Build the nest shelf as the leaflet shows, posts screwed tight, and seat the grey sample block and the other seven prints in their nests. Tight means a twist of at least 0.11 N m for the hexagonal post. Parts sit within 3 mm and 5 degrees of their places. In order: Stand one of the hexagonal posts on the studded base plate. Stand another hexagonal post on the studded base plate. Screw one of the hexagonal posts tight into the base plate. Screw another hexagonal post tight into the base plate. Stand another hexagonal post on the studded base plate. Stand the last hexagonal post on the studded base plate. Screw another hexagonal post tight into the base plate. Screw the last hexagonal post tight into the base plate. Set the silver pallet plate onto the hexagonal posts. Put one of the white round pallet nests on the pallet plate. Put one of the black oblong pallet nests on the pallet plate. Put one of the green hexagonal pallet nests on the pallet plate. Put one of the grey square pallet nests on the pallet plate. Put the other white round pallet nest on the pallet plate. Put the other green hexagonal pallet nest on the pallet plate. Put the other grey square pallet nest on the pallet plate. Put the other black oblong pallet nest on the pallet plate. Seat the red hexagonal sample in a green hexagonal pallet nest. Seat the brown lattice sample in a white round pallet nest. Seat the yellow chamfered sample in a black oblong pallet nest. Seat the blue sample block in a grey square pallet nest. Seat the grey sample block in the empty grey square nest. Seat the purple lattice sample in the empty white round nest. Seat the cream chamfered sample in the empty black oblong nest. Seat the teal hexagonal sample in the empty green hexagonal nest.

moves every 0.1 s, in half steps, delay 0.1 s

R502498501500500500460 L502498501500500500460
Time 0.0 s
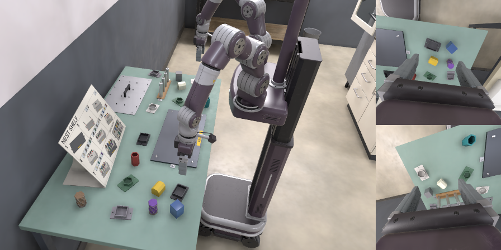C541 R531709658500600500476500403094e561594631 L509711444500600500476500403094e537596471

R493502501500500500460 L500500520500494500460
R477506503500500500469 L499506549500484500469
R461510505500498500500 L496510578500474500500
R449514509 L495512600500466500500
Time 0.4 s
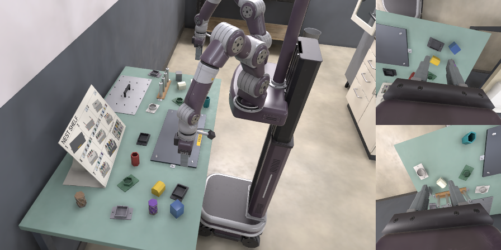C541 R527710658501600500477500403042e557596632 L508712453500600499487499401042e536595475

R440516510499498502500 L493512610500462500500
R435518510499498502500 L493514616502462501500
R436518508 L494514614502462501500
R436518508501498503500 L494514612502462501500
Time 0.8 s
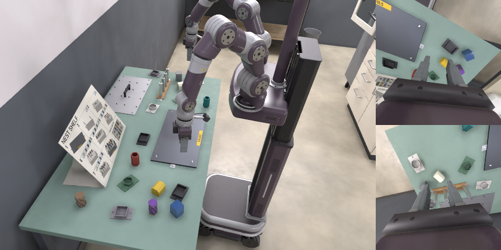C541 R513715660501600499478500402042e549603634 L506716477500600499514499401042e531594488

R434518507 L495514615502460501500
R433520509501498503500 L495514615504460502500
R433522509 L494514614504462502500
R433522509500498500500 L492514612502462501500
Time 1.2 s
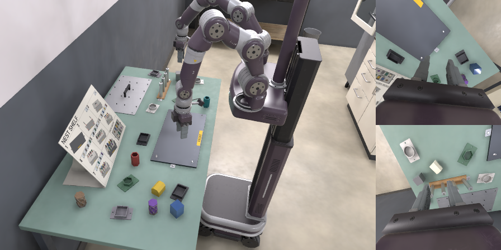C541 R499719662500600500479500402042e541613635 L504719501500600499542499409042e527596503

R436524508500496500500 L492516612502462501500
R439528507 L494516612504462502500
R441532506501498503500 L494514614504462502500
R448538506501498503500 L494514614503462499500
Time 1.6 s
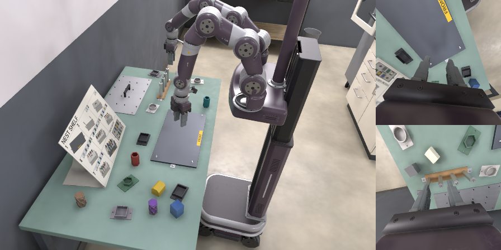C541 R485726664501600499481500402042e533626635 L502722524500600499565499424042e525599519

R461540505501498503500 L494514614503462499500
R473540502501498503500 L492516614504460502500
R487534501 L492516612504462502500
R496528500 L494516614504462502500
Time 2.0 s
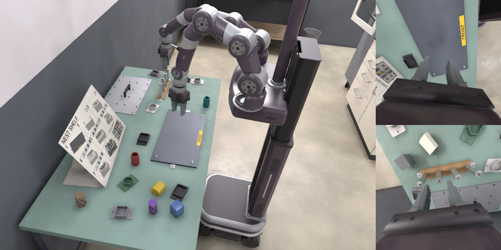C541 R479735665501600500482500402042e529638636 L500726551500600499585499448042e525605535

R501518498 L493514616502460501500
L492514614502460501500
L492514614504462502500
L492516612504462502500
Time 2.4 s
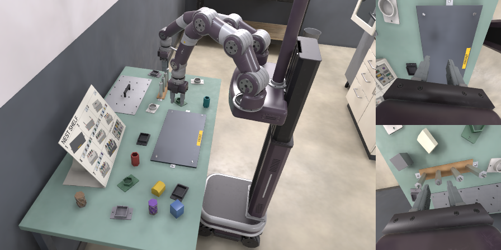C541 R479737665500600500482500402042e529639636 L498729572500600499596500471042e526613549

L491514609502462501500
L491514605502464501500
R501498498 L493512590504470502500
L496508568504476502500
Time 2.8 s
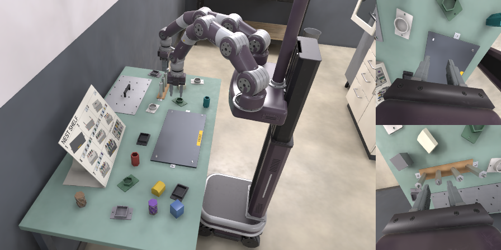C541 R479737665500600500482500402042e529639636 L496732595500600499600500498042e527623560

L498502540502486501500
L499500517502494501500
hold
hold
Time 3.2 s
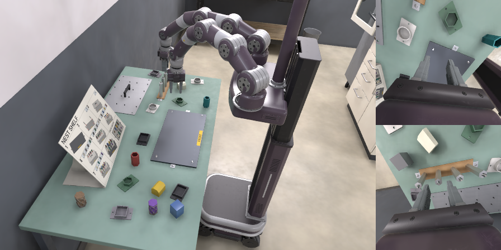C541 R479737665500600500482500402042e529640636 L496733599500600499600500503042e528626562

hold
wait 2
R503496497 L502498496
R504494495 L502496494
hold
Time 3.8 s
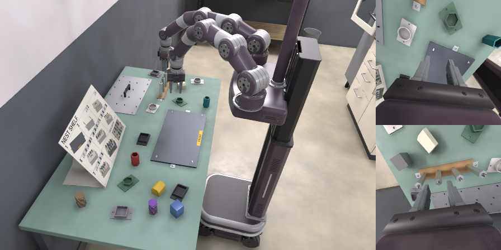C541 R479737665500600500482500402042e529639636 L496733599500600500600500502042e528626562

hold
hold
R501516498
R501536498500498500500
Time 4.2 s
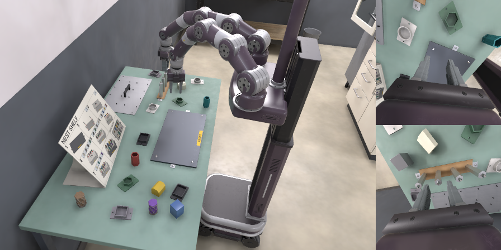C541 R479738665500600500482500402042e529640636 L496733599500600500600500502042e528626562

R501552498
R501556498
R501552498
R501538498
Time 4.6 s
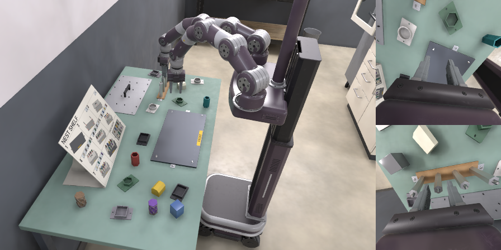C541 R479749665501600499483500401042e528651637 L496733599500600500600500502042e528626562

R502526496
R502518496
R501512498
R501506498502500501460
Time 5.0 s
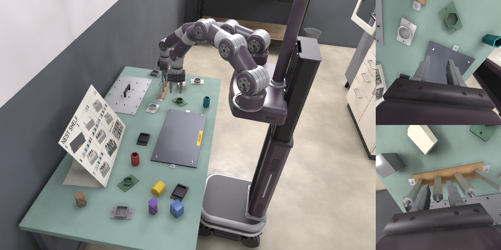C541 R479754665500600500483500401042e528656637 L496733599500600500600500502042e528626562

R503502499500500500460
R503500497500500500472
hold
hold
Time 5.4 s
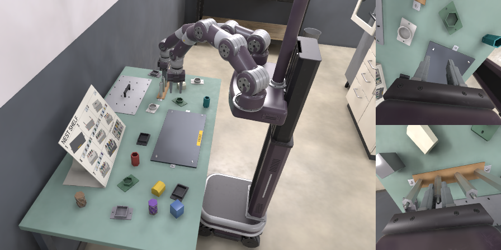C541 R479755665500600500483500401018e528656637 L496733599500600500600500502042e528626562

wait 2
R503472497500498500500
R503446497500494500500
R509434493500482500500
R518442488500470500500
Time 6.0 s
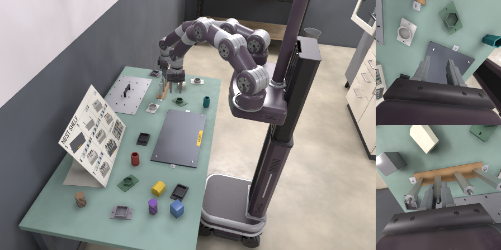C541 R479748665500600500487500401018e528647636 L496733599500600500600500502042e528626562

R528454484500464500500
R539464479501462498500
R545472475499460497500
R548478474498460499500
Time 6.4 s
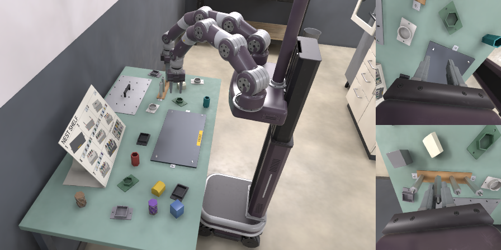C541 R485740661499600500513500401018e531634635 L496733599500600500600500502042e528626562

R550484473500462500500
R550488473501462498500
R551490471501460498500
R548492472498462499500
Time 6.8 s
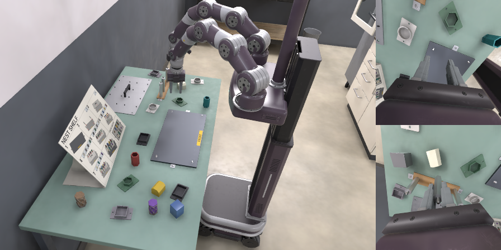C541 R497737656500600500544500410018e535624633 L496733599500600500600500502042e528626562

R550494473498462499500
R550494473501462498500
R550494473501462498500
R551496471501462498500
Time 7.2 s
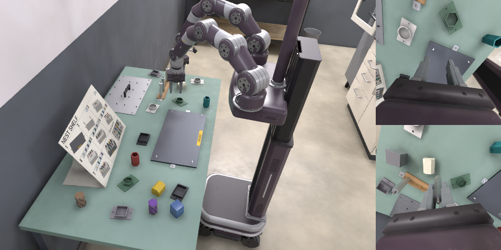C541 R505736651500600500564500423018e538618632 L496733599500600500600500502042e528626562

R551498471500462500500
R550498473500462500500
R550498473500462500500
R550500473499462497500
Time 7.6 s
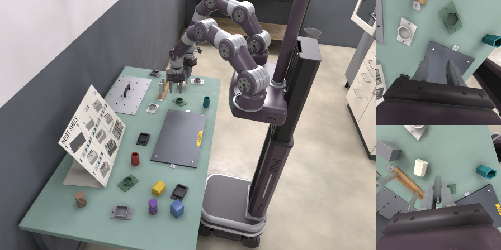C541 R516736646499600500583500444018e542614631 L496733599500600500600500502042e528626562

R550500473499462497500
R550498473500462500500
R550498473500462500500
R550500473500462500500
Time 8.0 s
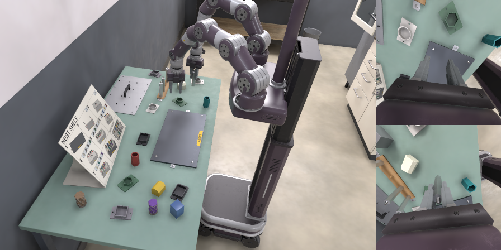C541 R527736640500600500596500473018e545611630 L496733599500600500600500502042e528626562

R548500472500464500500
R543500475500468500500
R534498482500474500500
R526498485501480498500
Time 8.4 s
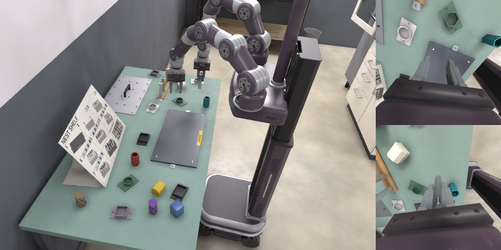C541 R536737636500600500600500495018e547610629 L496733599500600500600500502042e528626562

R515498491
hold
R501498498500500500500
hold
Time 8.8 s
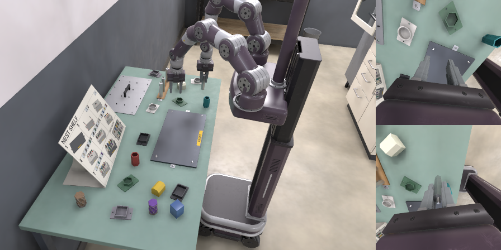C541 R538737635500600500600500501018e548610629 L496733599500600500600500502042e528626562

hold
hold
B501494504
B502484510
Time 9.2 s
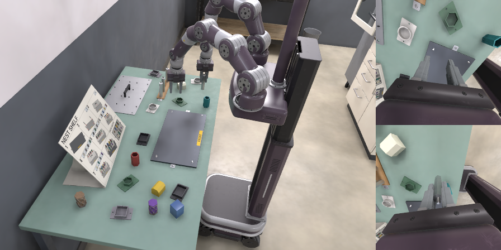C541 R538737635500600500600500502018e547610629 L496732599500600500600500503042e528626562

B504473518
B506463524
B508454530
B510446535
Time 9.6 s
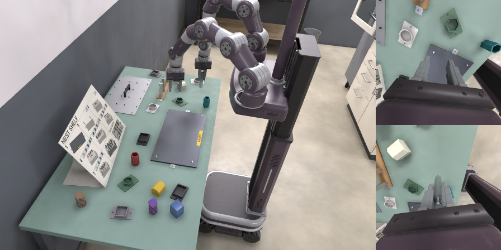C541 R534737643500600500600500507018e543610640 L494732605500600500600500508042e528626572

B511440539
B511438541
B511436542
B512436541
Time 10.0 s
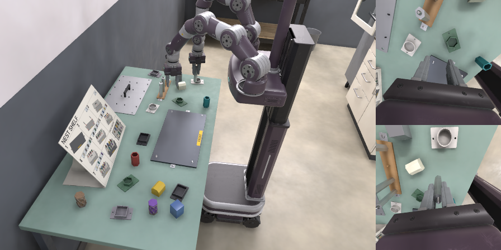C541 R525737661500600500598500519018e534610659 L489733619500600500598500520042e527626590

B511439539
B509446535
B508453531
B507461526
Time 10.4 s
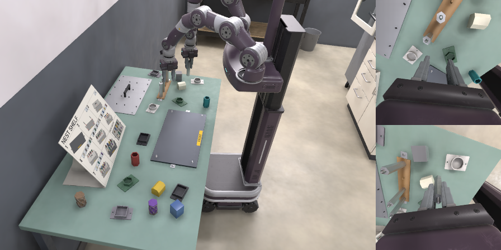C541 R514737677501600500596500529018e523610675 L483733631500600499595500530042e524626605

B505472519
B503483511
hold
hold
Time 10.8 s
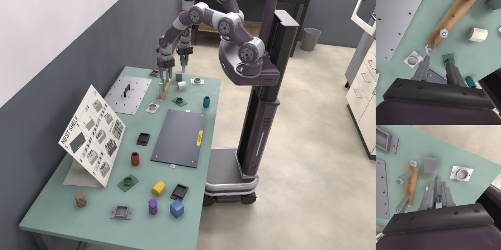C541 R508737683501600500594500534018e519610680 L480733636500600500594500535042e522626610

hold
hold
hold
hold
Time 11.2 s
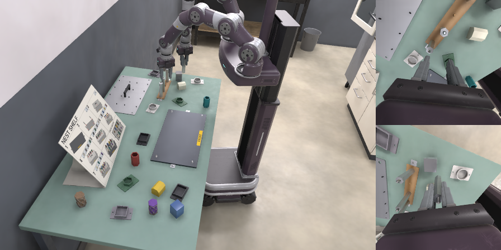C541 R508737683500600500594500534018e519610680 L480732635500600500594500535042e522626611

hold
hold
R508496492500492500500 L499494513
R512498488500482500500 L493494532
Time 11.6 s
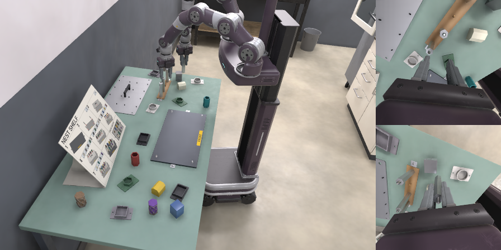C541 R508737683500600500594500534018e519610680 L480732636500600500594500535042e522626611

R515498485500472500500 L490494546
R518498482500468500500 L487496551
R522498479500466500500 L490504546
R523498477500466500500 L492514534
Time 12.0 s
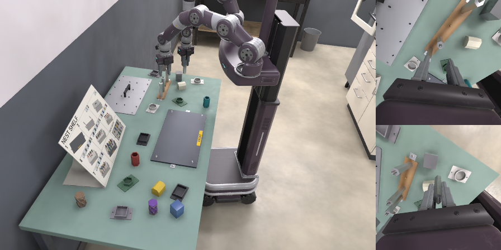C541 R511737680500600500585500553018e520609677 L477732646500600499594500535042e522632616

R523498477502466501500 L497520518
R523500477502466501500 L500522506
R523498477500464500500 L502512501
R523498477500464500500 L503502499
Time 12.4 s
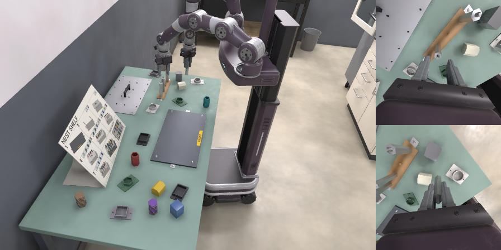C541 R515737675500600500569500572018e526610673 L476736649500600499594500535042e522638618

R520500478500466500500
R520500478500466500500
R519498480500468500500
R518498482500472500500
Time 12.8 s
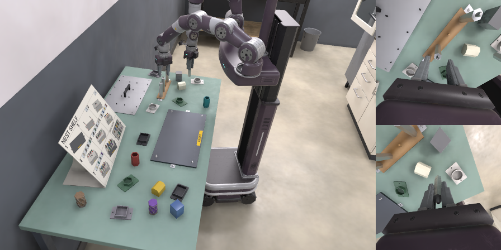C541 R519737671500600500548500588018e530610669 L476736649500600500594500535042e522638618

R515498485500478500500
R511498489500484500500
R507498494
hold
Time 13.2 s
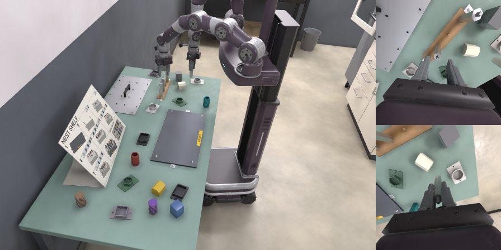C541 R521737669500600500534500594018e532610668 L476736649500600500594500535042e522638618

R503498499500500500500
hold
hold
L498518499
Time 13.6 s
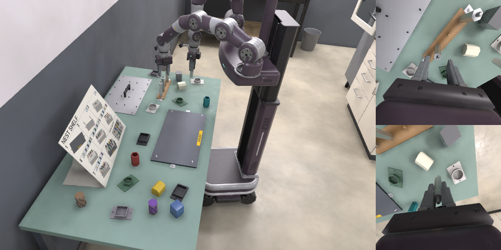C541 R522737669500600500534500594018e531610668 L476736649500600500594500535042e522638618

L496538500
L498552499
L501556498
L503552497
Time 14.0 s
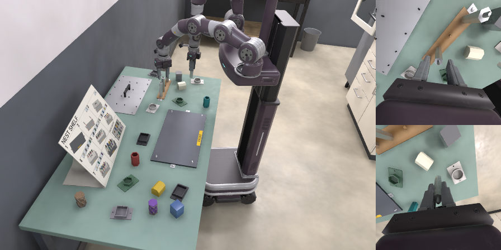C541 R521737669500600500534500594018e532610668 L475745650500600500594500535042e521647618

R503498497 L503540499
L503528499
L503520499
L501512498
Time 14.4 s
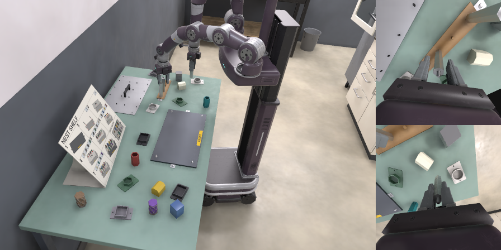C541 R522737668500600500534500594018e532610668 L476753650500600499594500535042e520654619

L501506498500500500460
L501504498500500500460
L503502499502500501463
hold
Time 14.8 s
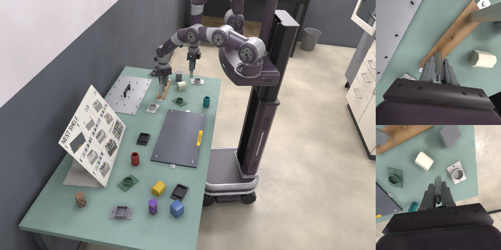C541 R522737668500600500534500594018e532610668 L475755650500600499594500535019e520655618

hold
hold
hold
L503468499500500500500
L503434497500498500500
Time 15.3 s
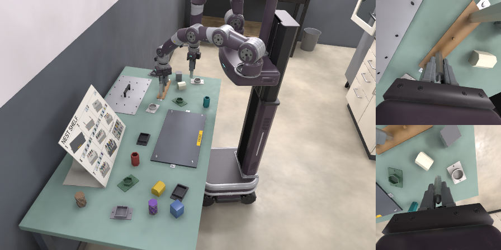C541 R522737668500600500534500594018e531610668 L476753650500600500594500535018e520653619

L508406486500492500500
L519398471500486500500
L530400450498484499500
R502498494500498500500 L539412432499484497500
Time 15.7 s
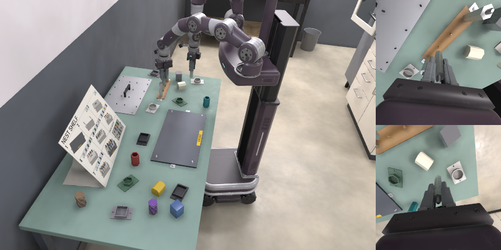C541 R522737668500600500534500594018e531610668 L478736646499600501591501541018e523631615

R504496480500494500500 L547430418499484497500
R506494464500490500500 L551446409499484497500
R511492448500486500500 L554458401498484499500
R513492438500482500500 L554466397498484499500
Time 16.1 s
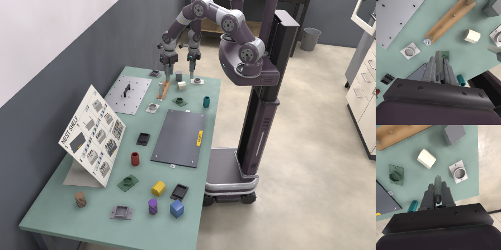C541 R522736664500600500529499596018e532609662 L487723629499600501586500551018e528612605

R514490430499480502500 L553474394499484497500
R516492426497478501500 L549480393497484497500
R516492424498478499500 L547488392496484498500
R516494424498478499500 L545492391498484499500
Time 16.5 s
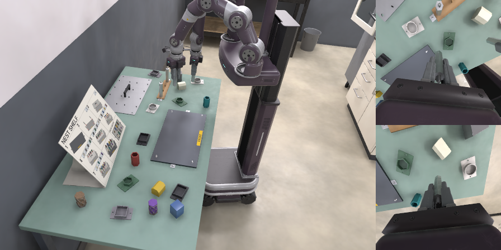C541 R525734649500600501515499599018e535607651 L497718608500600500580500561018e533602592

R516494426498478499500 L544496390498484499500
R517494427498478499500 L542498390498484499500
R517494427498478499500 L540502389498484499500
R517496427498480499500 L538504388498484499500
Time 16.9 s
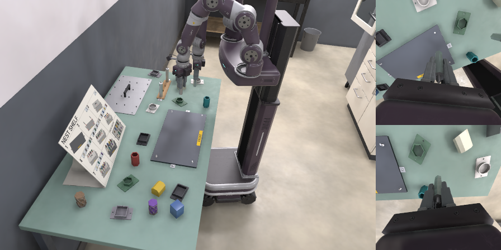C541 R527733634500600501499499600018e537606638 L505718585500600501572500569018e535598579

R515498428498480499500 L534506388498484499500
R515498428498478499500 L531508389498484499500
R517498429498478499500 L529512389498484499500
R517500429497478501500 L526512390498484499500
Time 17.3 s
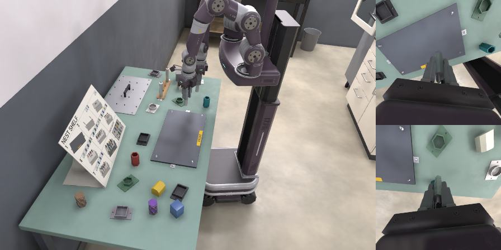C541 R530732618500600501484499599018e538605624 L512720562500600501564499577018e537598563

R517502429497478501500 L523514388496484498500
R518506432498478499500 L520514389496484500500
R516508431498478499500 L518518388497484501500
R513512432498478499500 L516520390498484499500
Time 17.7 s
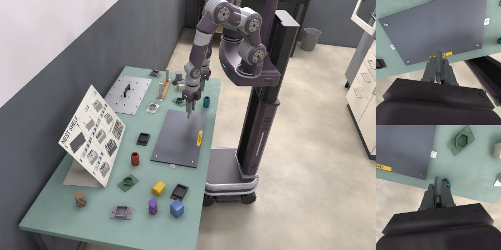C541 R533733603500600501469499595018e542608615 L516724538500600501554500584018e538602547

R512518434498480499500 L513526391498484499500
R512526440500480500500 L510528392496484500500
R510532456500482500500 L509534391496484500500
R507534473498486499500 L507540395498484499500
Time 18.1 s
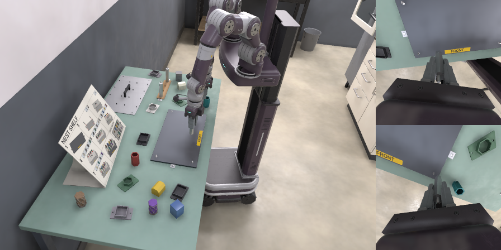C541 R535738590500600501455499589018e545615608 L519730515500600501544499590018e540610532

R503532488497490501500 L505548409498486499500
R501528498 L504552428497488501500
R501522503 L502550458497492501500
R501516503 L502544484497494501500
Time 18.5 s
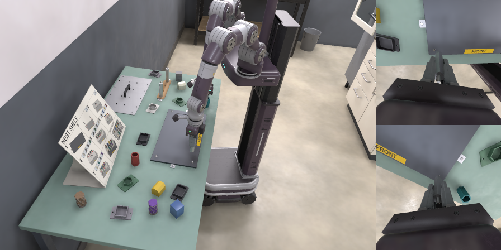C541 R535745587500600501450499586018e545620605 L519741497500600501535499594018e540623521

R501512503 L502532496
R501508503 L502520501
L502510501
R502500501
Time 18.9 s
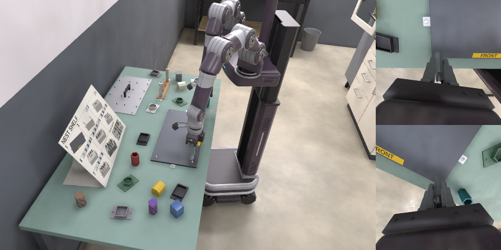C541 R535748587499600500450499586018e544622604 L519747496500600500533500594018e539628519

Re489498485
Re489498485
R503498503
Re489494485
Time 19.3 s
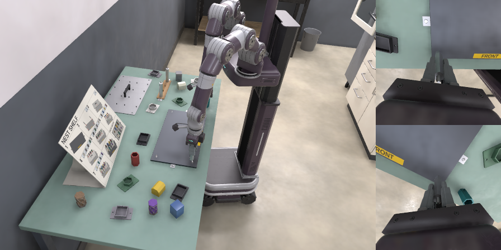C541 R535748587499600500450499586018e544623604 L519748496500600500533500594018e539628519

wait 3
R501498503 L503496503
R500498504 L501496507
R500498506
hold
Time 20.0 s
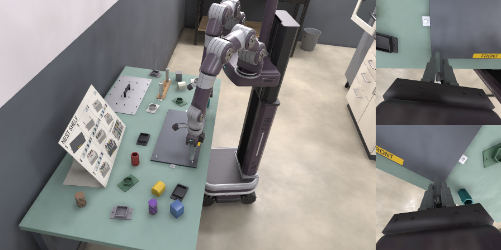C541 R535748587499600500450499586018e544622604 L519748496500600500533500594018e539628520

hold
Re489498485
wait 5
R508500506 L507498499
R514502508 L513500495
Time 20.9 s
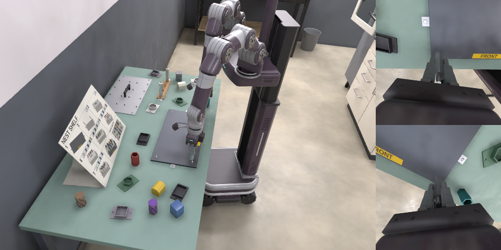C541 R535748588499600500450499586018e544622604 L519748496500600500533500594018e539628520

R512506507 L512506496
R507510505 L506510500
R503514503 L501514503
R502514501 L501514503
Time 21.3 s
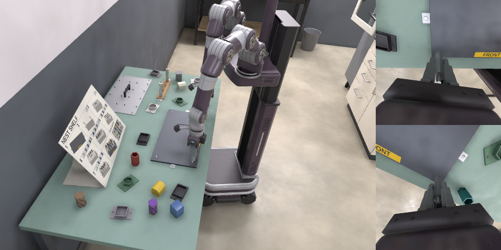C541 R537750589499600501450499586018e545624603 L521750495500600500533500594018e539630518

R502514501 L501512503
R503512503 L502510501
R504506502
L502502501497500501500
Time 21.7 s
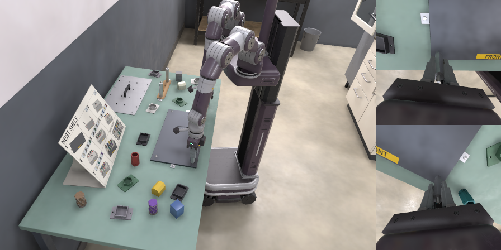C541 R537752589500600500450500586019e544626603 L521753496501600500533499594019e539632518

hold
hold
R504506502500544500500 L503498499499538502500
R504506502500588500500 L503498499499578502500
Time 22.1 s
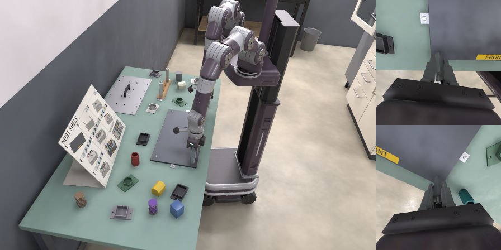C541 R537752589500600500469500595018e544626603 L521753496500600499550500587019e539632518

R504506502500606500500 L504498500500596500500
R504506502500608500500 L504498502500596500500
R503506503500612500500 L504498502502596501500
R503506503498610499500 L506498502502596501500
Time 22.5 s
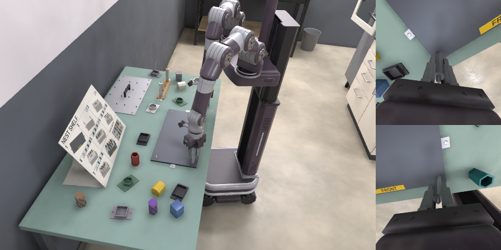C541 R537752588500600500545500589018e544626603 L520753495500600499594500535018e539632518

R505506504500610500500 L506498502502598501500
R505506504500610500500 L507498503502598501500
R505506504498610499500 L507498503502596501500
R505506504498610499500 L509498504502596501500
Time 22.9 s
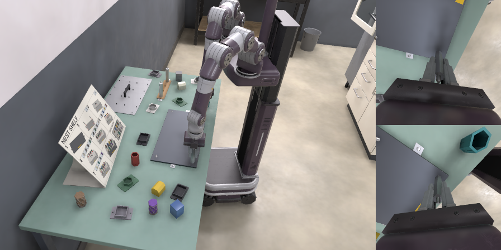C541 R536752588500600500592500539018e544626603 L520753495499600499597500474018e539632518

R505506504498610499500 L509498504503596499500
R507506505500610500500 L512498503503596499500
R507506505500612500500 L512498503501598498500
R507506505498610499500 L512498503501596498500
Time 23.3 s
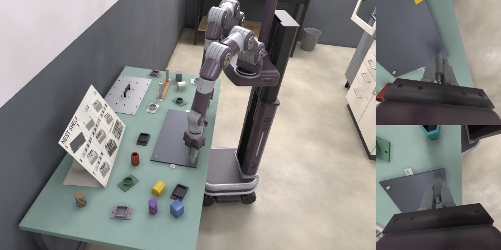C541 R536752588500600500592500461018e544626603 L519753496499600499557500418018e539632518

R507506505498610499500 L513498501501596498500
R508506506498610499500 L513498501501596498500
R508506506500610500500 L513498499501596498500
R509506504500610500500 L513498499501598498500
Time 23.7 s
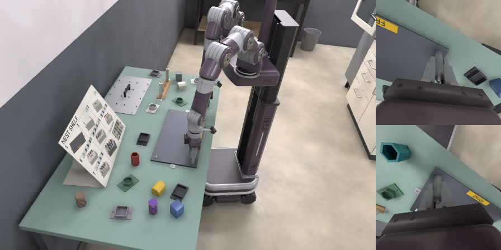C541 R536752588500600500537500407018e544626603 L519753496499600500492500400019e539632518

R509506504500610500500 L514498497501596498500
R509506504498610499500 L514498497500596500500
R509506504498610499500 L512498496500596500500
R508506501500610500500 L512498496500598500500
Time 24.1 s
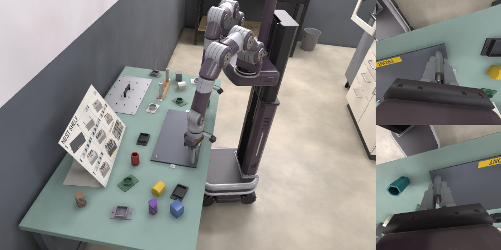C541 R536752589500600500460500408018e544626603 L519753496500600500430500429018e539632518

R508506501500610500500 L511498494500598500500
R508506501498610499500 L511498494500596500500
R508506501498612499500 L511498494500596500500
R508506501500604500500 L509498493500590500500
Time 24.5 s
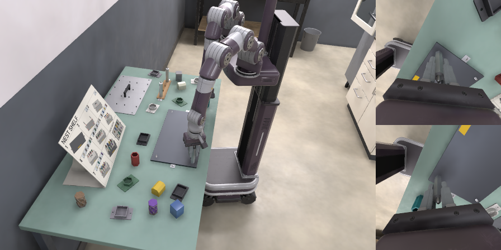C541 R536752589500600500406500465018e544626602 L520753497500600500400500491018e539632518

R506506500500564500500 L509498493500558500500
R506506500500526500500
hold
hold
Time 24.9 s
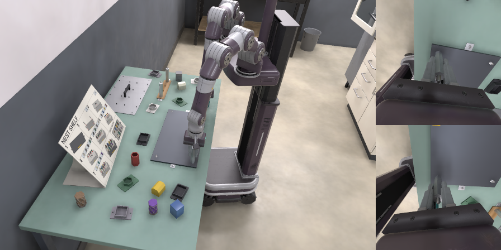C541 R536752589500600500400500493018e544626602 L520753497500600500401500517018e539632518

R506506500500492500512 L508498492501490498511
R506506500500476500500 L508498492501474498500
R504506500500440500500 L505500498500440500500
R501500503500406500500 L501498503500406500500
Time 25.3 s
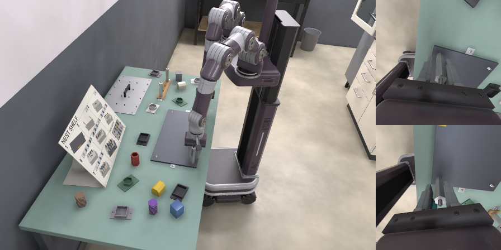C541 R537753588500600501404500472030e544627602 L521753495500600500400500495030e539632518

R500498504498390499500 L501498503500390500500
R501498503498386499500 L501498503500386500500
R502498501500384500500 L503498503501386498500
R502498501500384500500 L501498503501386498500
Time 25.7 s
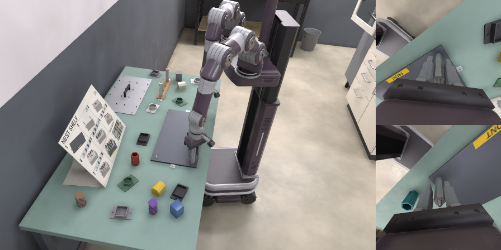C541 R537753589500600500455500411030e544627602 L521753495500600501435500424029e539633518

R502498501500386500500 L501498503498386499500
R501500503500386500500 L501498503498386499500
R501500503500388500500 L501498503500388500500
R501498503500386500500 L502498501500384500500
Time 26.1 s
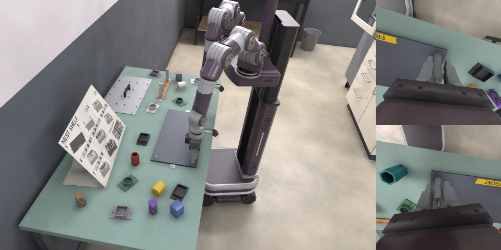C541 R537753589500600500545500411030e544627602 L521753496500600500523500403029e539633518

R502498501500386500500 L502498501500386500500
R502498501500386500500 L501498503500386500500
R501498503500386500500 L501496503500386500500
R501498503500386500500 L502498501500386500500
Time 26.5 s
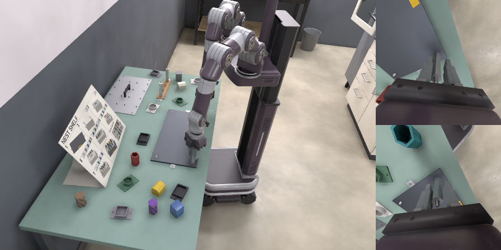C541 R537753588501600500593500463030e544627602 L521753496500600500582500443029e539632518

R501500503500386500500 L502498501498386499500
R503500503499386502500 L501498503498386499500
R503500503499388502500 L501498503500388500500
R502498501500386500500 L502498501500386500500
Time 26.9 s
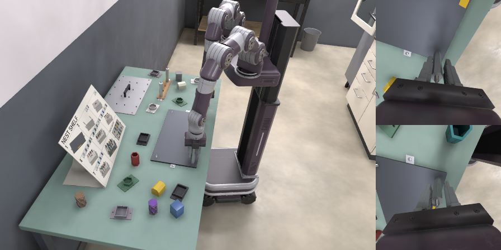C541 R537753589500600500590500544030e544627602 L521753496500600500598500522029e539632518

R501498503500386500500 L502498501500386500500
R501498503500386500500 L501498503500386500500
R501498503500386500500 L501498503498386499500
R502498501500386500500 L501496503498386499500
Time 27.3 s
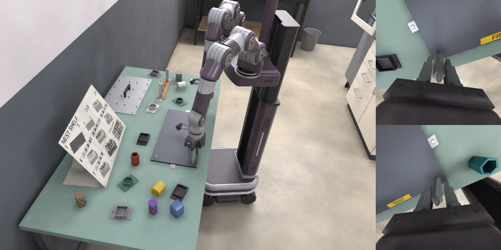C541 R537753589500600501528499596030e544627602 L521753495500600500549500587029e539633518

R502498501500386500500 L501496503498386499500
R501500503500392500500 L504498502500392500500
R501500503500418500500 L504498502500418500500
R501498503497448501470 L503498503500448500470
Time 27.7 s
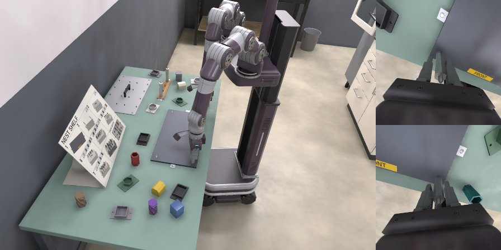C541 R537753589500600501455499589030e544627602 L521753495500600500477500597029e539633518

R502498501497474501500 L501498503498474499500
R502498501500498500500 L502498496497498501500
R502498501500542500500 L502498496499542502500
R502498501500586500500 L502498496499586502500
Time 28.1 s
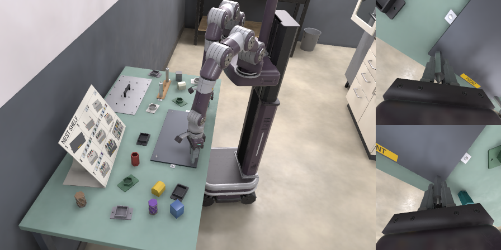C541 R537753589500600500456500590019e544627602 L521753496501600500478500597020e539633518

R502498501500606500500 L502498496499606502500
R502498501500612500500 L503498497501612503500
R501498503500610500500 L503498499501612503500
R501498503500610500500 L503498499502612501500
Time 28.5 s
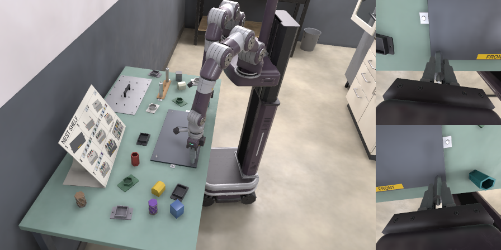C541 R537753588500600500532500595018e544627602 L521753496501600499552500585020e539632518

R503498503500612500500 L504498502502614501500
R502498505500612500500 L504498502502614501500
R502498505500610500500 L506498502502614501500
R504498506500610500500 L507498503502612501500
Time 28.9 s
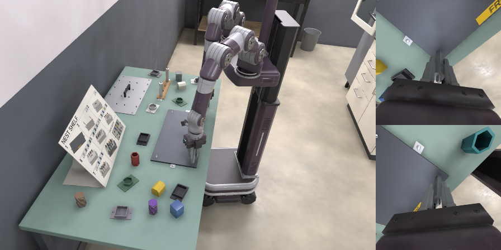C541 R537753588500600500591500542018e544627602 L520753495500600499598500521020e539632519

R504498506500610500500 L507498503503612499500
R506498507500610500500 L509498504503612499500
R506498507500612500500 L509498504503614499500
R508498508500610500500 L511498505503612499500
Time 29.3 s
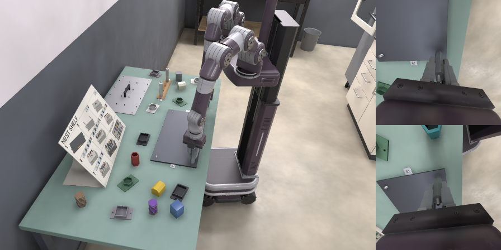C541 R536753588500600500593500464018e544627602 L519753495499600499583500444020e539632518

R508498508500610500500 L512498503503614499500
R508498506500610500500 L512498503503612499500
R510498506500610500500 L513498501501612498500
R510498506498610499500 L513498501501614498500
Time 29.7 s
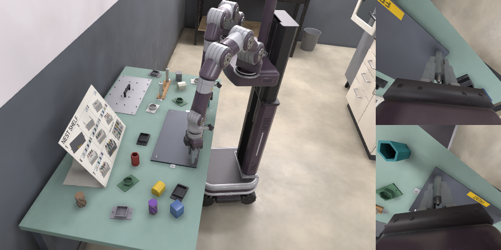C541 R536753588500600500538500408018e544627602 L519753496499600500517500401020e539632518

R511498505498610499500 L513498499501612498500
R511498505500610500500 L513498499501612498500
R512498503500610500500 L512498496501612498500
R510498502498610499500 L510498498503612499500
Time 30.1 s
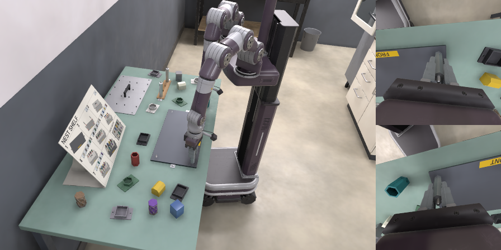C541 R536754589500600500451500413018e544627602 L520753496500600500433500426019e539633519

R511498500498610499500 L510498496502614501500
R511498500500610500500 L510498496502614501500
R509498499500610500500 L510498496503612499500
R509498499498602499500 L510498496503604499500
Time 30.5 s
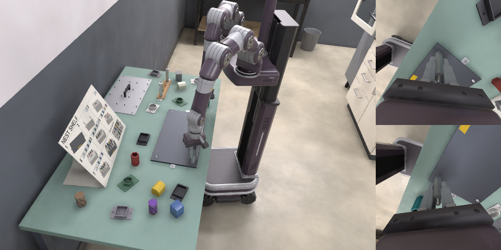C541 R536754589500600500406500465018e544627601 L520753496500600499401500487018e539633519

R507498499500566500500 L509498495503568499500
R507498499500526500500
L509498495501506498500
hold
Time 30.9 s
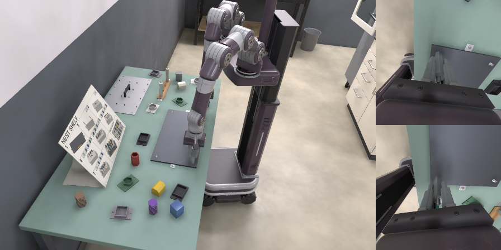C541 R536754589500600500400500495018e544627602 L520753496500600499401500517018e539633519

hold
R507498499500488500512 L509498495503492499511
R507498499500474500500 L509498495503476499500
R505498498500438500500 L505498498501440498500
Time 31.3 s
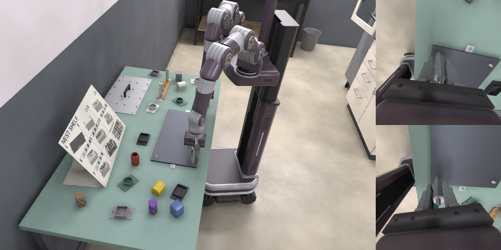C541 R537753588500600501401500487030e544627601 L521753495500600501400500509031e540633518

R501500503500406500500 L501498503499406497500
R500500504498390499500 L501498503498390499500
R501498503498386499500 L501498503500386500500
R500498500500386500500 L501498503500388500500
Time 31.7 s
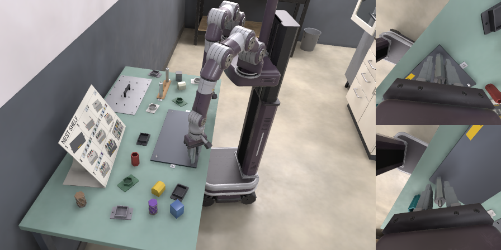C541 R537754589500600500436500423030e543627601 L521753495500600500421500439029e539633518

R502498501500386500500 L501496503500388500500
R501498503500386500500 L501496503500388500500
R501498503500386500500 L501498503500386500500
R501498503500386500500 L501498503500386500500
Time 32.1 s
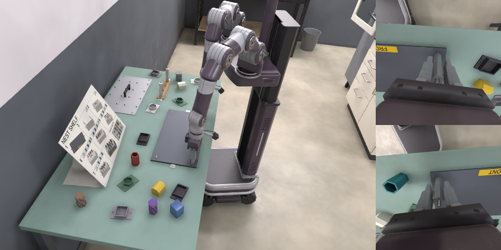C541 R537753589500600500515500401030e543627601 L521753496500600500492500400029e539633518

R502498501500386500500 L502498501500386500500
R502500501500386500500 L502496501500386500500
R504500502500388500500 L501498503501388498500
R503498503500386500500 L500498500501386498500
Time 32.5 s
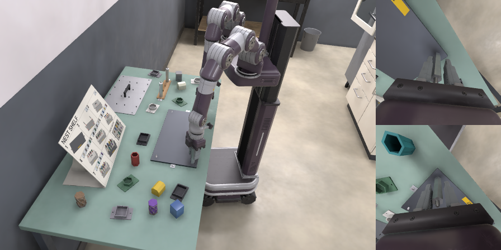C541 R537754589500600500583500444030e543627601 L521753496500600500568500427029e539633518

R501498503500386500500 L502498501498386499500
R501498503500384500500 L503498503498384499500
R501498503500386500500 L503498503500386500500
R501498503500386500500 L502498501500386500500
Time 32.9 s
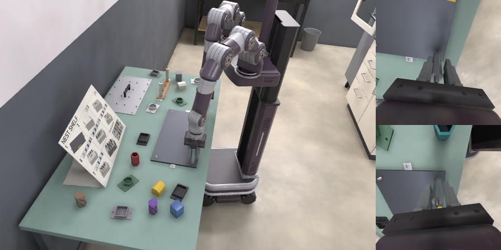C541 R537754589501600500597499524030e543627602 L521753496500600500600500501030e539633518

R502498501499386502500 L502498501500386500500
R502498501499386502500 L501496503500386500500
R501498503500386500500 L501496503498386499500
R501500503500388500500 L501498503498388499500
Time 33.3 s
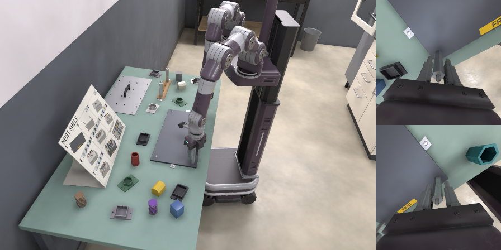C541 R537753588500600501538499592030e543627601 L521753495500600500558500581029e539633518

R501500503500386500500 L501498503498386499500
R501498503500384500500 L501498503500384500500
R501498503500392500500 L501498503500392500500
R501498503500420500500 L504498502498418499500
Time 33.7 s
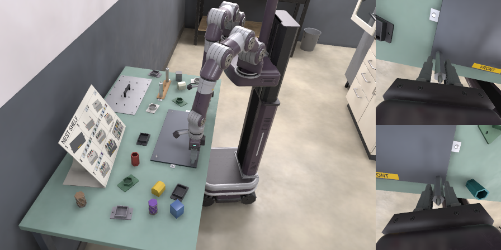C541 R537753589500600501468499595030e543627601 L521753496500600500490500600029e539633518

R501498503500450500470 L502496501498450499470
R502498501500474500500 L501496503499474502500
R502500501500496500500 L502496496499496502500
R504500502500542500500 L502498496499542502500
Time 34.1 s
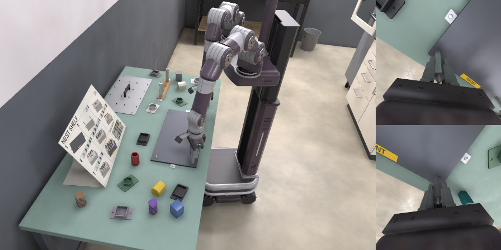C541 R537753589500600501447500585019e543627601 L521753496501600500467500595020e539633518

R504500502500586500500 L502498496499586502500
R502500501500606500500 L502498496499608502500
R502500501500610500500 L501498498501610503500
R503500503500610500500 L501498498501612503500
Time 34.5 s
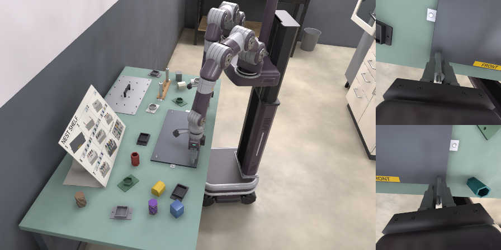C541 R537753588500600500514500599018e543627601 L521754496501600499535500594020e539633518

R503500503500608500500 L502498501502612501500
R503500503500608500500 L504498502502612501500
R503500503500610500500 L504498502502612501500
R504500506500610500500 L505498504502610501500
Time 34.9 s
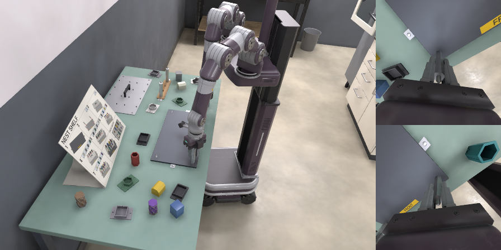C541 R537754588500600500581500559018e543627601 L520754495500600499592501540020e539633518

R504500506500610500500 L505498504502612501500
R504500506500610500500 L507498505503614499500
R506500507500610500500 L509498504503612499500
R506500507500610500500 L509498504503612499500
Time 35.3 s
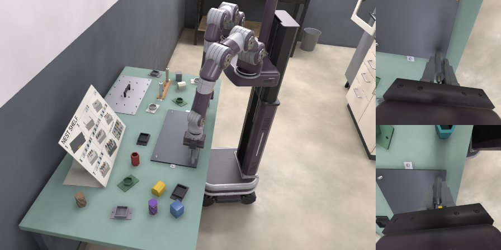C541 R536754588500600500599500484018e543627601 L520754495499600499592500462020e539633519

R506500507500610500500 L511498505503614499500
R508500506500610500500 L511498505503614499500
R508500506500610500500 L514498504503610499500
R508500506500612500500 L514498502501614498500
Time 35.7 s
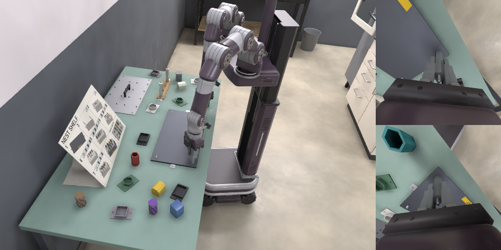C541 R536754588500600500547500412018e543627600 L519754496499600500527500404020e539633519

R508500506500608500500 L514498502501612498500
R509500504500610500500 L513498499501612498500
R509500504500610500500 L510496498502612501500
R510500502498610499500 L510496498502612501500
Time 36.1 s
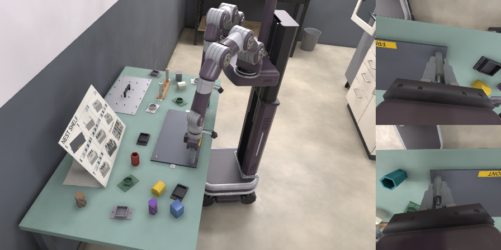C541 R536754589500600500480500402018e543627600 L520754496500600500458500409019e539633519

R510500502500610500500 L510496498502612501500
R510500502500610500500 L510496498502614501500
R508500501500610500500 L510496498503614499500
R509500499500612500500 L510496496503612499500
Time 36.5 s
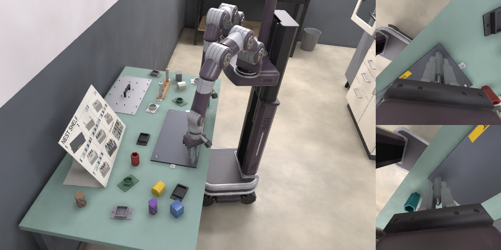C541 R536754589500600500416500446018e543627600 L520754496500600499405500468018e539633519

R509500499500604500500 L510496496503604499500
R507500499500564500500 L509496495503566499500
R507500499500524500500 L509496495503526499500
hold
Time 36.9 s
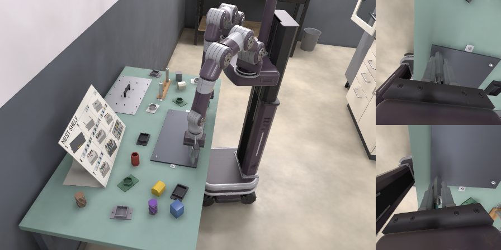C541 R536754589500600500400500494018e543627600 L520754496500600499401500517018e539633519

hold
R507500499500488500512 L509496495503492499511
R507500499500474500500 L509496495503476499500
R507500499500438500500 L509496495501440498500
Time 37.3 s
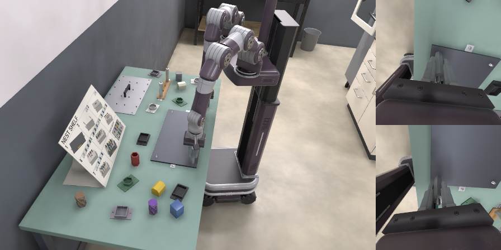C541 R537754589500600500401500486030e543627600 L521754495500600500400500509029e540633518

R502498501500404500500 L504498502501406498500
R498498504500388500500 L500498504501390498500
R500498504498386499500 L500498504500386500500
R501498503498384499500 L501498503500384500500
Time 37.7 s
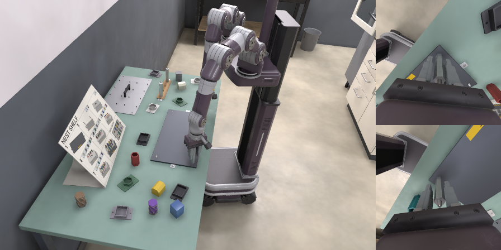C541 R537754588500600500437500422030e543627600 L521754495500600500420500440029e539633518

R501498503500384500500 L501498503500384500500
R502500501500386500500 L501498503500386500500
R502500501500386500500 L501498503498386499500
R503498503500386500500 L502496501498388499500
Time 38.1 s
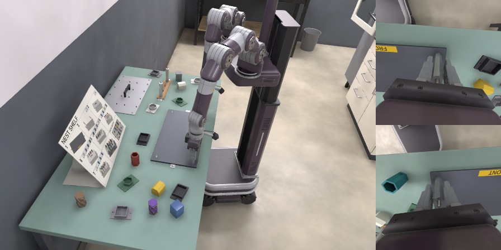C541 R537754588500600500516500401030e543627599 L521754496500600500492500400029e539633518

R501498503500386500500 L502496501500386500500
R502498501501386498500 L501498503500386500500
R502498501501386498500 L501498503500386500500
R502498501501386498500 L501498503500386500500
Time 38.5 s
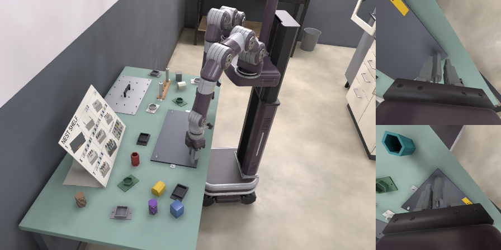C541 R537754588500600500584500445030e543627599 L521754496500600500568500426029e539633518

R501500503500386500500 L502498501500386500500
R501498503498386499500 L502498501500386500500
R501498503500386500500 L502498501500384500500
R502498501501386498500 L501498503500384500500
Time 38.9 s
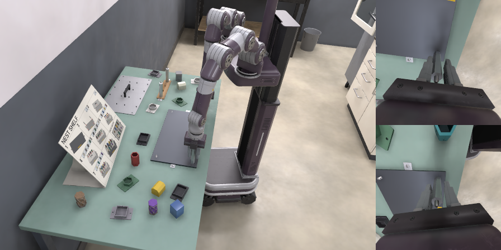C541 R537754589500600500597500525030e542627599 L521754495500600500600500501029e539633518

R502498501501386498500 L501498503498386499500
R502498501501386498500 L501498503498386499500
R499498502498386499500 L503496503500386500500
R499498502498386499500 L504496502500386500500
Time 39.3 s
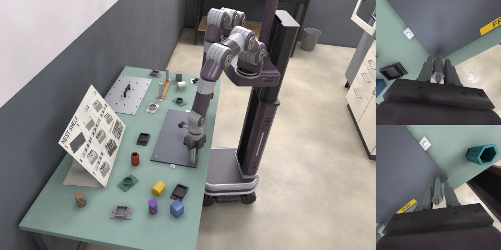C541 R537754589500600501547500588030e542627599 L521754496500600500566500575029e539633518

R501498503500386500500 L502498501498388499500
R502498501500386500500 L501498503498388499500
R502500501500392500500 L501498503500392500500
R501500503500418500500 L501498503500416500500
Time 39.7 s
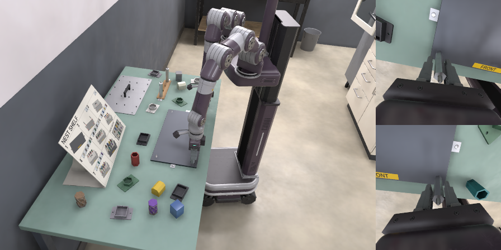C541 R537754588500600501467499594030e543627599 L521754496500600500491500600029e539633518

R501498503500448500470 L502498501498448499470
R501498503498474499500 L502496501498474499500
R502498501498496499500 L500496496497496501500
R504498502501542498500 L500496496499542502500
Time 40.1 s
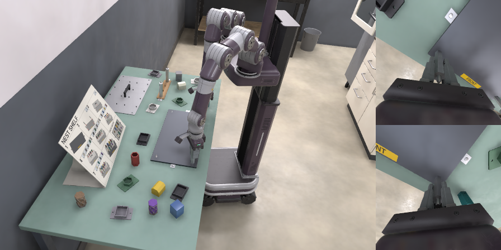C541 R537754589500600500446500584019e542627599 L521754496501600500467500595021e539633518

R504498502501586498500 L500496496499586502500
R504498502500608500500 L500496496501608503500
R504498502500610500500 L499496497501612503500
R504498502501610498500 L500496500501612503500
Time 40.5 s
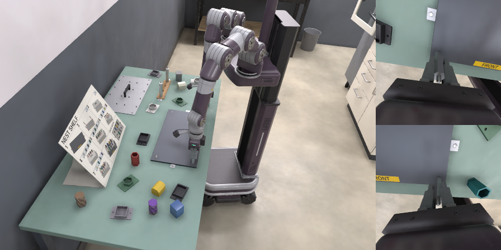C541 R537754588500600500512500599018e542627599 L521754496501600499535500594021e539633519

R503498503501610498500 L500496500501612503500
R503498503500612500500 L501496503502612501500
R503498503500612500500 L503496503504610502500
R505498504500610500500 L504496506504610502500
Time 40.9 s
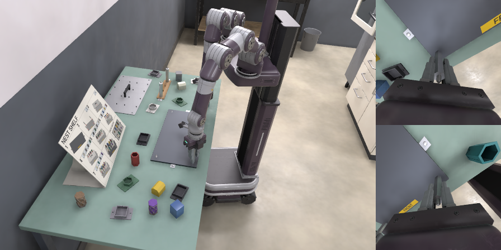C541 R537754588500600500580500560018e542627599 L520754495500600499592500539021e539633518

R505498504500610500500 L504496506502610501500
R504498506500612500500 L507496505503610499500
R506498507500612500500 L508496506503610499500
R506498507500610500500 L510496506503610499500
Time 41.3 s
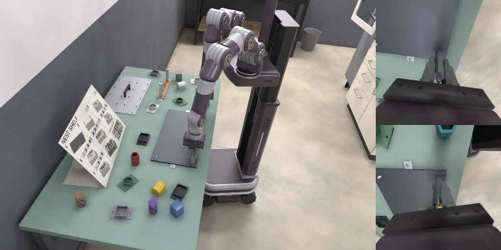C541 R536754588500600499599500484018e542627599 L519754495499600499592500461021e539633518

R506498507501610498500 L510496506503610499500
R508498506501610498500 L513496505503610499500
R508498506503612499500 L514496504503610499500
R508498506503612497500 L516496502501612498500
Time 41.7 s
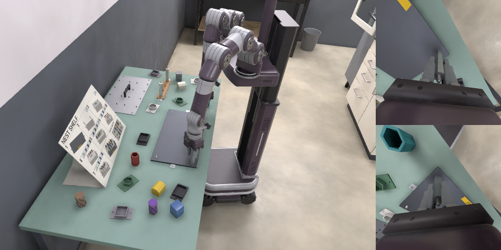C541 R536754588499600498557499418019e542626599 L519754496499600500535500406020e539633519

R508498506504610495500 L514496502501610498500
R509498504503610497500 L510496498503610499500
R507498503503610497500 L510496498501610498500
R507498503503610497500 L510496498500610500500
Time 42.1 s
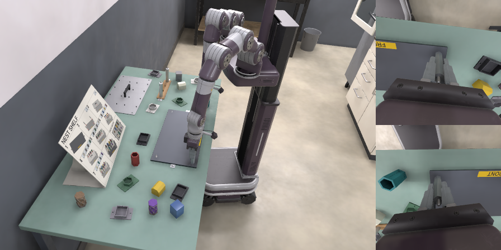C541 R536754589499600498481498402019e542627599 L520754496500600500457500410019e539633519

R505498504499472502500 L505496504500472500500
hold
L506496502
hold
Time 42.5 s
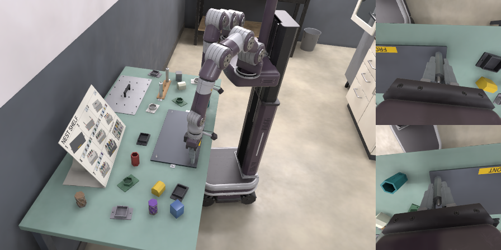C541 R536754588499600499493499400019e542627599 L520754496500600500468500405018e539633519

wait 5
R507498503
R507498503497500501500
hold
hold
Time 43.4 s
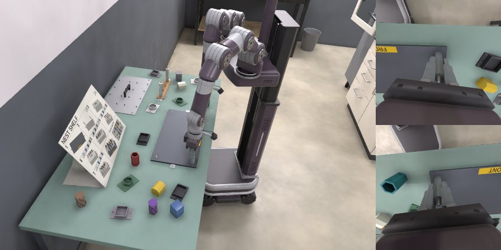C541 R536754588499600499492499400019e542627599 L520754496500600500468500405018e539633519

hold
R506498500
hold
hold
R506498500496500500500
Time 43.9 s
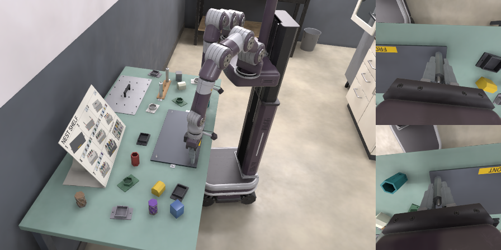C541 R536754588499600499492499400019e542627599 L520754496500600500468500405018e539633519

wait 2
R505498498496512500500 L505496504502512501500
R504498500497526501500 L505496504502526501500
R504498500497532501500 L505496504502532501500
R504498500497532501500 L505496504502530501500
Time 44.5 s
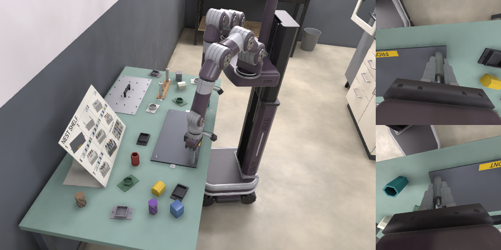C541 R536754589499600499477499403019e542627599 L520754496500600500454500411018e539633519

R504498500497520501500 L505496504502518501500
L505496504502506501500
hold
hold
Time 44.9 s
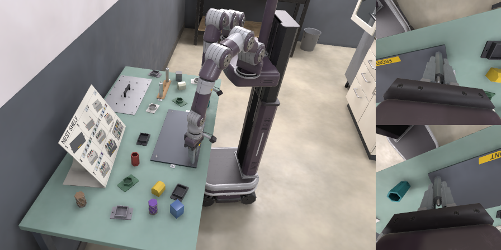C541 R536754589499600499469498405019e542627599 L520754496500600500446500416018e539633519

R504498500497500501511 L506496502502542501500
L506496502502584501500
L506496502502604501500
L505496504502606501500
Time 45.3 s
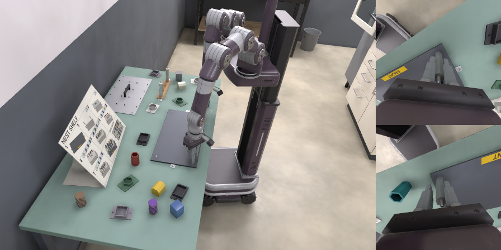C541 R537754590499600499469499405030e542627599 L520754496500600500413500451018e539633519

L505496504503604499500
L505496504503596499500
L505496504503564499500
hold
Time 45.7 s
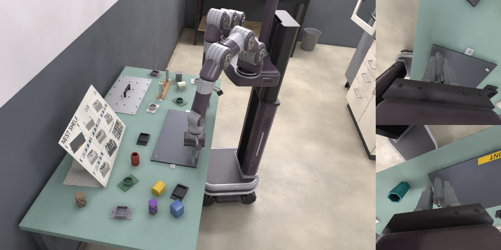C541 R536754588499600498469498405030e542627599 L520754496500600500401500515018e539633519

hold
hold
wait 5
R503500503503490499506 L503496503503490499511
R502498505505478498500 L503496503503478499500
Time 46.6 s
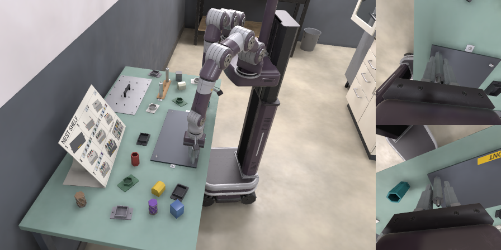C541 R536754588499600498469498405034e542627599 L520754496500600500401500514019e539633519

R502498505504450500500 L502496501503446499500
R502500505504420502500 L502498501500414500500
R501500503502404501500 L501498503500396500500
R502498501500400500500 L501498503500392500500
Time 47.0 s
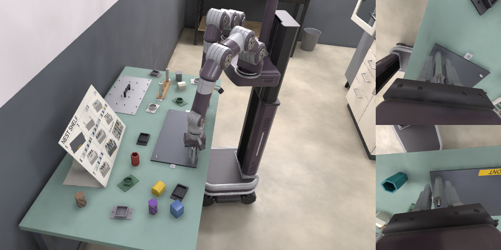C541 R536754589500600500513500401036e542627599 L520754496500600500405500469029e539633518

R502498501500400500500 L501496503500392500500
R502498501500402500500 L501498503501392498500
R499498502500400500500 L502498501501390498500
R501498503500402500500 L502498501498392499500
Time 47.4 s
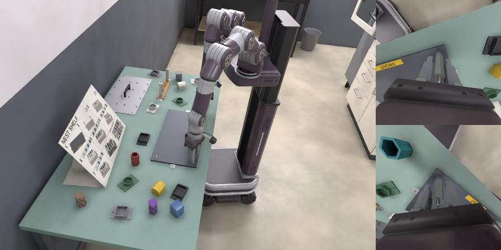C541 R536754588500600500576500435036e542627599 L520754496500600501456501410029e539633518

R502498501500400500500 L501498503498392499500
R502498501500402500500 L501498503500392500500
R502498501501402498500 L504496502500392500500
R501498503501400498500 L504496502500390500500
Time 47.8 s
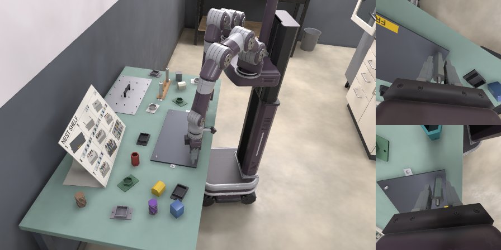C541 R536754588499600500599500511036e542627599 L520754496500600500542500409029e539633518

R501498503501400498500 L501498503500392500500
R500498500498400499500 L501498503500392500500
R500498500498400499500 L501498503500390500500
R502498501500398500500 L502498501498390499500
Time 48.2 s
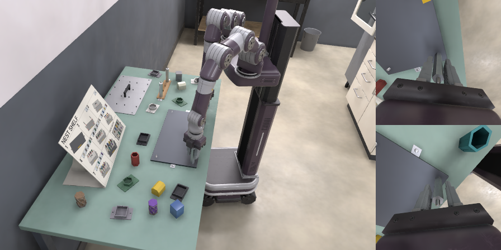C541 R536754588500600500567500574036e542627599 L520754496500600500594500467029e539633519

R501498503500400500500 L502498501498392499500
R502498501500400500500 L501496503500392500500
R502498501501402498500 L501496503500392500500
R502500501501402498500 L501498503500392500500
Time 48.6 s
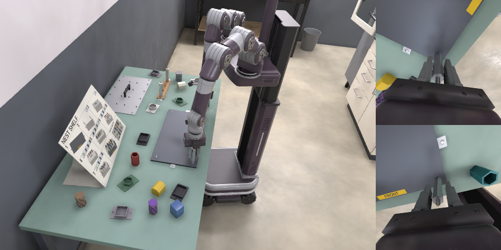C541 R537754588499600500509500600036e542627599 L520754496500600500594500534029e538633519

R501500503499400497500 L501498503500392500500
R501498503499404497494 L504498502498394499500
R501498503498432499500 L502498501498392499500
R501498503498468499500 L501498503498392499500
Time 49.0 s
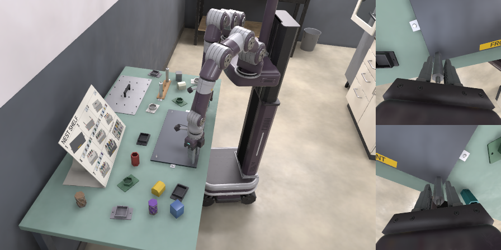C541 R536754588500600500440500580030e542627599 L520754496501600500532500595029e538633519

R501498503500486500500 L501498503500392500500
R502498501500488500500 L501498503500398500500
L503498503500434500500
L502496501498472499500
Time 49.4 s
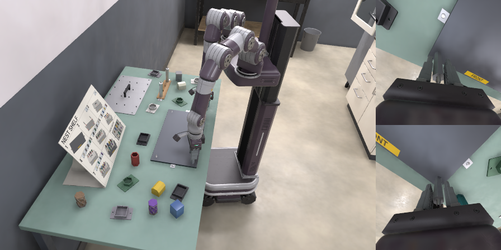C541 R536754588500600500433500575030e542627599 L520754496501600501468500595029e538633519

L502496501
hold
R501498503500500500470 L501498503499502502470
hold
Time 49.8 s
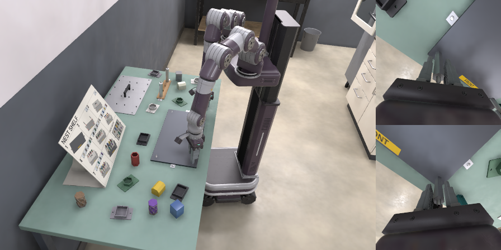C541 R536754588500600500433500574030e542627599 L520754496501600500463500593029e538633519

L503498503500500500500
hold
R502498501500506500500 L503498503500504500500
R502498501500542500500 L503498503500536500500
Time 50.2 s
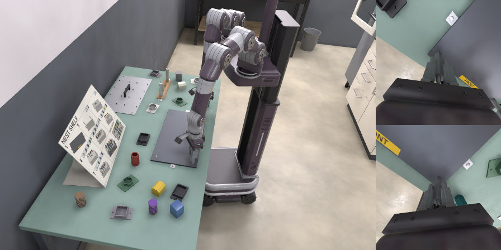C541 R536754588500600500433500575018e542627599 L520754496500600500464500593018e538633519

R502500501500584500500 L503498503500576500500
R502500501500608500500 L503498503500598500500
R502500501500614500500 L503498503500602500500
R502500501500614500500 L503498503502602501500
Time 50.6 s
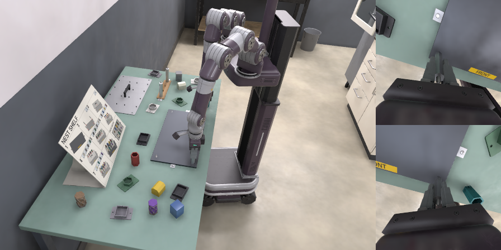C541 R536754588500600500488500599018e542627599 L520754496501600499517500599018e538633519

R502498501500612500500 L502498505502600501500
R502498501500614500500 L502498505500602500500
R502498501500616500500 L502498505502602501500
R502498501500614500500 L502498505502600501500
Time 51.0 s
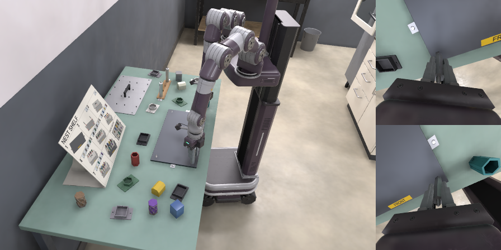C541 R536754588500600500573500568018e542627599 L520754496500600499584500554018e538633519

R502500501500612500500 L502498505502600501500
R502500501500614500500 L502498505502604501500
R504500502500614500500 L502498505503602499500
R504500502500614500500 L504498506503602499500
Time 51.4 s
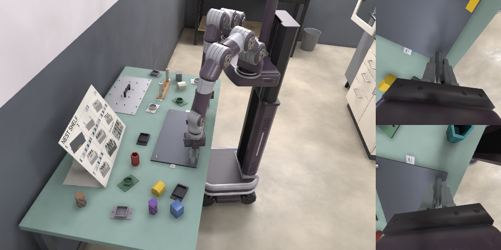C541 R536754588500600500600500502018e542627599 L520754496500600499600500492018e538633519

R502500501500612500500 L504498506502600501500
R502500501500614500500 L504498506503602499500
R504500502499616502500 L504498506503602499500
R504500502499616502500 L504498506503602499500
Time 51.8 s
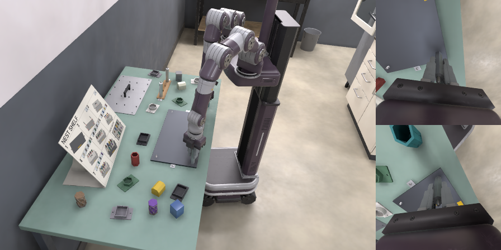C541 R536754588500600500569500428018e542627599 L520754496499600499569500428018e539633519

R502498501500614500500 L504498506501602498500
R502498501500614500500 L505498504501602498500
R504498502499612502500 L505498504501600498500
R504498502500614500500 L505498504501602498500
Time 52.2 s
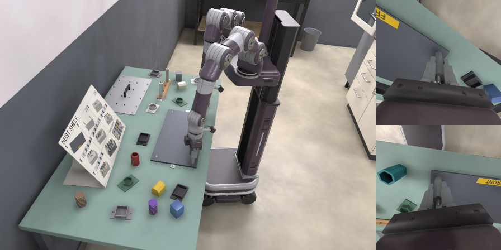C541 R536754588500600500483500401018e542627599 L520754496499600500494500400018e539633519

R502498501500614500500 L505498504501604498500
R504500502500614500500 L505498504501602498500
R502500501500614500500 L505498504501600498500
R502500501500614500500 L505498504501600498500
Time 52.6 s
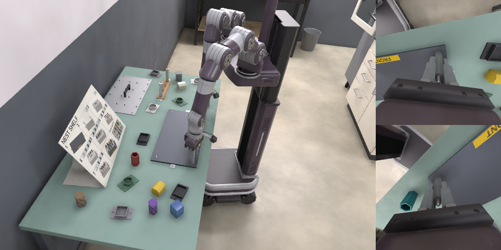C541 R536754588500600500421500438018e542627599 L520754496499600500434500425018e539633518

R502500501500608500500 L505498504500596500500
R502498501502574501500 L505498504500566500500
hold
L504498502501504498500
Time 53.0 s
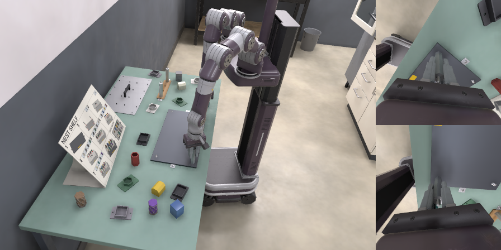C541 R536754588500600500400500496018e542627599 L520754496499600500404500471018e539633519

hold
hold
hold
R504498502500518500500 L503498503500516500500
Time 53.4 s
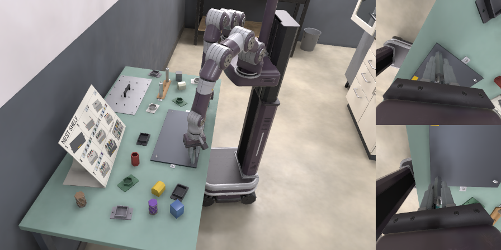C541 R536754588500600500400500496018e542627599 L520754496500600500404500472018e539633518

R504498502500534500500 L503498503500532500500
R502498501500540500500 L503498503501538498500
R503498503500542500500 L503498503500536500500
R503498503500530500500 L504498502500524500500
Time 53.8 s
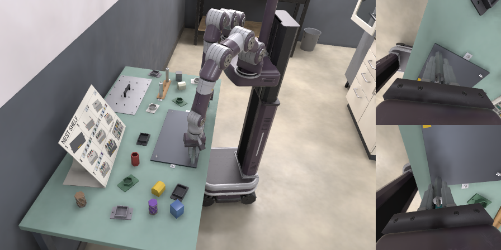C541 R536754588500600500401500516020e542627599 L520754496500600500400500493018e539633519

hold
hold
hold
L503498503500516500500
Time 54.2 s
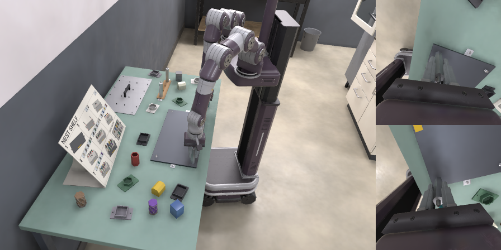C541 R536754588500600499403500524020e542627599 L520754496500600500400500501018e539633518

L503498503500532500500
L503498503500540500500
L503498503500538500500
L503498503500524500500
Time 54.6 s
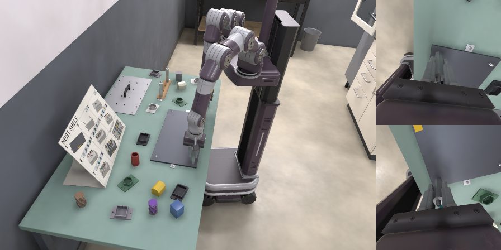C541 R536754588500600499403500524020e542627599 L520754496500600500403500523018e539633519

hold
hold
L503498503500490500511
L503498503500474500500
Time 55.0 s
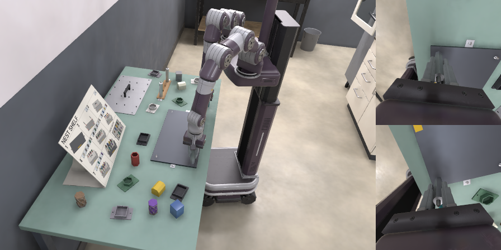C541 R536754588500600499403500524020e542627599 L520754496500600500404500529018e539633519

L504498502500440500500
L502496501500408500500
L500496500500392500500
L501498503500396500500
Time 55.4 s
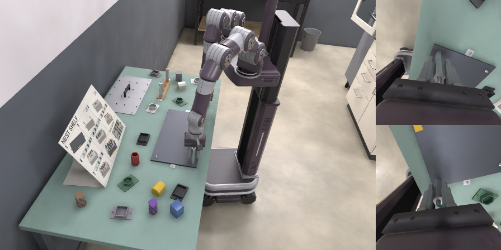C541 R536754588500600499403500524020e542627599 L520754496500600501405500470029e539633518

L501498503500420500500
L501498503501448498470
L502496501500474500500
L505498504500490500500
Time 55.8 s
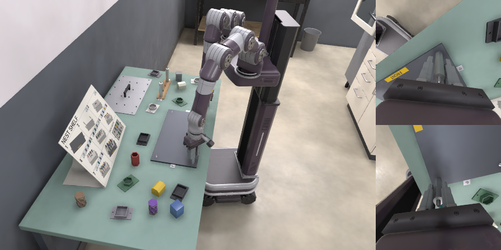C541 R536754588500600499403500524020e542627599 L520754496499600501426500433019e539633518

hold
hold
L505498504501522498500
L505498504501542498500
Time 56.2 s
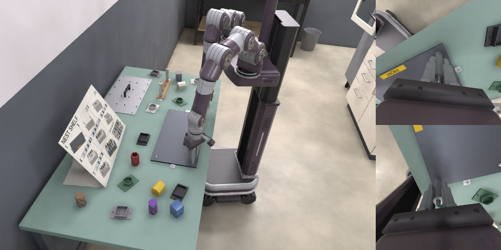C541 R536754588500600499403500524020e542627599 L520754496499600500423500436018e539633518

L505498504500552500500
L505498504500548500500
L503498503501532498500
hold
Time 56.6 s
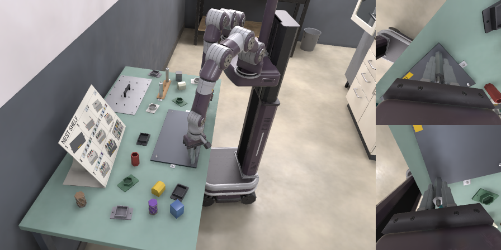C541 R536754588500600499403500524020e542627599 L520754496499600501408500461018e539633518

hold
L503498503500518500500
L506498502500534500500
L504498502500540500500
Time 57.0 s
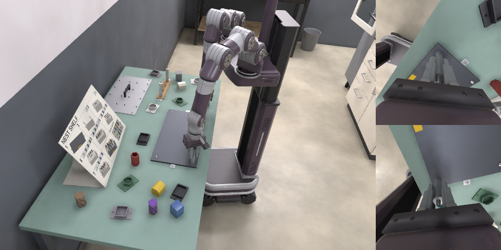C541 R536754588500600499403500524020e542627599 L520754496499600501403500475018e539633518

L503498503500536500500
L503498503500524500500
L503498503500510500500
hold
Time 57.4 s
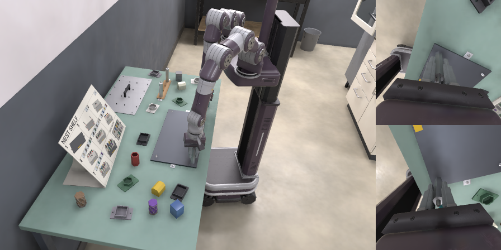C541 R536754588500600499403500524020e542627599 L520754496500600501400500492018e539633518

hold
L503496503500490500511
L503496503500474500500
L502496501500440500500
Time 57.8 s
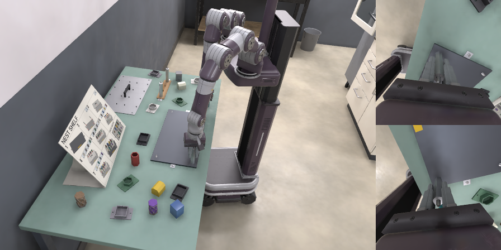C541 R536754588500600499403500524020e542627599 L520754497500600501401500487029e539633519

L502498501500406500500
L502498501498390499500
L502498501498386499500
L501496503500386500500
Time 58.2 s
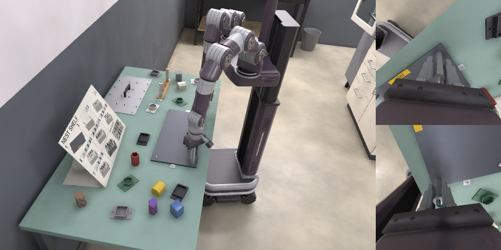C541 R536754588500600499403500524020e542627599 L520754496500600500430500429029e539633518

L501498503500384500500
L502498501500386500500
L502498501500386500500
L503496503500386500500
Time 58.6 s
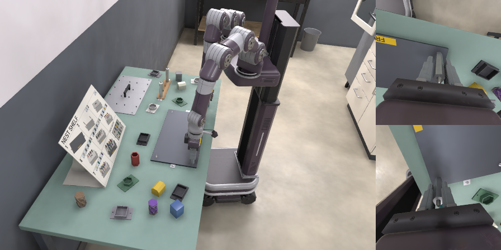C541 R536754588500600499403500525020e542627599 L520754496499600500506500400029e539633518

L503496503500386500500
L501498503500386500500
L502498501500388500500
L504498502500388500500
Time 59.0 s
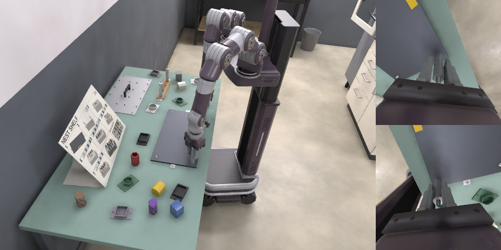C541 R536754588500600499403500525020e542627599 L520754496500600500584500445029e538633518

L504496502500384500500
L501496503500384500500
L501498503500386500500
L501498503500386500500
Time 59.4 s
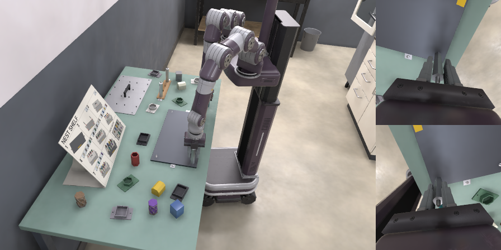C541 R536754588500600499403500525020e542627599 L520754496500600500599500515029e538633518

L502498501498386499500
L502496501498386499500
L503496503500386500500
L503498503500384500500
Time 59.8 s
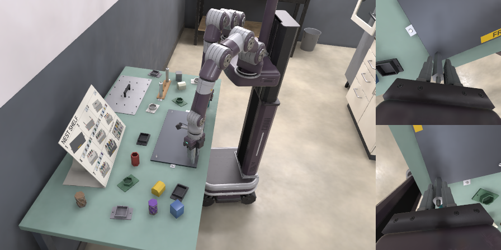C541 R536754588500600499403500525020e542627599 L520754496501600500555500583029e538633519

L503498503498384499500
L501498503498384499500
L501496503500392500500
L502498501500418500500
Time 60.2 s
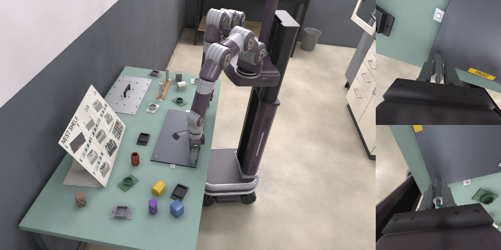C541 R536754588500600499403500525020e542627599 L520754496501600500475500597029e538633519

L504498502498448499470
L503498503498474499500
L501496503500496500500
L501496503500540500500
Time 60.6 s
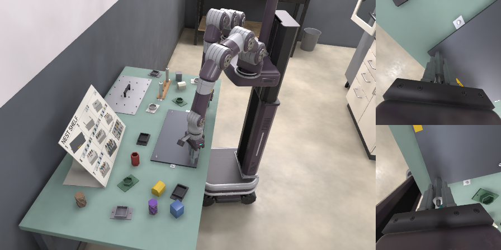C541 R536754588500600499403500525020e542627599 L520754496501600500444500583019e538633519

L501496503499582502500
L501496503501602503500
L501496503502606501500
L501496503502604501500
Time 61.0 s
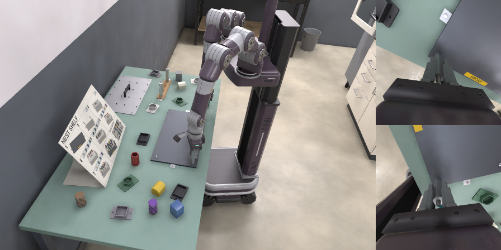C541 R536754588500600499403500525020e542627599 L520754496501600500499500600018e538633519

L500496504502604501500
L502496505502606501500
L502496505502610501500
L503498503502610501500
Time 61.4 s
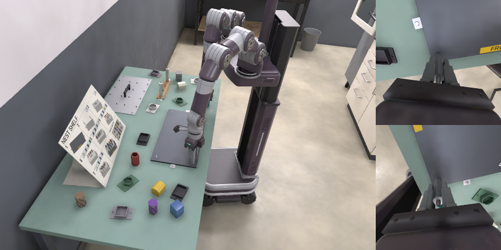C541 R536754588500600499403500525020e542627599 L520754496500600499575501566021e538633519

L503498503502608501500
L503498503503608499500
L503498503500608500500
L503498503500608500500
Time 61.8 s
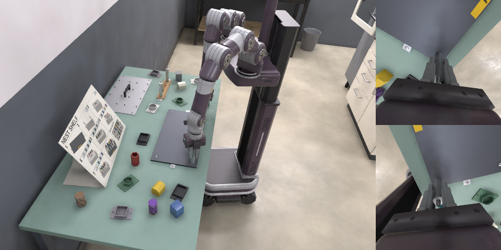C541 R536754588500600499403500525020e542627599 L520754496500600499600500505020e538633519

L503498503501608498500
L504498502500606500500
L502498501500608500500
L502498501500608500500
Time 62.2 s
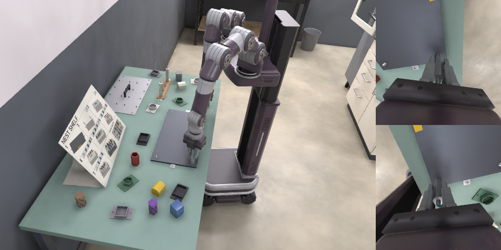C541 R536754588500600499403500525020e542627599 L520754496500600499575500434020e539633518

L501498503500606500500
L501498503500606500500
L501498503502606501500
L500498504502608501500
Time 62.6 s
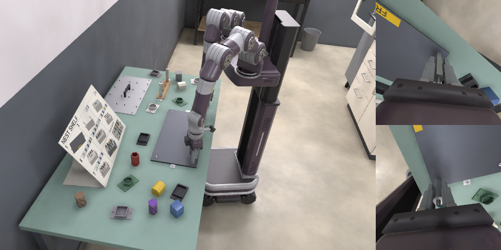C541 R536754588500600499403500525020e542627599 L520754496500600500508500400021e539633518

L500498504502608501500
L502498505502606501500
L502498505502606501500
L503498503502606501500
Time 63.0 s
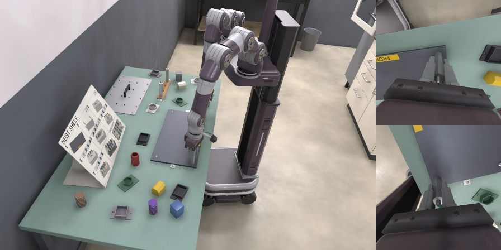C541 R536754588500600499403500525020e542627599 L520754496500600500436500423021e538633518

L505498504502602501500
L505498504502566501500
hold
L503498503501504498500
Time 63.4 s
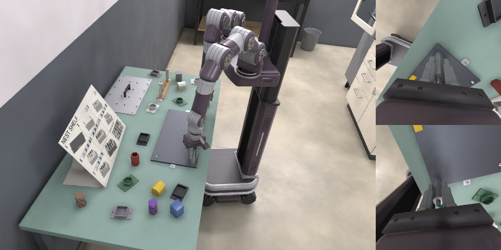C541 R536754588500600499403500525020e542627599 L520754496499600500405500470020e539633518

hold
hold
L503498503500524500500
L503498503500550500500
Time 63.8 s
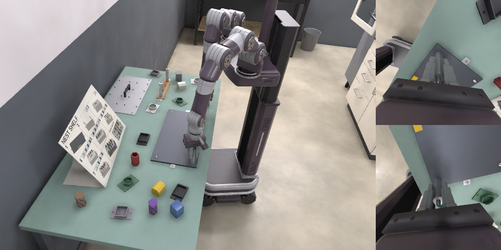C541 R536754588500600499403500525020e542627599 L520754496500600500404500472019e539633518

L503498503501560498500
L503498503501560498500
L503498503503542499500
hold
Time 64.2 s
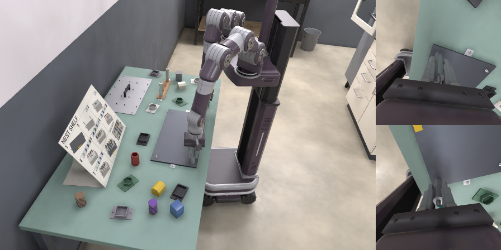C541 R536754588500600499403500525020e542627599 L520754496500600500401500511021e539634518

hold
L504498502
R503498503503502499516 L504498502498502499515
L504496502
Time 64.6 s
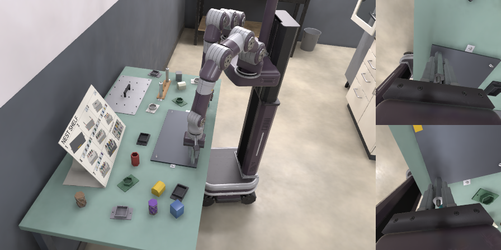C541 R536754588500600500403500525023e542627599 L520754496500600501401500514021e539634518

R502496501500502500500 L502496501500502500500
L501496503
R501494503 L501492503
R501474503 L501466503
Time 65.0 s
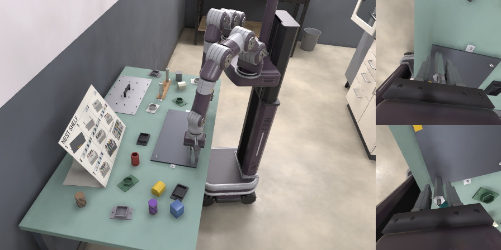C541 R536754588500600500403500526036e542627599 L520754496500600501401500515036e539633518

R501448503 L501438503
R503424503 L502410501
R501410507500498500500 L500398506500500500506
R493414517500486500500 L491402531501496498500
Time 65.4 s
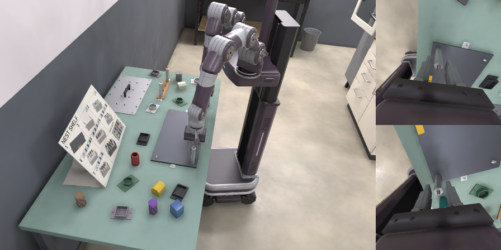C541 R536742588500600500403500526036e544614604 L520740496500600500401500515036e542619523

R482426532500474500506 L482418560501492498500
R473442549500466500500 L474438584501490498500
R466456562502464501500 L470456598500490500500
R461468568502466501500 L468468604502490501500
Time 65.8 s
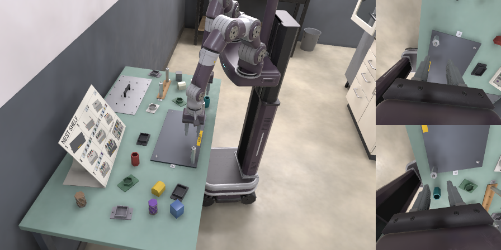C541 R531727597500600499400500504042e542602615 L515724512500600499400500508042e541606536

R459476572502466501500 L467474605503488499500
R459480572502466501500 L469480606503488499500
R458484574502464501500 L468484608502490501500
R460488576502464501500 L465486609502490501500
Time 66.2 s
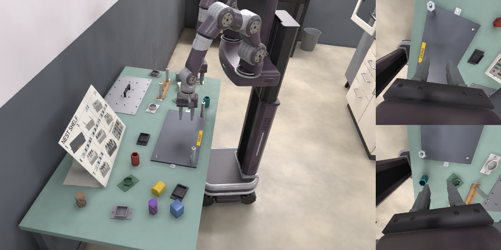C541 R522722612500600500402500479042e536597626 L508720534500600500400500500042e537601549

R460490576502466501500 L467490610502490501500
R458492576502466501500 L468492608502490501500
R457494577502464501500 L467494610502490501500
R458496576502464501500 L465496609502490501500
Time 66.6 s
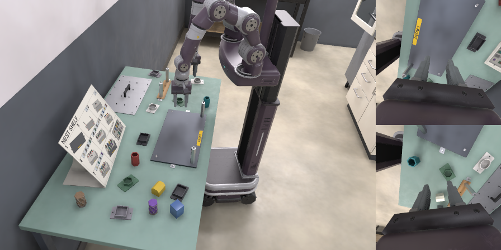C541 R514721625500600500409500458042e529595637 L501718553500600500400500494042e534600563

R458498576502466501500 L465496609502490501500
R457498577502466501500 L467498610502488501500
R457500577502464501500 L466500612502488501500
R458502576502464501500 L467502610502490501500
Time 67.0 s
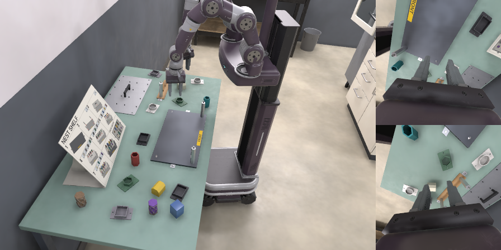C541 R505720641500600500423500437042e523595649 L494718576500600499401500486042e530602577

R458504576502466501500 L466504607502490501500
R456506575502466501500 L466506607502490501500
R458510576502464501500 L465508609504490502500
R458512576502464501500 L467512610504490502500
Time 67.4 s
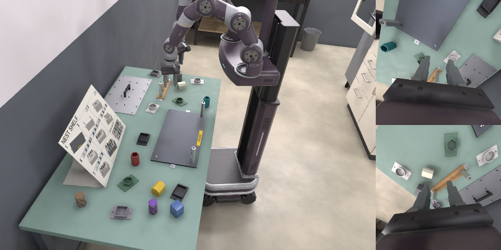C541 R495722658500600500443500418042e518598661 L485719601500600499402500478042e527608590

R458516574502464501500 L468516608502490501500
R457522571502464501500 L469522606502488501500
R461528568502466501500 L468528604502488501500
R467536558502468501500 L471536596502490501500
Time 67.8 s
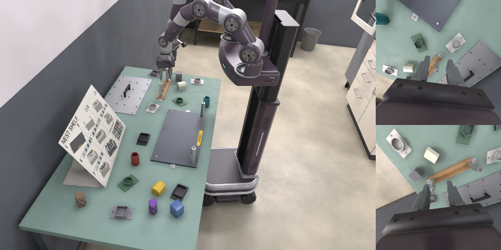C541 R487726671501600499463500407042e512604671 L479723620501600500404500471042e523618602

R474540546502472501500 L475544581502492501500
R484540528502478501500 L485546552503494503500
R493534512501486503500 L494542526503496503500
R501520503501492503500 L501526509
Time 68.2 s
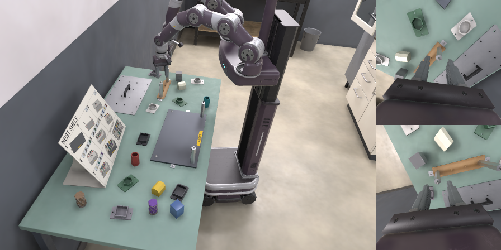C541 R482735680501600499481500402042e508612676 L474733635500600500406500466042e520630609

L504510502502498501500
L502500501
hold
R501498498
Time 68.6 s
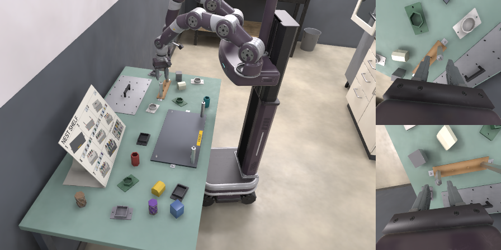C541 R482736680500600500483500401042e507613676 L474734636500600500406500465042e520632610

hold
hold
hold
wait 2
R502498494 L502498494
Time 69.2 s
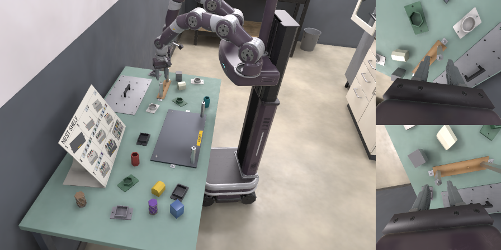C541 R482736680500600500483500401042e507613676 L474734636500600500406500465042e520632610

hold
hold
hold
hold
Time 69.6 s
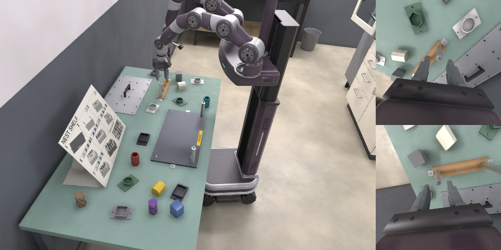C541 R482736679500600500483500401042e507613676 L474734635500600500406500465042e520631609

R502516501 L497516501
R500536504 L493536501
R498552504 L496554500
R500556500 L498558499
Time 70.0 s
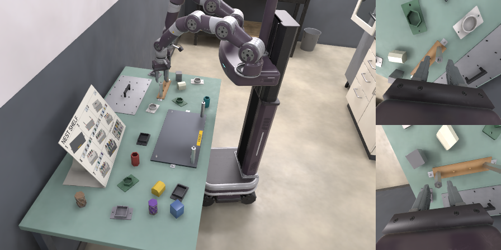C541 R481745680500600500483500402042e504619677 L473743636500600500406501465042e518638610

R503550497 L501550498
R503538497 L503540497
R503526499 L503528497
R503518499 L503520499
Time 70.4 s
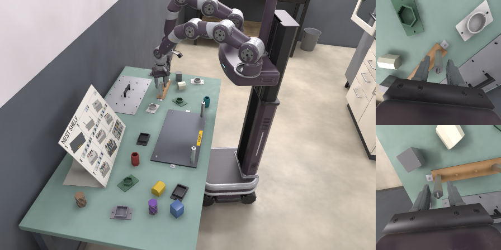C541 R482752680500600500483500401042e501627677 L473751636500600500406500465042e517646611

R501512498 L503512499
R501508498500500500460 L503506499500500500460
R501502498500500500460 L503504499500500500460
R503500499500500500460 L501502498500500500470
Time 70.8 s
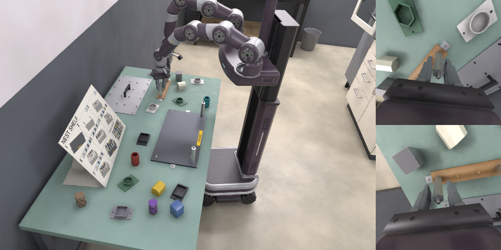C541 R481754680500600500483500402018e500629677 L473753636500600500406500465019e517648611

hold
hold
hold
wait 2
R501480498 L503480499502498501500
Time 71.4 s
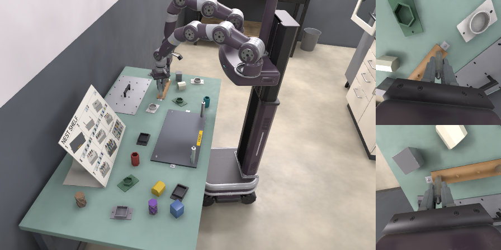C541 R482754680500600500483500401018e500629677 L472753636501600500406501465018e517648611

R503462499500498500500 L503458497501492503500
R503458497500490500500 L502452496499478502500
R505468498502480501500 L505462493500468500500
R505476498502474501500 L504470491501462498500
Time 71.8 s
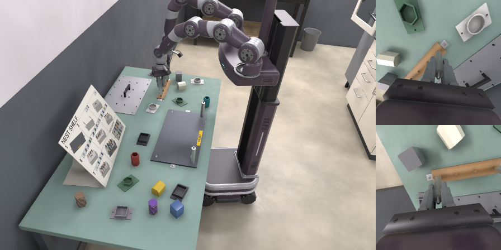C541 R482748680500600500488500401018e503623677 L473746635499600500410500456018e518641610

R506478496500472500500 L504472486500460500500
R509478495500472500500 L505476483500462500500
R513478495500472500500 L506478481500462500500
R516480494500472500500 L506480476498462499500
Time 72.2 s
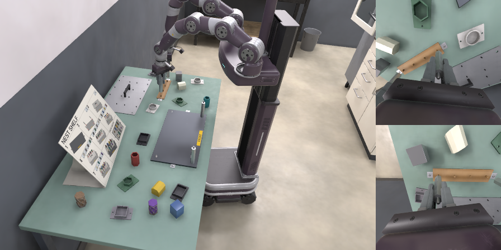C541 R483744679500600500508500400018e504619676 L473741633499600501426500433018e518635608

R516482492500472500500 L506482474498462499500
R517484490500472500500 L506486474500462500500
R519486491500472500500 L506488474500462500500
R521488491500472500500 L505488472500462500500
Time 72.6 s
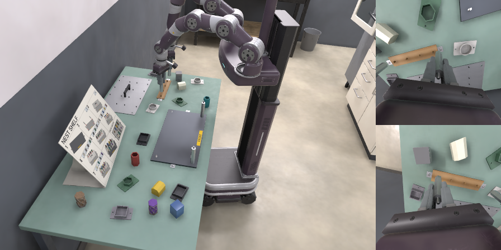C541 R486741678500600500528500404018e506615675 L474738628499600500448500415018e519631606

R521488491501472498500 L508490471500462500500
R521490491501472498500 L505490472500462500500
R522490490500472500500 L507492473500460500500
R522492490500472500500 L507490473500462500500
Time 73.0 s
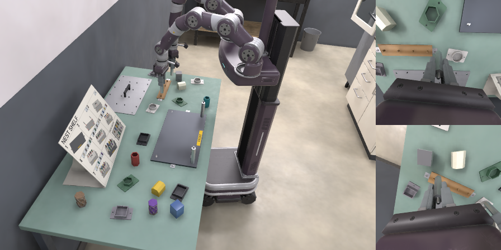C541 R490739676500600500548500412018e507613674 L475736622499600500474500403018e519628602

R524492490500472500500 L508492471500462500500
R522492490500472500500 L505492472500462500500
R522492490500472500500 L505496472500462500500
R524494490500472500500 L505494472500462500500
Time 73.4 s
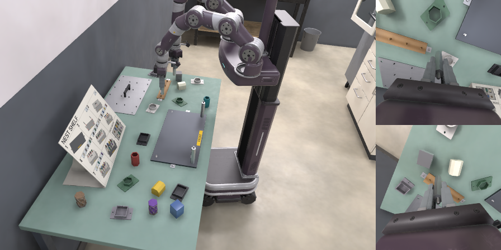C541 R494738675500600500565500424018e508611673 L476735617499600500502500400018e519625599

R524494490500472500500 L508494471500462500500
R524494490500472500500 L508496471498462499500
R521494491500472500500 L508496471498462499500
R521496491500472500500 L508496471500462500500
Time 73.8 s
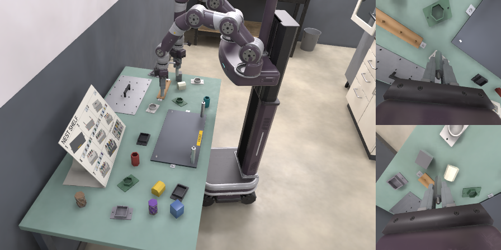C541 R499737673500600500579500439018e509609672 L477735611500600500530500405018e519623596

R524496490500472500500 L505496472500462500500
R524496490500472500500 L505496472500462500500
R524496490500472500500 L507498473500462500500
R522498490500472500500 L508498471499462502500
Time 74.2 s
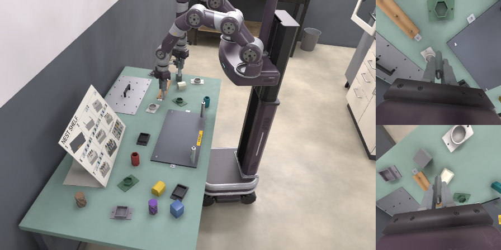C541 R503736671500600500590500457018e510609671 L478734605500600500556500417018e519622593

R524498490502472501500 L508498471500462500500
R524498490502472501500 L505496472500462500500
R524496490501472498500 L505498472498462499500
R522498490501474498500 L507498473498462499500
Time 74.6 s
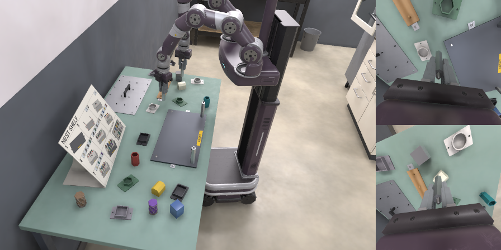C541 R507736669500600500597500476018e511608669 L479734599500600500577500436018e519621589

R523498492500472500500 L507498473500462500500
R523498492500472500500 L507498473499462502500
R522498490500472500500 L507498473499462502500
R524498490500472500500 L506498470500462500500
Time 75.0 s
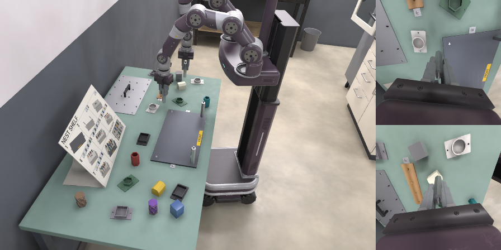C541 R511736668500600500600500497018e511608667 L480734594500600499592500460018e519620586

R524498490500472500500 L506498470500462500500
R521498491500472500500 L507498473500462500500
R521498491500472500500 L507498473500462500500
R524498490500472500500 L507500473500462500500
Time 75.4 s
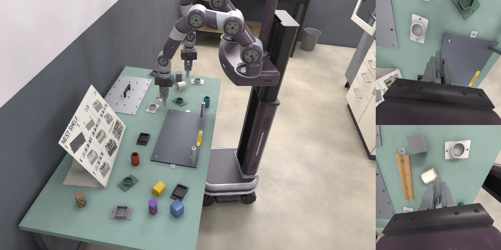C541 R516736666500600501598500517018e511609665 L481734588500600500599500487018e519619582

R524500490500472500500 L507500473498462499500
R521500491500476500500 L507500473497464501500
R518498494500480500500 L506498474499466502500
R513498495500484500500 L504498480500472500500
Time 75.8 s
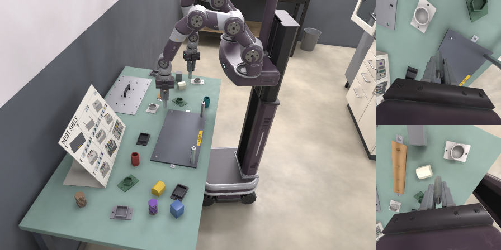C541 R520736664500600501593500537018e511609663 L482735581500600499598500517018e519619579

R510498496500488500500 L504498486500480500500
Re659500508
R504498500500498500500 L503498497500496500500
Re658500512
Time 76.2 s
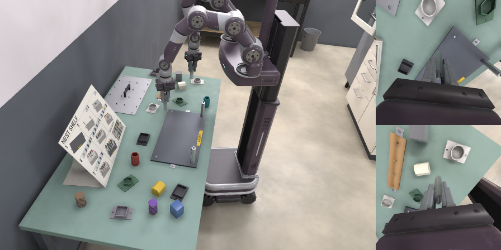C541 R521736664500600501591500542018e511609662 L482735579500600499596500526018e519619577

Re658500512
Re660500512
Re660500512
Re660500512
Re660500512
Re660500512
R503500499e660500510 L502498501
Re660502510
Re662502511
Re662502511
Re662502511
Re662502511
Re662502511
Re662502511
Re662502511
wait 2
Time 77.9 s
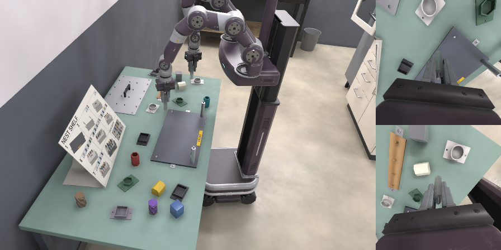C541 R521736664500600501591499542018e511610662 L482735579500600499596500527018e519619577

B502503502
B508511510
L501498498 B516522520
B524533529
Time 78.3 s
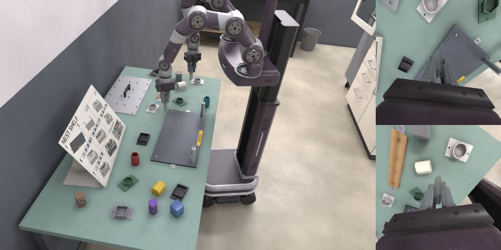C541 R518736658500600500589500545018e507610655 L481734573500600499596500529018e517619570

B530541536
B535548542
B536551545
B535550545
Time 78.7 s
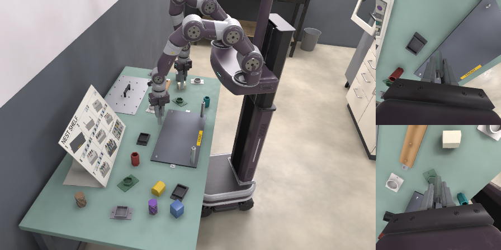C541 R502737626500600501584499555018e492610623 L475735538501600500591500541018e512619541

B532545541
R508498506499500502500 B529540535
R505498504 B521530526
B513519517
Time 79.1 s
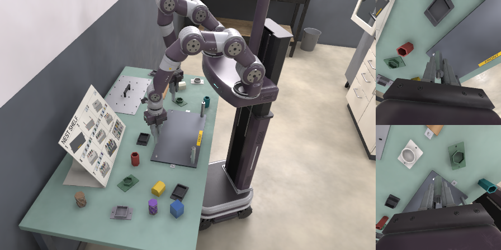C541 R492736597500600501577499564018e482610595 L475735505500600500586499550018e511618515

hold
hold
hold
hold
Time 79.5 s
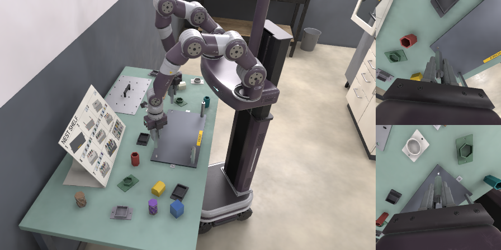C541 R492736597500600500577500564018e482610592 L475734506500600499586500551018e511618513

hold
hold
hold
hold
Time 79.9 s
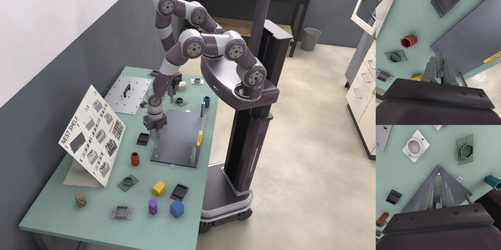C541 R492736596500600501577500564018e482610592 L475735505500600500586500551018e511619512

hold
hold
R503522499 L503520499
R505542498 L505542498
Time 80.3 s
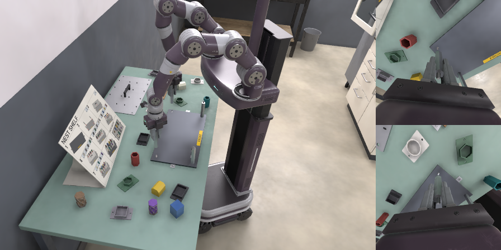C541 R492738596500600501577500564018e481612592 L475736505500600500586500551018e510620512

R505544498 L505546498
R504534500 L504534500
R504524500 L506522500
R504516500 L506514500
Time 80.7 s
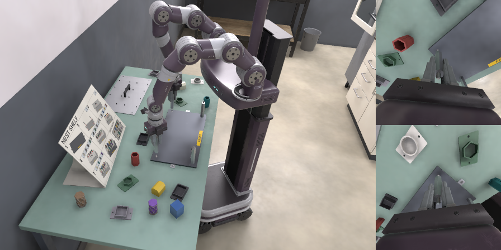C541 R492746596500600501577500564018e477621590 L476745505501600500586500551018e508626512

L504506500
R502500501
hold
R502498501 L502498501
hold
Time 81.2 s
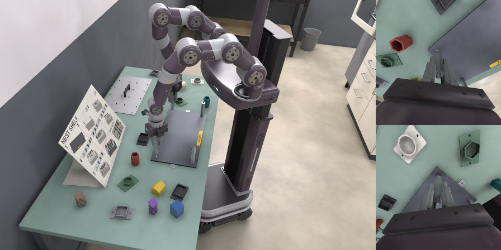C541 R493748596500600501577500564018e476622590 L476746505500600500586500551018e508627512

hold
hold
hold
R499496502
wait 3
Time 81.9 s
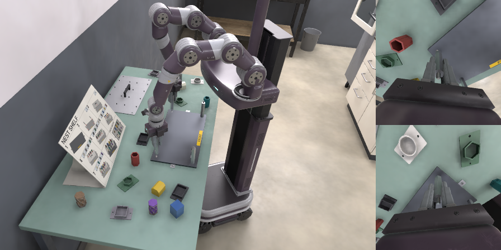C541 R492747596500600501577500564018e476622590 L476746505500600500586500551018e508627512

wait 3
R503506497 L497498497
R504514495 L493500495
R502516496 L495508496
R501516498 L501514498
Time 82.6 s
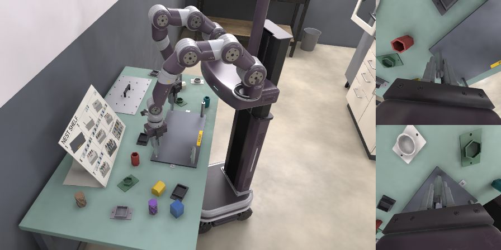C541 R493750596500600501577500564018e476625589 L475746504501600500586500551018e507628511

R502514501 L502516501
R502512501 L502514501
L502514501
L504514500
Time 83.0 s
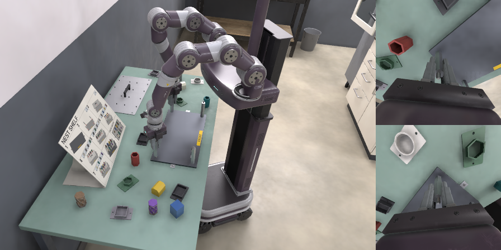C541 R492752596500600501577500564018e475627589 L475749504500600500586500551018e507631511

hold
hold
L503500499
L504488500
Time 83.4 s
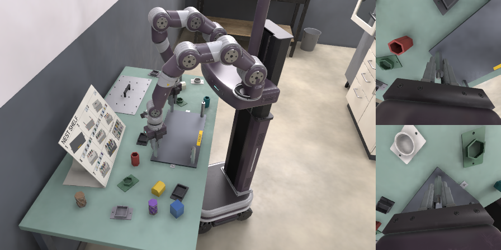C541 R492752596500600501577500564018e475627589 L475749504500600500586500551018e507631511

L502480501
L502480501
L502486501
L502490501
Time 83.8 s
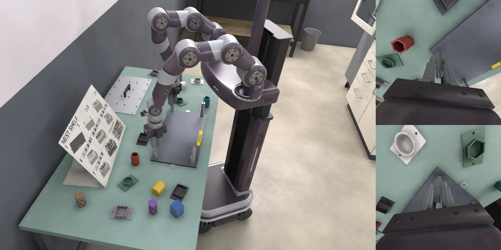C541 R492752596500600501577500564018e475627589 L475746504500600500586500551018e507628511

hold
hold
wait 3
L502508501
L504516502
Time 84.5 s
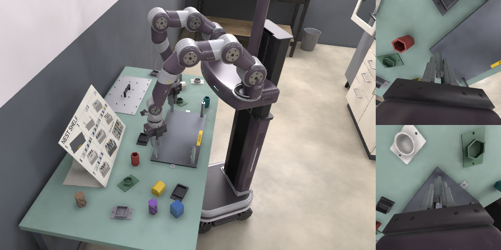C541 R492752596500600501577500564018e475627589 L475746504500600500586500551018e507628511

L504518502
L502514501
L500514500
L502512501
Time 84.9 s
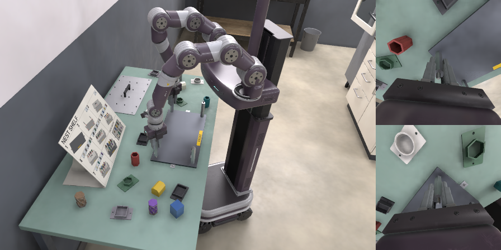C541 R492752596500600501577500564018e475627589 L475750504501600500586500551018e506631511

L502506501
hold
L500504500
hold
R503506499500508500500 L500504500500508500500
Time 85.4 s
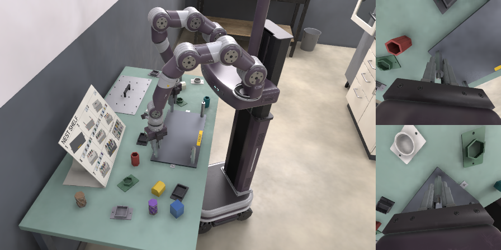C541 R492752596500600501577500564018e475627589 L475751504500600499586500551018e506632511

R503506499500546500500 L500504500500546500500
R503506499500588500500 L500504500500588500500
R502506501500608500500 L500504500500608500500
R504506502500612500500 L499504502500612500500
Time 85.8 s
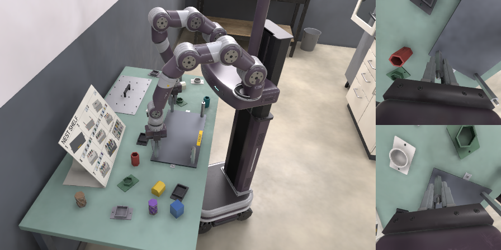C541 R492752596500600501599500517018e475627589 L475751504500600499600500501018e506632511

R504506500500612500500 L499504502500612500500
R504506500500614500500 L500504500500614500500
R504506500500614500500 L500504500500612500500
R504506500500616500500 L500504500500614500500
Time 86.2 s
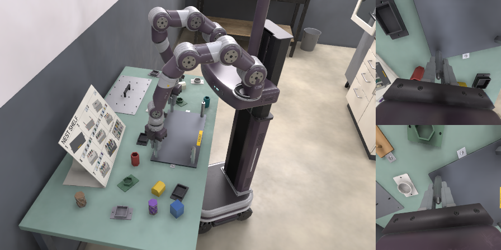C541 R492752596500600501573500432018e475627589 L475751504499600499562500421018e506632511

R504506500498614499500 L500504500501614498500
R504506500498614499500 L500504500501616498500
R504506500498614499500 L500504500500614500500
R505506498498614499500 L500504500500612500500
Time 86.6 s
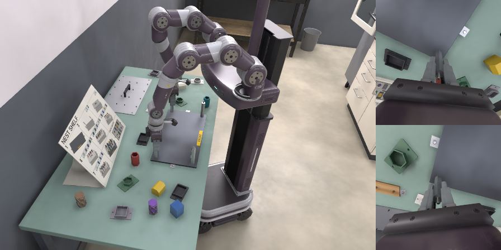C541 R492752596501600500510500400018e475626590 L475751504499600500494500400018e506632511

R505506498500614500500 L500504500500614500500
R505506498498612499500 L500504500500614500500
R505506498498614499500 L500504500500612500500
R505506498498616499500 L500504500500614500500
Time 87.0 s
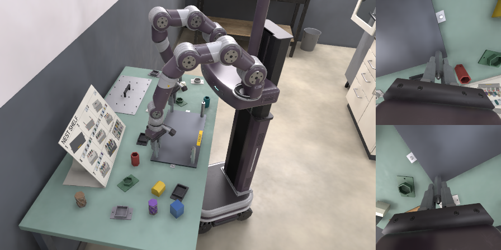C541 R492752596500600500434500425018e475627590 L475751504499600500423500436018e506632510

R505506498498614499500 L500504500500614500500
R504506495498614499500 L500504500500616500500
R504506495498614499500 L500504500500614500500
R503506497498614499500 L500504500500612500500
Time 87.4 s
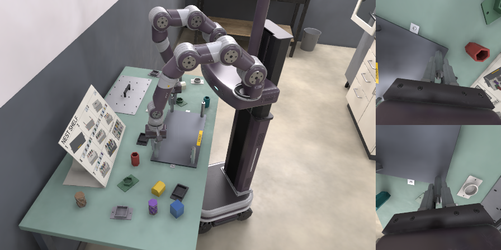C541 R492752596500600500400500498018e476627590 L475751504500600500401500513018e506632510

R503506497500614500500 L500504500500614500500
R503506497500606500500 L500504500500606500500
R503506497500568500500 L500504500500568500500
R502506496500526500500 L500504500500526500500
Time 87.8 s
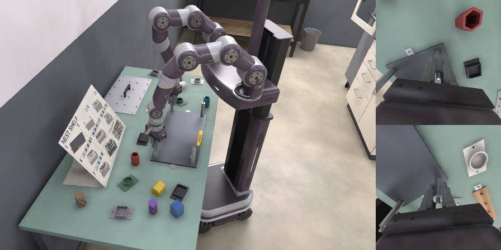C541 R492752596500600500422500562018e476627590 L475751504500600500432500573018e506632511

hold
hold
R502506496500490500512 L500504500500490500512
R502506496500474500500 L500504500500474500500
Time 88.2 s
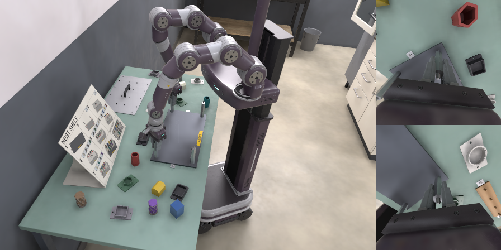C541 R492752596500600500422500562020e476627590 L475751504500600500431500573029e506632511

R503506497500440500500 L500502500500440500500
R503500499499406502500 L500498500500408500500
R504498502499388502500 L504496502500390500500
R504498502500386500500 L504498502500386500500
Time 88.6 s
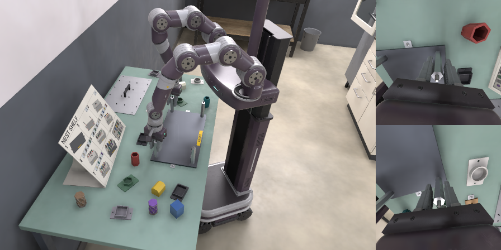C541 R492753595499600499400499508030e476628590 L475751504500600501403500523030e506632511

R502498501500386500500 L503498499500386500500
R500498500500386500500 L501500498498386499500
R502500501500386500500 L500500500498384499500
R504500502500386500500e493502497 L502500501500384500500e501504503
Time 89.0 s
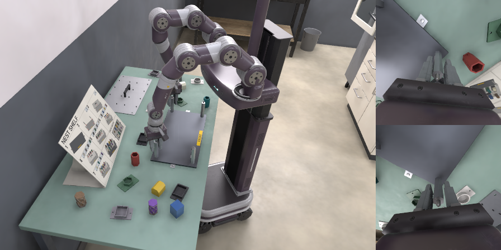C541 R492753595500600499427500432030e476627590 L475751504500600500418500443030e506632511

R504498502500386500500 L504498502500384500500
R502498501500388500500 L502498501500388500500
R502500501502386501500 L502500501500386500500
R502500501502384501500 L500498500500386500500
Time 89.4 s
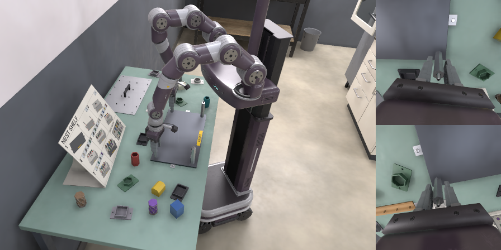C541 R493753596501600500512500401030e475628590 L475752504500600500498500400030e507633511

R503500499500384500500 L503498499500386500500
R503498499500386500500 L503498499500386500500
R502498501500388500500 L502498501500386500500
R502498501500388500500 L502498501500386500500
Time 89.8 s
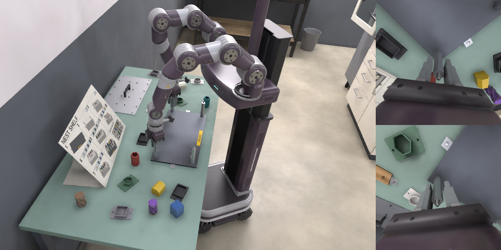C541 R493753596501600500575499434030e476627589 L475751504500600500565500424030e507632511

R500500500500386500500 L502500501498386499500
R500500500501384503500 L502500501498386499500
R502498501501384503500 L502498501499386502500
R502498501500386500500 L503498499499386502500
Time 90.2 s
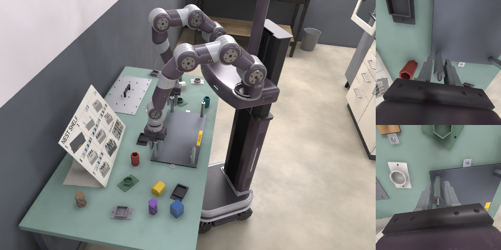C541 R492753596500600501599500512030e476627589 L475752504500600500600500497030e506633511

R502500501500388500500 L503498499500386500500
R502500501500386500500 L502498501500386500500
R502498501500386500500 L502498501498386499500
R503498499500390500500 L502498501498390499500
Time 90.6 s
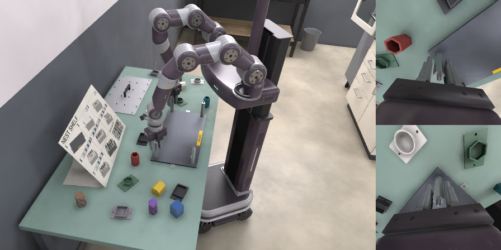C541 R492753596500600501558500581030e476627589 L475751504501600500570500572030e506633511

R503498499499418502500 L502498501499418502500
R502498501499448502470 L502500501499448502470
R502498501500474500500 L502500501500474500500
R500500500500496500500 L500498500500496500500
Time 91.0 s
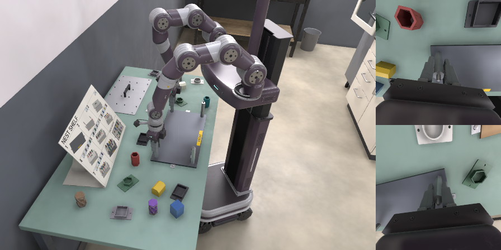C541 R493753596500600500519500598019e477627590 L475752504501600500533500595019e506633511

R500500500500542500500 L500498500500542500500
R500500500500586500500 L500498500500586500500
R500500500500608500500 L500498500500608500500
R500500500500612500500 L500498500500612500500
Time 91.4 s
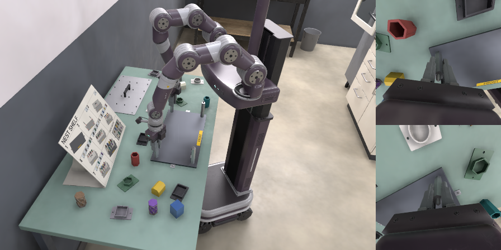C541 R493753596500600500564500577018e477627590 L475752504500600499574500567018e506633511

R500500500500610500500 L500498500500610500500
R502500501500612500500 L500498500500610500500
R502500501500614500500 L500498500500612500500
R504500502500612500500 L500498500500612500500
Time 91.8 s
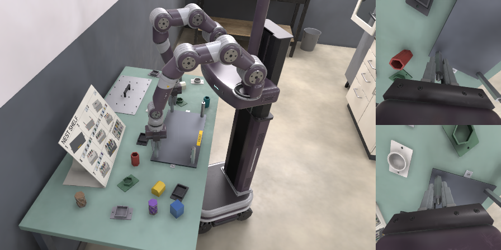C541 R492753595500600501600500508018e477627589 L475752504500600499600500494018e506633511

R504500502500610500500 L500498500501612498500
R504500502500610500500 L500498500501610498500
R506500502500612500500 L500498500501610498500
R506500502500612500500 L498498499501612498500
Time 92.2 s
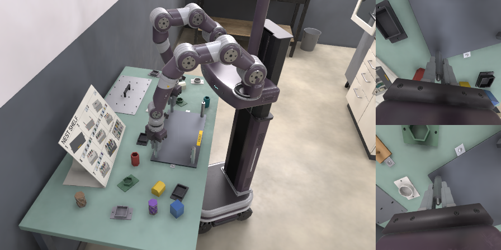C541 R492753595500600501574500433018e477627590 L475752504499600499564500424018e506632511

R506500500498608499500 L498498499501610498500
R506500500498608499500 L498498499501610498500
R507500499498610499500 L498498499501612498500
R507500499498610499500 L498498499500610500500
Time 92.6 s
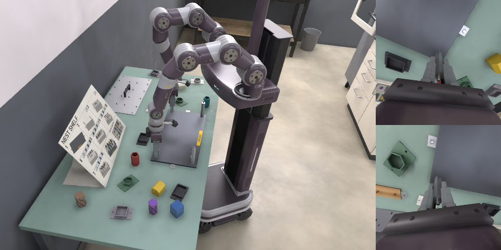C541 R492753596500600500504500400018e477627590 L475752504499600500490500401018e506632511

R507500499498612499500 L500498500500612500500
R508500497498610499500 L499498502500610500500
R508500497498610499500 L499498502500612500500
R506500496498608499500 L499498502501610498500
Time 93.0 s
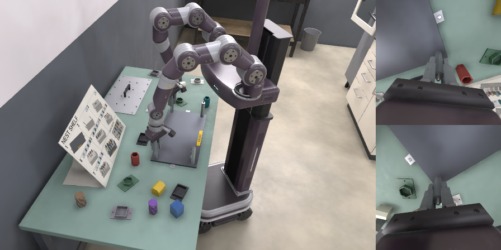C541 R492753596500600500430500428018e477627591 L475752504499600500421500438018e506632510

R506500496498610499500 L499498502501612498500
R507500494498612499500 L499498502500612500500
R505500493498610499500 L499498502500610500500
R505500493498610499500 L499498502501612498500
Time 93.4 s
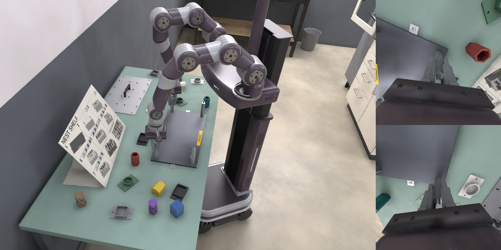C541 R492753596500600500401500511018e477627591 L475752504500600500403500524018e506633510

R502500494498610499500 L500498500501610498500
R502500494500604500500 L500498500500604500500
R502500494499566502500 L500498500500566500500
L500498500501526498500
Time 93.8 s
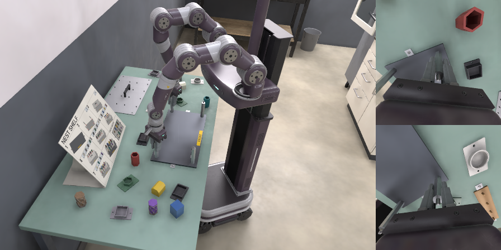C541 R493753596500600500423500564018e477627591 L475752504500600500432500573018e506633511

Re480506492
hold
hold
R500500496500490500512 L500498500500490500511
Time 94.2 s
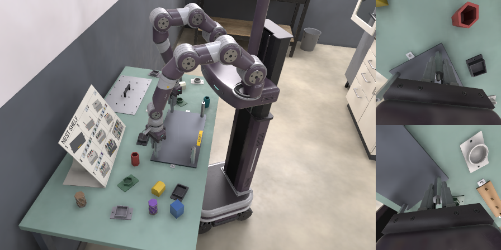C541 R493753596500600500424500565018e477628590 L475752504500600500434500575018e506633510

R500500496500474500500 L500498500500474500500
R502500496499438502500 L502500501501440498500
R504498500499406502500 L504498502501406498500
R504498502500390500500 L504498502500390500500
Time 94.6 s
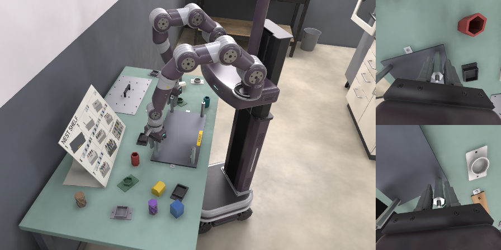C541 R492753595499600499404500530030e477628590 L475752504500600501409500542029e506633511

R502498501500386500500 L504498502500386500500
R502498501500384500500 L503498499500386500500
R502498501500386500500 L503498499498386499500
R503498499500386500500 L502498501498386499500
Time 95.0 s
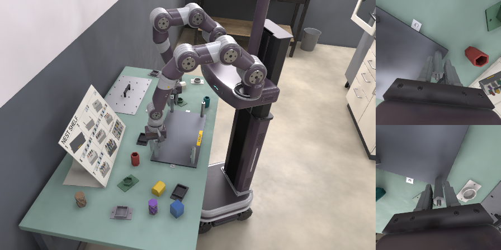C541 R493753596500600499414500449030e477627591 L475752504500600501408500461029e506633510

R500498500500386500500 L502500501500386500500
R502498501500388500500 L502498501500388500500
R502500501500386500500 L502498501500386500500
R502500501500384500500 L502498501500384500500
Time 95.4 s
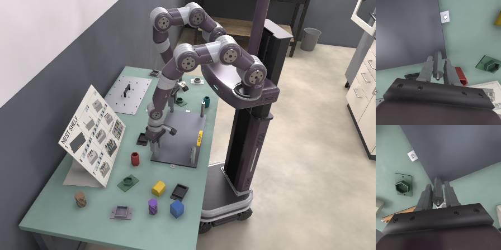C541 R493753596501600499479500402030e478627591 L475752504499600500466500406029e506633511

R502498501500386500500 L503500499500384500500
R502498501502388501500e496500494 L503498499500386500500e500502500
R502498501501386503500 L502498501500386500500
R503500499500386500500 L502498501500386500500
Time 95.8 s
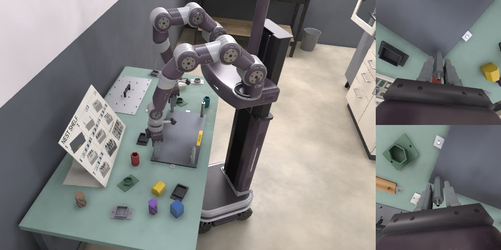C541 R493753596501600500559500419030e477627590 L475752504500600500547500412029e506633511

R503500499500384500500 L502500501500386500500
R502498501500386500500 L502498501500386500500
R502498501500388500500 L502498501498388499500
R502498501499386502500 L502498501498386499500
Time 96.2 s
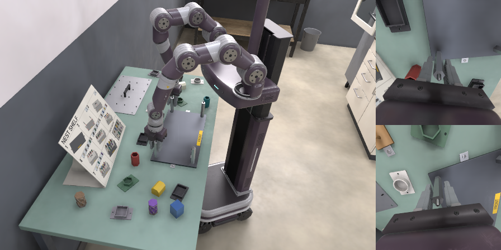C541 R493753596501600501599499489030e477627590 L475752504500600500597500475029e506633511

R502498501501384503500 L502498501499384502500
R502498501502388501500 L502498501499388502500
R501498498500386500500 L503498499500386500500
R500498500500386500500 L503498499500386500500
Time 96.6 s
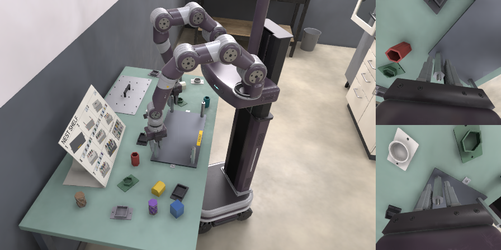C541 R493753596500600501575499566030e478627590 L475752504501600500583500556029e506633511

R502498501499392502500 L502498501500392500500
R502500501499418502500 L502498501500418500500
R502500501500448500470 L502498501498448499471
R502498501500474500500 L502498501498474499500
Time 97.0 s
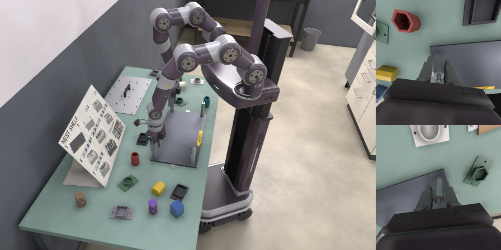C541 R493753596499600500523500597022e478627590 L475752504501600500536500593019e506633511

R502498501500496500500 L500498500499496502500
R501498498500542500500 L500498500502542501500
R501498498500586500500 L500498500500586500500
R501498498500606500500 L500498500502608501500
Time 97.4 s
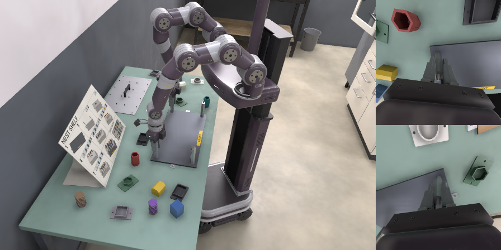C541 R493753596500600500548500588018e478627590 L475752504501600499559500581018e506633511

R500498500500608500500 L500498500502610501500
R502498501500610500500 L500498500502612501500
R502498501500610500500 L500498500502610501500
R502498501500610500500 L500498500502608501500
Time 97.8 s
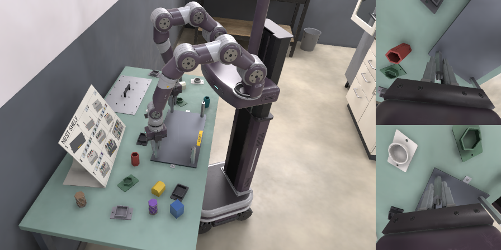C541 R492753596500600501598500517018e478627590 L475752504500600499600500504018e506633511

R504498502500612500500 L500498500503610499500
R504498502500612500500 L500498500503610499500
R504498502500610500500 L500498500503610499500
R504498500500608500500 L500498500501610498500
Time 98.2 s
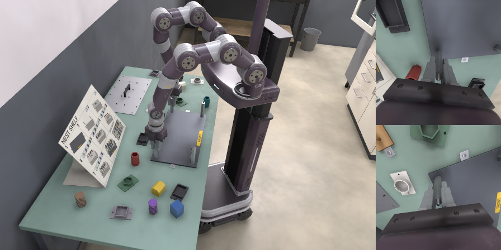C541 R492753596500600501580500440018e478627590 L475752504499600499572500430018e506632511

R506498500500608500500 L500498500501610498500
R506498500500610500500 L500498500501610498500
R506498500498612499500 L500498500501610498500
R507498499498612499500 L500498500501612498500
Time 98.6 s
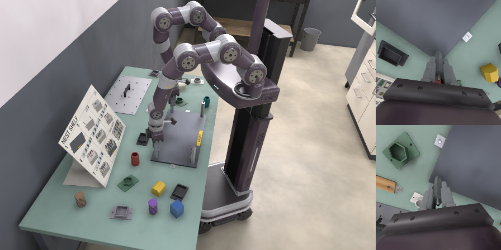C541 R492753596501600500522500402018e478627591 L475752504499600500510500400018e506632511

R507498499500608500500 L500498500501610498500
R507498499498610499500 L500498500501610498500
R507498499498610499500 L500498500501610498500
R506498496498610499500 L500498500500612500500
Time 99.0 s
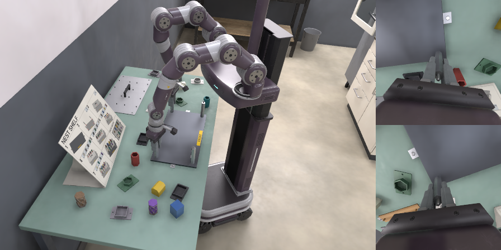C541 R492753596500600500445500416018e478627591 L475752504499600500435500424018e506633510

R506498496498610499500 L500498500500610500500
R506498496498610499500 L500498500500610500500
R506498496498608499500 L500498500500610500500
R504498495500608500500 L500498500500610500500
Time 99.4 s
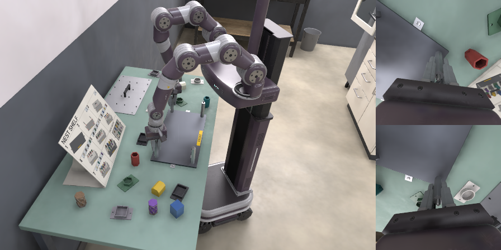C541 R492753596500600500402500481018e478627591 L475752504500600501400500494018e506633510

R504498495500610500500 L500498500500610500500
R504498495500612500500 L500498500500610500500
R502498494500604500500 L500498500500604500500
R502498496500566500500 L500498500500566500500
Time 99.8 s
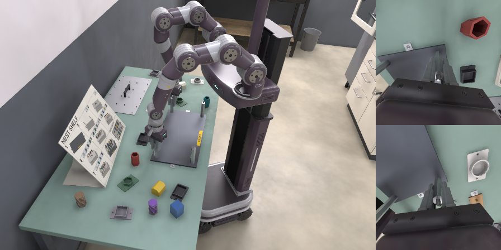C541 R493753596500600500417500556018e479627591 L475752504500600500425500566018e506633510

R502498496 L500498500500526500500
hold
hold
R502498496500490500512 L500498500500488500512
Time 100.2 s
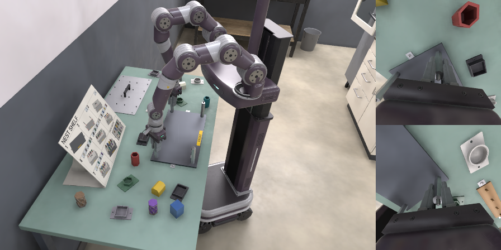C541 R493753596500600500424500565019e479628591 L475752504500600500433500574023e506633510

R502498496500474500500 L500498500500472500500
R503498497500440500500 L502500501500440500500
R503498499500406500500 L502498501500406500500
R502498501500388500500 L504498502500390500500
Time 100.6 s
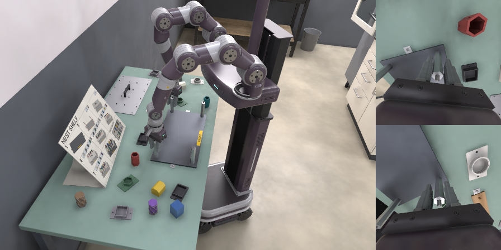C541 R492753595500600500402500519030e479627591 L475752504500600501405500532030e506633511

R502498501500386500500 L504498500500386500500
R504498502500386500500 L503498499500386500500
R502500501500388500500 L500498500500388500500
R502500501500386500500 L502498501500386500500
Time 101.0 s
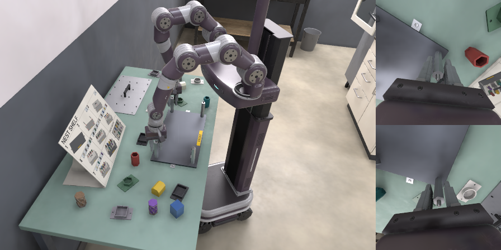C541 R493753596500600500414500449030e479627591 L475752504499600501408499460030e506633510

R502498501500386500500 L502498501501386498500
R502498501500388500500 L502498501501388498500
R502498501500388500500 L502500501498388499500
R502498501500384500500 L503500499498384499500
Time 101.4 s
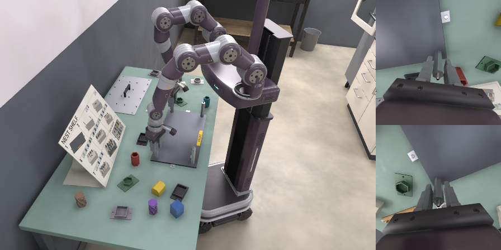C541 R493753596501600500480500402030e479627591 L475752504500600500468500405030e506633511

R502498501500386500500 L502498501500386500500
R502500501500388500500 L502498501500388500500
R503500499500388500500 L502498501500388500500
R503498499502388501500 L502498501500386500500
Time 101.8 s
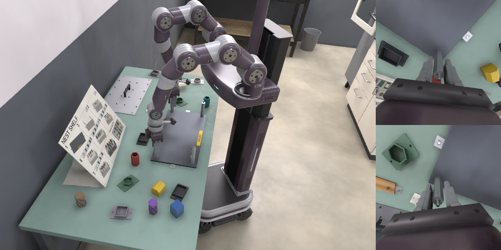C541 R493754596501600500559499420030e480627591 L475752504500600500548500412030e506633511

R502498501502386501500 L503498499500386500500
R502498501500384500500 L503498499500386500500
R502498501500386500500 L502498501498386499500
R500498500499388502500 L502498501498386499500
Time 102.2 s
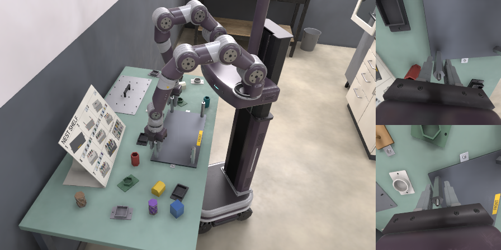C541 R493753596500600501600500500030e480627591 L475752504501600499599499488030e506633511

R502498501499388502500e493502495 L502498501499388502500e502502501
R502498501500388500500 L502498501499388502500
R502500501502386501500 L502498501500386500500
R500500500501386503500 L502500501500388500500
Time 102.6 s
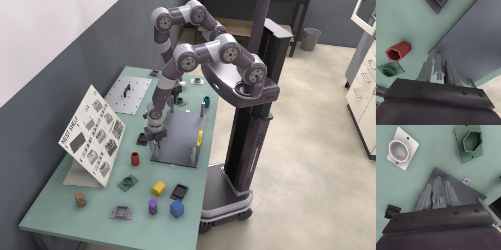C541 R493754596500600501567500574030e479627590 L475752504501600500576499565030e506633511

R501498498499390502500 L502498501498392499500
R502498501500418500500 L502498501498418499500
R502498501500448500470 L502498501499448502470
R502498501500476500500 L503498499499474502500
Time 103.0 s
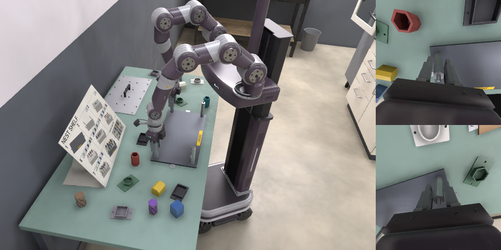C541 R493753596500600500523500597019e479627590 L475752504501600500535500594029e506633511

R501498498500496500500 L503498499500496500500
R501498498500542500500 L503498499500542500500
R501498498500584500500 L503498499500586500500
R500498500500606500500 L503498499500606500500
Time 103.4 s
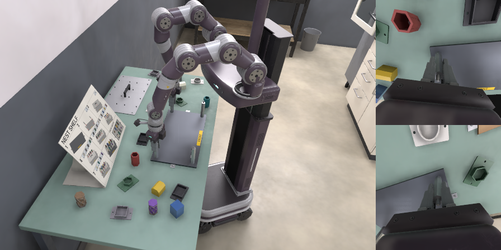C541 R493753596500600501556500583018e479627590 L475752504500600500566500575018e506633511

R502498501500610500500 L503498499500610500500
R502498501500610500500 L501498498500610500500
R502498501500610500500 L501498498500610500500
R502498501500612500500 L501498498500612500500
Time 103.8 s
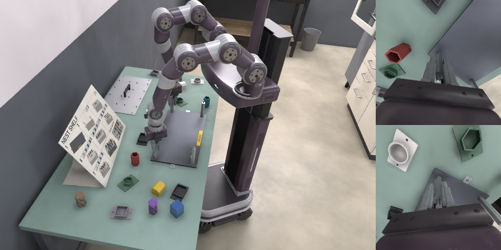C541 R492753596500600501596500527018e479627590 L475752504500600499599500515018e506633511

R504498502500610500500 L501498498500610500500
R504498502500612500500 L499498497501612498500
R504498502500612500500 L499498497501612498500
R504498500500610500500 L499498497501612498500
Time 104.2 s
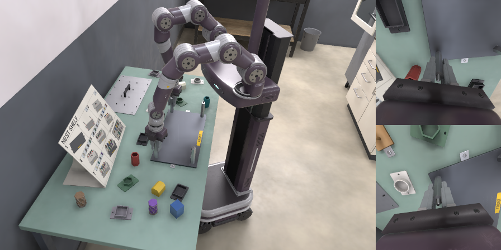C541 R492753596500600501586500449018e480627590 L475752504499600499580500439018e506633511

R506498500500610500500 L499498497501612498500
R506498500498610499500 L498498499501612498500
R506498500500610500500 L498498499501610498500
R507498499500610500500 L498498499500610500500
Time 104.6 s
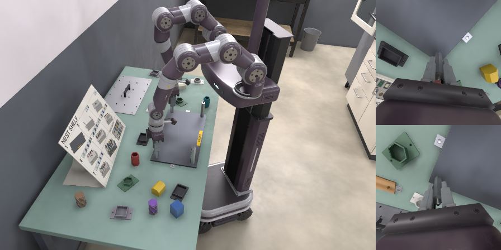C541 R492754596501600500522500403018e480627591 L475752504499600500510500401018e506633511

R507498499498610499500 L498498499500610500500
R507498499498608499500 L497498501500610500500
R505498498500608500500 L497498501500610500500
R506498496500610500500 L497498501500612500500
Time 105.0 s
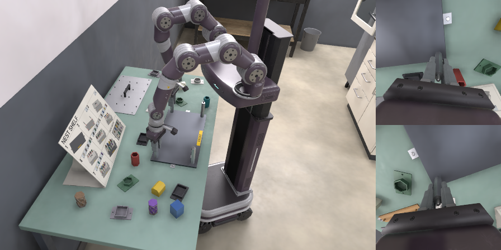C541 R492754596500600500438500422018e480627592 L475752504499600500429500430018e506633510

R506498496498610499500 L497498501500612500500
R506498496498610499500 L499498502500612500500
R504498495498610499500 L499498502500612500500
R504498495500610500500 L499498502501610498500
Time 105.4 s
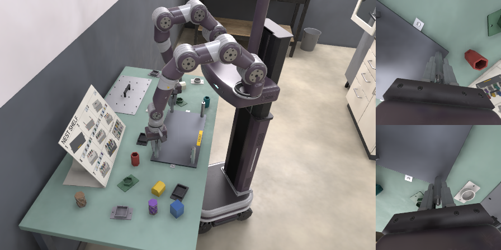C541 R492754596500600500402500481018e479627592 L475752504500600500400500493018e506633510

R504498495500610500500 L499498502501612498500
R504498495500610500500 L501498503501610498500
R502498494500604500500 L501498503501604498500
R502498496500566500500 L501498503501568498500
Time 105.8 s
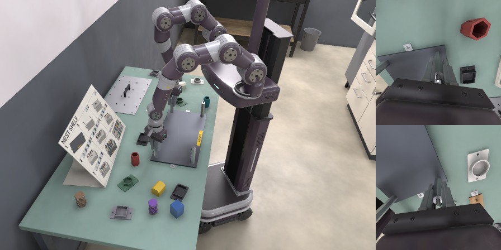C541 R493754596500600500418500557018e480627591 L475752504500600500425500566018e506633510

hold
R502498496500504500500
hold
hold
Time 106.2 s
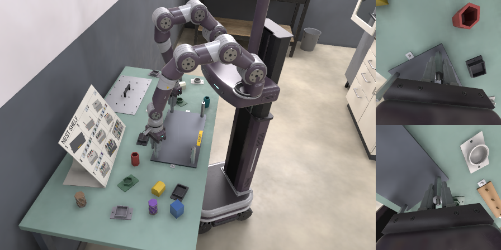C541 R493754596500600500424500566018e480627591 L475752504500600500433500574018e506633510

R502498496500488500511 L501498503501490498512
R502498496500472500500 L501498503500474500500
R503498497500438500500 L502498501500440500500
R502500501500406500500 L502498501500406500500
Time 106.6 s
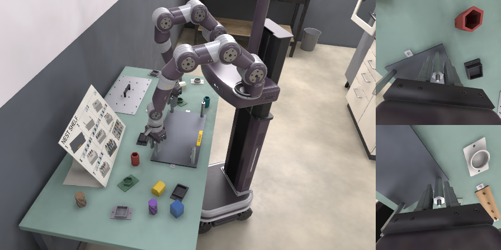C541 R493754595500600500412500547029e480627591 L475752504500600500418500558030e506633511

R502500501500390500500 L502498501501390498500
R502498501500388500500 L502498501500388500500
R502498501500386500500 L502498501500386500500
R502498501500386500500 L502498501500386500500
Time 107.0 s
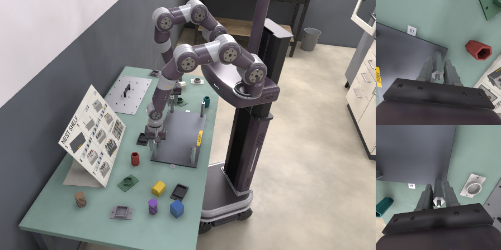C541 R493754596500600500405500468029e480627591 L475752504500600501402500480030e506633510

R502498501500386500500 L503498499500386500500
R502498501500386500500 L503498499498386499500
R504498502500386500500 L502498501500386500500
R504498502500386500500 L502498501500386500500
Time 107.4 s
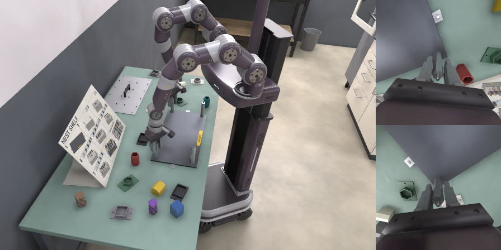C541 R493754596501600499460500408029e480627592 L475752504499600500449500414030e506633511

R502500501500386500500 L502498501500386500500
R500500500500386500500 L502498501500386500500
R502498501500386500500 L502498501500386500500
R503498499502386501500 L502498501500386500500
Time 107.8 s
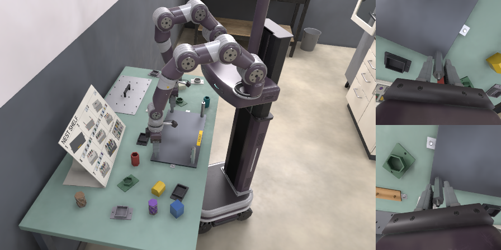C541 R493754596501600500541499409029e480627592 L475752504499600500529500404030e506633511

R503498499502386501500 L502498501500384500500
R502498501500386500500 L503498499500386500500
R502498501500386500500 L503498499500388500500
R502500501500386500500 L502498501500386500500
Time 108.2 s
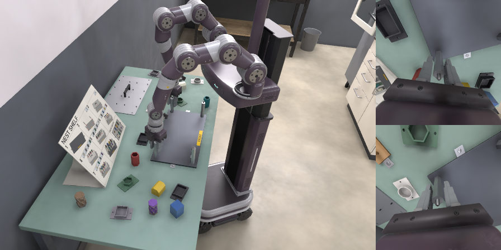C541 R493754596501600501595499469029e481627591 L475752504500600500590500457030e506633511

R500500500499386502500 L502500501500386500500
R502498501499388502500 L502500501498388499500
R502498501502386501500 L502498501498386499500
R502498501502384501500 L502498501499384502500
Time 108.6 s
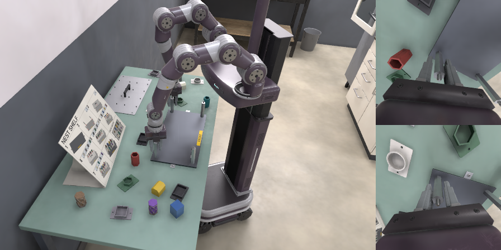C541 R493754596500600501581499558029e481627591 L475752504501600499588500548030e506633511

R503498499500386500500 L502498501499386502500
R503498499500390500500 L503498499500390500500
R502500501500418500500 L502498501500418500500
R500500500499450502471 L502498501500450500470
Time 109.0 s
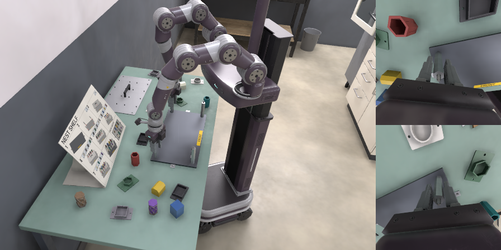C541 R493754596500600501527499596029e481627591 L475752504501600500538500592030e506633511

R502498501499474502500 L502498501500474500500
R502498501500496500500 L500498500500496500500
R501498498500542500500 L500498500500542500500
R501498498500584500500 L500498500500586500500
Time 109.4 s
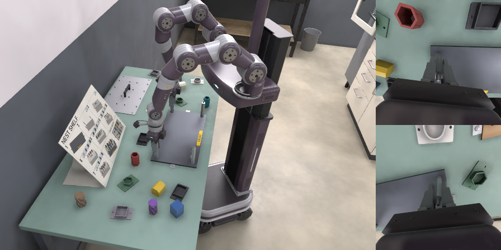C541 R493754596499600500530500595018e481627591 L475752504501600500542500591018e506633511

R501498498500608500500 L500498500500608500500
R502498501500610500500 L500498500500610500500
R502498501500610500500 L501498498502610501500
R502498501500610500500 L501498498502612501500
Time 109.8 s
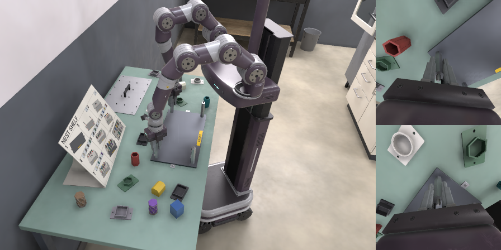C541 R493754596500600501593500537018e481627591 L475752504500600499597500524018e506633511

R502498501500610500500 L500498500500612500500
R504498502500610500500 L500498500500612500500
R504498502500610500500 L500498500503612499500
R504498500500612500500 L498498499501612498500
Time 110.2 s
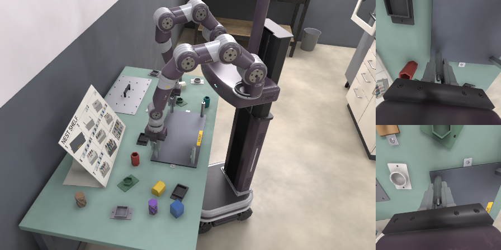C541 R492754596500600501591500458018e481627591 L475752504499600499584500446018e506633511

R504498500500610500500 L498498499501610498500
R504498500500610500500 L498498499501612498500
R504498500500608500500 L498498499501610498500
R506498500500608500500 L498498499501610498500
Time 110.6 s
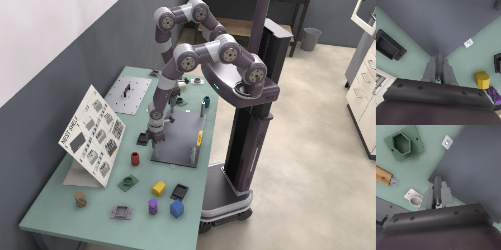C541 R492754596501600501542500409018e481627592 L475752504499600500529500404018e506633511

R507498499500610500500 L498498499501612498500
R507498499500610500500 L498498499500612500500
R507498499500610500500 L498498499500612500500
R505498498500610500500 L497498501500612500500
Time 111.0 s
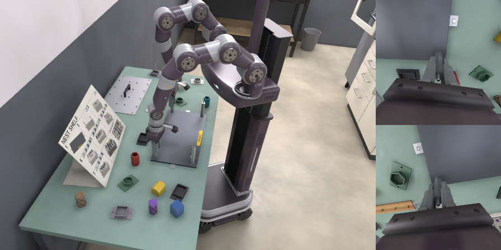C541 R492754596501600500455500411018e481627592 L475752504499600500442500418018e506633510

R505498498500610500500 L499498502500610500500
R506498496500612500500 L499498502500612500500
R506498496500610500500 L499498502500612500500
R504498495500608500500 L499498502501612498500
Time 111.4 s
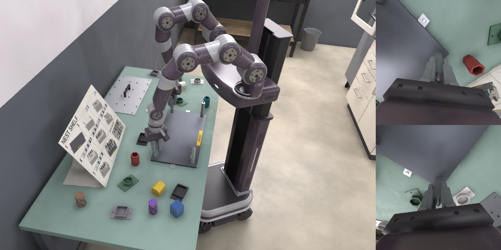C541 R492754596500600500407500462018e481627592 L475753504500600500403500477018e506633510

R504498495500608500500 L499498502501612498500
R504498495500602500500 L499498502500604500500
R504498495500566500500 L499498502500566500500
hold
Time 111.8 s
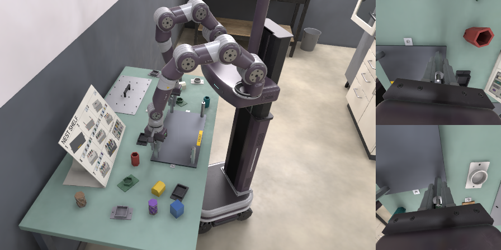C541 R493754596500600500404500527018e481627592 L475753504500600500409500542018e506633510

L499498502500506500500
hold
hold
R502498494500516500500 L500498500500518500500
R502498494500534500500 L500498500500534500500
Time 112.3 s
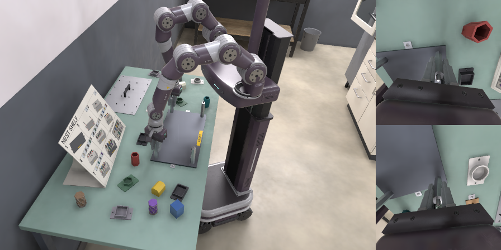C541 R493754596500600500405500530018e481627592 L475753504500600500411500545018e506633510

R502498494500540500500 L500498500500540500500
R502498496500540500500 L500498500501540498500
R503498497499526502500 L500498500501528498500
R503498499499512502500 L500498500500514500500
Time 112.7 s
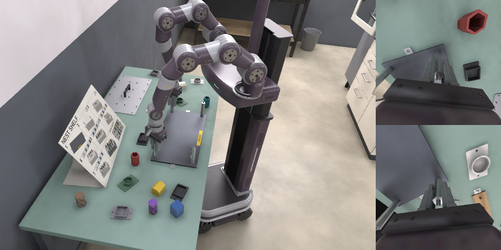C541 R492754596500600500416500554020e482627592 L475753504500600500425500566020e506633510

hold
hold
R504496500500492500516 L500496500500504500516
R504496500500476500500
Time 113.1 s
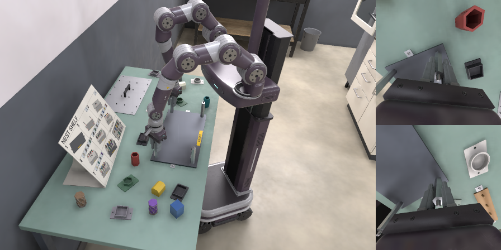C541 R492754596500600500416500555021e482627592 L475753504500600500427500568020e506633510

R503496499500442500500
R502498501500408500500 L504496502
R502498501499390502500 L504480502
R502498501499386502500 L504464502
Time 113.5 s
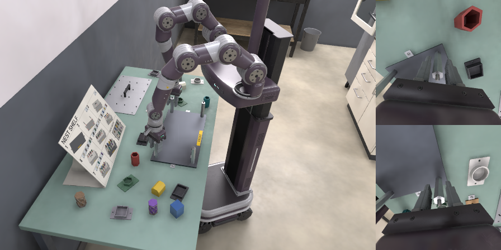C541 R493754596500600500400500508036e482627592 L475752504500600500428500569036e506632511

R502498501500388500500 L502448501
R502498501500386500500 L502438501500498500500
R502498501500386500500 L500434500500496500500
R502498501500388500500 L503434499501492498500
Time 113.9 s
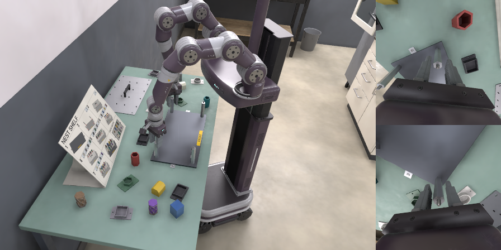C541 R493754596500600499427500432036e482627592 L475741504500600500427500569036e509622511

R502500501500386500500 L511440500501486498500
R502500501500386500500 L517450501500478500484
R503498499502384501500 L523456501500474500500
R501498498502386501500 L528458501501474498500
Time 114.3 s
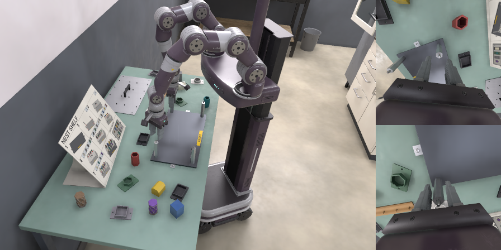C541 R493754596501600499501499400036e483627592 L477729504499600500420499559020e514612512

R502498501500386500500 L532460500501474498500
R502498501500386500500 L535462499501474498500
R502498501500386500500 L535462499500474500500
R502498501500386500500 L534462501500474500500
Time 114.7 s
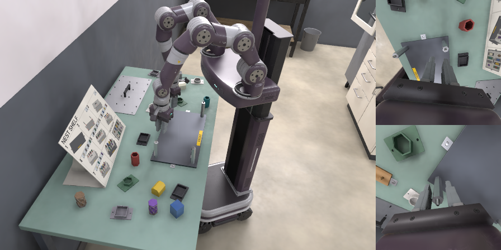C541 R493754596501600500575500434036e483627592 L484721504500600501410499543020e521604512

R502498501499386502500 L534464501499474497500
R502494501499394502500 L532466500499476497500
R502470501502432501500 L530470502501480498500
R502438501502474501500 L525476502500484500500
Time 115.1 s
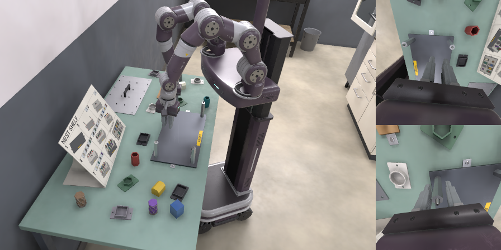C541 R493753596501600500600499506036e484624592 L490713504500600500403500526020e527597513

R502410501 L522482500500486500500
R496400505500502500500 L515484500500490500500
R469412522500506500500 L511490500501494498500
R443434539501510498500
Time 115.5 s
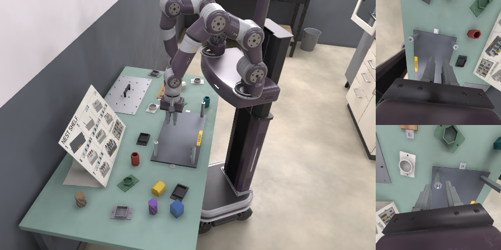C541 R492734596499600501599500510036e491605597 L494710504500600500401499517020e530594514

R432464543501510498500
R436486540500508500500
R443496537500506500500
R452498532500506500500
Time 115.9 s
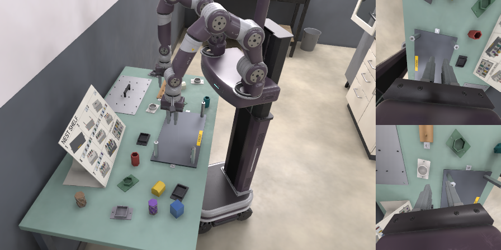C541 R477728605500600500600500505036e486600607 L494710504500600501401500517020e530594513

R470504524
R486504514501504503500
R496502505
hold
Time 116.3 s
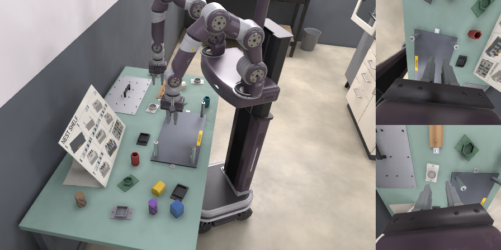C541 R471728609500600500600500502036e483601610 L494710505500600501401500517020e530594513

hold
hold
hold
hold
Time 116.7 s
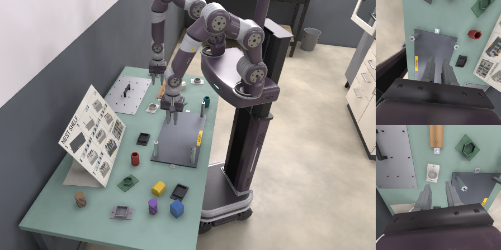C541 R471728609500600500600500502036e483601609 L494710505500600501401500517020e530594513

R504498502
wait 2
R502498501
hold
R502496501 L502498501
R498472504 L502488501499500502500
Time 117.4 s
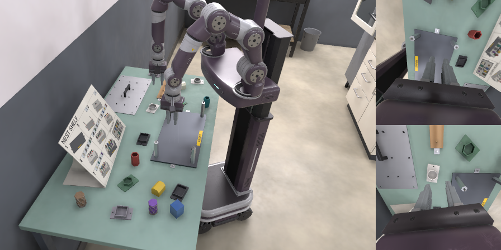C541 R471728609500600500600500502036e483601610 L494710504500600501401500517020e530594513

R490448509501502498500 L502480501
R463454526501506498500 L503486499
R431478545500508500500 L503500499
R412504556500508500500 L500512500
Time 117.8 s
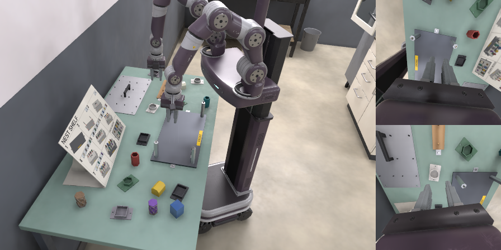C541 R463720614500600500600500499036e486596614 L494708504499600500401499517020e531593514

R407524557502506501500 L499514502
R409536557502506501500 L502508501
R415542553502508501500 L503502499
R417546554501510503500
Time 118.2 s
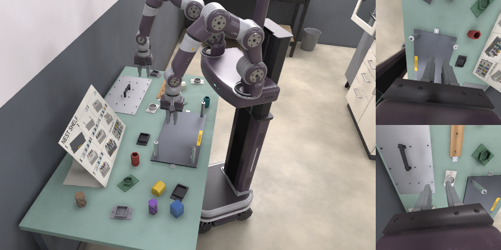C541 R444727625501600500600499494036e477608622 L493710505500600500401500517020e530594514

R418552552501508503500
R418558550501508503500
R422562548501508503500
R433568541501508503500
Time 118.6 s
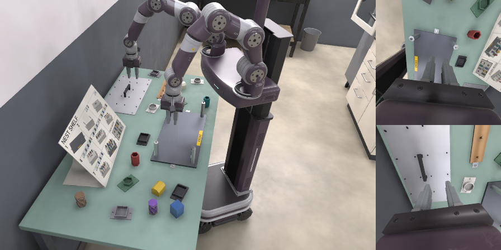C541 R429738635501600500599499488036e469627628 L494710505500600500401500517020e530594514

R447572534501506503500
R467564521501506503500
R485550509
R496530500
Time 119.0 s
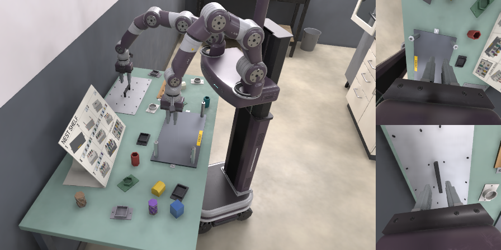C541 R419752641502600499599498484036e466645631 L493710505500600500401500517020e530594514

hold
R503500499501500503500
hold
hold
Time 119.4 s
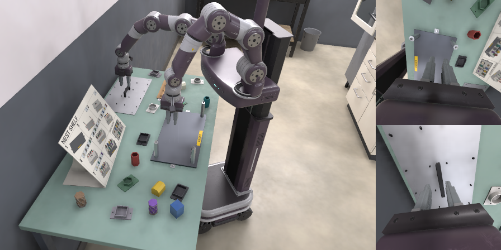C541 R419755641501600500599499484036e465646631 L494710504500600500401500517020e530594514

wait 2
R502496496
R502496494
L505500498
hold
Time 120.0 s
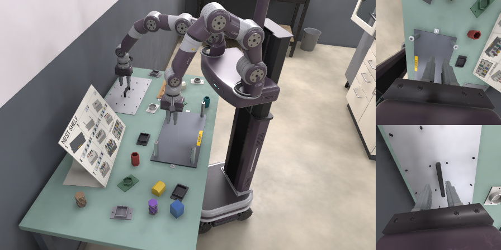C541 R418755641500600500599500484036e465646630 L494710505500600500401500517020e530594513

hold
L503498499
R503498499
R507512499500502500500
R513530499
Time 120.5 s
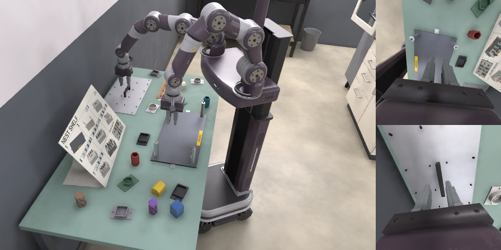C541 R419756641500600500599500483036e465647631 L494710504500600500401500517020e530594513

R513538499
R506536500
R503530499
R503522499
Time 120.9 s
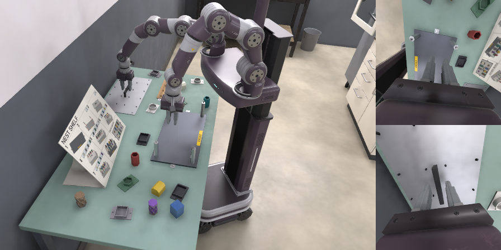C541 R420764641501600500599499483036e465654631 L494710504500600500401500517020e530594513

R503512499
R503506499501500503464
R501502498
R503500499
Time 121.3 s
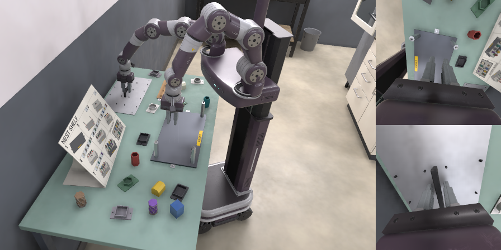C541 R420766641500600500599500483011e466655631 L494710504500600500401500517020e530594513

hold
hold
hold
hold
R503476497
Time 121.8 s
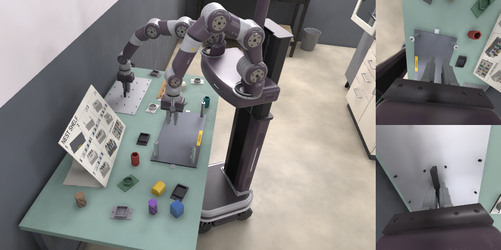C541 R420766641500600500599500483012e466656631 L494710504500600500401500517020e530594513

R508446490
R517412479500500500500
R532388466
R543388455
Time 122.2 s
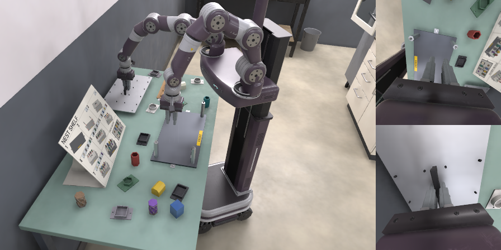C541 R423756638500600500598500483012e466638628 L493710505500600500401500517020e530594513

R548396448
R552410444
R552416442
R557422437
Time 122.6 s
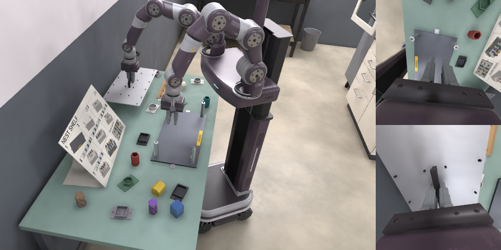C541 R434735626500600500598500482012e472617621 L494710504500600500401500517020e530594513

R561428432
R568434426
R570444425
R571452423
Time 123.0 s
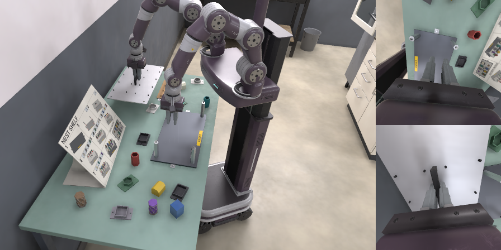C541 R447723611500600500598500482012e480603612 L494710504500600500401500517020e530594513

R572460422
R572466420
R575472419
R576478417
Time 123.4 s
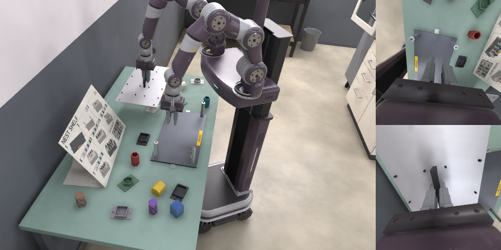C541 R460718597500600500598500482012e489595601 L494710504500600500401500517020e530594513

R575482419
R575486419
R575490419
R575494419
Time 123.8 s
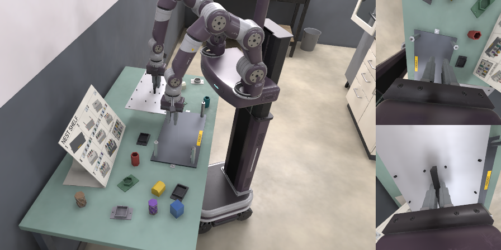C541 R475717580500600501598500482012e497593589 L494710504500600500401500517020e530594513

R574496420
R575502419
R574508420 L503500499
R574514420 L506512496
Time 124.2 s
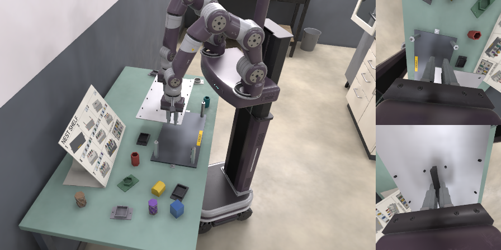C541 R492719561500600501598500482012e506594575 L494710504500600500401500517020e530594513

R570520425 L509526493
R560528434 L513538490
R548534448 L512542488
R530534469 L511540489
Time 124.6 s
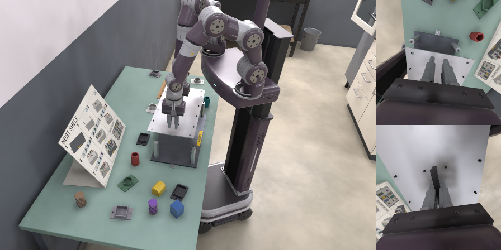C541 R504725549500600501598500482012e514601562 L496717502500600501401500517020e527599511

R514528486 L509534493
R505520498 L508528497
R502510501 L504522500
R502500501 L501512503
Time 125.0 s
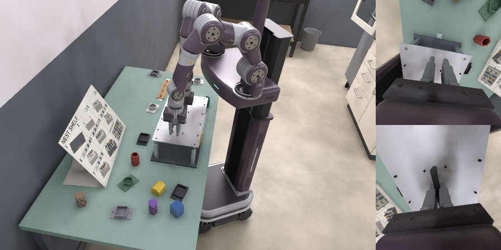C541 R506733546500600501599500483012e513607558 L497725500500600501401500517020e524604509

Re492502488
hold
hold
hold
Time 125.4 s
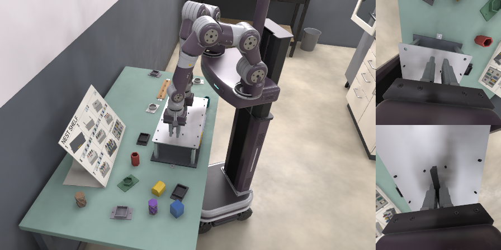C541 R507733546500600501599500483012e513607557 L497725500500600500401500517020e523604509

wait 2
R502492505 L502496505
hold
R502492505
L501498503
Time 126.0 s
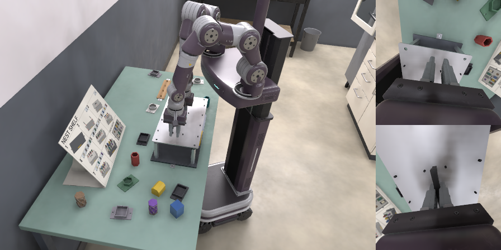C541 R507733546500600501599500483012e513607557 L497725501500600500401500517020e524604509

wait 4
R501492503
hold
hold
R499494502
R497494503
R497494503
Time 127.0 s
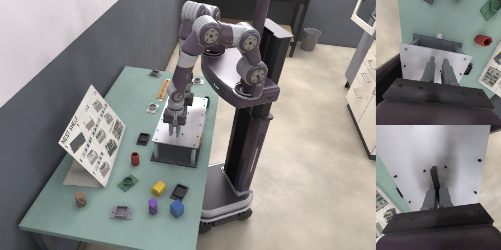C541 R506734546500600501599500483012e512607557 L497725501500600500401500517020e523604509

hold
hold
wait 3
R504492502
R504498502
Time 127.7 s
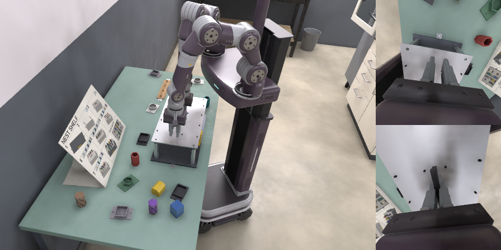C541 R506734546500600501599500483012e512607557 L497725501500600500401500517020e523604509

R503502503
R501504503
R501506503
R502506501
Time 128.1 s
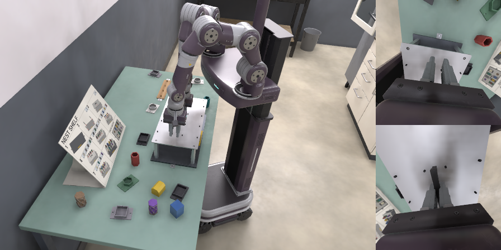C541 R506736546500600501598500483012e511610556 L497725501500600500401500517020e523604509

R502502501
R502498501
hold
Re495504491
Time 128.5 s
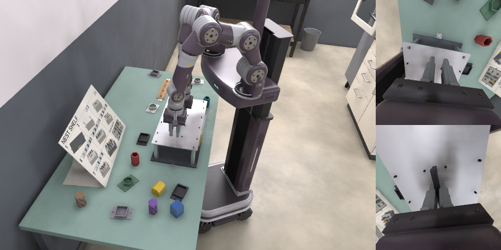C541 R506738546500600500598500483012e511611555 L497725501500600500401500517020e523604509

hold
hold
hold
R501502503500500500520
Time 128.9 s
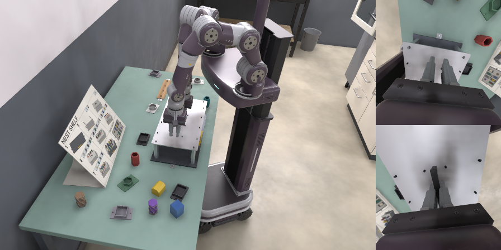C541 R506738546500600500598500483012e511610555 L497725501500600500401500517020e523604509

hold
hold
R501494503
R500470506
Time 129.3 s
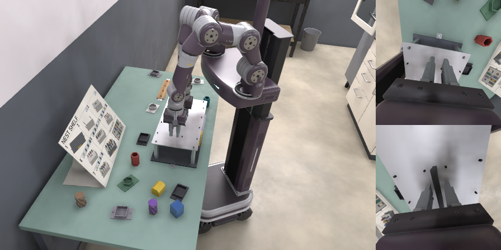C541 R506738546500600500599500483032e511611555 L497725501500600500401500517020e523604509

R493446517500502500534 L500492504
R474444541500504500500 L496470509
R454458568500506500500 L487452516500502500540
R440478586500508500500 L459460537498502499540
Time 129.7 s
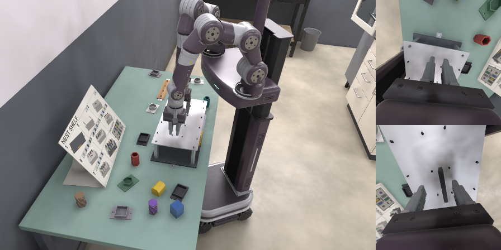C541 R501728554500600500598500480066e508601564 L496720502499600500401499517035e525600511

R436498592500508500500 L434484559498500499533
R434512592500508500500 L423508570
R434516592500508500500 L423524570
R435520588500508500500 L426536569
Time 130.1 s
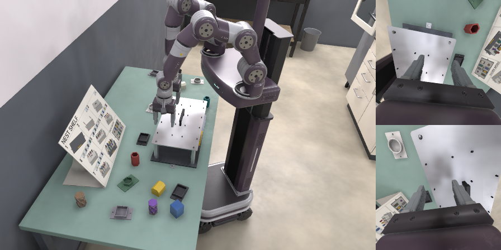C541 R487729572500600500597500475066e494602577 L481720515501600499401501517068e518605519

R436526586502508501500 L428544568
R437532584502506501500 L432554565
R438536582502508501500 L436562560
R438544576502508501500 L441570553
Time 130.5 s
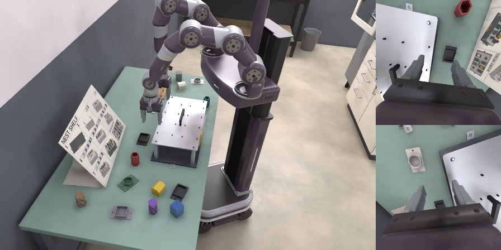C541 R475737590501600500595499470066e481610592 L466731528501600499401501517068e508619527

R440554572501508503500 L446580547
R450562562501506503500 L459584537
R460566550502506501500 L471582527
R474558530502506501500 L485568515
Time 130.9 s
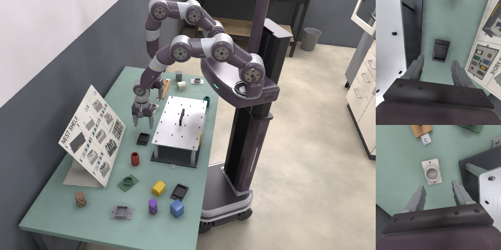C541 R465751603501600500594499465066e473623604 L456748537501600499402501517068e501638533

R488544512 L496552505
R495522502 L503528499501498503500
hold
L503500499
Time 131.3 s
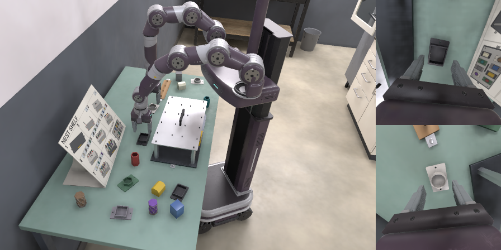C541 R463757605501600500593499464066e472629606 L455755537500600500401500516068e500645533

hold
hold
hold
hold
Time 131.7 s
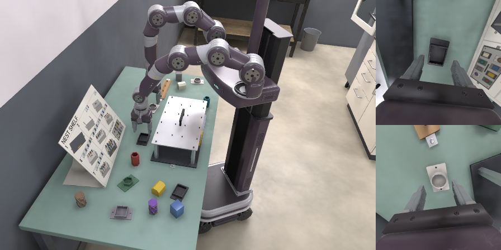C541 R463757605501600500593500464066e472629606 L455755537500600500401500516068e500645533

hold
hold
hold
R504498495 L502498494
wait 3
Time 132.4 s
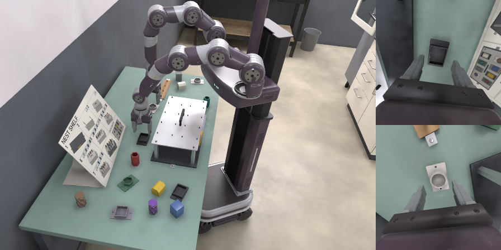C541 R463757604500600500593500464066e472629605 L455755537500600500401500516068e500645533

hold
R504518502500498500500 L504516500
R504534502500494500500 L506534500
R504538502 L506538500
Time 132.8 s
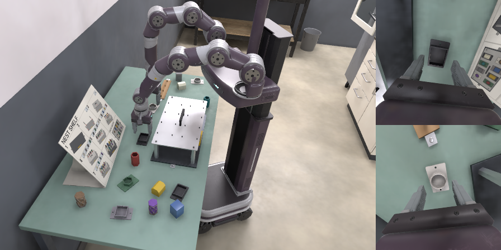C541 R463761605501600500594499466066e472633605 L456759537500600500401500516068e500649533

R502532501 L504534500501502503500
R503526499501498503500 L503526499
R503518499 L504518500
R503510499 L503510499
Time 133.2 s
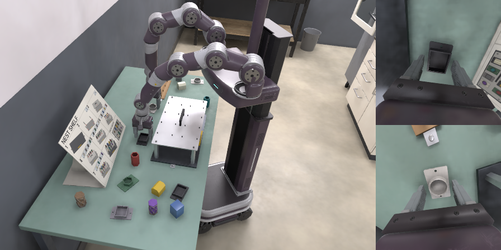C541 R464767605500600500595500467066e474639605 L456765537500600500402500517068e500654533

R503506499500500500460 L503508499500500500460
R503504499500500500460 L501504498500500500460
R503502499500500500460 L503500499500500500460
R503500499500500500490 L503500499500500500490
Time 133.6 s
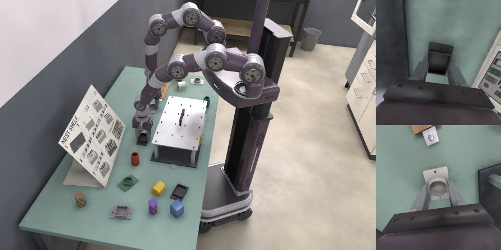C541 R464768605500600500595500467046e473640605 L456766537500600500402500517047e500655533

R503500499500500500490 L503500499500500500490
R503500499500500500490 L503500499500500500490
hold
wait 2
R503474497500506500500 L503470499500498500500
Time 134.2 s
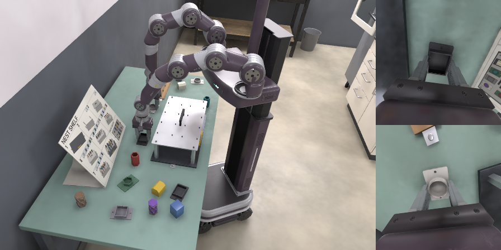C541 R464767605501600500594500467046e473640605 L456766537500600500401500517047e500655533

R506446490500514500500 L503436497500494500500
R512424472500524500500 L506406490500486500500
R519418454500534500500 L516396476500480500500
R522418438500538500500 L522394457500476500500
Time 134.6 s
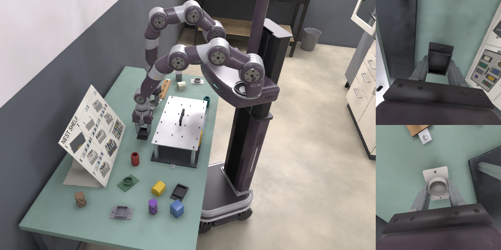C541 R464754600500600500588500452046e476627601 L457750535499600500400499508047e502638531

R526426428498538499500 L533406442499476497500
R526432422498538499500 L542418426499474497500
R527438420499538497500 L545432417501474498500
R525442415499536497500 L550450410501474498500
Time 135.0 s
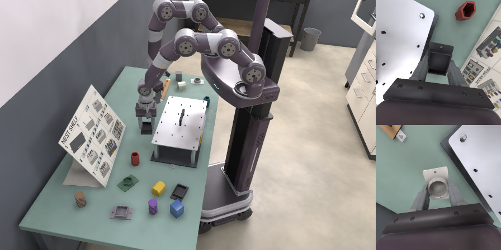C541 R469740584500600500571500430046e483613590 L465733521499600500401499490047e508620522

R526446411500536500500 L554464406498474499500
R525452409500538500500 L557476400498474499500
R528456406498540499500 L558484398498474499500
R529462404498538499500 L558492398499476497500
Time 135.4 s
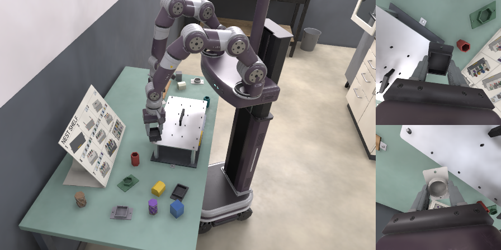C541 R474730566500600501550501413046e493606579 L476728501499600500404499472047e514613510

R527468403498538499500 L556498398498476499500
R526472402498538499500 L557502400498474499500
R528476401498538499500 L557504400498474499500
R527482403498538499500 L553504405498476499500
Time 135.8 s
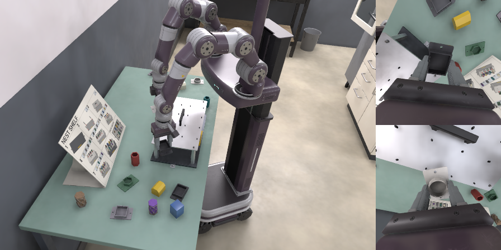C541 R479724545500600501525501403046e502604569 L488728480499600501411500455047e520612496

R528488401496538498500 L550506410498478499500
R528500401496538498500 L541504428498482499500
R527510405498538499500 L530502448498486499500
R521526424498534499500 L515500474
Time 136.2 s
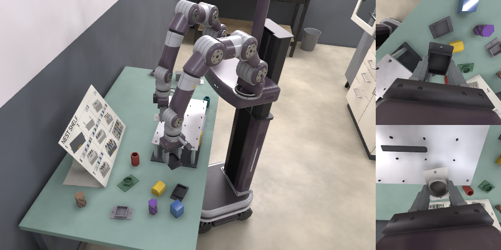C541 R484724525500600501497501400046e507610559 L497730464500600501418500443047e526613486

R516540446497528501500 L506498492
R510542472497518501500
R504536491
R502528501
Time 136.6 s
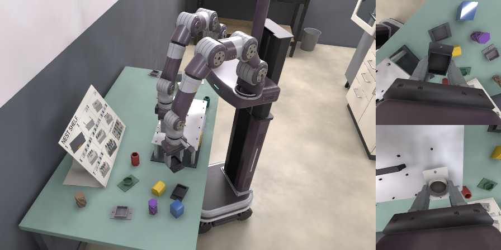C541 R486733517500600501483501401046e507618553 L497730463500600500418500443047e526614486

R501520503 L501498503
R502510501
R502502501
hold
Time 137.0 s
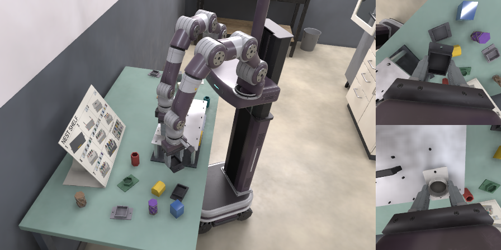C541 R486736517500600500483500401046e507621552 L497730463500600500418500443047e526614486

hold
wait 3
R500498506 L500498506
hold
L500496504
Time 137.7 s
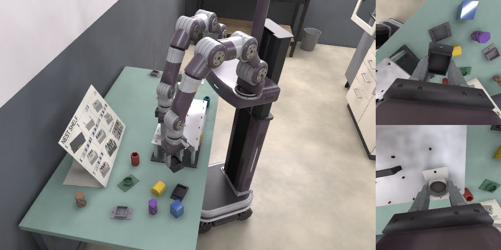C541 R486736518500600500483500401046e507620552 L497730463500600500418500443047e526614486

hold
hold
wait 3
R498500504500502500500
R496504505
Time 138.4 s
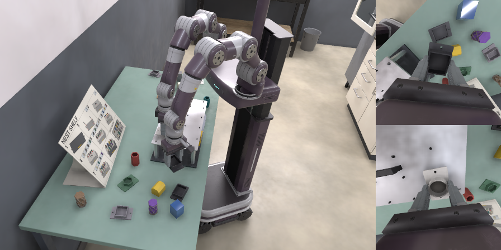C541 R486736518500600500483500401046e507621552 L497730463500600500418500443047e526614486

R496508505
R499510502
R501512503
R501514503
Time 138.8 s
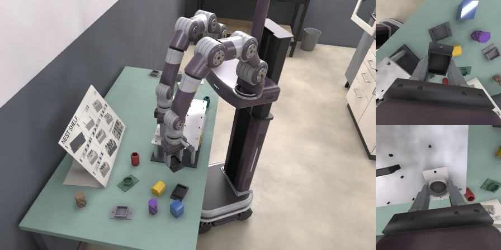C541 R485738518500600500483501402046e506623552 L497730463500600500418500443047e526614486

hold
L501498503
hold
hold
R501498503498502499515
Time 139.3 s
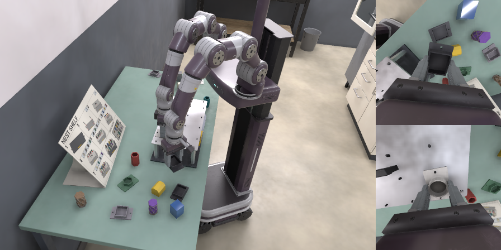C541 R485739518500600500483500402046e506624551 L497730463500600500418500443047e526614486

hold
R501498503500500500500
R501492503 L501496507
R503468503 L500490532500492500500
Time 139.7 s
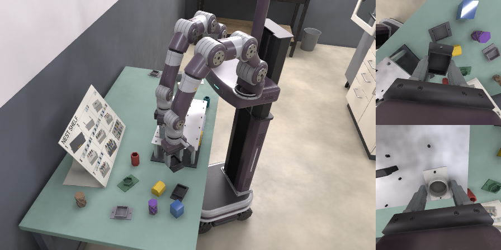C541 R485739518500600500482500402061e506623552 L497730463500600500418500443047e526613486

R500442511 L498484562500486500500
R484438539500498500500 L499480591498480499500
R467448569500494500500 L498476608500476500500
R458472591500494500500 L495476615500476500500
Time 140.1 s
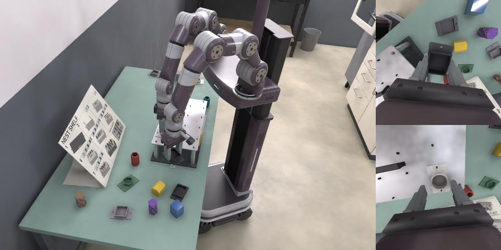C541 R483729523500600500483500401061e505613558 L496727477500600499425499434047e525608497

R452494599500494500500 L495476615502476501500
R451512601502494501500 L496478613503474499500
R452520599502494501500 L497478611503474499500
R452526599502494501500 L498480614503474499500
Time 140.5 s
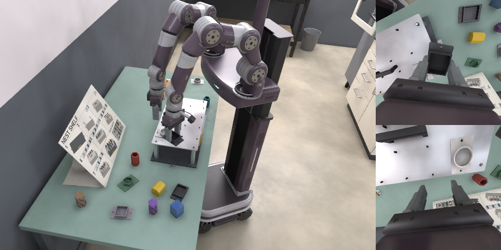C541 R473728542500600499488499401061e496610569 L495722500500600499439499421047e524602512

R452530599502494501500 L497480616502476501500
R454534600 L495482615502476501500
R453534597502496501500 L495486615503474499500
R452536595502494501500 L495492615503474499500
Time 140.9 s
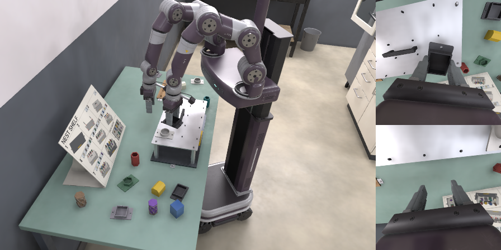C541 R463735563501600499491499400061e486614580 L493719524500600498454498411047e525599527

R454538596502494501500 L498498614503476499500
R453538597501494503500 L497506616502474501500
R454536596501494503500 L498518610502474501500
R455536592502494501500 L498538588502478501500
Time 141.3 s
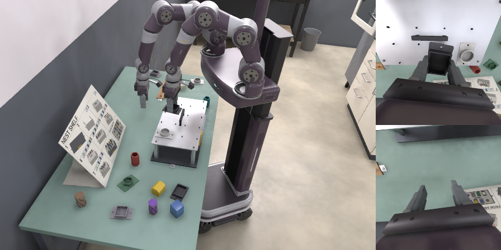C541 R453743583501600499496499400061e477621593 L492719548500600498472498404047e524602542

R462534582502496501500 L499552560504482502500
R469526565501496503500 L500552530504488502500
R478518547 L501544509
R490508524 L503532499
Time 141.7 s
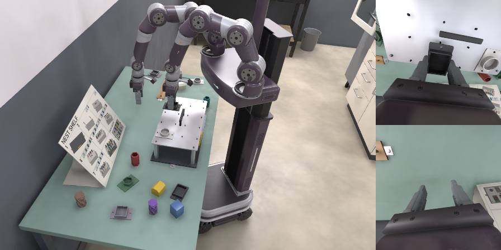C541 R445749598501600499499499400061e472627603 L492729559500600499483499401047e520611548

L503522497
R500498500502500501500 L503510497
L503502499
hold
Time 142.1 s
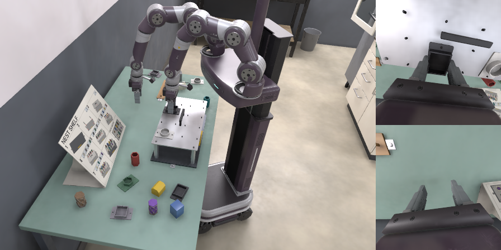C541 R444750600500600500500500400061e471628604 L492734559500600500483500401047e519613549

hold
hold
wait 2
R504498495 L504498495
hold
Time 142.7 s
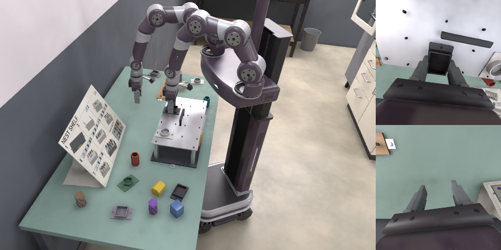C541 R444750600500600500500500400061e471628604 L492734559500600500483500401047e519613548

hold
hold
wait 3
L503502499
L504508500500502500500
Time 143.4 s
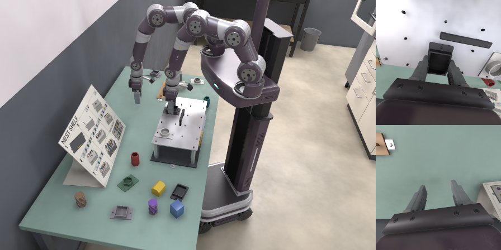C541 R444750600500600500500500400061e471628603 L492734559500600500483500401047e519613548

L504510500
L503510499
L503512499
L503514499
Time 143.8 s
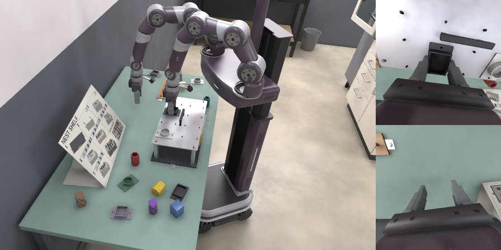C541 R444750600500600500500500400061e471628603 L492736559500600500482500402047e518616549

L503508499
L503502499
hold
hold
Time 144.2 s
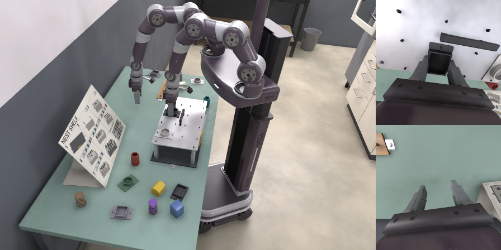C541 R444750600500600500500500400061e471628603 L492738559500600500482500402047e517617549

L503498499498500499516
hold
L503498499
L503492499
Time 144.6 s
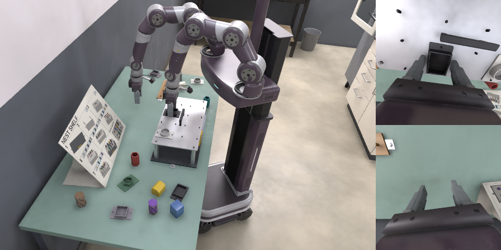C541 R444750600500600500500500400061e471628603 L492738559500600499482499402063e517617549

L503468497502498501500
L505444489502496501504
L512438460500492500500
L524448428498486499500
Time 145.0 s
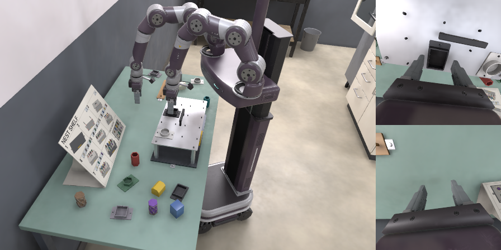C541 R444750600500600500500500400061e471628603 L493729556499600500485500401067e521608546

L531466405501484498500
L532482396501482498500
L532494392498482499500
L534500393498482499500
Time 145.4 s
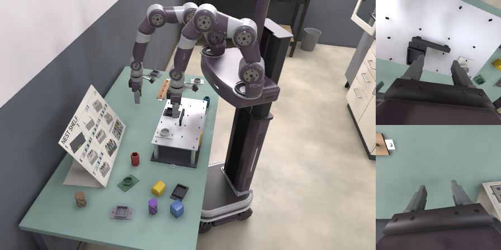C541 R444750600500600500500500400061e471628603 L500724532500600500499500400067e524602532

L534504393498482499500
L534508393498482499500
L534512393498482499500
L535514391498484499500
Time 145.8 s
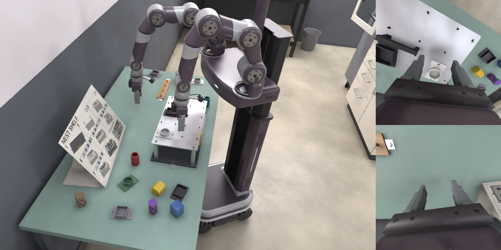C541 R444750600500600500500500400061e471628603 L505726513500600501510501401067e525602516

L534516393497484501500
L534518393496482500500
L535518395496482498500
L533518395498482499500
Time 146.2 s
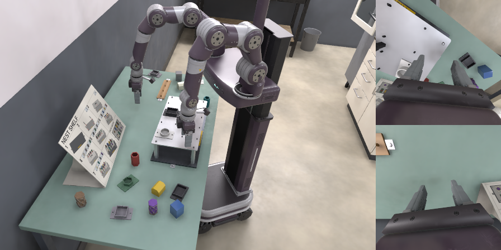C541 R444750600500600500500500400061e471628603 L512729491500600500523500403067e528605499

L533520395498482499500
L533520395498482499500
L533520395498484499500
L530520396497484501500
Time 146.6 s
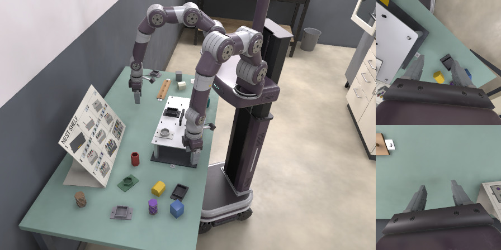C541 R444750599500600500500500400061e471628603 L518734469500600501534501406067e534611484

L531522394496482500500
L532522396496482498500
L533524395498482499500
L532522396498482499500
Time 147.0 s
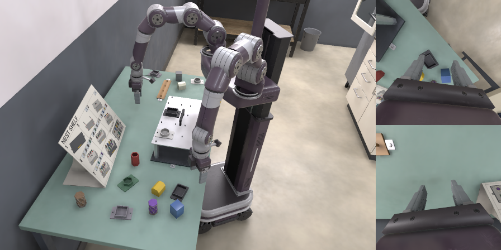C541 R444750599500600500500500400061e471628603 L525739447500600501546501411067e540618471

L533522395498482499500
L533522395496482498500
L532522396496482498500
L532522398498484499500
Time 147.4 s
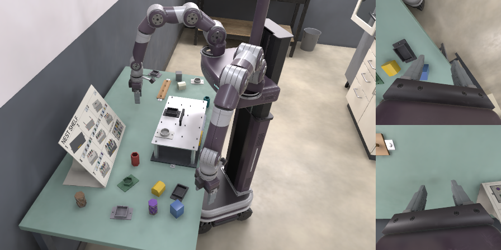C541 R444750599500600500500500400061e471628603 L531743425501600501557500418067e547628460

L531522400497484501500
L530520408497484501500
L524516428498486499500
L517512449498492499500
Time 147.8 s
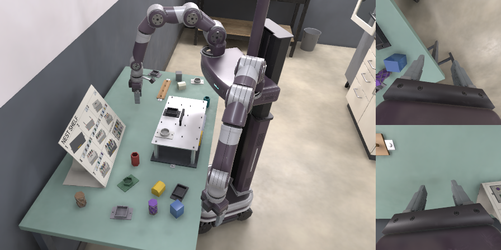C541 R444750599500600500500500400061e471628603 L537748406500600501565501424067e552641453

L510506472496496500500
hold
hold
hold
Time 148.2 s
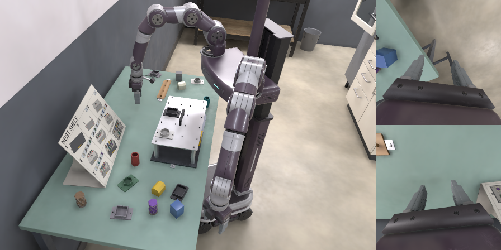C541 R444750599500600500500500400061e471628604 L538749403500600500567500426067e553644452

hold
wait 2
L500498504
hold
hold
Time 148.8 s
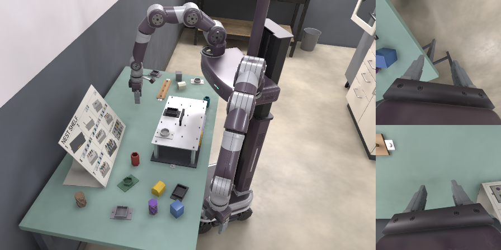C541 R444750599500600500500500400061e471628603 L538749403500600499567499426067e553644452

hold
B500501497
B498505490
B496510479
B494516467
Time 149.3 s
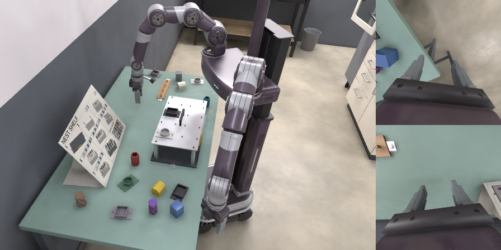C541 R446750602501600500496500400061e474628605 L534749403500600499564499423067e551644451

B493521456
B492525445
B491529438
B490532431
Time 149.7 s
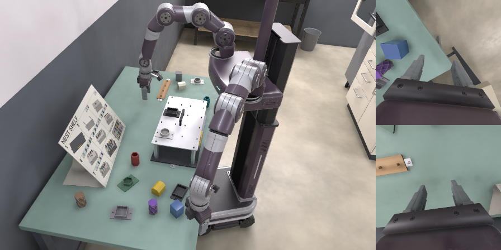C541 R460750614500600500479500402061e486628611 L512749402500600499550499413067e539644447

B489535425
B489537421
B488538419
B488538420
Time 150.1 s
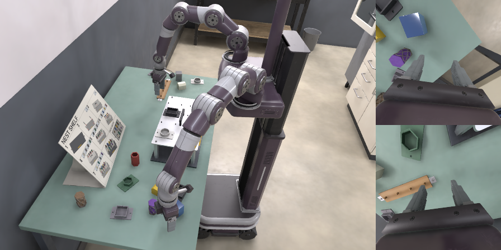C541 R479750624500600500460500408061e506628617 L487749407500600499531499405067e520644445

B489537421
L501496503 B490536423
B490533429
B490530437
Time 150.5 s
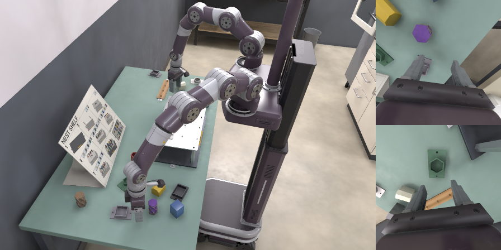C541 R503750631500600500439500421061e525628618 L457749419500600499507499400067e501644448

B491526444
B493521454
B494517463
B496512475
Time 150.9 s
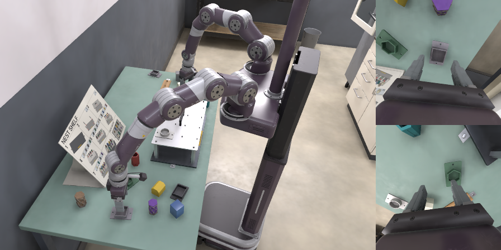C541 R517750633500600500429500430061e538628617 L444749428500600499495499400067e490644451

B498506487
hold
hold
hold
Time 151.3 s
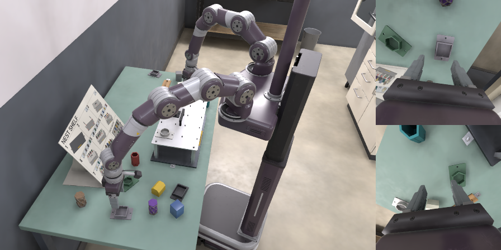C541 R518750633500600500428500431061e540628616 L443749429500600499493499400067e488644452

hold
hold
R478498484 L504506491
R457500469 L507514483
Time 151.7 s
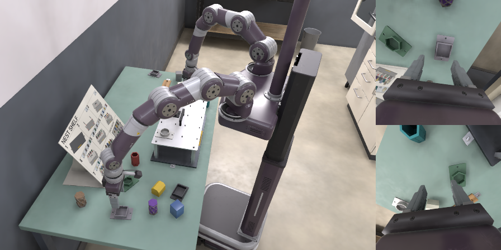C541 R516750632500600500428500431061e539628615 L443749428500600499493499400067e488645451

R442508458500498500500 L505520483500498500500
R440516458 L504520484
R458528472 L506520492
R479532487499498502500 L505516498
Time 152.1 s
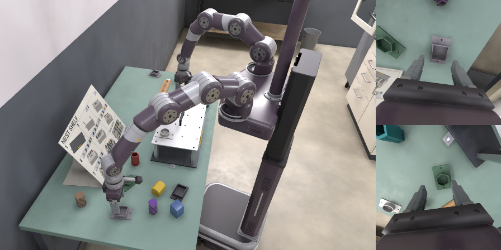C541 R505754624501600500429501430061e533634608 L444754425500600500494500400067e489650450

R497522497 L504506502
R502508501
L502498501
hold
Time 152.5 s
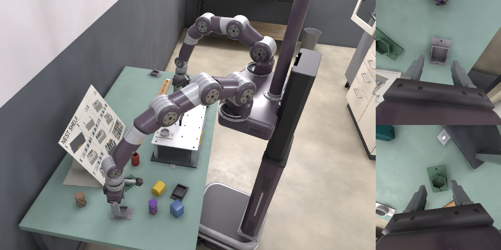C541 R504757624500600500429500429061e532637608 L444755425500600499494499400067e489651450

hold
hold
hold
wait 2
R505498504 L504496502
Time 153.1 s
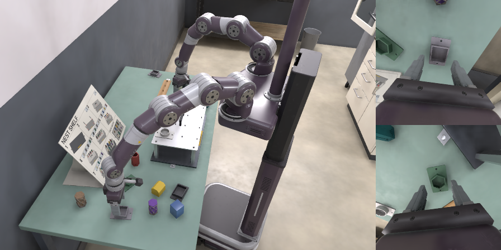C541 R504757623500600500429500429061e532637608 L444756425500600499494499400067e489651450

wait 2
R504500502
L502496501
R502500501
R499512502
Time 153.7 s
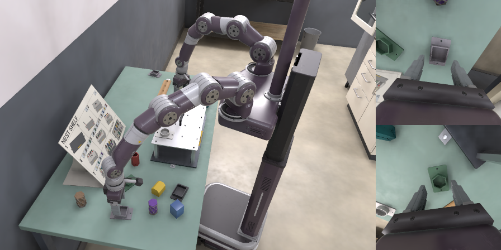C541 R504757624500600500429500429061e532637609 L444755425500600499494499400067e489651450

R497528501500502500500
R497538501
R499538502
R501530503
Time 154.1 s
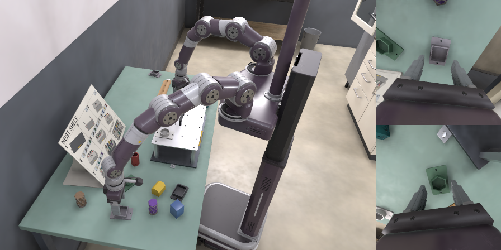C541 R504763624501600500428500430061e531644609 L444755425500600499494499400067e489651450

R502520501
R502514501
R502508501499500502460
R502504501500500500460
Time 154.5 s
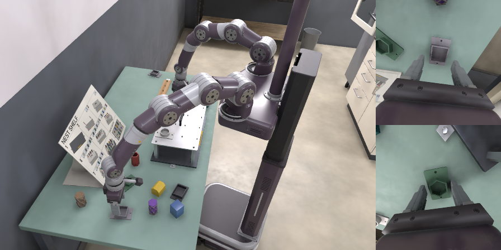C541 R503768624501600500429500430060e531647609 L444755425500600499494499400067e489651450

R502504501500500500460
R502504501502500501490
R502504501502500501490
R502504501500500500490
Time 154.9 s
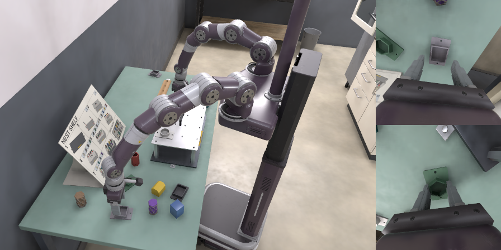C541 R503768624500600500429500430040e531648609 L444755425500600500494500400067e489651450

hold
hold
hold
R503476499502496501500
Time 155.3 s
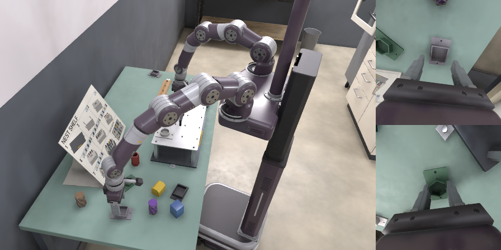C541 R503768624500600499429500430040e531648609 L444755425500600500494500400067e489651450

R502446494502490501500
R500418480500482500500
R501406466498476499500
R498402452498472499500
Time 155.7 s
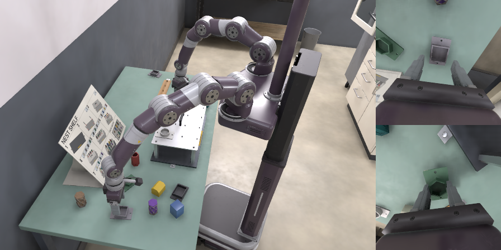C541 R503756622500600500435500424040e532633606 L444755425500600499494499400067e489651450

R496408442499472497500
R494414432499472497500
R491422427498472499500
R491432418498472499500
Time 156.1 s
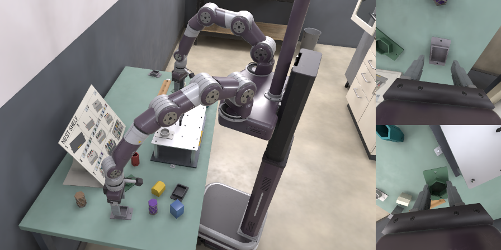C541 R501737609500600500452500412040e534616595 L444755425500600499494500400067e489651450

R490442409498472499500
R489456402498472499500
R489472402498472499500
R490502420498476499500
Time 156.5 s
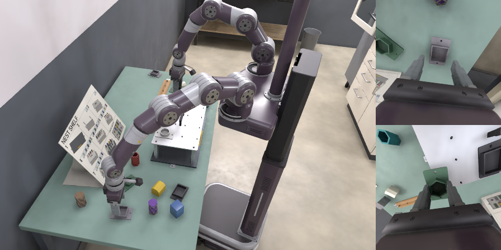C541 R498727590500600501471500404040e534609582 L444755425500600499494499400067e489651450

R494528446498480499500
R498540473498486499500
R501536492
R502526501
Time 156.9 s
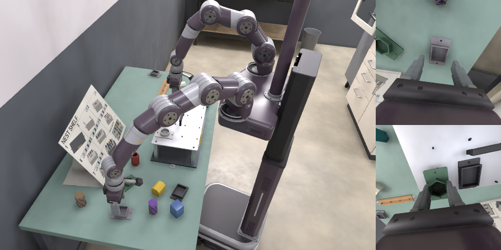C541 R497732580501600500483500401040e531614577 L444755425500600499494499400067e489651450

R504518502
R504508500
hold
hold
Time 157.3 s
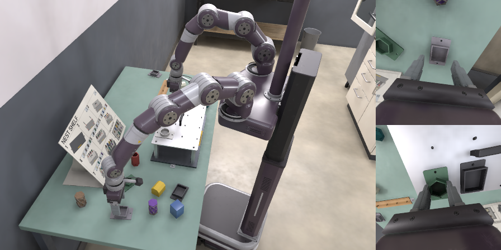C541 R497736580501600500483500401040e530616577 L444755425500600499494499400067e489651450

hold
hold
R501500498 L508514501500498500500
R499502497 L511532500500496500500
R499506497 L509538499
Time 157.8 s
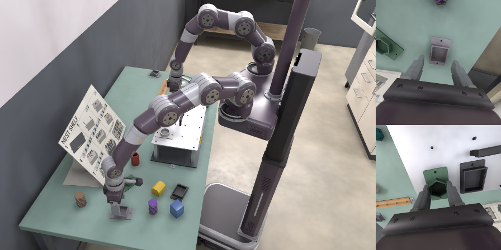C541 R497736580501600500483500401040e530617577 L445758425500600500495500400067e489654449

R501510498 L507534499
R502512501 L504526500
R504514502 L504520502
L504510502
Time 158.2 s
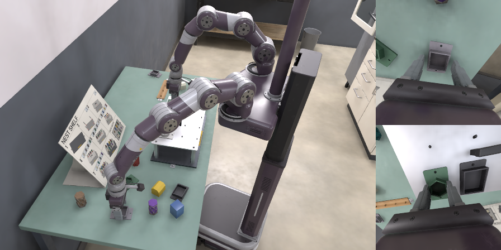C541 R497738579501600500483500401040e529619577 L445765424500600500496500400067e489660449

L504506502499498502460
L502502501499498502460
L502500501500500500460
L502500501500502500490
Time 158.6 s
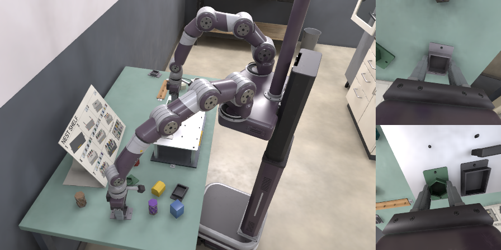C541 R497739579501600500483500401040e529619577 L445766425500600499497499400047e489661449

L502500501500500500490
L504498502500500500490
hold
hold
hold
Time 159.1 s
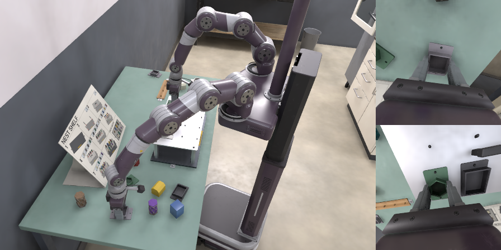C541 R497739579501600500483500401040e529619577 L445766424500600499496499400047e489661449

R502498501500500500515 L506472507
L508444516
L515424537500502500500
R504494502 L525422560
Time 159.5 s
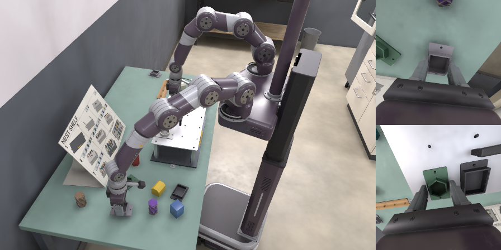C541 R497739579501600500483500401055e529619577 L447756430499600499495499400047e489649451

R503470503 L531428576501504498500
R505446509499500502510 L536436586
R515436532499498502500 L538442592503504499500
R525442560 L538446592
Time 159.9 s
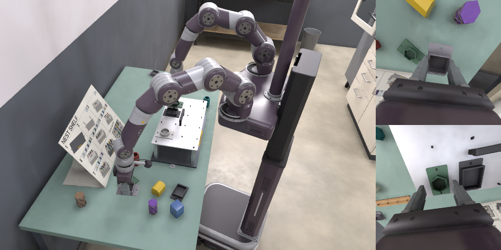C541 R498730582500600500483500401065e533612579 L453744445499600499493499400047e490630461

R533460583501496498500 L537452593501504498500
R535478597 L538454596
R536494602502496501500 L538458596
R536500602502496501500 L538460596503504499500
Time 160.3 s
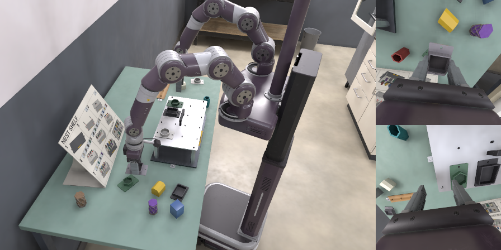C541 R504725601500600499486499401065e538607591 L460735465499600498492498400047e493617473

R537506598501496498500 L540462597
R538510600501496498500 L540462597502504501500
R538514600503496499500 L540466597
R536516600502496501500 L540468597501504498500
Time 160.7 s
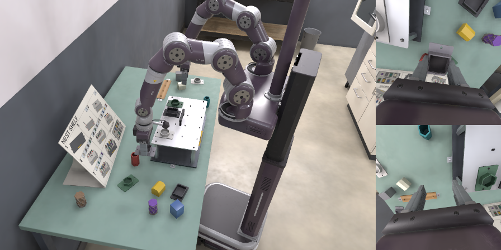C541 R512727624500600499489499401065e542609604 L469727488499600499489498401047e499608486

R535520597502496501500 L540470597
R537522598503496499500 L539472599503504499500
R536524600503496499500 L540474601
R536524600502496501500 L541478599503502499500
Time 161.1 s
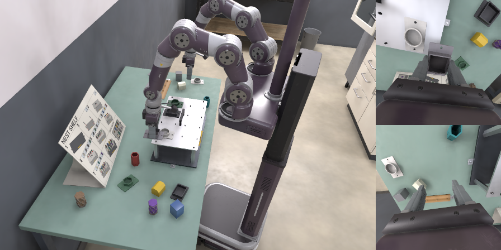C541 R518731642500600499492499400065e547615617 L475723506499600499486498401047e505603499

R536528595502496501500 L539482599503504499500
R536530595503496499500 L540488601
R534534594503496499500 L538498600503504499500
R532536594504496500500 L538510596
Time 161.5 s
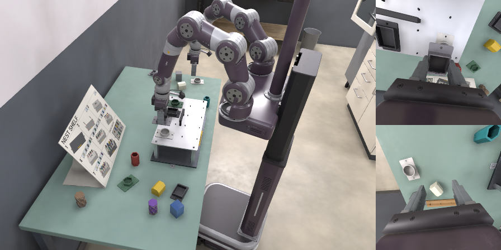C541 R525738662500600499495499400065e552625629 L483721527499600499484499401047e511601512

R534542590502496501500 L531530576
R531548587502496501500 L522544550502502501500
R528554574 L512546524
R523556559504496500500 L506540507
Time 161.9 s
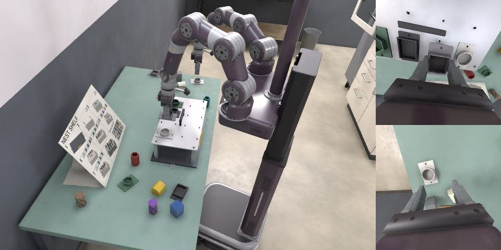C541 R531748680500600498497498400065e557641638 L488729539499600499483499402047e511608522

R515552537 L501530498
R508542518 L502520496
R502526505
L501502498500500500500
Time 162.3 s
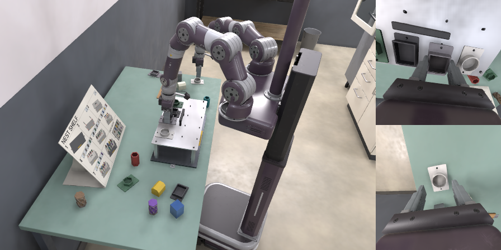C541 R533757685500600500499500400065e559652640 L488733539499600499483499402047e509612523

hold
hold
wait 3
R500498496 L500500494
R500496494
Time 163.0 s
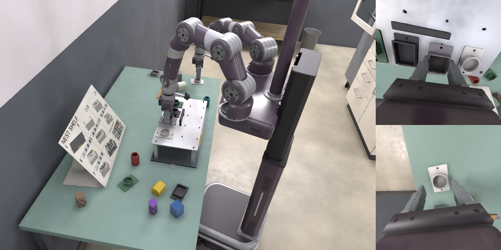C541 R533757685500600500499500400065e559653640 L488734539500600499483499402047e509612523

R500496496
hold
hold
hold
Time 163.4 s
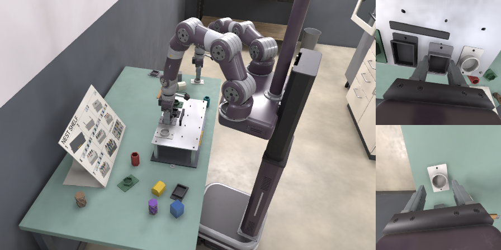C541 R533757685500600500499500400065e558652640 L488734539500600499483499402047e509612523

hold
hold
R500516494 L503502497
R499534493500498500500 L506506496
R498538495 L506510496
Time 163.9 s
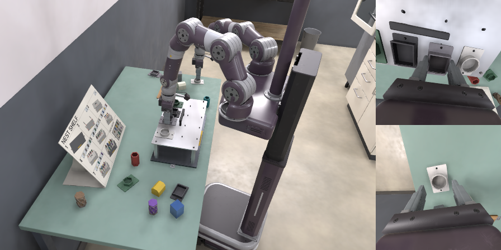C541 R533761684500600500499500400065e558656640 L488735538500600499483499402047e509613523

R499534497 L503512497
R502526496 L501514498
R502518496 L501512498
R501510498 L502508496
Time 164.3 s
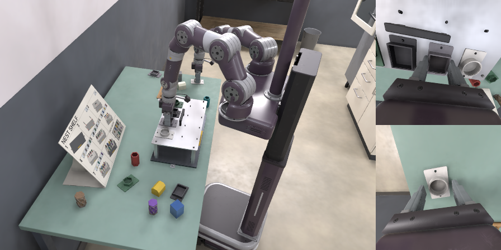C541 R532767684500600500500500400065e559663639 L489738538500600499483499402047e508615524

R501506498500500500460
R501502498500500500460
R501500498500500500460
R502500496502500501490
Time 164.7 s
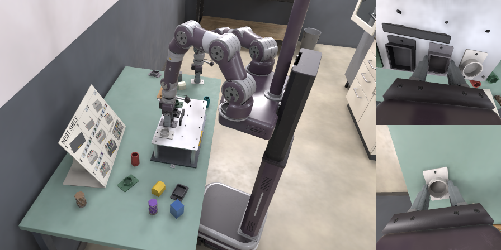C541 R532768684501600499500499400046e559665639 L489738538500600499483499402047e508615524

R502500496502500501490
R502500496500500500490
hold
hold
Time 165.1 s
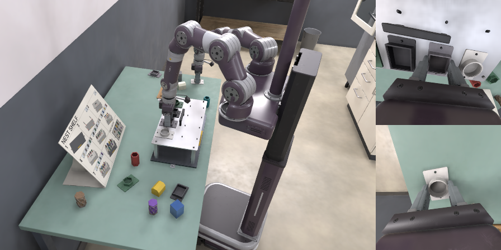C541 R532768684501600500500500400046e559665639 L489738538500600499483499402047e508615524

hold
R502470490 L501498498500500500516
R500440478500502500500
R497420455500504500500
R498418428500504500500 L502492496
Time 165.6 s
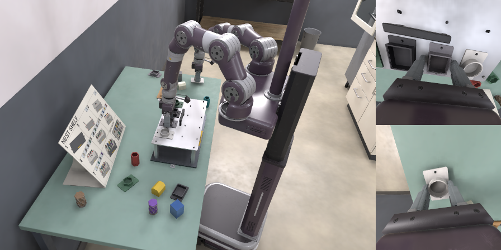C541 R532761682500600500499500400046e557650639 L489738538500600499483499402063e508615524

R497422408498504499500 L500470496
R497432397498504499500 L497448492500496500497
R496442394498504499500 L486438472500484500500
R495448392496504498500 L471442449500474500500
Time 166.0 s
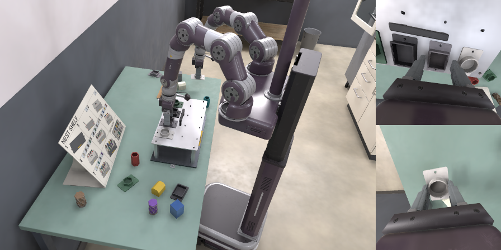C541 R531746663500600501496501400046e554628630 L488731537500600499485499401060e510608520

R493452391496504498500 L459464427500470500500
R494454389498504499500 L451486415500470500500
R495458387497504501500 L449502409498470499500
R496460386497504501500e482444440 L449510409498468499500e480508470
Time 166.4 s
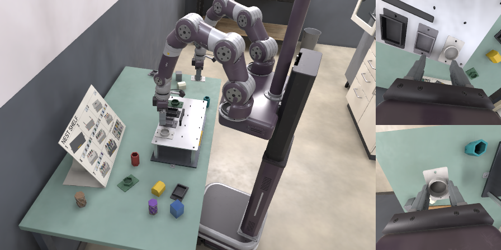C541 R530735638500600501492501400046e551614617 L478725520500600500509500400060e506605508

R497462388498506499500 L451516410499468502500
R497464388 L451520410500468500500
R496468384498504499500 L451524410498468499500
R496470384497504501500 L452526413497470501500
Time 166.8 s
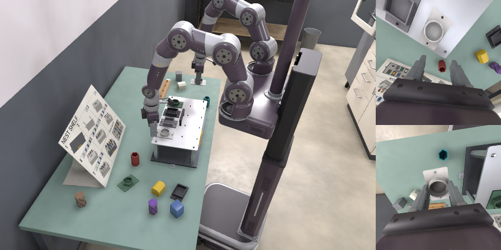C541 R529728615500600501489501401046e548604602 L467728501501600500532500405060e498610496

R496476384496504500500 L452530413499470502500
R496480384496504500500 L454534414499468502500
R496490384498506499500 L453536415497468501500
R496500384 L455542416497468501500
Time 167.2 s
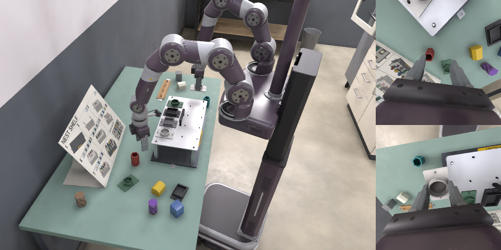C541 R528724594500600501486501401046e546599586 L458734486501600500550500413060e492618485

R497518399497504501500 L455546421497470501500
R498534417 L458552424497470501500
R500542452497502501500 L463556437498470504500
R501540481 L472558452498474504500
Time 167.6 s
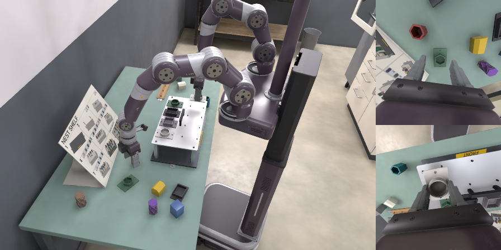C541 R527729575500600501484501401046e541604574 L449745469502600500568499426060e486632475

R503532497 L484554470497480501500
R504522502 L495542485497488501500
R504510502 L500524496498494504500
hold
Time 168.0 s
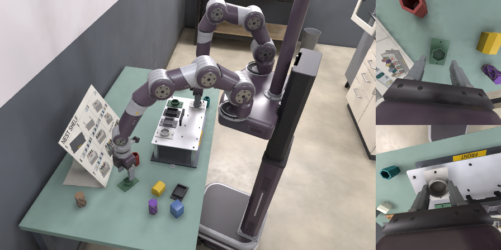C541 R527736574500600500483500401046e538609574 L445755464501600500577499436060e484641472

hold
hold
L502498501500500500500
hold
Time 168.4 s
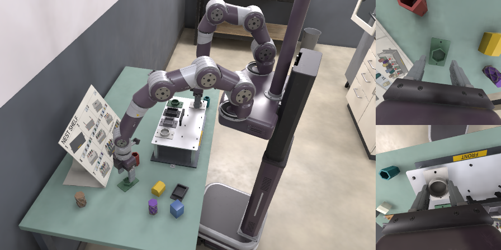C541 R527736574500600500483500401046e538609574 L446755463500600499577499436060e485641472

hold
hold
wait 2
R503500503 L503496503
hold
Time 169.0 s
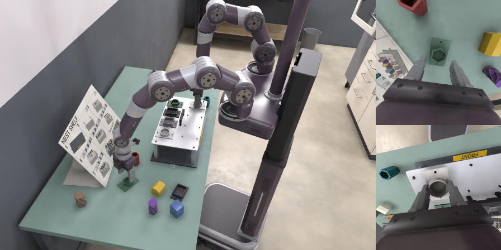C541 R527736574500600500483500401046e538609574 L445755464500600500577499436060e485641472

L503498503
hold
hold
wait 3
R501500503 L504514502
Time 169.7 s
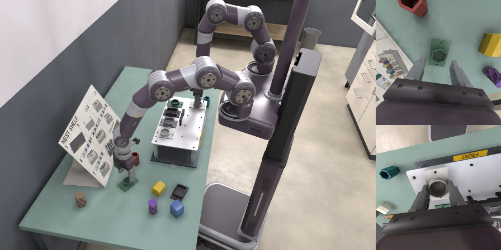C541 R527736574500600500483500401046e538609574 L446755464500600500577499436060e484641472

R499502502e503506503 L506532500
R499506502 L506538500
R502508501 L504532500
R502510501500502500500 L502522501
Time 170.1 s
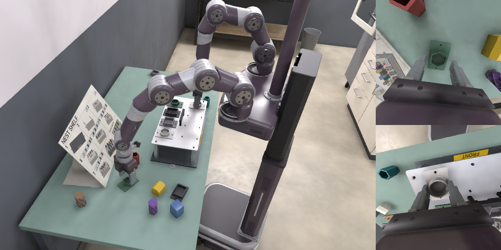C541 R527737575500600500483500401046e538610574 L446762464501600500577499436060e484648472

R502514501 L504518502
R502510501 L504512502
L502506501500500500460
L502502501500500500460
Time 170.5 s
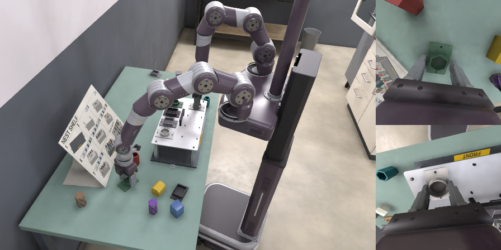C541 R527739574500600500483500402046e537612574 L446766464501600500577499436060e484651472

L502500501500500500460
L502500501499500502490
L502500501499500502490
L502500501500500500490
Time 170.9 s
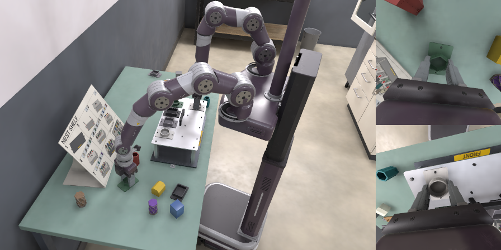C541 R527739574500600500483500402046e537612574 L446766464500600499577499436040e484651472

hold
hold
hold
R504500502500500500515 L504476502499506502500
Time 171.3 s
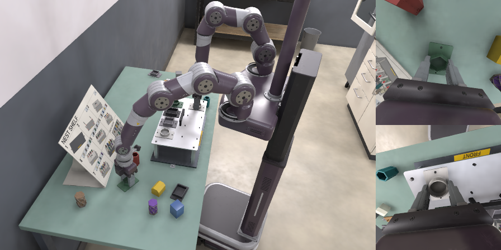C541 R527739574500600500483500402046e537612574 L446766464501600500577499436040e484651472

L506452507499514502500
L514436519500526500500
R504492502 L523432529501536498500
R503466503499502502500 L530436538501540498500
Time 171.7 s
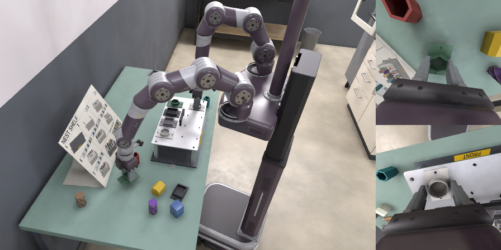C541 R527739575501600500482500402061e537612574 L448755467500600499564500424040e485639474

R506442511500506500506 L532442544501540498500
R517438542500514500500 L534446549501540498500
R529450577500520500500 L535450551501540498500
R536470602500524500500 L537452557500540500500
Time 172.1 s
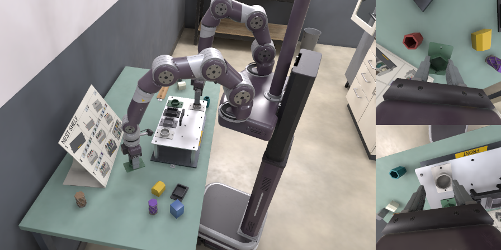C541 R529727583500600500474500403067e545601580 L454744477500600499540500408040e489626481

R538490611500526500500 L539456557500540500500
R539504614501528498500e513500551 L539460557501540498500e515454537
R541510610501526498500 L539466557501540498500
R540514612500526500500 L541468558501540498500
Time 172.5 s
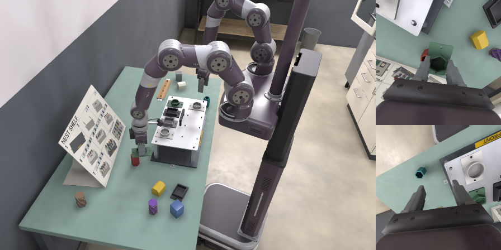C541 R537727605500600499456500410067e550601598 L462736489499600499512499401040e493616489

R538520611502526501500 L543470559501538498500
R541524610503526499500 L544472562501540498500
R541524610503526499500 L544476562501540498500
R539524609503526499500 L544480562502540501500
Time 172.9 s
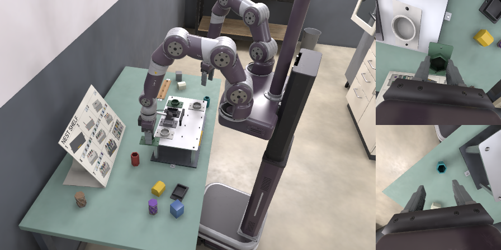C541 R544732628500600499440499420067e557607615 L471730501500600499483499401040e499610497

R539526609503528499500 L543482563502540501500
R540528608503526499500 L545484564501540498500
R540530608503526499500 L546486562501540498500
R538530607503526499500 L544488562501540498500
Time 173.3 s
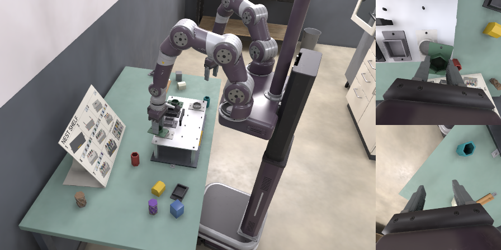C541 R552738650500600499426499433067e565616629 L480727515499600499456498410040e505606506

R538528607503526499500 L543490563503540499500
R538530607503526499500 L545492564503540499500
R539530605503526499500 L544492562501540498500
R536528600503526499500 L541492558501538498500
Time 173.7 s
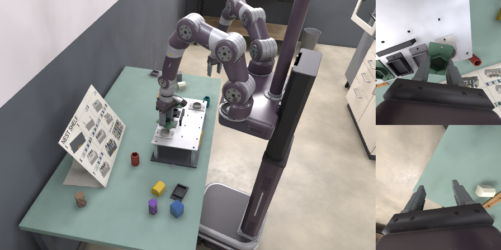C541 R559745673500600498415499447067e572627639 L488726528499600499432499427040e511604515

R533526592503524499500 L540494556501536498500
R528520574504518500500 L531496545503528499500
R521514554504514502500 L522496531503520499500
R510506528e511536500 L511496515502512501500e504500510
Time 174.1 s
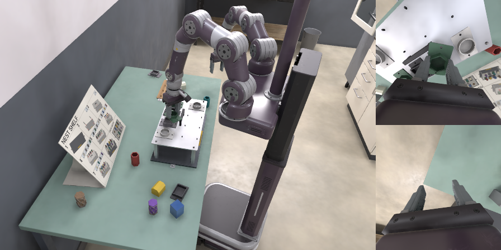C541 R564750689500600499409499459067e577639645 L495725538499600499418499442040e516603521

L505498504
hold
R501496498
hold
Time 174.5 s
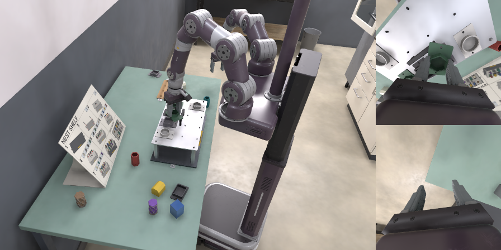C541 R564750690500600500408500460067e577641645 L495725539499600500417499444040e516603522

hold
L502500496
R500498496 L500500494
hold
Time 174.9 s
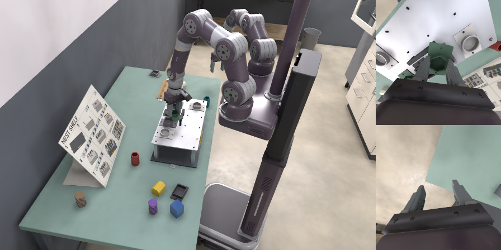C541 R564751690500600500408500460067e577641645 L495725539499600500417499444040e516603522

hold
hold
hold
B500499502
B500494510
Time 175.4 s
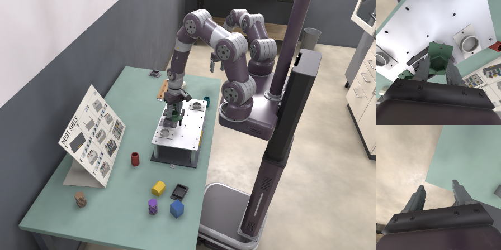C541 R564751690500600500408500460067e577641645 L495725539499600500417499444040e516603522

B500487522
B500479534
B500472544
B501466554
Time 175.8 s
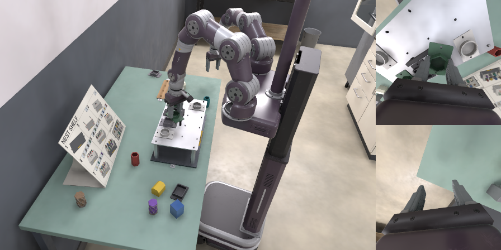C541 R553750694500600500412500452067e570641650 L497725537499600500423499437040e519603522

B501461563
B501458570
B502455575
B503452580
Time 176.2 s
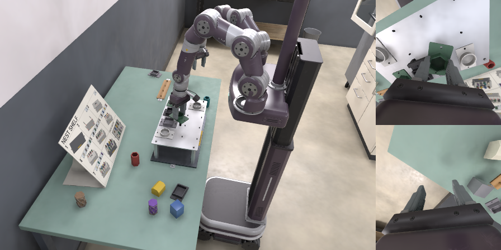C541 R526750699500600500423500436067e551641659 L503725535499600500437499423040e527603524

B502450582
B502450581
B502452578
B502454576
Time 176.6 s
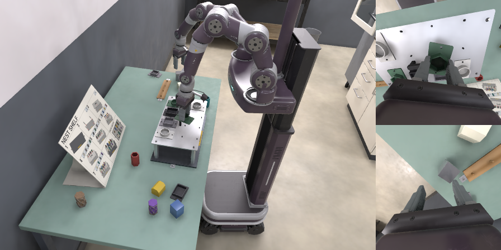C541 R493751699500600499441499419067e527641666 L510725533499600499457499410040e536603529

B502458570
B501462563
B501466556
B501472546
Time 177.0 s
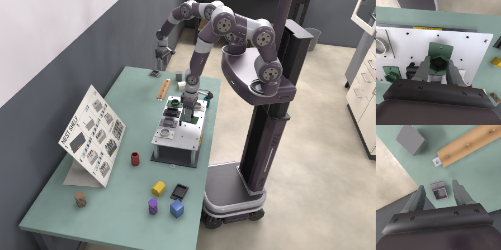C541 R468751692500600500457500410067e507641666 L515725533499600499475499403040e542603533

B500479535
B500486523
B500493511
hold
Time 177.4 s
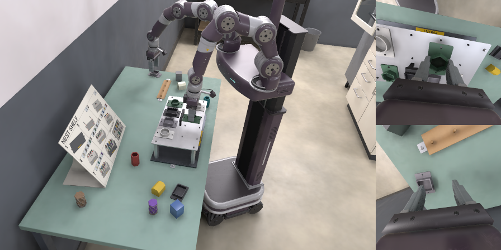C541 R458751688500600500464500407067e500641666 L517725533499600499482499402040e544603535

hold
hold
hold
R502500527 L504516502
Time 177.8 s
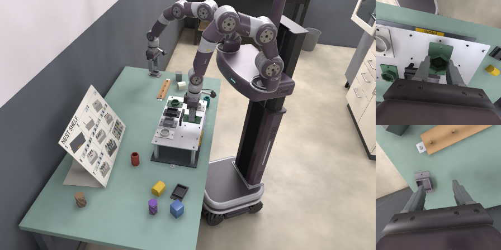C541 R458750688500600500464500407067e500641666 L517725533499600499482499402040e544603536

R501500550 L504534500
R501508565 L504536500
R502516564 L504526500
R503524545 L504518500499498502500
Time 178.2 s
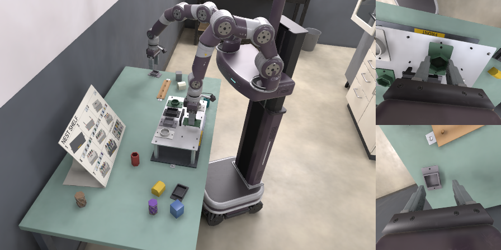C541 R458753700500600499464499407067e501648672 L518732533500600499482499402040e540609535

R504528521502498501500 L503514499
R502520505
hold
hold
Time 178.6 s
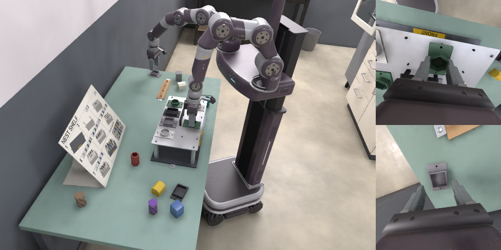C541 R458757703500600500465500406067e502654673 L518734533499600499483499402040e540610536

hold
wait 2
L503500499
hold
hold
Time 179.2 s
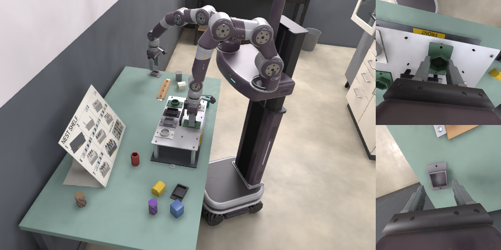C541 R458757703500600500465500406067e502654673 L518734533499600499483499402040e540610536

hold
R504514495 L505500498
R507532494500502500500 L509504495
R507540494 L506508496
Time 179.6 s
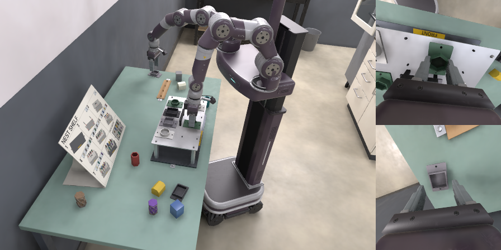C541 R459761703500600500464500407067e502657673 L518734533499600499483499402040e539611535

R503534497 L503512497
R503526497 L503514499
R503518499 L503514499
R503510499 L503508499
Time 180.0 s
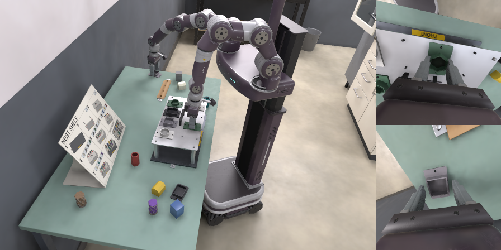C541 R459767702500600500464500407067e502663673 L519737533499600499483499402040e538613535

R503506499500500500460
R503502499500500500460
R503502499500500500460
R503500499499500502490
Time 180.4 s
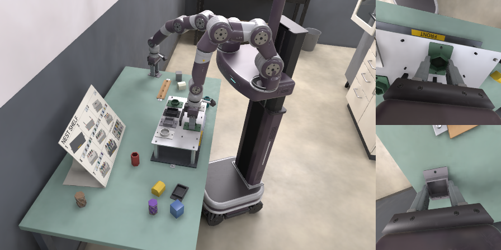C541 R459768702501600499464500407047e502665673 L519738533499600499483499402040e538613535

R503500499499500502490
R503500499502500501490
hold
hold
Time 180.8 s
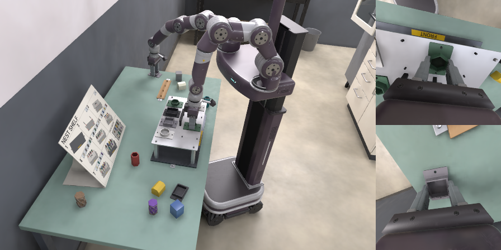C541 R459768702500600500464500407047e502665673 L519738533499600499483499402040e538613535

hold
R506472492 L503500499500500500515
R508444480500498500500 L503498499
R518426458
R531426435498496499500 L503494497
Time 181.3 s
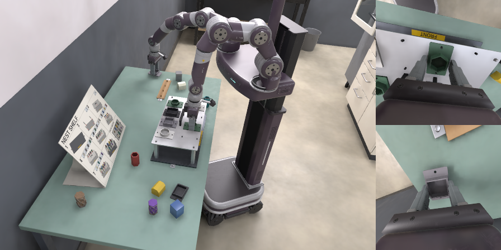C541 R460760698500600500465500406047e502652671 L519738533500600499483499402055e538613535

R538432418 L503480497
R540438410498496499500 L502464496502498501500
R541446407 L499450491502492501500
R544452406499496497500 L499448482500484500512
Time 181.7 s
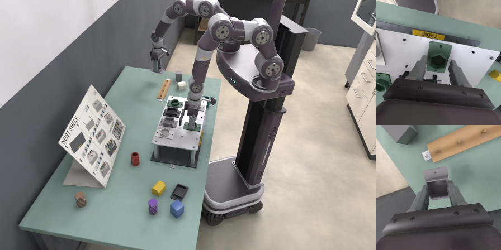C541 R467748684499600501467500406047e503631663 L519733532499600499484499401055e541608534

R544456404499496497500 L497458466500476500500
R544460404498496499500 L493472449500474500500
R543464401498496499500 L489484437500474500500
R544468399496496498500 L488492434500474500500
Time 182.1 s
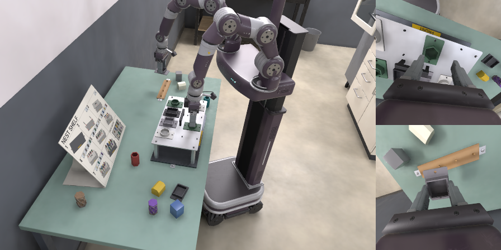C541 R476739661499600501469500405047e506618651 L517724522499600499503499400067e544604529

R544470399496496498500 L490500435498474499500
R546470400498496499500 L490504435498474499500
R546472400498496499500 L491508433498474499500
R546474400498496499500 L491510433499474502500
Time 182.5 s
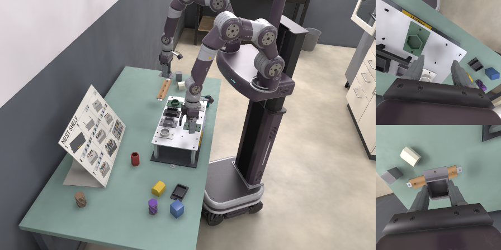C541 R484734643499600500472500404047e510609637 L514725511500600499520499402067e544606520

R545474397498496499500 L490512435499472502500
R545476397498496499500 L489514437498472499500
R546478400498496499500 L491516438498474499500
R547480398499496497500 L491518438497474501500
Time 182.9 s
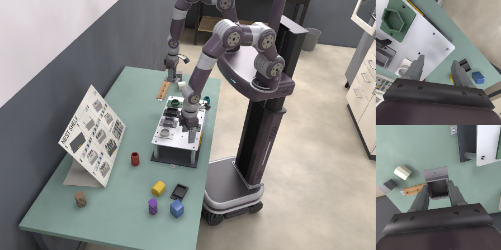C541 R493729623499600501474500403047e515603622 L512728497500600500539499408067e543611512

R547480398497496497500 L489518439497474501500
R547482398496496498500 L489518439499474502500
R545482397498496499500 L490520440500474500500
R545484397498496499500 L490522440498474499500
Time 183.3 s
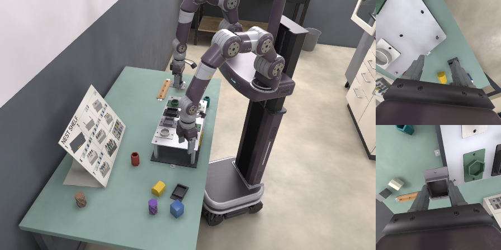C541 R502725602500600501477501403047e523600608 L510732484500600500556500417067e542618504

R546488400496496498500 L490524442498474499500
R546492400496496498500 L490524442497474501500
R544494399498496499500 L491526444497474501500
R545498397498496499500 L491528444497474501500
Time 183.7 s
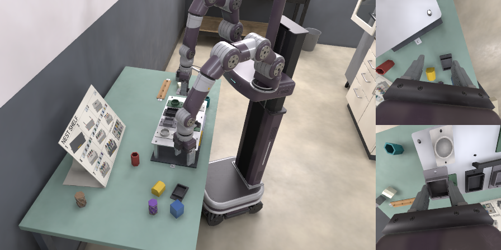C541 R511723581499600501479501402047e531600595 L508737471501600500571499429067e541627497

R547506398496496498500 L491530444499474502500
R546512400496496498500 L492534447499474502500
R540526415498496499500 L491538453497474501500
R532536433498496499500 L491540459498474499500
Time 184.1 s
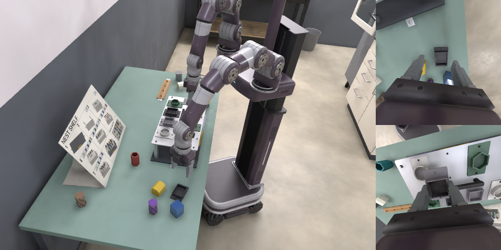C541 R520725560499600501482500402047e537605582 L506744459501600500583499444067e541638490

R518540462 L493540469498478499500
R508538486 L497538481497482501500
R502530501 L499532493497488501500
R501520503 L500524500499492502500
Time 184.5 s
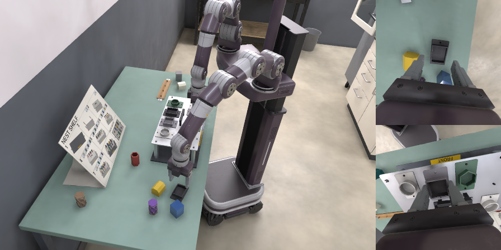C541 R523734553500600500483500401047e537612577 L504753453501600500590499457067e541649488

L501512503
R502502501
hold
L501498503
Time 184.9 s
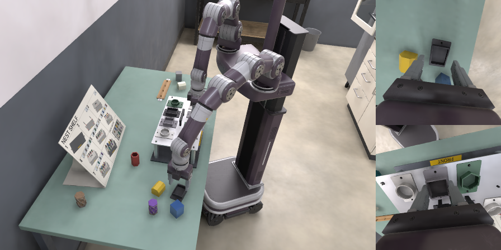C541 R523736553500600500483500401047e536613576 L504755452501600500591499460067e541651488

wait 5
R502498505
R501498507 L500496504
hold
hold
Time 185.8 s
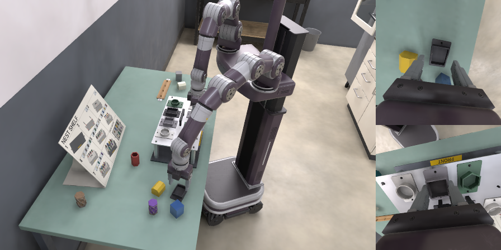C541 R523736553500600500483500401047e536613576 L504755453501600500591499459067e541650488

hold
hold
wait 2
R500498506 L504514502
R499496508 L506532500
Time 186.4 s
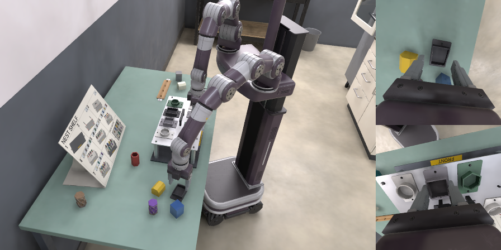C541 R523736554500600500483500401047e536613576 L504756453500600500591499459067e541652488

R500498506 L506538500
R500500504 L504534500
R501506503 L502526501
R501510503 L502518501
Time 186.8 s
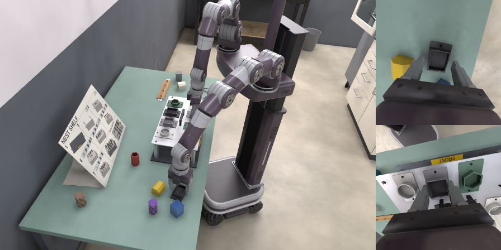C541 R523736554500600500483500401047e536613577 L505764452501600500591499459067e541659487

R501512503 L501510503
R502514505 L501506503499502502460
R503514503 L501504503500502500460
L501502503500500500460
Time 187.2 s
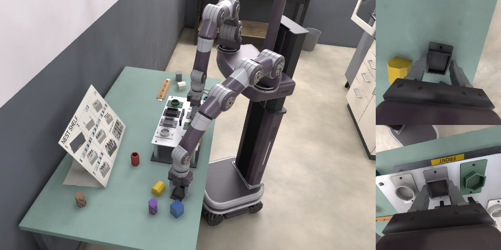C541 R523739554500600500483500401047e535615576 L505766452500600500591500459048e542661487

L501500503500500500490
L501500503500500500490
L503500503500500500490
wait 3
R502500501498500499516 L503476503500506500500
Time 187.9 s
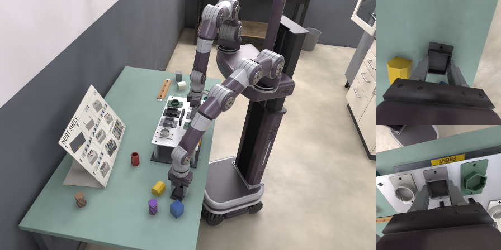C541 R523739554500600500483500401047e535616576 L505766452500600500591500459047e542661487

R502498501 L503450508500512500500
L503430519500524500500
R501494503 L507426535501534498500
R500480504 L508428549501538498500
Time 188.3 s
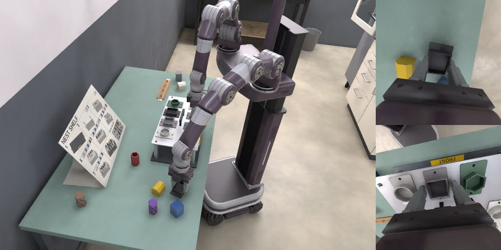C541 R523739554500600500483500401063e535615576 L505756454500600499585500448047e541647489

R500468504500498500500 L510434558501540498500
R500468504500492500500 L511440563500540500500
R500472504500486500500 L512444566500540500500
R497478507500480500500 L513448568501538498500
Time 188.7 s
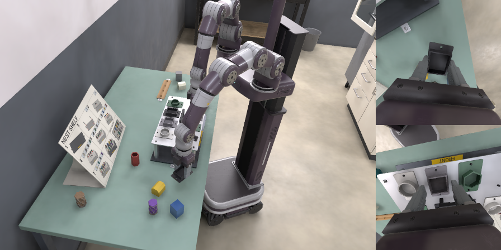C541 R523733554500600499487499401063e536610578 L507744466499600498567499426047e541630496

R495482511500476500500 L512450570503538499500
R492486514500476500500 L511454572503540499500
R491488516500476500489 L512454574501540498500
R490492518502476501500 L514456575501540498500
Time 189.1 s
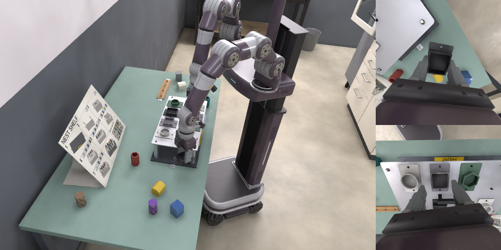C541 R521730556501600499504499400063e536608581 L509734480499600499543499410047e542618504

R490492518501478503500 L514458575503540499500
R492492514499480502500 L515464578503540499500
R495494511500484500500 L513466577500538500500
R495496511500488500500 L514474580500538500500
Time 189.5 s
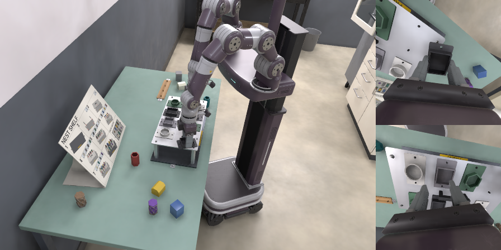C541 R519728559500600499520500402052e535606583 L512726496499600499516499401047e544608514

R496498509500490500500 L514486580503540499500
L513508568503536499500
R501498503 L510526550501530498500
L506536526500520500500
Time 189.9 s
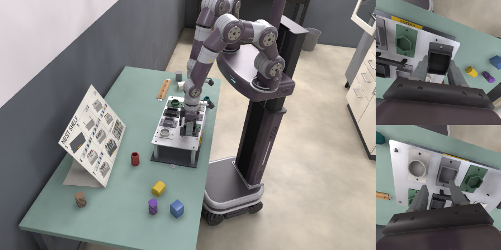C541 R518728560500600500525500403052e534606583 L514726510500600499490499401047e543607522

L502534512502510501500
L503528503502504501500
L502518501
L502508501
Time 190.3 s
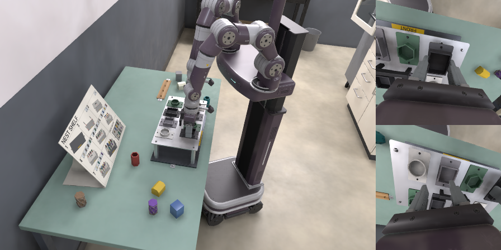C541 R518728560500600500525500403052e534606583 L515733512500600500482500402047e540612521

L501500503
hold
hold
hold
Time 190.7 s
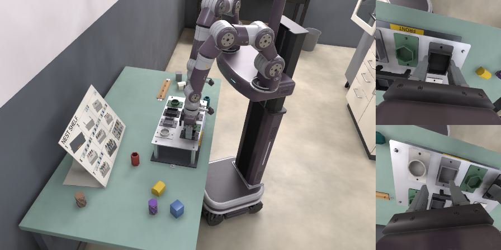C541 R518728560500600500525500403052e534606583 L515734512500600500482500402047e540612521

L502502501
L504506500
L504510500
L502510501
L502512501
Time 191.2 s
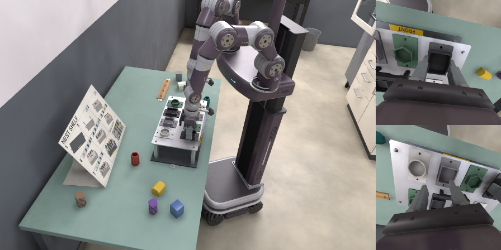C541 R518728560500600500525500403052e534606583 L515735512500600500482500402047e539614521

L502514501
hold
L503502503
hold
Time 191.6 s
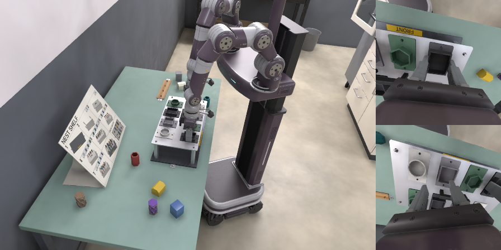C541 R518728560500600500525500403052e534606583 L515738512500600500482500402047e539615521

hold
L501498503500500500516
hold
hold
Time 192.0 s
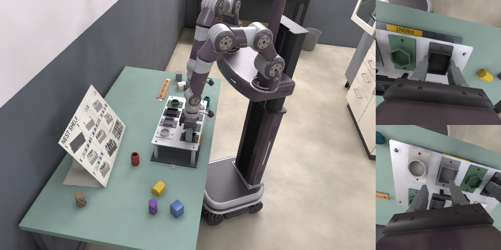C541 R518728560500600500525500403052e534606583 L515738512500600499482499402063e539615521

L502492501
L502472501500498500500
L500450500500494500500
L491442490500482500500
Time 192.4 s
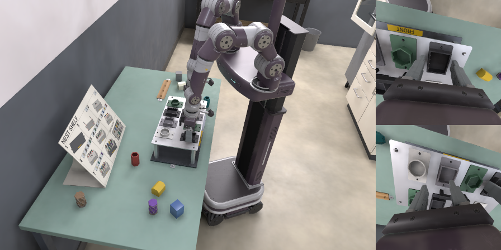C541 R518728560500600500525500403052e534606583 L515734512500600500484500401063e541611521

L482448475500470500489
L471472460500466500500
L465496449500464500500
L461510443500462500500
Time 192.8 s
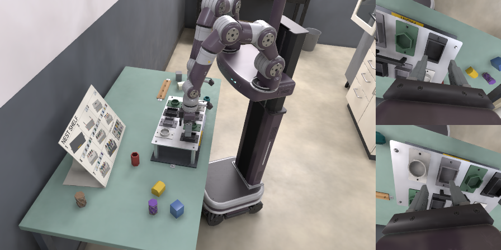C541 R519728560500600500525500403052e534606583 L510726506500600500504500400052e542609518

L460516444498464499500
L464522446498464499500
L465524449497464501500
L463526448499464502500
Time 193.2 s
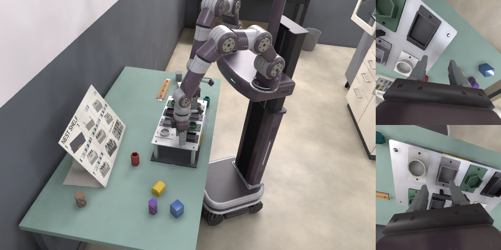C541 R518728560500600500525500403052e534606583 L501731492501600500534500406052e538618511

L465528449499464502500
L463530448497462501500
L464528450497464501500
L467528454497466501500
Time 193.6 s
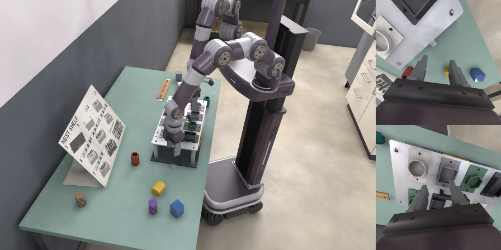C541 R518728560500600500525500403052e534606583 L494737481501600500558499419052e534629505

L470526457499470502500
L477520467499476502500
L483512478497484501500
L491506490497490501500
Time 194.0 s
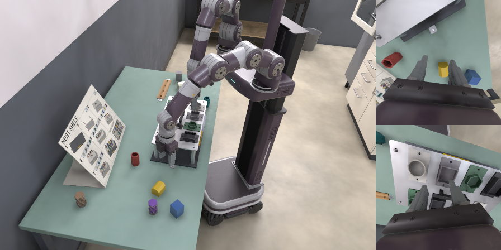C541 R518728560500600500525500403052e534606583 L489741474501600500571500430052e533639501

hold
L501498503499500502500
hold
hold
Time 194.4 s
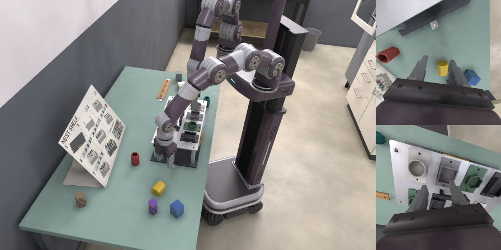C541 R518728560500600500525500403052e534606583 L488742473500600499573499432052e533639501

hold
B502504498
B506511493
B510518487
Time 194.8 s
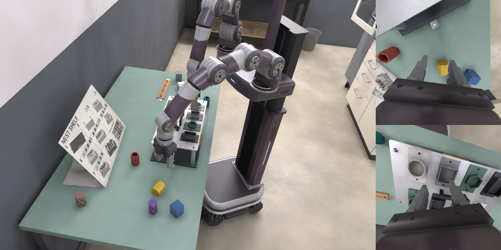C541 R518728560500600499524499403052e534606582 L487741472500600499572499431052e532639499

L502502496 B515526482
B519534477
B523541472
B525545469
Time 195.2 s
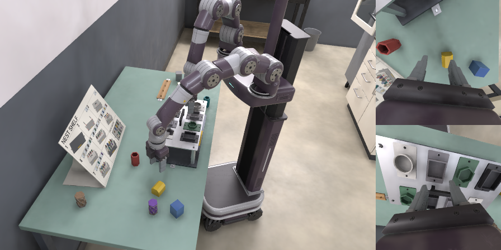C541 R513728549500600500518500402052e531606571 L476742464500600499568499426052e523640488

B529551465
B532555462
B534559459
B535561458
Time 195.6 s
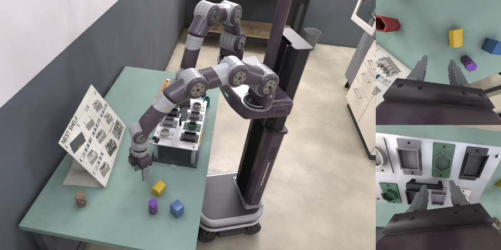C541 R504728533500600500507500400052e524606552 L458742452500600499559499419052e507640471

B536562456
B537563456
B536561457
B535561458
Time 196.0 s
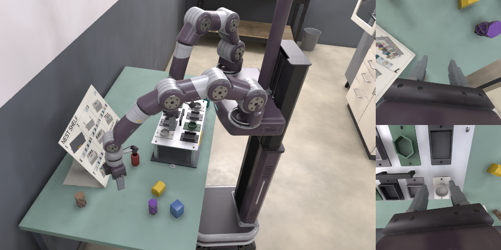C541 R491728515500600500495500400052e514606532 L436742440500600500549500413052e487640454

B534559459
B532555462
B529550465
B526546468
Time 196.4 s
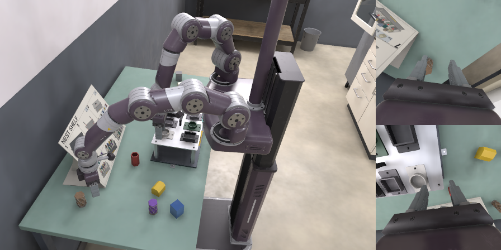C541 R478728500500600500483500401052e502606515 L414742433500600500538500408052e467639441

B523540472
B519533477
B515527482
B510519487
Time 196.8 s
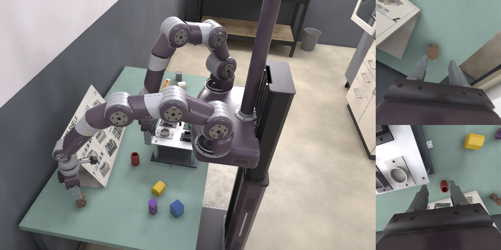C541 R469728493500600500476500403052e494606506 L401742430500600499532500405052e454639434

B506511493
hold
hold
hold
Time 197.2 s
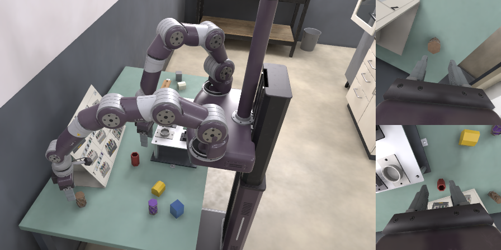C541 R468728491500600500475500403052e493606504 L398742430500600499530499405052e451639432

hold
hold
hold
hold
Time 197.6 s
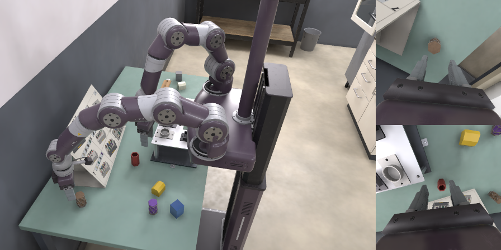C541 R467728491500600500475500403052e493606504 L398742429500600500531500405052e451639432

hold
R485514505500490500500
R465532507500478500500
R448546511500468500500
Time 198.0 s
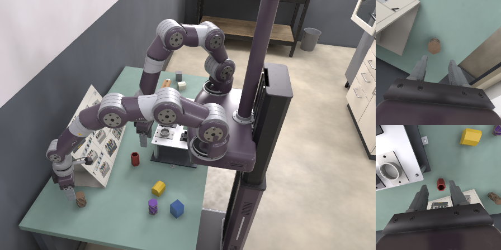C541 R463733492501600500485500401052e489610504 L398742429500600499531500405052e451639432

R441552512499464502500
R443558511499462502500
R453558509499466502500
R471552507499474502500
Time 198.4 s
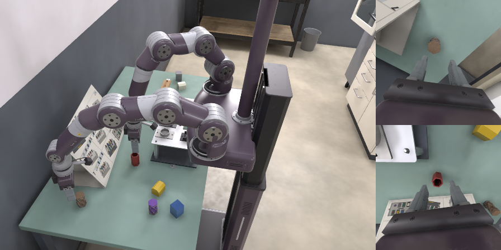C541 R451745494501600499510499401052e480622505 L398742429500600499531500405052e451639432

R488540504501482503500
R497522503
hold
hold
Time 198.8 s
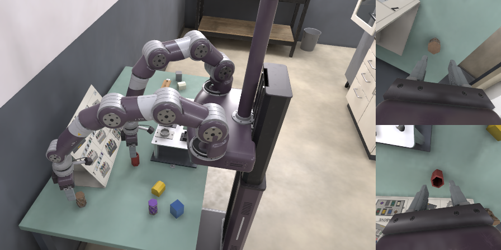C541 R450749494500600500516500401052e478628504 L398742429500600499531500405052e451639432

hold
hold
R506514502 L510510513500496500500
R509530504500502500500 L517524522500492500500
R509536504 L519538527500492500500
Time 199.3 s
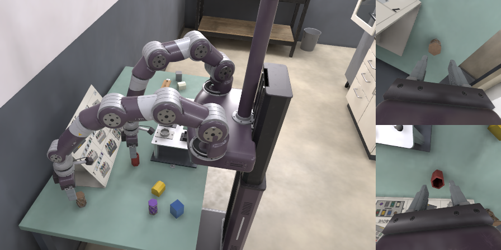C541 R451753494500600500515500401052e478631504 L400745432500600500533500406052e451640434

R506530502 L516544524500492500500
R504522502 L513544516
R502516501 L508536508
R502512501 L504526502
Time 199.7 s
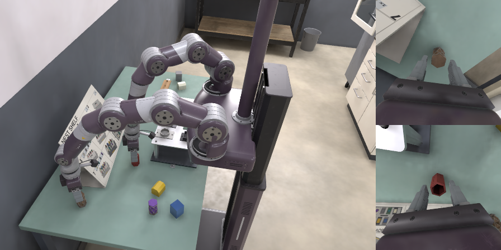C541 R452758494500600500515500401052e476635504 L402754435500600499537499407052e451647435

R502506501500500500460 L502516501
R502502501499500502460 L504510502
R501500503499500502460 L502506501499500502460
R503500503500500500490 L502502501499500502460
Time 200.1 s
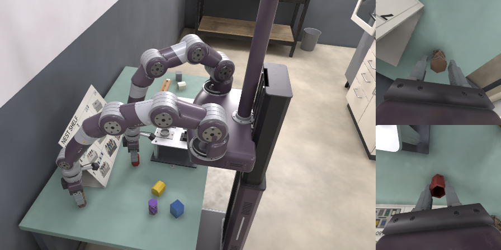C541 R452759494500600500515500401033e476636503 L402757435500600499537500407038e450650435

R502500501500500500490 L502500501500500500462
R502500501500500500490
L502500501
hold
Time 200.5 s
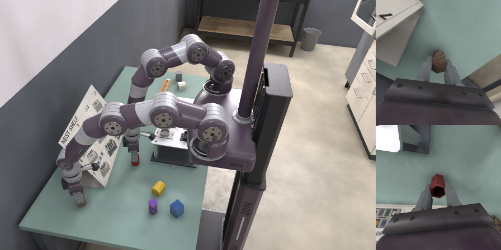C541 R452759494500600500515500401033e476636503 L402757435500600500537500407033e450650435

hold
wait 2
R503478503500502500500 L502472501
R507452509 L503440503
R514432523500504500500 L510412508500498500500
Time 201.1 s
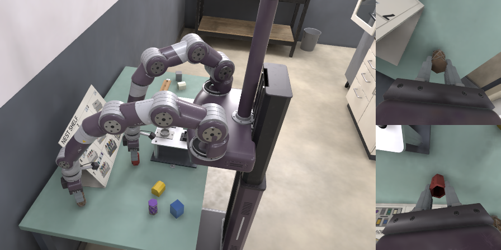C541 R452755495500600500514500401033e477632504 L401752435500600500537500407033e451645435

R523428538500506500500 L520402519500496500500
R530430552500508500500 L537406537500494500500
R535434562501508498500 L554420553498492499500
R535440567501508498500 L566434564499492497500
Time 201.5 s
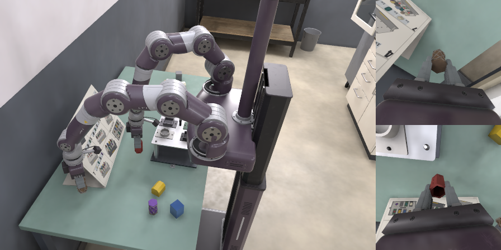C541 R457740505499600500509500400033e482617512 L408734441499600499540500409033e456625440

R538444570501508498500 L571444569501492498500
R540448571501508498500 L573452569501492498500
R539450573501508498500 L574454572501492498500
R541454573501508498500 L575456575501492498500
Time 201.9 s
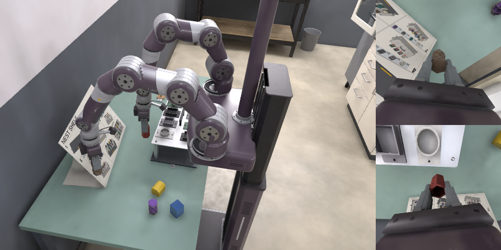C541 R465728521500600499503499400033e489605522 L425722458499600499546500411033e466611448

R541456573503506499500 L576460573501492498500
R542458576502506501500 L578464574501492498500
R543462579502508501500 L579466576501490498500
R545464579503508499500 L577468575501490498500
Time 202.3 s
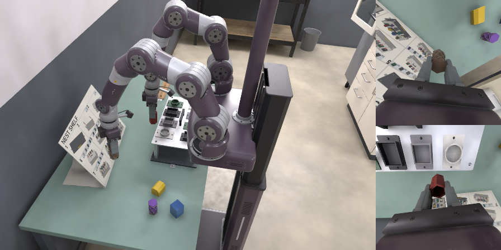C541 R474720537499600499498499400033e497597533 L440715474499600499552499414033e476602457

R545466579503508499500 L578470574501492498500
R543468579501508498500 L578472574501492498500
R544472581501506498500 L580474574503492499500
R544476581503506497500 L580478574503492499500
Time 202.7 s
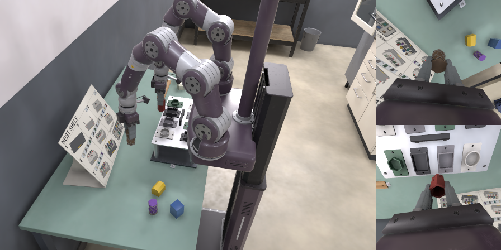C541 R482714551499600498493498400033e506591543 L454710488499600499556500417033e487597465

R544478581503508499500 L580480574501492498500
R547484580503508499500 L579484576501492498500
R546490582503508499500 L579490576501492498500
R545502579503508497500 L579500576503492499500
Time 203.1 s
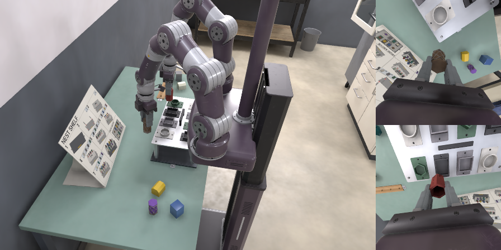C541 R490711569499600499488499401033e514589551 L470707504499600498561499421033e497595473

R541514573503506497500 L578508574503492499500
R530528554503506499500 L567524563501492498500
R517538531 L552538548501494498500
R508536512 L529542525503496499500
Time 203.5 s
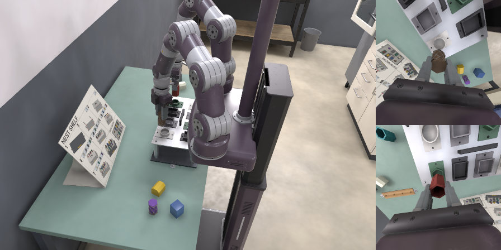C541 R497716580500600499484499401033e514594560 L484712517500600498565499424033e503599482

R504530502 L512538507
R502520496 L503530497
R500514496 L502520496
R501506498 L501510498
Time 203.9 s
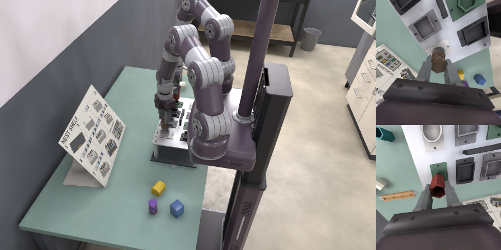C541 R497722580500600500484500401033e512598563 L485719518500600499565499424033e502604485

hold
hold
hold
hold
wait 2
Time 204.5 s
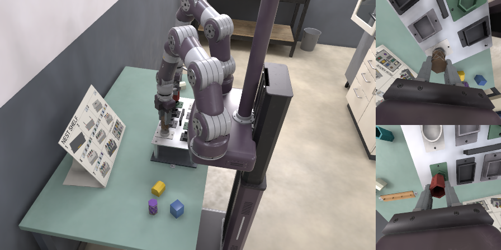C541 R497722581500600500484500401033e512598564 L485720518500600499565500424033e502604486

R500498496 L502498496
L500500494
hold
L501498498
hold
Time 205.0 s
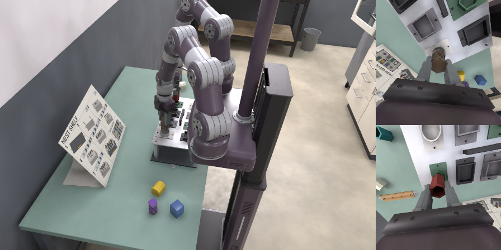C541 R497722580500600500484500401033e512598563 L485720518500600499565500424033e502604485

hold
hold
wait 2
R499498493500502500500 L502506494500498500500
R498500490 L503516493
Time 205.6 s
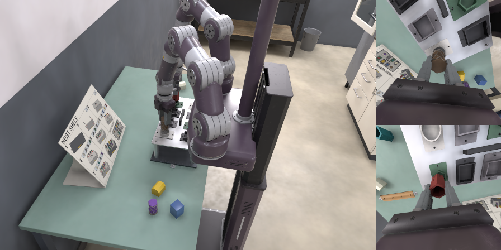C541 R496722580500600500483500401033e511598563 L485720518500600499566499425033e502604486

R499504491 L502518494
R500508494 L503518497
R501512498 L503516499
R501514498 L501514498
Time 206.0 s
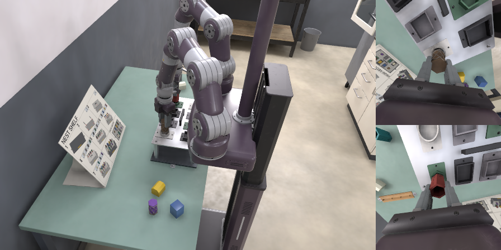C541 R496724579500600500483500401033e510599564 L485725518500600499566499425033e501607487

R502516496 L502508496
R502514496
R501508498
hold
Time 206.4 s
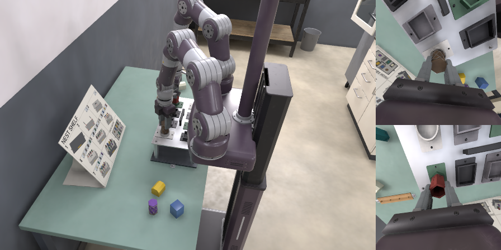C541 R496727579500600500483500401033e509602565 L485726518500600499566499425033e501608488

hold
hold
R503502497 L501502498
R501506498 L501508498
R501508498 L501508498
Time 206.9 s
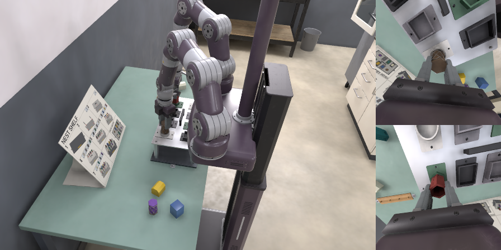C541 R496728579500600500483500401033e508603566 L485726518500600499566499425033e501609488

R501506498500500500516 L501506498500500500516
hold
L503498497
R502496496
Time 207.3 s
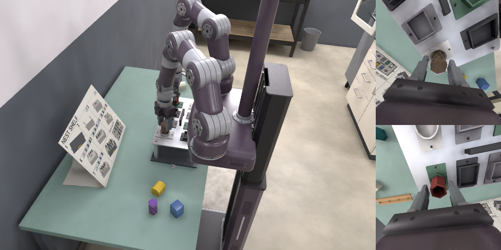C541 R496729579500600499483499401049e508604566 L485728518500600499566499425049e500609489

R502492496 L501494498
R503468497 L501470498
R500442494500498500511 L498444495502500501511
R489428469500490500500 L486432472
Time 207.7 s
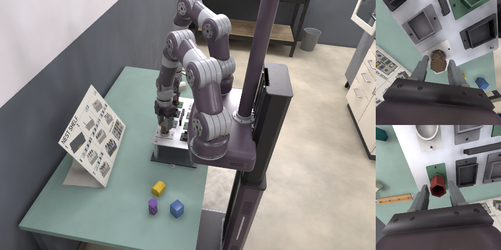C541 R496725579500600499483499401049e511598563 L485723518500600499566499425049e502605486

R476436438500480500500 L468440446
R463454413500474500500 L454460424
R457478400500474500500 L446484412498498499500
R457496395498472499500 L446500406
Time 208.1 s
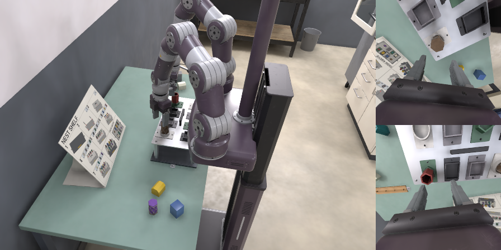C541 R490714566500600501497501400060e511591549 L478713506500600500566501425060e498597475

R461506395498472499500 L451510404
R467510393497474501500 L458516404
R470514390497472501500 L462520398
R474518390497472501500 L468522396
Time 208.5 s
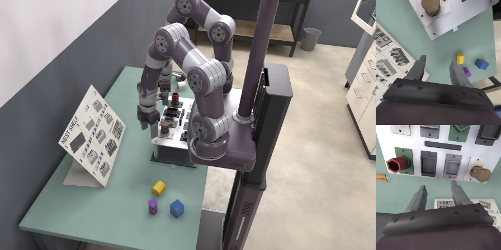C541 R482715545501600501516501401060e504592536 L467716487500600500566500425060e490597465

R478522387497472501500 L472526395
R482524388496474500500 L480530396
R483524389496474500500 L487530397
R488526389497472501500 L494530396
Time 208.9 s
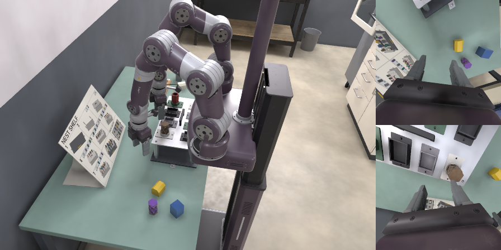C541 R478720522501600501535501406060e498596522 L462721465500600500566500425060e483599454

R492528388497472501500 L498532395
R498530391496474500500 L504534396498498499500
R500532392496474500500 L511534396
R502536390497472501500 L515534396
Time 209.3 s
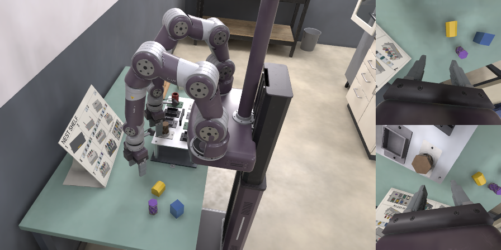C541 R476726500501600501553500415060e496603506 L461728444500600500567500426060e476604440

R507538390497472501500 L521532398
R511540396497474501500 L526532402
R514542400497474501500 L531530405
R516548398496472498500 L536530404
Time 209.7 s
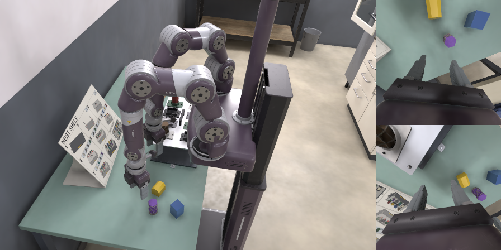C541 R477735478500600501568501427060e496613490 L466736422500600500567500426060e476611422

R518552404496472498500 L538530408
R516558414497474501500 L540530415497498501500
R515562428497476501500 L540526424
R511558453497482501500 L536520439
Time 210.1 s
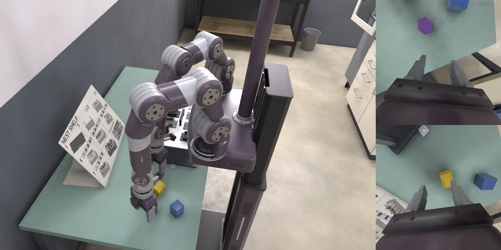C541 R480746459500600501581500441060e498626477 L474743404500600500568500426060e483618407

R507546477497488501500 L528514458498500499500
R505528493 L516508476
L508502492
hold
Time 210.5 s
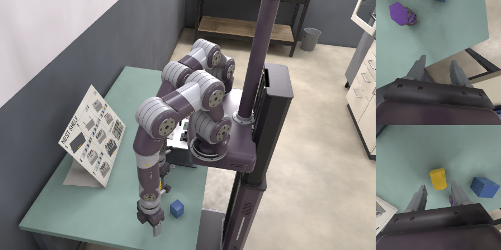C541 R481755454500600501585500447060e498632475 L479746396500600500567500426060e486620402

hold
hold
hold
hold
hold
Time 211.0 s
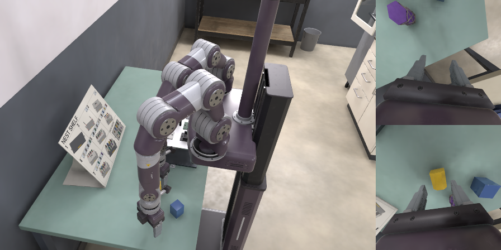C541 R481755454500600500585500447060e498632475 L479746396500600499567499426060e487620403

R502500505 L502498505
hold
hold
hold
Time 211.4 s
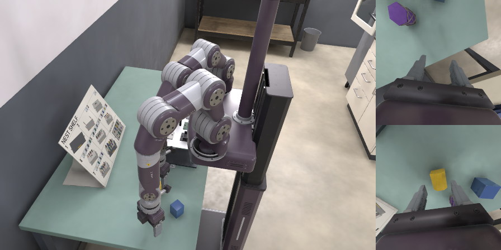C541 R481755455500600500585500447060e498632475 L479746396500600499567499426060e487620403

R504516502500498500500
R506532502
R507536505500498500500
R504530502
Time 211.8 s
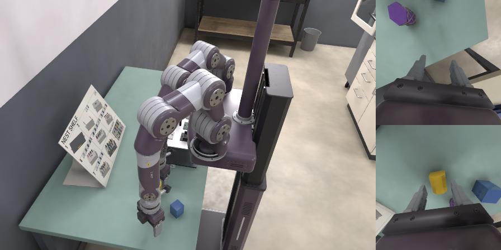C541 R482760455500600500585500448060e497637474 L479746396500600499567499426060e487620403

R504526502
R502518501
R501512503
R499506502498500499460
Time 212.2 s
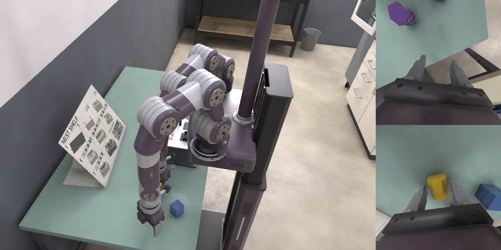C541 R482765455500600500586500448060e497641473 L479746396500600499567499426060e487620403

R502504501498500499460
R502502501500500500460
R502502501500500500490
R502502501500500500490
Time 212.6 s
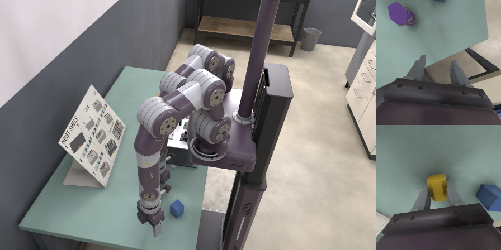C541 R482765455501600500586499448040e497642473 L479746396500600499567499426060e487620403

R501502503500500500490
hold
hold
hold
R501478503500506500500
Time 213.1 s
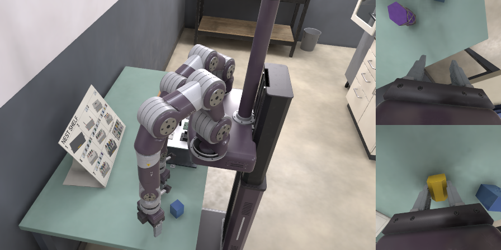C541 R482765455501600500586499448040e497642473 L479746396500600499567500426060e487620403

R498454506500514500500
R486438514500524500500
R476436522500532500500
R464438530500536500500
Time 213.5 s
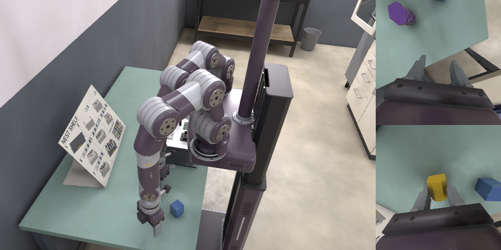C541 R480756456500600500578499438040e496632477 L479746396500600499567500426060e487620403

R455444535500536500500
R449450539502538501500
R448456541502538501500
R448458541502538501500
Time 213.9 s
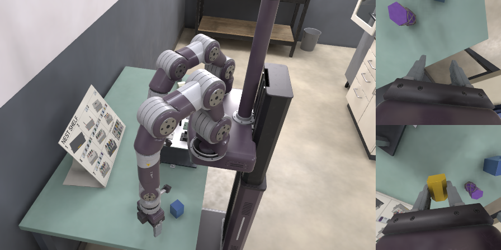C541 R470745464500600500559499419040e492623485 L479746396500600499567499426060e487620403

R446458542500536500500
R445460544500536500500
R447462545502538501500
R445460544502538501500
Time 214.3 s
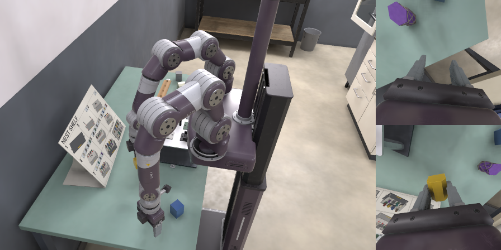C541 R458737472501600499535499406040e487618493 L479746396500600499567500426060e487620403

R446462542500536500500
R446462542499538502500
R447464545502538501500
R448466541502534501500
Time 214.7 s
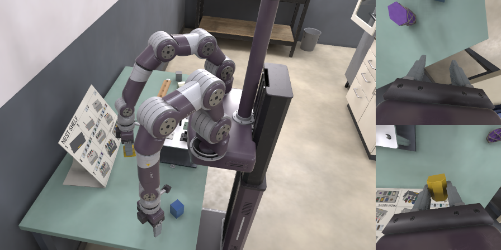C541 R447729481500600499508499400040e483615501 L479746396500600499567499426060e487620403

R452468536502530501500
R462474530499526502500
R476482522500518500500
R488490512500510500500
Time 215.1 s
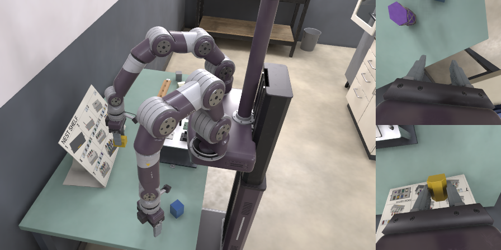C541 R437724488500600499487499401040e481614505 L479746396500600499567499426060e487620403

hold
hold
hold
hold
hold
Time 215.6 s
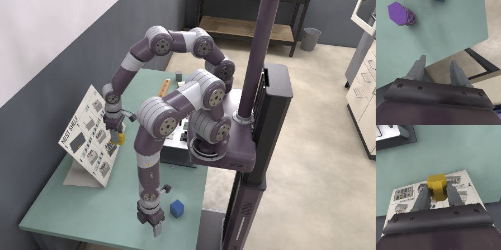C541 R436723488500600500484500401040e481615505 L479746396500600499567499426060e487620403

R504498502
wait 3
B499498500
B496491500
B491482500
B486472500
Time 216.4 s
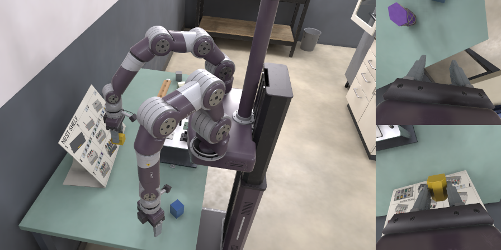C541 R438723491501600500484500401040e483614509 L481747399500600500567500426060e489620406

B481463499
B477455499
B474449499
B472444500
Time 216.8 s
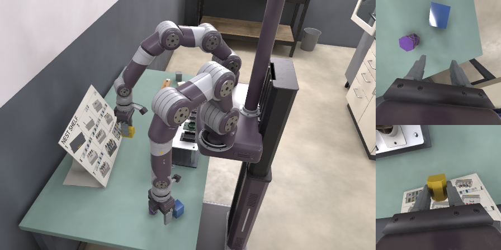C541 R449723506500600500484500401040e495614525 L491746413500600499567499426060e501620423

B470440500
B469438499
B469438499
B470440499
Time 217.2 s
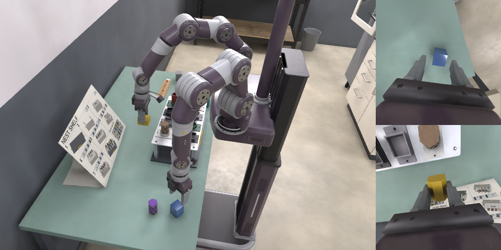C541 R465723529500600500484500401040e512614549 L508746436500600499567499426060e518620446

B471443499
B474448499
B476453500
B480461500
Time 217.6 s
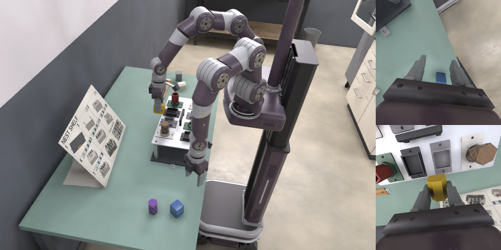C541 R481723550500600499484499401040e527615569 L523746458500600499567499426060e532620466

B485469500
B490478499
B494488499
hold
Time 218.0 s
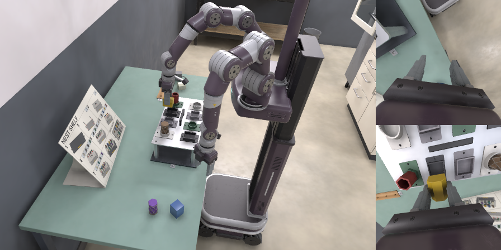C541 R489723562500600499483499401040e533615578 L531746469500600499567499426060e539620475

hold
hold
hold
hold
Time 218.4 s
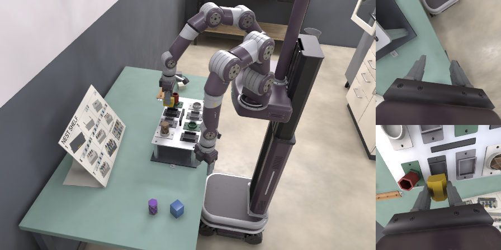C541 R488723561501600500483500401040e533615578 L531746468500600499567499426060e539620475

hold
hold
hold
hold
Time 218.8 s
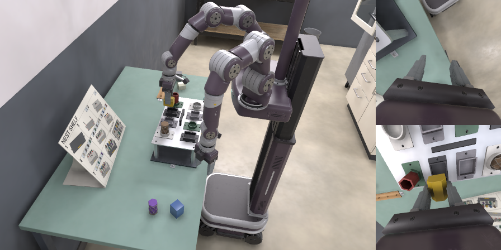C541 R488723561500600500483500401040e533615578 L531746469500600499567499426060e539620475

R518492492 L485492479
R532488485500502500500 L470486457
R525496487 L465488449
R512508492 L466490451
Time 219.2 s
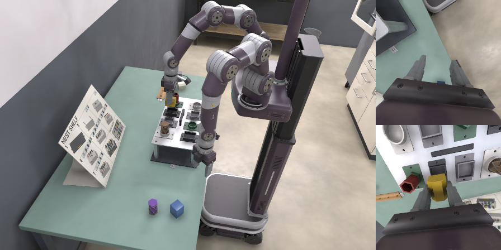C541 R492722559500600500483500402040e536612576 L527745463500600499567500426060e533618468

R505514498 L465488453
R504514502 L466486456
R506510502 L472488462
R504504502499502502500 L480492470
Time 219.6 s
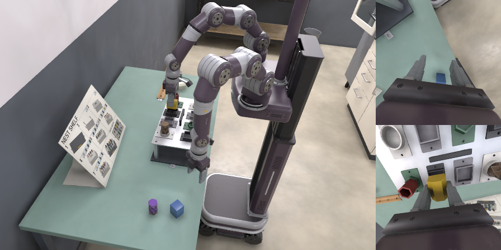C541 R493725558501600500483500402040e535614576 L520743454501600500567499426060e527616460

R504502502 L483492473
R504502502500500500500 L482492475499502502500
R502504501 L480492474
R501504503 L480494474
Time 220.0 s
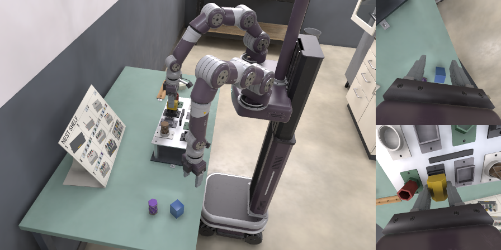C541 R493726558500600500482500402040e535615576 L516742448500600499566499425060e527616458

R501504503 L478494469
R504506502 L463494448
R504506502 L448498426
R502504501 L447514424500500500500
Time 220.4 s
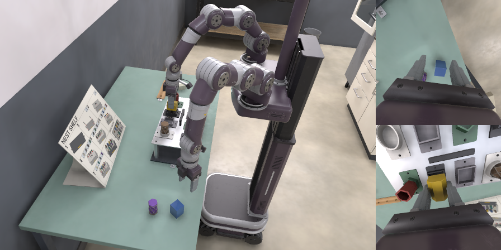C541 R493728559500600500482500402040e534616576 L509741439500600499566499425060e527620456

R502500501 L456530438
L474540463
L491540485
L501522498
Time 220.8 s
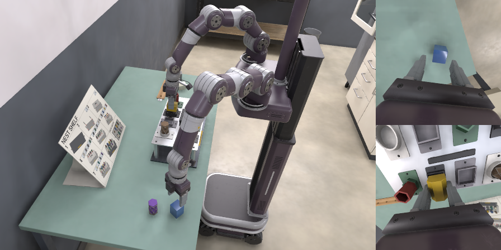C541 R493728558500600500482500402040e534616576 L501749427501600500566500425060e525631452

hold
hold
hold
hold
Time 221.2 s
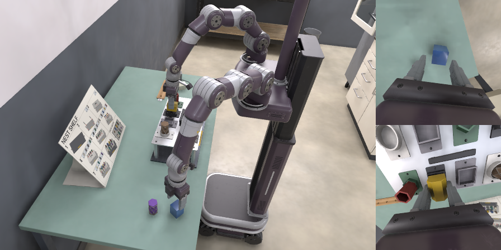C541 R493728558500600500482500402040e534616576 L501750427500600499566499425060e525632452

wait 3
L502498501
L502500501
R500504504500498500500 L506514500
R501510507500496500500 L508526501502498501500
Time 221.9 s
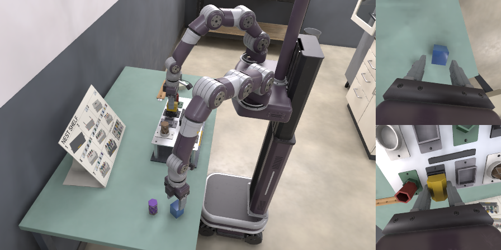C541 R493729559501600500483500402040e534617576 L502751427500600499566499425060e525633452

R501512507 L506530500
R501514503 L504526500500498500500
R501516503 L504520502
R502514501 L501514503
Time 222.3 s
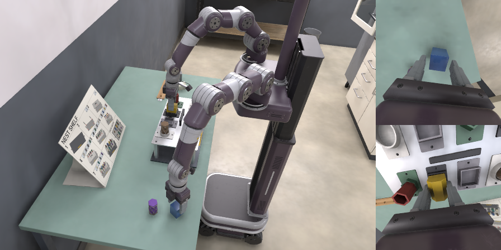C541 R493732559501600500484500401040e532619575 L502757427500600500567500426060e525638450

R504508502 L501510503
R504502502 L502504501499500502460
L502500501499500502460
L504500502500500500460
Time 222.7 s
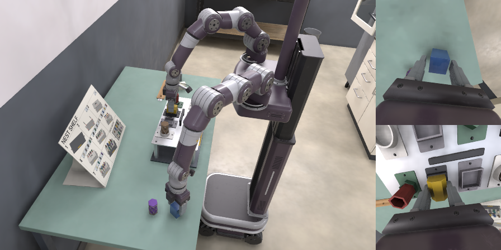C541 R493734559501600500484500401040e532620575 L502759427500600500567500426040e524640450

L504500502500500500490
L504500502500500500490
L502500501500500500490
hold
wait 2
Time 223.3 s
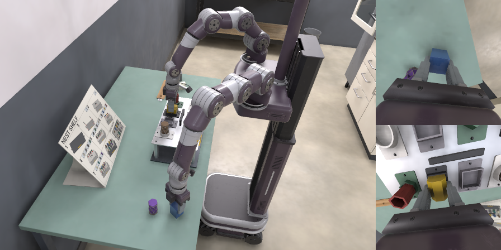C541 R493734559500600500484500401040e532620575 L502759427500600500567500426040e524640450

R502502501 L502480505500502500500
R502506501 L501456509500504500500
R501508503 L500438522500510500500
R503506503499500502516 L499432539500514500500
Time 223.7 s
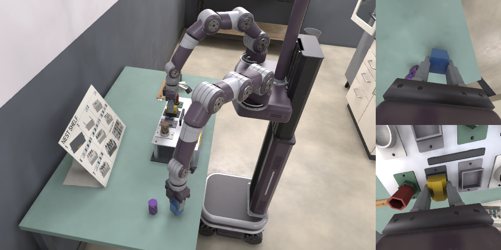C541 R493735559501600500484500401040e532621575 L502752429500600500565500424040e525633452

R503500503 L497434555500516500500
L494438562500518500500
L494444567500518500500
R502492501 L492448570501518498500
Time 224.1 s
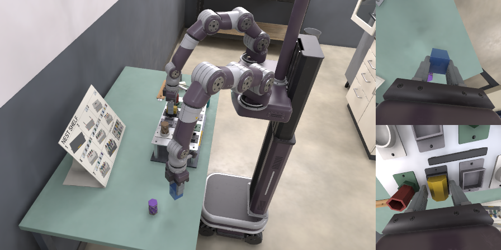C541 R493735559500600500484500401056e532621575 L500738443499600499553499415040e523619460

R504468502 L493450573503518499500
R504440506500498500504 L494452576503518499500
R506422528 L494454578502518501500
R507420555500496500500 L494456578500518500500
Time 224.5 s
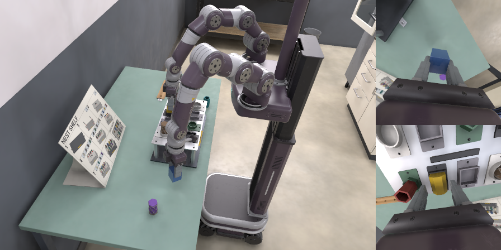C541 R493723563500600500485500401060e535613578 L498729458499600499542500409040e522609471

R508438584501494498500 L493456579500516500500
R509460603501494498500 L492458581500518500500
R509480614501494498500 L492462581503518499500
R510492617501494498500 L492464581503518499500
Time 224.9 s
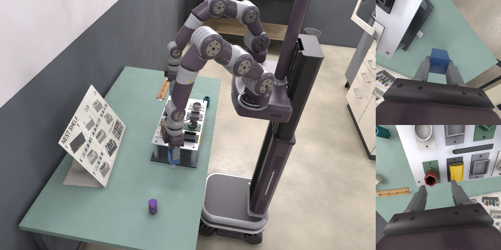C541 R494716580500600499489499401060e538604590 L497722472500600499532499405040e522601484

R510502617501494498500 L490464580502518501500
R511506615502494501500 L492466581502518501500
R510510617502496501500 L492468581500518500500
R511514615503496499500 L492470581500518500500
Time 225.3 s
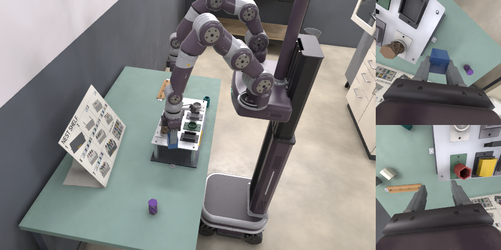C541 R495717604500600499493499400060e538604603 L494715489500600499519499402040e523595496

R510520617503494499500 L491472585502518501500
R509522614502494501500 L492476586503518499500
R510522612502494501500 L492480586503516499500
R511524613502494501500 L491484585502516501500
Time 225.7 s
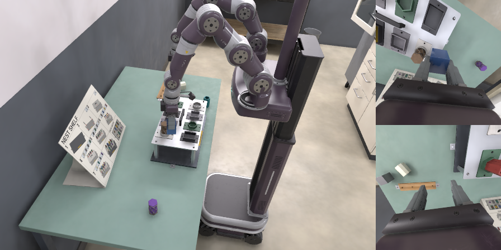C541 R497721628501600499497499400060e537608617 L492711506500600499507499400040e525592507

R510526612502494501500 L491488585502518501500
R508528612502494501500 L491492585500518500500
R508530610 L490498587500518500500
R510534610503496499500 L491506585503518499500
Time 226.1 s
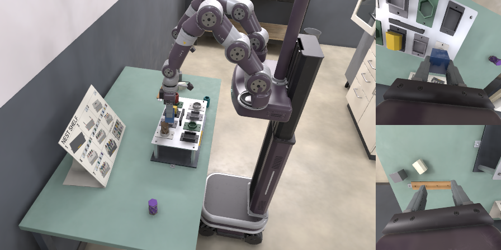C541 R498728653501600498501498400060e537615631 L489709527500600499492499400040e525593518

R509536608504494500500 L492518577503516499500
R509540608504494502500 L494528567502516501500
R509544603502494501500 L498536542502512501500
R510550602502494501500 L500538522502508501500
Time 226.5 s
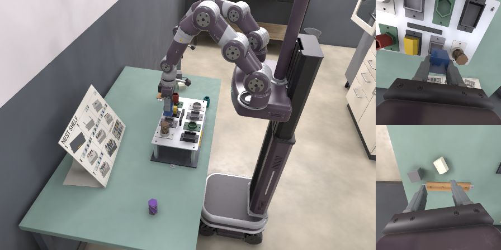C541 R500736673501600498505498400060e538627644 L488715538500600499483499401040e522598527

R508556590502494501500 L500532506
R507560577504496502500 L503524499
R506556548504496502500 L502518496
R505548524 L503514497
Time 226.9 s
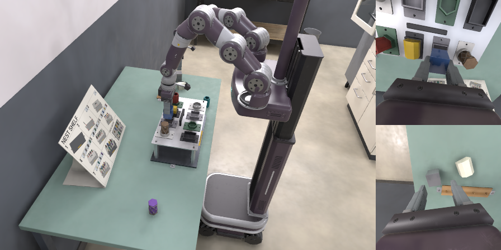C541 R501748689501600499509498400060e539644653 L488721539500600500482500402040e519602528

R503528508
hold
hold
L501498498
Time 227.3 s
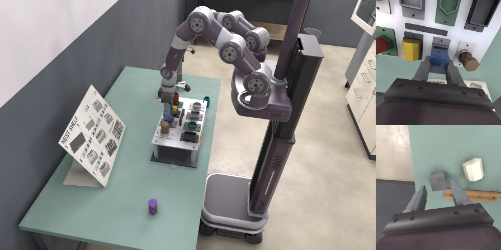C541 R501751690500600499509499400060e539648654 L488722539500600500482500402040e519603528

hold
hold
hold
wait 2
R502498496 L502498494
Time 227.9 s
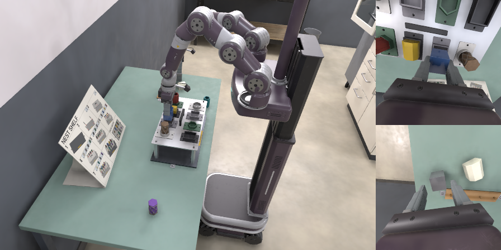C541 R501752690500600500509500400060e539648654 L488722539500600500482500402040e519603529

R500496496
L502498494
R502496496
hold
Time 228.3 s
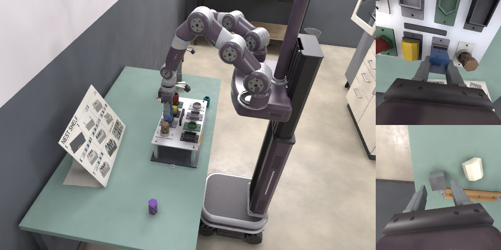C541 R501751689500600500509500400060e539648654 L488722538500600500482500402040e519603528

hold
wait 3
R500514500 L503506497
R500528500 L504514495
R502534501 L504518495500498500500
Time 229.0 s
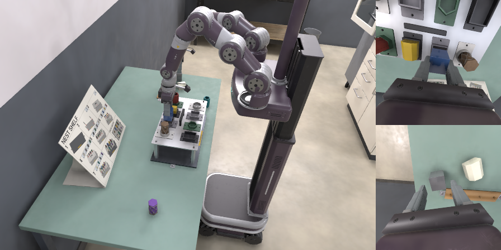C541 R500754690501600499509499400060e539651654 L488723538500600500482500402040e518604528

R502528501 L503516497
R501522498 L503516497
R501514498 L503514497
R502508496
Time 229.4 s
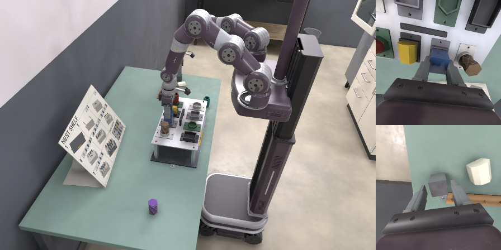C541 R500760690501600499509499400060e539657654 L488727538500600500483500402040e516607529

R503506497500500500460
R501502498500500500460 L501498498
R501500498500500500460
R501498498500500500490
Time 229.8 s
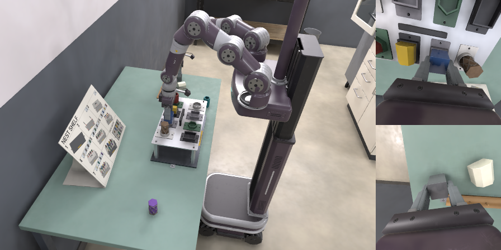C541 R500761690501600499509499400041e539658654 L488728538500600500483500402040e516607529

R503498497502500501490
R503498497502500501490
hold
hold
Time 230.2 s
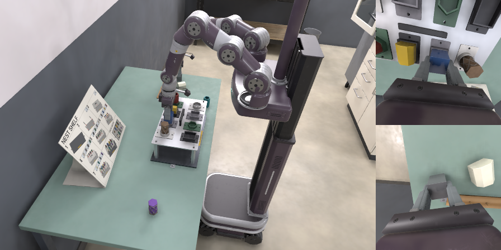C541 R500761690501600500509500400040e539658654 L488728538500600500483500402040e516607529

hold
R503472493 L503502499
R504442480500502500500 L501508498
R508424456500504500500 L502508496
R512422429498504499500 L502506494500500500516
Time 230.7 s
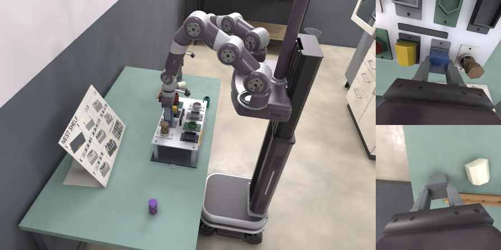C541 R501754688500600500508500400040e538645652 L488729538500600500483500402040e515608529

R515428413498504499500
R516436405498506499500 L503498497
R517446401498506499500
R518448399498506499500 L500492500
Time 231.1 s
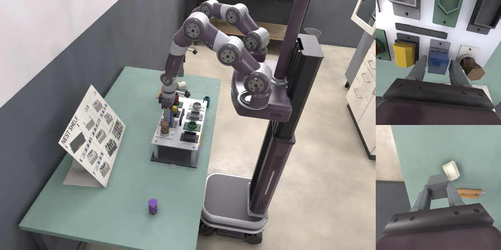C541 R504741670500600500504500400040e539626642 L488729538500600500483500401056e515609529

R517452397498506499500 L501468498
R517456397498506499500 L501440492502502501496
R519458393498506499500 L499428465
R520460394498506499500 L495434433500504500500
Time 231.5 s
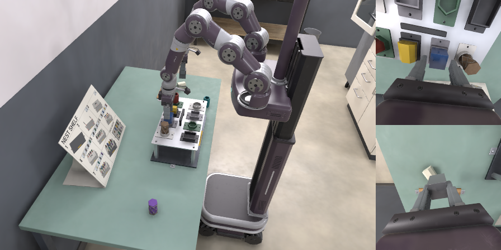C541 R507732649500600500500500400040e540613629 L488721537500600500482500402052e520601526

R519462393498504499500 L492456406500504500500
R517462392498504499500 L490478390500504500500
R517466392498506499500 L488496384498504499500
R517466392498506499500 L488506382498506499500
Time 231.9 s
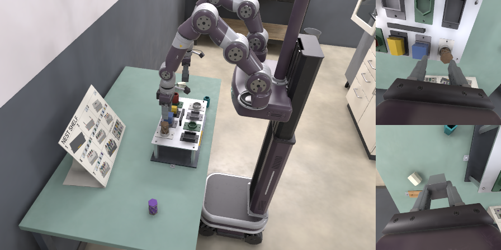C541 R511724627500600500496500400040e543604615 L486713517499600501479501402052e521596512

R519468393498506499500 L490512383498506499500
R520470394498506499500 L491516386498506499500
R520472394498506499500 L491520386
R519474391496506498500 L491524386497504501500
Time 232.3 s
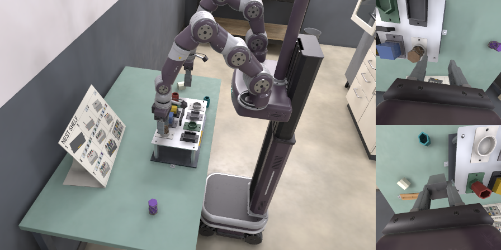C541 R514718605500600501492501400040e547597601 L483716493500600501475501403052e519600496

R519476391496506500500 L490526388497506501500
R519478391497506501500 L490528388
R521482392498504499500 L490530390497504501500
R520486389498504499500 L490534390497506501500
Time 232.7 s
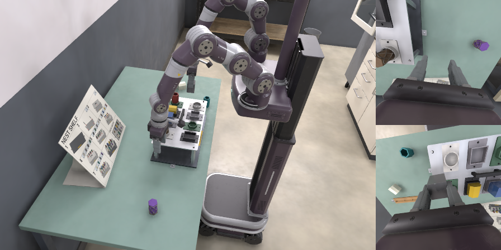C541 R518714583500600501487501401040e552594589 L481722470500600501472501404052e517608482

R519494391496506498500 L492538390
R519504393496506500500 L491542392497504501500
R517520407497506501500 L491546397499506502500
R516532426 L492552399499506502500
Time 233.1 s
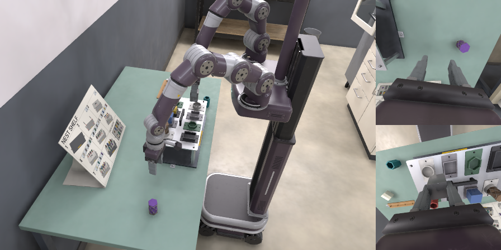C541 R522714561500600500484500401040e553597576 L479730447500600501468501405052e517621468

R509538458498502499500 L493560408497504501500
R502538484 L495564424497504501500
R501530498 L498558454
R504520502 L501548477497502501500
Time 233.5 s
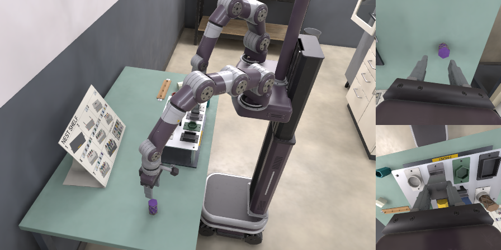C541 R523722553501600500482500402040e550603571 L477743429500600501465501406052e517639459

R504508502 L501528492
L503510499
hold
hold
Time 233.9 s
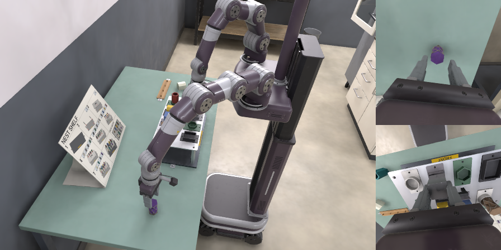C541 R523724553501600500482500402040e550604571 L477748427500600500464500407052e517643459

hold
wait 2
R502500505 L502496505
hold
hold
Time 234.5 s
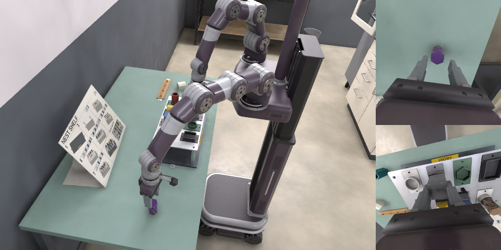C541 R523724553501600500482500402040e550604571 L477748428500600500464500407052e517642459

hold
hold
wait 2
R502498505 L505510504500494500500
R502500510500498500500 L505522504500488500500
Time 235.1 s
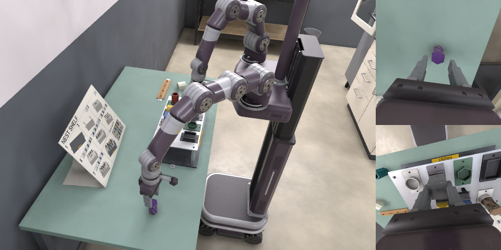C541 R523724553500600500482500402040e549604571 L477749428500600500466500406052e516643459

R501504507 L505530504500490500500
R502510505 L506530502499494502500
R501514503 L504524502
R502514501 L504516502
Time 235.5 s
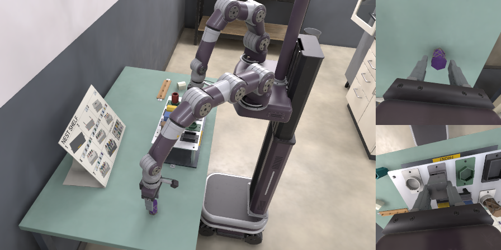C541 R523726554501600500483500401040e548605571 L478755428500600500471500404052e516648458

R504514502 L502510501500500500500
R504514502 L502504501500500500460
L501502503500500500460
L501500503500500500460
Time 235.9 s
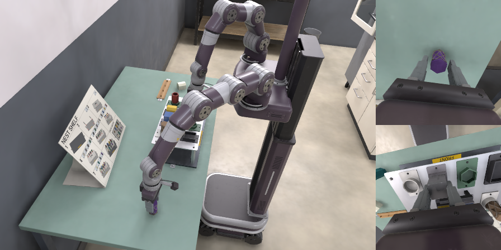C541 R523729554501600500483500401040e547608570 L477757428500600500471500404033e516650458

L504500502500500500490
L504500502500500500490
L504500502500500500490
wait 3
R501504503 L505472509
R501508503 L509442521
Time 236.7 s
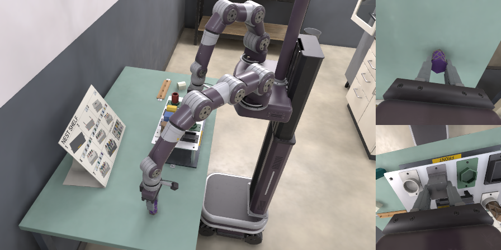C541 R523730554501600500483500401040e547608570 L478756429500600500471500404033e516648459

R504508502 L515424543
R504506502497500501515 L525424569
L532428585501502498500
R503500503 L533438592501502498500
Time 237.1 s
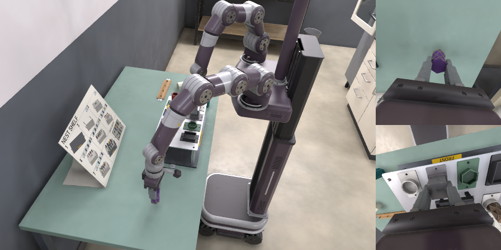C541 R523731554501600499483499401055e546609570 L481742439499600499471499404033e516628465

L534446596
R502492501 L535448599
R502470501 L535452599
R502444505500498500505 L536456602503502499500
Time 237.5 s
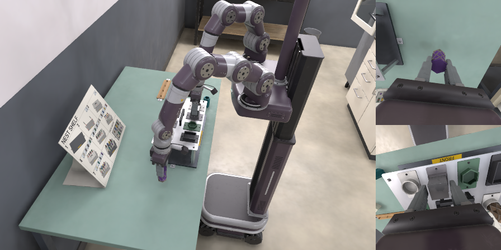C541 R523730554501600499483499401055e547607570 L487732458499600499470499405033e518612477

R499432528500494500500 L538460602
R494434556500490500500 L538460602
R490454582502488501500 L537462604
R486478600503488499500 L536464606501502498500
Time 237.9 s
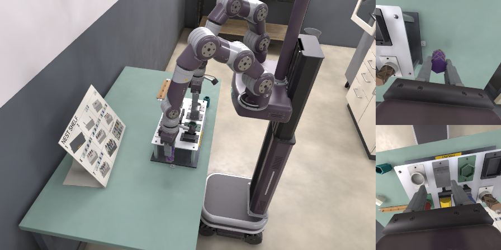C541 R522717562500600499488499401060e552597580 L494724479499600500469499405033e521601490

R486498607503486499500 L536468606
R486508607502486501500 L535470603
R486512607502486501500 L539470605
R488516608502486501500 L539470603
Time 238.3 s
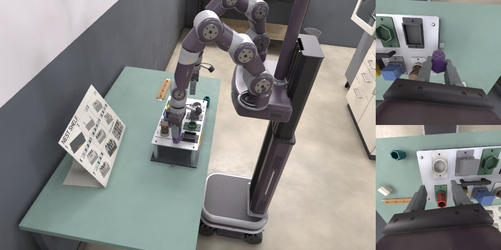C541 R518717583500600499498499400060e549597592 L501718501500600499469499405033e525594505

R488522608502486501500 L539472605502502501500
R487526605502488501500 L538474607
R485528604502488501500 L538476607
R487530605503486499500 L536478606
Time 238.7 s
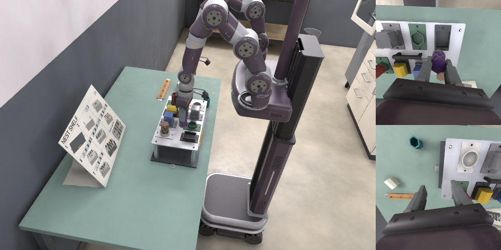C541 R515722605501600498507498400060e544601606 L508712523499600499468499405033e533589520

R487532605504486500500 L538480607
R487534603504486502500 L538482607501502498500
R486534600502486501500 L538486607
R487536599502486501500 L538492607
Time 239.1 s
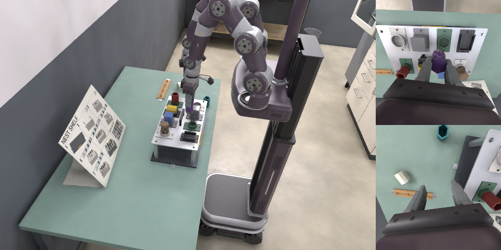C541 R511729626501600498518498402060e540609619 L515709545499600498467498406033e540588533

R486542600504486502500 L538500607
R488546597504488502500 L537508604
R487550594502488501500 L533520592503502499500
R487552588502486501500 L528532572
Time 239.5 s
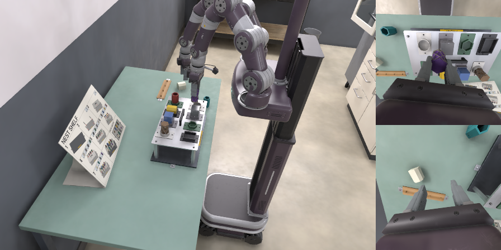C541 R508738646501600499527498404060e537620633 L522709567499600498467498406033e545591546

R489558578504486502500 L519540543
R491560563504488502500 L508538516
R496556540502492501500 L502532501
R499544517502494501500 L501522498
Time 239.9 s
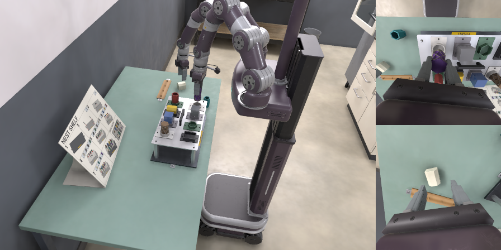C541 R506750662501600499536498407060e536634642 L525718575500600499466499406033e543598553

R502526505 L502510496502500501500
hold
L503498497
R501498498
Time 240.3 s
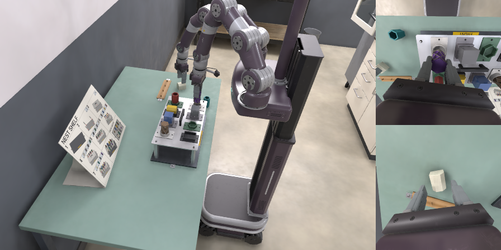C541 R506755663501600499538499407060e535637642 L525720575500600500466500406033e543599554

hold
hold
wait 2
L502498496
R502496494 L502498494
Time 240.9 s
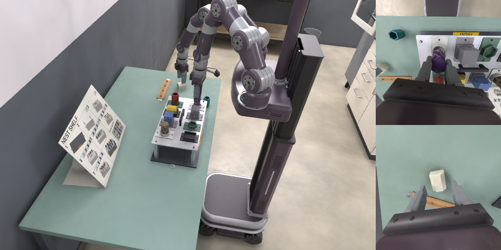C541 R506755663501600499538499407060e535637642 L525720575500600500466500406033e543599554

R500496494 L503500493
hold
hold
L501498498
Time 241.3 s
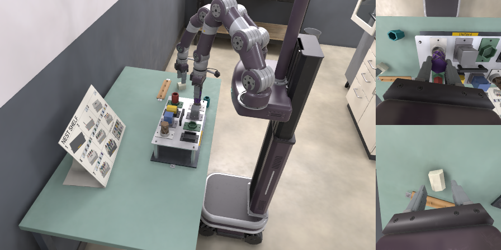C541 R505755663501600499538499407060e535637642 L525720575500600500466500406033e543599553

hold
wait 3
R503516499502502501500 L504502500500498500500
R502532501 L507508499500494500500
R502536501 L505512498
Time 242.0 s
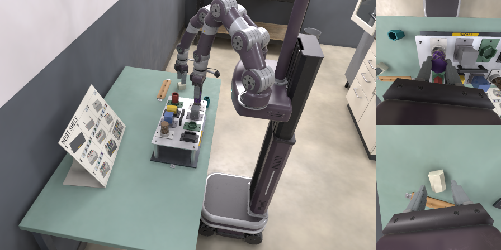C541 R506759663500600500537500407060e535640642 L526721575500600500469500405033e543599554

R500532500 L503516497
R501524498 L501516498
R501518498 L502514496
R501510498 L502508496
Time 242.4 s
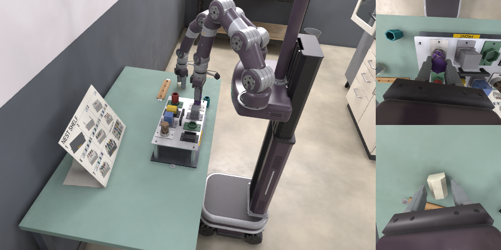C541 R505764663500600500537500407060e534646643 L526724575500600500469500405033e541602556

R503506497500500500460
R501502498500500500460
R501500498500500500460
R501498498502500501490
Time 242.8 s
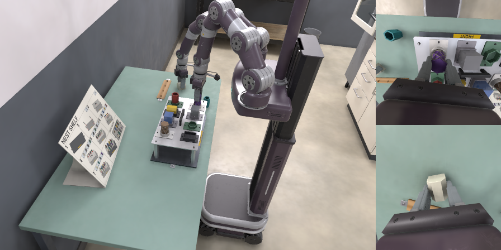C541 R505765663501600500537500407040e534647643 L526725575500600500469500405033e541603556

R503498499502500501490
R503500499500500500490
hold
hold
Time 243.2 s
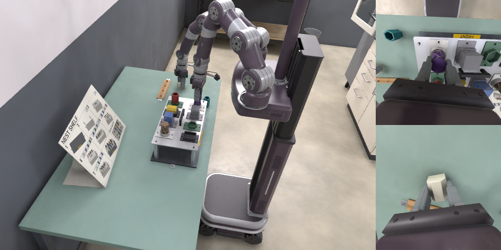C541 R505765663501600500537500407040e534647643 L526725575500600500469500405033e541603556

hold
R503480497502502501500 L503502499
R505460498502504501500 L503508499
R515444506500508500500 L502508496
R530440512498512499500 L502506496500500500516
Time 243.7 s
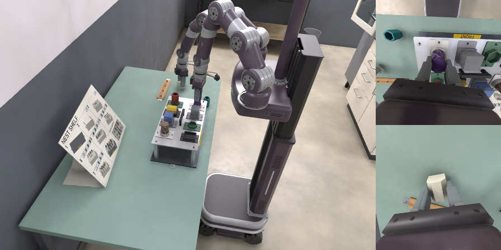C541 R506761663500600501535501406040e535640643 L526726575500600500469500405033e541604557

R542440518498514499500
R553448524500514500500 L503498499
R559452529500514500500
R564458529501516498500 L502492496
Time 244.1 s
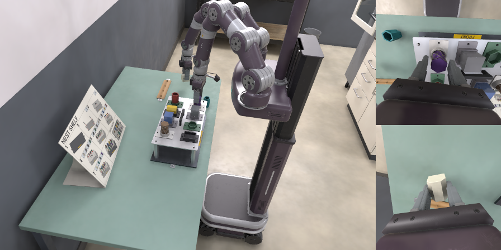C541 R515749668499600500525500403040e543629646 L526727575500600500469500405049e541604557

R565462531501516498500 L502468496502502501500
R565464531499516497500 L501444503502504501504
R568464530498514499500 L502438527500516500500
R568466530500514500500 L504452552500530500500
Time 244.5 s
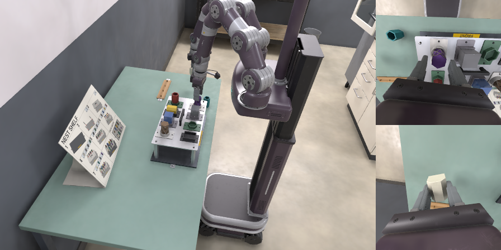C541 R528742675500600500514500401040e552621651 L526719575500600500466500406053e544598553

R569470533501516498500 L509484573500538500500
R568472535501516498500 L513516583500540500500
R568470535501516498500 L520538586500540500500
R569470533501514498500 L529546581500538500500
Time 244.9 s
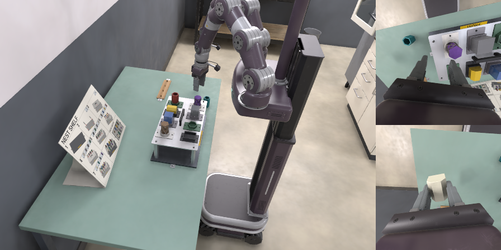C541 R542736682500600500503500400040e562616654 L528718591500600500442499418053e548603562

R569470533501514498500 L538552574503538499500
R569470531500516500500 L545554569503538499500
R568470530500516500500 L548560561502538501500
R565472531501514498500 L549564553502538501500
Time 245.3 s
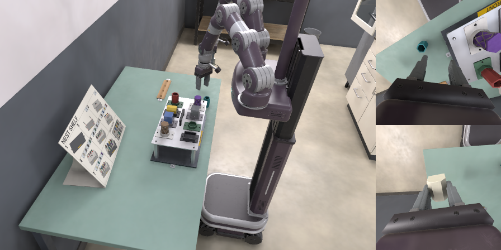C541 R557729690499600500491500400040e572611657 L537730609500600499420499440053e552616573

R559476529501512498500 L545568543503538499500
R549480523501510498500 L536568532503534499500
R539482516500508500500 L523560518504526500500
R530486512500506500500 L510548506504516500500
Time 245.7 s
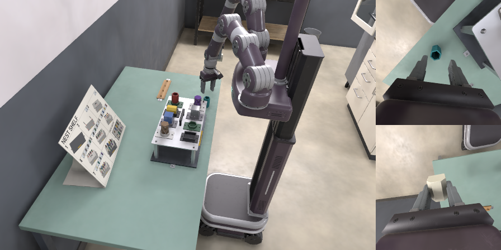C541 R567726695500600500484500401040e578609658 L544743616500600499409499459053e556629580

R517490507 L504526500502508501500
R506494500501502498500
L501500498
hold
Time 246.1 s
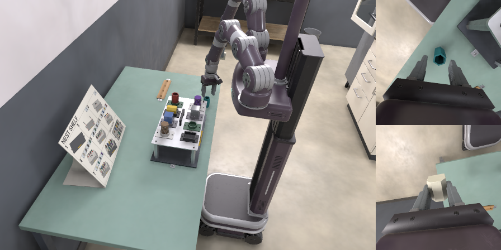C541 R570724697500600500482500402040e580608658 L544748617500600500407499464053e556632581

R501498498
hold
hold
L498512499
L494528500500498500500
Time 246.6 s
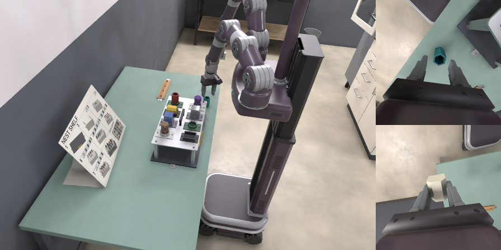C541 R570725697500600500482500402040e580608658 L544748617499600500407500464053e556633581

L494532498
L499530497
L501522498
L501516498
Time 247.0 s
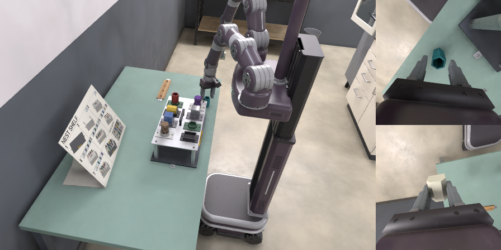C541 R570725697500600500482500402040e580608658 L543755617500600500407500463053e555639582

L501510498
L501504498502500501460
L501502498502500501460
L501502498500500500464
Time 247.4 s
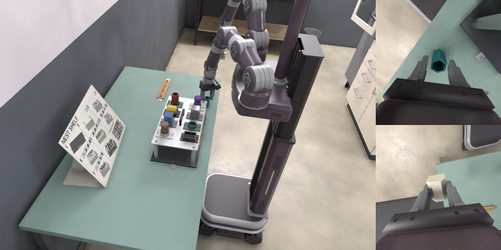C541 R570725697500600500482500402040e580608658 L543757617499600500407500463033e555641582

hold
hold
R480494474 L501474492
R456492449 L500444485
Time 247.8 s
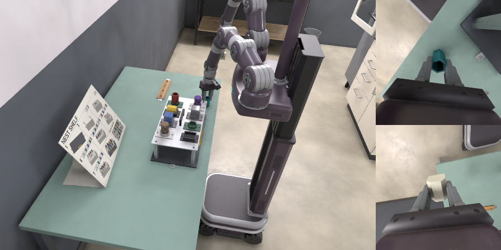C541 R569725696500600500482500402040e579608657 L543757617500600500407500463033e555639582

R442488426 L496420468
R433486411 L493410449
R433486405 L494410437
R437488402 L494414432
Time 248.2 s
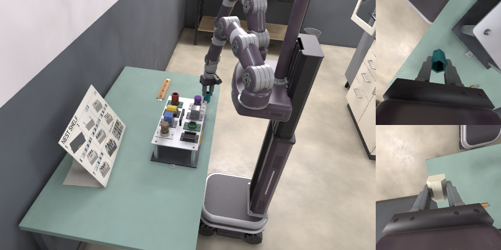C541 R557722681501600501482501402040e570603648 L542740610499600501407500463033e554620576

R438488400 L491416427498500499500
R440488399 L491420423
R443486398 L491426418
R444486394497500503500 L490428414
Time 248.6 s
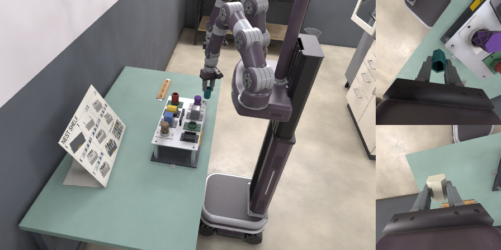C541 R544720661501600501482501402040e562599636 L540724595500600501407500463033e554603564

R448488392 L488436408498502499500
R451488393 L487444406
R456488393 L484452402
R457486391 L484458398
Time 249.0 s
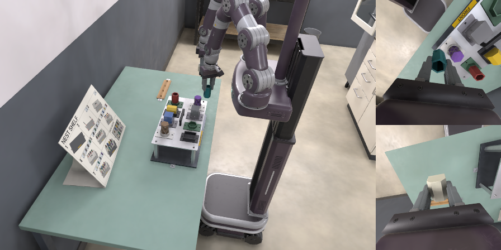C541 R532718636501600501482501402040e556596622 L537710574500600501407500464033e553590548

R460488388 L483466395
R463488387 L482472393
R467488387 L482480393
R469488387 L482486393
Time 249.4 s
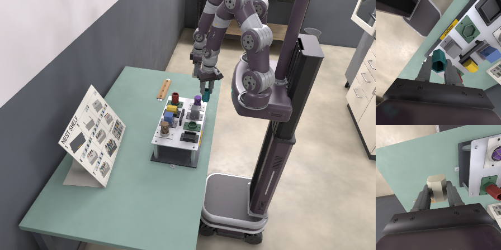C541 R525716616500600501482501402040e552594608 L533705555500600501407501464033e552583533

R472488386 L480492392497502501500e494490437
R474490385 L478496391
R477490384 L476500390
R480490386 L477502393
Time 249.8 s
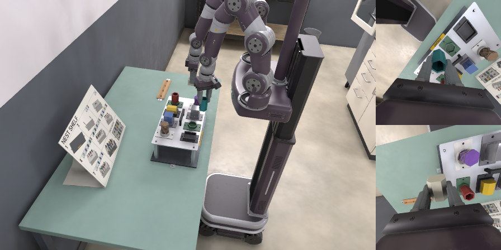C541 R518714590500600501482501402040e551595594 L528704530500600502406501465033e550581520

R483492385 L477506393
R486492382 L476508392
R490494383 L475510394
R492496384 L474510396497502501500
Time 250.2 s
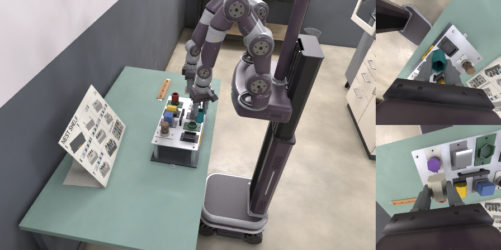C541 R515713569500600501482501402040e551597581 L523705510500600502406500465033e545583507

R496498386 L474512396
R498500384 L472514395
R502506386 L471516397
R504510387 L471514399
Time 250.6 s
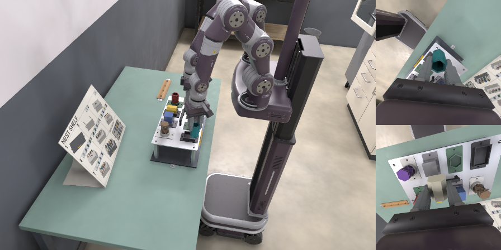C541 R514713545500600501482501402040e550602568 L517708489500600502406500466033e540587494

R506514386 L471514399
R509518389 L469516398
R510528398 L467516397
R508538414 L466516399
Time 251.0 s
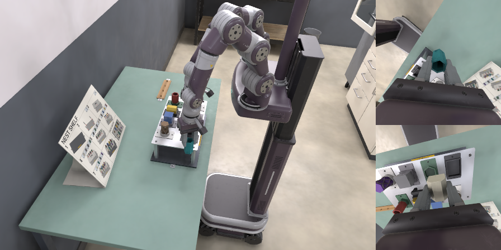C541 R515717521500600501482501402040e550612555 L511712467500600501406500466033e536593481

R507544447 L468516406497502501500
R505542478 L469514413
R502532496 L475510431
R501522503 L484506450
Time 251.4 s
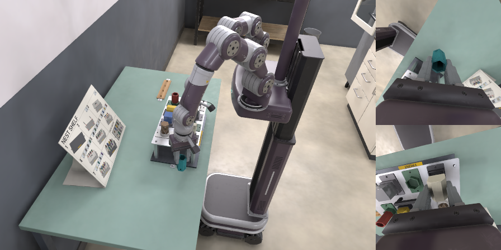C541 R516726512500600500482501402040e549620549 L504715448500600501406500467033e533600471

R503512503 L492502473
R504502502
hold
hold
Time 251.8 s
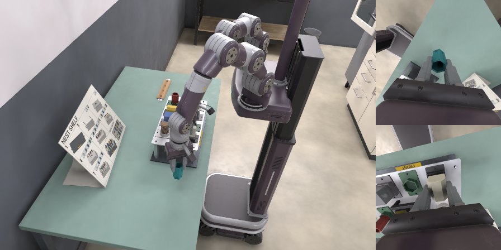C541 R516728512500600500482500402040e549621549 L502716443500600500406500467033e533602469

hold
hold
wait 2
R502498505 L502496505
hold
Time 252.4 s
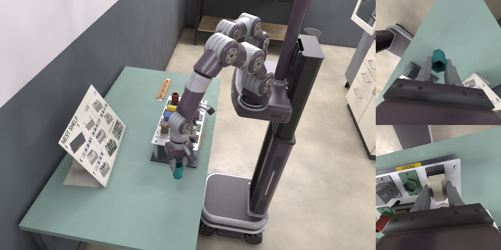C541 R516728512500600500482500402040e549621549 L502716443500600500406500467033e533602469

hold
hold
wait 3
R503498503
hold
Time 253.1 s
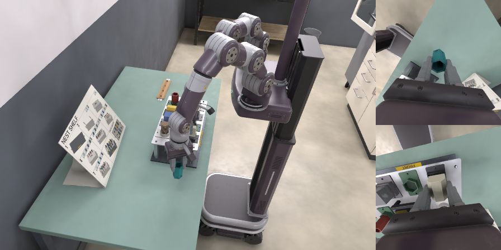C541 R516728512500600500482500402040e549621549 L502716444500600500406500467033e533602469

hold
hold
R503504503500498500500
R502510505
R502514505
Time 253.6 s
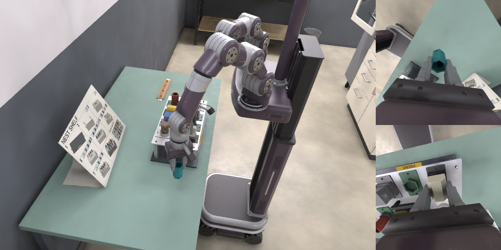C541 R516730513501600500483500402040e549622549 L502716443500600500406500467033e533602469

R501516503
R501516503
R502514501
hold
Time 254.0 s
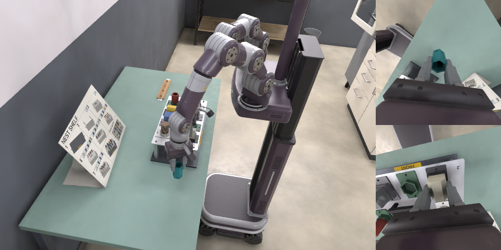C541 R516733513501600500483500402040e548625548 L502716444500600500406500467033e533602469

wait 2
R503498503
hold
R502502501
R502506501
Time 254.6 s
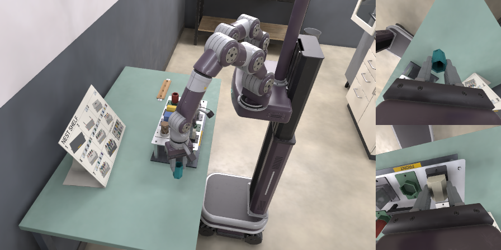C541 R516734513500600500483500402040e548625548 L502716444500600500406500467033e533602469

R502508501
R502506501499500502516
hold
R503498503
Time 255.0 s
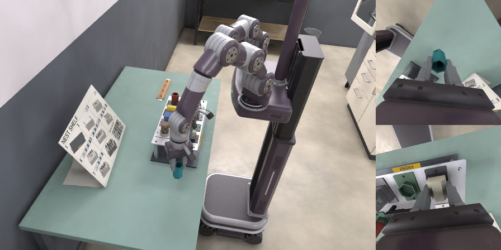C541 R516736513500600500483500402056e548626548 L502716443500600500406500467033e533602469

R503496503
R503492503
R504468502
R502442505 L503496508
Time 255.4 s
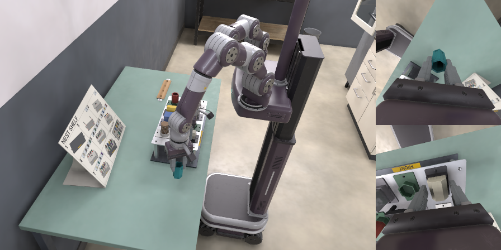C541 R516735513500600500483500402056e548624548 L502716444500600500406500467033e533602469

R505424524 L509492530
R508418549 L513486557
R512432576501500498500 L517480583
R514450597 L521478600
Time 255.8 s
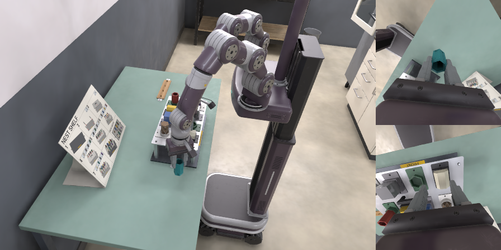C541 R516719519499600499483499401056e551610556 L503715451499600500406499467033e534597476

R514466606 L522478604
R514476608 L522478604
R514484608 L522480604
R514486608 L523480605
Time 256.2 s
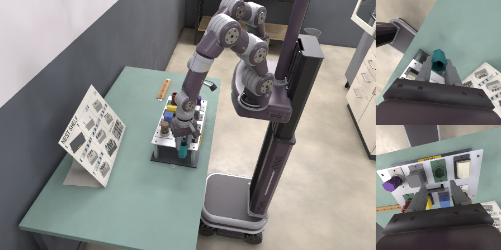C541 R519713541500600499483499401056e554599570 L507710473499600499406499467033e536591489

R515490610 L523482607
R516492613 L523482607
R516494613 L522484609
R516496613 L522486609503500499500
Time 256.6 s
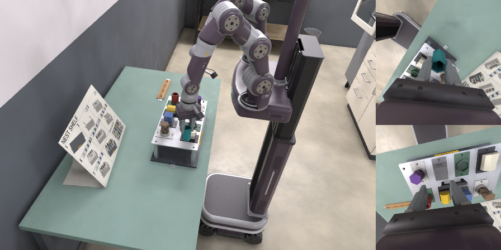C541 R521710563500600499483499401056e556594582 L511707495499600499406499467033e540586502

R514498612 L522492609
R516498613 L524498610
R514498612 L523508607
R516498613 L522518604
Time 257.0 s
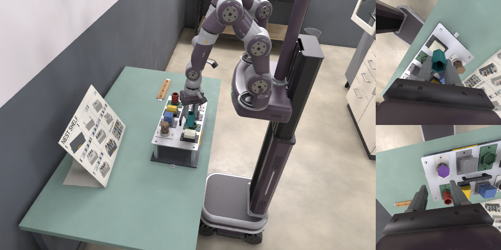C541 R524710586500600499483499401056e557591595 L515706518499600499406499467033e542585516

R516498613 L517532583
R514498612 L514544560
R513500605 L507546531
R513500594 L502538510
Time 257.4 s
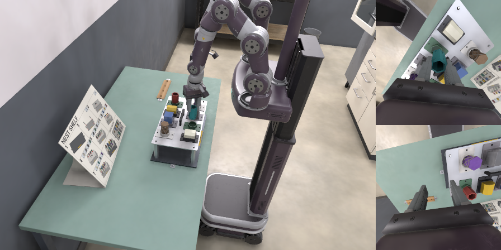C541 R526710609500600498483498401056e558590607 L518714533500600500406500467033e537591526

R513498577 L502528501
R512498555 L503518499
R507500529 L503510497
hold
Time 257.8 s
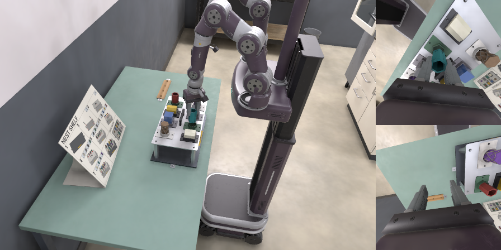C541 R528710623500600499483499402056e559590613 L518720534500600501406500467033e533595527

R502498501
hold
hold
hold
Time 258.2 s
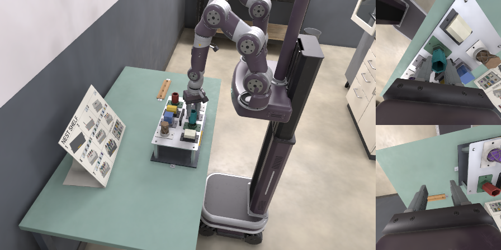C541 R528710624500600500483500402056e559590613 L518720534500600501406500467033e533595527

hold
hold
R501500498
R500500496
hold
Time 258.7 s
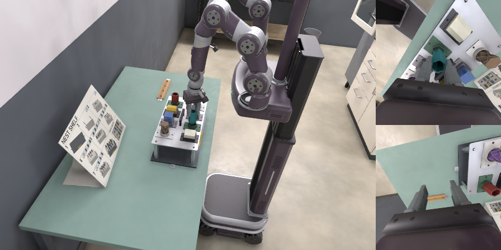C541 R528710624500600500483500402056e559591613 L518720534500600501406500467033e533595527

R503498499
hold
hold
hold
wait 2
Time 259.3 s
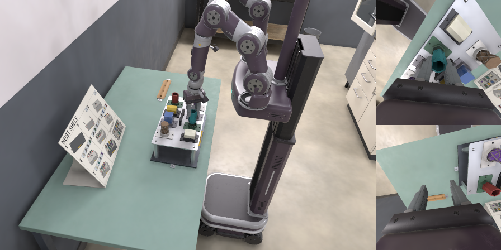C541 R528710624500600500483500402056e559591613 L518720534500600501406500467033e533595527

L504500495
L507502494
L506506496500498500500
L503512497
L501516498
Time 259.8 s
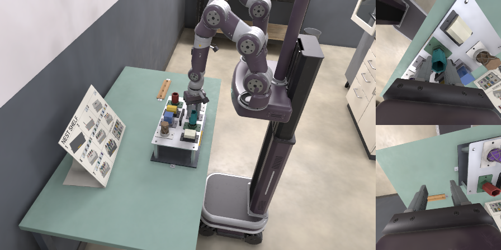C541 R528710624500600500483500402056e559591613 L518721533500600501406500466033e532596527

L503516499
L503516499
L503514499
L503508499
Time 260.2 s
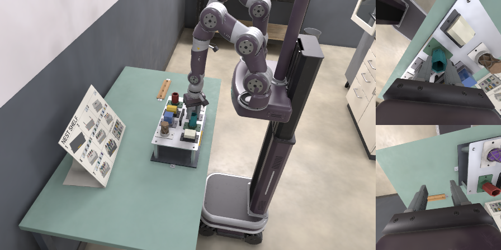C541 R528710624500600500483500402056e559591613 L518725533500600500406500466033e530600528

hold
hold
L501504498
L501508498
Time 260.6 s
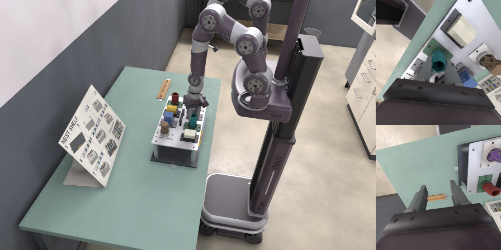C541 R528710624500600500483500402056e559591613 L518726533500600501406500466033e529600528

L503508499
L503506499500500500516
hold
L503498499
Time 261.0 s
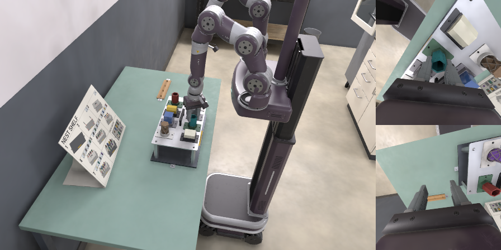C541 R528710624500600500483500402056e559591613 L518728533500600500406500466049e529602529

hold
L503494499
L503474497
L502450494
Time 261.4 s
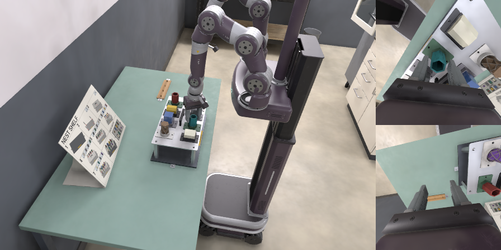C541 R528710624500600500483500402056e559591613 L519727533500600500406500466049e530600528

L506430485
L512418477500500500540
L513420475500500500540
L513430475498500499537
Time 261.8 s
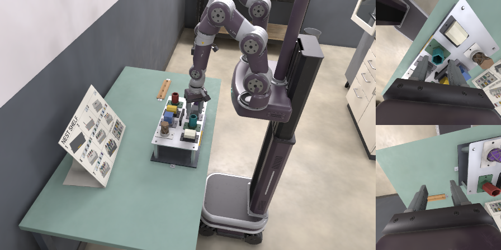C541 R528710624500600500483500402056e559591613 L520710529499600501406500466087e542587521

L510444480
L506458485
L504478491
L503492497
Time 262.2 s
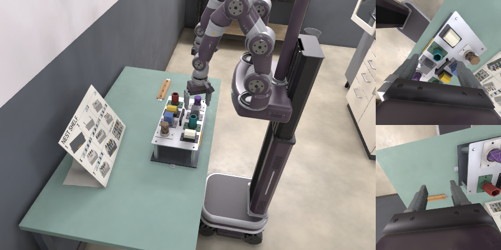C541 R528710624500600500483500402056e559591613 L522701526499600500406500466094e550581517

L503498499
hold
hold
hold
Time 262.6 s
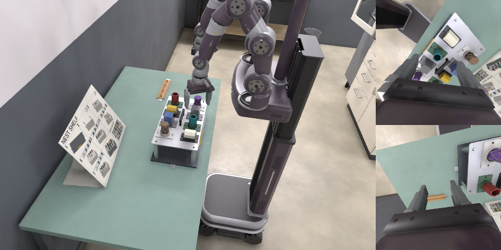C541 R528710624500600500483500402056e559591613 L522701526500600500406500466094e551581517

hold
hold
hold
hold
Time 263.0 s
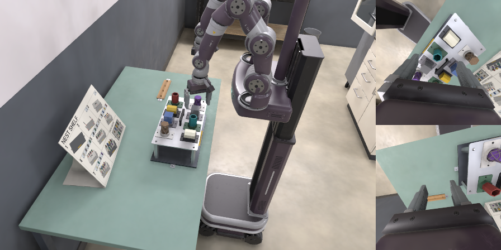C541 R528710624500600500483500402056e559591613 L522701526500600500406500466094e551581517

hold
hold
hold
hold
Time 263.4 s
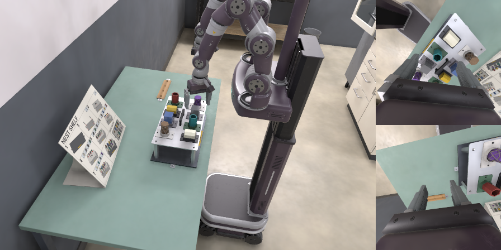C541 R528710624500600500483500402056e559591613 L522701526500600500406500466094e550581517

done
